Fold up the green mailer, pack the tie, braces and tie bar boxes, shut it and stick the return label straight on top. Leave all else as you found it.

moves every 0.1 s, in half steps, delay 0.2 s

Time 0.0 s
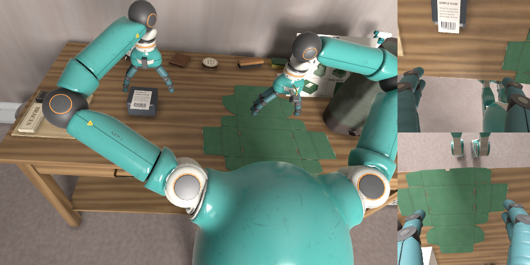C549 R577636397500600499400500498126t500425646i512574647m488574647e651592392 L472632410500600499600500502126t500575645i512426647m488426647e435602352

hold
B495500500
B482498498
B466497497
B455496496
B455496497
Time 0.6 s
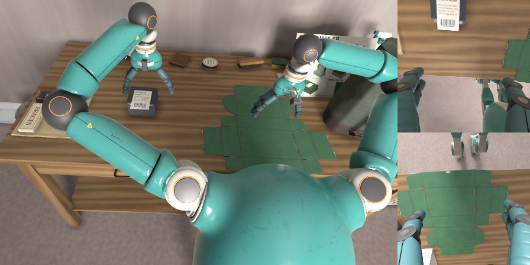C549 R578636391500600499400500499126t500425646i512574647m488574647e652592384 L473633404501600499600500501126t500575645i512426647m488426647e436602345

B463497497
B478498498
hold
hold
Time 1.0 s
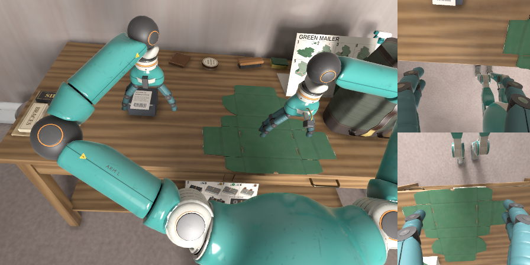C549 R581636373500600500400500500126t500425646i512574647m488574647e654591369 L476632388500600500600500501126t500575645i512426647m488426647e438602332

hold
hold
hold
hold
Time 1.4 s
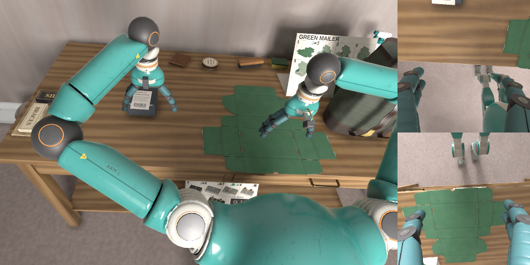C549 R581636374500600499400500500126t500425646i512574647m488574647e654592368 L476632389500600499600500501126t500575645i512426647m488426647e438602331

hold
hold
R499492498e497508510 L499492498e498500504
R500478497e494510519 L500478497e497496507
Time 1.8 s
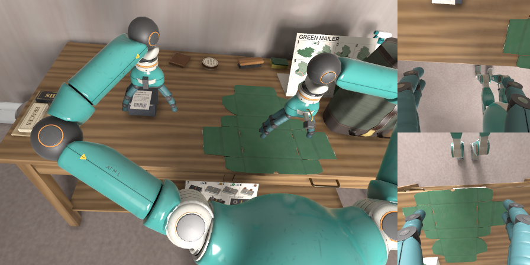C549 R581636374500600499400500500126t500425646i512574647m488574647e654592368 L476632388500600499600500501126t500575645i512426647m488426647e438602331

R500466500e494502519 L500466500e499484508
R500456500503500500500e490490514 L500454500502500499500e500474507
R502446499e488484511 L500444497e502470510
R502450499e490478507 L500450497501500502500e503468508
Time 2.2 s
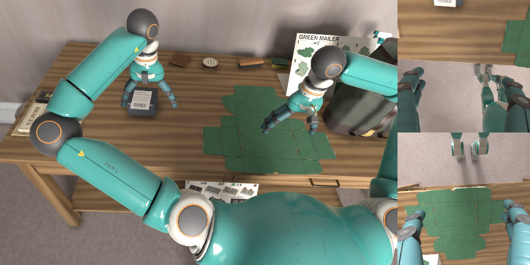C549 R581628374500600500400500500126t500425646i512574647m488574647e653592371 L476624388501600500600499501126t500575645i512426647m488426647e438599332

R500458500e492472503 L500458500e502464503
R500456500e494468499 L500456500e502460499
R499454498502500499500e495464496 L500454497e502454496
R499454498e495464493 L500454497e504454495
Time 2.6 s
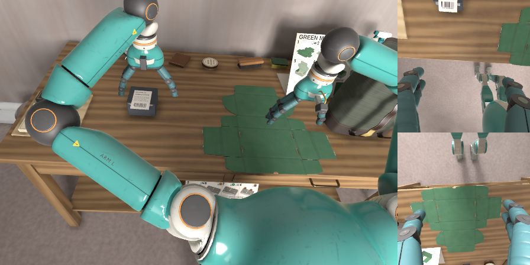C549 R581617373500600501400500500126t500425646i512574647m488574647e651586372 L476613388500600501600500501126t500575645i512426647m488426647e438591333

R500460500e497466492 L500458500502500499500e504458495
R500464500e497470492 L500462500e502462496
R500460500e496470491 L500462500e505460497
R500466500e496474491 L501468502e506464498
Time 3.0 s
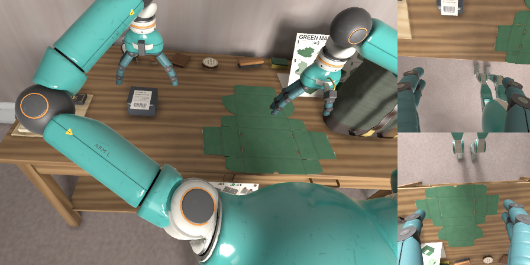C549 R581609373500600501400500500126t500425646i512574647m488574647e650580371 L476605387501600501600499501126t500575645i512426647m488426647e439583332

R500478503497500500500e495486493 L501478504498500501500e507472503
R499490506e497492492 L499490506496500501500e504476499
R499502506498500501500e498504497 L499504506
hold
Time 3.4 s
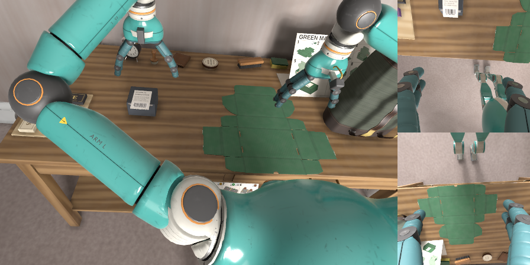C549 R581602373500600500400500500126t500425646i512574647m488574647e649574369 L476598388500600501600500501126t500575645i512426647m488426647e440576332

hold
hold
hold
R502498499500500500500
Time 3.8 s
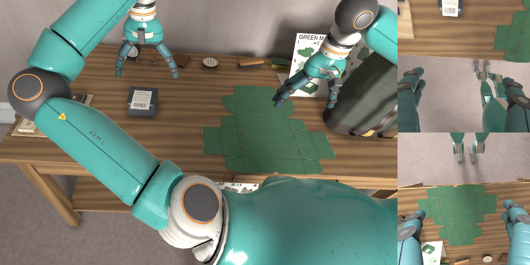C549 R581603374500600499400500500126t500425646i512574647m488574647e649575368 L476600388500600499600500501126t500575645i512426647m488426647e440574332

R500498500 L503500500499500498500
L511504502499500496500
L520510503499500491500
L528514502498500487500
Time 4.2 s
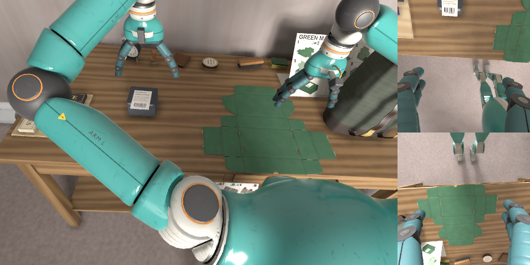C549 R581603374500600499400500500126t500425646i512574647m488574647e649575368 L477600389502600499600498501126t500575645i512426647m488426647e440574332

L538518502497498482500
L547520501497498478500
L556522503494496475500
L564524501491494470500
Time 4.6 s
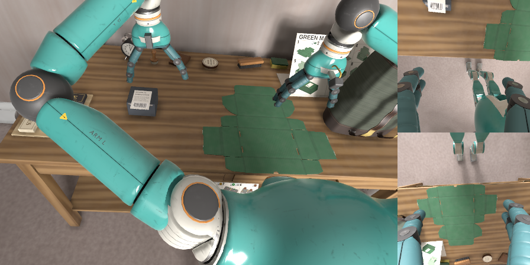C549 R581603374500600499400500500126t500425646i512574647m488574647e649575368 L484603389513599497599487502126t500575645i512426647m488426647e440576333

L572524498489492466500e499512506
L578522496485488462500e498512504
L584516495480484458500e498514504
L589514494476480456500e497522507
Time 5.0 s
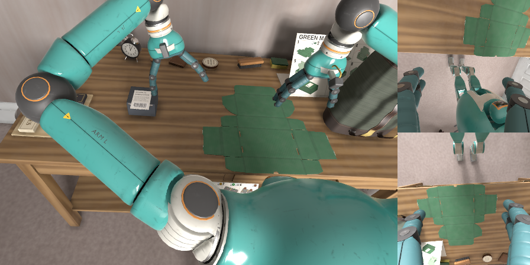C549 R581603374500600499400500500126t500425646i512574647m488574647e649575368 L499608389536593491593465509126t500575645i512426647m488426647e440579334

L590502496474476452500e497518502
L589500498465470451500e499524508
L587492505460466450500e497526507
L578488514453462450500e497526507
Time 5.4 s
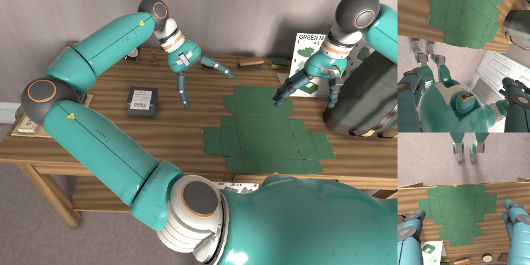C549 R581603374500600499400500500126t500425646i512574647m488574647e649575368 L520610387567572483573440533126t500575645i512426647m488426647e440582336

L569480525447456449500
L558486537439452452500
L545490549432450452500e495534503
L529504563427446456500e496530501
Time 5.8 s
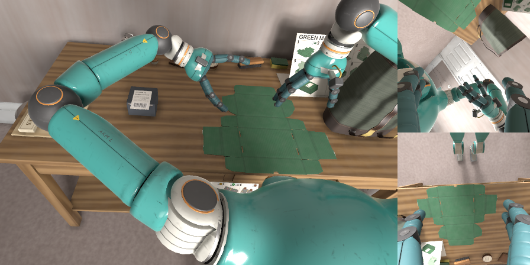C549 R581603374500600499400500500126t500425646i512574647m488574647e649575368 L538606393595531490526445579126t500575645i512426647m488426647e439590338

L514522576420442459500e496536501
L500538580418442463500e497534500
L493564581417444468500e501536504
L492570576424446475500e503532508
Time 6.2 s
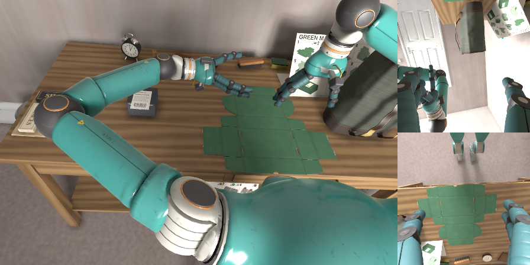C549 R581603374500600499400500500126t500425646i512574647m488574647e649575368 L543608407598506518482492598126t500575645i512426647m488426647e439596338

L497576568435450484500e512532516
L506570557445454492500
L515560546456460499500
L523560536461466508500
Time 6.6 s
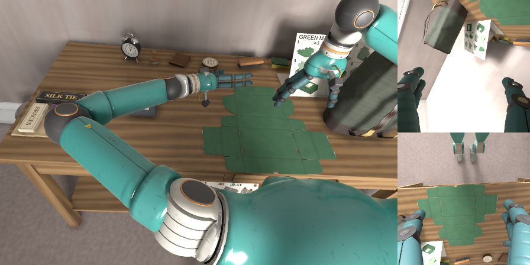C549 R581603374500600499400500500126t500425646i512574647m488574647e649575368 L541624424585510552450547573126t500575645i512426647m488426647e440603341

L526552526466470511500e530520535
L526556513466474514500e530528533
L523562498465478517500e533524533
L522558487465480520500e533518530
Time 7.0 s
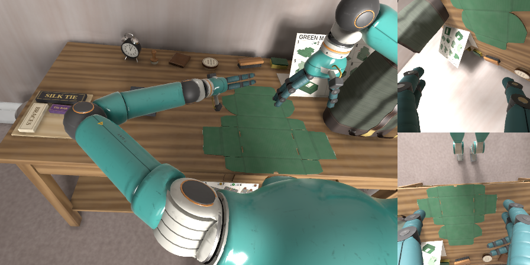C549 R581603374500600499400500500126t500425646i512574647m488574647e649575368 L547640431567535565431561538126t500575645i512426647m488426647e447610349

L520558476463482521500e535518529
L517556466464486523500e534516527
L516554457466490524500e533516526
L512548450468494525500e534514525
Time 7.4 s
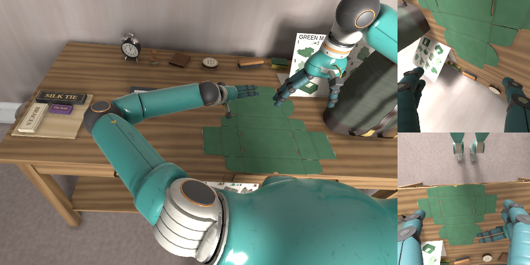C549 R581603374500600499400500500126t500425646i512574647m488574647e649575368 L550652427553559561419557515126t500575645i512426647m488426647e453613354

L508542445468496525500e533512523
L506538442470498526500e534512520
L503530442472500527500e533512519
L500524441474500526500e531510517
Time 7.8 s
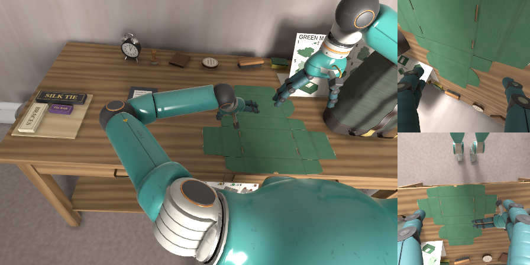C549 R581603374500600499400500500126t500425646i512574647m488574647e649575368 L552663415537581546410543499126t500575645i512426647m488426647e460616359

L497522443476502524500e530510515
L495512447479504522500e526508513
L494510450481506521500e525508512
L493508456482506520500e524508510
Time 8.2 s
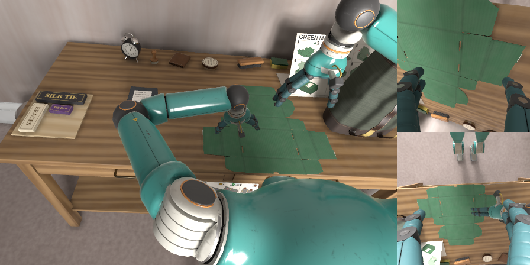C549 R581603374500600499400500500126t500425646i512574647m488574647e649575368 L551668401521593529403524494126t500575645i512426647m488426647e467619363

L494502463485504518500e521504509
L493502466489504515500e519504509
L492500471490504514500e515504507
L494498477491504511500e513502505
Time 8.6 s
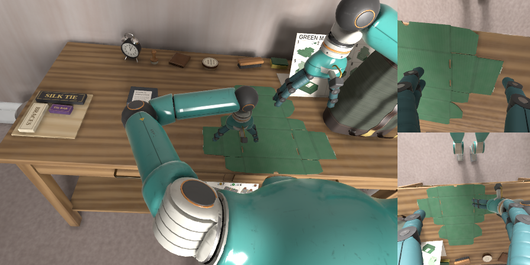C549 R581603374500600499400500500126t500425646i512574647m488574647e649575368 L550670392508598517400509496126t500575645i512426647m488426647e472620365

L496498483494504509500e510502503
L496500488496502505500e507504503
L498500494497500502500
L499500498498500501500
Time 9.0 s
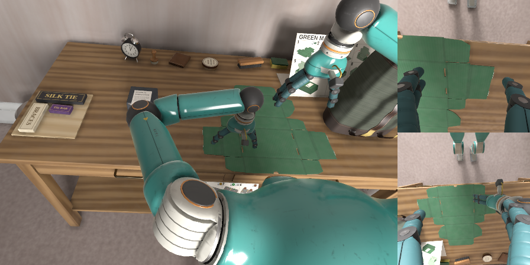C549 R581603374500600499400500500126t500425646i512574647m488574647e649575368 L548669387501599511400501499126t500575645i512426647m488426647e475621366

hold
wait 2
Lt500502499i500498499m500498499
Lt500510494i500490495m500490495
Lt500519488i500480489m500480489
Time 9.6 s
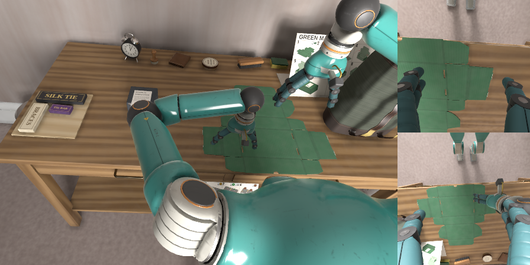C549 R581603374500600499400500500126t500425646i512574647m488574647e649575368 L548669386500599510400500499126t500575645i512426646m488426646e475621367

Lt500522483i500476484m500476484
Lt500517485i500481486m500481486
Lt500510491
Li500495496m500495496
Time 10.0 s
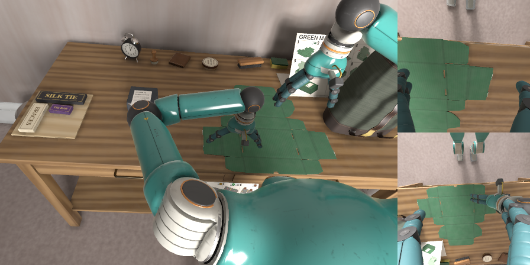C549 R581603374500600499400500500126t500425646i512574647m488574647e649575368 L548669386500599510400500499126t500595632i512405634m488405634e475621367

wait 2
R500502500
R502506503
R507512510500500503500
R513520515499498506500e517528503
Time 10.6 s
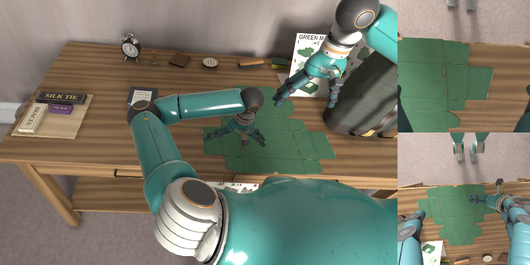C549 R581603374500600499400500500126t500425646i512574647m488574647e649575368 L548669386500599510400500499126t500602626i512397628m488397628e475621367

R518528522499498506500e524538503
R521536527499498508500e527544500
R525542529499500508500e533552499
R533550530500500507500e538558495
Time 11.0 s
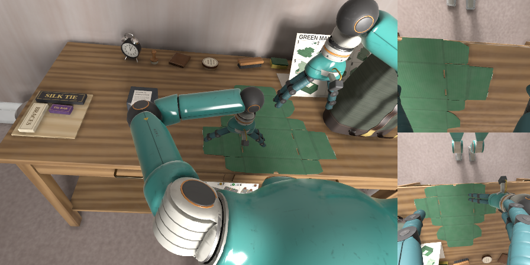C549 R584607377497600499400497499126t500425646i512574647m488574647e652580369 L548669386500599510400500499126t500602626i512397628m488397628e475621367

R540558533501500509500e544564489
R545564532501500509500e546568482
R551570530503500508500e550570477
R557574529503502505500e551570472 L500502500
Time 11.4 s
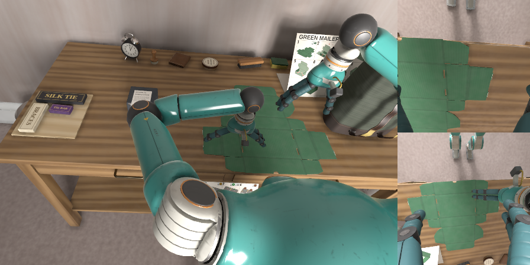C549 R590618384490599498401490499126t500425646i512574647m488574647e661593367 L548669386500599510400500499126t500602626i512397628m488397628e475621367

R562576525505502504500e551568464
R565574520507502503500e551562454
R571576514506502498500e549560451
R572574508505502497500e546552448
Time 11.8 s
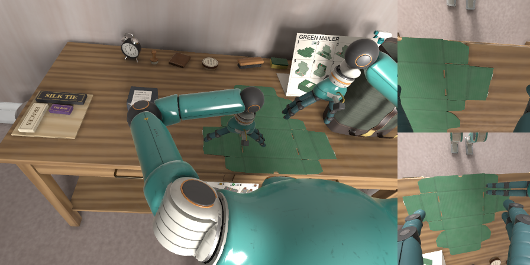C549 R603635390485599501401485499126t500425646i512574647m488574647e672609361 L548669386500599511400500499126t500602626i512397628m488397628e475621367

R573572503505502494500e544548445
R572564498507502493500e541540444
R569560493506502491500e537532445
R566554490503500490500e532526448
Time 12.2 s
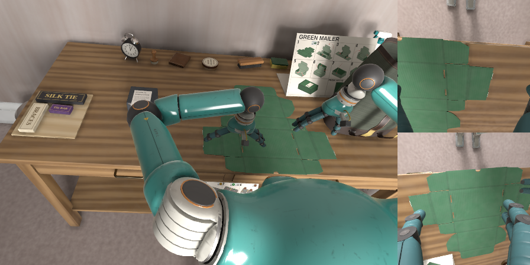C549 R619651392487599505401487500126t500425646i512574647m488574647e683621349 L548669386500599510400500499126t500602626i512397628m488397628e475621367

R561544489503500490500e527520452
R552540488503500490500e522516458
R542530487503498490500e519510465
R534524489501498492500e515508472
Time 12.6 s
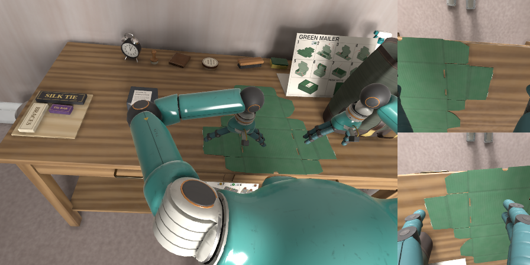C549 R634663390494599509400494500126t500425646i512574647m488574647e690627337 L548669386500599510400500499126t500602626i512397628m488397628e475621366

R526518492501500494500e511506480
R517508496502500496500e506502488
hold
hold
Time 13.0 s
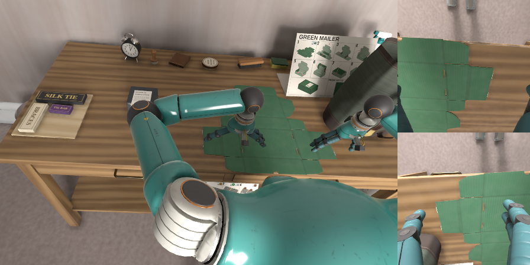C549 R642669388499599510400499499126t500425646i512574647m488574647e694629331 L548669386500599510400500499126t500602626i512397628m488397628e475621367

R500500500
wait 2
Rt500497499i500503499m500503499
Rt500489493i500511494m500511494
Rt500480487i500521488m500521488
Rt500477482i500524484m500524484
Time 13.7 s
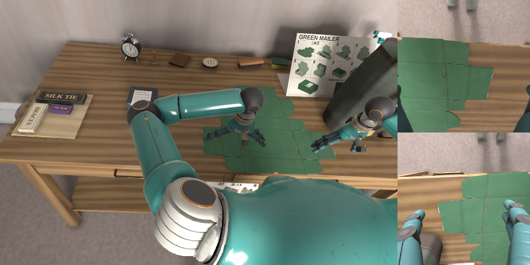C549 R643669387500599511400500499126t500421644i512577645m488577645e694629330 L548669386500599510400500499126t500602626i512397628m488397628e475621367

Rt500483486i500518487m500518487
Ri500510492m500510492
hold
hold
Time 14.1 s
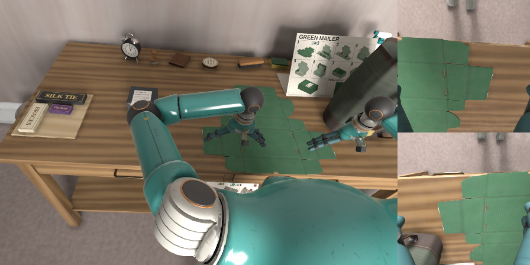C549 R643669387500599511400500499126t500400627i512599631m488599631e694629330 L548669386500599510400500499126t500602626i512397628m488397628e475621367

R491512533t500502501i500498501m500498501e491492521 L505512531504500499500t500498501i500502501m500502501
R484524565500500503500t500510509i500489507m500489507e476498542 L509524562506500498500t500490509i500512507m500512507
R481528577501500504500t500512510i500487508m500487508e467512547 L511530575508500497500t500488510i500513508m500513508
R481530577t500512509i500487508m500487508 L511530575508500497500t500488509i500513508m500513508
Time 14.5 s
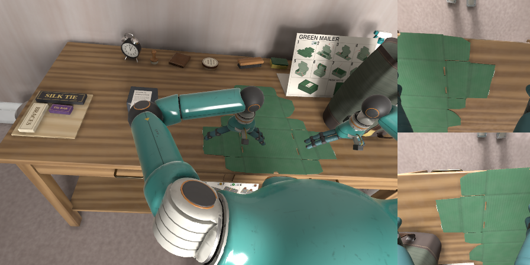C549 R642671392500599511400500499126t500399627i512600630m488600630e693628332 L549671391500599512400501499126t500601626i512400630m488400630e476621367

R481528574502500503500t500513509i500489507m500489507 L511528571508500497500t500487509i500512508m500512508
R481526574t500511508i500488508m500488508 L512526572509498496500t500489508i500512508m500512508
R483528573502500503500t500510507i500489507m500489507 L512528572509498496500t500490507i500511507m500511507
R481528574502498503500t500502501i500498501m500498501 L512528572509500496500t500499501i500501501m500501501
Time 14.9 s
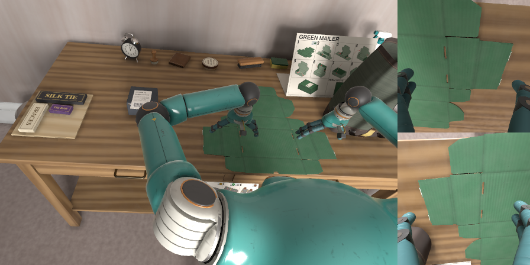C549 R637678409497599511400497499126t500415639i512585640m488585640e685632343 L551678407503598517400503499126t500585639i512416640m488416640e480624368

R481528574502498503500t500511504i500491503m500491503 L511528571509500496500t500490504i500508503m500508503
R481526574504500502500t500501500i500499501m500499501 L511528571508500497500t500498501i500501500m500501500
R482528571504500502500t500509504i500492504m500492504 L511528568508500497500t500491503i500508503m500508503
R484530565502500503500t500498500i500501501m500501501e441508534 L509530562509500496500t500501500i500500501m500500501
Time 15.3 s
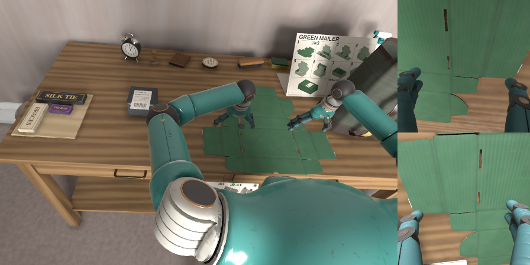C549 R633684426494599512400495498126t500425644i512575645m488575645e674634353 L554684424505597523400506498126t500576644i512424645m488424645e487626369

R488532545 L507534544
R492534527 L504536527
R498536511503500500500 L502538510
R501534502 L503534500
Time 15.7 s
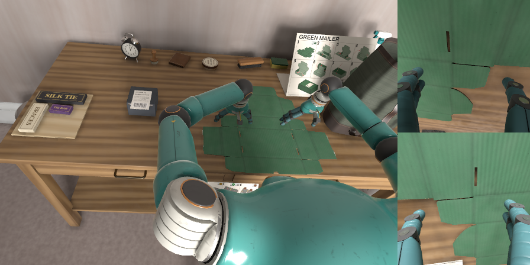C549 R630691438493599512400493498126t500424645i512576646m488576646e661635360 L556691436507596527400508498126t500576645i512425646m488425646e495628370

R500524497 L500520497
L496518498
hold
Rt500502501 L496516498499498496500t500497501
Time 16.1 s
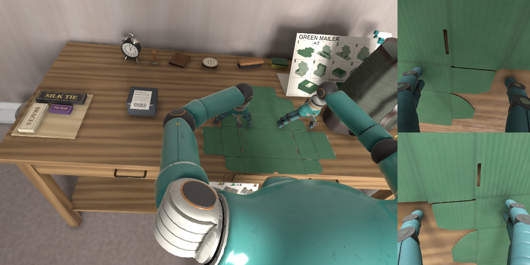C549 R630696438493599514400493497126t500422644i512576646m488576646e659637360 L557695436506596528400507499126t500579644i512425646m488425646e499630370

hold
Rt500503501 Lt500496502
R499508496 L489514495
R476506476495502503500 L468512476491498494500t500495502
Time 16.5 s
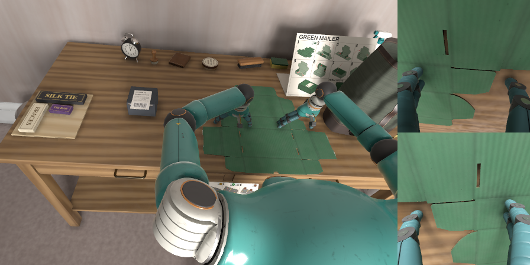C549 R630696438494599514400494497126t500421644i512576646m488576646e659637361 L557695436505596529400505499126t500579643i512425646m488425646e499630370

R448506454491502504500t500504502 L445512456484498494500t500496502
R431504443491502504500t500506503 L433514447483498493500t500496502
R428504443491502504500t500508504 L430516446481500494500
R431504443490500502500 L432516445481500494500
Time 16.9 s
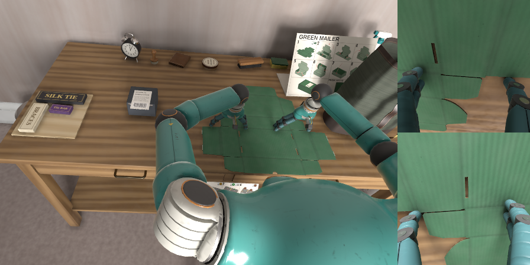C549 R621696431495599510400495498126t500420643i512576646m488576646e659640359 L548695429505598522400505499126t500577645i512425646m488425646e489631368

R430504442490500502500t500508504 L434516444481498494500
R430504442491502504500t500508504 L433516442481498494500t500497501
R431504443491502504500t500509503 L433514442481500494500
R439504445490500502500 L441514444482500495500
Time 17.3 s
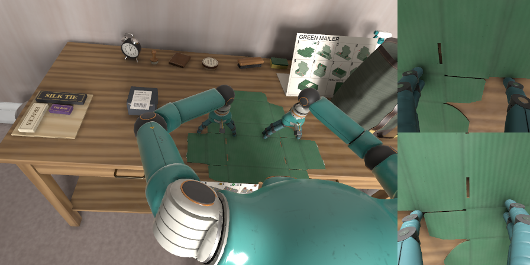C549 R608696420495600505400495498126t500421644i512576646m488576646e657643359 L536695419504599511400504500126t500576645i512425646m488425646e479631365

R452504446 L453512447485498496500
R470504450495502503500t500507502 L472510449
R487504458t500506502 L488508455495498493500
R496504473 L496508471
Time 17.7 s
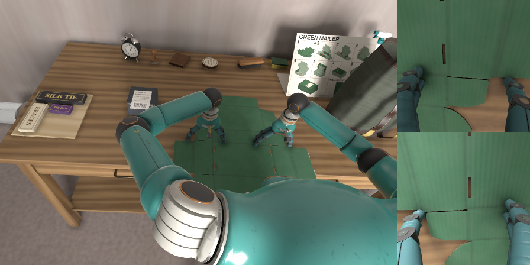C549 R597696409495600501400495499126t500424645i512576646m488576646e653646358 L525695409503600502400503500126t500576645i512425646m488425646e468631360

R501506487498500504500 Lt500497501
R502506496t500503502
hold
R500504497t500500499i500501499m500501499 L498506494t500499500i500497498m500497498
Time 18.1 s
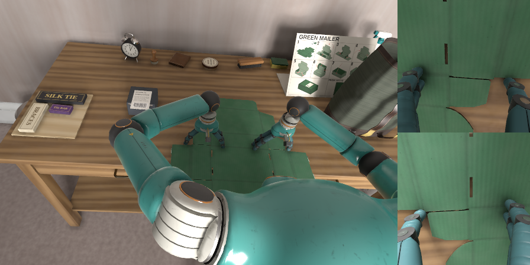C549 R596695405495600500400495499126t500426646i512576646m488576646e654648356 L525695404504600501400504500126t500577644i512425646m488425646e464631357

R500490497t500495497i500504497m500504497 L498488494t500502498i500495497m500495497
R500474497t500502500i500494501m500494501 L498466490497496495500t500496501i500505501m500505501
R500468503498502501500t500513501i500487501m500487501 L488456479493486490500t500484502i500511502m500511502
R499476508496500501500i500490502m500490502e498474514 L474464462487474482500i500510502m500510502
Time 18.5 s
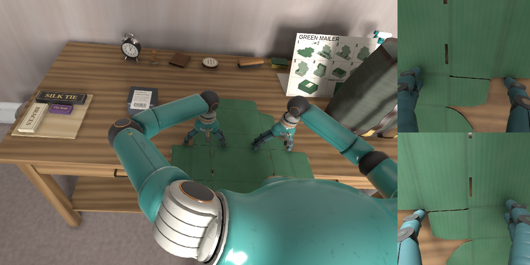C549 R596694404495600500400495499126t500424644i512577645m488577645e654648357 L524694404505600500400505500126t500577643i512422644m488422644e463631357

R493490515493500500500t500508500e491470521 L459478441479458471500t500488501i500512501m500512501
R492496523492500499500t500503501i500495501m500495501e482474523 L448486426472446464500t500494500i500513500m500513500
R490504524490500497500t500497500i500497500m500497500e472482522 L445494419470442460500t500496500i500512500m500512500
R491502526490502497500t500499500i500496500m500496500 L445494419470442460500t500497500i500512500m500512500
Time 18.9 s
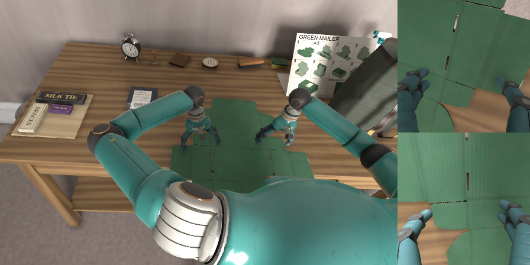C549 R595689407495600496400495500112t500437646i512566647m488566647e654643360 L518686393522597492406520474107t500561646i512436647m488436647e453628350

R493502525490502497500t500501499i500497499m500497499 L449500421470442460500t500496500i500511500m500511500
R492502523492500499500t500505501i500496501m500496501 L457506425471442462500t500494500i500505500m500505500e438470384
R493502525492500499500t500516502i500488502m500488502 L464514428471442462500t500492500i500505500m500505500e452466390
R493504525490500497500t500501500i500498500m500498500 L469520429470442460500t500491500
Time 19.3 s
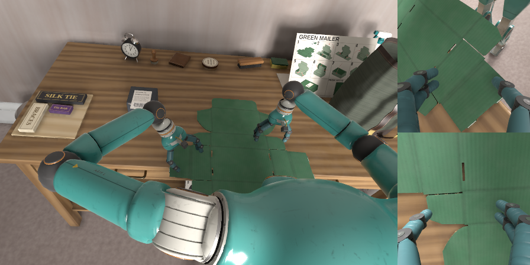C549 R593689413497599489400497501106t500437646i512561647m488561647e647639365 L508685376554583489436533430088t500556646i512451647m488451647e434626325

R492506523490500497500t500506500i500494500m500494500 L473524431470442460500t500497500i500506500m500506500
R492510520492500499500t500492498i500506498m500506498 L477528433470442460500t500501499i500501500m500501500
R495516513494500499500 L480530433470440460500t500500499i500501500m500501500
R497524507t500494499i500506499m500506499 L483532434471442462500t500491500i500507500m500506500
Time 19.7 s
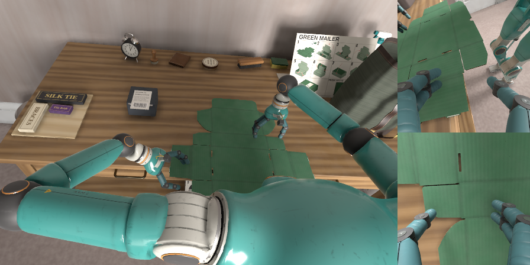C549 R591690418498598481400498501093t500445647i512554648m488554648e638635369 L502688361578562503483525405076t500549646i512456647m488456647e426619302

R500532503 L492542437476452463500t500497500i500499500m500499500e519556389
R500532500 L505554441483464465500e540590386
R500520500 L521568446493480469500e558610408
L539576455502494472500
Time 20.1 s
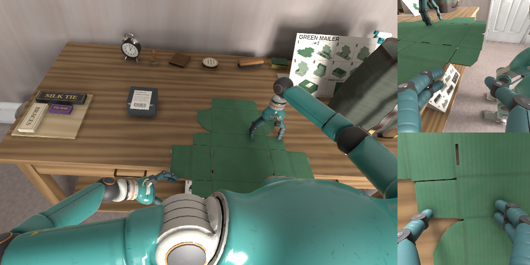C549 R591695419498598480400498501105t500438646i512560646m488560646e633635369 L500695348587541527527505404070t500545645i512458647m488457647e427625278

Rt500501500 L563562471506500477500
L578540486506502481500
Rt500502500m500502501 L591520497506502484500
L601506505505500487500e541552506
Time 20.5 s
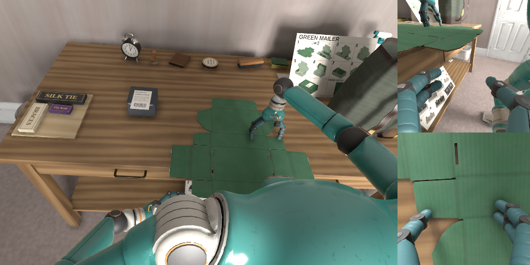C549 R591695419498598480400498501106t500437645i512560647m488560646e633635369 L512709339592520532533500406074t500546645i512455647m488455647e443652263

L606500508505500487500e541550510
Rt500502501 L599498509504500488500
Rt500503501m500502501 L559498507501500492500
L520500503
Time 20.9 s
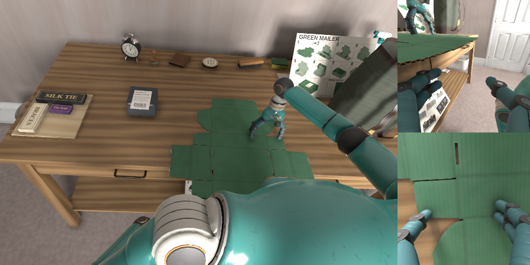C549 R591695419498598481400498501106t500437645i512560647m488560646e634635369 L533709339594509533533500406074t500546645i512455647m488455647e450661264

Rt500503501
hold
hold
hold
L498500504
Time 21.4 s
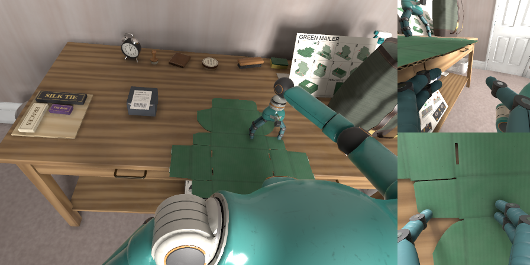C549 R591695419498598481400498501106t500438645i512560647m488561647e634635369 L537709340594507533533499406074t500546645i512455647m488455647e454665265

Rt500503501 L497500507
hold
Rt500503502
hold
hold
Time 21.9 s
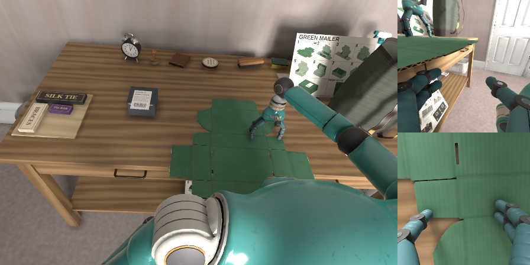C549 R591695419498598481400498501106t500438645i512560647m488561647e634635369 L537709340594507533533499406074t500546645i512455647m488455647e454665265

R502524499 L500458507500502503500
Rt500504501 L501418512501504504500
R502526499m500502500 L500404517e448452517
Rt500504500 L499404523e451454525
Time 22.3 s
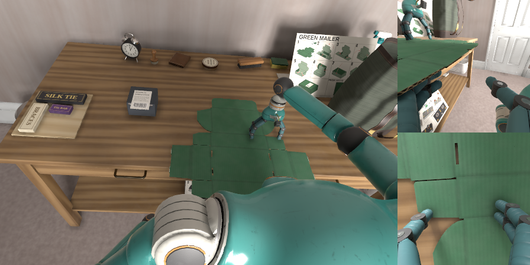C549 R591695419498598481400499501106t500438646i512560647m488561647e633635369 L537703341594508532532500405074t500546645i512455647m488455647e452663265

L500406532
Rm500501500 L500410539i500499500
L500414549
L500420556i500498500
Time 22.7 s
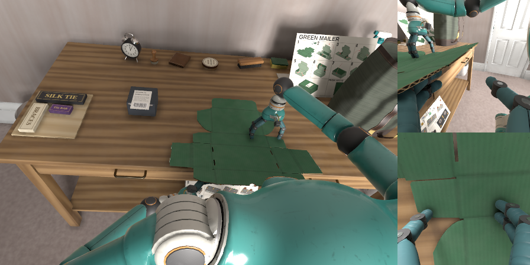C549 R591695419499598481400499501106t500438645i512560646m488561647e633635369 L537682346595510531531500405074t500546645i512456647m488455647e441653270

L500426563e474470567
L501432570e479472574
L500442573i500497500e487478572
L500452573502500499500e495484569
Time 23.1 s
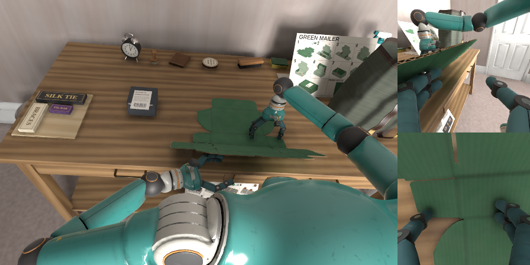C549 R591695419499598480400499501106t500438645i512561646m488561646e633635369 L537663360595510531531500405074t500546645i512455647m488455647e433644287

L501458575e502492565
L501466570e509504555
Rm500500501 L499480544
Ri500500501 L499500508
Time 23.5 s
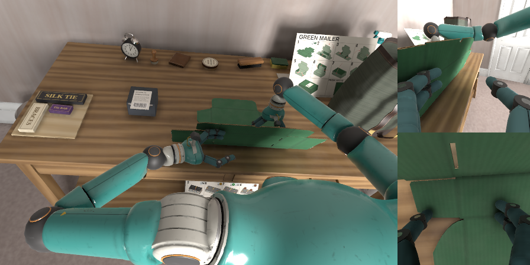C549 R591695419499598480400499501106t500438645i512561646m488561646e633635369 L537655373595509531531500405074t500546645i512455647m488455647e433642298

L499528457
L501554414
Rt500505502 L500572402
R499520496500500500500t500502502i500502500m500502501 L500582407e520528400
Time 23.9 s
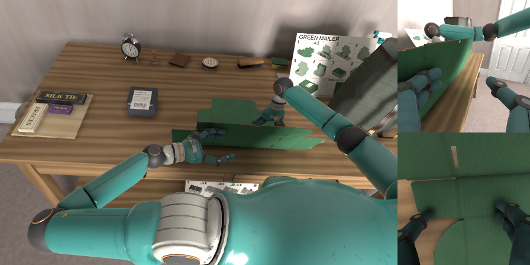C549 R591695419498598481400499501106t500438645i512561647m488561647e633635369 L537657370595509531531500405074t500546645i512455647m488455647e434643298

R496498488504500499500i500502499m500502500 L500594420
R495472479510500500500t500501501m500503500 L501602431498502501500
R492450471513500501500 L501606446
R489448466514500500500t500494499i500504500m500504500 L500606458
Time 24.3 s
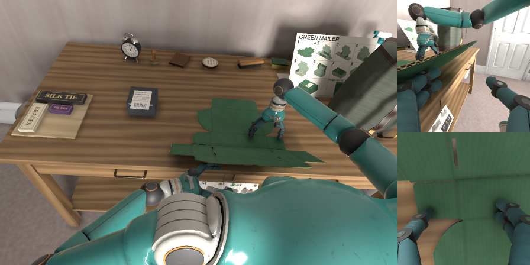C549 R590693417499599485400499501106t500439647i512562647m488563647e638637368 L537679349595509531531500405075t500546645i512453647m488455647e441652272

R485470457514500500500t500488499i500513499m500511499e535504490 L496602473i500501500e541538478
R479488449514500500500t500478494i500519495m500519495e539500490 L487592485t500496500i500504500m500504500e531530493
R473502438516500501500t500483494i500515495m500515495e531508485 L449564494498500504500t500488500i500512500m500512500e508506497
R472510432514500502500 L408536498i500512500e483480497
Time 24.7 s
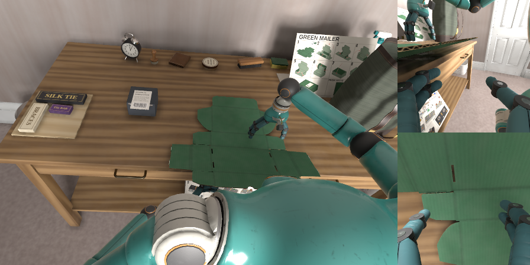C549 R587684410499600496400499501124t500430646i512571646m488571646e644637366 L536698342595508531531500405075t500546645i512454647m488455647e448659265

R471516430514500502500t500496498m500503498 L381518501496500505500t500498500i500502500m500502500
R471518430514500500500t500498499 L374502505497500507500t500490499i500507499m500507499
R473518438514500500500 L392472513497500510500t500493500i500507500m500507500
R476520448516500501500 L413446522495498513500t500495500i500505500m500505500e464448494
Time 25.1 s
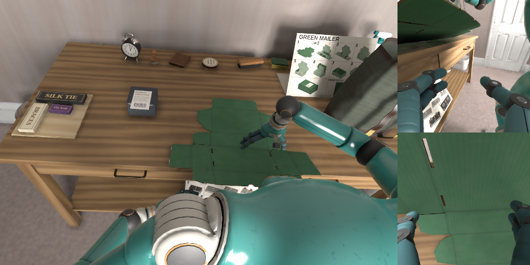C549 R581686395498600508400497501126t500416640i512582642m488583642e650641363 L515705342594512531531500405056t500537645i512463647m488464647e447657265

R484526463516500501500 L443426540495494513500t500496500i500505500m500504500e464446501
R491532477516500501500 L466422563495494513500t500496500i500505500m500505500
R496536488516500501500 L478446594495496511500t500496500i500505500
R500538497516500501500 L485474618498496504500t500496500i500505500m500505500
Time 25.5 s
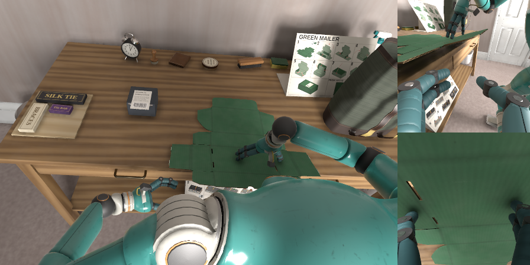C549 R576692385497597522400497501126t500415640i512583642m488583642e650648358 L498690352591524533534500406040t500528645i512471647m488472646e436642267

R500530500523500501500 L487490631500496503500t500496500i500505500m500504500e496522606
R502518499532500500500 L488496633498496504500t500496500i500505500m500504500e502520611
R502516496536500502500t500502501 L493500632498494504500t500496500i500505500m500504500e512520611
R502518496536500502500t500503502 L500504629498492504500t500496500i500505500m500504500
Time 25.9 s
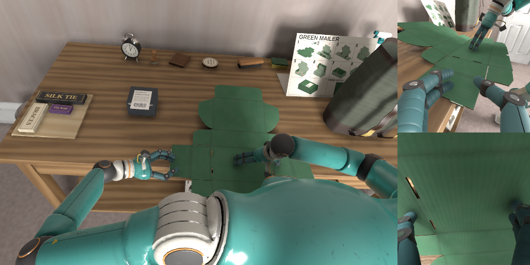C549 R576696385497593537400497500126t500414639i512583641m488583642e651651356 L495687376590527534535500406030t500524645i512476647m488477646e434644283

R502522499536500502500t500504502 L506506627500488503500t500496500i500505500m500504500
R502524499536500502500i500498501 L515510626501484502500t500496500i500505500m500504500
R503522500520500501500t500506503 L520512623501482502500t500496500i500505500m500504500
R504522502t500507504 L523512623500482500500t500496500i500505500m500504500e549512590
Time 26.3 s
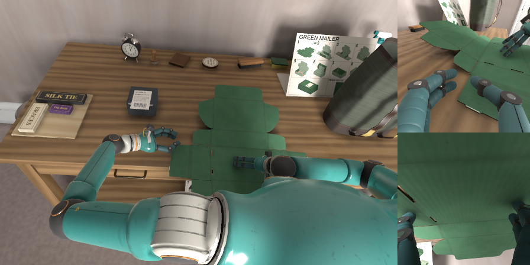C549 R576696384496578562400496499126t500412638i512585640m488583642e652654352 L495688404587529540542500409020t500519645i512482647m488481646e439650307

R504522502498500501500t500508504i500496502 L526514624500482500500t500496500i500505500m500504500
L524514615498482501500t500496500i500505500m500504500
Rt500509505i500495503 L517510569498488501500t500496500i500505500m500504500
Rt500506503i500496502m500498501 L504502524t500496500i500505500m500504500
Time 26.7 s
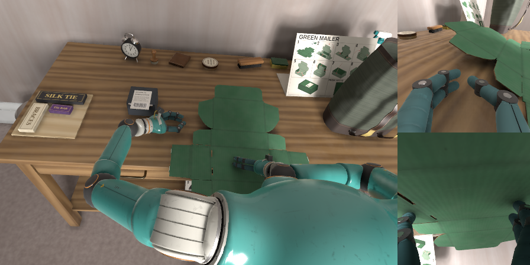C549 R576696384496574567400495499126t500412638i512585640m488583642e652656351 L500691431581529550553500415010t500514645i512488647m488486646e451653328

R502522503t500508504i500494503m500495502 Lt500496500i500505500m500505500
Rt500511506i500491504m500493503 Lt500496500i500505500m500505500
R502522503497500500500t500513506m500493503 L503502505504498502500t500496500m500505500
Rt500514507i500490505m500494503 L522506528515494507500t500498500i500501500m500503500
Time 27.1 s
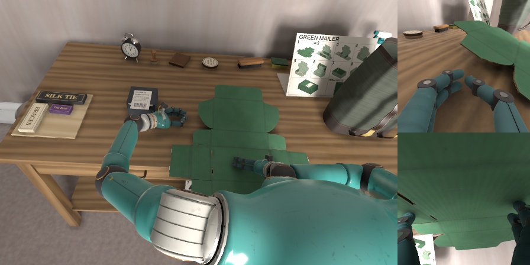C549 R576696384496574567400495499126t500412638i512585640m488580643e652656351 L502691437580529553556500417000t500509645i512493647m488491647e456654335

R502524503t500515507i500488506m500497501 L546510551527490510500t500494497i500506497m500505498
Rt500512506i500491505m500501499 L561510552527488510500t500486493i500513494m500511495
Rt500510505i500492504m500504498 L568510540521490509500t500479487i500518490m500517491
R502524503497500500500t500508504i500493503m500505498 L571500528513492505500t500485492i500513494m500511495
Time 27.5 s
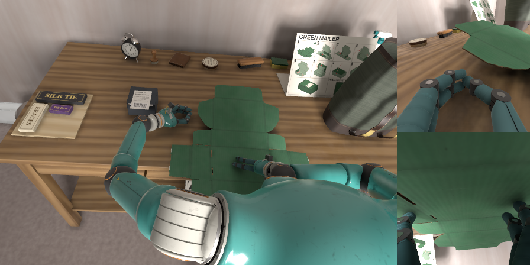C549 R576696384496574567400496499126t500413638i512586640m488574645e652656351 L509692444575525561560514421000t500505644i512497646m488495646e461657336

Rt500507504i500494503m500505498 L565492516502496499500t500492496i500507496m500505497e515502511
Rt500506504i500495503 L541470493481510487500t500499500i500502500m500499500
Rt500509505i500493504m500500501 L514450475467522477500t500502501i500499501m500497501
Rt500513506i500490505m500496502 L503432466478530476500t500502500
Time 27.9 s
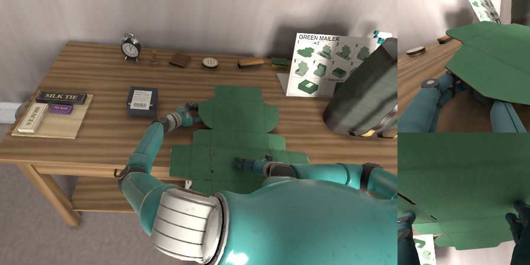C549 R576696384496574567400496499126t500412638i512586639m488579643e652656351 L523691448573523565562519424000t500503643i512498645m488497645e469660339

Rt500512506i500491505 L500426461495536479500
Rt500510505i500492504m500499500 L501422453505540479500
Rt500509505i500493504m500502499 L504424446507542478500m500501500
Rt500508504i500494503 L508432438505546479500
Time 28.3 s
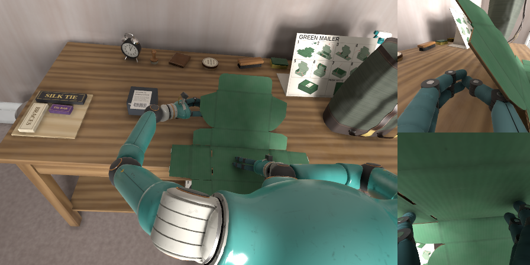C549 R576696384496574567400496499126t500413638i512586640m488576645e652656351 L524676439589516543543500410000t500505644i512497646m488495646e464654342

Rt500507504m500503499 L515440431503550483500i500501499
Rm500502499 L522452423501554492500e502474523
L527464420501554502500e499470523
L529474416501550512500
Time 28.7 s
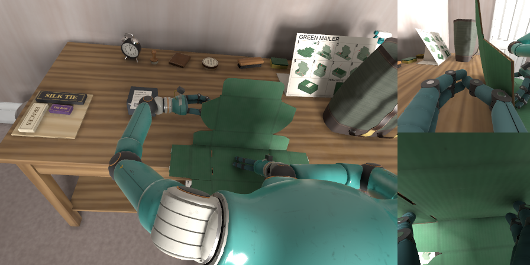C549 R576696384496574567400495499126t500412638i512586640m488579643e652656351 L527661424600502509509500400000t500505644i512497646m488496646e463650345

L531482412503544518500
L530496408504532524500
L526506408505520528500
Rt500508504 L522516416507506531500e441484454
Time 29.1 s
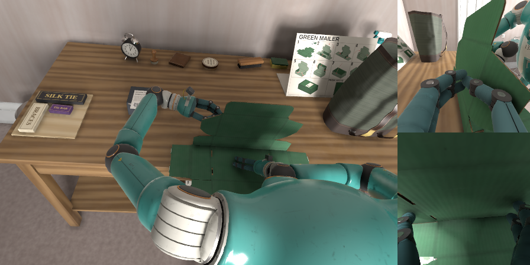C549 R576696384496574567400495499126t500412638i512585640m488580643e652656351 L534656401595515472471501404000t500506644i512497646m488496646e459645346

L518518429510496528500t500499500e442480453
L511514453506496515500
Rt500510505i500492504m500498501 L505506482
Rt500512506i500491504m500497501 L502504499
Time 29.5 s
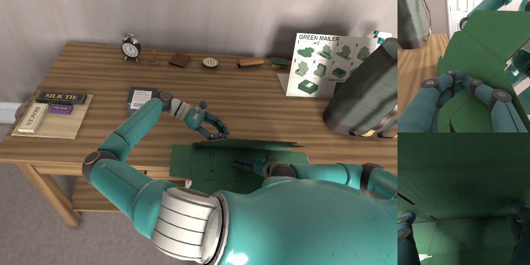C549 R576696384496574567400495499126t500412638i512586640m488580643e652656351 L537659385590534472470500405000t500505644i512497646m488496646e448642337

Ri500490505m500496502 L499500508499500498500
Rt500513506 L491490543495504486500
Rt500513507m500498501 L483480583490506472500
L477486599489496466500t500499500
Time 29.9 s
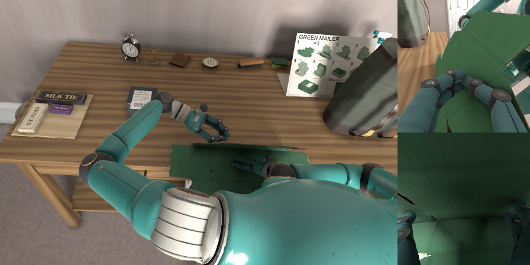C549 R576696384496574567400496499126t500413638i512586639m488576645e652656351 L536658388591530470469500405000t500505644i512497646m488496646e451643339

Rt500510505i500491504m500501499 L475494596491484470500
Rt500508504i500493504m500503498 L474504584496476476500
Rt500507503i500494503m500504498 L477510575498470484500
Rt500506503i500495503m500504498 L477516565498466490500
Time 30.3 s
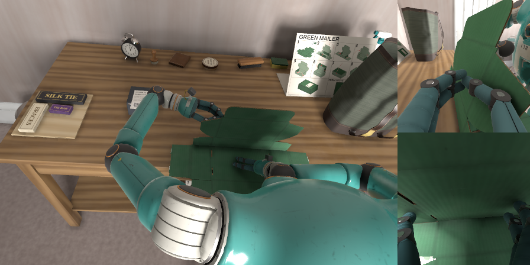C549 R576696384497574567400496499126t500413638i512586639m488576644e652656351 L532655406596509475475500403000t500505644i512497646m488496646e461645347

Rt500507504i500494503m500502499 L477520558498464494500e492512486
Rt500511506i500491505m500498501 L480522551500466497500e490512482
Rt500516508i500488506m500494503 L483524546500470500500e494514485
Rt500517508i500487506m500493503 L490526541500474503500e498510490
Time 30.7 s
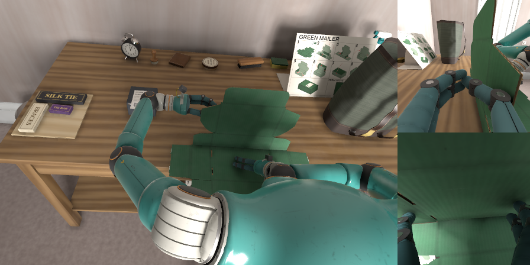C549 R576696384496574567400496499126t500412638i512586639m488580643e652656351 L527659420600502500500500400000t500505644i512497646m488496646e464647347

Rt500515507i500488506m500496502 L492528537497478507500
Rt500512506i500490505m500501500 L491528533497480507500
Rt500510505i500491504m500503499 L493532532497480507500
Rt500508504i500493504m500504498 L493530532499482508500
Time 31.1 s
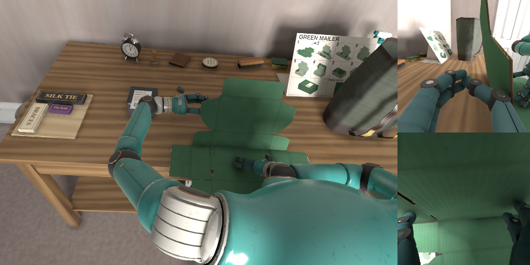C549 R576696384497574567400496500126t500413638i512586640m488574645e652656351 L525664429598505518518500402000t500505644i512497646m488496646e463649345

Rt500507504i500494503m500504498 L494528533497482510500
Rt500506503m500504498 L494528533497480510500
Rt500507504m500502499 L494526529497482507500
L494518519498490504500
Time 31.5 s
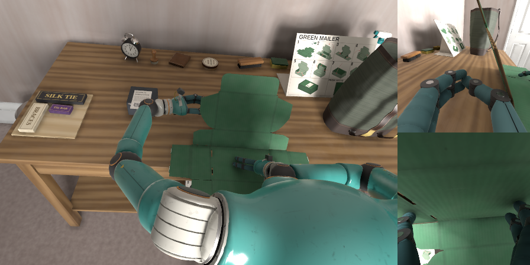C549 R576696384496574567400496499126t500412638i512586640m488578644e652656351 L523670436594511532532500405000t500505644i512497646m488496646e464651345

Rt500510505i500492504m500498501 L497508510
Rt500511505
hold
Rt500511506i500491505m500498501
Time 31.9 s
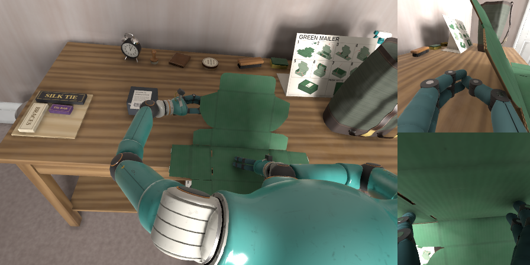C549 R576696384496574567400496499126t500413638i512586639m488578644e652656351 L523673439592514538538500408000t500505644i512497646m488496646e464651344

Rt500514507i500489505m500497501
Rt500515508i500488506m500496502 L501502502
Rt500514507i500489506m500498501 L503504500
Rt500511506i500491505m500501500
Rt500508504i500492504m500503498
Rt500507504i500493503m500504498 L500502503
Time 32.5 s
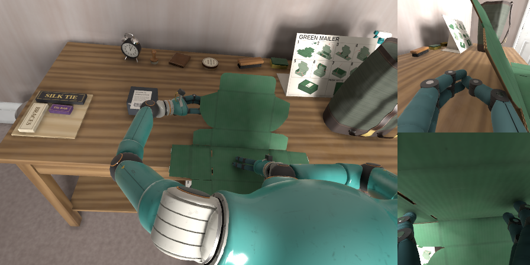C549 R576696384497574567400496500126t500413639i512586640m488575645e652656351 L523673439592514538538500408000t500505644i512497646m488496646e464651344

Rt500506503i500494503m500504498
Rt500505503i500495503m500504499 L489520495500502503500t500501500i500499500m500499500
R504526502m500503499 L469552480499508508500t500508501i500492501m500492501
R504528502498500497500t500506503 L457572464496512512500t500509501i500491500
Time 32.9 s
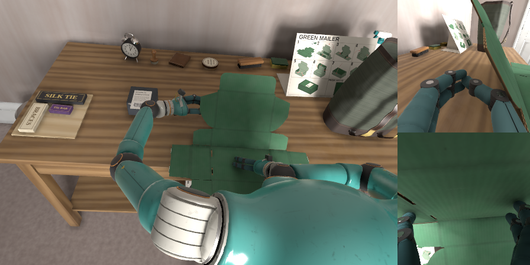C549 R576696384496574567400496499126t500412638i512586640m488579643e652656351 L523674439592514537538500407000t500505644i512497646m488496646e464651344

Ri500496502 L462574453495514513500t500517501i500482500m500484500
Rt500505502 L473560444491512509500t500521500i500479500m500479500
Rt500505503 L487534436488508501500t500524500i500476500m500477500e462510456
Rt500508504i500494503m500498500 L501512431484502494500i500482500m500482500e454510442
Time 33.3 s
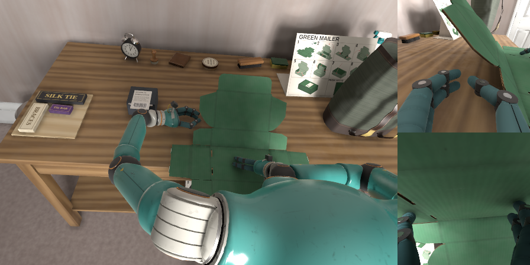C549 R576696384496574567400496499126t500412638i512586640m488581642e652656351 L515688430593523529530500404018t500519645i512484646m488484646e463653343

Rt500511506i500491505m500495502 L510496434478498486500t500512500e459512438
Rt500513507i500490505m500495502 L522486445473494482500t500506500i500496500m500496500
L535490453468492486500
R502528503 L545494466470494489500t500498500i500502500m500502500
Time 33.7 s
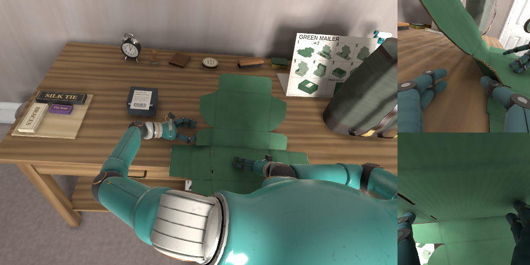C549 R576696384496574567400496499126t500413638i512586640m488578643e652656351 L515690414594521525529485405058t500538645i512463646m488463647e455655331

Rt500510505i500491504m500501500 L551500479474496491500t500494500i500505500m500505500
Rt500508504i500493504m500502499 L555506491478496493500t500492499i500506499m500506499
Rt500507504m500503499 L554510501485496496500t500491499i500507499m500507499
Ri500494503 L548510505t500492499i500507499m500507499
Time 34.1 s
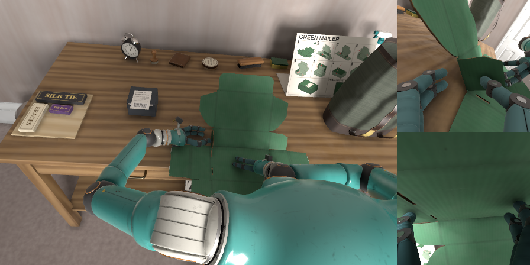C549 R576696384497574567400496500126t500413638i512586639m488577644e652656351 L526688407595519525531463412052t500535645i512466646m488466647e451657324

Rm500502499 L537508504506502501500t500493499i500507499m500507499
Rt500506503i500495503m500502499 L531508503512504504500t500494499i500507499m500507499
L530508501512502504500t500495500i500506500m500506500
Ri500496503 L524506500510502503500t500496500i500506500m500505500
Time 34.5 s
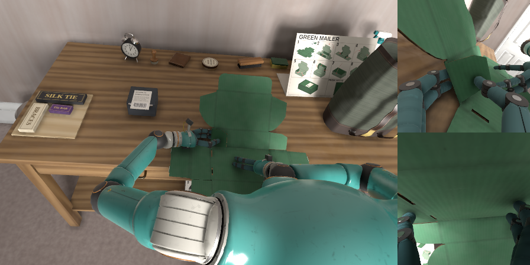C549 R575696384496574567400496499126t500412638i512586639m488580643e652656351 L535690407595519525531461413034t500525644i512473645m488474645e455659325

Rt500507504i500494503 Lt500497500i500506500m500504500
Rt500508504i500493503m500499500 Lt500496499i500507499m500504499e497494502
Lt500496500m500504500
Rt500509505i500493504m500498501 Li500506499
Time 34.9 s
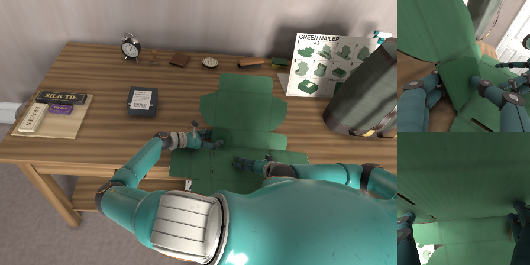C549 R575696384496574567400495499126t500412638i512586640m488581643e652656351 L539691407595519525530467411024t500520643i512477646m488480645e457661326

Rt500512506i500491505m500497501 Lt500497500i500506499m500503500
Rt500513507i500490506m500496502 Lt500496499i500507499m500503500
Ri500490505 Lt500496499i500507499m500503500
L500500497508514501500t500498500i500503500m500501500
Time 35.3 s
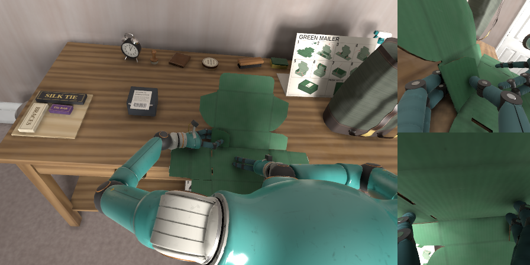C549 R576696384496574567400496499126t500413638i512586639m488578644e652656351 L539691407595519525530467411019t500518644i512480646m488484645e456660326

Rt500510505i500491504m500501499 L502496489520538503500t500501500i500498500m500498500
Rt500508504i500493504m500503499 L503496483526550506500t500502500
Rt500507503i500494503m500504498 L503498480527546510500t500504500i500498499m500497500
Rt500506503m500504498 L501502477528536515500t500505501i500498500m500497500
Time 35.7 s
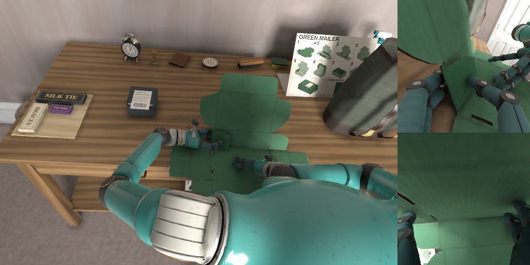C549 R576696384497574567400496500126t500413638i512586639m488576644e652656351 L539690405598519510514477404018t500516643i512479646m488484645e459659330

Rt500507504m500502499 L498506472527524518500t500505501i500497500m500497500
Rt500510506i500492504m500498501 L495510472524516517500t500510501i500493500m500492500
Rt500513507i500490505m500496502 L496512476523514516500t500521501i500484500m500483500
L497514482524510513500t500532500i500475499m500475499e480490492
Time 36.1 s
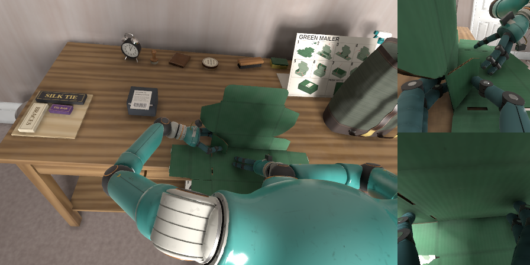C549 R575696384496574567400496499126t500412638i512586639m488580643e652656351 L538690399595529492492498400031t500522644i512473646m488474646e460656336

Rt500511506i500491505m500498501 L499514488526506509500t500529500i500467497m500467497
Rt500510505i500492505m500501500 L498512494525504504500t500502500i500490499m500495500
Rt500508504i500493504m500502499 L499510498523504501500t500499500i500493498m500500501
Rt500507503i500494503m500503498 L499514498522502499500t500502500i500495499m500501501
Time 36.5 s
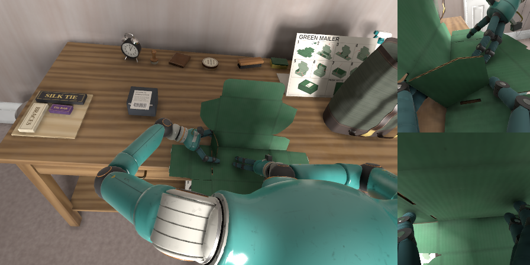C549 R576696384497574567400496500126t500413639i512586640m488577644e652656351 L538693395592539493485518403094t500553645i512440645m488445645e455654333

Rt500506503m500503498 L498522501523500498500t500505500i500494500
Rt500505503i500495503m500503499 L498526501520498501500i500497501
Rt500509505i500493504m500500501 L497530502515498504500t500505501i500501501
Rt500512506i500490505m500496502 L498530504t500506501i500502501
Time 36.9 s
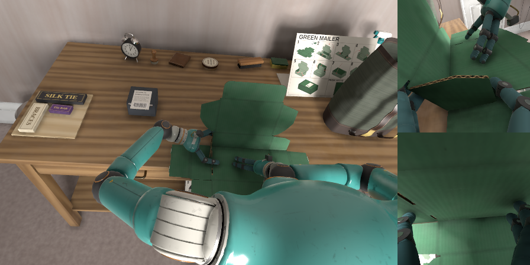C549 R576696384496574568400496499126t500412638i512586640m488580642e652656351 L538691394593537496484528405094t500553645i512437645m488446647e455655331

Rt500511506 Li500503501
Rt500509505i500492504m500499500 Lt500505500i500504501
Rt500507504i500494503m500502499 L500530503t500503500i500502501m500501500
Rm500503499 L500528503t500498500i500504501m500504500
R504518502t500506503i500495503m500503499 L500526500t500495501i500507501m500507501
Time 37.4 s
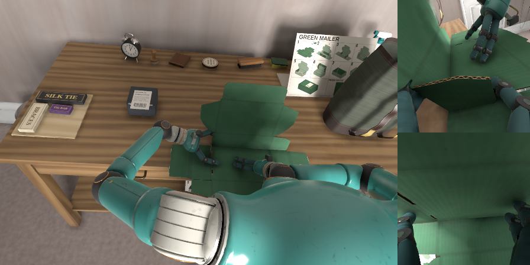C549 R576696384496574567400496499126t500413638i512586640m488577644e652656351 L538691395593537495484528405093t500553646i512440646m488446647e455655331

R505500504t500503501i500498501m500505497 L498524501t500494501i500508501m500507501
R514482502493502505500t500511506i500489506m500493503 Lt500493501i500509501m500506500
R529468506487510516500t500512506i500485507m500489504 L500522503m500505500
R547466508475518530500t500510505i500487505m500490504 Lt500492500i500508500
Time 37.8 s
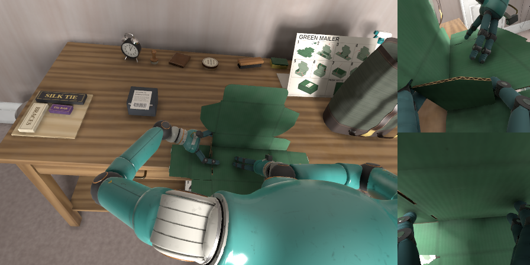C549 R576696384497575566400496500126t500415639i512586640m488581642e652656351 L538691394593537495484528405087t500551646i512442647m488451647e454655330

R567472509465526544500t500507502i500490503m500491502e598470458 Lm500504500
R582478509458532552500t500505501i500488501m500486501 Lt500495500m500502500
R586478508456534555500t500505500i500487500m500487500 Li500504500
R581480511458532554500t500507500i500488500m500488500 Lt500498500i500503500
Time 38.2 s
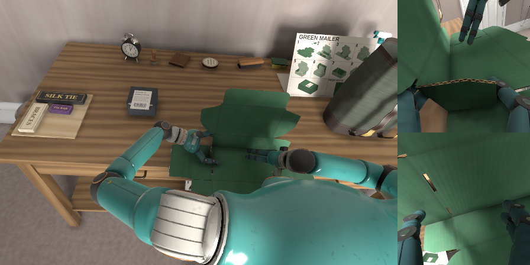C549 R586689385487583554404476515126t500427645i512571646m488570646e667652346 L538691394593537496484530406082t500549645i512446647m488454647e454655330

R576484515458532554500t500510500i500488500m500488500 Lt500499500i500502500m500500499
R569488522456534555500t500510500i500488500m500488500 Lt500500501
R565492530456534555500t500509500i500488500m500488500 Lm500499500
R558496540458532554500t500508500i500488500m500488500 Lt500501500i500501500
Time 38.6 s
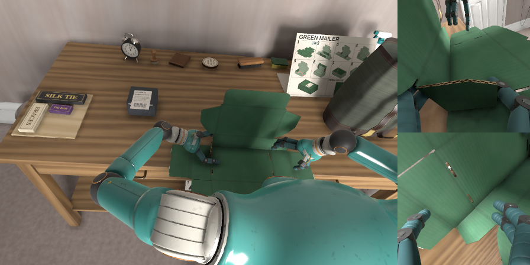C549 R604684387462587532429451550102t500436646i512555647m488554647e688642329 L538691394593538496484530406081t500549645i512446647m488454647e454655330

R549502546458532554500t500509500i500495500m500495500 Lt500501500m500499500
R546506551456534555500t500509500i500495500m500495500
R542508553456534555500t500510500i500496500
R534514559458532554500t500510500
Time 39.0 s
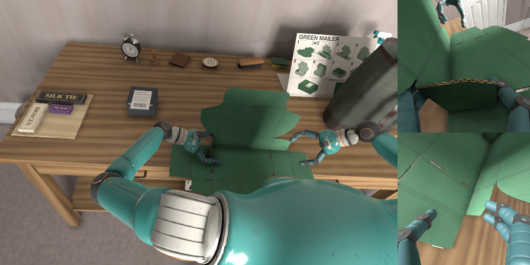C549 R617682395434573519468450581078t500447646i512542647m488541647e694641320 L538691394593538496484530406083t500549645i512445646m488453647e454655330

R524520566459532553500t500500499m500498500
R507528573461532552500t500503500i500494500m500495500
R488536577460532550500t500501500i500499500m500499500 Lm500499500
R461538559471524542500t500505500i500498500m500498500
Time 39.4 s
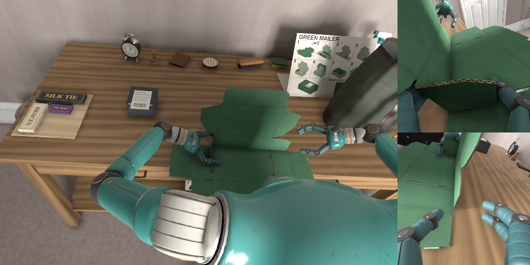C549 R624684407413546519507475597065t500457646i512539647m488538647e686651324 L538691394593538496484530406083t500549645i512445646m488453646e454655330

R434534524488512528500t500503500i500502500m500502500
R432524487499504516500t500503500
R451512454499502508500t500501500
R463504438t500502500i500499500m500501500
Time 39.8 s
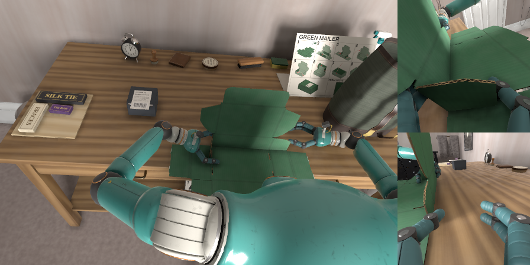C549 R614691418406521527527501596060t500460646i512537647m488537647e670663330 L538691394593537496484530406084t500549645i512445646m488452646e454655330

R464500435497500502500i500499500m500499500
R456500445494500502500
R445502460494502502500t500504499i500496499m500495499
R439502479494500502500t500507499i500493499m500493499
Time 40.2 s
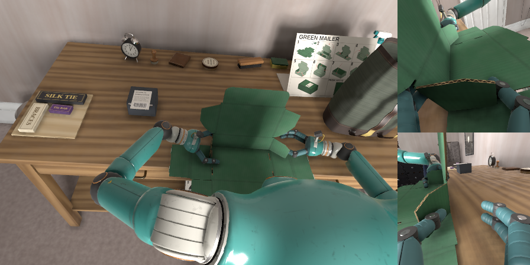C549 R605691405406518527528504596056t500464645i512537647m488537647e673667317 L538691394593537496484530406084t500549645i512444646m488452646e454655330

R439502497496500501500t500508499i500492499m500492499
R446504506t500507499i500492499m500493499
R458504510t500506499i500493499m500493499e484502516
R466504511t500506500i500494500m500494500e487500516
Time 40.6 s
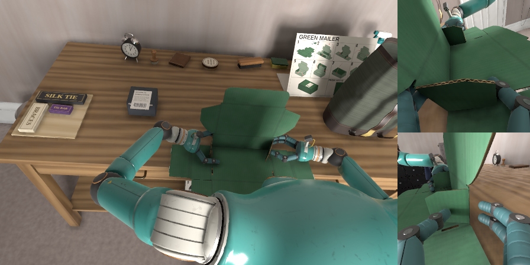C549 R592691401406518527529507595041t500472644i512530646m488530646e670670316 L538691394593537496484530406084t500549645i512444646m488452646e454655330

R469504512t500501501i500498501m500497501e486502515
R477504509t500501501i500498501m500498501
R489502505t500502500i500497500m500497500
hold
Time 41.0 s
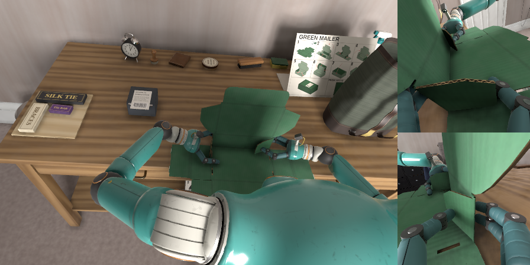C549 R585691403406518527529507595030t500477644i512524646m488524645e667670319 L538691394593537496484530406084t500549645i512444646m488452646e454655330

Rt500503500i500497500m500497500
Rt500503500i500497500m500497500
hold
Rt500503500i500497500m500497500
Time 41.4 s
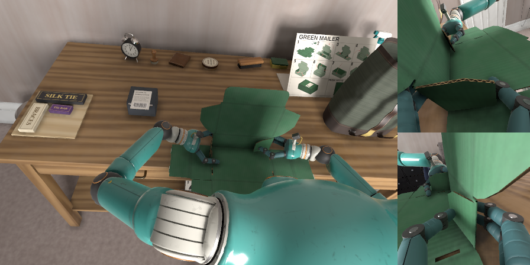C549 R584691403406518527529507595026t500478644i512522646m488522646e667670320 L538691394593537496484530406084t500549645i512444646m488452646e454655330

Rt500503500
Rt500503500i500498500m500498500
Rt500504499i500497500m500498500
Rm500497500
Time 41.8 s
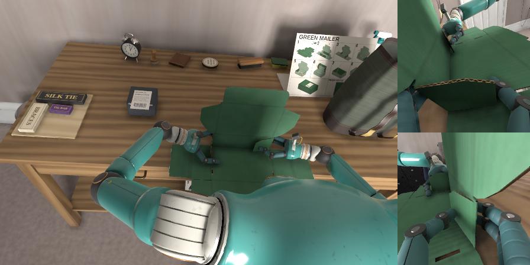C549 R584691403406518527529507595021t500480645i512519646m488518646e667670320 L538691394593537496484530406084t500549645i512444646m488452646e454655330

Rt500504499i500498500
Ri500498500m500498500
Rm500498500
Rt500503500i500498500
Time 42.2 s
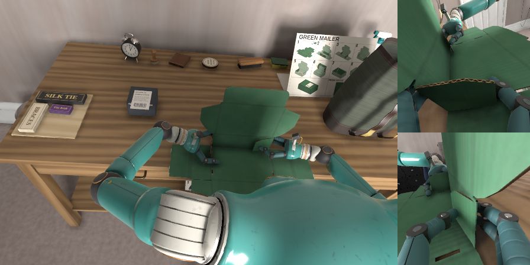C549 R584692403406518527529507595016t500483644i512516646m488516646e667670320 L538691394593537496484530406084t500549645i512444646m488452646e454655330

R499502506m500498500
Rt500503499i500498499
Rt500504499i500498499m500498499
Ri500498500
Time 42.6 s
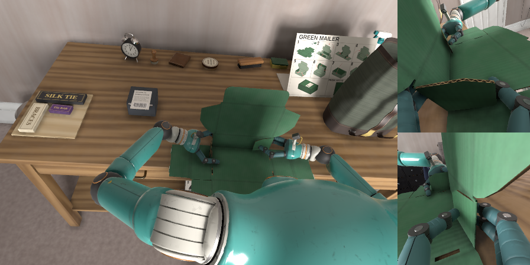C549 R584692404406519527529507595012t500485645i512514646m488514646e666670320 L538691394593537496484530406084t500549645i512444646m488452646e454655330

Rm500499500
Rm500499500
Ri500499500
Rt500503499m500499500
Rm500499500
R507502503t500502499i500501500m500501500
R516502498t500495500i500507501m500507501 L498524501
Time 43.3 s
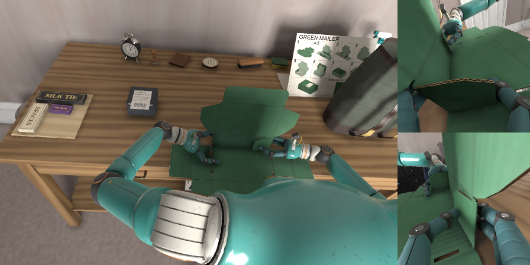C549 R584692404406518527529507595009t500486644i512511645m488512645e666670320 L538691394593537496484530406084t500549645i512444646m488452646e454655330

R531500493t500493501i500509501m500509501 L498526501
R551498486t500483501i500518501m500518501
R566498483500498500500t500492501i500508501m500507501
R572500481503498500500t500488500i500512500m500511500
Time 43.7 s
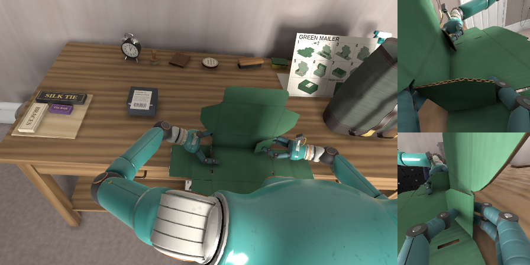C549 R589691402406519527529507595021t500480645i512518646m488518646e668670318 L538691394593537496484530406084t500549645i512444646m488452646e454655330

R573500468502498499500t500485500i500515500m500515500
R565500440502496496500t500478500i500523500m500523500 L497526502
R560500411504494495500t500480500i500521500m500522500e548478419
R558500398504494495500e548472408
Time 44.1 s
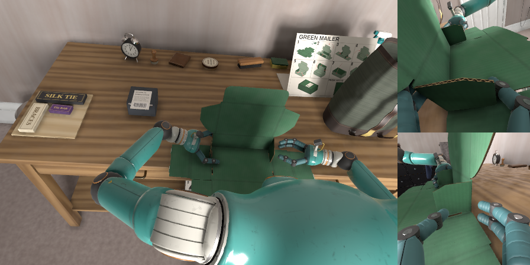C549 R607691393405520526527505596063t500459646i512539647m488539647e678666307 L538691394593537496484529406084t500549645i512443646m488452646e454655330

R553502394504494495500t500498499i500502499m500503499e540470404
R546502395504494495500t500494500i500507500m500507500e531468405
R537504396503492498500t500485500i500515500m500514500e520470410
R525508397501490502500i500517500m500516500e509474415
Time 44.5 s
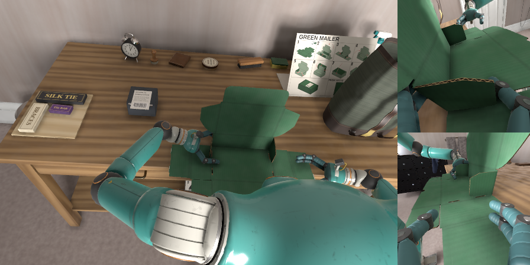C549 R617691372405523523524501597085t500448645i512550647m488551647e685661291 L538691394593537496484529406084t500549645i512443646m488452646e454655330

R513514400501492504500t500490500e500480424
R504518404501492504500t500494499
R497534416500490507500t500496500
R492558440501492509500t500499500
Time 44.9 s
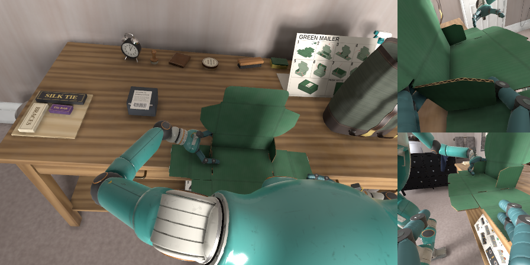C549 R622693349404522518519500598117t500433646i512567647m488567647e688655271 L538692394593537496484529406084t500549645i512443646m488452646e454655330

R481574459500494510500
R467574474500494510500
R445560487500494507500
R416534495501498504500
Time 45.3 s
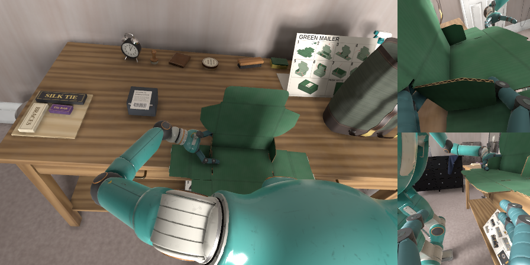C549 R618707335402513513513500599120t500431646i512568647m488567647e680661264 L538691394593537496484529406084t500549645i512443646m488452646e454655330

R397512499501500504500
R389502502499500506500
R387500503e460530509
R387498503500500503500e458528510
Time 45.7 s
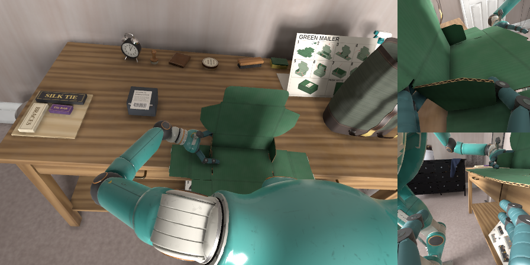C549 R600711334401509512512500599120t500431646i512568647m488567647e673668264 L538691394593537496484529406084t500549645i512443646m488452646e454655330

R386498502501500504500e449532511
R385498503499500506500e445532512
R408484501
R456454499
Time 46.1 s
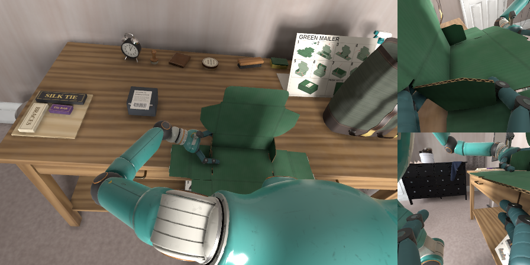C549 R574711334401506512512501599120t500431646i512568647m488567647e662675266 L538691394593537496484529406084t500549645i512443646m488452646e454655330

R492434506499500496500
R503430518500500493500
R500432534500500493500
R498438550500500490500i500501499
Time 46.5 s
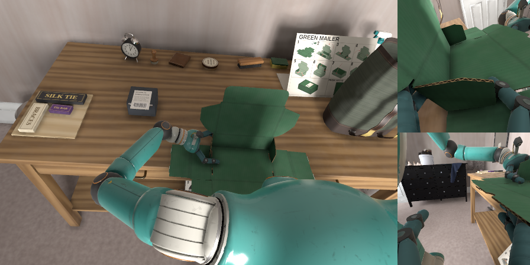C549 R565699335401508512512501599119t500431646i512567647m488567647e662676268 L538691394593537496484529406084t500549645i512443646m488452646e454655330

R495444559501500487500 L498528501
R493448563501500484500i500505498
R494462561501500480500i500507498
R495486559500500476500i500508498
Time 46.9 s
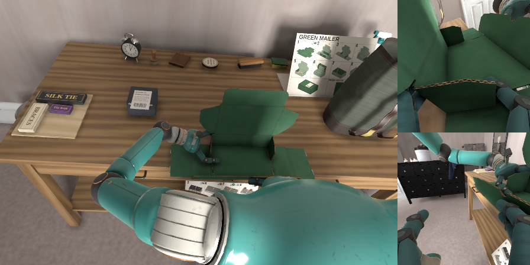C549 R565688345402516511512502599117t500431646i512563648m488567647e667675278 L538692395593537497485530406081t500546645i512443646m488451646e454655330

R497500551499500478500i500508498m500504499
R497504531i500506498m500508498
Rm500512497
Ri500499500m500514496
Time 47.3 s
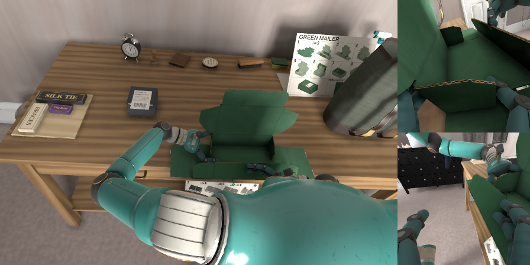C549 R564684355405530511512501599116t500431646i512570646m488559649e671674295 L538692395593537497485530406081t500545645i512443646m488451646e454655330

R510504498501500504500t500505500i500492501m500505497
R528500478503500518500m500504498
R544504465503500522500t500511500i500487501m500495499
R550516467503502518500t500510499i500488500m500498499
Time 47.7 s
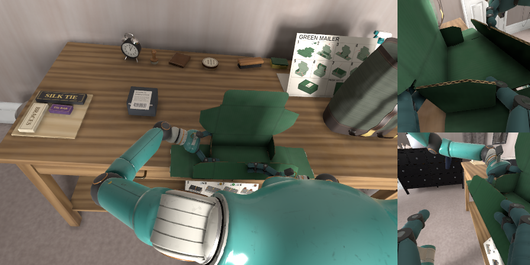C549 R565684354404527511511501599112t500434646i512567646m488560648e671673294 L538692395593537497485530406081t500545645i512443646m488451646e454656330

R550526474502500513500t500508500i500495500m500497499
R548534478500500510500t500504500i500497500m500496500
R553534482499500508500t500504500i500491500m500489500
R568530486500502507500t500507500i500489500m500488500
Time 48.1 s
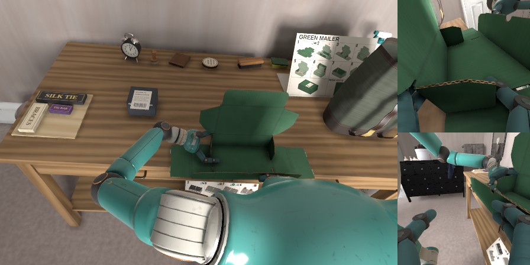C549 R576687346402514512512500599094t500445646i512554647m488557647e673671279 L538692395593537497485530406081t500545645i512443646m488451646e454656330

R577526492502504503500t500508500i500489500m500489500
R579522498507504500500t500508500i500495500m500490500
R571518507515500494500t500506500i500495500m500495500
R556516514525496490500t500506500i500495500m500495500
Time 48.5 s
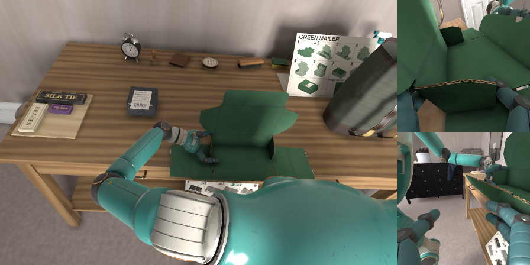C549 R591693343402510514514499599075t500452646i512543647m488544647e674668270 L538692395593537497485530406081t500545645i512443646m488451646e454656330

R543514519531496488500t500497500i500498500m500498500
R537512521532496487500t500502500i500494500m500494500
R528504529528496488500t500500499i500499500m500500499
R512490545516498491500t500505500i500498500m500498500
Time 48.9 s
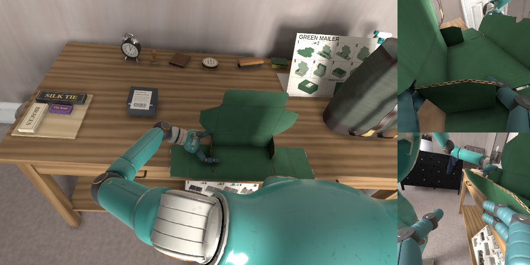C549 R603697346402515515511478597067t500456646i512539647m488539647e677666269 L538692395593537497485530406081t500545645i512443646m488451646e454656330

R491478557505498497500t500502500m500501500
R475472559i500499500m500498500
R458474552500500500500t500505500i500496500m500495500
R445482536t500509499i500493499m500492499
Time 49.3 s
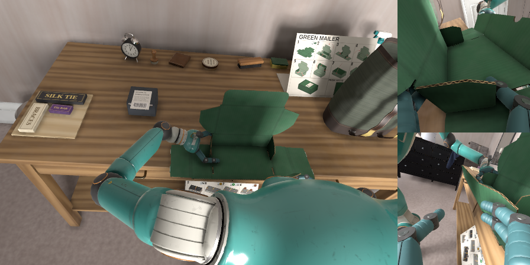C549 R604694356403518514508468594061t500459645i512536647m488537647e678667276 L538692395593537497485530406081t500545645i512443646m488451646e454656330

R437488522
R438496509t500509499i500494499m500492499
R448504502496502501500i500494500m500494500
R461506500488502501500t500503500i500496500
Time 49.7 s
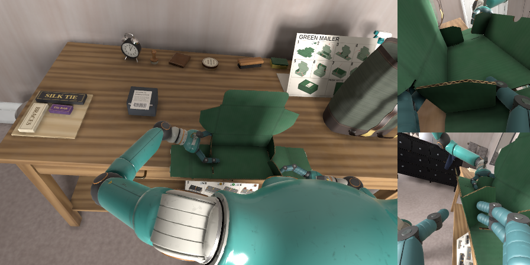C549 R593690363403518514508468594046t500467645i512529646m488530646e675670285 L538692395593537497485530406081t500545645i512443646m488451646e454655330

R472508502484502502500t500503500i500496500m500496500
R475508503482504503500i500497500m500496500
R482506503484504502500t500503500i500496500m500495500
R491504501t500504500i500496500m500495500
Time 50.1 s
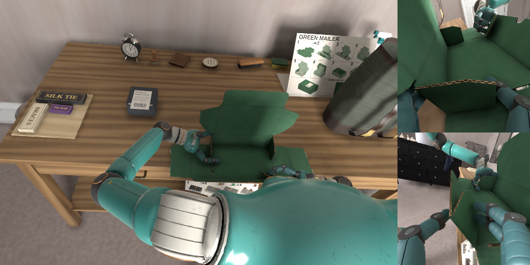C549 R584691363403518515511478597034t500473644i512523645m488525646e672673288 L538692395593537497485530406081t500545645i512443646m488451646e454655330

Rt500505499i500496499m500494499
Rt500506499i500495499m500494499
Rt500505499i500495499m500494499
Rt500504499i500496500m500494499
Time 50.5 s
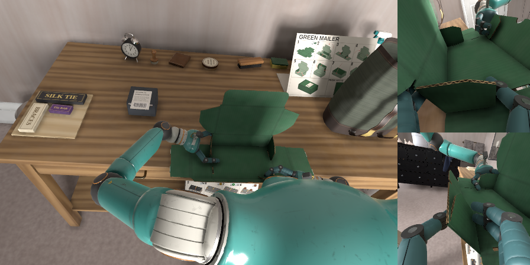C549 R583692363403518515511481598026t500477644i512519645m488521646e672673288 L538692395593537497485530406081t500545645i512443646m488451646e454655330

Rt500504499i500496500m500494499
Ri500497500
Rt500502500
Rt500501501
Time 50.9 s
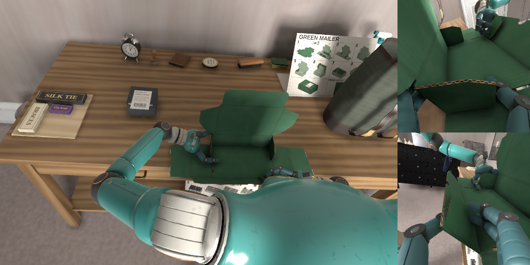C549 R583692363403518515511481598017t500482643i512514645m488518646e672673288 L538692395593537497485530406081t500545645i512443646m488451646e454655330

Rt500501500m500495499
Rt500502500i500499500m500494499
Rt500503499
Rt500504499i500497500m500493498 L499522498
Rm500492498 L499516498
R498500497t500504499 L499514498
R495500489498504501500 L499514496507504503500
R493502483498506501500t500504499i500499500m500492498 L500514493507508503500
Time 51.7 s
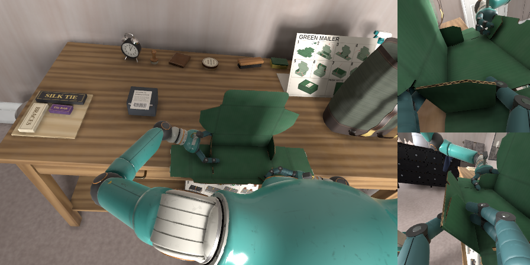C549 R583692363403518515511481597013t500483644i512511645m488517646e672673288 L538692395593537497485530406081t500545645i512443646m488451646e454655330

R493502480500506500500 L500514490507508503500
R494502485500506500500i500499500 L499518491
Rt500504499i500499500m500491498 L497522492504502502500
Ri500499500 L498526494
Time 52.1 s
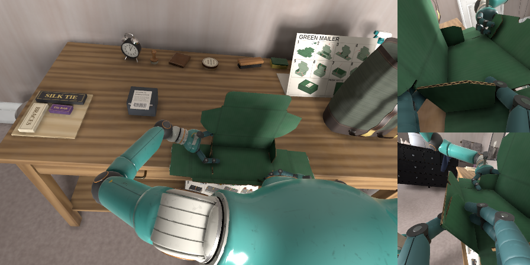C549 R582692360403518519515481597012t500484644i512509644m488517646e671673283 L538691394592538494481532407080t500545645i512443646m488451646e455655330

Rt500504499i500499500
Rt500505499i500499500m500490497
Ri500499500
hold
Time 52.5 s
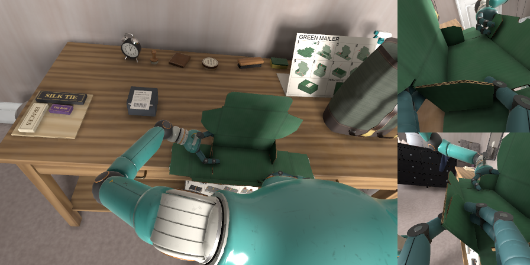C549 R582692359404518520517481597011t500485644i512508644m488517647e671673282 L538692393593537493480531407080t500543645i512442646m488450646e455655331

R500502500504498499500t500502499m500494498
R506500501517494496500t500500499m500499500
R512500504528490495500t500499500i500502500m500501500
R519498506533490494500t500497500i500503500m500502500
R530494508525492494500t500499500i500501500m500501500
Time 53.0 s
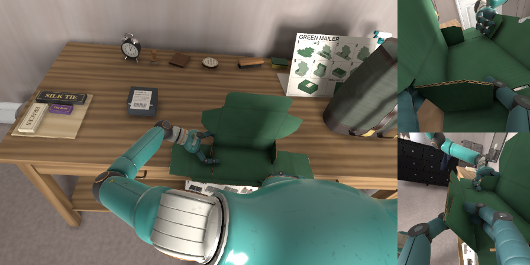C549 R582692359403518519513472595011t500484644i512508644m488517647e671673282 L538692393593537493480531407080t500543645i512442646m488450646e455655331

R547488511512496496500t500498500i500501500m500502500
R561488511t500490501i500514501m500509500
R568492503t500479500i500526501m500517500
R569498493492504503500t500468499i500531501m500523500e530474477
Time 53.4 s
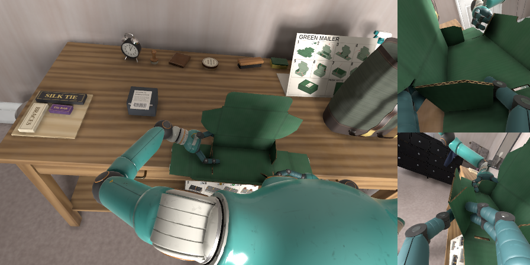C549 R591690360403518517508457590018t500480645i512511645m488519647e673672282 L538692393593537493480531407080t500543645i512442646m488450646e455655331

R562504483481512504500t500479500i500523501m500520500e527470462
R556506475472516502500t500492500i500513500m500512499e522470451
R554504472470518502500e519468447
R552506473471518504500e518466449
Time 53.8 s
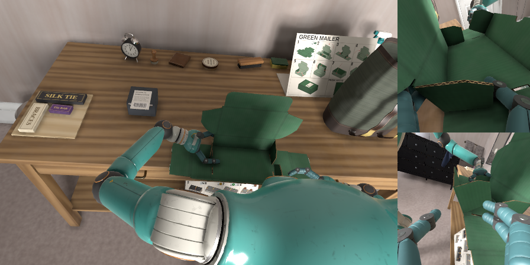C549 R607690357404519522515469594075t500452645i512543647m488543647e680664274 L538692393592537493480531407080t500543645i512442646m488450646e455655331

R552506473471518504500m500501500e517464451
R549510473471518504500
R543518475473516504500
R532530480482512505500
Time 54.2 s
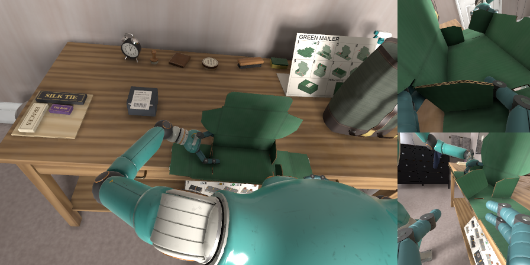C549 R618691352407523530528489595075t500453645i512545646m488545647e683658266 L538692393593537493480531407080t500543645i512442646m488450646e455655331

R518550485493506507500
R507562493501500512500
R502558503504500512500
R499542520503500508500
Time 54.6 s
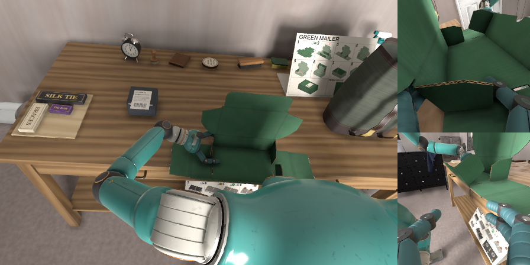C549 R624699347408521534535501594075t500453645i512545646m488545647e682657259 L538692393593537493480531407080t500543645i512442646m488450646e455655331

R498524538502500506500
R500510552502500506500
R501504558
R497488548502500503500
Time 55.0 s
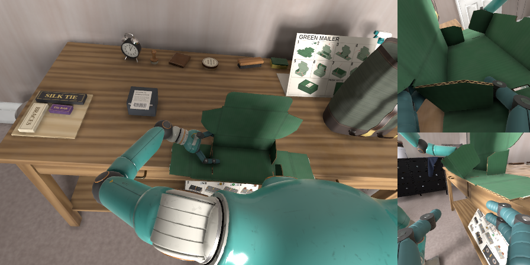C549 R624707353407513534535501594075t500453645i512545646m488545647e676665265 L538692393593537493480531407080t500543645i512442646m488450646e455655331

R493458525502500506500
R489440505507502507500t500494500i500506500m500506500
R486446498520506503500e498494472
R482458498529510499500i500506500
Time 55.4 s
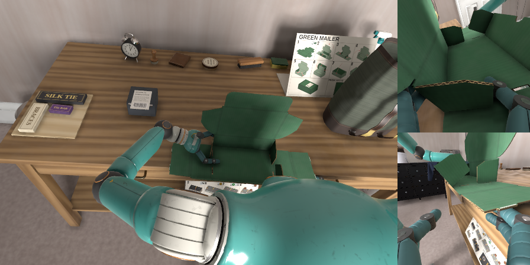C549 R622699361407508535535499594078t500452645i512546647m488546647e676667271 L538692393593537493480531407080t500543645i512442646m488450646e455655331

R480464499532510500500i500505500
R479468498534510500500t500495500i500509500m500506500
R474472498535508497500t500491500i500513499m500509500
R473478500534504496500i500512499
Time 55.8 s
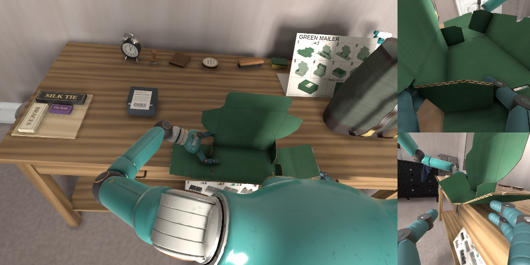C549 R618691360410499543542477588090t500446645i512554647m488552647e671669265 L538692393593537493480531407080t500543645i512442646m488450646e455655331

R468482500534500496500t500496500
R466484500535498495500
R466486500534498493500
R461486500531498493500t500497500i500501500m500503500
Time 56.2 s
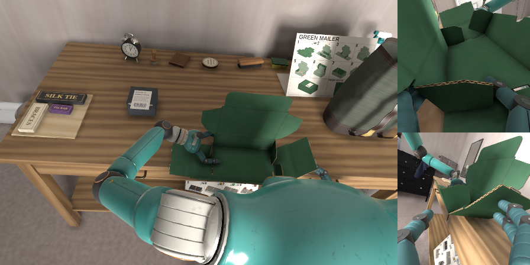C549 R612686360410491543542454578106t500439645i512566646m488559647e663673263 L538692393593537493480531407080t500543645i512442646m488450646e455655331

R452486502530502494500i500500501
R446486504524508496500t500507500i500490501m500496500
R450488506515510497500t500506500i500486501m500496500
R464490508508508497500t500504500i500487501m500496500 Lt500507501
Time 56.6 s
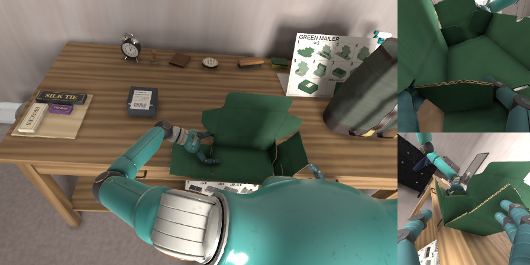C549 R603683360410486541540437567111t500437645i512568646m488561647e658676264 L538692393593537493480531407080t500543645i512442646m488450646e455655331

R479492512499504496500i500493501m500496500 L498526497t500509501i500504501m500500501
R493492515492504496500i500495501m500496500 L497526500t500511501m500497501
R496492515489504495500t500501500i500497500 Lt500512500m500496500
R494492516491502494500t500503500i500495500m500495500 Lt500514500
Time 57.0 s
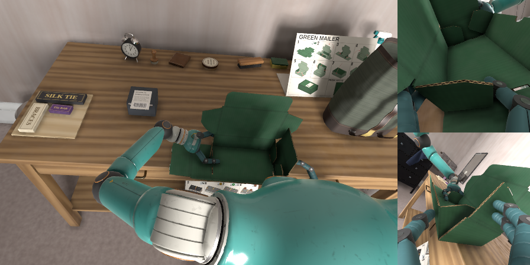C549 R597680362412487546542434562096t500443646i512556647m488556647e652678262 L538692393593537493480531407081t500543645i512442646m488449647e455655331

R495492521494502495500t500498500i500495500e523496516 Lt500516500i500505501
R496492522495502493500i500495500m500495500 Lt500518500
R496492525497502492500t500503500i500499500m500499500 Lt500519499i500506500
R495494521501502494500t500509501i500497500m500498500 Lt500521498
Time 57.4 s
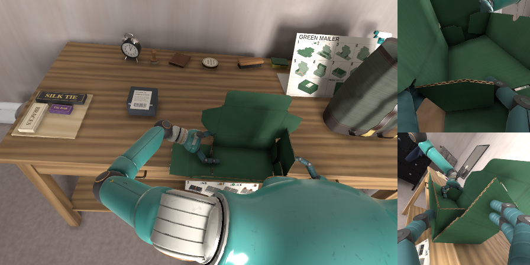C549 R596678366413494548540435565093t500440645i512551646m488550647e657677265 L538691394593537493480531407084t500546646i512443647m488445647e455655331

R496498512500502497500m500498500 Lt500522497i500506500
Rt500510500i500495500m500496500 Lt500523497
Rm500496500 Lt500525496
Rt500508500i500495500m500496500 Lt500526496
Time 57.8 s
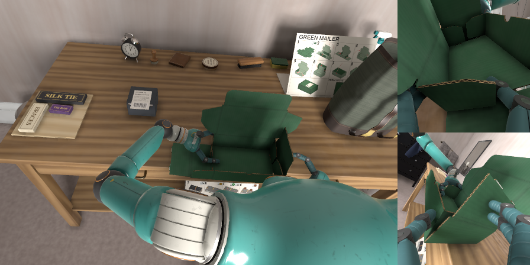C549 R596678369413497549539435565087t500445646i512549646m488549647e659677267 L538691394593537493480531407085t500547646i512445646m488445647e455655331

Rt500507500i500495500m500496500 Lt500527496
Rt500507500i500495500 Lt500528495
Rt500508500i500495500m500497500 L498530490t500529495
Ri500495500m500497500 Lt500530494
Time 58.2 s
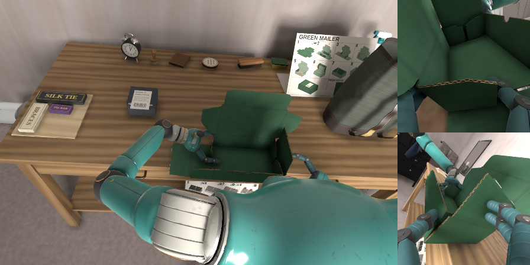C549 R596678369413497549539435565078t500449645i512545646m488543647e659677267 L538691395593537493481531407086t500549646i512446646m488445647e455655331

Rt500505500m500499500 Lt500530494
Rt500503500i500498500 Lt500531493
R498500501502498499500i500499500m500501500 Li500503501
R496498505505488497500t500502500i500501500m500502500 L497530485t500532492
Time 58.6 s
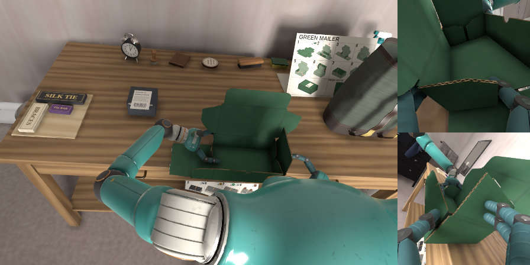C549 R596678369413497549539435565074t500451645i512543646m488542647e659677267 L538691395593537494481531407088t500551646i512446646m488445647e456655332

R494496509510474493500t500500501i500504500m500505500 Lt500532492
R492494510512468489500t500499500i500506500m500507500 L498530487t500530492i500502500
R491494511512468489500i500504500m500505500 Lt500519496m500501500
R487496509507472485500t500501500i500502500m500502500 Lt500499501i500502500m500504501
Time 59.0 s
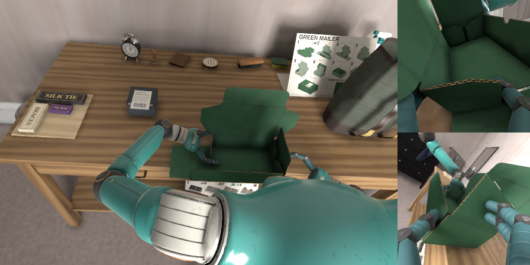C549 R595677369407497537528430566078t500450645i512545646m488545647e661677273 L538691394593537493481530407095t500559645i512447647m488445647e455655331

R486496508504476478500 Lt500489501i500505500m500506500
R485496506499482471500t500503501i500501501 Lt500487501i500507500m500507500
R483498504497486468500i500498500m500498500 Lt500490501i500507501m500504500
R483500504496488466500t500506500i500496500m500497500 Lt500493501i500508501
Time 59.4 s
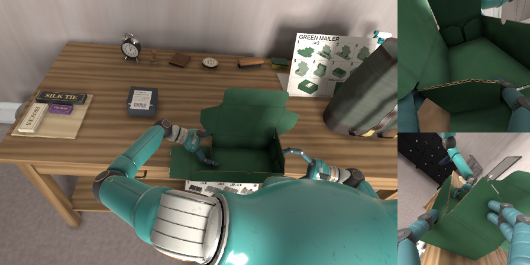C549 R592676370402509518505425566082t500449645i512548646m488548647e669675287 L538691393593537491480529406092t500557645i512445646m488450647e455655331

R483502504492490464500t500509500i500494500m500494500 Lt500495501i500507501m500499500
R483504504492492464500t500511499i500493500m500493500 Lt500497501i500507501m500498500
R485504506490494465500 Lt500498501i500506501m500497500
R486506505487494465500t500510499i500495500m500492500 Li500505501
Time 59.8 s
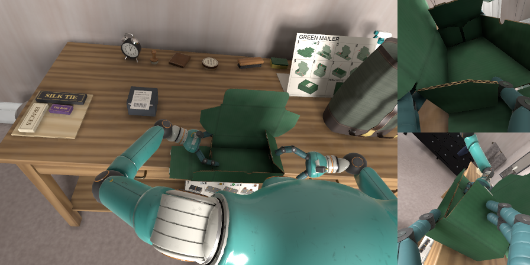C549 R589677370408537509479431569075t500453646i512543647m488547646e679666301 L538691393592537491480529406091t500555645i512444646m488451647e455655331

R487508506486496466500t500510500i500494500m500491500 Lt500499501m500498500
R489508505484498467500m500491500
R492510506483496465500
R498512504487488458500t500503500i500502500m500497500 Lm500499500
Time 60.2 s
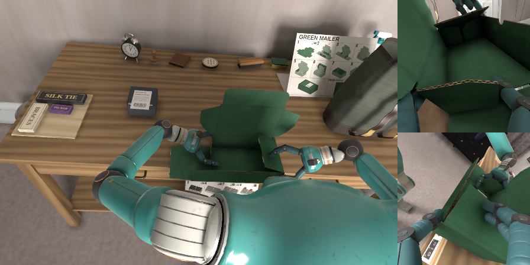C549 R587678370418557502463444574065t500458645i512538647m488543646e682661312 L538691393592537491480529406092t500556645i512444646m488449647e455655331

R508512504493478451500t500499500i500504500m500499500 L501528502511500502500i500504500
R514510510505470455500t500496500i500506500m500501500 Lt500499500
R514510517517466466500t500496500i500505500 Lt500501500
R509510520521470478500
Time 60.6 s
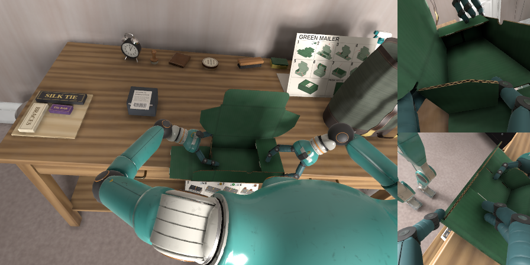C549 R588680370439579490440463571065t500459646i512539647m488543646e680654329 L538691393593537491479529406092t500555646i512444646m488448647e455655331

R503510522520478486500i500496500m500496501 L501528502t500501500m500499500
R501510522520480491500m500494501
R501512522519480492500i500495500
R502512523516478488500t500501500i500495500m500495500
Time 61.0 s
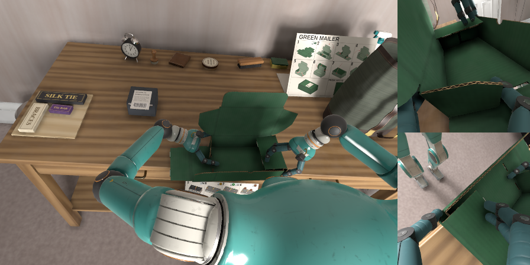C549 R589682374454588493422463550070t500454646i512539647m488544647e677648339 L538691393593537491480529406091t500554645i512444646m488448647e455655331

R500514524517476486500t500501500m500500499
R500514527517474486500t500505500i500499500m500498500
R502516523514474485500t500506500i500498500m500496500
R503516522512476482500
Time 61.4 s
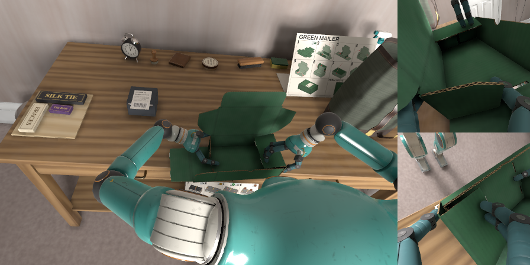C549 R589683378462593497411465530068t500455646i512536647m488544646e674646344 L538691393593537492480529406091t500554645i512443646m488448647e455655331

R505514521509480479500
R504512519507482478500
R505510518504484475500
R504510517503486476500t500505499i500493499m500494500
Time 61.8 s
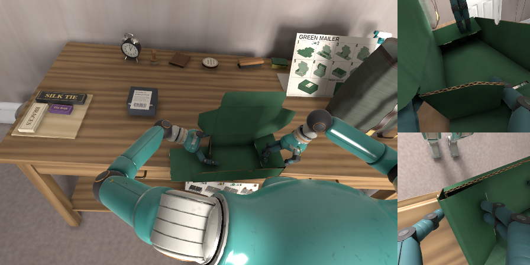C549 R590686382475597499404476512062t500459646i512536647m488541646e670643350 L538691393593537492480529406091t500554645i512443646m488448647e455655331

R504510517503488476500
R504508512501492484500t500504500i500493500
Rt500504500i500492500m500495500
Rt500504500m500495500
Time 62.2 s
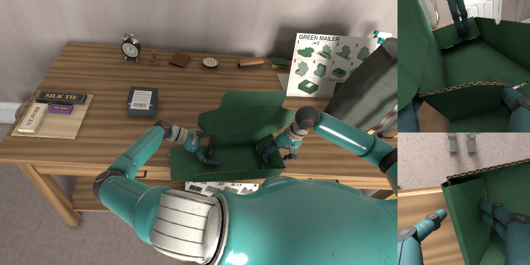C549 R591687384490600499401490503055t500463645i512534646m488538646e665641355 L538691393593537492480529406091t500554645i512443646m488448647e455655331

Rt500504500i500492499m500495500
R502502503t500503500i500492499m500495500
Rt500503500i500492499m500494500
Rt500503500i500492499
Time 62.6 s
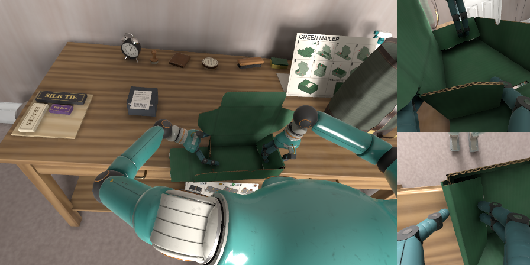C549 R591687385491600499400491502048t500468645i512531647m488534647e664640356 L538691393593537492480529406091t500554645i512443646m488448647e455655331

Rt500503500i500492499m500494499
Rt500503500i500492499m500494499
Rt500503500i500492499m500494499
Rt500503499i500492498
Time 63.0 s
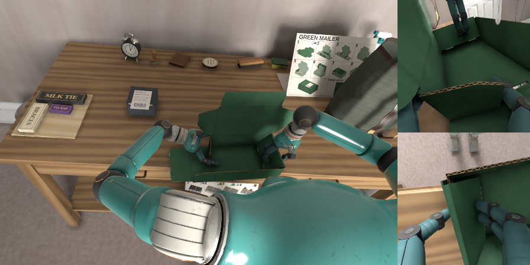C549 R591687385491600499400491502041t500471645i512527647m488531647e664640356 L538691393593537492480529406091t500554645i512443646m488448647e455655331

Rt500503499i500492498m500495499
Ri500492498m500495499
hold
Rt500501500i500493499
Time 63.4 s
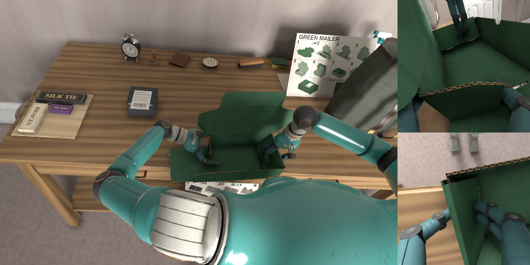C549 R591687385491600499400491502035t500474644i512525646m488528646e664640356 L538691393593537492480529406091t500554645i512443646m488448647e455655331

Rt500498501i500502500m500498500
Ri500503500
Rt500499501i500501500m500501501
R500508507499492498500t500502500i500497500m500498500
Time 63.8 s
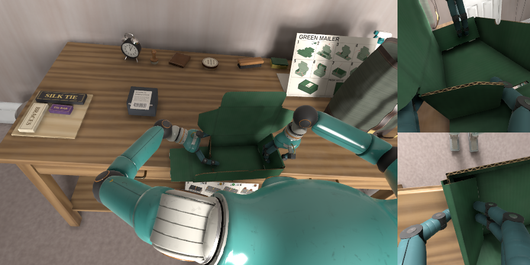C549 R591687385491600499400491502035t500474645i512525647m488527646e664640356 L538691393593537492480529406091t500554645i512443646m488448647e455655331

R499516516500482497500t500505499i500494499m500495499 L502524499
R497520517501482494500i500494499
R498522514500486490500t500499501i500501500m500498500
R497524510501492487500i500502500
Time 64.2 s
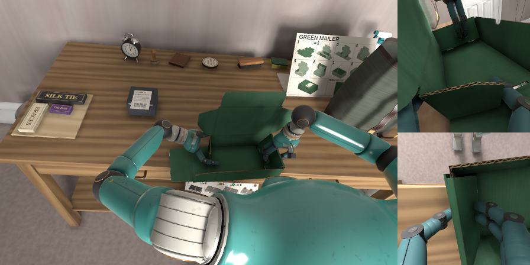C549 R591689386493600499400493494031t500476645i512524646m488526646e663640357 L538691393593537492480529406091t500554645i512443646m488448647e455655331

R496526505501498484500t500500501i500501501m500501501
R498520504502500489500t500505500i500501500
R502508503
R507504503t500505500
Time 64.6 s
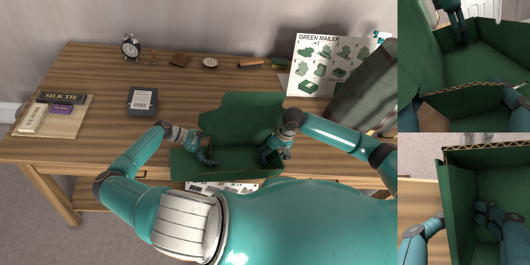C549 R590694388503600499401502489033t500476646i512525647m488526647e658640359 L538691393593537492480529406091t500554645i512443646m488448647e455655331

R507502503500500503500t500505500
Rt500505500
R504502502500500503500t500505500
R504500502500500503500t500502499m500497499
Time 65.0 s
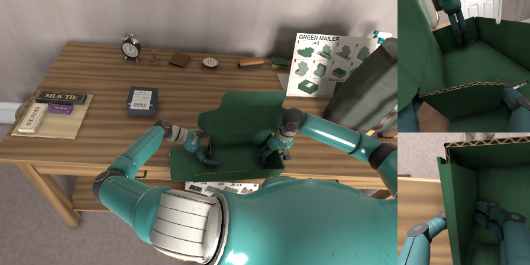C549 R591694388502600500401502489028t500482646i512527647m488527647e658640359 L538691393593537492480529406091t500554645i512443646m488448647e455655331

R505500504500500503500t500510496i500490498m500489497
R505502504498500504500t500518491i500482495m500481494
R504500502t500522488i500480493m500478492
R501498502500500503500t500518490i500486495m500485495
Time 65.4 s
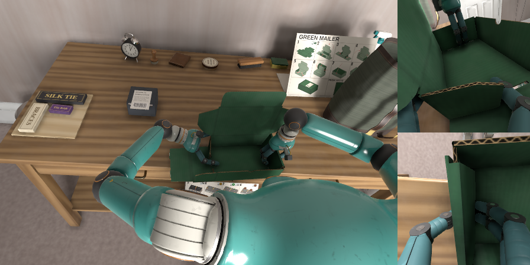C549 R592694388500600499401500489019t500487644i512524646m488523646e660640358 L538691393593537492480529406091t500554645i512443646m488448647e455655331

Rt500519491i500487496m500486496
hold
hold
R494496502t500519490i500489496m500487495
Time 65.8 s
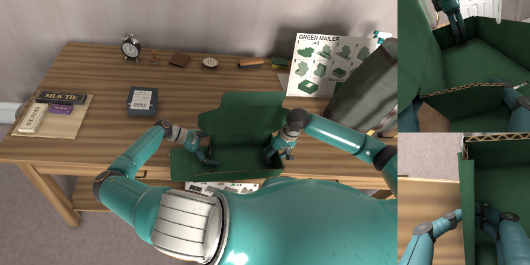C549 R593694388499600499401499489004t500493642i512514644m488514644e661640358 L538691393593537492480529407091t500554645i512443646m488448647e455655331

R494494502i500488496
hold
Rm500487495
hold
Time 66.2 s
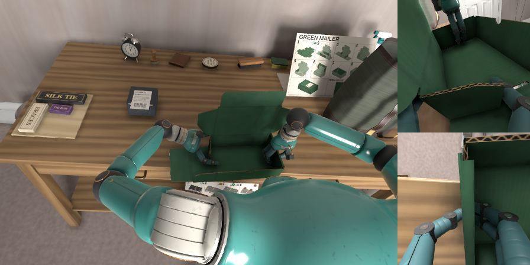C549 R593694388499600499401499489004t500493643i512514645m488514645e661640358 L538691393593537492480529407091t500554645i512443646m488448647e455655331

hold
Rt500513493i500492497m500491497
Rt500503498i500498499m500498499
Rt500499500i500501500m500501500
Rt500498500i500503500m500503500
Rt500498499i500504500m500504500
Rt500495499i500505500m500505500
Rt500486500i500511500m500511500
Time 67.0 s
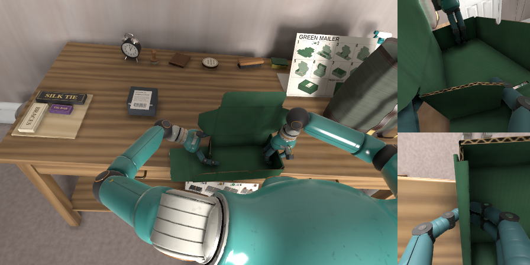C549 R593694388499600499401499489011t500489644i512517645m488517645e661640358 L538691393593537492480529407091t500554645i512443646m488448647e455655331

Rt500484501i500512501m500511501
Rt500490501i500511501m500510501
Rt500497501i500507501m500507501
Ri500501501
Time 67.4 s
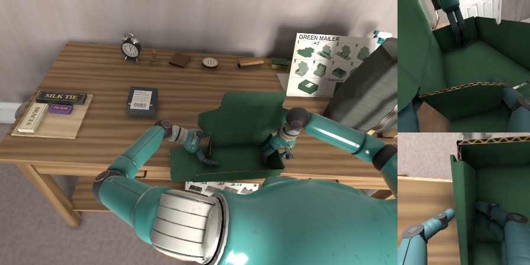C549 R592693388499600499401498489037t500475645i512529646m488528646e661640358 L538691393593537492480529407091t500554645i512443646m488448647e455655331

Ri500497500
Ri500496500m500499500
Ri500495500m500496500
R501502502m500493500
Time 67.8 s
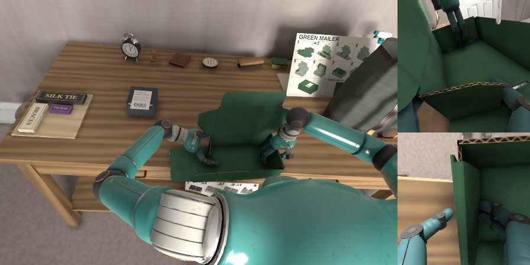C549 R592693388499600499401499489042t500474645i512532647m488533647e661640358 L538691393593537491480529406091t500554645i512443646m488448647e455655331

Ri500495500m500493500
Rm500494500
Rm500495500
R501488504m500495499
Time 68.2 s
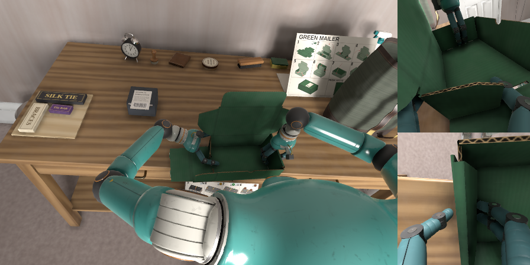C549 R592693388499600499401499489038t500474645i512529647m488528647e661640358 L538691393593537491480529406091t500554645i512443646m488448647e455655331

R500452510
R500422514i500501500m500496499
R506418515m500496499e507440524
R514436512i500501500e514440517
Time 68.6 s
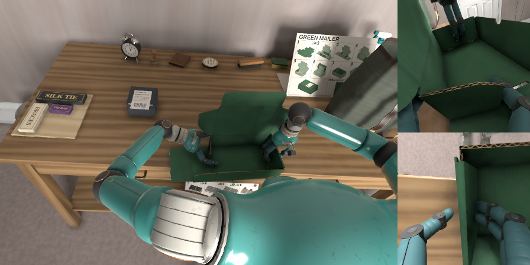C549 R592686389499600499401499489036t500474645i512527647m488526647e661638359 L538691393593537491480529407091t500554645i512443646m488448647e455655331

R525466512i500498500
R527498508i500497500m500499500
R515522504m500502501
R507530503i500497500
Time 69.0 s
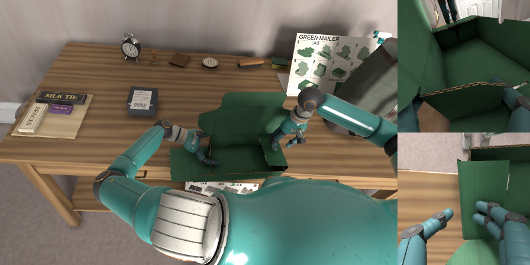C549 R596675392499600499401499489034t500474645i512527647m488523646e664627362 L538691393593537492480529407091t500554645i512443646m488448647e455655331

Ri500496500
R507528503i500496501m500504501
hold
Ri500496502m500505502
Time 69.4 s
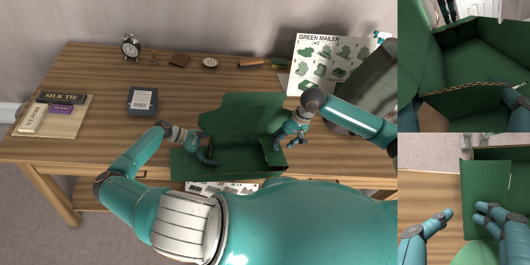C549 R597676392496600499401496489034t500474645i512527645m488522645e665628361 L538691393593537492480529407091t500553645i512442646m488448647e455655331

Ri500495502m500506502
R506524501499502498500t500498500i500497502m500508502 L501524502
R503520498498502511500m500509502
R499516496496500522500t500494500i500503502m500515502 L501522502
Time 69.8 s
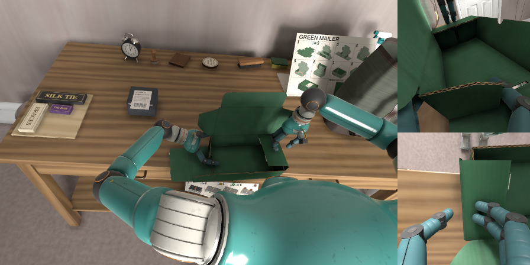C549 R597676392495600499401494489034t500473645i512527646m488522645e666628360 L538691393593537491480529407091t500553645i512442646m488448647e455655331

R494516495496500529500t500492500i500508502m500518501
R489520495496500532500t500495500i500508502m500513501
R486520498496500532500t500492500i500514501m500507499
R480522499496500529500t500500501i500506500m500494499
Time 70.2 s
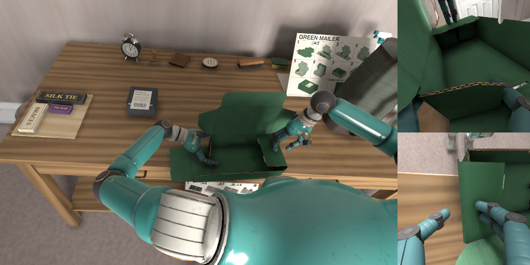C549 R595677391473596496404473490051t500466645i512530647m488539647e673633353 L538691393593537491480529407091t500554645i512443646m488448647e455655331

R476526500498500521500t500501500
R477526499t500503500i500498500m500493500
R483526500501500492500
R490526500502500479500t500505500i500500499m500500501
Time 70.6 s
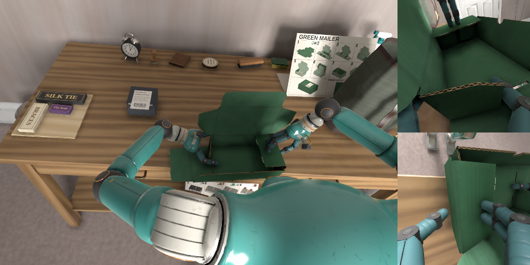C549 R591681390458591494410458491054t500465646i512537647m488536646e675638349 L538691393593537492480529407091t500554645i512443646m488448647e455655331

R496524501503500473500t500505500i500500499m500501500
R497520502503500473500t500505500m500501500
R500514503502500474500t500502500i500498500m500498500
R501512502502500474500t500505499i500495500m500494500
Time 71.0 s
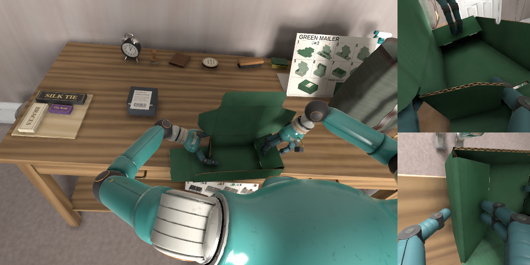C549 R590685390471596496405471490050t500470646i512537646m488536647e670638353 L538691393593537492480529407091t500554645i512443646m488448647e455655331

R503514500503500476500
R503520500502502479500t500505498i500494499m500494499
R504530502t500504499i500495499m500494499
R504532502t500504500i500496500
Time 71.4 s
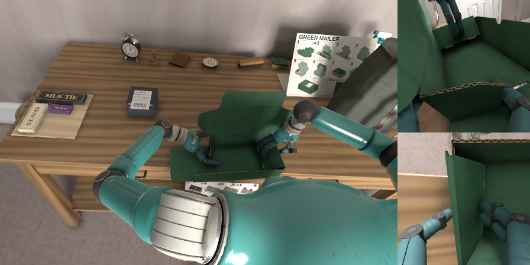C549 R590688390489599498401489489041t500475645i512533646m488533647e664636358 L538691393593537492480529407091t500554645i512443646m488448647e455655331

R504520502t500503500i500497500
R504508502500498503500t500503500i500496500m500496500
R504502502t500504500i500495500m500495500
R504502502500500503500t500505499i500495500m500494500
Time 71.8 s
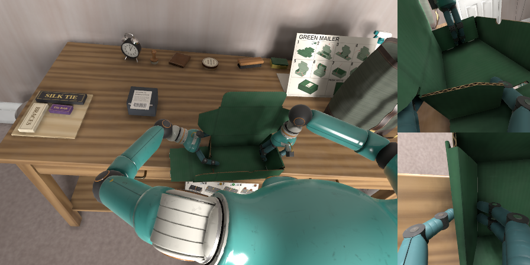C549 R591692390491600499401491490033t500479644i512529646m488529646e662638358 L538691393593537492480529407091t500554645i512443646m488448647e455655331

R504502502t500505499i500494499m500494499
R504502502500500503500t500506499i500493499m500493499
R504500502498500504500t500506498i500493498m500492498
R504500502t500506498i500492498m500492498
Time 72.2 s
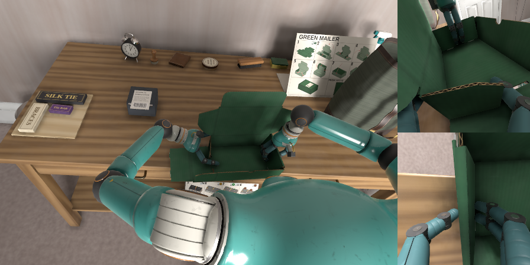C549 R592692390489599498401489489024t500484644i512525646m488525646e664638357 L538691393593537492480529407091t500554645i512443646m488448647e455655331

R505500504500500503500t500507497i500492498m500492498
Rt500507497i500492498m500492498
Rt500507497i500492498m500491498
R501500502500500497500t500508498i500492498m500491498
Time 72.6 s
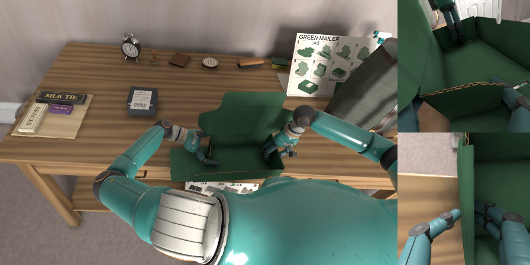C549 R592693390487599498401487489016t500488643i512521645m488521646e665638356 L538691393593537492480529407091t500554645i512443646m488448647e455655331

R500502503502500486500t500509497i500491498m500491498
R497504502503502476500t500509496i500491497m500490497
R496506501502502472500t500510496i500490497m500489497
R496508501502500472500t500512495i500490497
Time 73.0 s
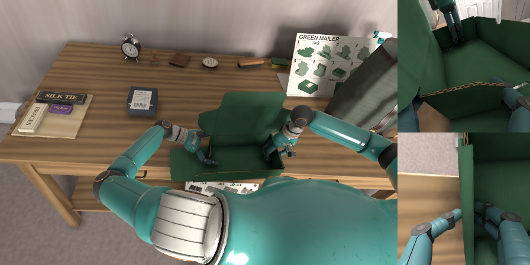C549 R593693391494600499401494489011t500490643i512518645m488518646e664637357 L538691393593537492480529407091t500554645i512443646m488448647e455655331

R496510501502500472500t500513495m500490497
R496512501503500473500t500514494i500491498m500490497e460486526
Rt500515493m500490497e475486517
R498510501499500496500t500517491i500492498
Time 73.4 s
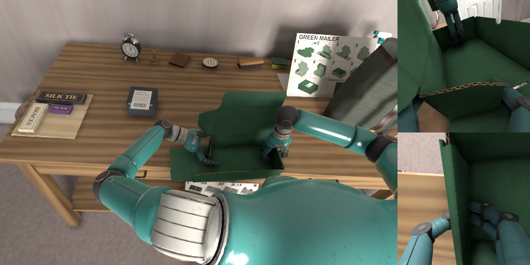C549 R592693391515599501402515490008t500490643i512514644m488515644e654636363 L538691393593537492480529407091t500554645i512443646m488448647e455655331

hold
Rt500519490i500491497m500490497
hold
Rt500520489i500490497m500489496
R498510501500500503500
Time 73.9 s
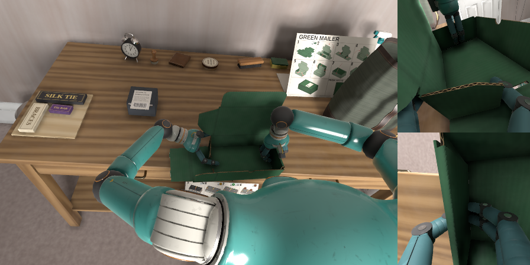C549 R592693391520598502402520490006t500490643i512513644m488513644e651633365 L538691393593537492480529407091t500554645i512443646m488448647e455655331

R500508503498500511500
R501504504497500520500t500521488m500488496
R502502506496500522500
R500500507498500521500t500520489i500489496
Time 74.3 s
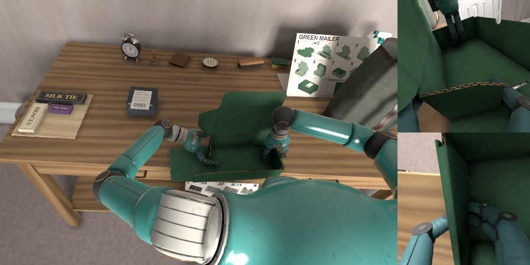C549 R593693391514599501402514490005t500491643i512513644m488513644e655634364 L538691393593537492480529407091t500554645i512443646m488448647e455655331

R499500506498498514500
hold
Ri500487495m500486494
hold
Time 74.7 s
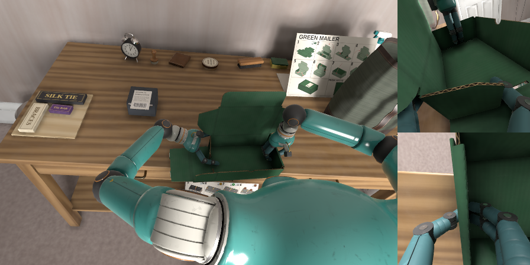C549 R593693391503600500401503490005t500493643i512514645m488514645e659634362 L538691393593537492480529407091t500554645i512443646m488448647e455655331

hold
Rt500516491i500488496m500487495
R497502502500500500500t500514492i500490496m500488496
R497506502501500494500t500513494i500491497m500490497
R497510502501500492500t500512494i500492497m500491497
R497516502500500490500t500511495i500493498
R497520502501500487500i500494498m500492497
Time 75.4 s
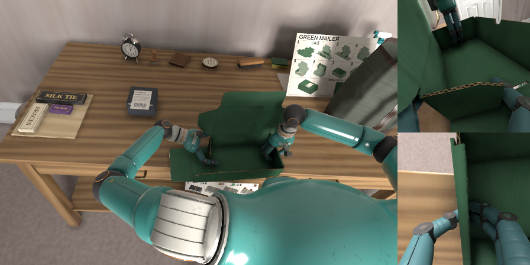C549 R593693391504600500401504489005t500493643i512514645m488515645e659634362 L538691393593537492480529407091t500554645i512443646m488448647e455655331

R497524502501500487500t500510495m500493498
R498526501499502488500i500493498m500492498
R500524500t500510496m500493498
R500520500i500494498
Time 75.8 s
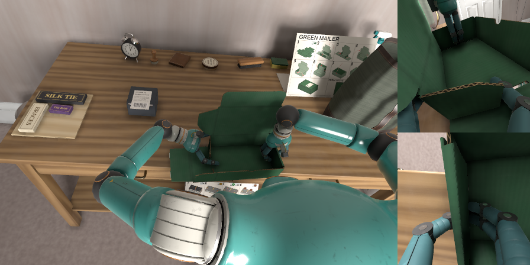C549 R592694391513599502401513489005t500491643i512514645m488514644e654634364 L538691393593537492480529407091t500554645i512442646m488448647e455655331

R500520500499500498500
hold
hold
R500518500t500505498i500498500m500497500
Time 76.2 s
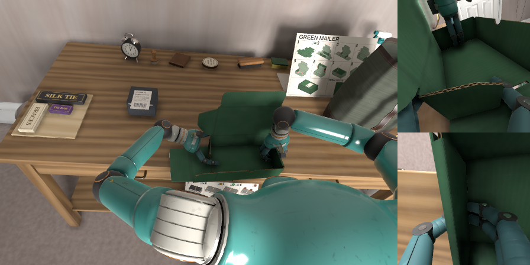C549 R592695391516599502402516490005t500491644i512512644m488513644e653634365 L538691393593537492480529406091t500553645i512442646m488448647e455655331

R497516500498500501500t500501500i500500501m500500501
R496512501497500507500t500499500i500502500m500501500
R496506501498500511500t500498499i500503500m500503500
R497502500498500514500t500499499i500504500m500504500
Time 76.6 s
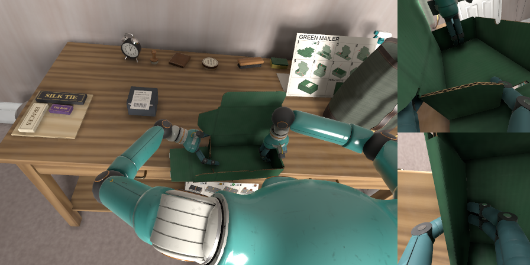C549 R592695391515599501402515490008t500488645i512513644m488513644e652635365 L538691393593537492480529406091t500554645i512442646m488448647e455655331

R494498499498500514500
Rm500502500
Ri500501500
R498500501t500504498
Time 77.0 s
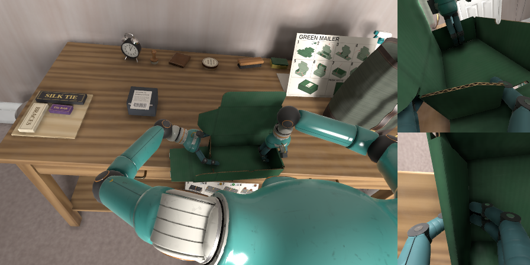C549 R591695391506600500401506490017t500483645i512517644m488517644e656635363 L538691393593537492480529407091t500554645i512443646m488448647e455655331

hold
R500500500501498502500t500499500i500502502m500505502
R501500494509498509500t500497501i500502503m500502503
R504500488514500517500t500496501i500502503
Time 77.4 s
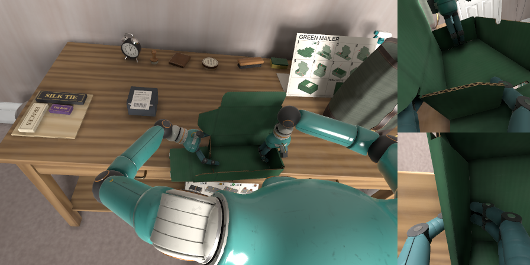C549 R591695391506600500401506490018t500483645i512518644m488518644e656635363 L538691393593537492480529407092t500554645i512443646m488448647e455655331

R507502485519500521500
R508500487519498521500t500504500m500496500
R508500490513498515500t500505500i500499499m500498499
R505502494509500509500t500505500
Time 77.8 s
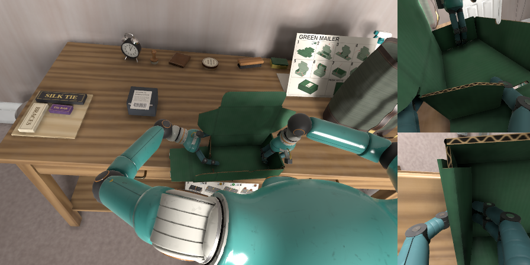C549 R591694389493599513401495489025t500479646i512522648m488521647e664637358 L538691393593537492480529407091t500554645i512443646m488448647e455655331

R505502497507502507500t500505500
R508502497506502508500t500501499i500497499m500498499 L500522500i500505501
R508502497506500508500t500509496i500490497m500490497 L500512500t500504501i500503501m500497500
R506502498505500507500t500518491i500483494m500483494 L496500498t500507501i500498501m500493500
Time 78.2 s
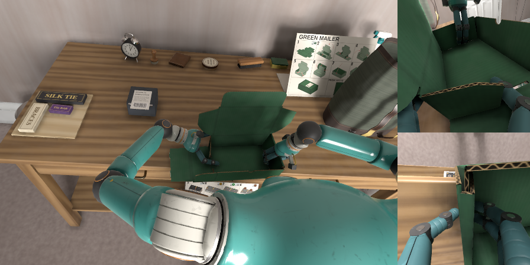C549 R592694387485597521402487489019t500485646i512521647m488521647e672638351 L538691393593537492480529407091t500554645i512443646m488448647e455655331

R503500500t500522488i500480492m500480492 L480494497t500509500i500495501m500491500
R499498498501500502500t500517491i500486495m500485494 L457490494t500509499i500495500
Rt500517491i500486495m500484494 L425494491t500507499i500496500e466478475
R500500500 L406498488502498499500t500494500i500504500m500503500
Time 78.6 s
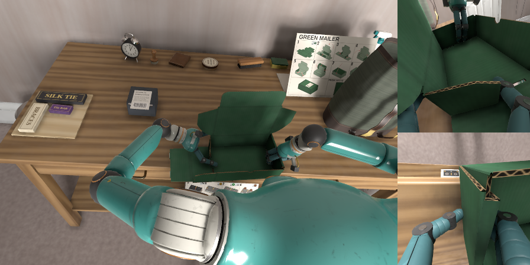C549 R593694387482596523402484488004t500492642i512513644m488514645e674638349 L535690393592538493479532407103t500560646i512439647m488440647e453654330

R500500500 L415500484494490499500t500491500i500505500
R500498500m500483493 L438498478484480499500t500493500
L463494475479470498500t500498500i500505500m500504500
L479492471476464497500t500496500i500509500m500508499
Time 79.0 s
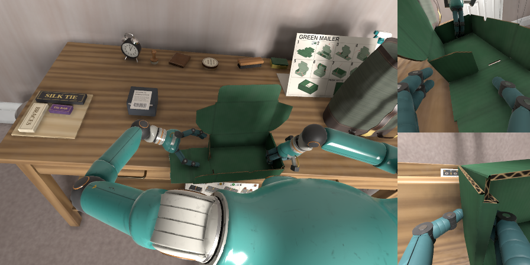C549 R593693387482596523402484488004t500492642i512513645m488513645e674638349 L517689390593538497485530406098t500556645i512442646m488442647e445650323

L489482471480466499500t500493500i500511500m500511499
L497468475493476505500t500492500i500505500m500504500e461456452
L505448479520498515500t500494500i500505500m500505500
L510434483546518527500t500500501i500505500m500505500
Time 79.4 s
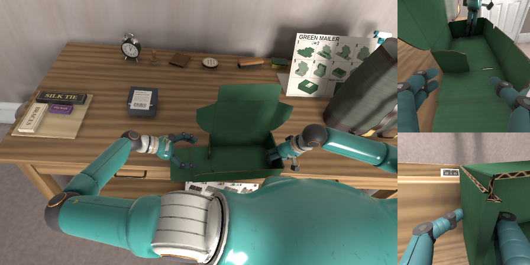C549 R593693387482596523402484488004t500492642i512513645m488513645e674638349 L513685384591539514509516402083t500551645i512451646m488451646e437645309

L520436491557526529500t500503500i500503500m500503500
L531446495553528526500t500495500i500510500m500510500
L539458504549528524500t500489499i500512500m500512500
L546470509544528521500t500489500i500512500m500512500
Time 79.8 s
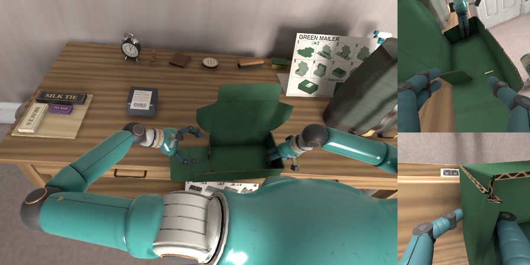C549 R593693387482596523402484488004t500492642i512513645m488513645e674638350 L516672381585549519491548412078t500550646i512455646m488454646e431634306

L551480510543528519500t500490500i500505500m500505500
L554484514543528519500t500496500i500504500m500505500
L558484513540528518500t500495500i500503500
L564486514540528518500t500491500i500507500m500507500
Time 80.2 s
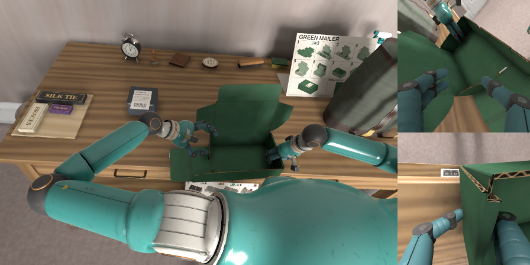C549 R593693387482596523402484488004t500492642i512513645m488513645e674638350 L526666383580556519465571438053t500537646i512467647m488466646e432631313

L573490520536524516500t500488500i500511500m500512500
L583492525530520515500t500493500i500504500m500504500
L596496528525516512500t500491498i500507499m500507499
L603500532521514509500t500497500i500503500m500503500
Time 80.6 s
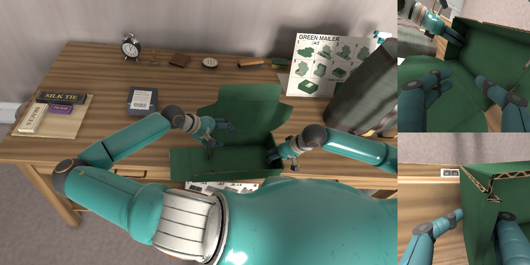C549 R593693387482596523402484488004t500492642i512513645m488513645e674638350 L541663387577561520446578469035t500527646i512475647m488475647e438635326

L603504532519512509500t500495500i500505500m500504500
L598508529519512509500t500497501i500504501m500504501
L588512524t500496500i500505500m500504500
L575514520t500495500i500505500m500505500
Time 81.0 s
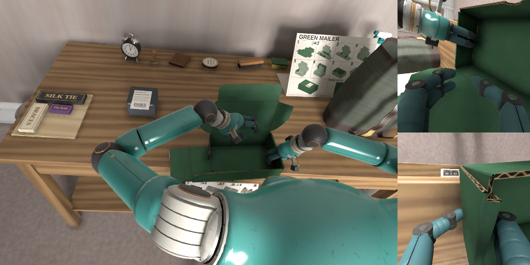C549 R593693387482596523402484488004t500492642i512513645m488513645e674638350 L564663394574563522438577489025t500521645i512479646m488479646e454640344

L569518518t500495500i500506500m500505500
L566520517t500495500i500505500m500505500
L563520517t500495500i500505500m500505500
L558518516t500495500i500505500m500505500
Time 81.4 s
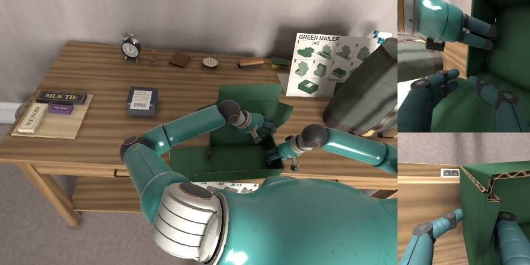C549 R593693387482596523402484488004t500492642i512513645m488513645e674638350 L581667399574564523436577492013t500515645i512485647m488484647e470644354

L535512507t500495500i500505500m500505500
L511504502t500495500i500506500m500505500
Lt500495500i500506500m500506500
Lt500499499i500502499m500501499
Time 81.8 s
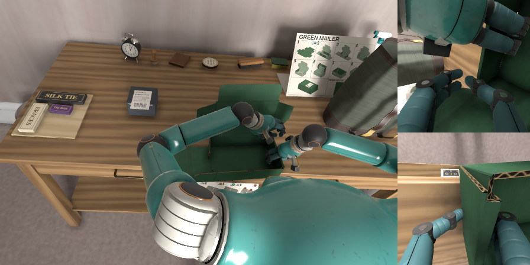C549 R593693387482596523402484488004t500492642i512513645m488513645e674638350 L591670401574564523436577492000t500509645i512492647m488491647e481647358

Lt500491496i500507497m500507497
Lt500483491i500514493m500514493
R502500499 Lt500477487i500519491m500519491
R500498497 L499500498t500484491i500513493m500512494
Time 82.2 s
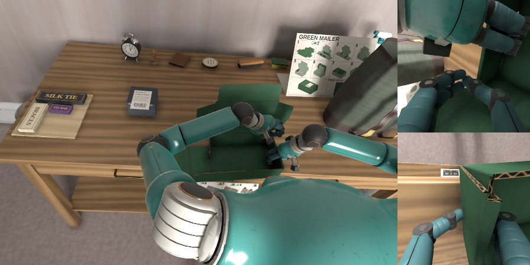C549 R593693387482596523402484488004t500492642i512513645m488513645e674638350 L591670401574563523436577492000t500504644i512496646m488495645e481647358

Lt500492496i500507497m500506498
Lt500498499i500502499m500501500
Rt500516492i500485494m500483492 Lt500502501i500499501m500498501
Lt500501500
Rt500512495i500489496m500486494 L502510499
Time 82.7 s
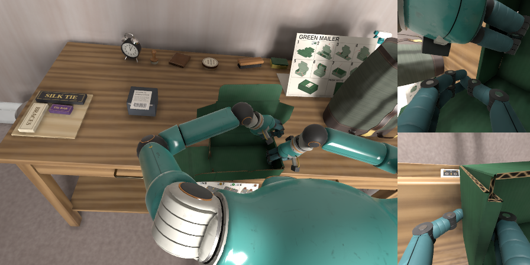C549 R593693387482596523402484488004t500492642i512513645m488513645e675638349 L590670401574563523437577492000t500503644i512497646m488496646e481647358

Rt500509496i500492497m500489495 L504526499i500501499
Rt500507497i500494497m500491496 L507532500
Rt500506498i500495498m500492497 L504528499
Rt500505498i500496498m500493497 L500524500m500501500
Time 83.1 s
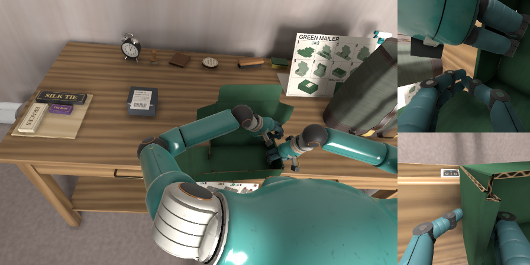C549 R593693387482596523402484488004t500492643i512513645m488513645e674638349 L591674401574563523436577492000t500504644i512496646m488495646e481648357

Ri500496499 L500524500t500499499i500502499m500502499
Rt500505498 L500526500t500497498i500506497m500505497
Rm500494498 L500522500500500503500t500498499i500507497m500507497
Lm500507497
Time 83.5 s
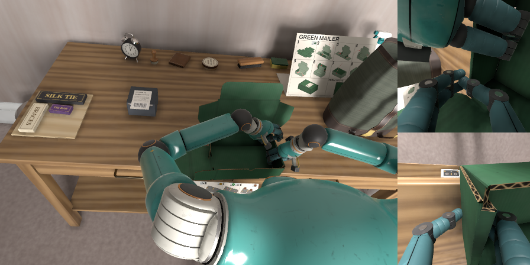C549 R593693387482596523402484489006t500491644i512513645m488513645e674638349 L592677401574563523437577492000t500499641i512494647m488494646e482650356

Rt500505498i500497499 Lt500502502m500506498
R501498502m500495498
Li500506498
Lt500503502
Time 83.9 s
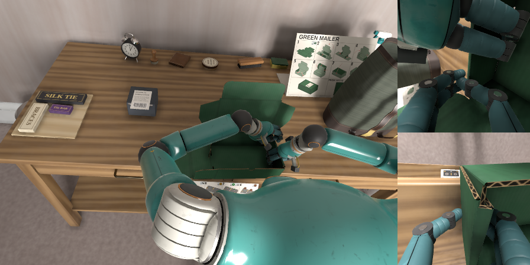C549 R593693387482596523402484488006t500490644i512513646m488513646e674638349 L592677401574563523437577493000t500496640i512495646m488494646e482650355

L500518503t500504501m500506498
L498524501
R501500502 L497530502i500506498
R500502503 L496536501m500505498
L497536502
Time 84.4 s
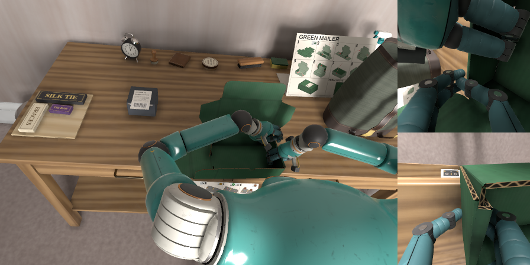C549 R593693387482596523402484488006t500490644i512513646m488513646e675638349 L592678401574563523437577493000t500495638i512494647m488494646e482651355

Lt500508505
L496528505m500506498
Li500507497
Lt500509507m500507497
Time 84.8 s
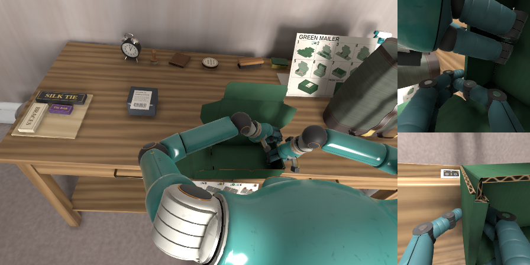C549 R593694386482596523402484489006t500490644i512513646m488513646e674638349 L592679400575562523437578493000t500492635i512494647m488493647e482651355

Li500508497
Lt500508507
L495518503m500508497
R500500503t500506498 L495504503m500509497
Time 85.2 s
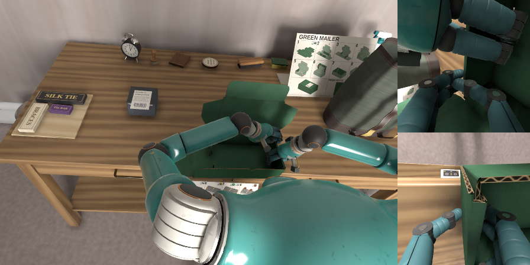C549 R593694386482596523402484488006t500490644i512513646m488513645e674638349 L592679400575562523437578493000t500491635i512493647m488492647e482652355

L495494503t500507507i500511496m500510497
R498502501 L494488502
L493492497t500503504i500510496m500509496
L492500496t500511506i500501499m500501499
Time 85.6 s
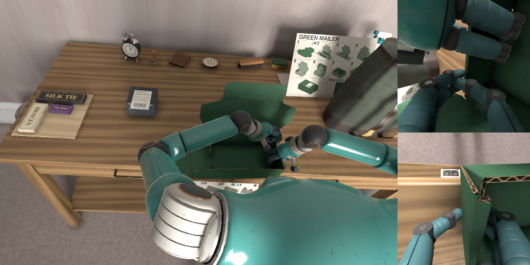C549 R593694387482596523402484488006t500490644i512513646m488513645e674638349 L591678401574564523436577492000t500493638i512494647m488494647e481651355

L493512497t500511506
L497520500t500501503i500510496m500509496
L498524501
L497530500
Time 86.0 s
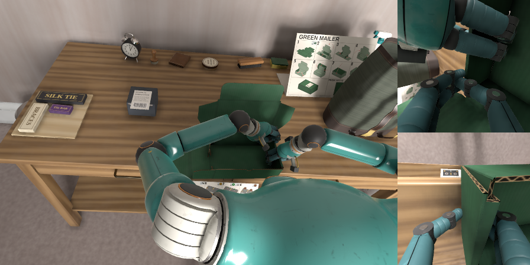C549 R593694387482596523402484488006t500491644i512514646m488513646e674639349 L590678400574563523436577492000t500494639i512494648m488494647e480651355

L496532501
L497532500
hold
Lt500505503
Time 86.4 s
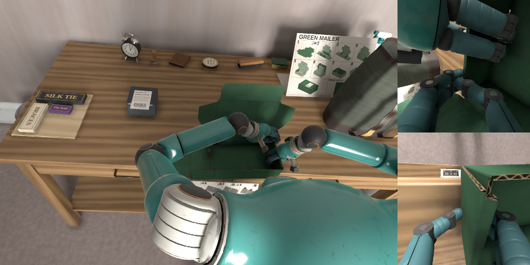C549 R593694387482596523402484489006t500491644i512514646m488513646e674639349 L590679400575562524438578494000t500491639i512492649m488492648e480652353

hold
hold
L496512501t500506504i500512495m500511496
L496494501t500510505i500509496m500508497
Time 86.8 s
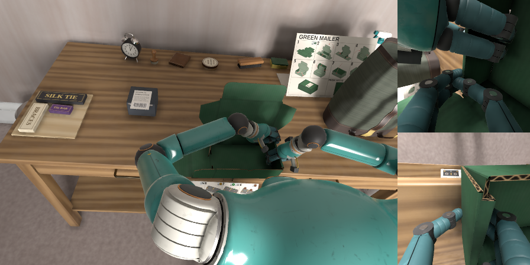C549 R593694387482596523402484489006t500491644i512514646m488513645e674639349 L590679400575561524438578494000t500491638i512491649m488491648e480652353

L498482501497500510500t500520506i500497497m500496498
L494472499498500514500t500526506i500488499m500487499
L489476495496500529500t500523506i500487499
L485490496494500543500t500514502i500490500
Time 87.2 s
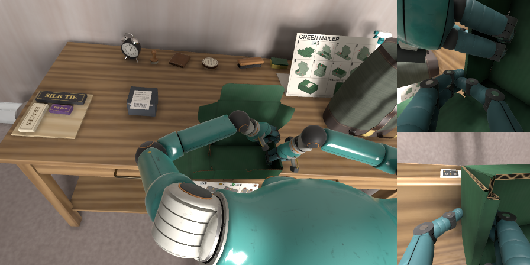C549 R593694387482596523402484488006t500491644i512514646m488513646e674639349 L589678400573565523435576492000t500495639i512494647m488494647e480650355

L486500498494500541500t500507500
L490510497496500529500t500504500
L495518496499500516500
L497522500i500499500
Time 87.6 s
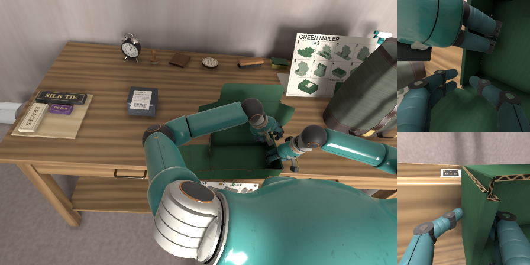C549 R593694387482596523402484488006t500491644i512514646m488513646e674639349 L585675399551583520416554490022t500520645i512481647m488481647e486638364

L500526500e498504497
L500522500e498504497
L500518500
Li500502500
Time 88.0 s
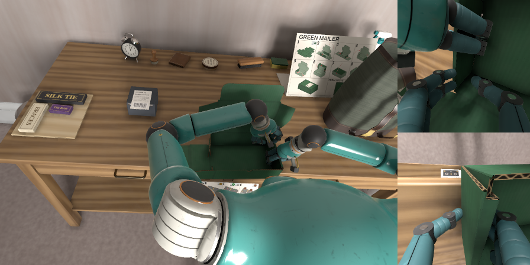C549 R593694387482596523402484488006t500491644i512514646m488513646e674638349 L585679399548585520414551490025t500521645i512478647m488480647e487639364

Li500503500
hold
L497514500i500504500m500502500
hold
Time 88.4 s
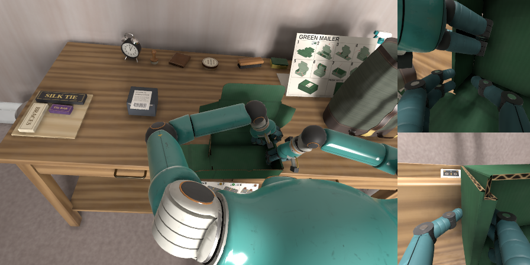C549 R593694387482596523402484489006t500491644i512514646m488513646e674639349 L585679399549585521415551490026t500521645i512478646m488479647e486639364

L499512498i500505500
L499500498
L497488500i500506500m500503500
L493488500i500506500m500502500
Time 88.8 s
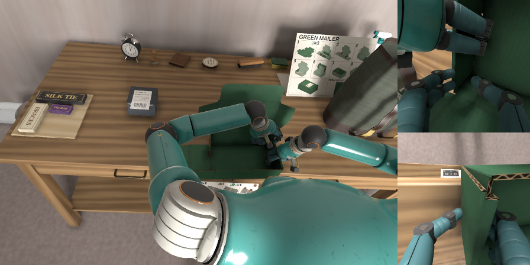C549 R593694387482596523402484488006t500491644i512514646m488513646e674639349 L585679399549585521415551490026t500521645i512478646m488479647e486639364

L490498500i500503500m500500499
L492510499i500499500m500499500
Rt500506497i500496499m500495499 L494516499i500497500
L497518500
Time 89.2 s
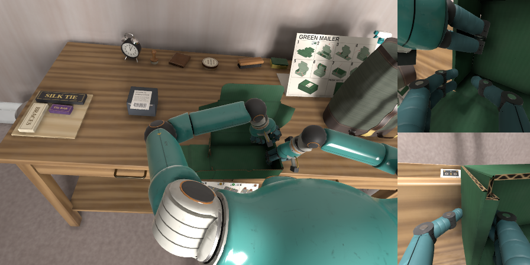C549 R593694387482596523402484488006t500491644i512514646m488513646e674639349 L583678399548586520414550490022t500521645i512483647m488481646e485638364

L500520500
L500520500
L500518500i500497500
L500512500
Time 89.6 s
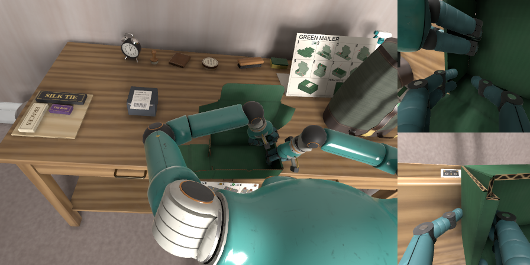C549 R593694387482596523402484488006t500491644i512514646m488513646e674639349 L583681399548586520414550490023t500521645i512482646m488480647e485640363

L502506499i500497501
Li500497501
hold
R500500500
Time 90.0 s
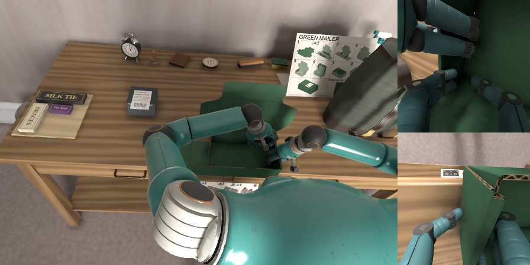C549 R593694387482596523402484489006t500491644i512514646m488512646e674639349 L582683399548585520414550490023t500521645i512481646m488480647e485641362

hold
L498502501500502503500t500505500i500493501m500495500
L484504502497502510500t500513500i500482500m500487500
L470508502497504517500t500520500i500472499m500479500
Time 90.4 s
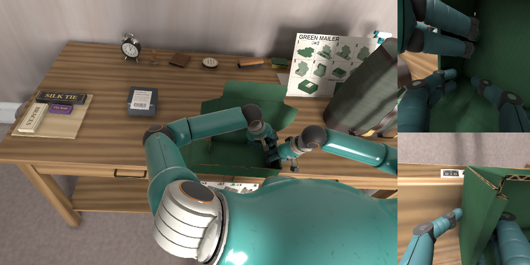C549 R593694387482596523402484489006t500490644i512514646m488512646e674639349 L583684399548585520414550490024t500521645i512480646m488480647e485641362

L463508504497504520500t500525500i500471499m500475500
L461508503495506521500t500526500i500476500m500473500
L461510500496506522500t500525500i500480500m500473499
Rt500507497i500494498m500497499 L462510502498504521500t500527499i500479500m500474499
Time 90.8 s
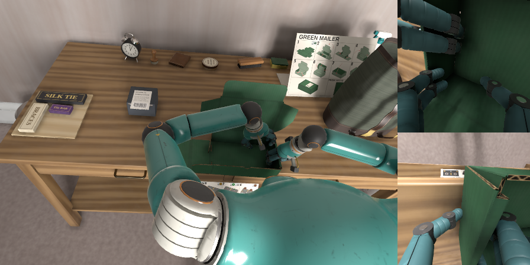C549 R593694387482596523402484489006t500491644i512514646m488512646e674639349 L577685399539590517409541491066t500541646i512455646m488461647e484638364

L468510503495504521500t500524496i500475494m500473494
L472512502495506521500t500523491i500477491m500477491
L481514501497506520500
L491516501497504520500
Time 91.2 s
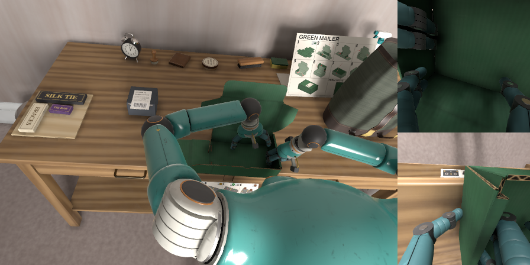C549 R593694387482596523402484489006t500491644i512514646m488512646e674639349 L568687400525596513404526494126t500574645i512427646m488427646e484634366

L500516500497504520500t500504497
L504516499497504517500t500501499i500499499
L503518500497504517500
L503516500497504517500
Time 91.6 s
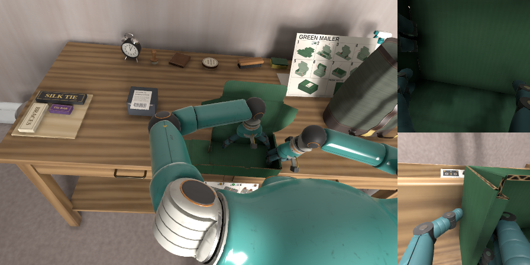C549 R593694387482596523402484489006t500491644i512514646m488512646e674639349 L566691400509599509400509498126t500589637i512412638m488412638e491631368

L503510500498504511500
hold
hold
L502510499
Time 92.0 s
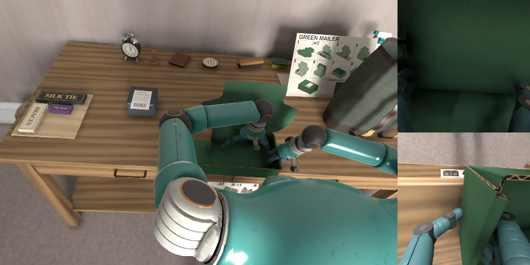C549 R593694387482596523402484489006t500491644i512514646m488512646e674639349 L566694400500600507400500501126t500589637i512412638m488412638e496631369

L502520499
L502522499
L500514500
L500508500
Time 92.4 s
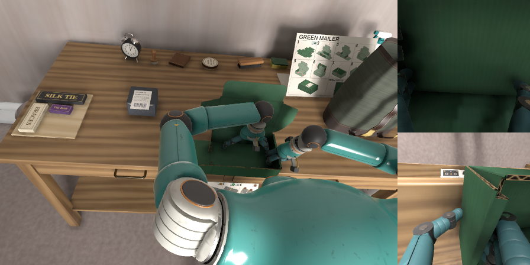C549 R593694387482596523402484489006t500491644i512514646m488512646e674639349 L566696400500600507400500501126t500589637i512412638m488412638e497632369

L500506500
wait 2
Rt500503499i500497499m500498499 L500508500
R500496500499500498500t500501500i500499500m500499500 L500512500i500501501
R498474501491504494500t500498500i500502500m500502500 Lt500498501
R498448501482508488500t500497500i500503500m500503500
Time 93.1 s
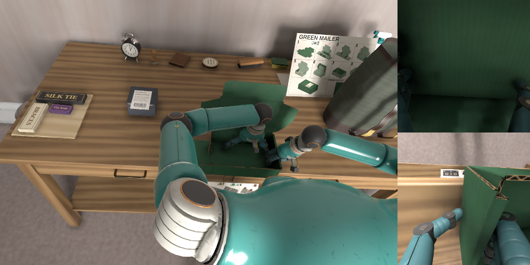C549 R593694387482596523402484489006t500491644i512514646m488513646e674639349 L566697400500600507400500501126t500590636i512412637m488412638e497633369

R497436502478510486500t500496500i500504500m500504500
R497440502477510484500t500491500i500507500m500508500 Lt500497502
R501444504478508486500t500488500i500508500m500509500 Lm500500499
R509450506479508488500t500490500 Lt500496502
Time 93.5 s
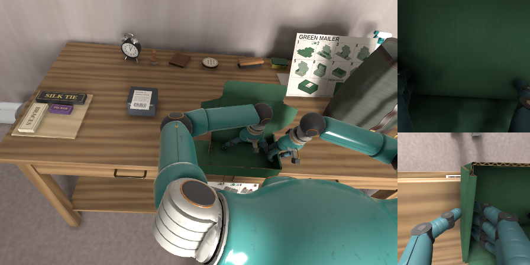C549 R593685387490599513401490495012t500487645i512517647m488516646e669633356 L566697400500600507400500501126t500590636i512412638m488412638e497633369

R522468511t500494501i500503500
R531484517496502498500t500497501
R524494513 Lt500497502i500503502
Rt500499500 Lt500494504i500506503m500503502
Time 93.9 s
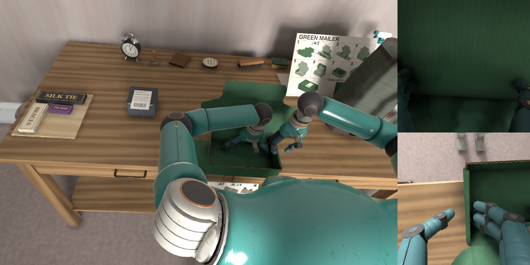C549 R596674388498600500400498501032t500475645i512525647m488524646e666626361 L566697400500600507400500501126t500590635i512411637m488412637e497633369

Lt500490506i500510505m500507504
R500500500 Lt500488506i500511505m500508504
R500502500 Lt500489506i500509505m500505503
R501510502 Lt500491505i500507504
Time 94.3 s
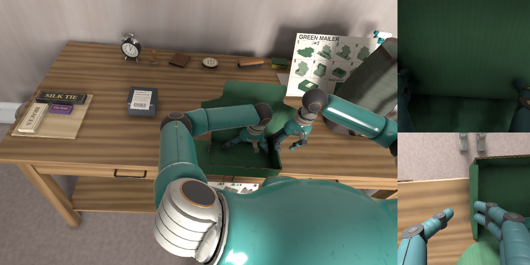C549 R598674389499600499400499502034t500474646i512525647m488524646e667626361 L566697400501600507400500501126t500590636i512412638m488414638e497633369

R501518502 Lm500502501
R501522502 Lt500493504i500506503
R500522500 Lt500494504i500505503m500501501
Rm500502501 Lt500495503i500504502
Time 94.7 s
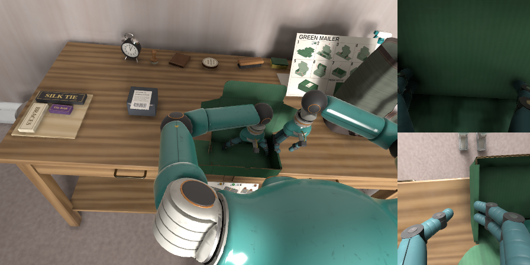C549 R598676389498600499400498502033t500474646i512524646m488524646e667627360 L566697400500600508400500501126t500589637i512413638m488416639e497633369

R504520502i500503502
Ri500504502m500504502 Lt500496502i500503502m500500499
Lt500497502m500499500
Ri500505503m500505503 Lt500498501i500502501m500499499
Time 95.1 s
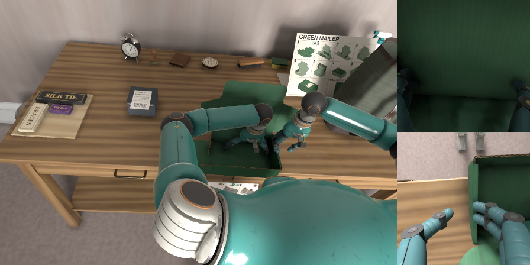C549 R597676389497600500400497501031t500474646i512522645m488522645e667628360 L566697400500600508400500501126t500589637i512412638m488415639e497633369

Rm500506503 Lt500496503i500503502m500500501
Ri500506503 Lt500497502
R504524502m500507503 Lt500496503
R504528502i500507503 Lt500497502i500503501
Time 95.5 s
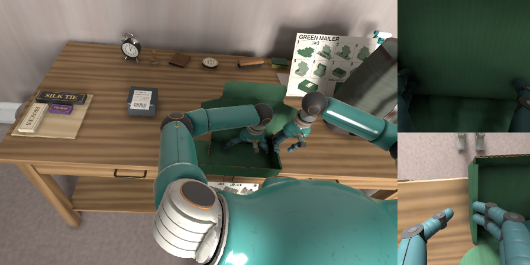C549 R598676389497600500400497501032t500474646i512523645m488523645e667628360 L566697400500600508400500501126t500589636i512412638m488414639e497633369

Ri500507504m500507504 Li500502501m500500499
R506528501i500508504m500508504 Lt500498501m500499499
Li500501501
Ri500508504m500509504
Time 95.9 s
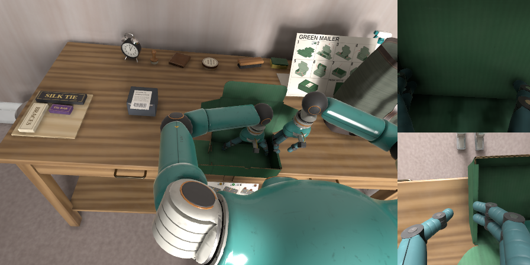C549 R597676389496600500400496501032t500474646i512523645m488523645e667628360 L566697400500600508400500501126t500589637i512412638m488415640e497633369

Ri500508504 Lt500498501
Ri500509504
Rm500509503 Lt500497502i500502501
Ri500509503m500510503 Lt500496503i500503502m500501501
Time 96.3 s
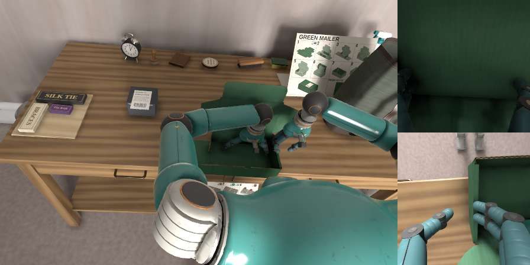C549 R598676389496600500400496501033t500474646i512524646m488523646e668628360 L566697400500600508400500501126t500589636i512411637m488414639e497633369

Lt500495503i500504502m500502501
Ri500510503
Rm500510503 Lt500496502i500503502m500501500
Lt500497502m500499500
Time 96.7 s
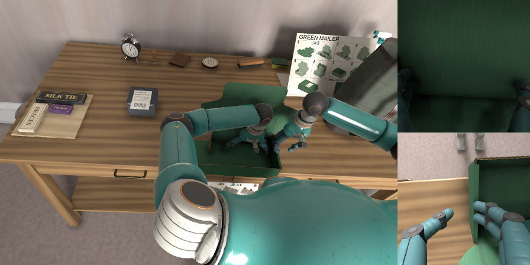C549 R598676389496600500400496501033t500474646i512524646m488524647e668628359 L566697400500600508400500501126t500589637i512412638m488415639e497633369

Lm500500501
Rm500510503 Lt500495503i500504502m500501501
R503522500t500494500i500517502m500517502 Lt500496502m500501500
R506510501i500518502m500518502 Lt500497502i500502502
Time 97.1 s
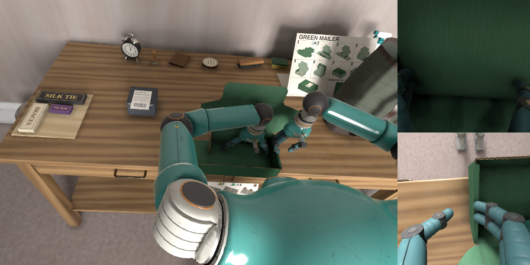C549 R598676389496600500400496501034t500474646i512525647m488524647e668628359 L566697400500600508400500501126t500589636i512412638m488414639e497633369

R507496500t500493500i500519502m500520501 L498512501i500502501m500499499
R506486498t500488500i500523499m500524499 Lt500496503i500503502m500501501
R505478494t500488500i500507498m500508498 L498512497
R507486485i500499499m500499499 L498512487m500501500
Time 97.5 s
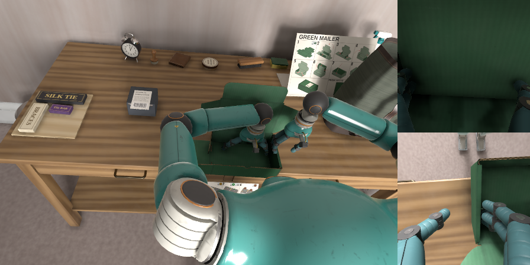C549 R599676389498600499400498502058t500467646i512542649m488542648e668628360 L566697400500600507400500501126t500590636i512412638m488414639e497633369

R507494478499498498500 L498512480498498501500t500498501i500502501m500499500
R508498473i500496500m500496500 L500512476
R505500479 L500512476m500499500
R503500490500500500500 L499512474t500499501i500502501
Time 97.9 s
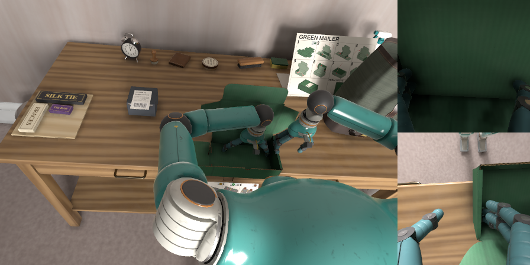C549 R601672385499600499400499501071t500457646i512545647m488545647e670625359 L566697398500600508400500500126t500589637i512412637m488414639e496633369

Rm500499500 L498512480
Li500501501m500499499
Lt500499500
L498512494
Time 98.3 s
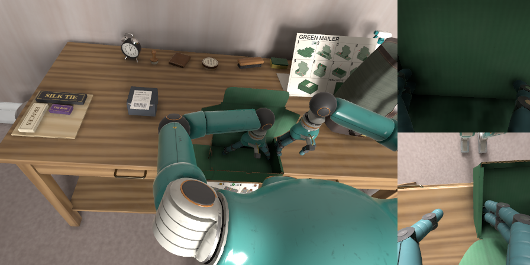C549 R601672383499600499400499501070t500456646i512543647m488543647e671625358 L566697394500600508400500500126t500589637i512411637m488413639e495634368

hold
Lt500499501i500503501
Lt500496503i500505503m500503502
R498504501 Lt500494504i500506503m500504502
hold
Lt500496502i500504502m500502501
Lt500497502i500503502m500501501
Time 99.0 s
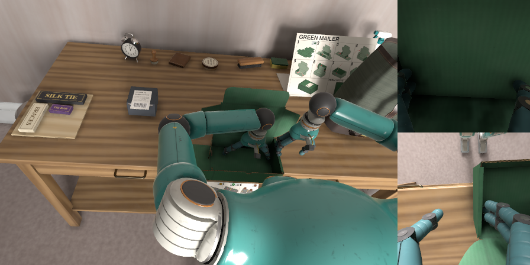C549 R601672383499600499400499501070t500456646i512543647m488543647e671625358 L566697394500600508400500500126t500589637i512412637m488414639e495634368

Lt500498501
L498510494i500503501m500501500
L491492491t500499501i500502501m500500499
L482472488497498500500t500496503i500504503m500504503
L475450488497494495500t500489507i500510507m500510507
L464436486494492492500t500488508i500510507e451468500
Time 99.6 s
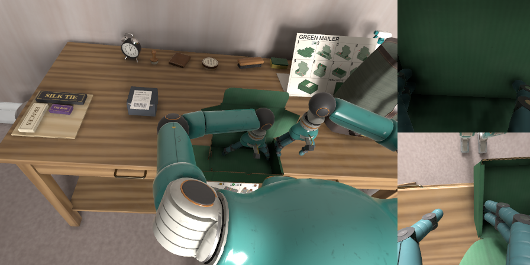C549 R601672383499600499400499501070t500456646i512543647m488543647e671626358 L565696393499600507400499500126t500588638i512413638m488414638e494634368

L450424484489486488500t500489505i500511506m500512505
R496502501t500495500i500504500m500504500 L437416483483480483500t500490503i500512504m500513503
R466504504t500490500i500510500m500510500 L428428477478474476500t500492500i500511502
R435504509e445504534 L424444472475468471500t500496500i500511501m500513501
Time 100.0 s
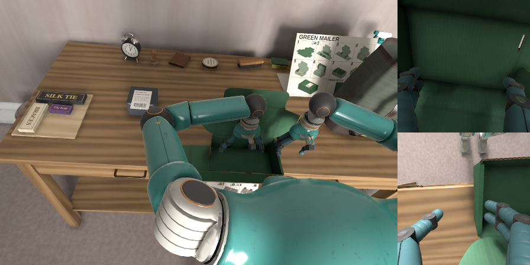C549 R601672383499600499400499501070t500456646i512543647m488543647e671625358 L556680390507600502401507491126t500575645i512424645m488426646e483628368

R421504509t500494500e436486540 L419464469470462467500t500498500i500512500m500512500
R419504510e434482539 L414480465466458463500t500493500i500512500m500511500
R424508510 L414490461465456461500t500490500i500511500m500511500
R433516508 L414494458465456461500t500490500i500512500m500512500
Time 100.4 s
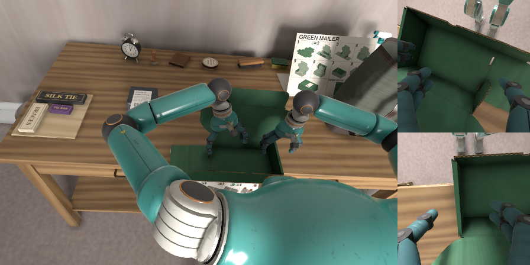C549 R587673385499600499400499501089t500447646i512552647m488553647e661625364 L539668383531594487411524462110t500568646i512440647m488442647e461626357

R451538507 L415496459467456460500t500492500i500512500m500512500
R469566505 L418502457467456460500t500492500i500511500m500510500
R485586503 L427512451465458461500t500492500i500505500m500505500
R497590502 L432522445465458461500t500491500i500504500m500503500
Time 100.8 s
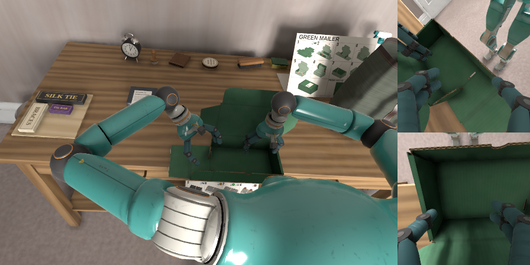C549 R574679387499600499400499501090t500446646i512553647m488553647e647626369 L521666374563575482439534428084t500556646i512454647m488455647e438627331

R502570499 L440534442466458463500t500490500
R502544499 L446544440466458463500t500499500i500503500m500503500e481502389
R500524500 L454554437466458463500t500501500i500501500m500501500e493516393
Ri500501500 L465562439466458463500t500497500e510546393
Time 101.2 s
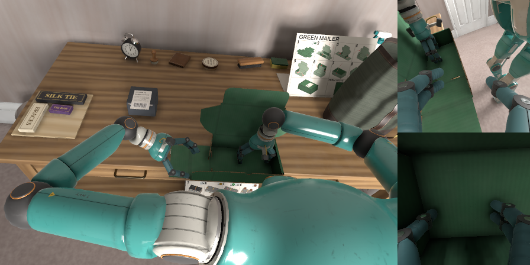C549 R573695387499600499400499500090t500445646i512553647m488553647e645635367 L508670362587549491476525406069t500545646i512459647m488459647e428625304

L488576452471464466500e528578404
Rt500502500i500502500 L511588460477472474500
L516560477487484485500t500498500i500503500m500502500
Rt500503501m500502500 L507520495i500500499m500499500
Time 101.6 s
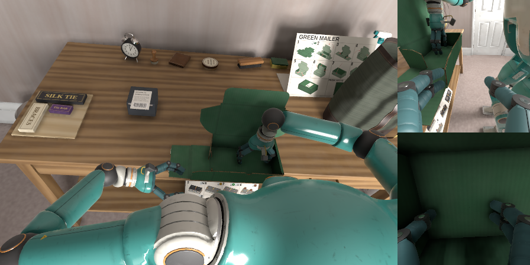C549 R573695387499600500400499500091t500444645i512551646m488552646e645635367 L503685350596524510509504401066t500543646i512459647m488460647e430635282

Rt500503501i500503500 Li500499500m500499500
Rt500504501 Li500499500
Rt500504501 L501500502
hold
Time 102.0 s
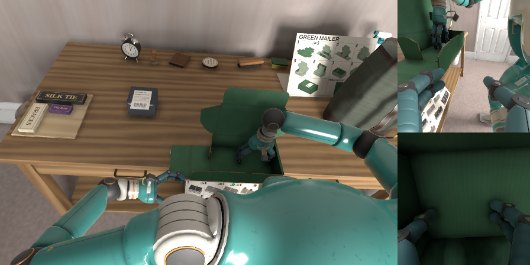C549 R573695387499600500400499500091t500444645i512552646m488552646e645635367 L504690348597521514514500401065t500542646i512460646m488460647e433642277

Ri500503501
Rt500504502m500502501 L501500504
Rt500505502
Ri500504501
L500500503
hold
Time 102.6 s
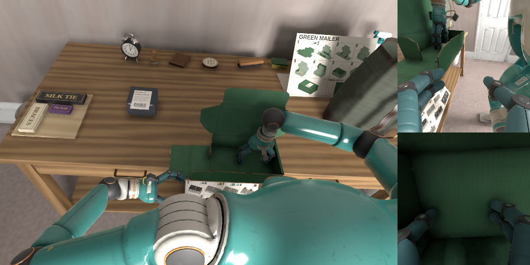C549 R573695387499600500400499500091t500445646i512552647m488553647e645635367 L505690349597521514514500401065t500542646i512460646m488460647e433642277

Rt500505500 L519502506t500499499i500501500m500501500
Ri500504500 L560508509506500498500t500494499i500505500m500505500
L580510520509502499500t500498500i500502500m500501500
L562504542t500492499i500506499m500506499
L543500561503500500500t500499500i500501500m500501500
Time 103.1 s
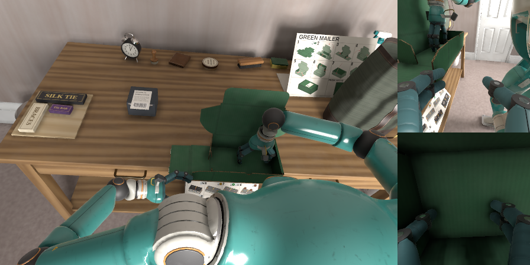C549 R573695387499600500400499500091t500445645i512553647m488553647e645635367 L513691350597519514514503401060t500539645i512462647m488462647e435645278

Rm500501500 L534498566e513524560
L538496561t500499500i500500501m500501500e513520560
L552496549t500494499i500503500m500505499e516520550
L561498531t500489499i500506500m500508499e519520538
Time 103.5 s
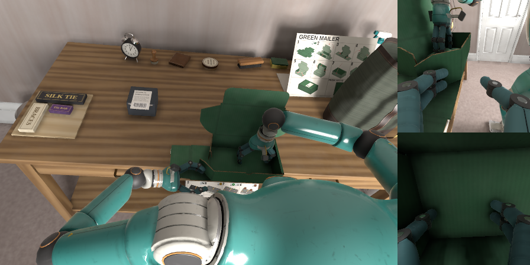C549 R573695387499600500400499500091t500445645i512553647m488553647e645635367 L523691362597519514513505401055t500537645i512467646m488464647e438652288

L560500512t500485497i500510498m500512498e517518525
Rt500506501 L550502499t500486497i500511498m500512498e512512514
Ri500504500m500501500 L538502495t500490498i500509499m500509499e507508507
L528500495t500491498i500508499m500508499e505506504
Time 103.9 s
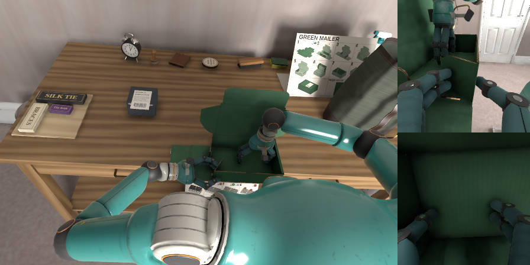C549 R573695387499600500400499500091t500445645i512553647m488553647e645635367 L536690367597519514513505401034t500525643i512474645m488473645e442657297

Rm500501500 L524502496t500491498i500507499m500507499e504506502
Rm500501500 L518502497t500491498i500507499m500507499e504504502
Rm500501500 Lt500492499i500506499m500506499e503502500
L502500503t500493499i500506499m500505499
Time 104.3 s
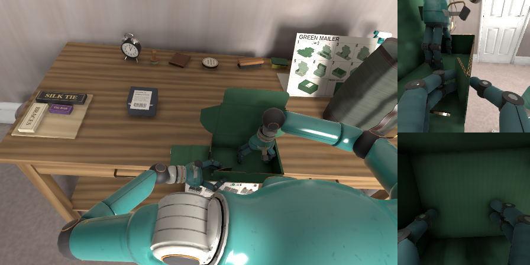C549 R573695387499600500400499500091t500445645i512553647m488553647e645635367 L542691365597520514513505401016t500516642i512482644m488483644e444658298

Ri500504499m500501499 Lt500493499i500505500m500504500
Lt500493499i500505500m500504500
Lt500493499m500504500
Rt500506501i500504500 Lt500493498i500505499m500504499
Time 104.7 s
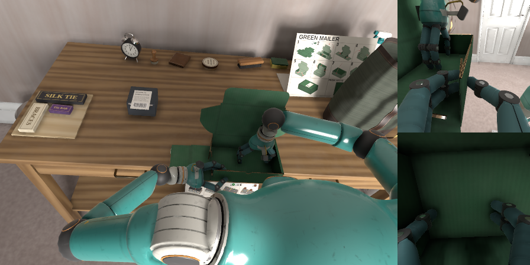C549 R573695387499600500400499501091t500446645i512553646m488554646e645635367 L542691364597520514513505401006t500512642i512488644m488488643e444659298

Lt500492498i500506499m500505499
Ri500504501m500500501 L499500508t500496499i500503499m500503499
L495500511t500499500i500500499m500500499
L482500515t500500499i500499500m500499500
L460498523t500501499i500497500m500497500
Rm500499501 L440500523t500501498i500496500m500496500
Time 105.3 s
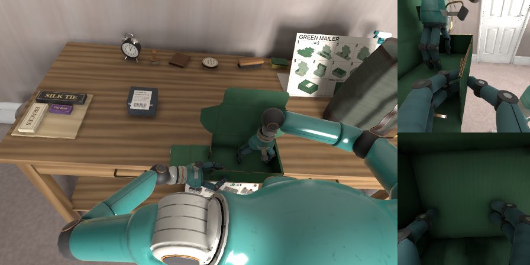C549 R573695387499600500400499501091t500446646i512553646m488554646e645635367 L542691364597520513513505401006t500513643i512489644m488490644e444658298

Ri500502501 L425500511t500500498i500495500m500495500
L419500493500496500500t500509500i500485501m500486502e474472467
Ri500501501 L417502473497490502500t500522501i500478502m500477503
Rm500498500 L420502456493486505500t500527501i500474501m500473502
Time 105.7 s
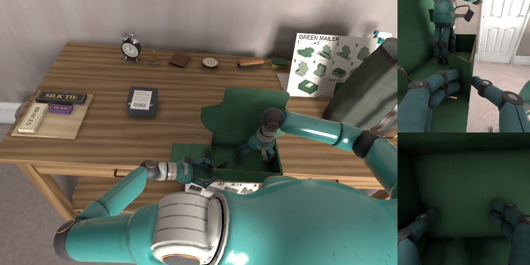C549 R573695388499600500400499501091t500446646i512555647m488554647e645635367 L531690367597520514513505401017t500520644i512484645m488486644e442656296

Ri500501500 L420500446493484505500t500518501i500482501m500480501
Rt500505500i500499500 L424502444495484503500
Rt500507500i500496500m500496500 L432510448495484503500i500496500m500495500
Rt500508500i500495500m500495500 L448524458497488502500e511494436
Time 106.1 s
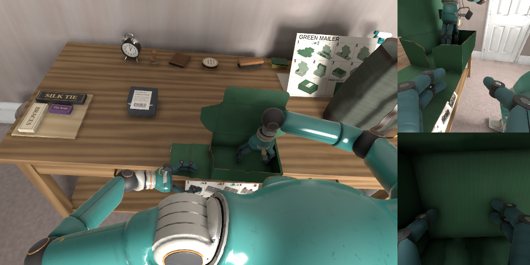C549 R573695388499600500400499501091t500446646i512555647m488553647e645635367 L513690359595523522523502403068t500544645i512459647m488460647e435647281

Rt500507501 L469546470499494496500
Rt500505501i500497501m500497501 L487560485502498489500
Rt500504501m500498501 L498560497504500488500
Ri500498501 L502546513503500490500
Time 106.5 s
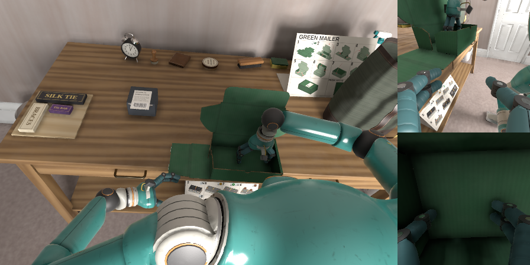C549 R573695388499600500400499501091t500445645i512554646m488553646e645635367 L501695349592524531531500405074t500546645i512455647m488455647e437645267

Rt500503500m500499500 L501528533503500493500
Ri500499500 L500514549501502494500
L500506556501502494500
Rt500502501 L502502548
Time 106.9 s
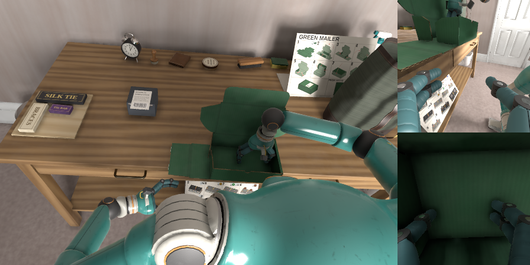C549 R573695388499600500400499501091t500445645i512554646m488553646e645635367 L501705352594515531532500405074t500546645i512455647m488455647e444656271

Rm500500501 L503500525
L502500506500498500500
Li500499500
hold
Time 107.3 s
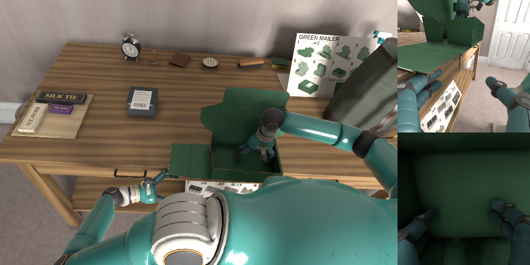C549 R572695388499600500400499501092t500444645i512554646m488552646e645635367 L501706361594513530531500405073t500546645i512456647m488455647e445660279

L500486503500502497500
R506522498499498498500 L501456504501504494500i500499500e483482500
L505442507512506496500e481480501
L508450514531510503500i500498500e494496509
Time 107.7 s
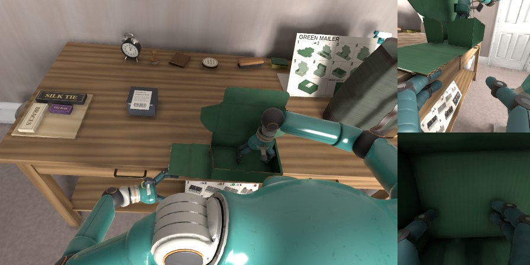C549 R572695388499600500400499501092t500445645i512554646m488552646e645635367 L501703361595511530531500405073t500546645i512456647m488455647e444658279

R504522499496498498500 L509462523547514508500i500498500
L512470528554516511500m500495500
L516476526554516511500m500498500
L517478527553514509500
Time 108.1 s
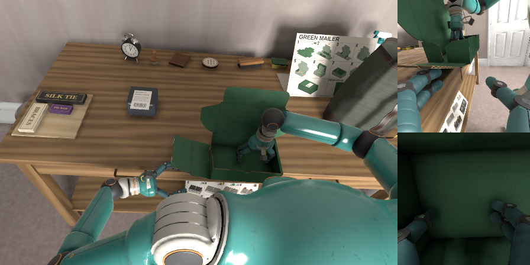C549 R572695388499600500400499501092t500445645i512554646m488553646e645635367 L503694363596507526524521405073t500546645i512455647m488456647e444658280

L520480528553514509500i500498500
L522482528553514509500e514514537
L527482528553514506500e515514538
L527482528555514508500
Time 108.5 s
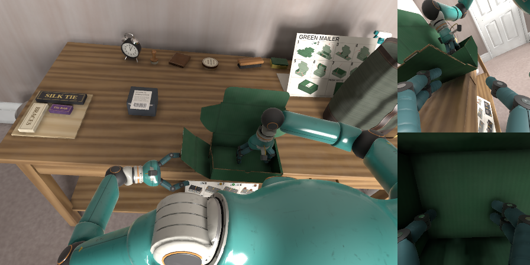C549 R572695388499600500400499501092t500445645i512554646m488552646e645635367 L507688369598505517510563423074t500546645i512455647m488454647e448663289

L529484531553514509500i500497500
L535484536552514505500
L543484543553514502500
L548484547554512501500
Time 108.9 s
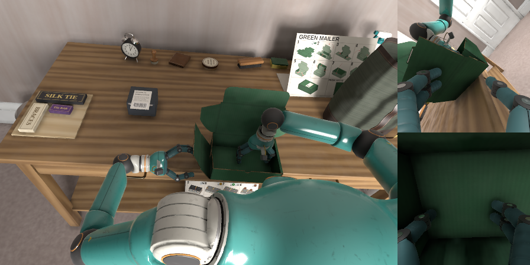C549 R572695388499600500400499501092t500445645i512554646m488552646e645635367 L512685374599505509500587451074t500546645i512455647m488454647e451666296

L548484544549512507500t500504500i500495500m500497500
L545484537537510518500i500495500
L539480521525508532500i500495500
L533478506511502546500e459458522
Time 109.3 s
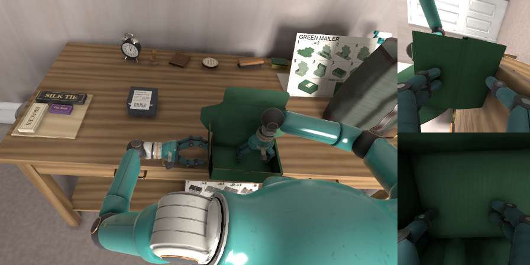C549 R572695388499600500400499501092t500445645i512554646m488552646e645635367 L522681383600505501495599489076t500547645i512452647m488454647e458669309

L526482499501498543500i500498500e455456517
L513492498499500523500i500501500
L504500499499500506500i500503500
hold
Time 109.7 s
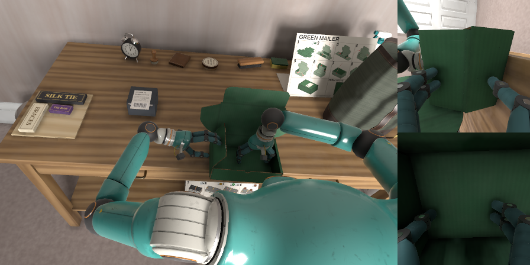C549 R572695388499600500400499501092t500444645i512554646m488552646e645635367 L529677385594533500467594501082t500550645i512448647m488452647e452662314

hold
Li500502500m500499500
L505504504501500512500t500499500m500501500
L517506503500500534500t500494500i500505500m500505500
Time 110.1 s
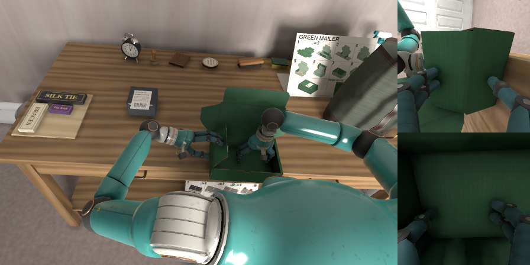C549 R572695388499600500400499501092t500444645i512554646m488552646e645635367 L530677384593535499465593501082t500550645i512450646m488451647e451662315

L523506501498500550500t500490500i500509500m500509500
L521510502499500554500t500485499i500513500m500513500
L517512503500500552500t500486499i500512500m500513500
L514512502501500546500t500488499i500511500m500512499
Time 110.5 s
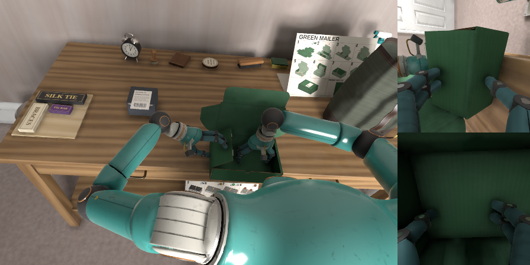C549 R572695388499600500400499501092t500444645i512554646m488552646e645635367 L533679384577563499437577501067t500541645i512456646m488457647e448653323

L513512501500500542500t500493499
L510512503499500537500t500497500i500503500m500504500
L507512503500500534500
L506512501500500532500t500495500i500504500m500504500
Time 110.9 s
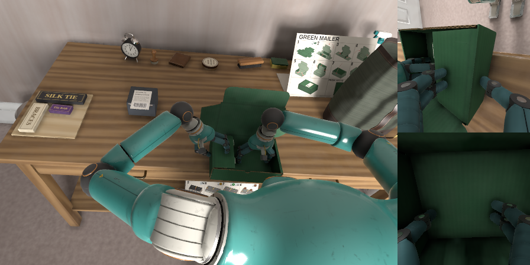C549 R572695388499600500400499501092t500444645i512554646m488552646e645635367 L534682384553585500415553501052t500534645i512464647m488466646e450646335

L506512501499500530500m500504500
L504512502499500530500t500495500i500505500m500505500
L503510500498500528500t500496500m500504500
L501510502498500526500t500496500i500504500m500505500
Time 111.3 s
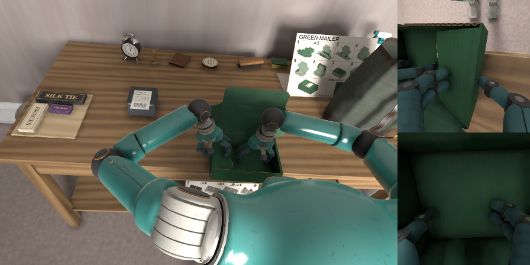C549 R572695388499600500400499501092t500444645i512554646m488552646e645635367 L534684384531595501405531501045t500531645i512468647m488469646e456643344

L500512503500500524500t500496499i500504499
L498512501500500524500t500496499i500504499m500505500
L498510501499500520500t500496500i500504500
Lt500497500m500504500
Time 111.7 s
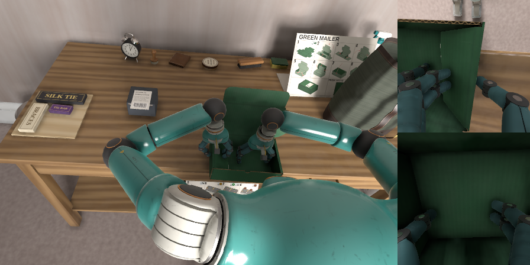C549 R572695388499600500400499501092t500444645i512554646m488552646e645635367 L534685385514599501401514501039t500528644i512471646m488472646e460641349

L498504501497500502500t500497500i500503500m500504500
Lt500496500i500504500m500504500
Li500504499
L500512500500500503500i500504499m500505499
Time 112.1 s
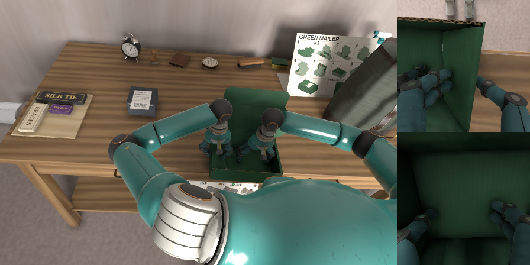C549 R572695388499600500400499501092t500445645i512554646m488552646e645635367 L533685385508600501400508501035t500525645i512473646m488474646e463640352

L501526494503500508500t500496499i500505499
L500534490507500510500t500496499m500505500
L502536489511500512500t500494499i500503500
L501528492511500509500t500494499i500503500m500504500
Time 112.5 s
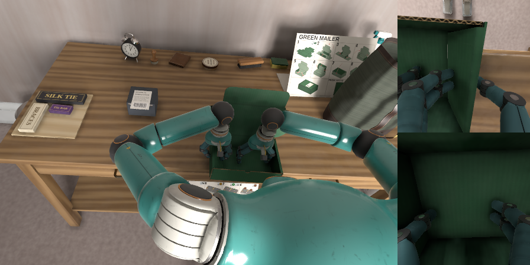C549 R572695388499600500400499501092t500445645i512554646m488552646e645635367 L533689384503600504400503501029t500524645i512477646m488477646e464642352

L499516496507500503500t500493498i500504499m500505499
L498508497503500498500t500492498i500505499m500505499
L499506498502500496500t500491498i500505499m500506499
L496506498501500494500i500506499
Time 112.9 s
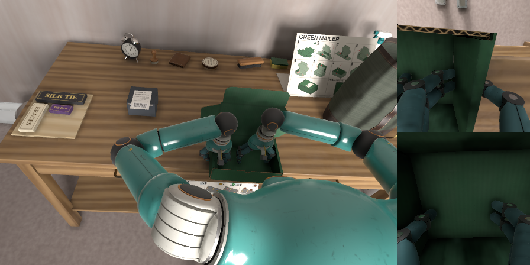C549 R572695388499600500400499501092t500445645i512554646m488552646e645635367 L533692383499599511400499501025t500521644i512479645m488479646e464643351

Lt500490497i500507499m500508498
L496506498499500496500i500509498m500510497
L496506498502500496500t500489497i500510498m500511497
L495504496502500496500
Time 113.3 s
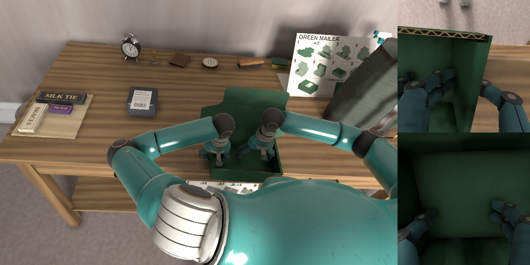C549 R572695388499600500400499501092t500445645i512554646m488552646e645635367 L532692383502599512400502501024t500519644i512478646m488479646e462643350

L495504496t500488496i500511497m500512496
L495506496500502497500t500487495i500513496m500514496
Li500514496m500515495
L496504498
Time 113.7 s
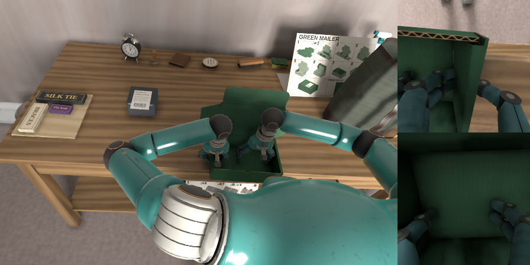C549 R572695388499600500400499501092t500445645i512554646m488552646e645635367 L532692382504599515400504501021t500518644i512479646m488479647e460643348

L496502498497500500500
hold
L496502498
L496500498
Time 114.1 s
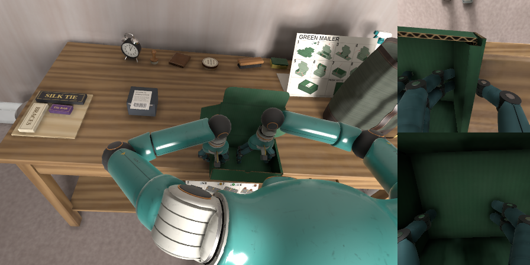C549 R572695388499600500400499501092t500445645i512554646m488553646e645635367 L532692382505599515400505501021t500517644i512479646m488479647e459643347

hold
hold
hold
hold
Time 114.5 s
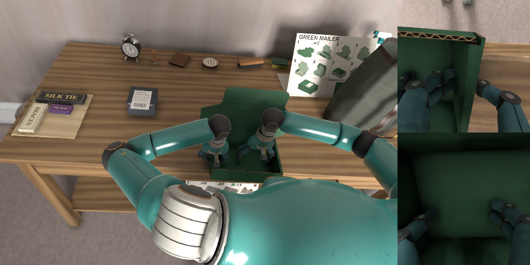C549 R572695387499600500400499501092t500445645i512554646m488553646e645635367 L532692382505599515400505501020t500517644i512479646m488479647e459643347

hold
hold
hold
hold
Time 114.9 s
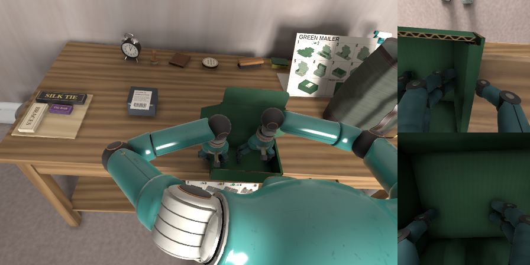C549 R572695387499600500400499501092t500445645i512554646m488553646e645635367 L531692382505599515400505501019t500517644i512480646m488480647e459643347

hold
Lt500487495i500513496m500515495
hold
hold
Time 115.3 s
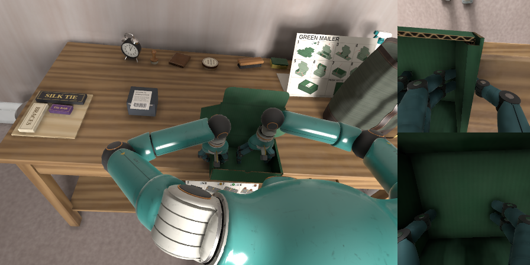C549 R572695387499600500400499501092t500445645i512554646m488553646e645635367 L531692382505599515400505501017t500516644i512481646m488481646e459643347

hold
hold
hold
hold
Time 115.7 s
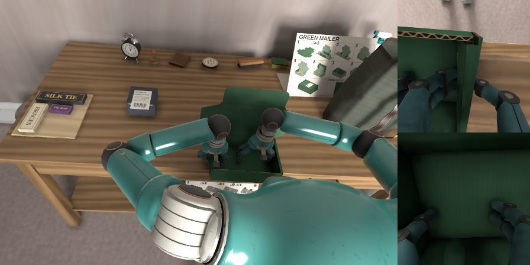C549 R572695387499600500400499501092t500445645i512554646m488553646e645635367 L531692382505599515400505501014t500515644i512484646m488484646e459643347

hold
hold
L500498500499500496500t500487495i500511496m500513495
L500496500498500494500t500481492i500516494m500517493
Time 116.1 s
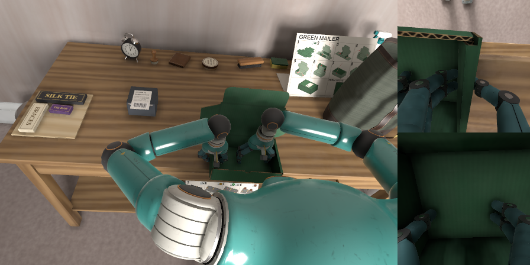C549 R572695387499600500400499501092t500445645i512554646m488553646e645635367 L531692382505599515400505501013t500515644i512484646m488484646e459643347

L500494500500500493500t500480490i500516493m500518492
L503492500500500493500t500480490i500516493m500518492
Lt500480490i500512495m500515494
hold
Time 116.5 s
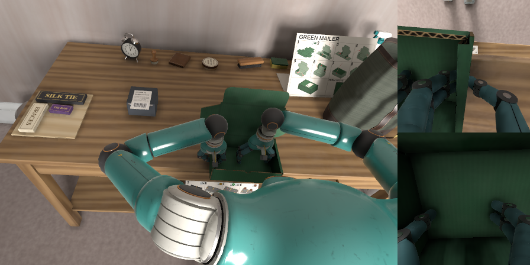C549 R572695387499600500400499500092t500444645i512553646m488552646e645635367 L530692382508599514400508500004t500512643i512491644m488490644e458643346

L504492502500502497500
Lt500479490m500514494
Lt500479489i500512495
hold
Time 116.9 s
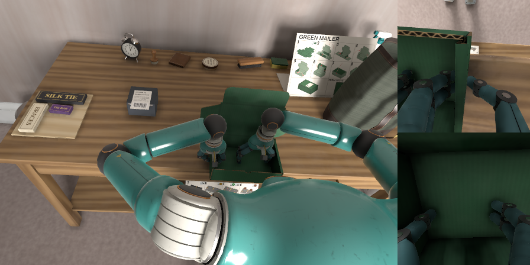C549 R572695387499600500400499500092t500444645i512553646m488552646e645635367 L530692382509599514400509501004t500511644i512491645m488490645e457643345

hold
R500512500i500500501 L507496503
R494504502t500500501i500501501m500502501 L506500501
R483496507502500499500t500491501i500510501m500511501
R475492513t500481500i500521500m500523500
R465494520504500499500t500475495i500526495m500528494 L501500502
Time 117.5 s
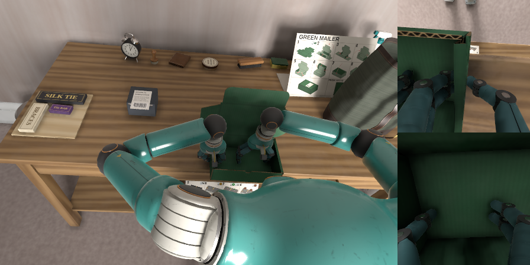C549 R571695388499600499400499500092t500444646i512554647m488552647e644635367 L531692382510599514400509501003t500511644i512491645m488490645e457643345

R460500526507502500500t500478491i500524490m500525490 Lm500516493
R463504521506502501500t500484492
R472504515506500501500t500492495
R480504507t500495498
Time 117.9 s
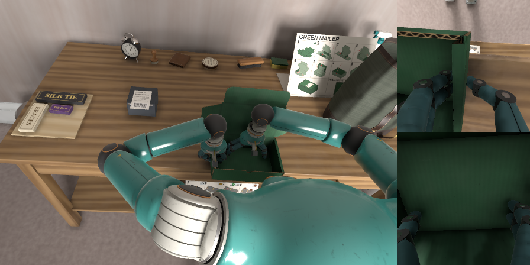C549 R564694393499600503400499501126t500417640i512582641m488583641e637634369 L531692382510598514401510501003t500511644i512490645m488490645e457643345

R484506502t500499499
R486506500501500502500
R487506499
hold
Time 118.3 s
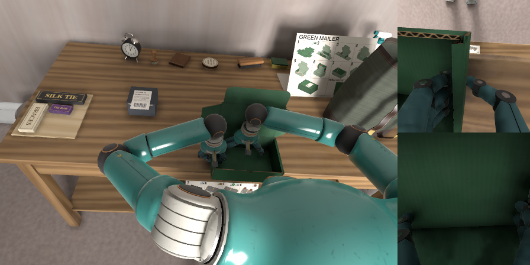C549 R559695394499600505400499501126t500411637i512588638m488588638e632634370 L531692382510598514401510501003t500511644i512490645m488490645e457643345

hold
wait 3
L500502497
hold
L499500498
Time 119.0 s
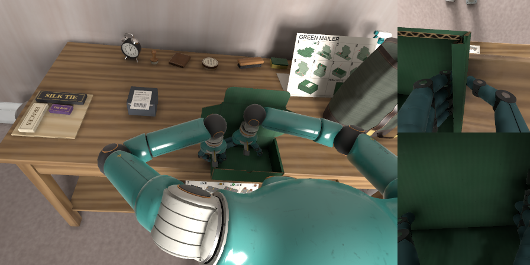C549 R558695394499600506400498501126t500412637i512588638m488588638e630635370 L531692382510598514401510501003t500511644i512490645m488490645e457643345

hold
hold
R496506501500500497500
R493512500
R494516499500500497500
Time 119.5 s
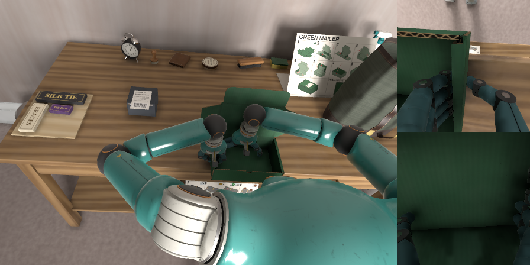C549 R558695394499600506400498501126t500412637i512588638m488588638e630635370 L531692382510598514401510501003t500511644i512490645m488490645e457643345

R499516498
R500510500
hold
hold
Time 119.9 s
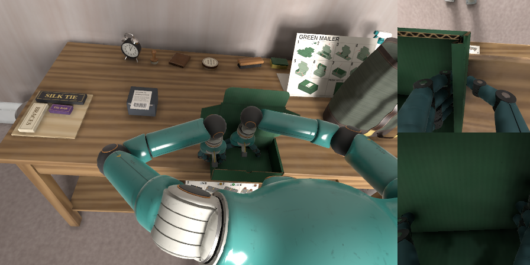C549 R557698394500600506400500501126t500411637i512588637m488588638e628636369 L531692382510598514401510501003t500511644i512490645m488490645e457643345

R502512499 Lt500489495i500506498m500508497
R502514499i500500501 L502494499498500501500t500501500i500501500m500501500
Rm500499500 L502462499492500506500t500501500i500499500m500499500
Ri500499502 L502428499485500510500t500502500i500497500m500497500
L498418501482500513500t500502499i500496499m500496499e520438552
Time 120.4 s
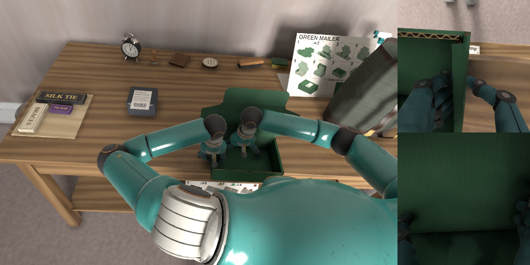C549 R557698394500600506400500500126t500410636i512588637m488588638e629636369 L531691382509599513400509501006t500513644i512489645m488489646e458642347

L492430503482500513500t500508500i500492500m500491500e512420548
L476454512t500511501i500489501m500489501e490430524
L465478517497500502500m500491501e478458501
Rt500502501 L474494511i500494501m500494501
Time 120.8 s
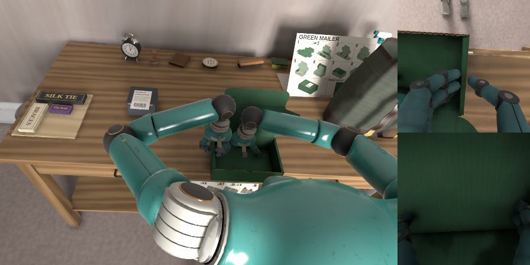C549 R557698394499600506400499500126t500410636i512589638m488588637e629636369 L530676382501600502400501501014t500516644i512485645m488485645e461631355

L492496506
Ri500498500 Lt500501500
Rt500502502 Lm500499500
Rt500500501m500502499 Lt500501500i500499500
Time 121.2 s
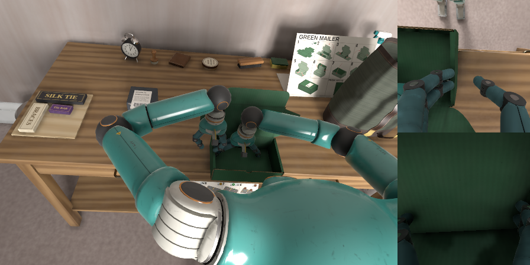C549 R557698394499600506400499500126t500410636i512589638m488588637e629636369 L525673384500600501400500501032t500525645i512476646m488476647e457625355

Rt500503502i500496503m500499501
Rt500507503i500494504m500496502
Rt500507504i500493504m500495503 L500500503
Rt500506503i500494503m500496502
Rt500508504i500492504m500495503 L500500503
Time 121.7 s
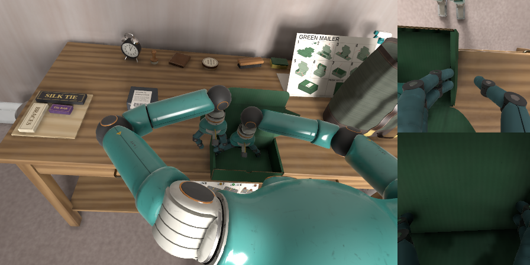C549 R557698394500600506400500500126t500411636i512588637m488587638e628636369 L526673384500600501400500501034t500526645i512475646m488475647e458625355

hold
Rt500509505m500494503
Rt500511506i500490505m500493503 L498506501
Rm500492504 L496514501
L496520501
L497518502
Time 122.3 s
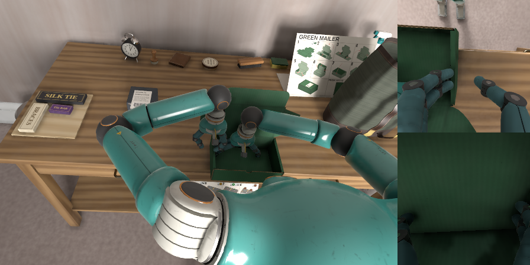C549 R557698394500600506400499501126t500411636i512588638m488586639e628636369 L525673384500600501400500501034t500526645i512475646m488475647e458625355

L498518501
Rt500509505i500491505m500495503 L497522502i500499501
L497524502
Rt500508504i500492504m500496502 L494524502i500497502
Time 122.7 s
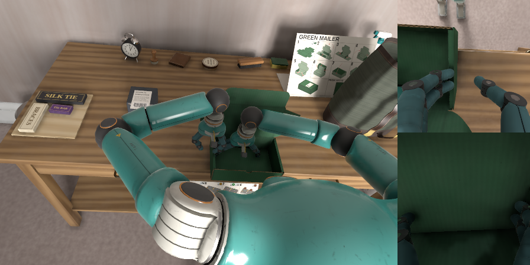C549 R557698394500600507400500501126t500412637i512587638m488585639e628636369 L525676384501600501400501501032t500526645i512477645m488476646e457627354

Rt500507504i500493504 L494524502i500496503m500496502
Rt500505503i500494503m500497501
Rm500498501 Li500495504m500495503
Rt500505503i500495503 Li500494504
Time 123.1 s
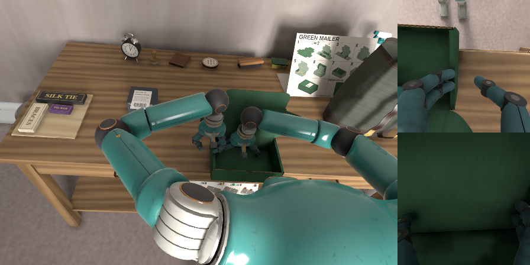C549 R557698394500600507400500501126t500412637i512587638m488585639e628636369 L526676384502600501400502501031t500526645i512478644m488477645e457627354

Lm500494503
Li500493504m500494503
Lm500493503
Li500493504
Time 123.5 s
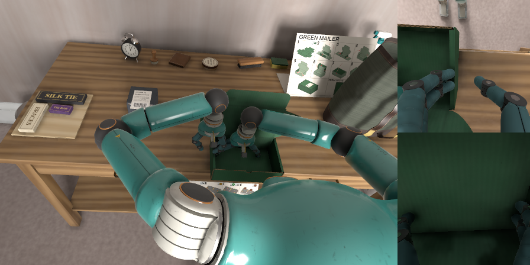C549 R557698394500600507400500501126t500412637i512588638m488586639e628636369 L526676384502600501400502501032t500526645i512477645m488477646e457627353

Li500493504
Li500493504m500493503
Rt500504502m500498501 Li500492504
hold
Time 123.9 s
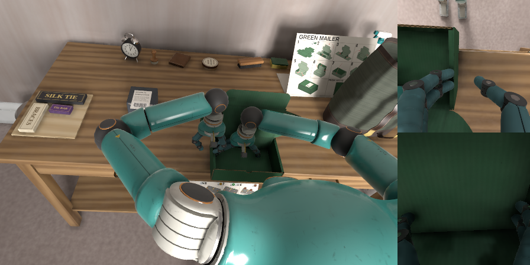C549 R557698394500600507400500501126t500412637i512588638m488586639e628636369 L525676384502600501400502501033t500526645i512476646m488476646e457627353

Ri500495503 L496522501t500504500i500488504m500488502
Rt500505503i500494503m500497501 L496510501t500506500i500484503m500485502
R502512499t500507504i500492504m500496502 L494494502499498506500t500503500i500486503m500487502
Rt500509505m500495503 L484478499501490504500t500509500i500477501m500489499
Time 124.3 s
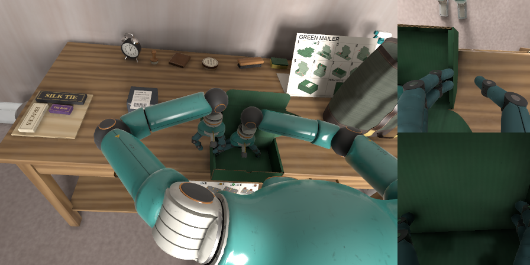C549 R557698394500600507400500501126t500411636i512588638m488586639e628636369 L525676384502600501400502501037t500528645i512475647m488473647e456627353

R503510500i500491505 L466466497501482502500t500516500i500480498m500489498
L441462493502468499500t500518500i500488497m500489498
Ri500492504 L422462494503454498500i500496498
Rt500506503i500494503m500497501 L420466505502448496500
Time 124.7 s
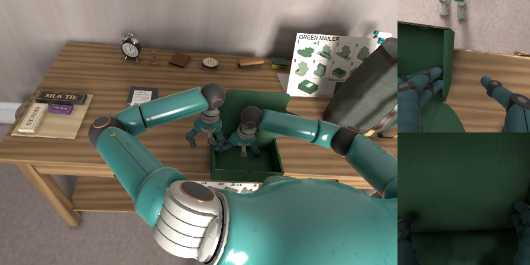C549 R557698394500600506400500501126t500413637i512587638m488585639e628636369 L519670383501600501400501491070t500541646i512452648m488456647e454624352

Rt500504502i500495503m500499501 L427470522502448496500i500501500
Rt500502501i500496502 L439474545502446496500
Ri500496502m500499500 L451478566504444495500
Ri500496502m500499500 L463480587505444497500
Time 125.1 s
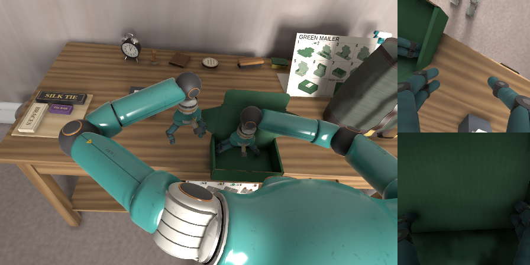C549 R557698394500600507400500501126t500413637i512587638m488585639e628636369 L503662386502600504412504453081t500550645i512450647m488451647e442617342

Rt500502501i500497502 L473482600503444498500
Rt500504502i500495503m500498501 L476484605502442496500
Rt500505503i500494504m500497502 L475486608505442497500
Rt500506504i500493504m500496502 L475486608505444497500
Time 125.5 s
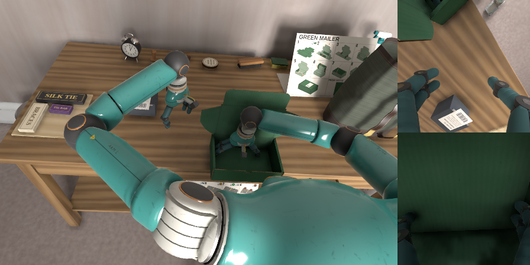C549 R557698394500600507400500501126t500413637i512587638m488585639e628636369 L495657406502600508440508420081t500550645i512451647m488451647e445615345

L477484607505444497500
Rt500505503i500494503m500497502 L477484607505444497500
Rt500503502i500496502m500499501 L478486601505448497500
Rt500502501i500497501m500500501 L486494564504468499500
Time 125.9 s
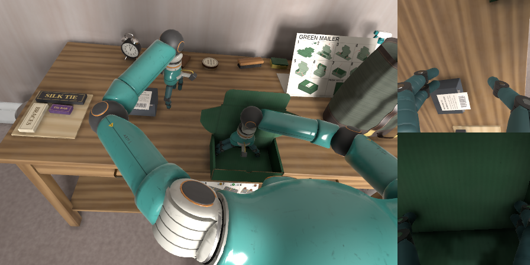C549 R557697394500600507400500500126t500413638i512587638m488585639e628635369 L490654429501599511481511403081t500550645i512451647m488451647e456614356

Rt500501500i500498501m500501500
Rt500501500i500499501 L500502503501498502500
Rt500499500m500501499
Rt500500501
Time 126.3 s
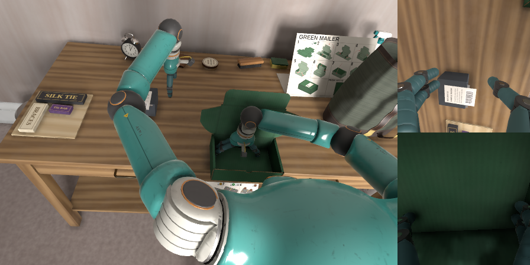C549 R557698394500600507400500501126t500413637i512588638m488586639e628636369 L487652440500599513501513401081t500550645i512451647m488451647e465611364

Rt500501501i500497501m500499500
Ri500498501m500501500
Rt500501500i500499501
Rt500499500 L500504500
Ri500499501
Rm500501499
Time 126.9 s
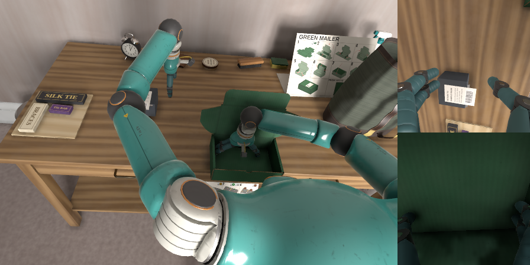C549 R557698394500600507400500501126t500412637i512588638m488586639e628636369 L487652440500599513501513401081t500550645i512451647m488451647e465611364

hold
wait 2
B501503500
B501506500
B501509500
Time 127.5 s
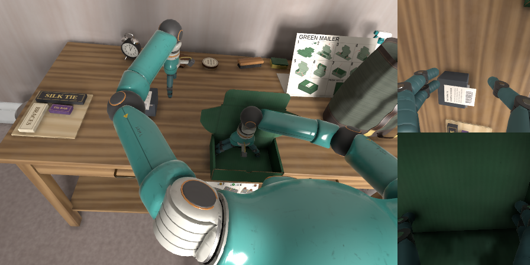C549 R557698394500600506400500501126t500412638i512588638m488587638e628636369 L487652440500599513501513401081t500550645i512451647m488451647e465611363

Ri500501500 B501512500
Rt500501500 B501514500
B502517500
B502520500
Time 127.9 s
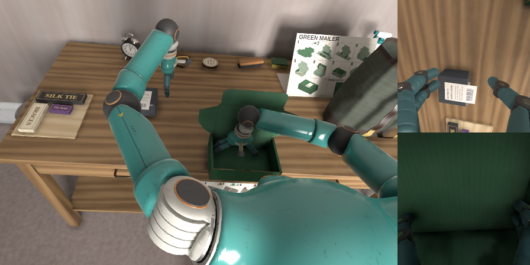C549 R554698395499600506400499501126t500411637i512586639m488586639e625636370 L484652441499599513501513401081t500550645i512451647m488451647e462611364

B503522500
B503524500
B503527500
B503529500
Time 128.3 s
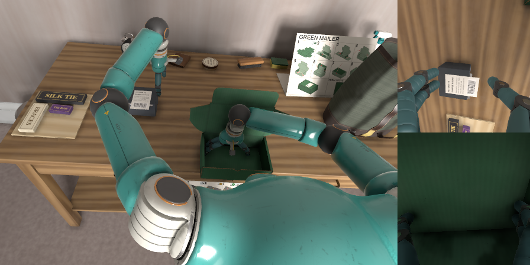C549 R544698396499600506400499501126t500411636i512587639m488586638e614636371 L474652442500599513501513401081t500550645i512451647m488451647e450611365

Ri500501500 B503531500
B503532500
B504534500
B504535500
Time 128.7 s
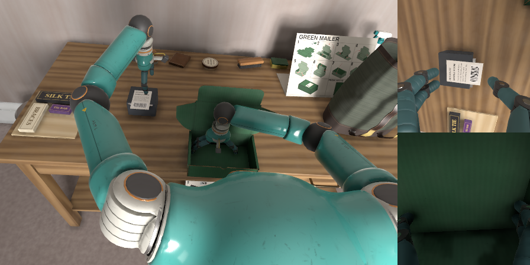C549 R532698397499600506400499501126t500411636i512587639m488586638e604636372 L463652443499599513501513401081t500550645i512451647m488451647e440611366

Ri500501499 B504536500
B504537500
B504538500
Rt500502501i500500501m500500501 B504539500
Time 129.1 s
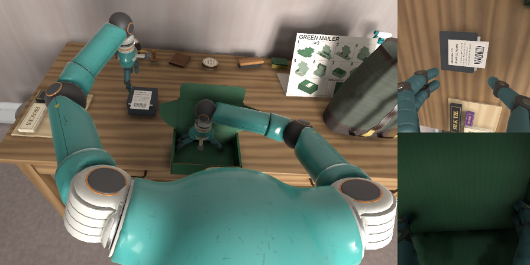C549 R515698399499600506400499501126t500410636i512586639m488586638e584636374 L445652445500599513501513401081t500550645i512451647m488451647e421611368

Rt500504503i500499501m500499501 B504539500
Ri500498501m500498501 B504539500
Rm500499500 B504539500
Rt500503502i500501500 B504538500
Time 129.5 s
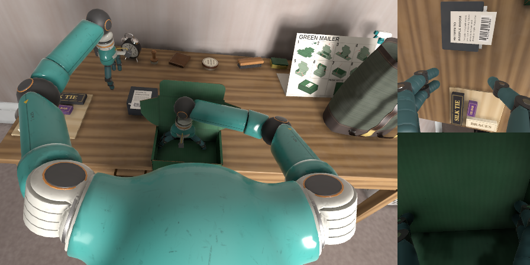C549 R499698400499600506400499501126t500411636i512586639m488586639e571636375 L430652446500599513501513401081t500550645i512451647m488451647e408611369

Rt500503501i500501500m500501499 B504537500
Rt500502501 B504536500
B504535499
B504534499
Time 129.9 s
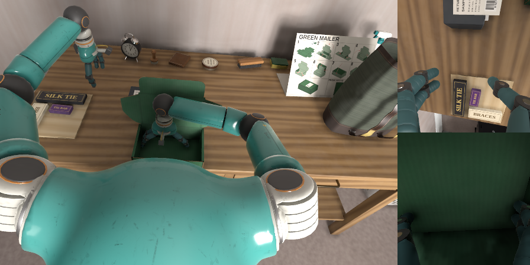C549 R482698402499600506400499501126t500411637i512586639m488586639e554636377 L413652448500599513501513401081t500550645i512451647m488451647e390611371

Rt500503502 B504533500
B503531500
B503529500
Rt500502501 B503527500
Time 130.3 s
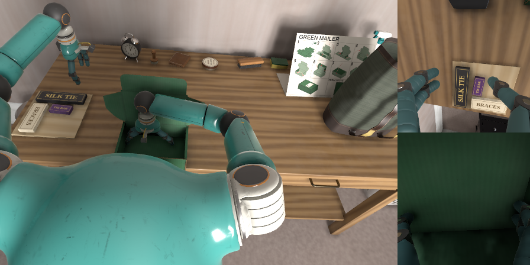C549 R466698403499600506400499501126t500410636i512586639m488586638e536636378 L396652449500599513500513401081t500550645i512451647m488451647e372611373

B503525500
B503523500
Rt500503502 B502520500
Rt500504503i500498501m500499501 B502517500
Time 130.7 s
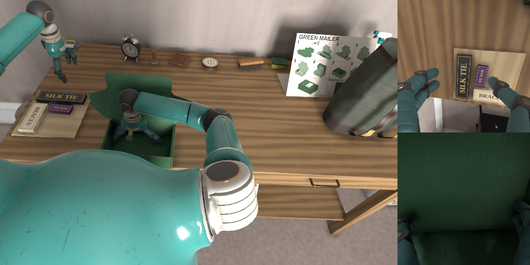C549 R455698404499600506400499501126t500410636i512586639m488586638e527636379 L385652451500599513500513401081t500550645i512451647m488451647e363611374

Rt500505503m500498501 B501515500
B501512500
Rt500504502i500500501m500500501 B501509500
Rt500503501m500501500 B501506500
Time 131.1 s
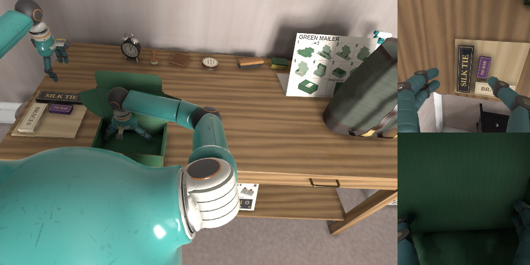C549 R447698405499600506400499501126t500410637i512586639m488586639e519636380 L377652451500599513500513401081t500550645i512451647m488451647e355611375

hold
Rt500502502i500499500
Rm500499500
Rt500504503i500498501m500498501
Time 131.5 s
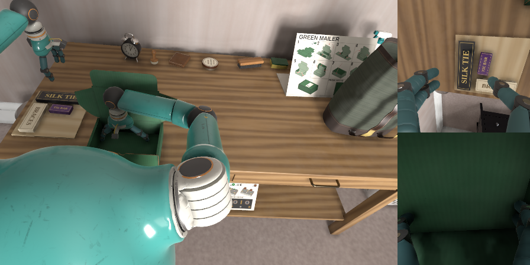C549 R444698406499600506400499501126t500411636i512587639m488587639e516636380 L375652452500599513500513401081t500550645i512451647m488451647e352611375

Rt500503502i500499501
Rt500502501m500499500
Ri500500501m500500499
hold
Rt500501500
hold
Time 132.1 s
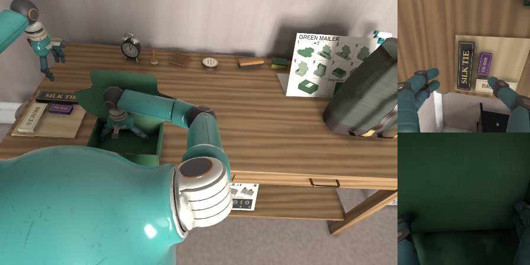C549 R444698406500600506400500501126t500411637i512587638m488587638e516636380 L375652452500599513500513401081t500550645i512451647m488451647e352611375

Rt500502501i500499500m500500501
R498498501500500500500t500504503i500497501m500498502 L498506501
R500496503t500508504i500495502m500495503e500506507 L498518501e501524504
R500498503t500508505i500495503m500495503e502514513 L500528500497500500500e501546509
Rt500497498i500503498m500503498e504524519 L502536499e498556511
Rt500496498i500504498e506530523 L501532502e494558512
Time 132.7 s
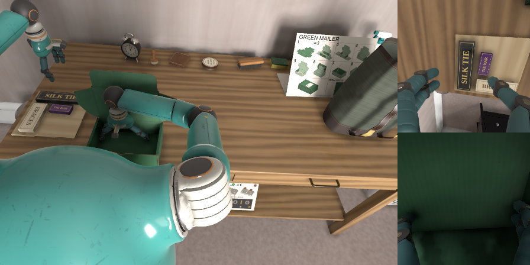C549 R444697406499600506400499501126t500414638i512585639m488584640e516637382 L375655452500599513500513401081t500550645i512451647m488451647e353616376

Rt500496498i500504498m500505497e504534524 L500534500e494562512
R502498499i500504499m500503499e504534524 L500532500e494560512
R500498500t500498499i500503499e502532520 L498528501e495556511
R500500500e501528519 L498528501e499554508
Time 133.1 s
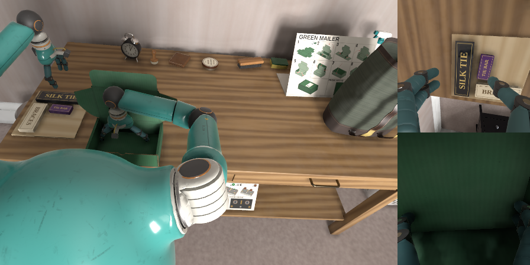C549 R444697406499600506400499501126t500411637i512587638m488587638e517643385 L375663452500599512500512401081t500550645i512451647m488451647e351627378

Rm500499500e499524516 L500524500e500546507
Ri500501499e498520511 L502520499e502538506
R500502500 L501510502503500500500e503528505
Rt500501500 Le505520504
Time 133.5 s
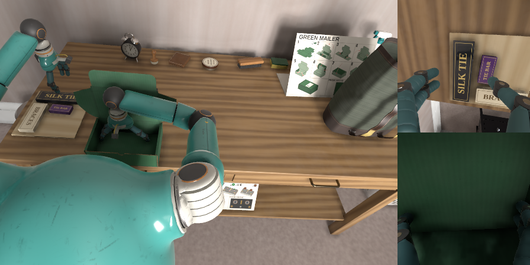C549 R444698406499600506400499501126t500410636i512589638m488588638e517649390 L374669452500599512500512401081t500550645i512451647m488451647e351638380

L500502500
hold
hold
Ri500499500
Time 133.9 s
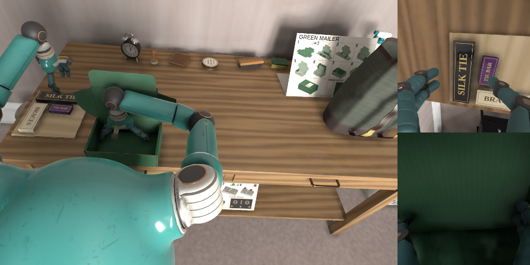C549 R444698406499600506400499501126t500410636i512589637m488587638e517651391 L375670452500599513500513401081t500550645i512451647m488451647e351643380

Rt500499499i500500499m500502498 Lt500499500i500501500m500501500
R505490497e505488504 L487520506493500500500t500498500
R510474493i500500501m500501500e514466510 L466544521484500499500t500494500i500504500m500505500e510480510
R515458490t500508506i500492506m500492506e519446513 L458562527483500500500t500499500i500501500m500501500e518480515
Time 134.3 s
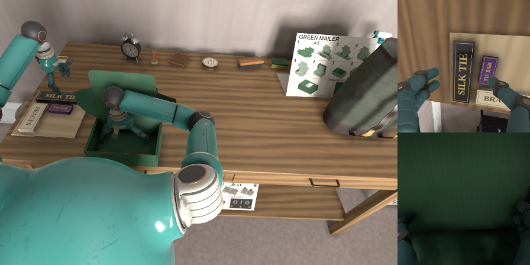C549 R444697405500600506400499501126t500410635i512589637m488588637e517651391 L374670452500599513500513401081t500549645i512451647m488451647e351643380

R517448486t500510507i500489508m500490507e522440514 L462568522486498500500t500495500i500504500m500504500
R523436481497498500500t500511507i500487508m500489507e524430513 L478566513490500500500t500500501i500502500m500501500
R528420478494498499500t500511506i500488506m500489506e529418509 L491558504496500501500t500498500i500504500m500504500
R541420478t500509504i500487503m500490504e538426502 L498548501t500501500i500501500m500501500
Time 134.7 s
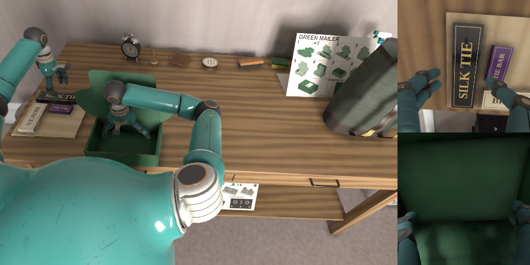C549 R448687403499600506400499501126t500417641i512582642m488582642e521641393 L366684457500600500501500400073t500545645i512454647m488455647e356640384

R555434481496498498500t500507502i500488501m500490502e553446495 L500540500i500501500m500501500
R575454484t500506501i500488500m500488501e570460485 L502526499t500492500i500509500m500508500
R589472491497500500500t500505500i500488500m500488500e586474473 L500508497t500489500i500512500m500512500
R600486493496500501500t500508500i500488500m500488500 L499504496t500488500i500511500m500511500
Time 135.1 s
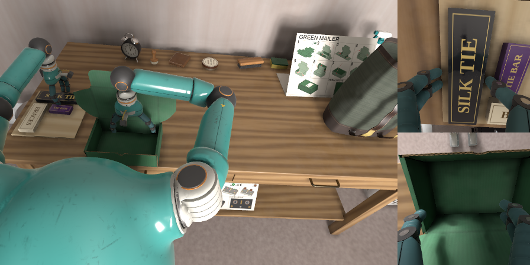C549 R458671398500600504400500499122t500428645i512566647m488569647e530626394 L366693457500600499501499400071t500545646i512456647m488456647e358643384

R601490495t500510500i500488500m500489500 L501504494t500500499i500501500m500501500
R603490494497500500500t500510500i500488500m500488500 L500506493t500497499i500504499m500504499
R602490492t500509500i500488500m500488500 L500506493t500493499i500508499m500508499
R603490494496500498500t500508500i500488500m500488500 L500504493t500492499i500510499m500510499
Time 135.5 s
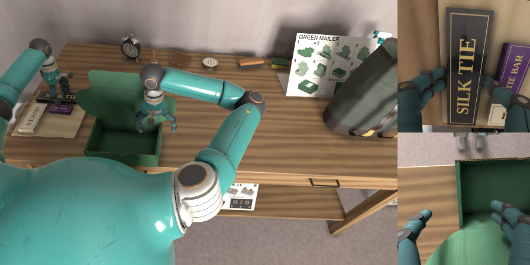C549 R483667397499600502400499499094t500440646i512549647m488552647e556621383 L366693456500600500501500400063t500539645i512459647m488459647e357644383

R601490495t500508500i500488500m500488500
R574492494t500509500i500488500m500488500 L499494496
R532498497t500510500i500488500m500488500 L499476496
Rt500511500i500495500m500489500 L499462498t500491499i500511499m500511499
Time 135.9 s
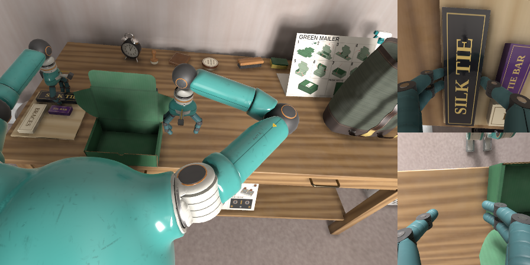C549 R504665395500600500400500499069t500450646i512535647m488537647e572617368 L366693455500600499501499400054t500534645i512463647m488463647e356644382

R498500501t500510500i500495500m500495500 L500458500t500490499
Rt500511500m500495500 L501468502t500489499
Rt500512500 Lt500488498
Rt500502500i500498500
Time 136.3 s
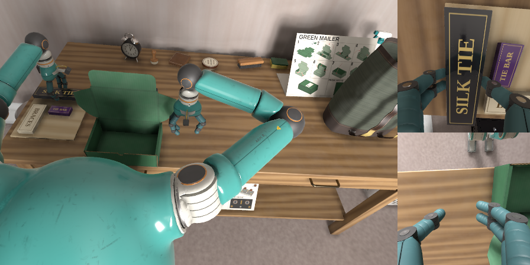C549 R504665395500600500400500499050t500461646i512528647m488529647e573617367 L366686455500600500501500400053t500535645i512465647m488465647e355642383

Rt500504499i500495499m500495499
Ri500499500m500499500
Rt500507498i500497499m500497499
Rt500504500i500502500m500502500
Rt500502500i500499500m500499500 L502498499
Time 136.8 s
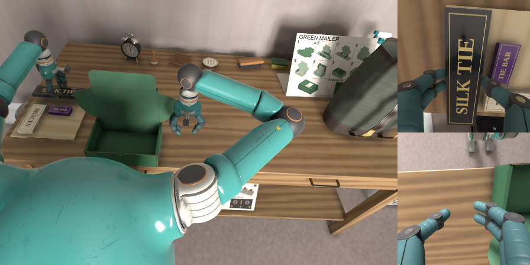C549 R504665395500600500400500499038t500469645i512524646m488524646e573617367 L366685455500600500501500400053t500535645i512465647m488465647e356641383

Rt500500501i500502501m500502501
hold
Rm500502500
Ri500501500
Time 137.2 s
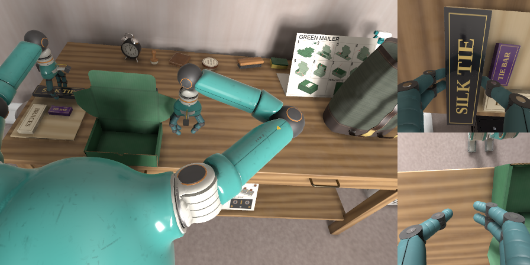C549 R504665395500600500400500499035t500473645i512525647m488525647e573617367 L366685455500600500501500400053t500535645i512465647m488465647e356641383

L501494492
L507472458e457502474
L512452423e422488452
L518450404500500500500e413468442
L527458396e419450440
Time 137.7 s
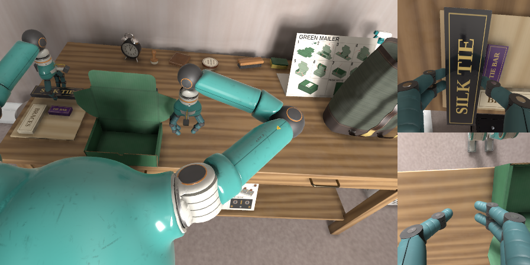C549 R504665395500600500400500499036t500473645i512526647m488526647e573617367 L367681449500600500501500400053t500535645i512465647m488465647e352641381

L537470389499500498500e425436438
R500500500e502494499 L541480381e436442437
L545484376e455462446
L550486379e466476455
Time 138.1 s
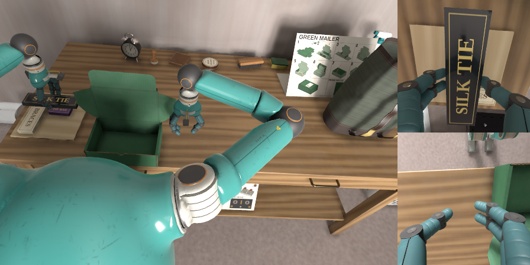C549 R504665395500600500400500499036t500473645i512526647m488526647e573617367 L373673426499600501501501400053t500535645i512465647m488465647e333631368

L558490391
L565492408
L573492429
L582494447498500497500e533510543
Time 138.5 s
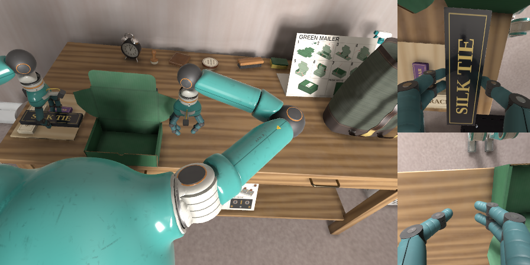C549 R504665395500600500400500499036t500473645i512526647m488526647e573617367 L385670401499600501501501400053t500535645i512465647m488465647e325625358

L592498467e547500560
L599500481e563498573
L604502495e578494577
L606502504e589496574
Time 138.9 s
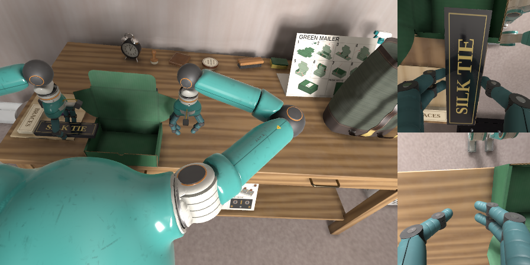C549 R504665395500600500400500499036t500473645i512526647m488526647e573617367 L406669390500600500501500400053t500535645i512465647m488465647e336626371

L608504505499500498500e594488568
L607504506e595484558
L602502506e595492548
L595510507
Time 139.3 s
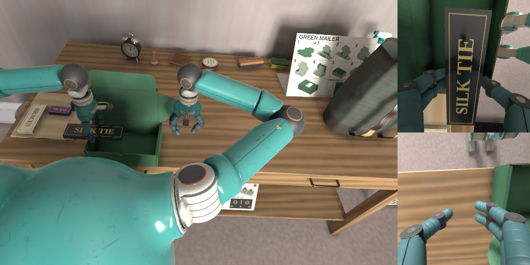C549 R504665395500600500400500499036t500473645i512526647m488526647e573617367 L427670391499600500501500400053t500535645i512465647m488465647e351624383

L578524506
L556538507
L533556509
L514568510
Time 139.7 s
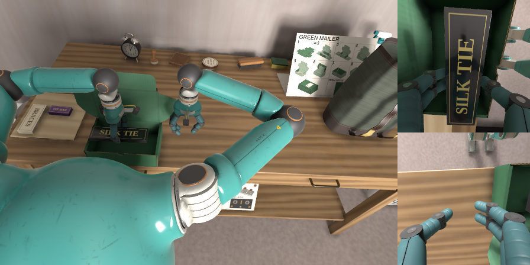C549 R504665395500600500400500499036t500473645i512526647m488526647e573617367 L446674393500600500501500400053t500535645i512465647m488465647e371625392

L504568509
L500562507
L498552504
L498538501
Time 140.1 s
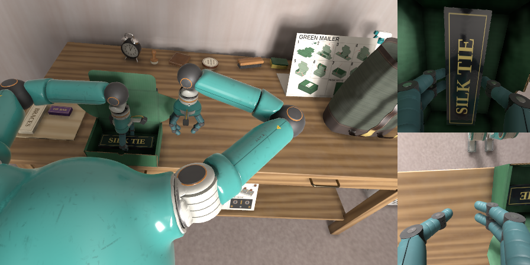C549 R504665395500600500400500499036t500473645i512526647m488526647e573617367 L449690395500600500501500400053t500535645i512465647m488465647e375635392

L500518500
hold
hold
L500500500
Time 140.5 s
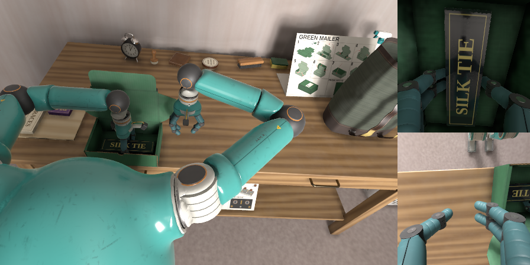C549 R504665395500600500400500499036t500473645i512526647m488526647e573616367 L449694395500600500501500400052t500535645i512465647m488465647e375638391

hold
hold
hold
L500500500
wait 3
Lt500489498i500507499m500507499
Lt500495499i500503500m500503500
Lt500501500i500499500m500499500
Lt500502500i500498500m500498500
Lt500503500i500497500m500497500
Lt500503500i500496500m500496500
Lt500507500i500492500m500492500
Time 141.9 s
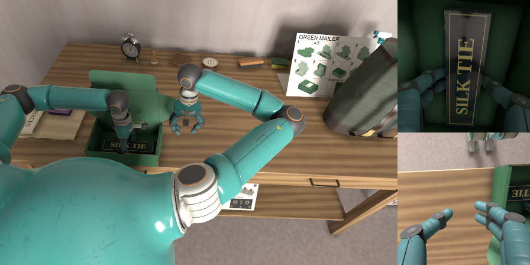C549 R504665395500600500400500499036t500473645i512526647m488526647e573617367 L449694395500600500501500400056t500537645i512463647m488463647e375638391

Li500494500
hold
Lm500499500
hold
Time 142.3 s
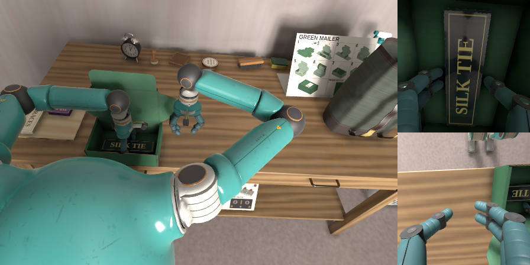C549 R504665395500600500400500499036t500473645i512526647m488526647e573617367 L449694395500600500501500400069t500543645i512457647m488456647e375638391

L499470496
L499428491
L491410487
L480414485
L454432486
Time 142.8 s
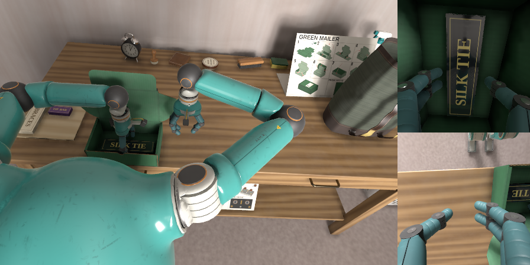C549 R504665395500600500400500499036t500473645i512526647m488526647e573617367 L449687394500600500501500400071t500544645i512456647m488456647e375634392

L428452487
L400472487
L382486488
L373494489e383480428
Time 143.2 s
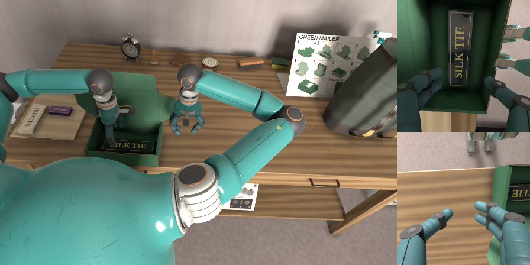C549 R504665395500600500400500499036t500473645i512526647m488526647e573617367 L439671391500600500501500400071t500544645i512456647m488456647e365626390

L374496491t500502500i500498500m500499500e389474415
L381496498500506503500t500505500i500496500m500496500e400476409
L391496508500514503500e418476411
L401498519500530503500e439472420
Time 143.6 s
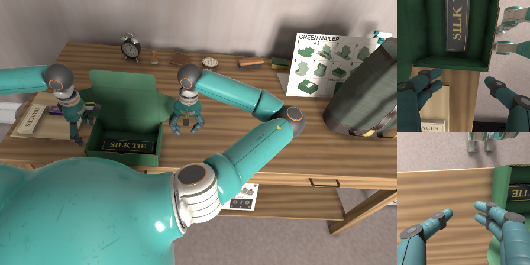C549 R504665395500600500400500499036t500473645i512526647m488526647e573617367 L412669388501600500501500400071t500545645i512456647m488456647e339622374

L410500529501550502500e453478430
L419500538501564502500
L428500543501566502500
L431502548500566503500
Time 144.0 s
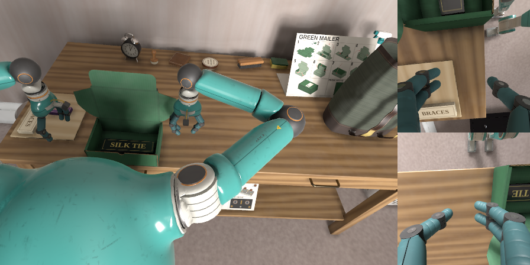C549 R504665395500600500400500499036t500473645i512526647m488526647e573616367 L388669393500600500472500404079t500549645i512453647m488452647e323615353

L431502548500566503500
L430502549501566502500
L431502548501566502500
L431502548501568502500
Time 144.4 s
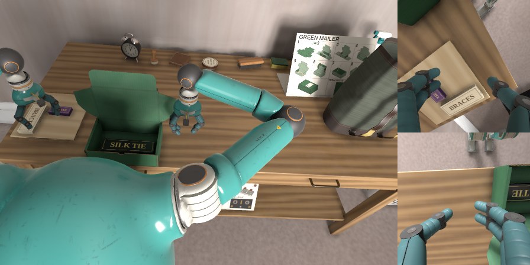C549 R504665395500600500400500499036t500473645i512526647m488526647e573617367 L374669402500600499434499425079t500549645i512453647m488452647e321615350

L430502547501568502500
L432502546502566503500
L433502547502564503500
L454502532501546502500
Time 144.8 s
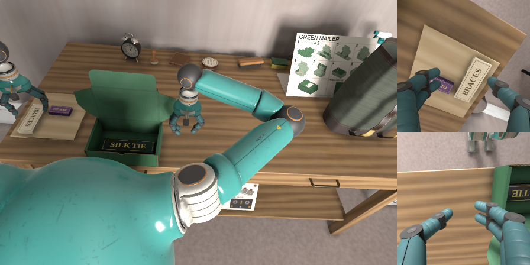C549 R504665395500600500400500499036t500473645i512526647m488526647e573617367 L359669413501600499406500466079t500549645i512453647m488452647e321616349

L482500513501520502500
hold
hold
L500542507t500499500m500501500e503506508
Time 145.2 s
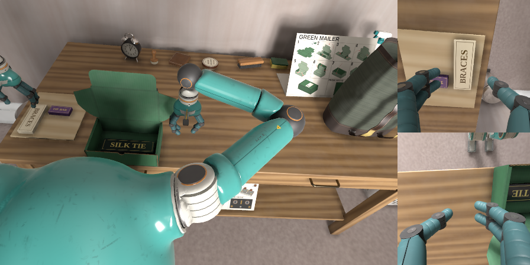C549 R504665395500600500400500499036t500473645i512526647m488526647e573616367 L349670420500600500400500499079t500549645i512453647m488452647e321617350

L500584514
L500592514
L500580510
L501560504500500500500
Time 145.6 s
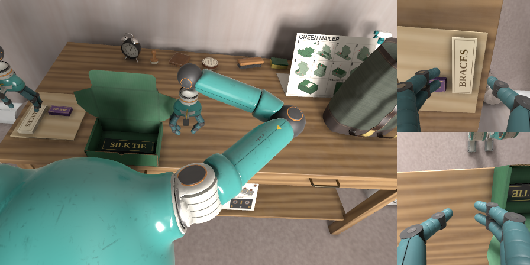C549 R504665395500600500400500499036t500473645i512526647m488526647e573617367 L349679421500600500400500499078t500548645i512453647m488453647e322620352

L500542500
L500522500
hold
hold
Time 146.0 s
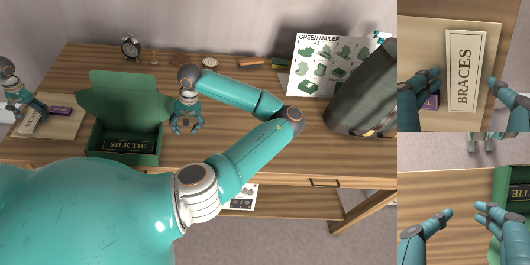C549 R504665395500600500400500499036t500473645i512526647m488526647e573617367 L349693423500600500400500499078t500548645i512453647m488453647e323626353

Lt500496500i500504500m500504500
Lt500489500i500512500m500512500
Lt500489500m500512500
R500500500 Lt500489500i500512500m500512500
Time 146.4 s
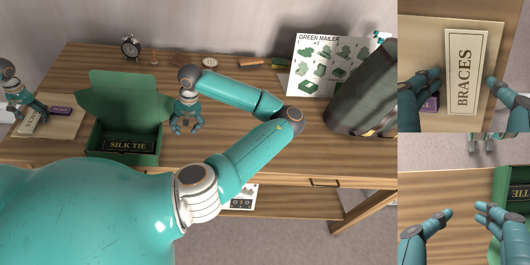C549 R504665395500600500400500499036t500473645i512526647m488526647e573616367 L349693423500600500400500499074t500546645i512453647m488455647e323626353

Lt500496500i500512500m500505500
Lt500501500m500505500
Lt500497499i500501499m500503499
Lt500491499i500501500m500506499
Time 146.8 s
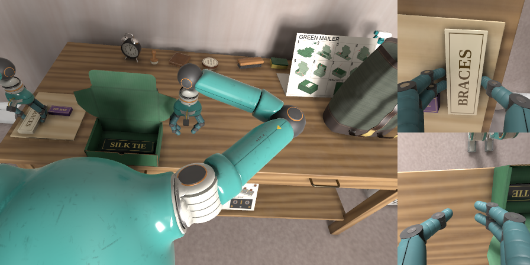C549 R504665395500600500400500499036t500473645i512526647m488526647e573616367 L349693423500600500400500499055t500536646i512463647m488466647e323626353

Lt500487498i500503499m500508498
Lt500489498i500504499
Lt500489498i500508499m500513498
hold
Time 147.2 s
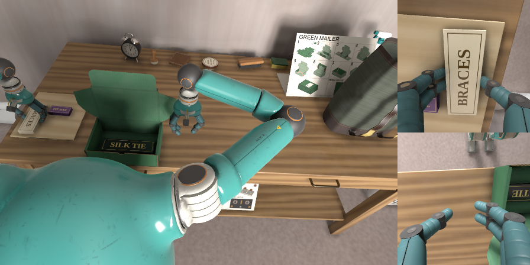C549 R504665395500600500400500499036t500473645i512526647m488526647e573617367 L349693423500600500400500499052t500533645i512463646m488465647e323626353

Li500506500
hold
L500500500
L500486500
L500468500
L500456500
L501460502
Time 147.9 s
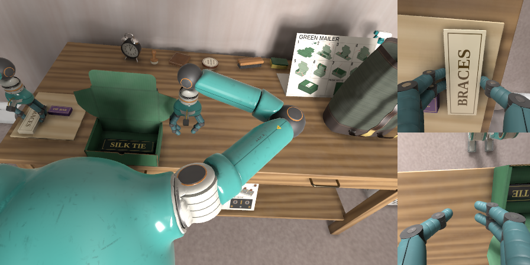C549 R504665395500600500400500499036t500473645i512526647m488526647e573617367 L349692422500600500400500499051t500533645i512465646m488466647e323626353

L501476502
L500492500
hold
hold
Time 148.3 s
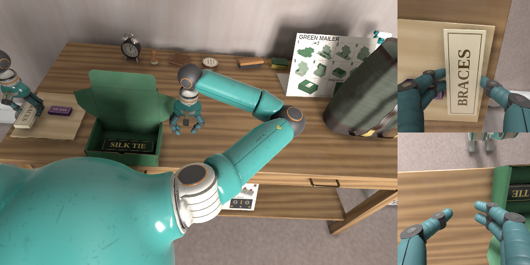C549 R504665395500600500400500499036t500473645i512526647m488526647e573616367 L349685423500600500400500499051t500534645i512465647m488466647e322623353

L520468476
L539442455500498500500
L546442451500482500500
L548460454499466498500
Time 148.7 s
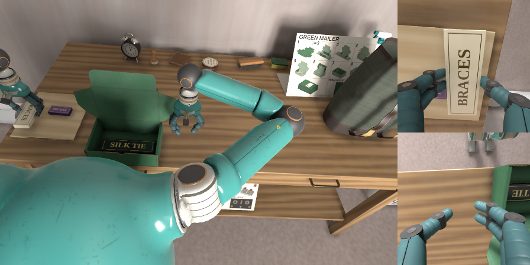C549 R504665395500600500400500499036t500473645i512526647m488526647e573617367 L352680419500600500400500499051t500534645i512465647m488466647e322622352

L551478462499450498500
L554490465499440498500
L554492465499438498500e502490503
L554492465499436498500
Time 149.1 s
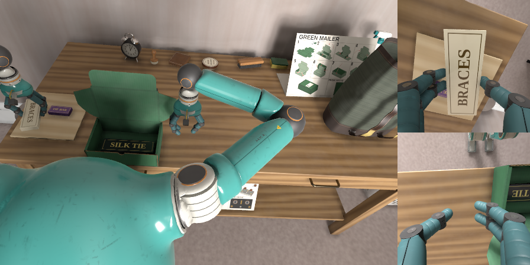C549 R504665395500600500400500499036t500473645i512526647m488526647e573616367 L363672410499600500405499469051t500534645i512465647m488466647e320617348

L554492465500436497500
L554494465500436497500
L553492468499436498500
L555494466499436498500
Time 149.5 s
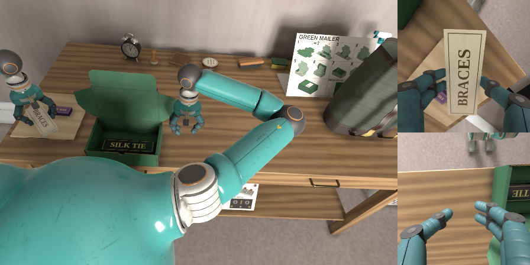C549 R504665395500600500400500499036t500473645i512526647m488526647e573616367 L374671402499600500430500429051t500534645i512465647m488466647e321615349

L556494468499436498500
L561494472499436498500
L567496477499442498500e528510546
L572496481499450498500e535510554
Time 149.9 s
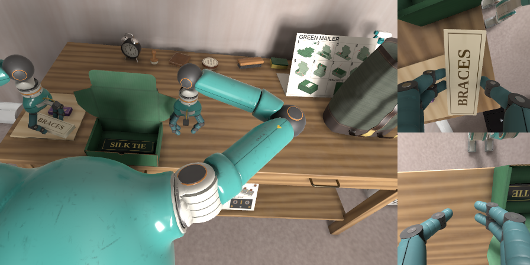C549 R504665395500600500400500499036t500473645i512526647m488526647e573616367 L387669394499600500471500404051t500534645i512465647m488466647e323617354

L578498486499470498500e546518563
L585498492e558518569
L591502497499498498500e569518571
L597502503
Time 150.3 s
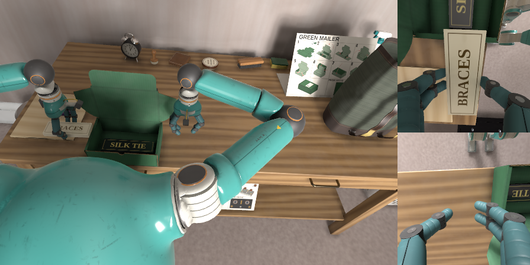C549 R504665395500600500400500499036t500473645i512526647m488526647e573617367 L406669391499600500501500400051t500534645i512465647m488466647e335621370

L600502503
L601504505
L599504506
L598504507
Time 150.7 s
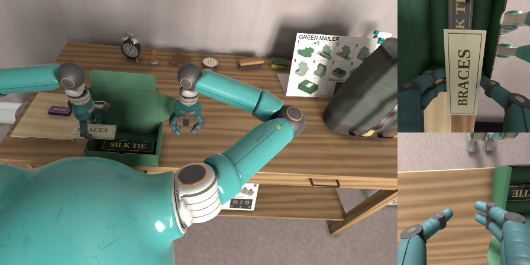C549 R504665395500600500400500499036t500473645i512526647m488526647e573616367 L428670391500600499501499400051t500534645i512465647m488466647e355624385

L585512506
L571526507
L543544509
L520558511
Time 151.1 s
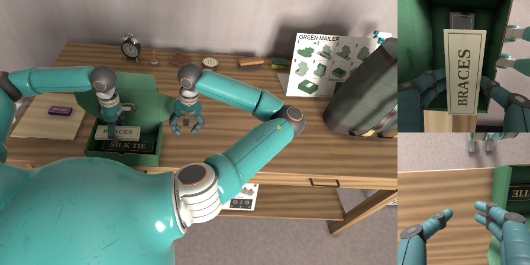C549 R504665395500600500400500499036t500473645i512526647m488526647e573616367 L445672393499600499501499400051t500534645i512465647m488466647e370626391

L507562510
L503558508
L501548504
L498536501
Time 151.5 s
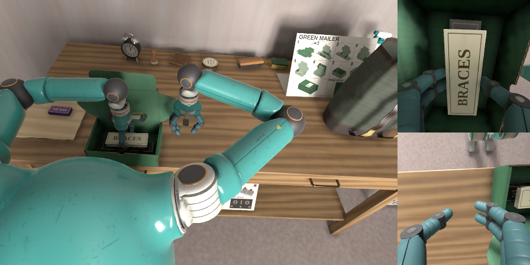C549 R504665395500600500400500499036t500473645i512526647m488526647e573616367 L449684395500600499501499400051t500534645i512465647m488466647e375633392

L498518501e497502500
hold
hold
hold
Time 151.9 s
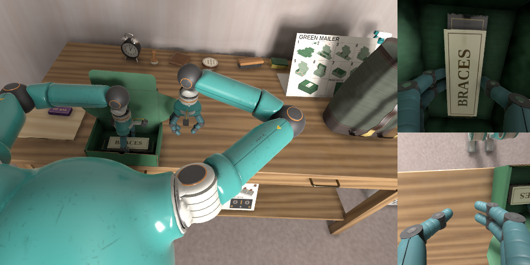C549 R504665395500600500400500499036t500473645i512526647m488526647e573616367 L449690395500600500501500400051t500534645i512465647m488466647e375637392

L500500500
hold
hold
hold
L500500500
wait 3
Lt500492499i500503500m500509499
Lt500498500i500501500m500503500
Lt500501500i500499500m500499500
Lt500502500i500498500m500498500
Lt500503500i500496500m500497500
Lt500505500i500495500m500496500
Lt500508500i500495500m500493500
Lt500506500m500495500
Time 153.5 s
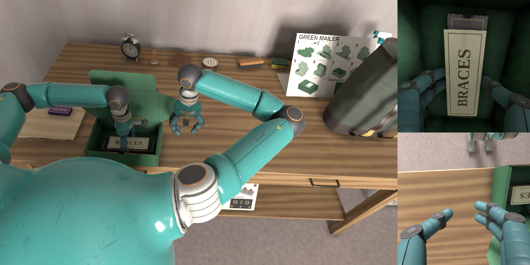C549 R504665395500600500400500499036t500473645i512526647m488526647e573617367 L449690395500600499501499400057t500537646i512462647m488463647e375636392

hold
hold
L499490498
L500452493
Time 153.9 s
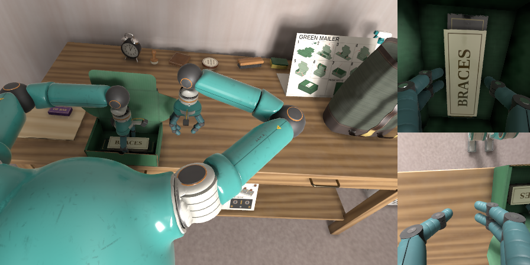C549 R504665395500600500400500499036t500473645i512526647m488526647e573617367 L449690395500600499501499400068t500543646i512458647m488458647e375636392

L495418486
L476416483
L450432484
L415456487
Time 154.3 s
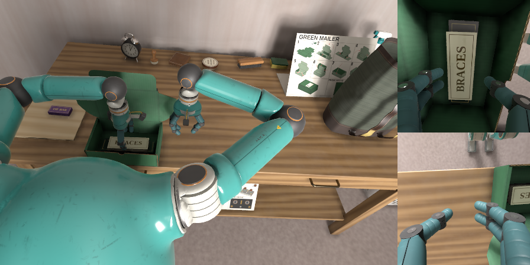C549 R504665395500600500400500499036t500473645i512526647m488526647e573617367 L448678393500600500501500400068t500543646i512458647m488458647e375631392

L389478488
L374490488
L371494490
L376496501e391474415
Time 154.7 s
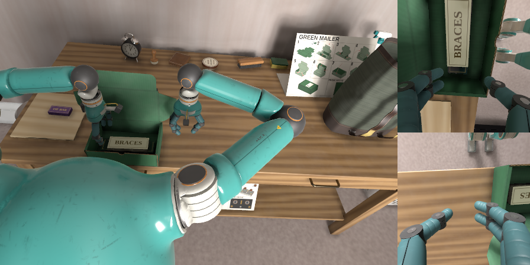C549 R504665395500600500400500499036t500473645i512526647m488526647e573617367 L428670390500600500501500400068t500543646i512458647m488458647e358625387

L386496519t500499500i500501500
L398496542501502502500t500495500i500503500m500503500
L410500563t500499500i500501500m500500499
L423500586500502503500t500495500i500504500m500504500
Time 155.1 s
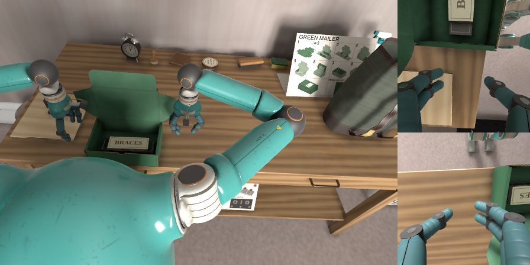C549 R504665395500600500400500499036t500473645i512526647m488526647e573616367 L399669394501600500500500400066t500542646i512459647m488458647e331620365

L434502605500504503500t500499500i500501500m500501500
L441504615501504502500t500501500
L445504620501504502500t500501500
L444502622501504502500t500501500
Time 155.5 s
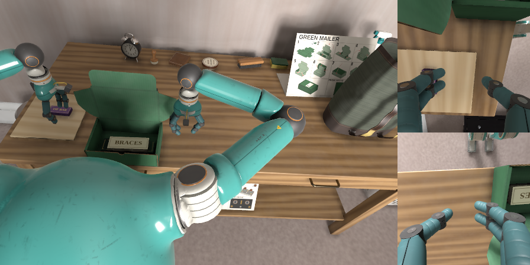C549 R504665395500600500400500499036t500473645i512526647m488526647e573616367 L384669415500600499498499400062t500540646i512461647m488461647e330621365

L451502611e541500544
L473502566e527496528
hold
L502498503503502500500
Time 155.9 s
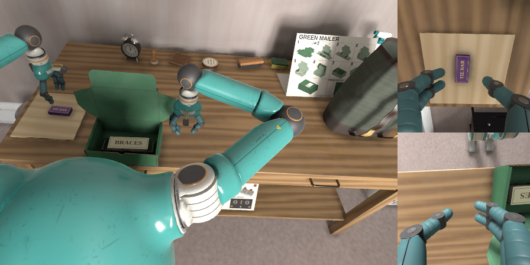C549 R504665395500600500400500499036t500473645i512526647m488526647e573617367 L374670436500600498496498400062t500540646i512461647m488461647e337622372

L503500500
hold
hold
L499506498
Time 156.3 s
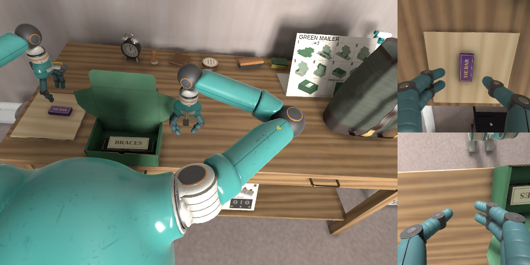C549 R504665395500600500400500499036t500473645i512526647m488526647e573617367 L374670437500600499496499400062t500540646i512461647m488461647e338622373

L492542496500498500500
L487580492
L486590490500498500500
L489578491
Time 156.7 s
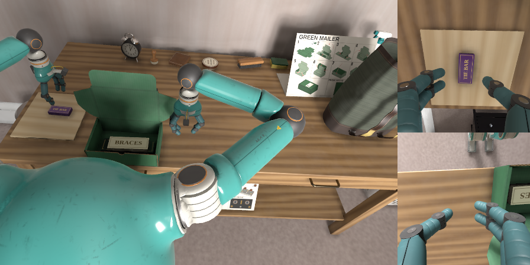C549 R504665395500600500400500499036t500473645i512526647m488526647e573617367 L372679436500600499497499400062t500540646i512461647m488461647e336626371

L494560495
L499544498
L500522500
hold
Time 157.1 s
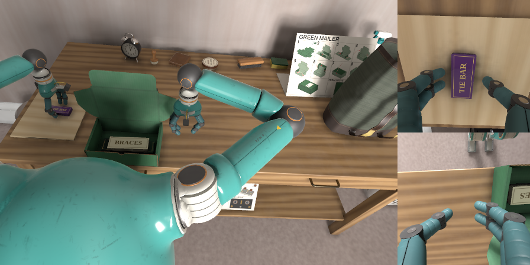C549 R504665395500600500400500499036t500473645i512526647m488526647e573617367 L371692435500600500497500400062t500540646i512461647m488461647e335631370

L500502500
Lt500492500i500508500m500508500
Lt500488500i500512500m500512500
Lt500488500i500512500m500512500
Lt500488500i500512500m500512500
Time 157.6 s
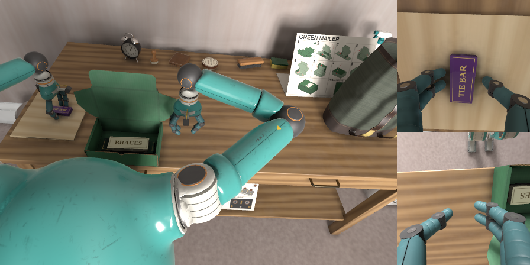C549 R504665395500600500400500499036t500473645i512526647m488526647e573617367 L371693435500600499497499400057t500538646i512464647m488464647e335632370

Lt500489500i500505500m500505500
Lt500494500i500505500m500505500
Lt500497498i500502499m500502499
Lt500493497i500505498m500505498
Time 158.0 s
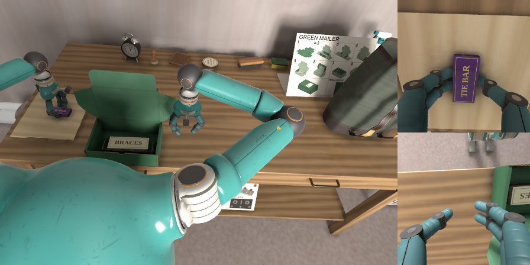C549 R504665395500600500400500499036t500473645i512526647m488526647e573617367 L371693435500600499497499400038t500530646i512475647m488475647e335632370

Lt500488497i500508498m500508498
Lt500486497
Lt500487497i500507498
hold
Li500508498m500508498
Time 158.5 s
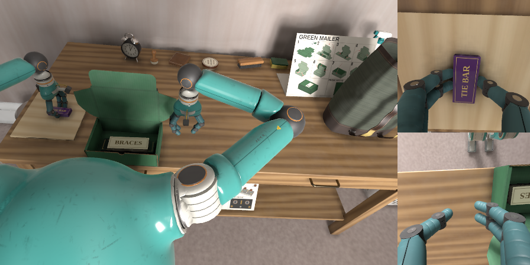C549 R504665395500600500400500499036t500473645i512526647m488526647e573617367 L371693435500600499497499400035t500529645i512477646m488476646e335632370

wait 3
L500492503
L500476503
L500462500
L500458497
L500468500
hold
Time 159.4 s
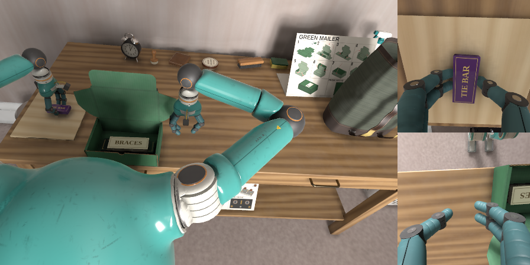C549 R504665395500600500400500499036t500473645i512526647m488526647e573617367 L371688435500600500497500400035t500528645i512477646m488476646e335629370

L500498500
hold
hold
L511470468
L527442434e472464471
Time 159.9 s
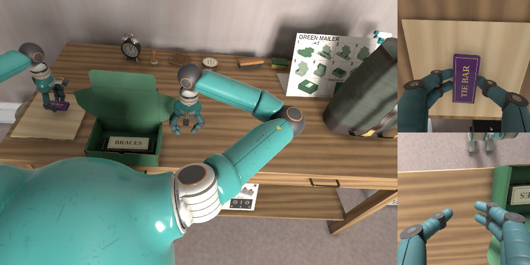C549 R504665395500600500400500499036t500473645i512526647m488526647e573617367 L371685435500600500497500400035t500528645i512477646m488476646e335628370

L543442416500498500500e473462468
L556456409e478474472
L569470403499498498500e487482482
L578482399e494488492
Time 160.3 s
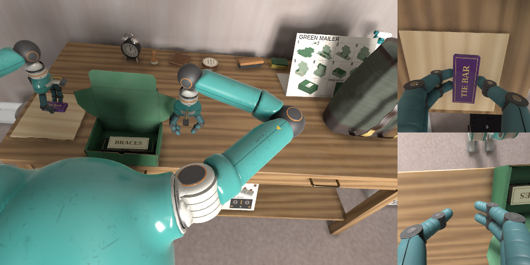C549 R504665395500600500400500499036t500473645i512526647m488526647e573617367 L378674420500600500498500400035t500528645i512477646m488476646e329622363

L584486404497496500500
L589488415
L593492437499498498500
L595496455
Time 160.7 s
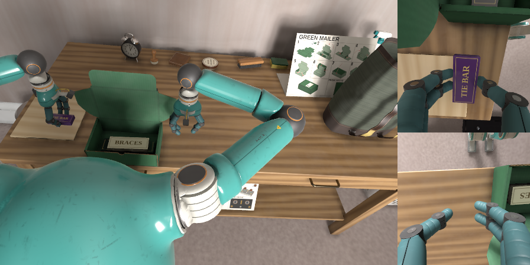C549 R504665395500600500400500499036t500473645i512526647m488526647e573617367 L392670402500600500500500400035t500528645i512477646m488476646e329620363

L601498473
L605500490
L606504501
L607506506
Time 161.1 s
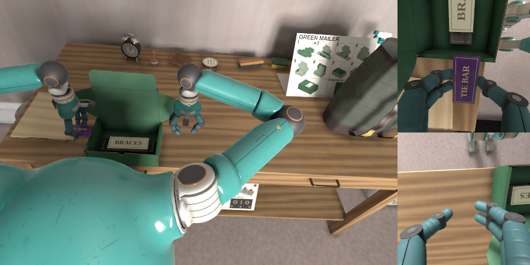C549 R504665395500600500400500499036t500473645i512526647m488526647e573617367 L416669391500600500500500400035t500528645i512477646m488476646e347624380

L605504507499500498500e599502547
L601508507
L577524509
L551542510
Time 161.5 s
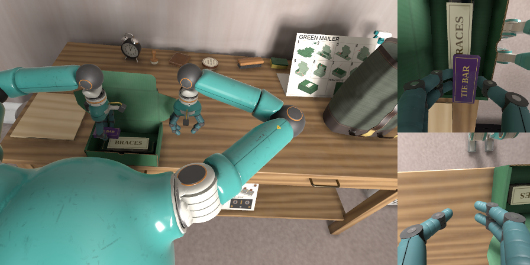C549 R504665395500600500400500499036t500473645i512526647m488526647e573616367 L437670392499600500501500400035t500528645i512477646m488476646e364625389

L524554513
L506558513
L500552507
L500540503
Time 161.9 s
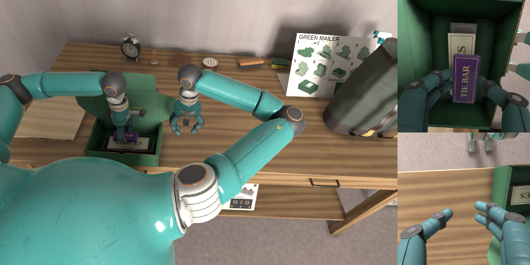C549 R504665395500600500400500499036t500473645i512526647m488526647e573616367 L449678394500600499501499400035t500528645i512477646m488476646e376630393

L500520500
L500506500
hold
hold
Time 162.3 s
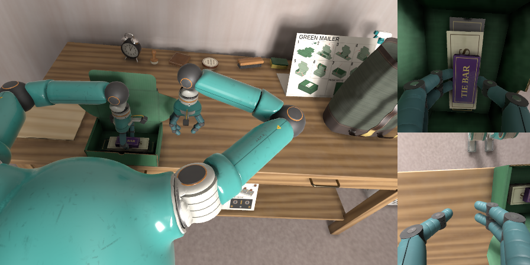C549 R504665395500600500400500499036t500473645i512526647m488526647e573616367 L449686395500600500500500400035t500528645i512477646m488476646e375635392

L500500500
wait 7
Lt500492498i500506498m500505498
Lt500498500i500502500m500502500
Lt500501500i500499500m500499500
Lt500502500i500498500m500498500
Lt500503500i500496500m500496500
Lt500504500i500494500m500494500
Lt500505500i500491500m500491500
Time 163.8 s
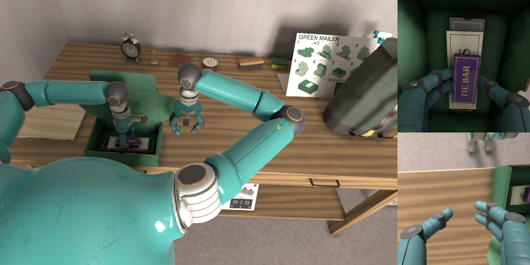C549 R504665395500600500400500499036t500473645i512526647m488526647e573616367 L449686395500600500500500400039t500531646i512475646m488475646e375635392

Lt500502500i500491500m500491500
Li500493500m500494500
Li500498500m500499500
L500494500i500501500
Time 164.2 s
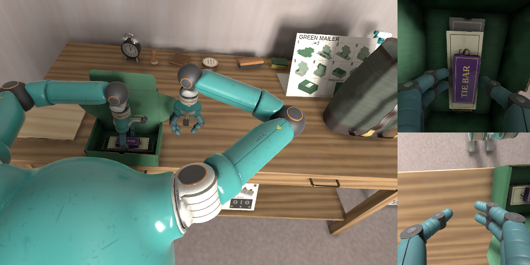C549 R504665395500600500400500499036t500473645i512526647m488526647e573616367 L449687395500600500500500400051t500535646i512466646m488466646e375635392

L498470497
L491450494500506500500t500495500i500505500m500504500
L477454494501530502500i500505500m500505500
L465466495501556502500t500495500i500505500
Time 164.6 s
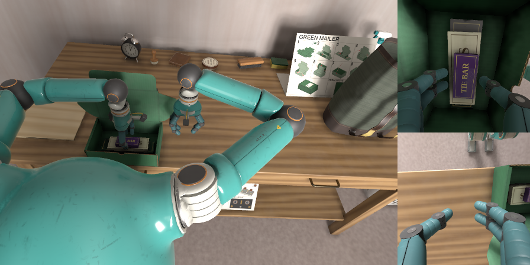C549 R504665395500600500400500499036t500473645i512526647m488526647e573616367 L449682395500600500500500400051t500534646i512466646m488466646e375633392

L455472495500566500500t500495500i500505500m500504500
L452476497500568500500i500505500m500504500
L450478498500570503500m500504500
L453480499500570503500t500496499m500502500
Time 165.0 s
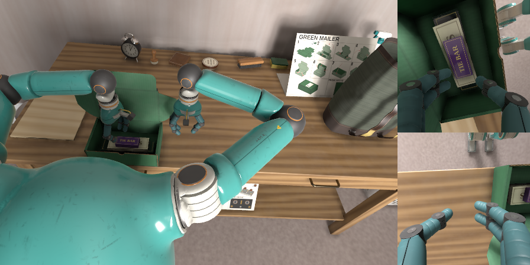C549 R504665395500600500400500499036t500473645i512526647m488526647e573616367 L441674394500600500460500408039t500528646i512472647m488471646e368628391

L454488501501570502500t500492498i500505499m500505499
R490504500t500501500i500499500m500499500 L453494503501570502500t500501500i500501500m500501500
R451516503t500504499i500496499m500497499 L453500506500570503500t500503501
R414526507t500501500i500499500m500499500 L455506509498570501500t500500501i500502501m500503501
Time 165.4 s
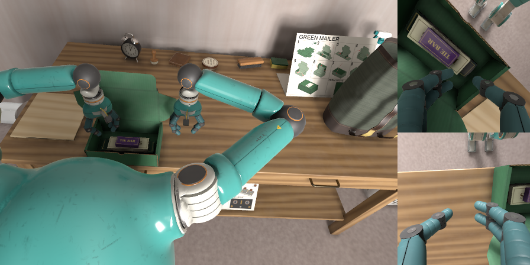C549 R504665395500600500400500499036t500473645i512526647m488526647e573616367 L430671394500600500419500442029t500522644i512476646m488475646e358626387

R404532506 L460514509500568500500t500497500i500501500m500501500
R415538504t500503500i500497500m500496500 L467524506501558502500t500492498i500505499m500504499
R441548503t500503500i500498500m500498500 L480540502501534502500t500498500i500502500m500501500
R467558501t500506498i500495499m500496499 L491554501t500496499i500504499m500504499
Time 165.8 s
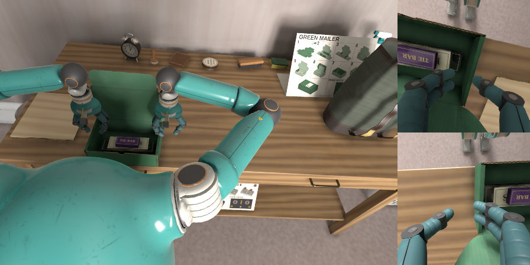C549 R487671396500600500400500499033t500475645i512524647m488525646e561622379 L421673395500600500401500490028t500523645i512477647m488477646e350627382

R487566502t500504500i500495500m500496500 L497560502t500498501i500503501m500502501e493524493
R498562501 L500554503t500497501i500504501m500503501
R502538499t500502501i500496500m500497500 L500532500t500497501i500504501m500503501
R500516500t500503500i500496500m500496500 L502512499t500495500i500506500m500505500
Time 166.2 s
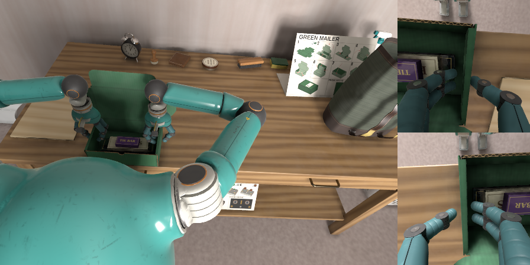C549 R480686396500600500400500499022t500480645i512519646m488520646e553632384 L419686396499600500400499499020t500518645i512482647m488480647e347633379

R500506500t500504500i500496500m500496500 L500504500t500499500i500506500m500506500
R500504500t500504500i500496500 L500504500i500506500m500505500
R500504500t500504500i500496500m500496500 L500504500i500506500m500505500
Rt500504500i500496500m500496500 L500504500i500506500m500506500
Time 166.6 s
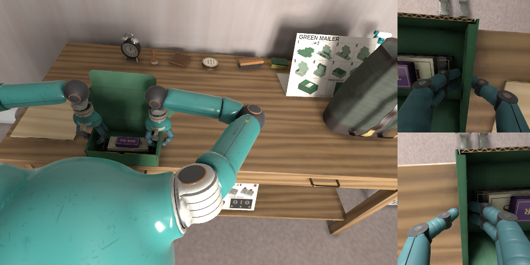C549 R480688396500600500400500499015t500484645i512515646m488516646e553633383 L419688396499600500400499499012t500516646i512487647m488485647e346634379

Rt500504500i500501500m500496500 Li500506500m500506500
Rt500504500i500501500m500496500 Li500501499m500506500
Rt500499500i500499500m500501500 Lt500499500i500503499m500503500
Rt500504498i500494498m500496498 Lt500493498i500506497m500503498
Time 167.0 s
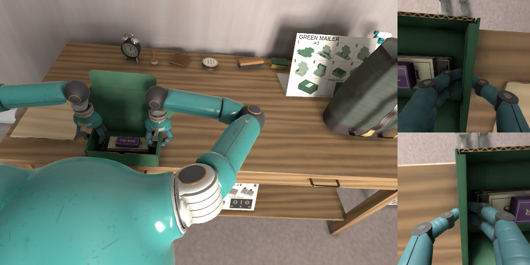C549 R480688396500600500400500499008t500488645i512514647m488513647e553634383 L419688396500600500400500499008t500517646i512492648m488491647e346634379

Rt500509496i500491497m500492497 Lt500489496i500510496m500507496
Rt500512494i500490496m500490496 L500500500t500486494i500512495m500509495
Rt500511495
Ri500491497 Li500512495m500509496
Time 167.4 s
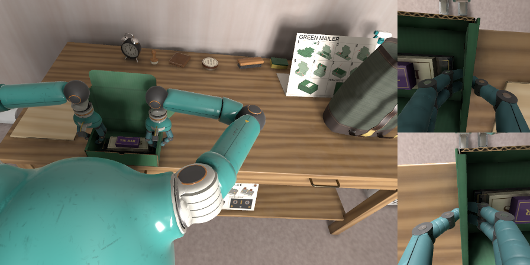C549 R480689396500600500400500499005t500489644i512512646m488511646e553634383 L419688396499600500400499499004t500514645i512493647m488492646e346634379

R500500500 B500498500
B500494500
B500489500
B500485500
B500481500
B500478499
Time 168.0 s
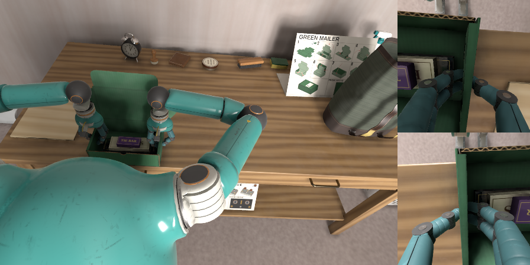C549 R483689396500600500400500499005t500489644i512511646m488511646e558634383 L422688396500600500400500499004t500514645i512493647m488492646e351634379

B500475499
B500472500
B500469500
B500467500
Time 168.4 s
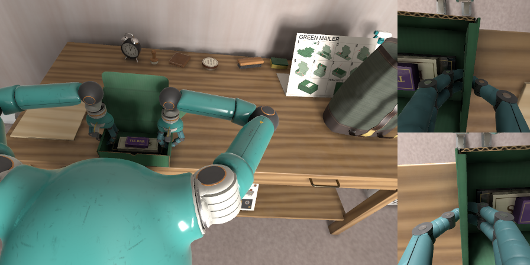C549 R494689396500600500400500499005t500489644i512511646m488511646e569634383 L432688396500600500400500499004t500514645i512493647m488492646e362634379

B500465499
B501464499
B501463500
B500463500
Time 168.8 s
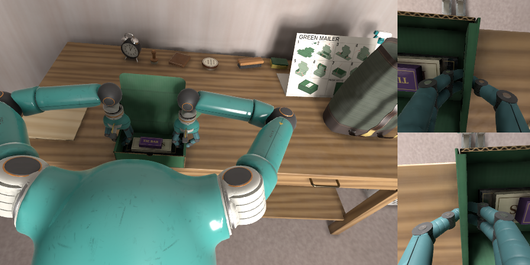C549 R509689396500600500400500500005t500489644i512511646m488511646e584634383 L448688396500600500400500499004t500514645i512493647m488492646e377634380

B500463500
B500463499
B500465499
B500466500
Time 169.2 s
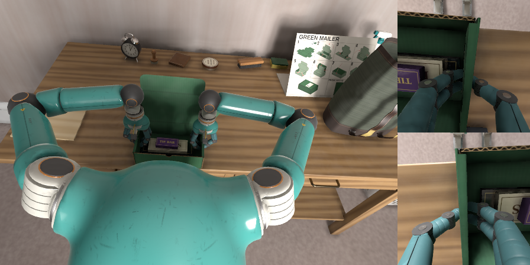C549 R524689397500600500400500500005t500489644i512511646m488511646e597634383 L462688396500600500400500499004t500514645i512493647m488492646e390634380

B500468500
B500471500
B500473499
B500476500
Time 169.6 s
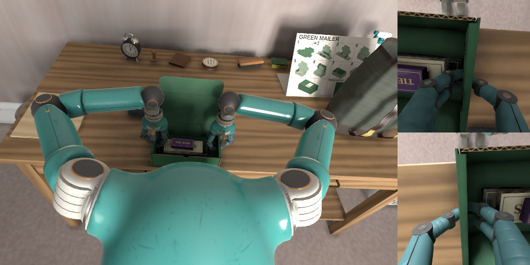C549 R539689397500600500400500500005t500489644i512511646m488511646e612634383 L478688396500600500400500499004t500514645i512493647m488492646e405634380

B500480500
B500484500
B500487500
B500491500
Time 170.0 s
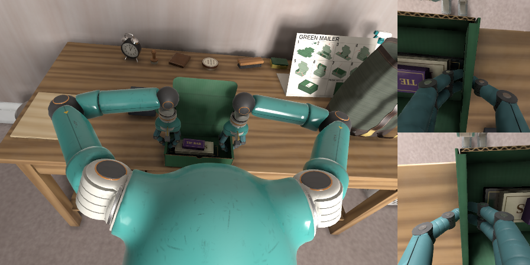C549 R550689397500600500400500500005t500489644i512511646m488511646e623634383 L489688396499600500400499499004t500514645i512493647m488492646e416634380

hold
hold
hold
hold
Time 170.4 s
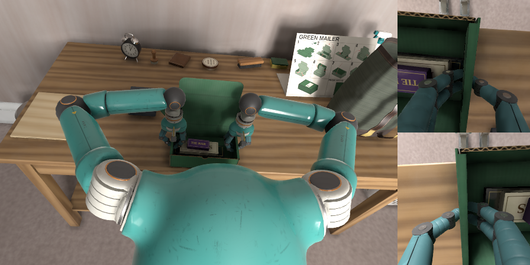C549 R554689397500600500400500500005t500489644i512511646m488511646e627634383 L493688396499600500400499499004t500514645i512493647m488492646e420634380

hold
R500500514 L500500514
R501500529 L501500529
R501500536 L501500536
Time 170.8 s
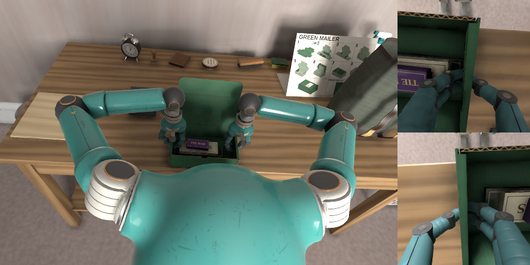C549 R554689397500600500400500500005t500489644i512511646m488511646e627634383 L492688397500600500400500499004t500514645i512493647m488492646e420634380

R501500533 L503500535
R502500520 L502500520
hold
hold
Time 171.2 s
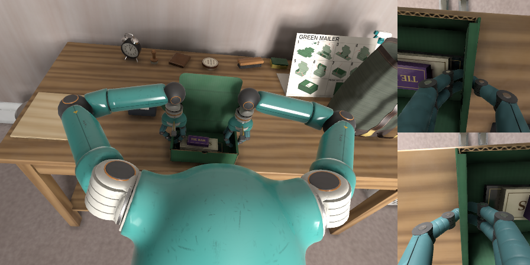C549 R554689404500600500400500500005t500489644i512511646m488511646e626634384 L493688404500600500400500499004t500514645i512493647m488492646e422634382

hold
hold
R500490503t500512495i500489496m500491497 L500488503t500486494i500513495m500510496
R500480510t500513494i500488495m500490496 L500480510t500484493i500513494m500511495
R501482526 L500482527i500514494
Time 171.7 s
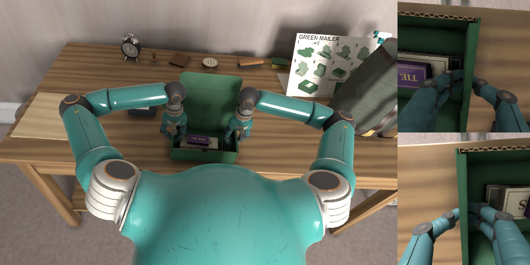C549 R554689404500600500400500500005t500489644i512511646m488511646e626634384 L493688404500600500400500499004t500514645i512493647m488492646e422634382

R503490542t500514494m500490496 L501490543
R502494555 L503494557
R503496559 L502498562
R503498559 L501498560
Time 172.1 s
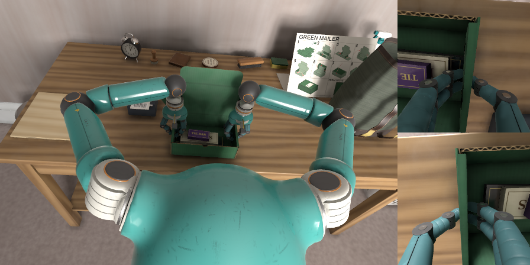C549 R554685412500600500400500500005t500490645i512511646m488511646e623632386 L493685411500600500400500499004t500514645i512493647m488493646e425633384

R501500560 L501498560
R501500560500502500500 L501498560
R503498559 L503500559501502502500
R503498557 L503500557
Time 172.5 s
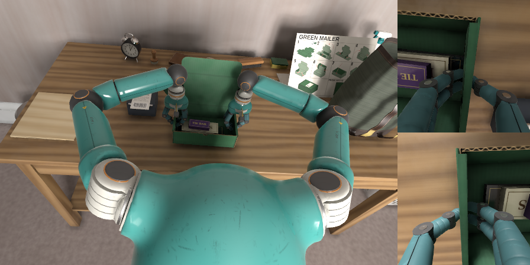C549 R555685423500600500400500500004t500490645i512511646m488511646e620632388 L494685423500600500400500499004t500514645i512493647m488493646e429633386

R504500554 L502500555
R503504549 L501502550
R500506542 L500506542
R501512526 L500512524
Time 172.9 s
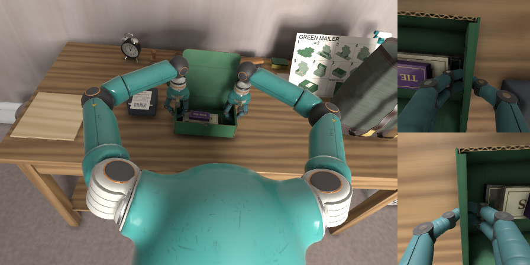C549 R555686436500600499400500501004t500490645i512511646m488511646e614631390 L494685436499600499400499500004t500514645i512493647m488493646e437632390

R501514512 L501516512
R500510503
L500502500
hold
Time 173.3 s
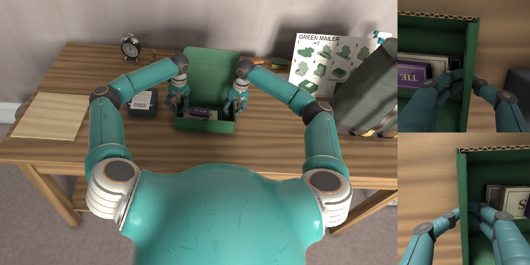C549 R556688442500600499400500501004t500490645i512511646m488511646e610632392 L494688443499600500400499500004t500514645i512493647m488493646e441633391

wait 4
R499498498
hold
hold
hold
R500502500 L500502500
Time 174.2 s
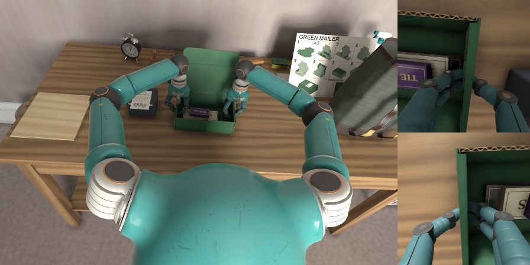C549 R555689442500600500400500501004t500490645i512511646m488511646e610632392 L494688443499600500400499500004t500514645i512493647m488493646e441633391

R500506500e502496499 L500506500
hold
R500504500 L499506498t500488495i500510496m500508497
L492506499t500496499i500504499m500503499
L485504496t500501500i500499500m500499500
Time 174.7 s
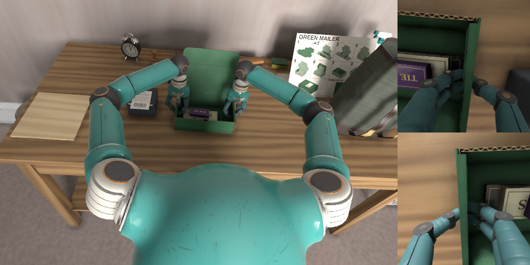C549 R556689442500600500400500501004t500490645i512511646m488511646e610632392 L494689443499600500400499500004t500514645i512493647m488493646e441633391

Rt500512494 L479506495500500500500t500502500i500498500m500498500
L477506494t500504500i500498499m500498499
L478508496498500501500t500505500i500499499m500498499
L479512498t500512500i500487498m500489499
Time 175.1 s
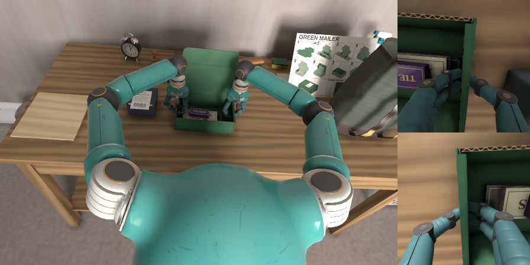C549 R555689442500600500400500501004t500490645i512511646m488511646e610632392 L493689442501600501400501501011t500515645i512488649m488487647e438634390

L484518499t500518500i500483497m500481498
L490520500t500513500i500480496m500480498e497502500
L502512499t500506500i500484498m500487499
L512508499i500487499
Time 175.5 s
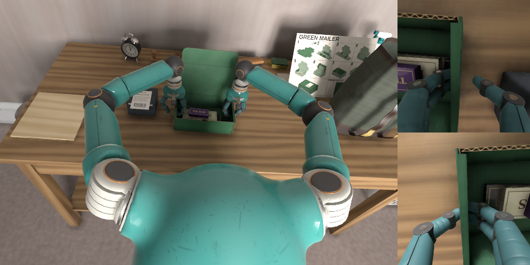C549 R555689442500600500400500501004t500490645i512511646m488511646e610632392 L490690442500600500400500501034t500527646i512476647m488476647e437634389

L517508500i500491500m500494501
L514506500i500495501
L514506500m500494502
L516506498i500499502
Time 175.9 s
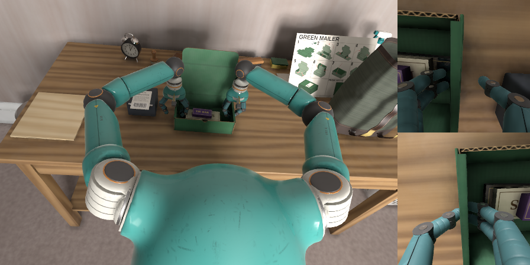C549 R555689442500600500400500501004t500490645i512511646m488511646e610632392 L491691442500600500400500500051t500533646i512463644m488468645e437634390

Li500500502m500495502
Li500500502m500496502
Li500500502m500497502
Li500501502
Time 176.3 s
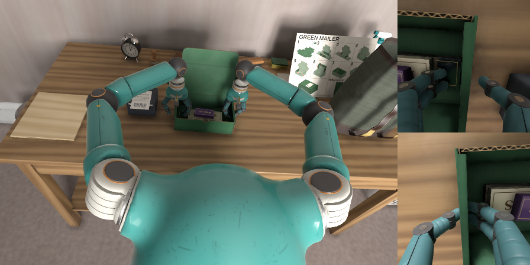C549 R555689442500600500400500501004t500490644i512511646m488511646e610632392 L493691442501600500400501501051t500533646i512464646m488466646e439634390

Li500501502m500498502
L502510499i500501502
L502504499t500502500i500499501m500496501
L500468500
L502428499t500504500i500496500m500493500
L504412499501492502500t500511500i500489499m500490499
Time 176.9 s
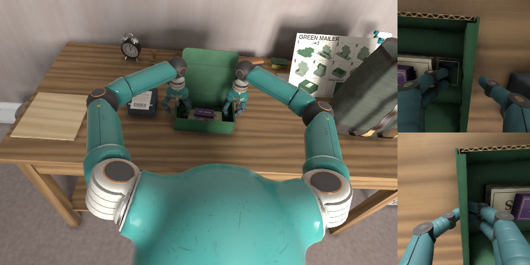C549 R555689442500600500400500501004t500490644i512511646m488511646e610632392 L494690442501600500400501501050t500534646i512466647m488466648e439634390

L506428498500480500500i500491499m500493499
L512454499499460498500
L516474498499442498500e515484507
L520484498500434500500e517488507
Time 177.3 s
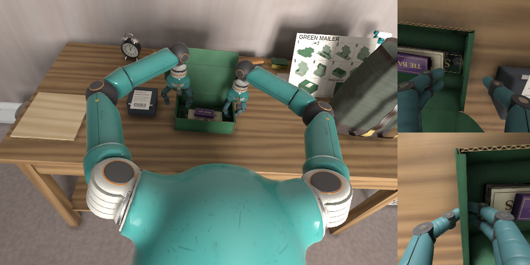C549 R555689442500600500400500501004t500490644i512511646m488511646e610632392 L495673441500600500401500489070t500544646i512457647m488456647e440626391

L519488499500432500500e516492506
L518494497499432498500e513496505
L518498497499432498500
L519506499499432498500
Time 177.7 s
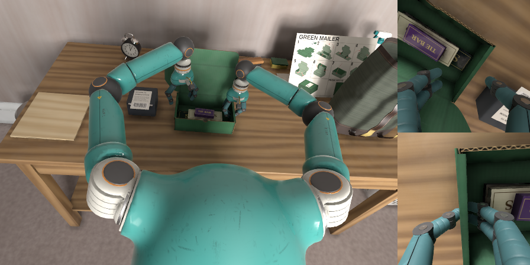C549 R555689442500600500400500501004t500490644i512511646m488511646e610632392 L498670441500600500414500448072t500545646i512456647m488456647e443624392

L517510500500432500500
L517514500500432500500
L517516500499432498500
L514524500499440498500
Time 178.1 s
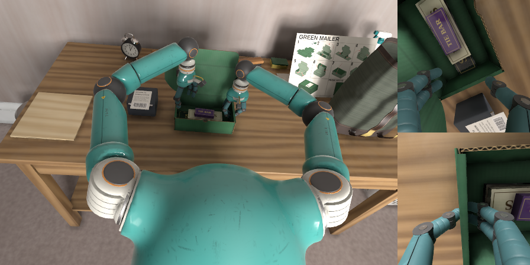C549 R555689442500600500400500501004t500490644i512511646m488511646e610632392 L502671441500600500452500413072t500545646i512456647m488456647e446625393

L512536499500450500500
L507556500500470500500
L503566500e498528497
L500544500
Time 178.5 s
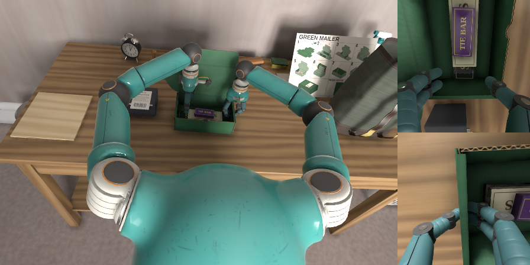C549 R555689442500600500400500501004t500490644i512511646m488511646e610632392 L505676440500600500495500400072t500545646i512456647m488456647e449629394

L500514500
hold
hold
L498518501
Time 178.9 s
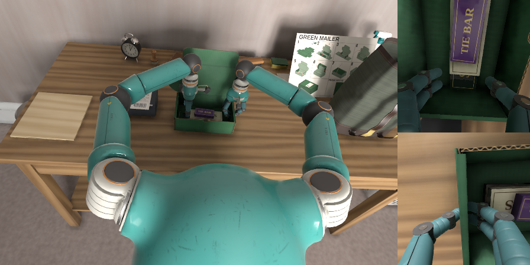C549 R555689442500600500400500501004t500490644i512511646m488511646e610632392 L505685440500600500500500400072t500545646i512456647m488456647e448633393

L498534501
L498542501
L498536501
L497522500
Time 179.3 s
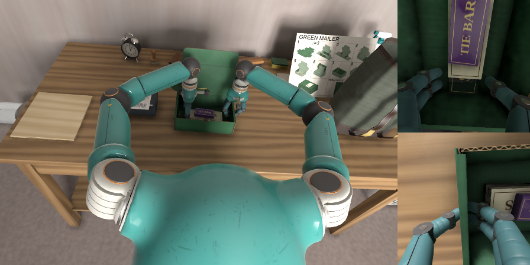C549 R555689442500600500400500501004t500490644i512511646m488511646e610632392 L505690440500600500499500400072t500545646i512456647m488455647e448635393

L500508500
hold
L500500500t500496500i500504500m500504500
Lt500488500i500512500m500512500
Lt500488500i500512500
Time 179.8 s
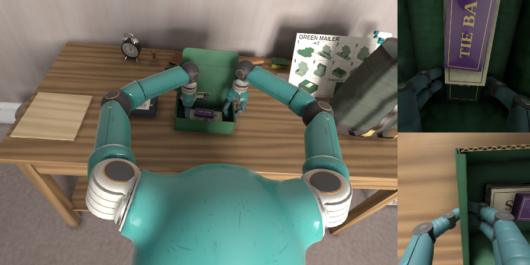C549 R555689442500600500400500501004t500490644i512511646m488511646e610632392 L505694440500600500499500400072t500545646i512456647m488456647e448638392

Lt500498500i500502500m500501500
Lt500497499i500501499m500502499
Lt500492498i500504499m500505499
Lt500490498i500507499m500507499
Lm500507499
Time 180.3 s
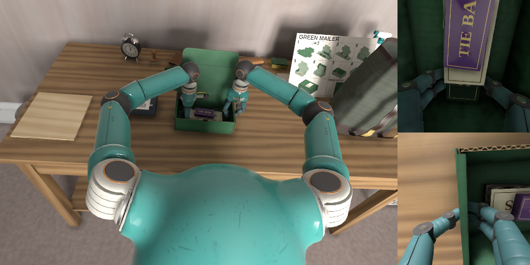C549 R555689442500600500400500501004t500490644i512511646m488511646e610632392 L505694440500600500499500400053t500536645i512465646m488464646e448638392

Lt500489498i500509499m500510499
Lt500488498
hold
L503498500
L506496501
L511496502
L516498501
L516500501
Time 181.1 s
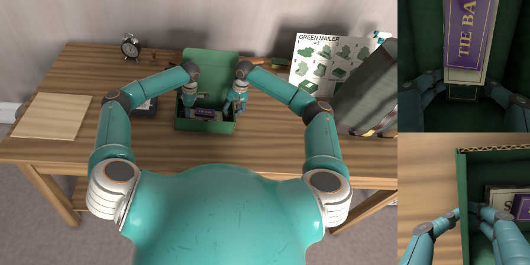C549 R555689442500600500400500501004t500490644i512511646m488511646e610632392 L506694440500600500499500400053t500535645i512466646m488465647e448638392

L516500501
L510500500
L504502499
hold
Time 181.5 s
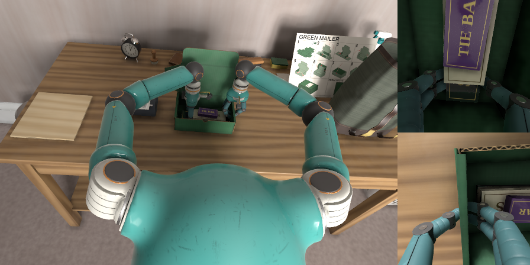C549 R555689442500600500400500501004t500490644i512511646m488511646e610632392 L509694441500600500499500400053t500535645i512466646m488465647e451638393

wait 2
L501502502
Rt500508496i500490496m500492497 L501504502t500491499i500506499m500507499
Rt500503499i500497499m500497499 L500504500t500497500i500502500m500502500
Rt500499500i500501500m500501500 Lt500501500i500499500m500499500
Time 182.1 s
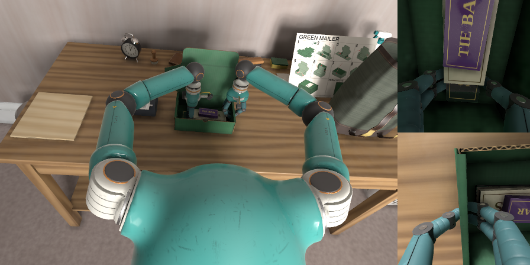C549 R555689442500600500400500501004t500490644i512511646m488511646e610632392 L509694441500600500499500400053t500535645i512466646m488465647e452638393

Rt500498500i500502500m500502500 Lt500502500i500498500m500498500
Rt500497500i500503500m500503500 Lt500503500i500497500m500497500
Rt500496500i500504500m500504500 Lt500504500i500496500m500496500
Rt500490500i500510500m500511500 Lt500508500i500493500m500492500
Ri500509500m500510500 Lt500509500m500491500
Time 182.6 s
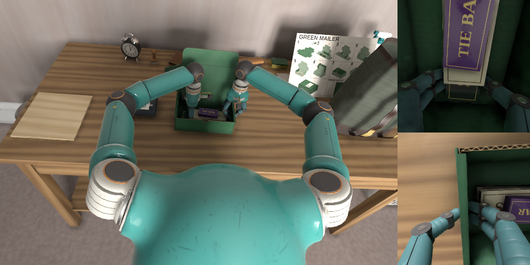C549 R555689442500600500400500501010t500487645i512514647m488514646e610632392 L509694441500600500499500400057t500538645i512464646m488463647e452638393

Rt500493500 Lt500507500m500492500
Rm500504501 Lt500501500m500494500
Rt500498501m500503501 L500494500
L500456497t500499500m500498500
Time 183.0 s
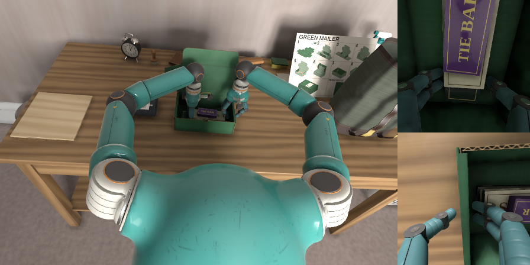C549 R556690442500600500400500501029t500477645i512523646m488523646e610632392 L509695441500600500499500400073t500547645i512457646m488455647e452638393

R500494500t500498500i500501500m500503500 L498416494500498500500t500496500i500502500m500504500
R502456496m500503501 L494402492t500493500i500505500m500508500e491446504
R505414494500496500500t500495500i500504500m500505500 L490410492500504500500t500495500i500503500m500507500
R517398493502484499500m500503500 L479422495500528500500t500489500i500510500m500512500
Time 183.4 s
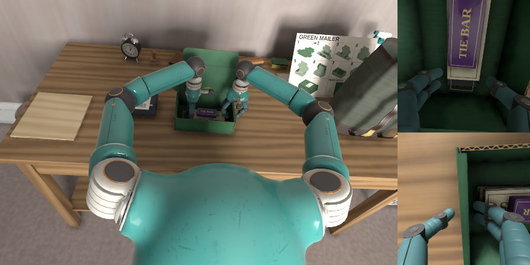C549 R556689442500600500400500501032t500476646i512524646m488525646e610632392 L509685440500600500500500400073t500545645i512457646m488453647e451634394

R531406493503472498500m500501500 L468440496498554501500t500489500i500512500m500512500
R547410494503460498500 L457450498500570500500t500497500i500502500m500503500
R558414496504450495500 L453458499501574502500t500496500i500503500m500503500e464470491
R560418499505446494500e535448480 L450460498501574502500t500497500i500503500m500504500e459458487
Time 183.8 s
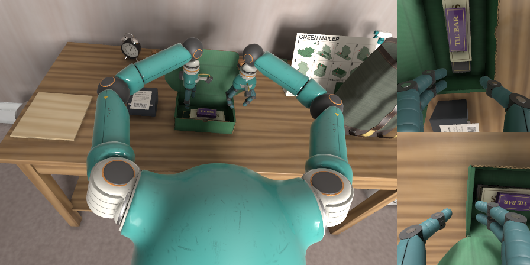C549 R559669441501600502401501489040t500471645i512527647m488529647e614622391 L504668439500600500479500402051t500534645i512466646m488466647e447624394

R553422502504444495500e531438478 L450460498498574501500t500497500i500502500m500503500e466460487
R544430511505438494500e519444482 L450460498498576501500t500493498i500506499m500506499
R529440521505432494500 L451462500501576502500t500498500i500501500m500501500e466472483
R515450531504428492500 L452464502501576502500t500495499i500504499m500504499e467468481
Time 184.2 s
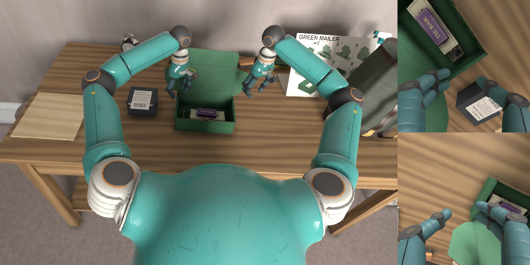C549 R572650441503600506413505451040t500471645i512528647m488528647e621610386 L494658439500600500430500429043t500530646i512470646m488469647e439617391

R502458540506426491500 L453464503500576503500t500502501i500500501m500500501e478472486
R489470547509426491500 L460464509501576504500e489476491
R478486552508428494500 L468466513502576503500e489468488
R458508559505438494500 L474470518503574505500e497468492
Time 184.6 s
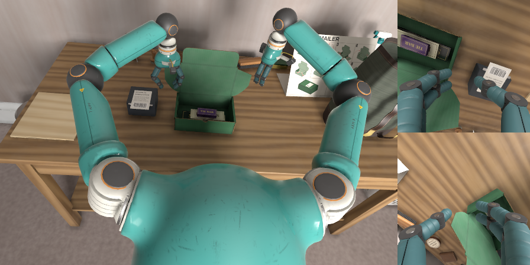C549 R576638449503599513457513411040t500471645i512528647m488528647e617603387 L482649439500600500401500486037t500527645i512472646m488472647e432609387

R445522561505450494500 L477470523507574507500
R460518540505470497500 L481472525509576509500
L485472528507574510500
R502500499 L490470527506574508500
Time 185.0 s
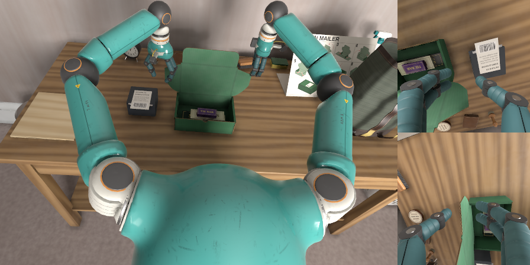C549 R566640462500599517499517401040t500471645i512528647m488528647e605604392 L476642444498600505409496542040t500529646i512472647m488472647e432604386

L491474529507574507500
L498484536507574507500
R498500501 L513496542509576509500e525494512
L536514551509576509500e540498518
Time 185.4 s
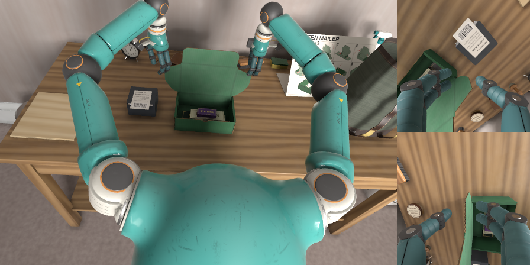C549 R566640462500598518500518402040t500471645i512528647m488528647e605604392 L474636450497599511447489584040t500529646i512472647m488472647e435602387

L550526553507570507500
L534520535503542505500
L511504512502514503500
hold
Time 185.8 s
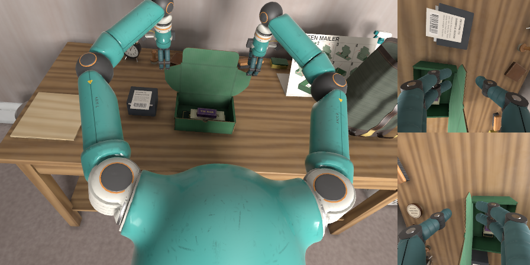C549 R566640462500598518500518402040t500471645i512528647m488528647e605604392 L480639460500599516493484598040t500529646i512472647m488472647e442603390

hold
hold
hold
hold
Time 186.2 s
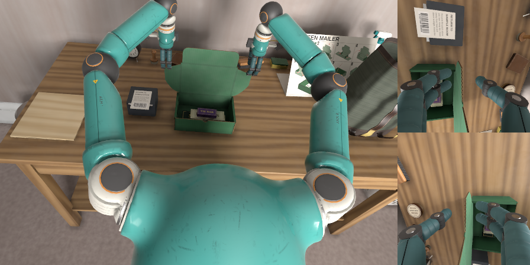C549 R566640462500598518500518402040t500471645i512528647m488528647e605604392 L482640461499598518499482598040t500529646i512472647m488472647e444603391

R501502502
hold
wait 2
R496512501493500500500t500505500i500495500m500495500 L504514502493500500500t500495500i500506500m500506500
R492526503486500500500 L510526503484502499500
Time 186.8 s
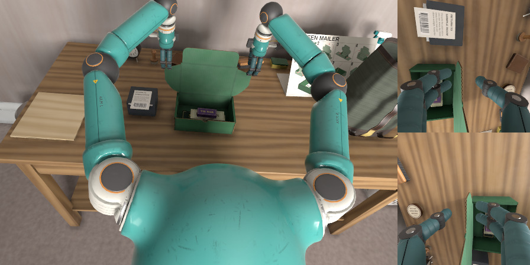C549 R566640462500598518500518402040t500471645i512528647m488528647e605604392 L482640461499598517499482598040t500529646i512472647m488472647e444603391

R492534506483500500500t500505500i500495500m500494500 L513534505483502500500t500495500i500506500m500507500
R492532506483500500500t500505500i500495500m500494500 L512532506483500500500t500495500i500506500m500506500
R492530506483500500500t500505500i500495500m500495500 L511532505483500500500t500499499i500502499m500502499
R491528504484500499500t500502500i500499500m500498500 L511528505486502500500t500495499i500504499m500504499
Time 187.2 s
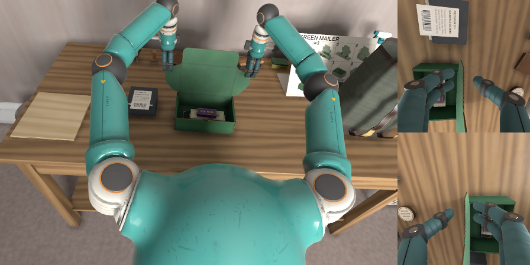C549 R565646463500600507500507400030t500476645i512523647m488523647e596606394 L484646462500600507500493600028t500523646i512478647m488478647e453606393

R494518502490502500500t500506499i500496499m500495499 L507518503t500497500i500504500m500505500
Rt500505500i500495500m500495500 L503506500497500500500t500497500i500504500m500505500
Rm500495500 Lt500497501i500504500m500505500
R500500500t500504500i500496500m500495500 Lt500496501i500505500m500505500
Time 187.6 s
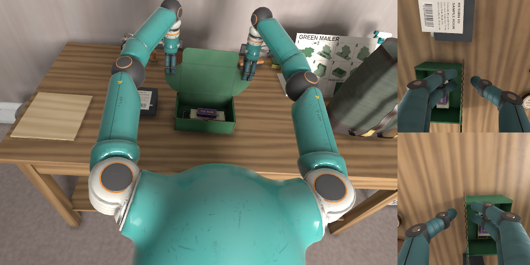C549 R563651463500600498500498400022t500480645i512520646m488519647e587607395 L486650463500600498501502600020t500519645i512482646m488482647e461607395

Rt500504500i500495500m500495500 Lt500496500m500505500
Rt500504500m500495500 Lt500495500i500505500m500505500
Rt500504500i500496500m500495500 Lt500494500i500505500m500505500
Rt500504500i500495500m500495500 Lt500495500i500505500m500505500
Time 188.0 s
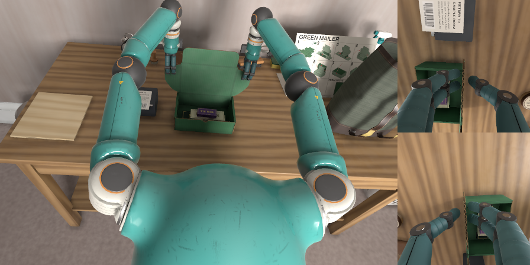C549 R564651463500600498499498400010t500486645i512514646m488512647e587607395 L486650462500600498500502600011t500516646i512487647m488488647e462607395

Rt500504500i500495500m500494500 Lt500495500i500505500m500505500
Rt500504500i500495500m500500499 Lt500499500i500505500
Rt500501500i500499500m500498499 Lt500496498i500502499m500503498
Rt500504498i500497499m500495498 Lt500491495i500504497m500506496
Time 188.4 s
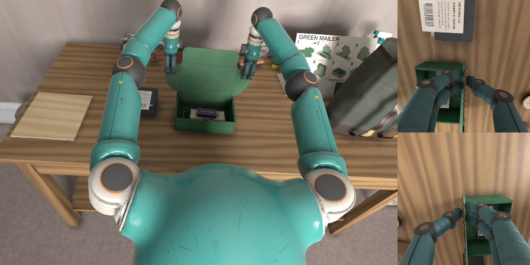C549 R564651463500600498499498400001t500491645i512509647m488508647e587607395 L486650462500600498500502600001t500510646i512492647m488493647e462607395

Rt500508496i500494497m500491497 Lt500488494i500506496m500508496
Rt500510495i500492496m500490496
hold
Rt500510495m500490496 Lt500490496
hold
R499500498500504500500 L500498497501496502500
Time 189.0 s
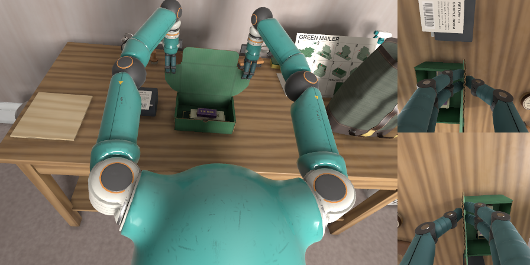C549 R563651463500600498499498400000t500492645i512507646m488507647e587607395 L486650463500600498500502600000t500509645i512493646m488493646e462607395

R499500491502526499500 L503498490501474502500
R496500481503550500500 L505500482502450499500
R494500477503560500500 L507500478503440498500
R491500477503562500500e535500495 L508498477502438499500e462500495
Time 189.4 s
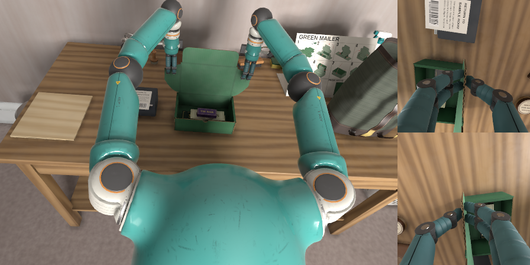C549 R563651461500600499480499402000t500492645i512507646m488507647e593608395 L486650461500600499481501598000t500509645i512493646m488493647e457608394

R488500479503562500500 L512498479502438499500t500490495i500505498m500510495e473498492
R486500480501562502500i500496498 L517500479502438499500e479500495
R485502482501562502500 L518502480500438497500i500503499e486500498
R483500483501562502500 L520500483502438496500
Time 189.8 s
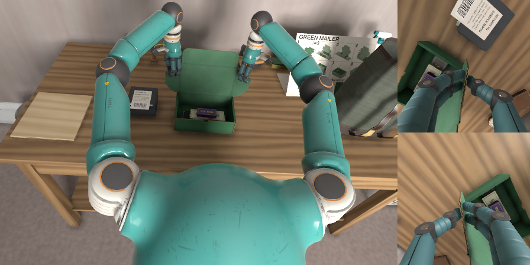C549 R562651457500600501442501418000t500491645i512505645m488507647e599609394 L487650456500600501443499582000t500509645i512495645m488493647e451608393

R480500485501562502500 L520500486503438498500
R479502488502564503500 L521500488503438498500
R479502491502562503500 L522500489502438496500
R480502492502562503500 L522500489502438496500
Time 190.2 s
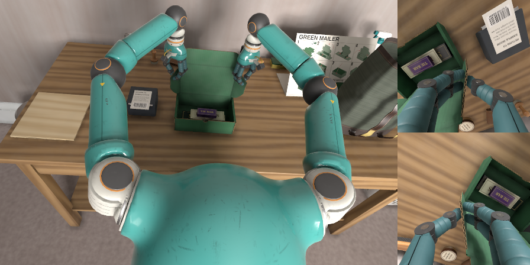C549 R558651453500600502411501454000t500491645i512506646m488507647e601609394 L490651453500600503412498547000t500509645i512494645m488493646e448608393

R479504491501564502500 L522502489502438496500
R482506488504560502500 L519506489504442495500
R489512481520536503500 L513510481517462496500e464504491
R495520472533514501500e569510483 L506516471533484499500e433502478
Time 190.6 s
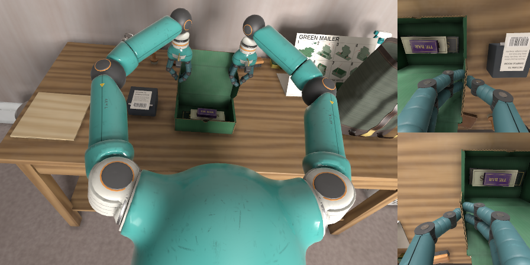C549 R554651451500600504400500500000t500491645i512506645m488507647e601610394 L495651450500600505400500502000t500509645i512494645m488493646e447609393

R499526464539504500500 L502522462539496500500
R501530463542502500500 L500526461540500498500
R502534464542500500500 L501532463540502498500
R503538466539500500500 L502534464540500501500
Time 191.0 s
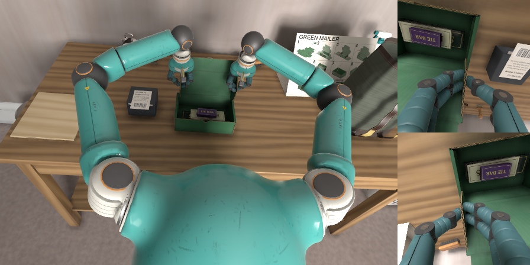C549 R552654445501596529401498511000t500491645i512506645m488507647e613612391 L496654444500596529401503490000t500509645i512494645m488493646e436610389

R503540469539500500500 L501536467540500501500
R502544472542500500500 L501540470540500498500
R502546474542500500500t500511495i500496499 L500542473540500498500
R499546478542500500500 L501542477542500500500
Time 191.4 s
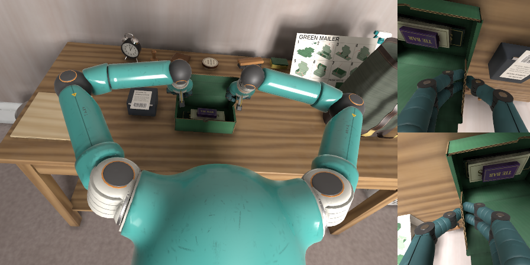C549 R553661437501582557401494509000t500491645i512506645m488507647e624617386 L496661437500582558401506492000t500509645i512494646m488493646e425614384

R500546483542500500500 L501544480542500500500
R501544484539500500500 L500542483537500501500
R500528490523500498500 L500526490524500500500
R500510497509500499500
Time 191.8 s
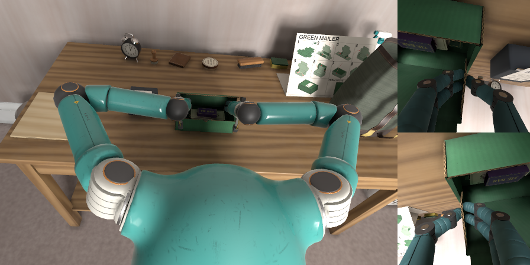C549 R553671432500557582401491507000t500491645i512506646m488507647e627630384 L496671432500558582401508494000t500509645i512494646m488493646e422627382

hold
hold
L503500500t500492497i500503499m500507497
L503498500500498500500t500497499i500501500m500502499
L503498500t500501500i500499500m500499500
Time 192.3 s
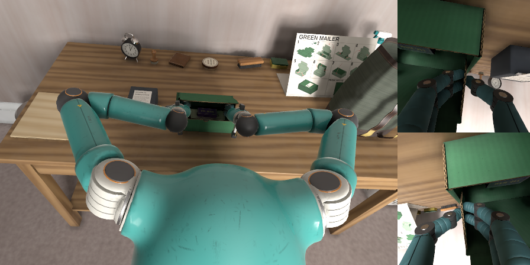C549 R553672432500554584401491506000t500491645i512506646m488507647e627631384 L496672431500554584401509495000t500509645i512494646m488493646e422629382

L501498494500498500500
L490494465500504500500t500501500i500498500m500498500e486488490
L480492441500512500500t500499499i500499500m500499500
L472492456500518500500t500503499i500495500m500494500
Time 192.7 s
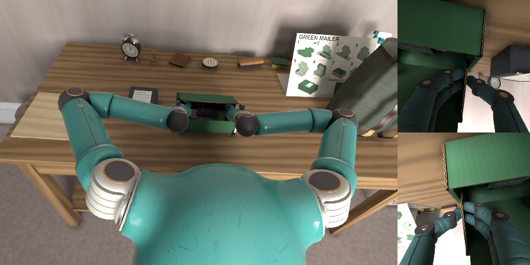C549 R553672432500554584401491506000t500491645i512506646m488507647e627631384 L496672431499554584401509493002t500512646i512493646m488492646e423629383

L469496483499518498500t500513500i500486500m500486499e436498447
L469494497499518498500t500521501i500478501m500476499e435520438
L471496501498520501500t500526500i500476501m500469497e436546430
L468494500500520500500t500521499i500477500m500478499e443554423
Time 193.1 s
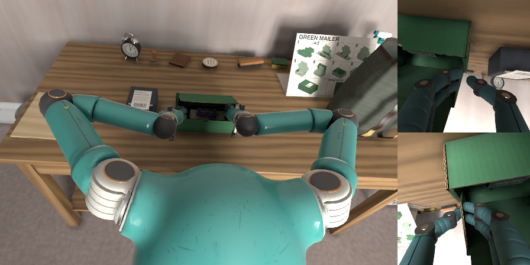C549 R553672432500554584401491506000t500491645i512506646m488508647e627631384 L491670422509554583401510505013t500516645i512488646m488484647e412626375

L465494503502518499500t500512499i500485500m500490500e447526425
L464482508495502493500t500505500e471494455
Ri500497499m500489495 L462458522481470484500m500501501e496474501
L464442533472448474500
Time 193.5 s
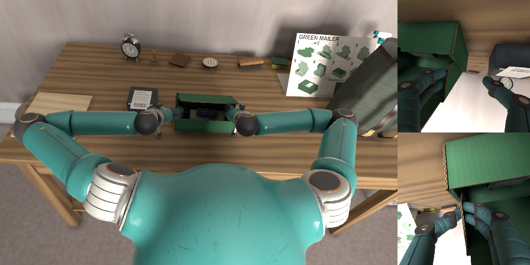C549 R553672432500554584401491506000t500491645i512506646m488508647e627631384 L485669422522555581402510520066t500542645i512461647m488457646e399634359

L473434534469442470500
L485430530469442473500
L501428526469444473500
L521428522468444471500e576466576
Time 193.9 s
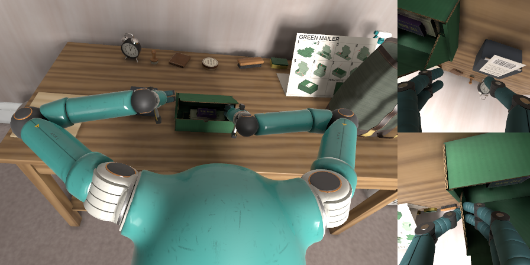C549 R553672432500554584401491506000t500491645i512506646m488508647e626631384 L477658428507567574405527485068t500543646i512458647m488457647e402629363

L536426516468444471500e578440570
R501498504496500501500 L552428515469442473500e584418561
R502490506490498500500 L562438515470442475500e585414548
R502484510487498499500 L573450517473448475500e587416537
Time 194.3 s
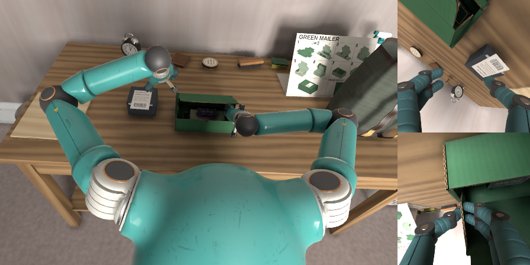C549 R553672432501554584401491506000t500491645i512506646m488508647e626631384 L480642432494583556429536440068t500543646i512458647m488457647e417620379

R502486510486500500500 L583466520478458479500e586426528
R501482512484500502500e502488499 L596478525483466483500e593430520
R501484512483498500500e504474499 L607494527484472484500e604452520
R501490509488498501500t500506498i500498500m500494498 L612504531485474486500e615480522
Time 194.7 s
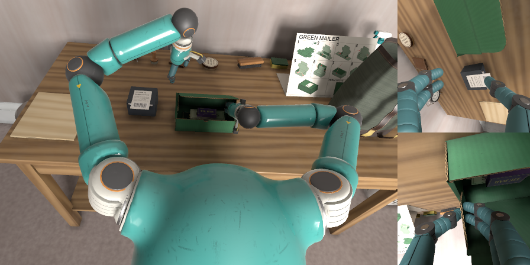C549 R553670434500562579400492506000t500491645i512506646m488508647e627627384 L496631435492594534464529411068t500543646i512458647m488457647e437602388

R501492504t500499500i500499500m500499500 L615508532486472488500
R501500502t500499500i500502500m500501500 L612514527488474486500
R501500502500500500500t500498500i500503500m500503500 L601516519489476488500
R506494484500496500500t500501500i500501500m500500499 L580520502493482490500
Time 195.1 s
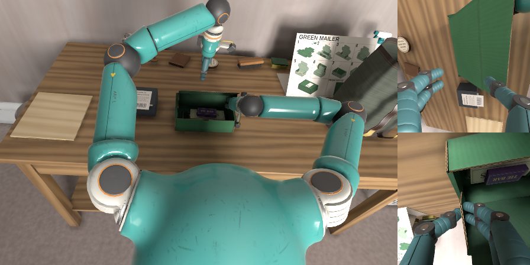C549 R553667435499568573400492505000t500490645i512506646m488508647e628623384 L521631441495598520488520403068t500543646i512458647m488457647e463596392

R518484453500488500500t500499500i500502500m500501500 L554526479
R544482447498474501500t500492500i500508500m500508499e583486437 L528522473
R573490471497454502500t500483500i500517500m500517499e620490386 L511510485500500500500
R582498499485462510500t500477500i500523500m500527497e607484381
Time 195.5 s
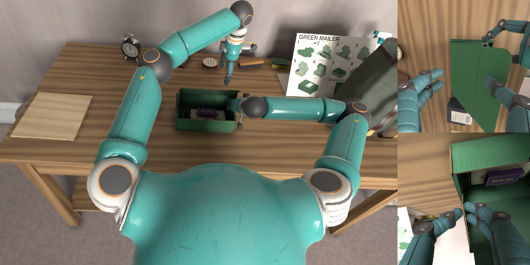C549 R555666430496568573400492501003t500489646i512509646m488511648e632622381 L539635441499599514502514401068t500543646i512458647m488457647e481598392

R567500519467496526500t500474500i500525501m500528498
R545504529452520536500t500473500i500528500m500525500
R537504535447526540500t500473500i500529500m500523501
R537508532446528538500t500473500i500525500m500519501
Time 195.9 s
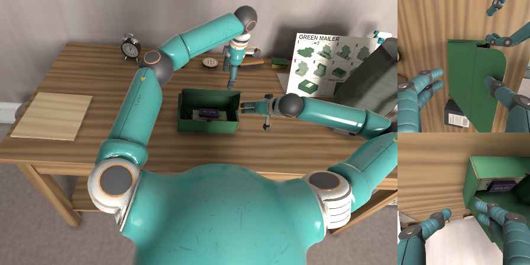C549 R571665429473577558404476487059t500462646i512534647m488540646e652617359 L541637439499599514502514401068t500543646i512458647m488457647e481599392

R536510531444528539500t500475498i500524499m500521500
R528510529446526541500t500475494i500526494m500525494
R520512528446528538500t500480491i500524490m500524490
R511514526446528538500i500516492m500516492
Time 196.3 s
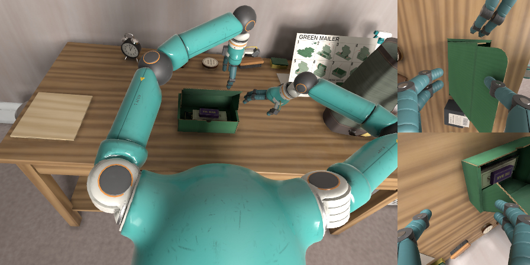C549 R579667436458585531416451522123t500428645i512568647m488568647e651619361 L541637439499599514502514401068t500543646i512458647m488457647e481599392

R500516524446528538500
R491518521446528538500
R482518520448526537500t500498499
R478520521448526537500e464538533
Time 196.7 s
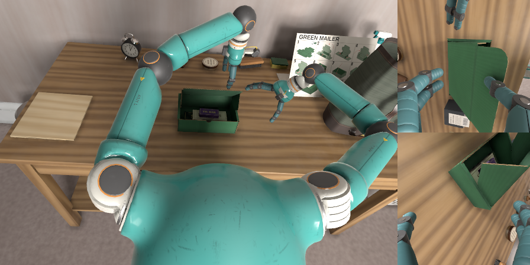C549 R580669440440580510437446556126t500413638i512586639m488586639e647625367 L540637439499599514502514401068t500543646i512458647m488457647e481599392

R474522518446528538500e465540527
R473522517446528538500e466544521
R473522517448528537500e465552517
R473522517448528537500e465566510
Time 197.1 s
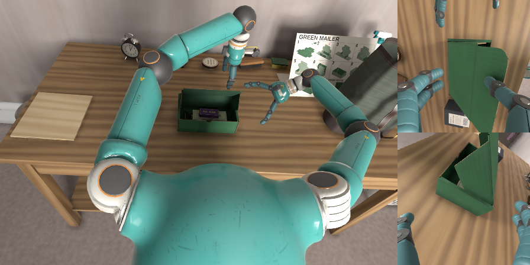C549 R575673444420560496467462586126t500411637i512587638m488587638e639634374 L540637439499599514502514401068t500543646i512458647m488457647e481599392

R473524517449528538500e465576503
R474524516447528540500e465582495
R473522514446528538500e466582490
R478518511459520529500e474560487
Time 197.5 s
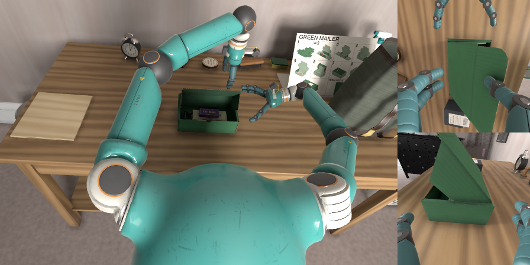C549 R568678448406533496494494600126t500411637i512587638m488587638e631648377 L540637439499599514502514401068t500543646i512458647m488457647e481599392

R489508505482510513500e487528492
Re498506497
R500500500500500500500
hold
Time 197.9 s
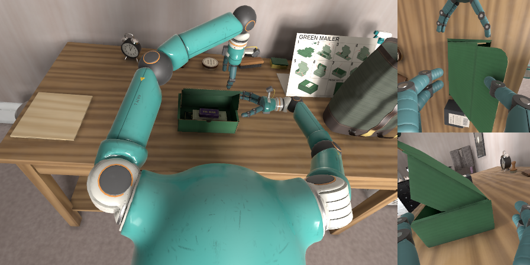C549 R564681450401512504507524597126t500411637i512587638m488587638e626660375 L540637439499599514502514401068t500543646i512458647m488457647e481599392

hold
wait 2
R500498500
hold
hold
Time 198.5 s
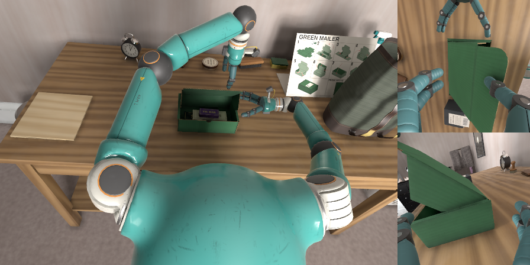C549 R564681450401512504507524597126t500411637i512587638m488587638e625660375 L540637439499599514502514401068t500543646i512458647m488457647e481599392

hold
R477502499503500500500t500503501i500499500m500499500
R456504499504500499500t500506503i500497502m500497502e483520500
R451504500504498499500t500504503e478520503
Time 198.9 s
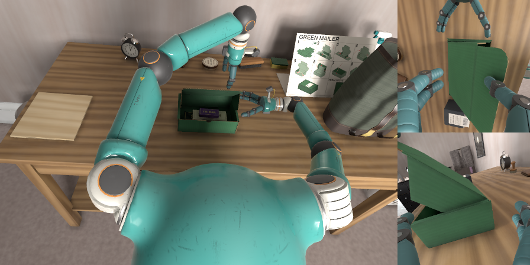C549 R562681450401512504507523597126t500411637i512587638m488587638e625661374 L540637439499599514502514401068t500543646i512458647m488457647e481599392

R460504502t500509506i500489507m500490507
R476502497t500509506i500489507m500489507
R494500495t500502501i500498501m500497501 L500500497
R503500493t500501500i500498501m500497502 L507514483500498500500
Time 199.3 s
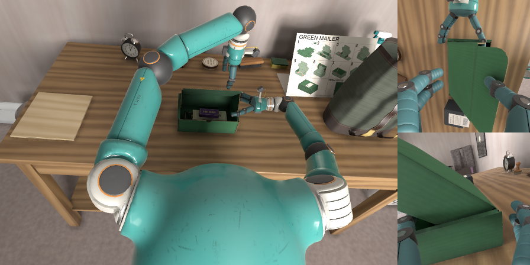C549 R553681450401512503506521598126t500419642i512581643m488581643e622664375 L540637439499599514502514401068t500543646i512458647m488457647e481599392

R503500493498502501500t500502501i500497502m500497502 L514530468
R504500495497502500500 L512542465499498498500e477516506
R504500495t500500501i500499500m500498501 L508546470t500505500i500496500m500496500e481522508
Rt500504502i500497501m500495502 L503554480497500500500t500508500i500495500e486528508
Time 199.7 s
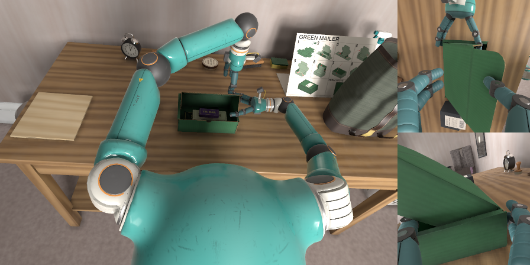C549 R554681449401512504507522597126t500422644i512577645m488576646e623665374 L542641435499599514503514401067t500542645i512458647m488457647e479601393

Rt500508503i500496502m500492503 L503560493493500500500t500510500m500496500
Rt500506502i500497501m500493502 L501558509483500500500t500509500
Rt500507503i500495502m500491503 L501560522470500499500t500502500i500500499m500501500
R500496500t500505502i500497501m500492502 L499556530468500500500t500494500i500503500m500503500
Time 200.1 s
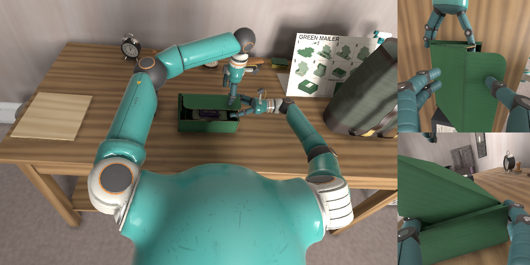C549 R554682448401512504507520598126t500425645i512573647m488576646e624665373 L543651432500600510503510401075t500546645i512454647m488454647e476606394

Rt500503502i500499501m500494502 L500548532476500500500t500488500i500506500m500506500
Rt500501501m500495502 L498536526
Ri500500501m500496502 L498522518t500499501i500499500m500499500
Rt500500499i500499500 L498520514506500501500i500498500m500498500
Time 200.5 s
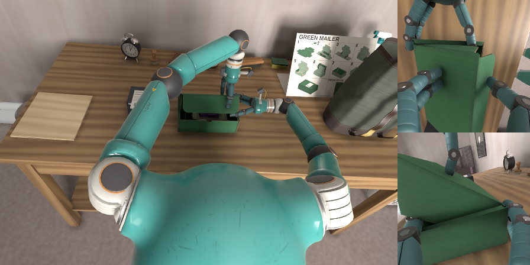C549 R554682448401512504507521598126t500426646i512573647m488574646e624665373 L543661437500599488503488401071t500545645i512457646m488457647e488612393

R499498498t500499499i500500499m500496501 L499518513
R498498494500498500500t500493496i500506497m500503499 L499512508504498499500
R496500488503496500500t500481489i500518490m500515492 Lt500496500m500499500
R494502485503494500500t500477484i500521488m500521487 L498506504t500497500i500501500m500501500
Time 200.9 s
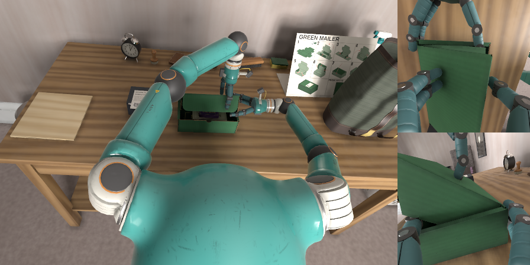C549 R554681448401512504507521597126t500426646i512574646m488576645e624665373 L543663439500600490503490401075t500549646i512456646m488456646e490614392

R496504483503494500500t500482486i500518487m500518487 Lt500494500i500504500m500504500
R497506485504494499500m500512490 Lt500492500i500505500m500505500
R498508487507494500500t500498498i500503496m500503497
R499516491518496502500 Li500503500
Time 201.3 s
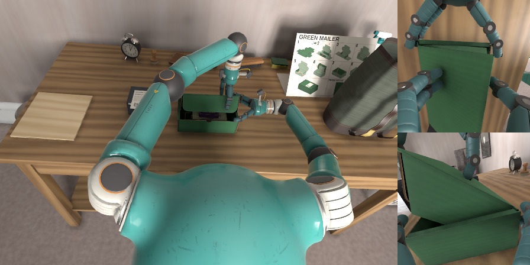C549 R553681444401511500502519598126t500403630i512595634m488597632e624666372 L543664439501600491503491400075t500549645i512457646m488457646e489614393

R502524496528496502500t500503502i500496502 Lt500493500m500503500
R503518498522498499500t500511509i500501500m500499500 Lt500495500i500501500m500502500
R503510500t500501501i500498501m500498501 Lt500496500m500501500
R502504503503500500500t500501501i500496503m500497502 Lt500497500i500500501m500500501
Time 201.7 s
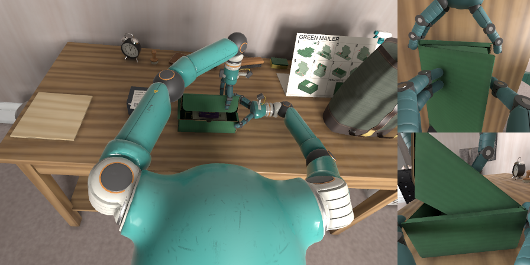C549 R553685443401511499499504600126t500403630i512595633m488597632e623668371 L543664439501600491503491400073t500548645i512458646m488458646e489614393

R502502506t500499499i500494504 Lt500498500
Rt500504502i500494504m500496503
R501502502500500500500i500495502 Lt500496500i500501500m500501500
Ri500497501 Lt500494500i500502499m500502499
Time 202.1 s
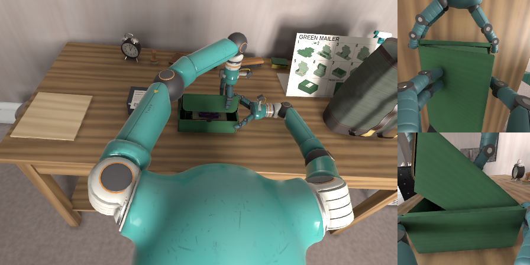C549 R554685443401511499499501600126t500406632i512593634m488594634e623668371 L543664439501600492503491400074t500549645i512457647m488457647e489614393

Rm500498501 Lt500493500
L500504503501500502500t500492500i500503500m500503500
L499514498514500502500t500492500
L500526493528498502500
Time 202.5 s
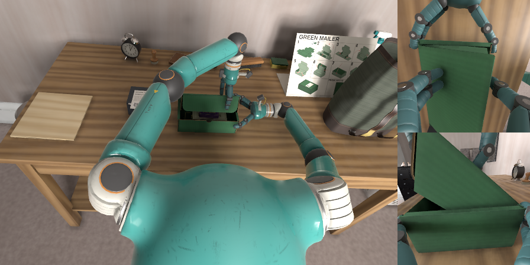C549 R554685444401511499499501600126t500408633i512592635m488592635e622668371 L543664439500600492503492400074t500549645i512458646m488458646e489614393

L499534488532498500500
L500534486527498500500t500495500
Rm500498501 L500532483512498499500t500498500i500501500m500501500e475508506
L500528483493500500500t500501500i500499500m500499500
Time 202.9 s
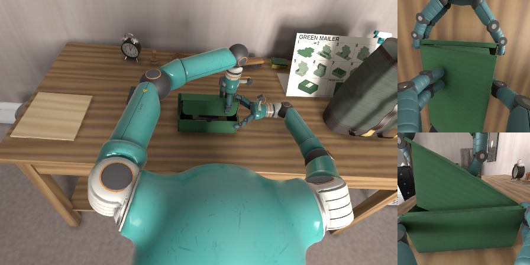C549 R554685443401511499499501600126t500408633i512592635m488592635e622668371 L543669437499599511504511401070t500547645i512459647m488459647e479616395

L498522484477500499500t500502500i500499500m500499500
Rt500502502i500498502m500497502 L498516487467500499500t500502500i500499500m500499500
L499516488470500499500t500503500i500498500m500499500
Rm500498501 L501516487477500499500t500501500
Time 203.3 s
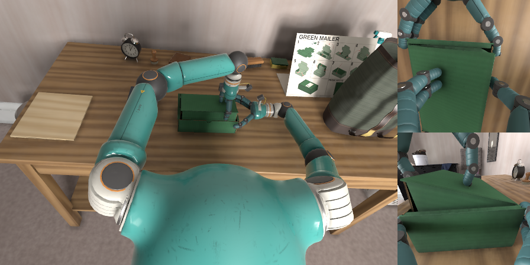C549 R554685444401511499499501600126t500408633i512592635m488591635e623668372 L543672433500600505505505400077t500549645i512455646m488454646e477618395

Rt500503503i500497502m500498501 L501518487480500499500
L499518491483500500500
R498500501 L499514496487500499500i500502501m500503501
L500510497m500504501
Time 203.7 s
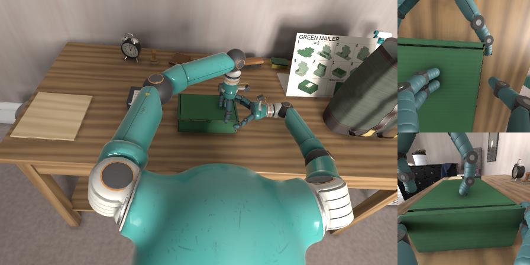C549 R554685443401511499499501600126t500407634i512592635m488591635e623668371 L543675431501599489505489401082t500551645i512452646m488451646e481620395

Li500503501
Lm500505501
Rt500504502i500498501 L500508497
Rt500501501i500499501m500499501 L498486497i500504500m500506501
Rt500499500i500501500m500501500 L495462496t500496500i500505500m500506501
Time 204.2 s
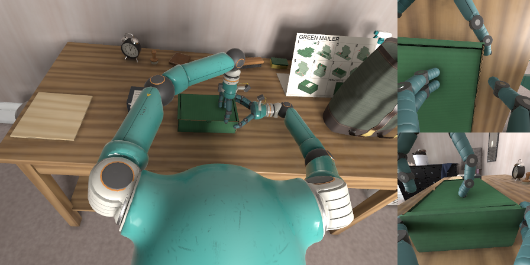C549 R554685443401511499499501600126t500407633i512592635m488591635e622668372 L543675431501599487505487401082t500550645i512452647m488451646e482621395

Rt500497498i500503498m500502498 L476450497503500500500t500488500i500511500m500510500
R500496500t500497497i500504498m500504498 L451462493510502500500i500512500m500512500
R500466500t500496496i500505497m500505497 L423482491517502500500t500491500i500512500m500512500e394486506
R500432500t500499498i500501499m500503499 L403500487523500501500t500489500i500512500m500512500e371492498
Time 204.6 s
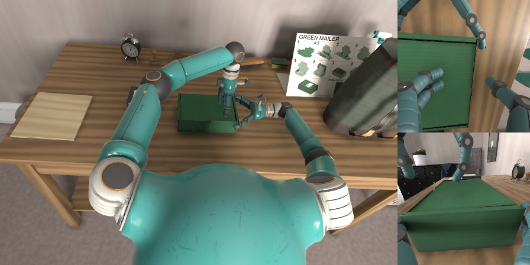C549 R554685444401511499499501600126t500404632i512594634m488593634e623668372 L539667430500599489504489401066t500543645i512460647m488460647e479618395

R497422500500500490500t500513510i500489507m500488508 L389508485527500500500t500489500i500511500m500511500e360498486
R494432502501498477500t500512510m500488508 L382512482527502500500t500488500i500505500m500506500
R490446507502498462500t500512509i500489507e524426524 L380510482528502502500t500495500i500504500m500505500
R486466508502498447500t500513508i500488507m500490506e517414532 L380512482528502502500t500495500
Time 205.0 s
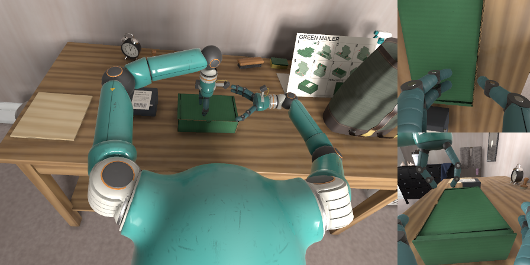C549 R553672444401516499499501600126t500408635i512592636m488591637e627664372 L517667428500600508504508400039t500530645i512474647m488474647e453616395

R486472508503498442500t500513507i500487508m500486507e502410538 L378510483528504502500t500498499i500504499m500504499
R484476509502498440500t500511505i500489506m500487506 L378510483528502502500t500499500i500501500m500501500
R484476509503498439500t500508502i500489503m500489503 L379510485529502499500t500499500
R482478510503498439500t500505500i500489501m500489501 L378512483530502501500m500499500
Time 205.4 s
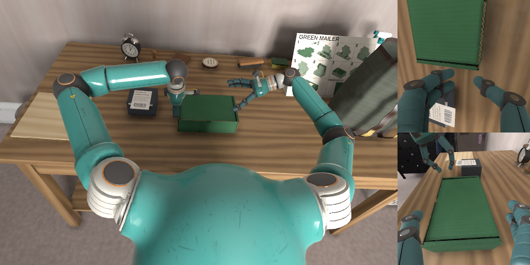C549 R550664446418558497497500600126t500425645i512576645m488575646e629641380 L487670424500595533502533406030t500525645i512477646m488478647e417616379

R487484506502498457500t500503499i500488500m500487500 L378512483528502502500
R497492502500500483500t500504500i500488500m500488500 L379512485528502502500e420468373
Rt500510500i500488500m500488500 L416508488520502501500
R500500500500500500500t500510500i500488500m500488500 L467502494
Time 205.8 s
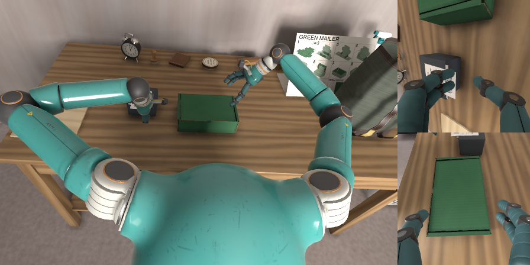C549 R548661447440580497496500600114t500431645i512563647m488561647e622630386 L463672421500586551501551414030t500524645i512477647m488477647e400614360

Rt500509500i500488500m500488500 L496500501
Rt500508500i500490500m500495500
R500502500t500508500i500495500m500495500
Rt500509500i500496500m500496500
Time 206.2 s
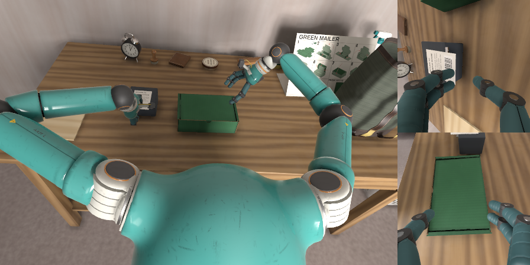C549 R548661447440580497496500600086t500443646i512547647m488547647e622629387 L456673420501583556500556417030t500524645i512477647m488477647e394610348

Rt500510500i500498500
R502502499t500501500i500497500 L498500501
Ri500499500
R500500500t500502500
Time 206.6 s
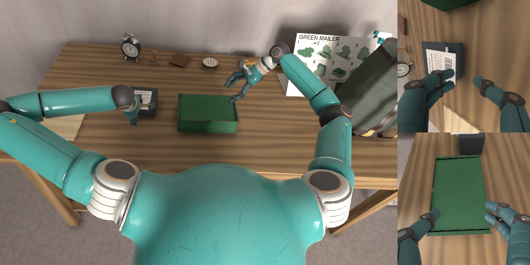C549 R548661447440580497496500600073t500453646i512543647m488543647e622629387 L456673420500583556500556417030t500524645i512477647m488477647e394610348

Rt500502500i500499500m500498500
Rt500506500i500496500m500495500
R500496500t500500499i500501500m500500499 L498498501501500502500
R500480500502500499500t500502500i500501500m500502500e492500499 L498482501e499502498
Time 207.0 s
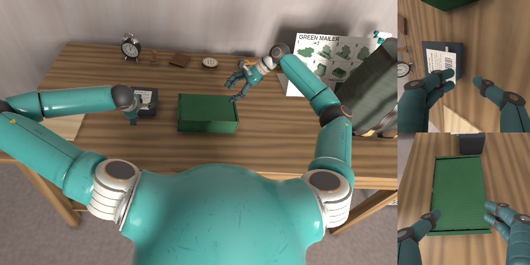C549 R549661447440580497496500600072t500453646i512542647m488542647e622630387 L456673420500583556500556417030t500524645i512477647m488477647e394610348

R500460500503500500500t500501500i500502500e482494495 L500460500503500500500e497496495
R500444500503500500500e475480493 L500448500e499486491
R500442500e471472494 L500444500502500499500e500486493
R500450500e471472494 L500450500e501490492
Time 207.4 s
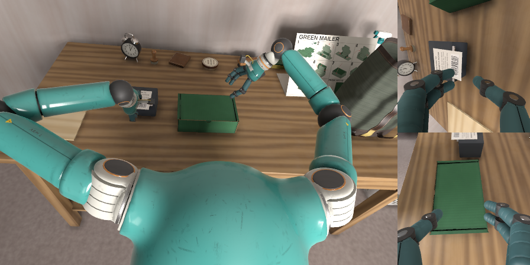C549 R549654447440580499496498600070t500456646i512542647m488543647e620629386 L455666421500582557500557418030t500524645i512477647m488477647e393610347

R500460500e471474491 L500460500e504496495
R500476500e469476487 L500474500498498501500e507504495
R500500500497500500500e465484485 L499496498496498501500e509516496
R500514500e474500491 L499510498e505522497
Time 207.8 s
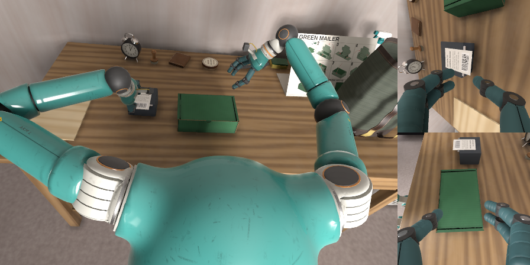C549 R549643447440580499496498600070t500456646i512543647m488543647e614622385 L455655421500582557500557418030t500524645i512477647m488477647e393607345

Re492510499 Le502516499
hold
R501490502
hold
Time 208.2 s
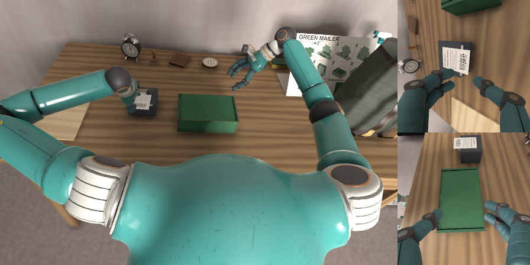C549 R548646447440580497496500600070t500456646i512543647m488543647e609622382 L455657420500583555500555417030t500524645i512477647m488477647e395611344

L501508502510500500500
L501524504524500500500
L501534504533500501500
L501536504537500501500
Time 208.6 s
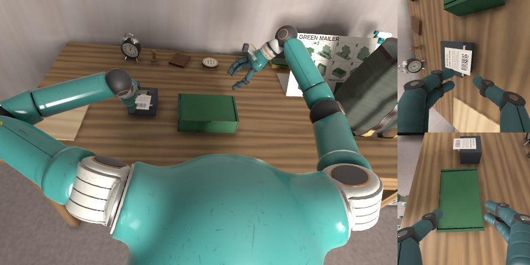C549 R549645447440580498496500600070t500456646i512543647m488543647e609621383 L455658421500580560500560420030t500524645i512477647m488477647e394611344

L502538503537502501500
L502538503537502501500
L501538504539500500500
L499538506537500501500
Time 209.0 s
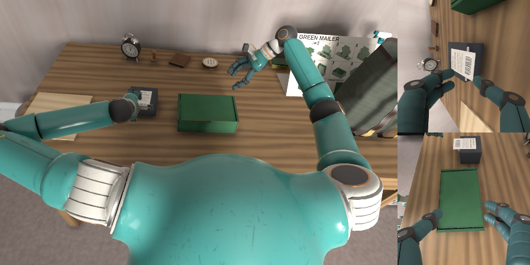C549 R549645447440580498496500600070t500456646i512543647m488543647e609621383 L456666422500561579500579439030t500524645i512477647m488477647e393620338

L500538507537500501500
L501536509539500500500e517574466
L502532513533500501500
L502524523521502502500
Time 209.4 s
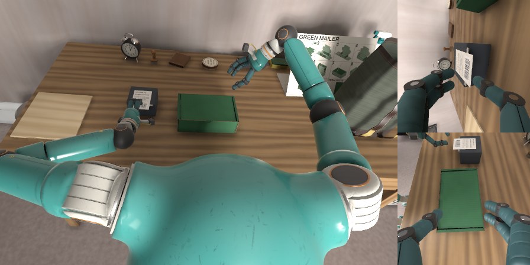C549 R549645447440580498496500600070t500456646i512543647m488543647e609621383 L456674424500536593500593464030t500524645i512477647m488477647e394636330

L500518532513500501500
L499514537507500500500
L500508532504500499500
L500502517503500500500
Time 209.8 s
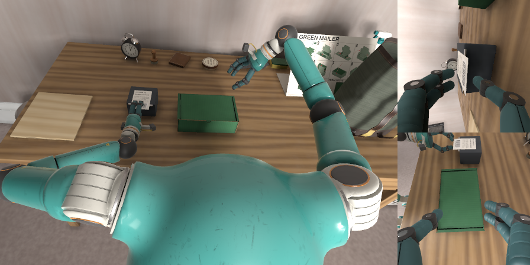C549 R549645447440580498496499600070t500456646i512543647m488543647e609622383 L456679430500522598500598478030t500524645i512477647m488477647e399647327

hold
hold
Lt500496500i500505500m500505500
hold
Lt500496500i500505500m500505500
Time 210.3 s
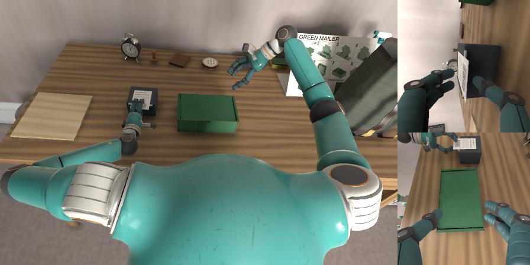C549 R549645447440580498496500600070t500456646i512543647m488543647e609622383 L456680433500520598500598480030t500524645i512477647m488477647e401650329

Lt500496500i500505500m500505500
Lt500496500i500505500m500505500
Lt500496500i500505500m500505500
Lt500496500i500505500m500505500
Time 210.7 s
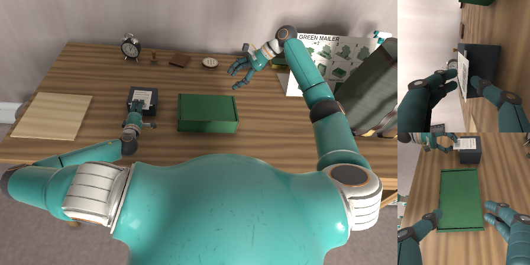C549 R549645447440580498496500600070t500456646i512543647m488543647e609622383 L456680433500520598500598480018t500518645i512483647m488483647e401649329

Lt500496500i500505500m500505500
Lt500496500i500505500m500505500
Lt500496501i500505500m500505500
Lt500496501i500505500m500506500
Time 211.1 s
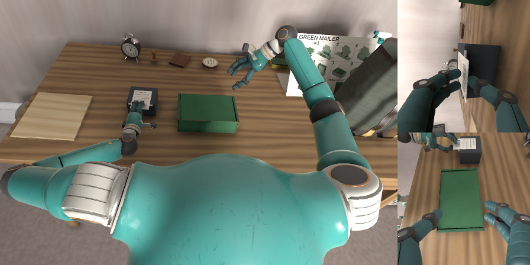C549 R549645447440580498496500600070t500456646i512543647m488543647e609622383 L456680433500520598500598480007t500514645i512489647m488489647e401649329

Lt500495500i500505500
Li500501500m500501500
Lt500494497i500504498m500504498
L499494498t500490495i500508496m500508496
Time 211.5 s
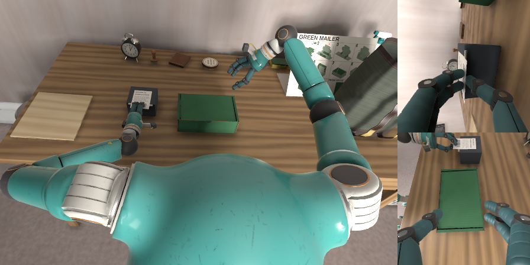C549 R549645447440580498496500600070t500456646i512543647m488543647e609622383 L456680433500520598500598480000t500510646i512493647m488494647e401649329

L501484494t500487493i500510495m500511495
L500476490
L500472486i500510495
L499470481e485476496
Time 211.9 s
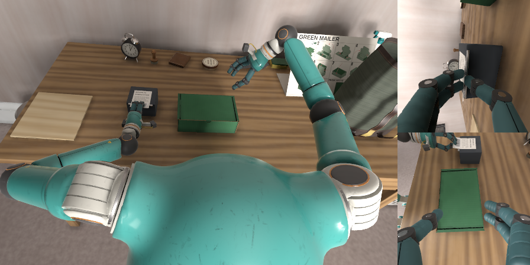C549 R549645447440580498496500600070t500456646i512543647m488543647e609622383 L456678433500520598499598480000t500508645i512494646m488495647e400649329

L500468473502500499500t500489495i500510496m500510495e484476492
L500464466503500500500e482478485
L500462458503500500500e482478481
L501460456504500499500e482476478
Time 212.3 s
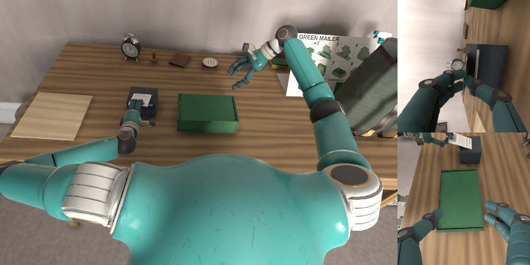C549 R549645447440580498496499600070t500456646i512543647m488543647e609621383 L456671428500520598500598480000t500507645i512495646m488495646e397644328

L501460453504500499500
L501470463503500500500
hold
hold
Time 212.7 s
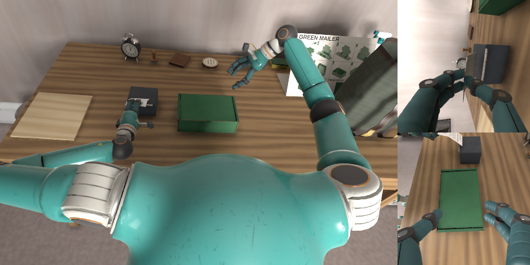C549 R549645447440580498496499600070t500456646i512543647m488543647e609621383 L456662418500518598500598482000t500508645i512495646m488495646e393639323

L498500501
hold
R500516500 L525496504
R500546503 L569492518500498500500
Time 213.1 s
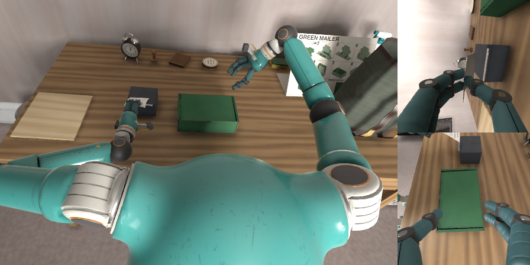C549 R549645447440580498496500600070t500456646i512543647m488543647e609621383 L456661416500517599500599483000t500508645i512495646m488495646e392637322

R501554504500498500500 L599490526e573582576
R502528503 L607488527500498500500e586576584
L608490525500498500500e595566580
L608492525500498500500e602556572
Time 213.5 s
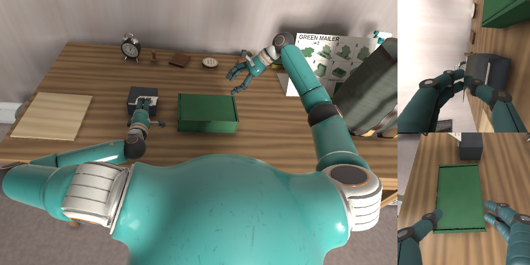C549 R549653448440580497495500600070t500456646i512543647m488543647e609626382 L472659420499517599500599483000t500508645i512495646m488495646e406653336

L606498526500498500500e606544565
L606502526500498500500e607534559
L606506526500498500500e607526552
L605508524e608518542
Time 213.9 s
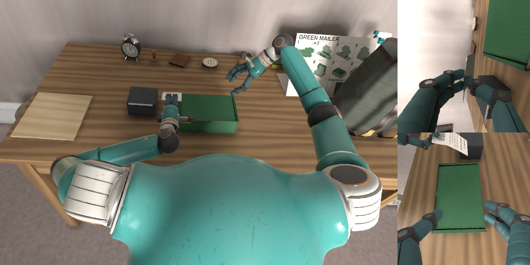C549 R549653448440580497495499600070t500456646i512543647m488543647e609625382 L496658426497517599500599483000t500508645i512495646m488495646e430663350

L607510523499498498500e607512537
L605512524e606504533
L583510520500500500500e581500521
L539502510e537496508
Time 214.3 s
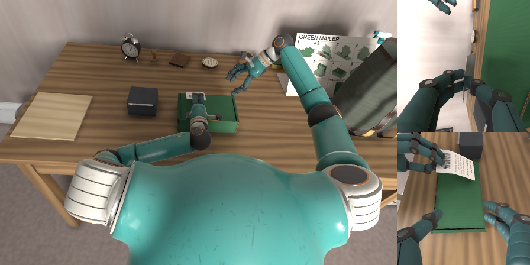C549 R549653448440580497495499600070t500456646i512543647m488543647e609626382 L519660431495517598501599483000t500508645i512495646m488495646e454666359

hold
hold
hold
hold
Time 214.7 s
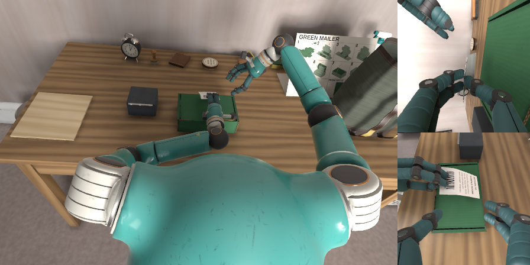C549 R549653448440580497495499600070t500456646i512543647m488543647e609625382 L527661433495517598500599483000t500508645i512495646m488495646e458666360

hold
hold
R501498502
hold
hold
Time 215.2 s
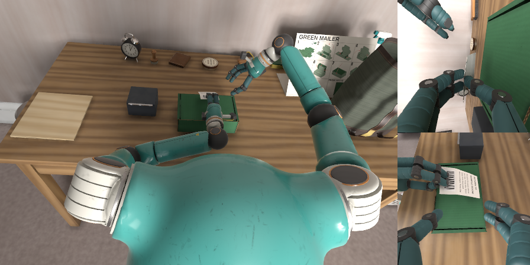C549 R549653448440580497495499600070t500456646i512543647m488543647e609625382 L527661433496517598500599483000t500508645i512495646m488495646e458666360

hold
R485508503503502493500t500508500i500492500m500492500 L500512500500500503500
R470516509504502485500t500512500i500488500m500488500 L500524500496500505500
R462518509506502481500t500512500i500488500m500488500 L499526498489500505500
R467518509506502481500t500512500i500488500m500488500 L499524498483500504500
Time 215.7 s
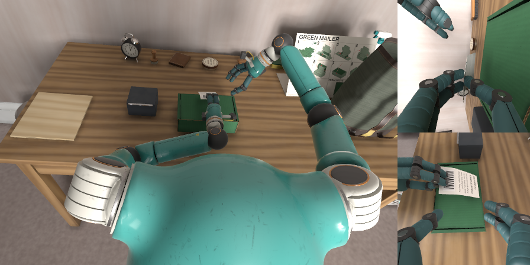C549 R548654448442581498495499600067t500458646i512541647m488542647e608625382 L527662433495517598499599483000t500508645i512495646m488495646e458666360

R467518509506502481500t500512500i500488500m500488500 L501522494474500501500
R468518510506504481500t500513500i500488500m500488500 L501518494467500499500
R465516510506504481500t500513500i500488500m500488500 L499514496463500496500e514490512
R467518509506502481500t500502499i500498499m500498499 L500512497464500498500i500511495
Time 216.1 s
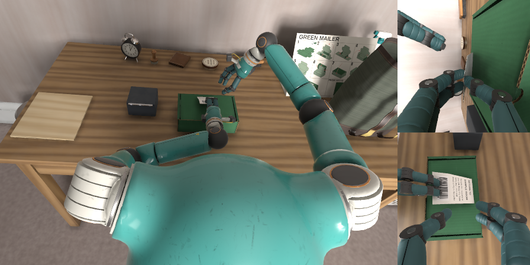C549 R540658450454589502496495600036t500473646i512526647m488526647e601623385 L527668433495529595497595470000t500508645i512495646m488495646e459667359

R467518509507502483500t500506498i500495499m500495499 L502506499478500501500
R467518509507502483500t500502500i500498500m500498500 L500504500493500500500
R465516510506502481500t500505499i500497499m500497499
R467520509506502481500t500506498i500495499m500495499
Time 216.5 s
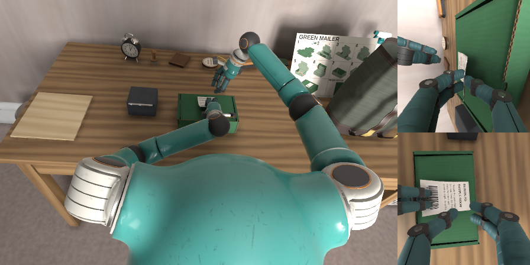C549 R532663453469595508497490599016t500484645i512517646m488517646e590620387 L527671432495551586497586449000t500508645i512495646m488495646e462665361

R473526507505502487500t500499500i500501500m500501500
R482532505503502490500t500501500i500499500m500499500
R492536503t500499502i500499501m500499501
R497540502502500499500t500501500i500499500m500499500
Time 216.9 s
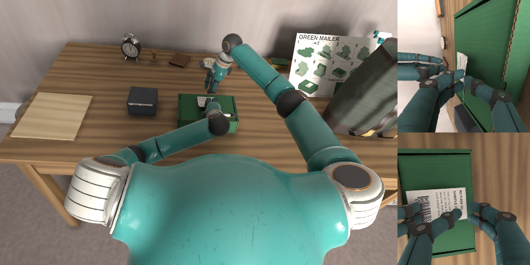C549 R526668454480597512497487599010t500487644i512514646m488514646e580619387 L527671432495551586498586449000t500508645i512495646m488495646e462665361

R500536500t500504498i500496499m500496499
R500526500t500501500i500499500m500499500
R500516500t500503499i500498499m500498499
Rt500505498i500496499m500496499
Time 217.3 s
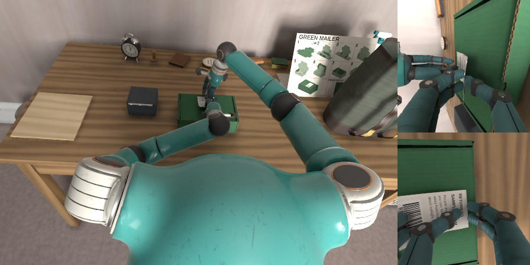C549 R525675455482597513497486599007t500489644i512513646m488513646e579622386 L527671432495551586498586449000t500508645i512495646m488495646e462665361

Rt500506497i500495498m500495498
Rt500504499i500496499m500496499
R500502500502500499500t500493503i500503502m500503502
R502504499507502500500m500504503
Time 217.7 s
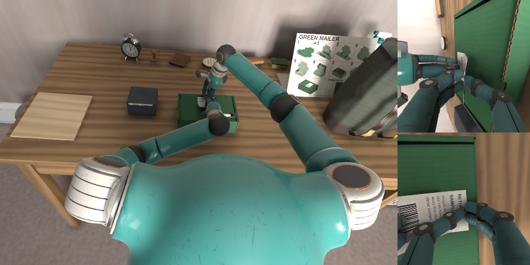C549 R525677455482597513497486599000t500494642i512508644m488509644e579623386 L527671432496551586498586449000t500508645i512495646m488495646e462665361

R500508497513502501500t500493503m500505503
R502512496514502500500t500493503m500504502
R502516496513504501500t500492504m500504502e534518496
R500516497508502501500t500491504
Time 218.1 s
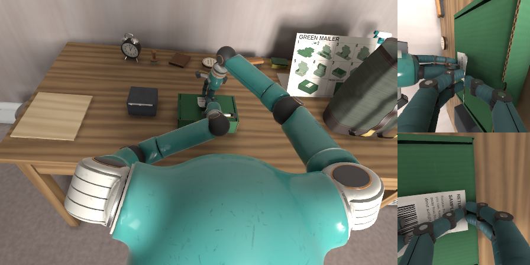C549 R525677455482597519498480598002t500492643i512511646m488511646e582625386 L527671432496551586498586449000t500508645i512495646m488495646e462665361

Rt500489505
Rt500488505m500501500
Rt500486506
Rt500485506
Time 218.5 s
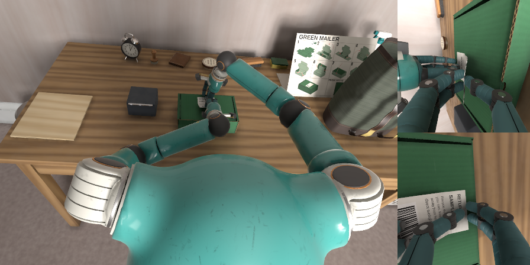C549 R525677454482595526499473596002t500493643i512511647m488513647e587626385 L527671432495551586498586449000t500508645i512495646m488495646e462665361

Rt500484506m500499499
Rt500483506
Rt500482506
Rt500481507m500499500 Lt500492496i500509496m500507497
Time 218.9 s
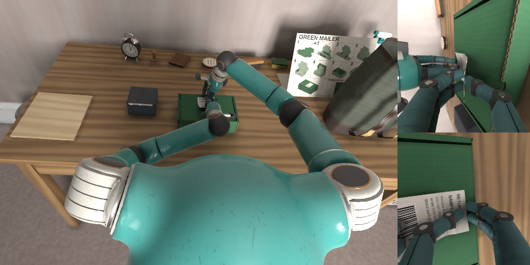C549 R525676455482595526499473596003t500492643i512511647m488513647e587626385 L527671432495551586498586449000t500508645i512495646m488496646e462665361

Rt500481507 Lt500497499i500503499m500502499
Rt500480507 Lt500501500i500499500m500499500
Lt500502500i500498500m500498500
Rt500480506 Lt500503500i500497500m500497500
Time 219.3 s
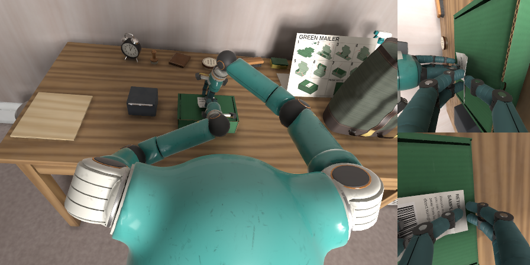C549 R525676455482595526499473596004t500490644i512511647m488512647e587626385 L527671432496551586498586449000t500508645i512494647m488495646e462665361

Rt500479506 Lt500504500i500495500m500495500
Lt500508500i500492500m500491500
Rt500478506 Lt500509500i500493500
Lt500508500
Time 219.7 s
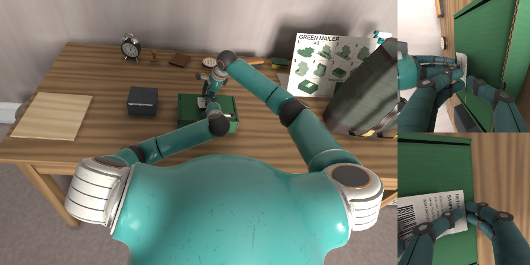C549 R525676455482595526499473596005t500490644i512511647m488512647e587626385 L527671432496551586498586449004t500512645i512490647m488491646e462665361

hold
hold
Rt500478506
Lt500499500
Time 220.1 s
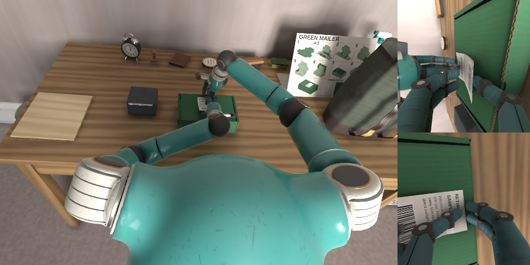C549 R525676455482595526499473596005t500489644i512511647m488512647e587626385 L527671432496551586498586449019t500521645i512485647m488485646e462665361

L500500493
L500500486t500498500
L501500480t500497500
R503524498 L501498477
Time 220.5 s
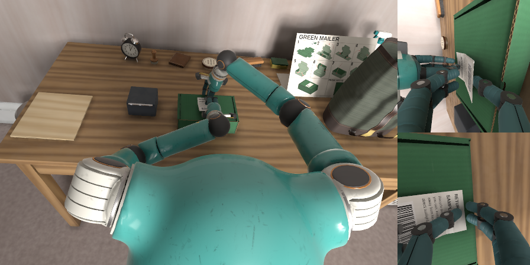C549 R525676455481595526499473596007t500487645i512511647m488512647e587626385 L527671431495551586498586449019t500521646i512485647m488485646e462665361

L502498472t500496499
R504528502499502498500t500486504 L506496467497500500500t500496498
Rt500489504 L508494460t500495498
Rt500493503 L506494459494502499500t500495498
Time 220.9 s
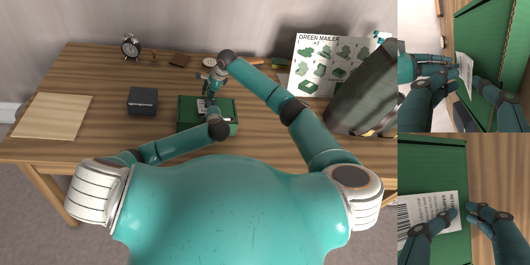C549 R525675454481595525499474597015t500479647i512511647m488512647e587626385 L527671426495551586498586449018t500520647i512485647m488485646e462667359

Rt500493503 L503496473t500496498
Rt500493503
Rt500493503 Lt500500499
Rt500494503 Lt500501500
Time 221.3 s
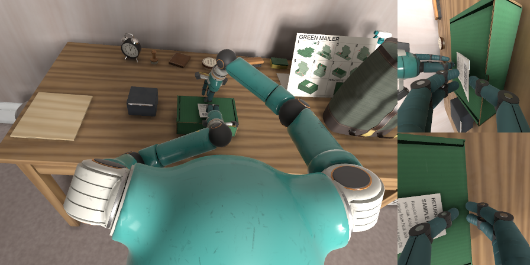C549 R525675454482595525499474597012t500483646i512511647m488512647e586626385 L528670419496553585498585447013t500515645i512485647m488485646e463668357

Rt500495503
Lt500502501
Rt500495502 L500502507
Rt500496502 Lt500502501e497494507
hold
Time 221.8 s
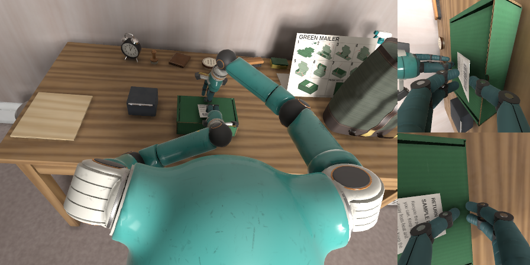C549 R525675454482595525499474597010t500485646i512511647m488512647e586626385 L528670419496553585498585447014t500516644i512485647m488485646e463668357

Rt500497502
hold
Rt500498502
R506524501
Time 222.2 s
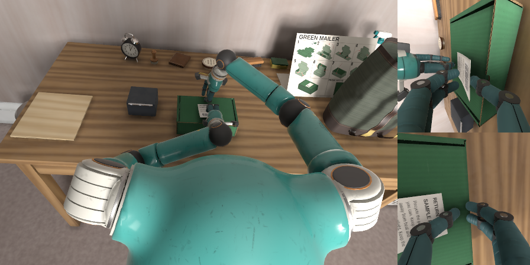C549 R525675454482595525499475597010t500485646i512511647m488512647e586626385 L528670420496553585498585447016t500518645i512485647m488485646e462668358

R507522495
R505516494t500494502i500503500m500503500
R505508497t500492502
R504494499497500500500t500490502m500502500
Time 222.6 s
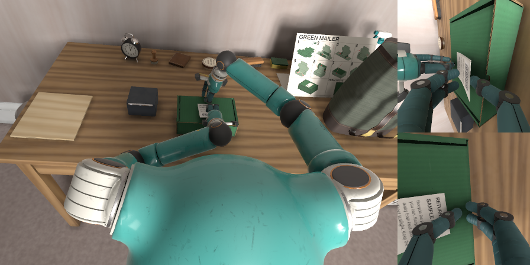C549 R525676453482595525499474597006t500489645i512512647m488512647e588627385 L528670420496553585498585447016t500518645i512485647m488485646e462668358

R503478498490500500500t500490502
R500462500484498499500
R497454500480498499500t500502499 L500502500
R497464500483498500500t500504499 L500504503500500500500
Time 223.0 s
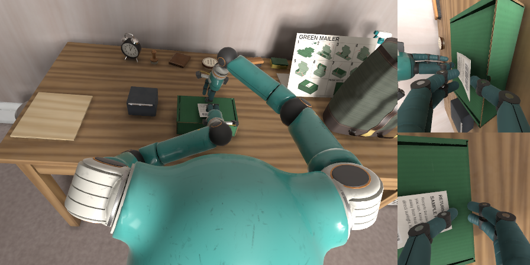C549 R526672452482596521499479598017t500480647i512514647m488514647e587625386 L528670420496553585498585447016t500518645i512485647m488485646e462668358

Rt500504499 L500504510
R500500500497500500500 L499502516500502500500
L499502516
L499502516500502500500
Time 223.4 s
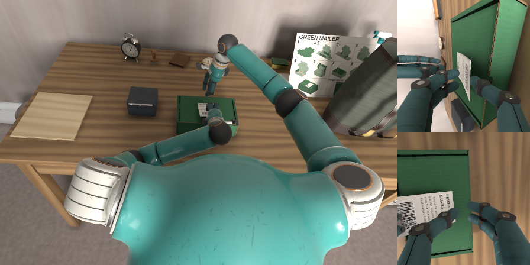C549 R525666452482598511498488599014t500483646i512514647m488514647e581618387 L528670422496553585497585447016t500518645i512485647m488485646e462667359

L499500516500502500500
L499500516500502500500
L499500516500504500500t500501501
L498502511
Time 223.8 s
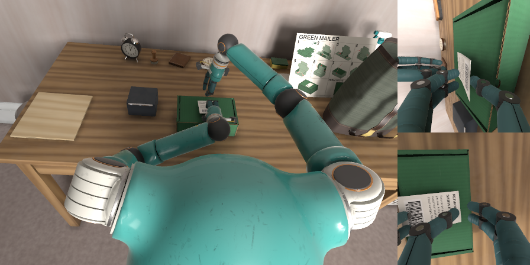C549 R525666452482598511498488599014t500484646i512514647m488514647e581618387 L527669425497552585497585447016t500518645i512485647m488485646e462666360

L499502506
hold
Lt500499500
Lt500499499
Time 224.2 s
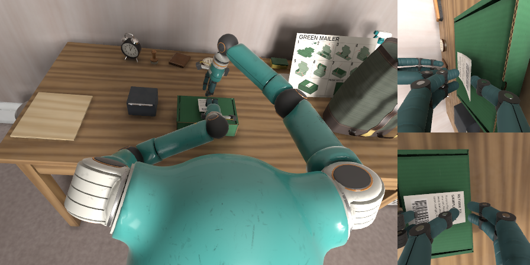C549 R525666452482598511498488599014t500484646i512514647m488514647e581618387 L527669427499552585496585448017t500519646i512485647m488485646e461666360

hold
hold
R499504498 L499502496
hold
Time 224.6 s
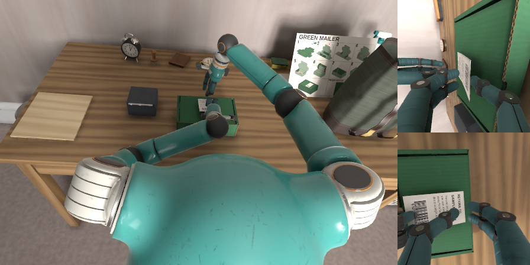C549 R525666452482598511498488599014t500484646i512514647m488514647e581618387 L527669427499552585496585448016t500518645i512485647m488485646e461666360

L500502497
hold
hold
R501516494504500499500t500503500i500498500m500498500 L500506500i500499500m500499500
R502530489510502500500t500504498i500498499m500497499 L500510500
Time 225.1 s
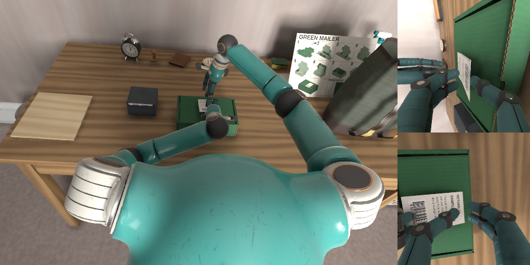C549 R525667452482598511498488599014t500484646i512514647m488514647e581618387 L527670427499552585496585448016t500518645i512485647m488485646e461666360

R502536489510502500500t500503500i500498500m500498500 L500508500t500501500
R500530493508502501500t500503499i500497499m500497499
R499526496t500499500i500501500m500501500
R502524499t500499500i500500501m500500501
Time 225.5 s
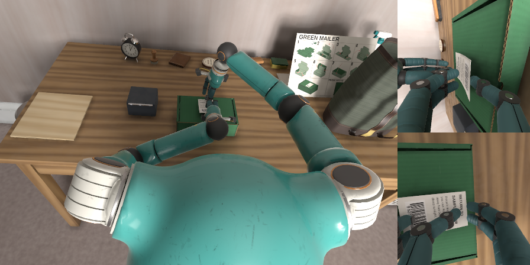C549 R525672450482597517499483599009t500487645i512513646m488512646e586624386 L527671427499552585496585448017t500518645i512484647m488484646e461667359

R500524500i500500501m500501501
R500522500
R501522502t500499502
Rt500497503
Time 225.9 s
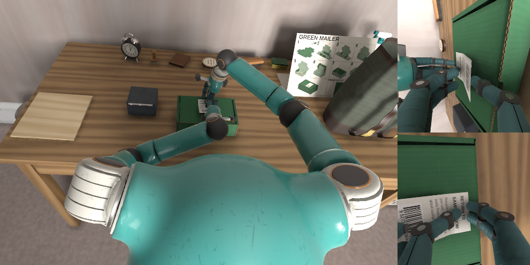C549 R525676450482597519500481598007t500488644i512512647m488512647e587627385 L527671427499552585496585448018t500519645i512484647m488484646e460666359

hold
Rt500496503
Rt500495503m500499499 Lt500499500
Rt500494503
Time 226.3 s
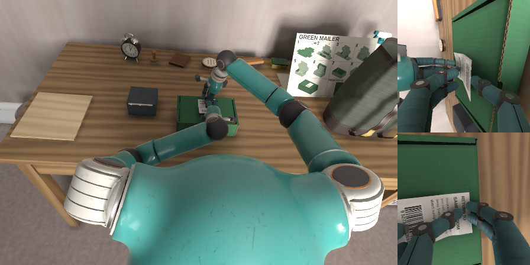C549 R525676449482597519499481598005t500490644i512512647m488513647e587627385 L527671427499552585496585448018t500519646i512484647m488484646e460667359

Rt500493504 Lt500498500
hold
Rt500492504
Rt500491504m500500501
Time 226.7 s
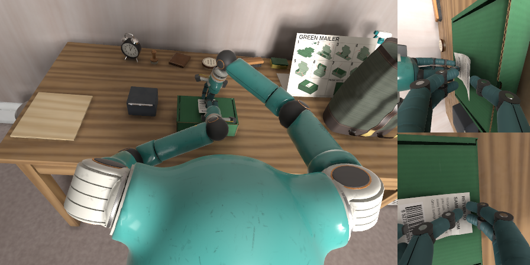C549 R525676449482597518499481598005t500490644i512512647m488512646e587627385 L527671426499552585496585448017t500518646i512484647m488484646e460667359

L499500506
Rt500490504
Rt500490504 L499500506
Rt500489505
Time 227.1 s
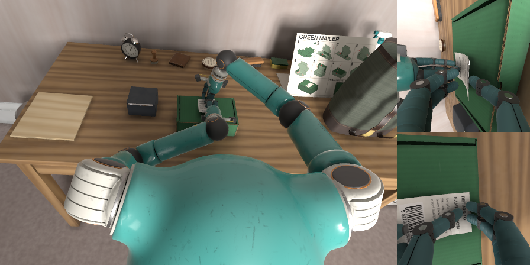C549 R525676449482597519499481598005t500490644i512512647m488512647e587627385 L527671426499552585496585448016t500517646i512484647m488484646e460667359

hold
Rt500489505
Rt500488504 L498500501t500504500i500496500m500496500
L499500496
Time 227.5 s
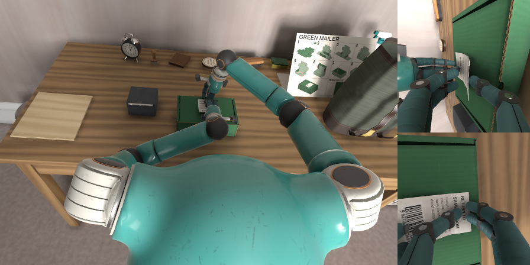C549 R525676450482597519499481598006t500489645i512512647m488512647e587627385 L527671427499552585496585448016t500517646i512484647m488484646e460666359

L500500493
Rt500488504 L501500492
Rt500487504 L501500492
L500500493
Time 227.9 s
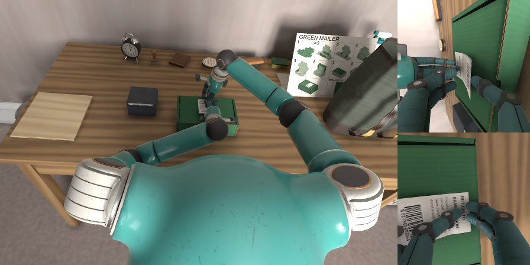C549 R525676450482596519499481598006t500488645i512512647m488512647e587627385 L527671425499552585496585448023t500521646i512480647m488480646e460667359

L499498496
Rt500487504
L501500502
Rt500487504
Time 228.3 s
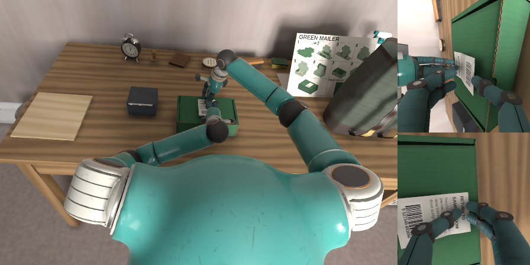C549 R525676450482596519499481598007t500488645i512512647m488512647e587627385 L527670423499552585496585448024t500521646i512480647m488480646e460667358

hold
R502516499496498498500 L499498496
R500504497489498498500 L501494480e500500500
R500498497484498499500 L493488473497500500500t500507500i500493500m500493500e496500501
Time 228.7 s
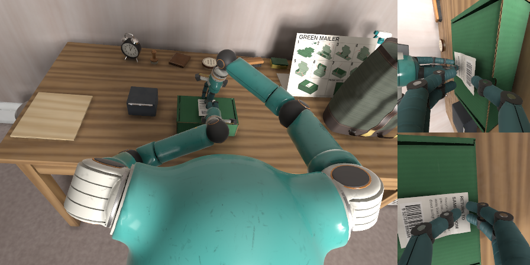C549 R525676450482597519499481598007t500487645i512512647m488512647e587627385 L527670423499552585496585448024t500521646i512480647m488480646e461667358

R500502497486498500500t500490503 L477482477493500500500t500513500i500487500m500487500e487498499
R500510497487498499500t500495502 L452478487487498499500e473494500
R499518496489498498500t500498501 L422472501480498499500
R499524496490498500500t500500501 L405470511473498500500
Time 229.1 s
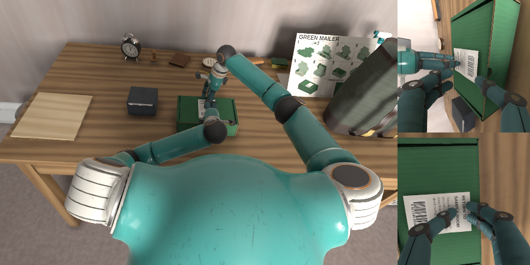C549 R525675449482598509498491600015t500479648i512512647m488512647e582624386 L524667418499556583496583444041t500530646i512472647m488472647e459668358

Rt500500501 L400468514473498500500
Rt500500501 L398468515473498500500
R500522500499500498500t500501500 L397468516473498500500e449470514
R500514497 L417474514478498501500e455468517
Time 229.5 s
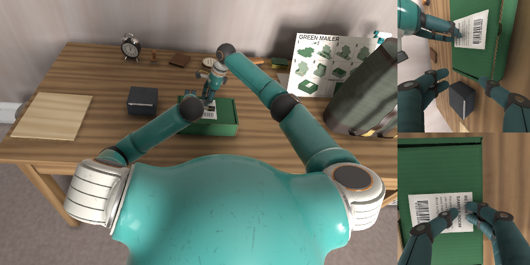C549 R525676449482598504496496600012t500482647i512512647m488512647e578622386 L503660420498570571497571430050t500534646i512467647m488467646e449664359

R501496494502500499500t500502499 L460488509e478482511
R501484484503500500500t500502499 L493496505497498500500e495494503
R503480469t500503499
R502490462 L502500499
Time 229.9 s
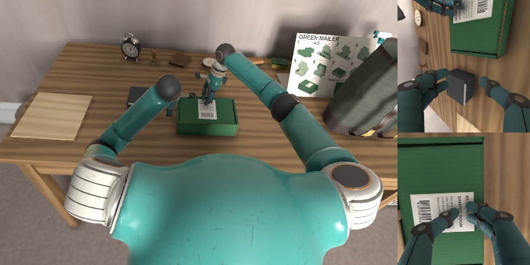C549 R525675448483598504496495600011t500484647i512512647m488512647e579622386 L489656422498579562498562421050t500534646i512467647m488467646e440659361

R501510470500500500500t500502499
R501520484
R501528494
R499524498
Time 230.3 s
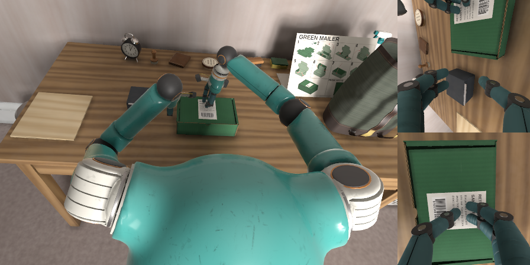C549 R525674441483598505496494600008t500487646i512512647m488512647e587626385 L489655422498579562499562421050t500534646i512467647m488467646e440659362

R499516498m500501500
hold
hold
R500506497
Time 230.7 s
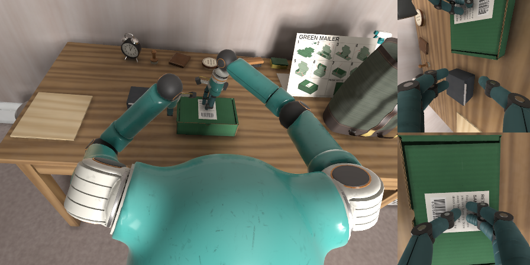C549 R526676441483598506496493600007t500487645i512512647m488511646e587627385 L489655422498579562499562421050t500534646i512467647m488467646e440659362

R501488494
R501474487
R500472473e524492500
R500486458
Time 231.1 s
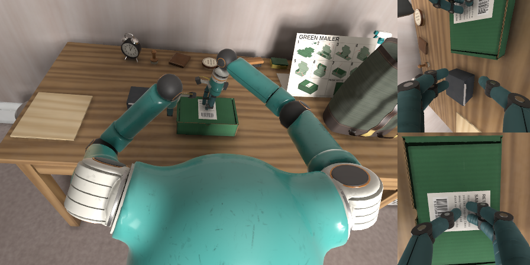C549 R526675440483598505496494600008t500487645i512512647m488513647e588627385 L489656422498579562499562421050t500534646i512467647m488467646e440659362

R504498453
R503506459
R501516477
R499526491
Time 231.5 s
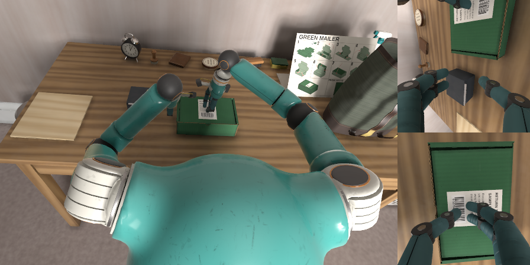C549 R526672431483598505496494600008t500487645i512512647m488512647e594628384 L489655422498579562499562421050t500534646i512467647m488467646e440659362

R499530498
R500526500
hold
hold
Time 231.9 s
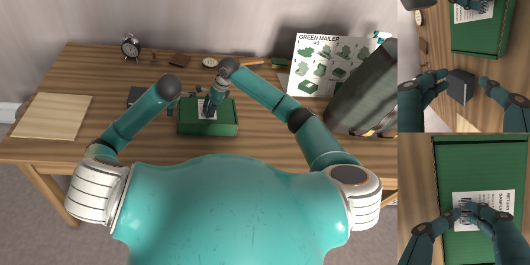C549 R526677430482598505496494600008t500487645i512512647m488512646e595632383 L489655422498579562499562421050t500534646i512467647m488467646e440659362

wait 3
Rm500501502
Rt500499501
L502500499
hold
L500500500
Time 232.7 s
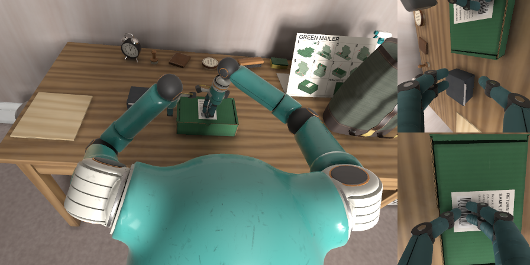C549 R526677430482598506496494600007t500487645i512512647m488511646e595632383 L489656422498579562499562421050t500534646i512467647m488467646e440659362

Rt500499500
Rm500502502
R502508499
R502488499 L500500500
R504464499t500497500i500503500m500505502
R521446505499500506500t500489500i500512500m500512500
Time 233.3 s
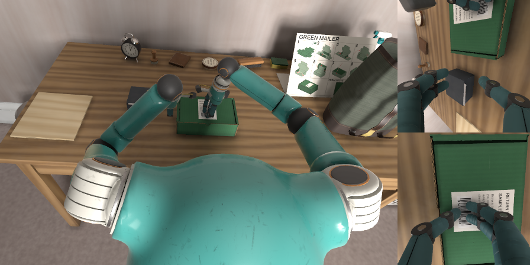C549 R526676429483598505496494600008t500487646i512512647m488512647e595632383 L489656421498579562499562421050t500534646i512467647m488467646e440659362

R542446507498500514500t500481500i500520500m500519499
R564450511495500521500t500478500i500523500m500522499
R581452514494498526500
R586452515495498528500m500508499
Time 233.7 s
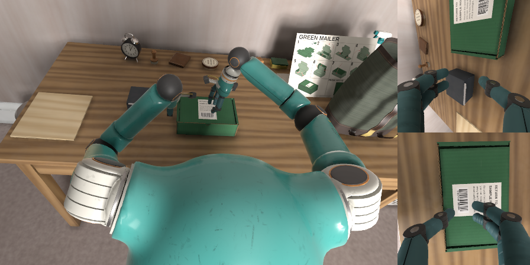C549 R532665431476597504497495600036t500473646i512526647m488526648e600629383 L489655421498579562499562421050t500534646i512467647m488467646e440659362

R586454515495498528500
R589454516495498528500
R584456515494498526500
R553472509497498517500
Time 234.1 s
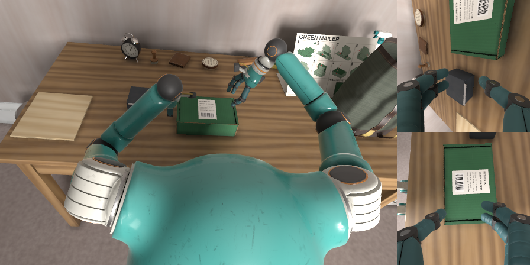C549 R553653434453589500496498600060t500461646i512538647m488538647e619628377 L489655421498579562499562421050t500534646i512467647m488467646e440659362

R517492503
hold
hold
R500502500
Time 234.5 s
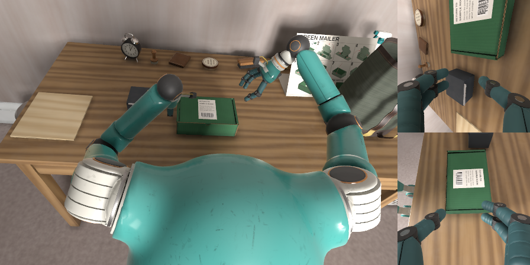C549 R560649435447585498495499600060t500461646i512538647m488538647e623627375 L489655421498579562499562421050t500534646i512467647m488467646e440659362

hold
hold
hold
hold
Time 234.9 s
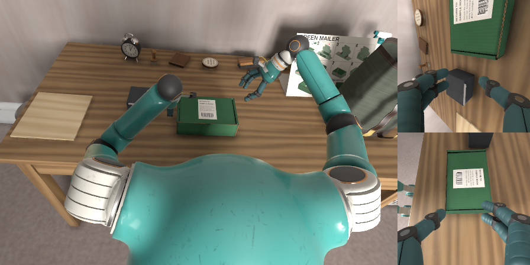C549 R560649435447585498496499600060t500461646i512538647m488538647e623627375 L489655421498579562499562421050t500534646i512467647m488467646e440659362

hold
hold
R500500500
hold
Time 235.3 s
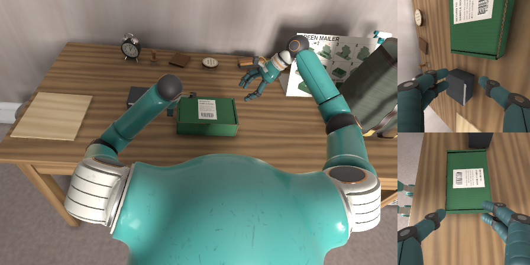C549 R560649435447585498496499600060t500461646i512538647m488538647e623627375 L489655421498579562499562421050t500534646i512467647m488467646e440659362

done
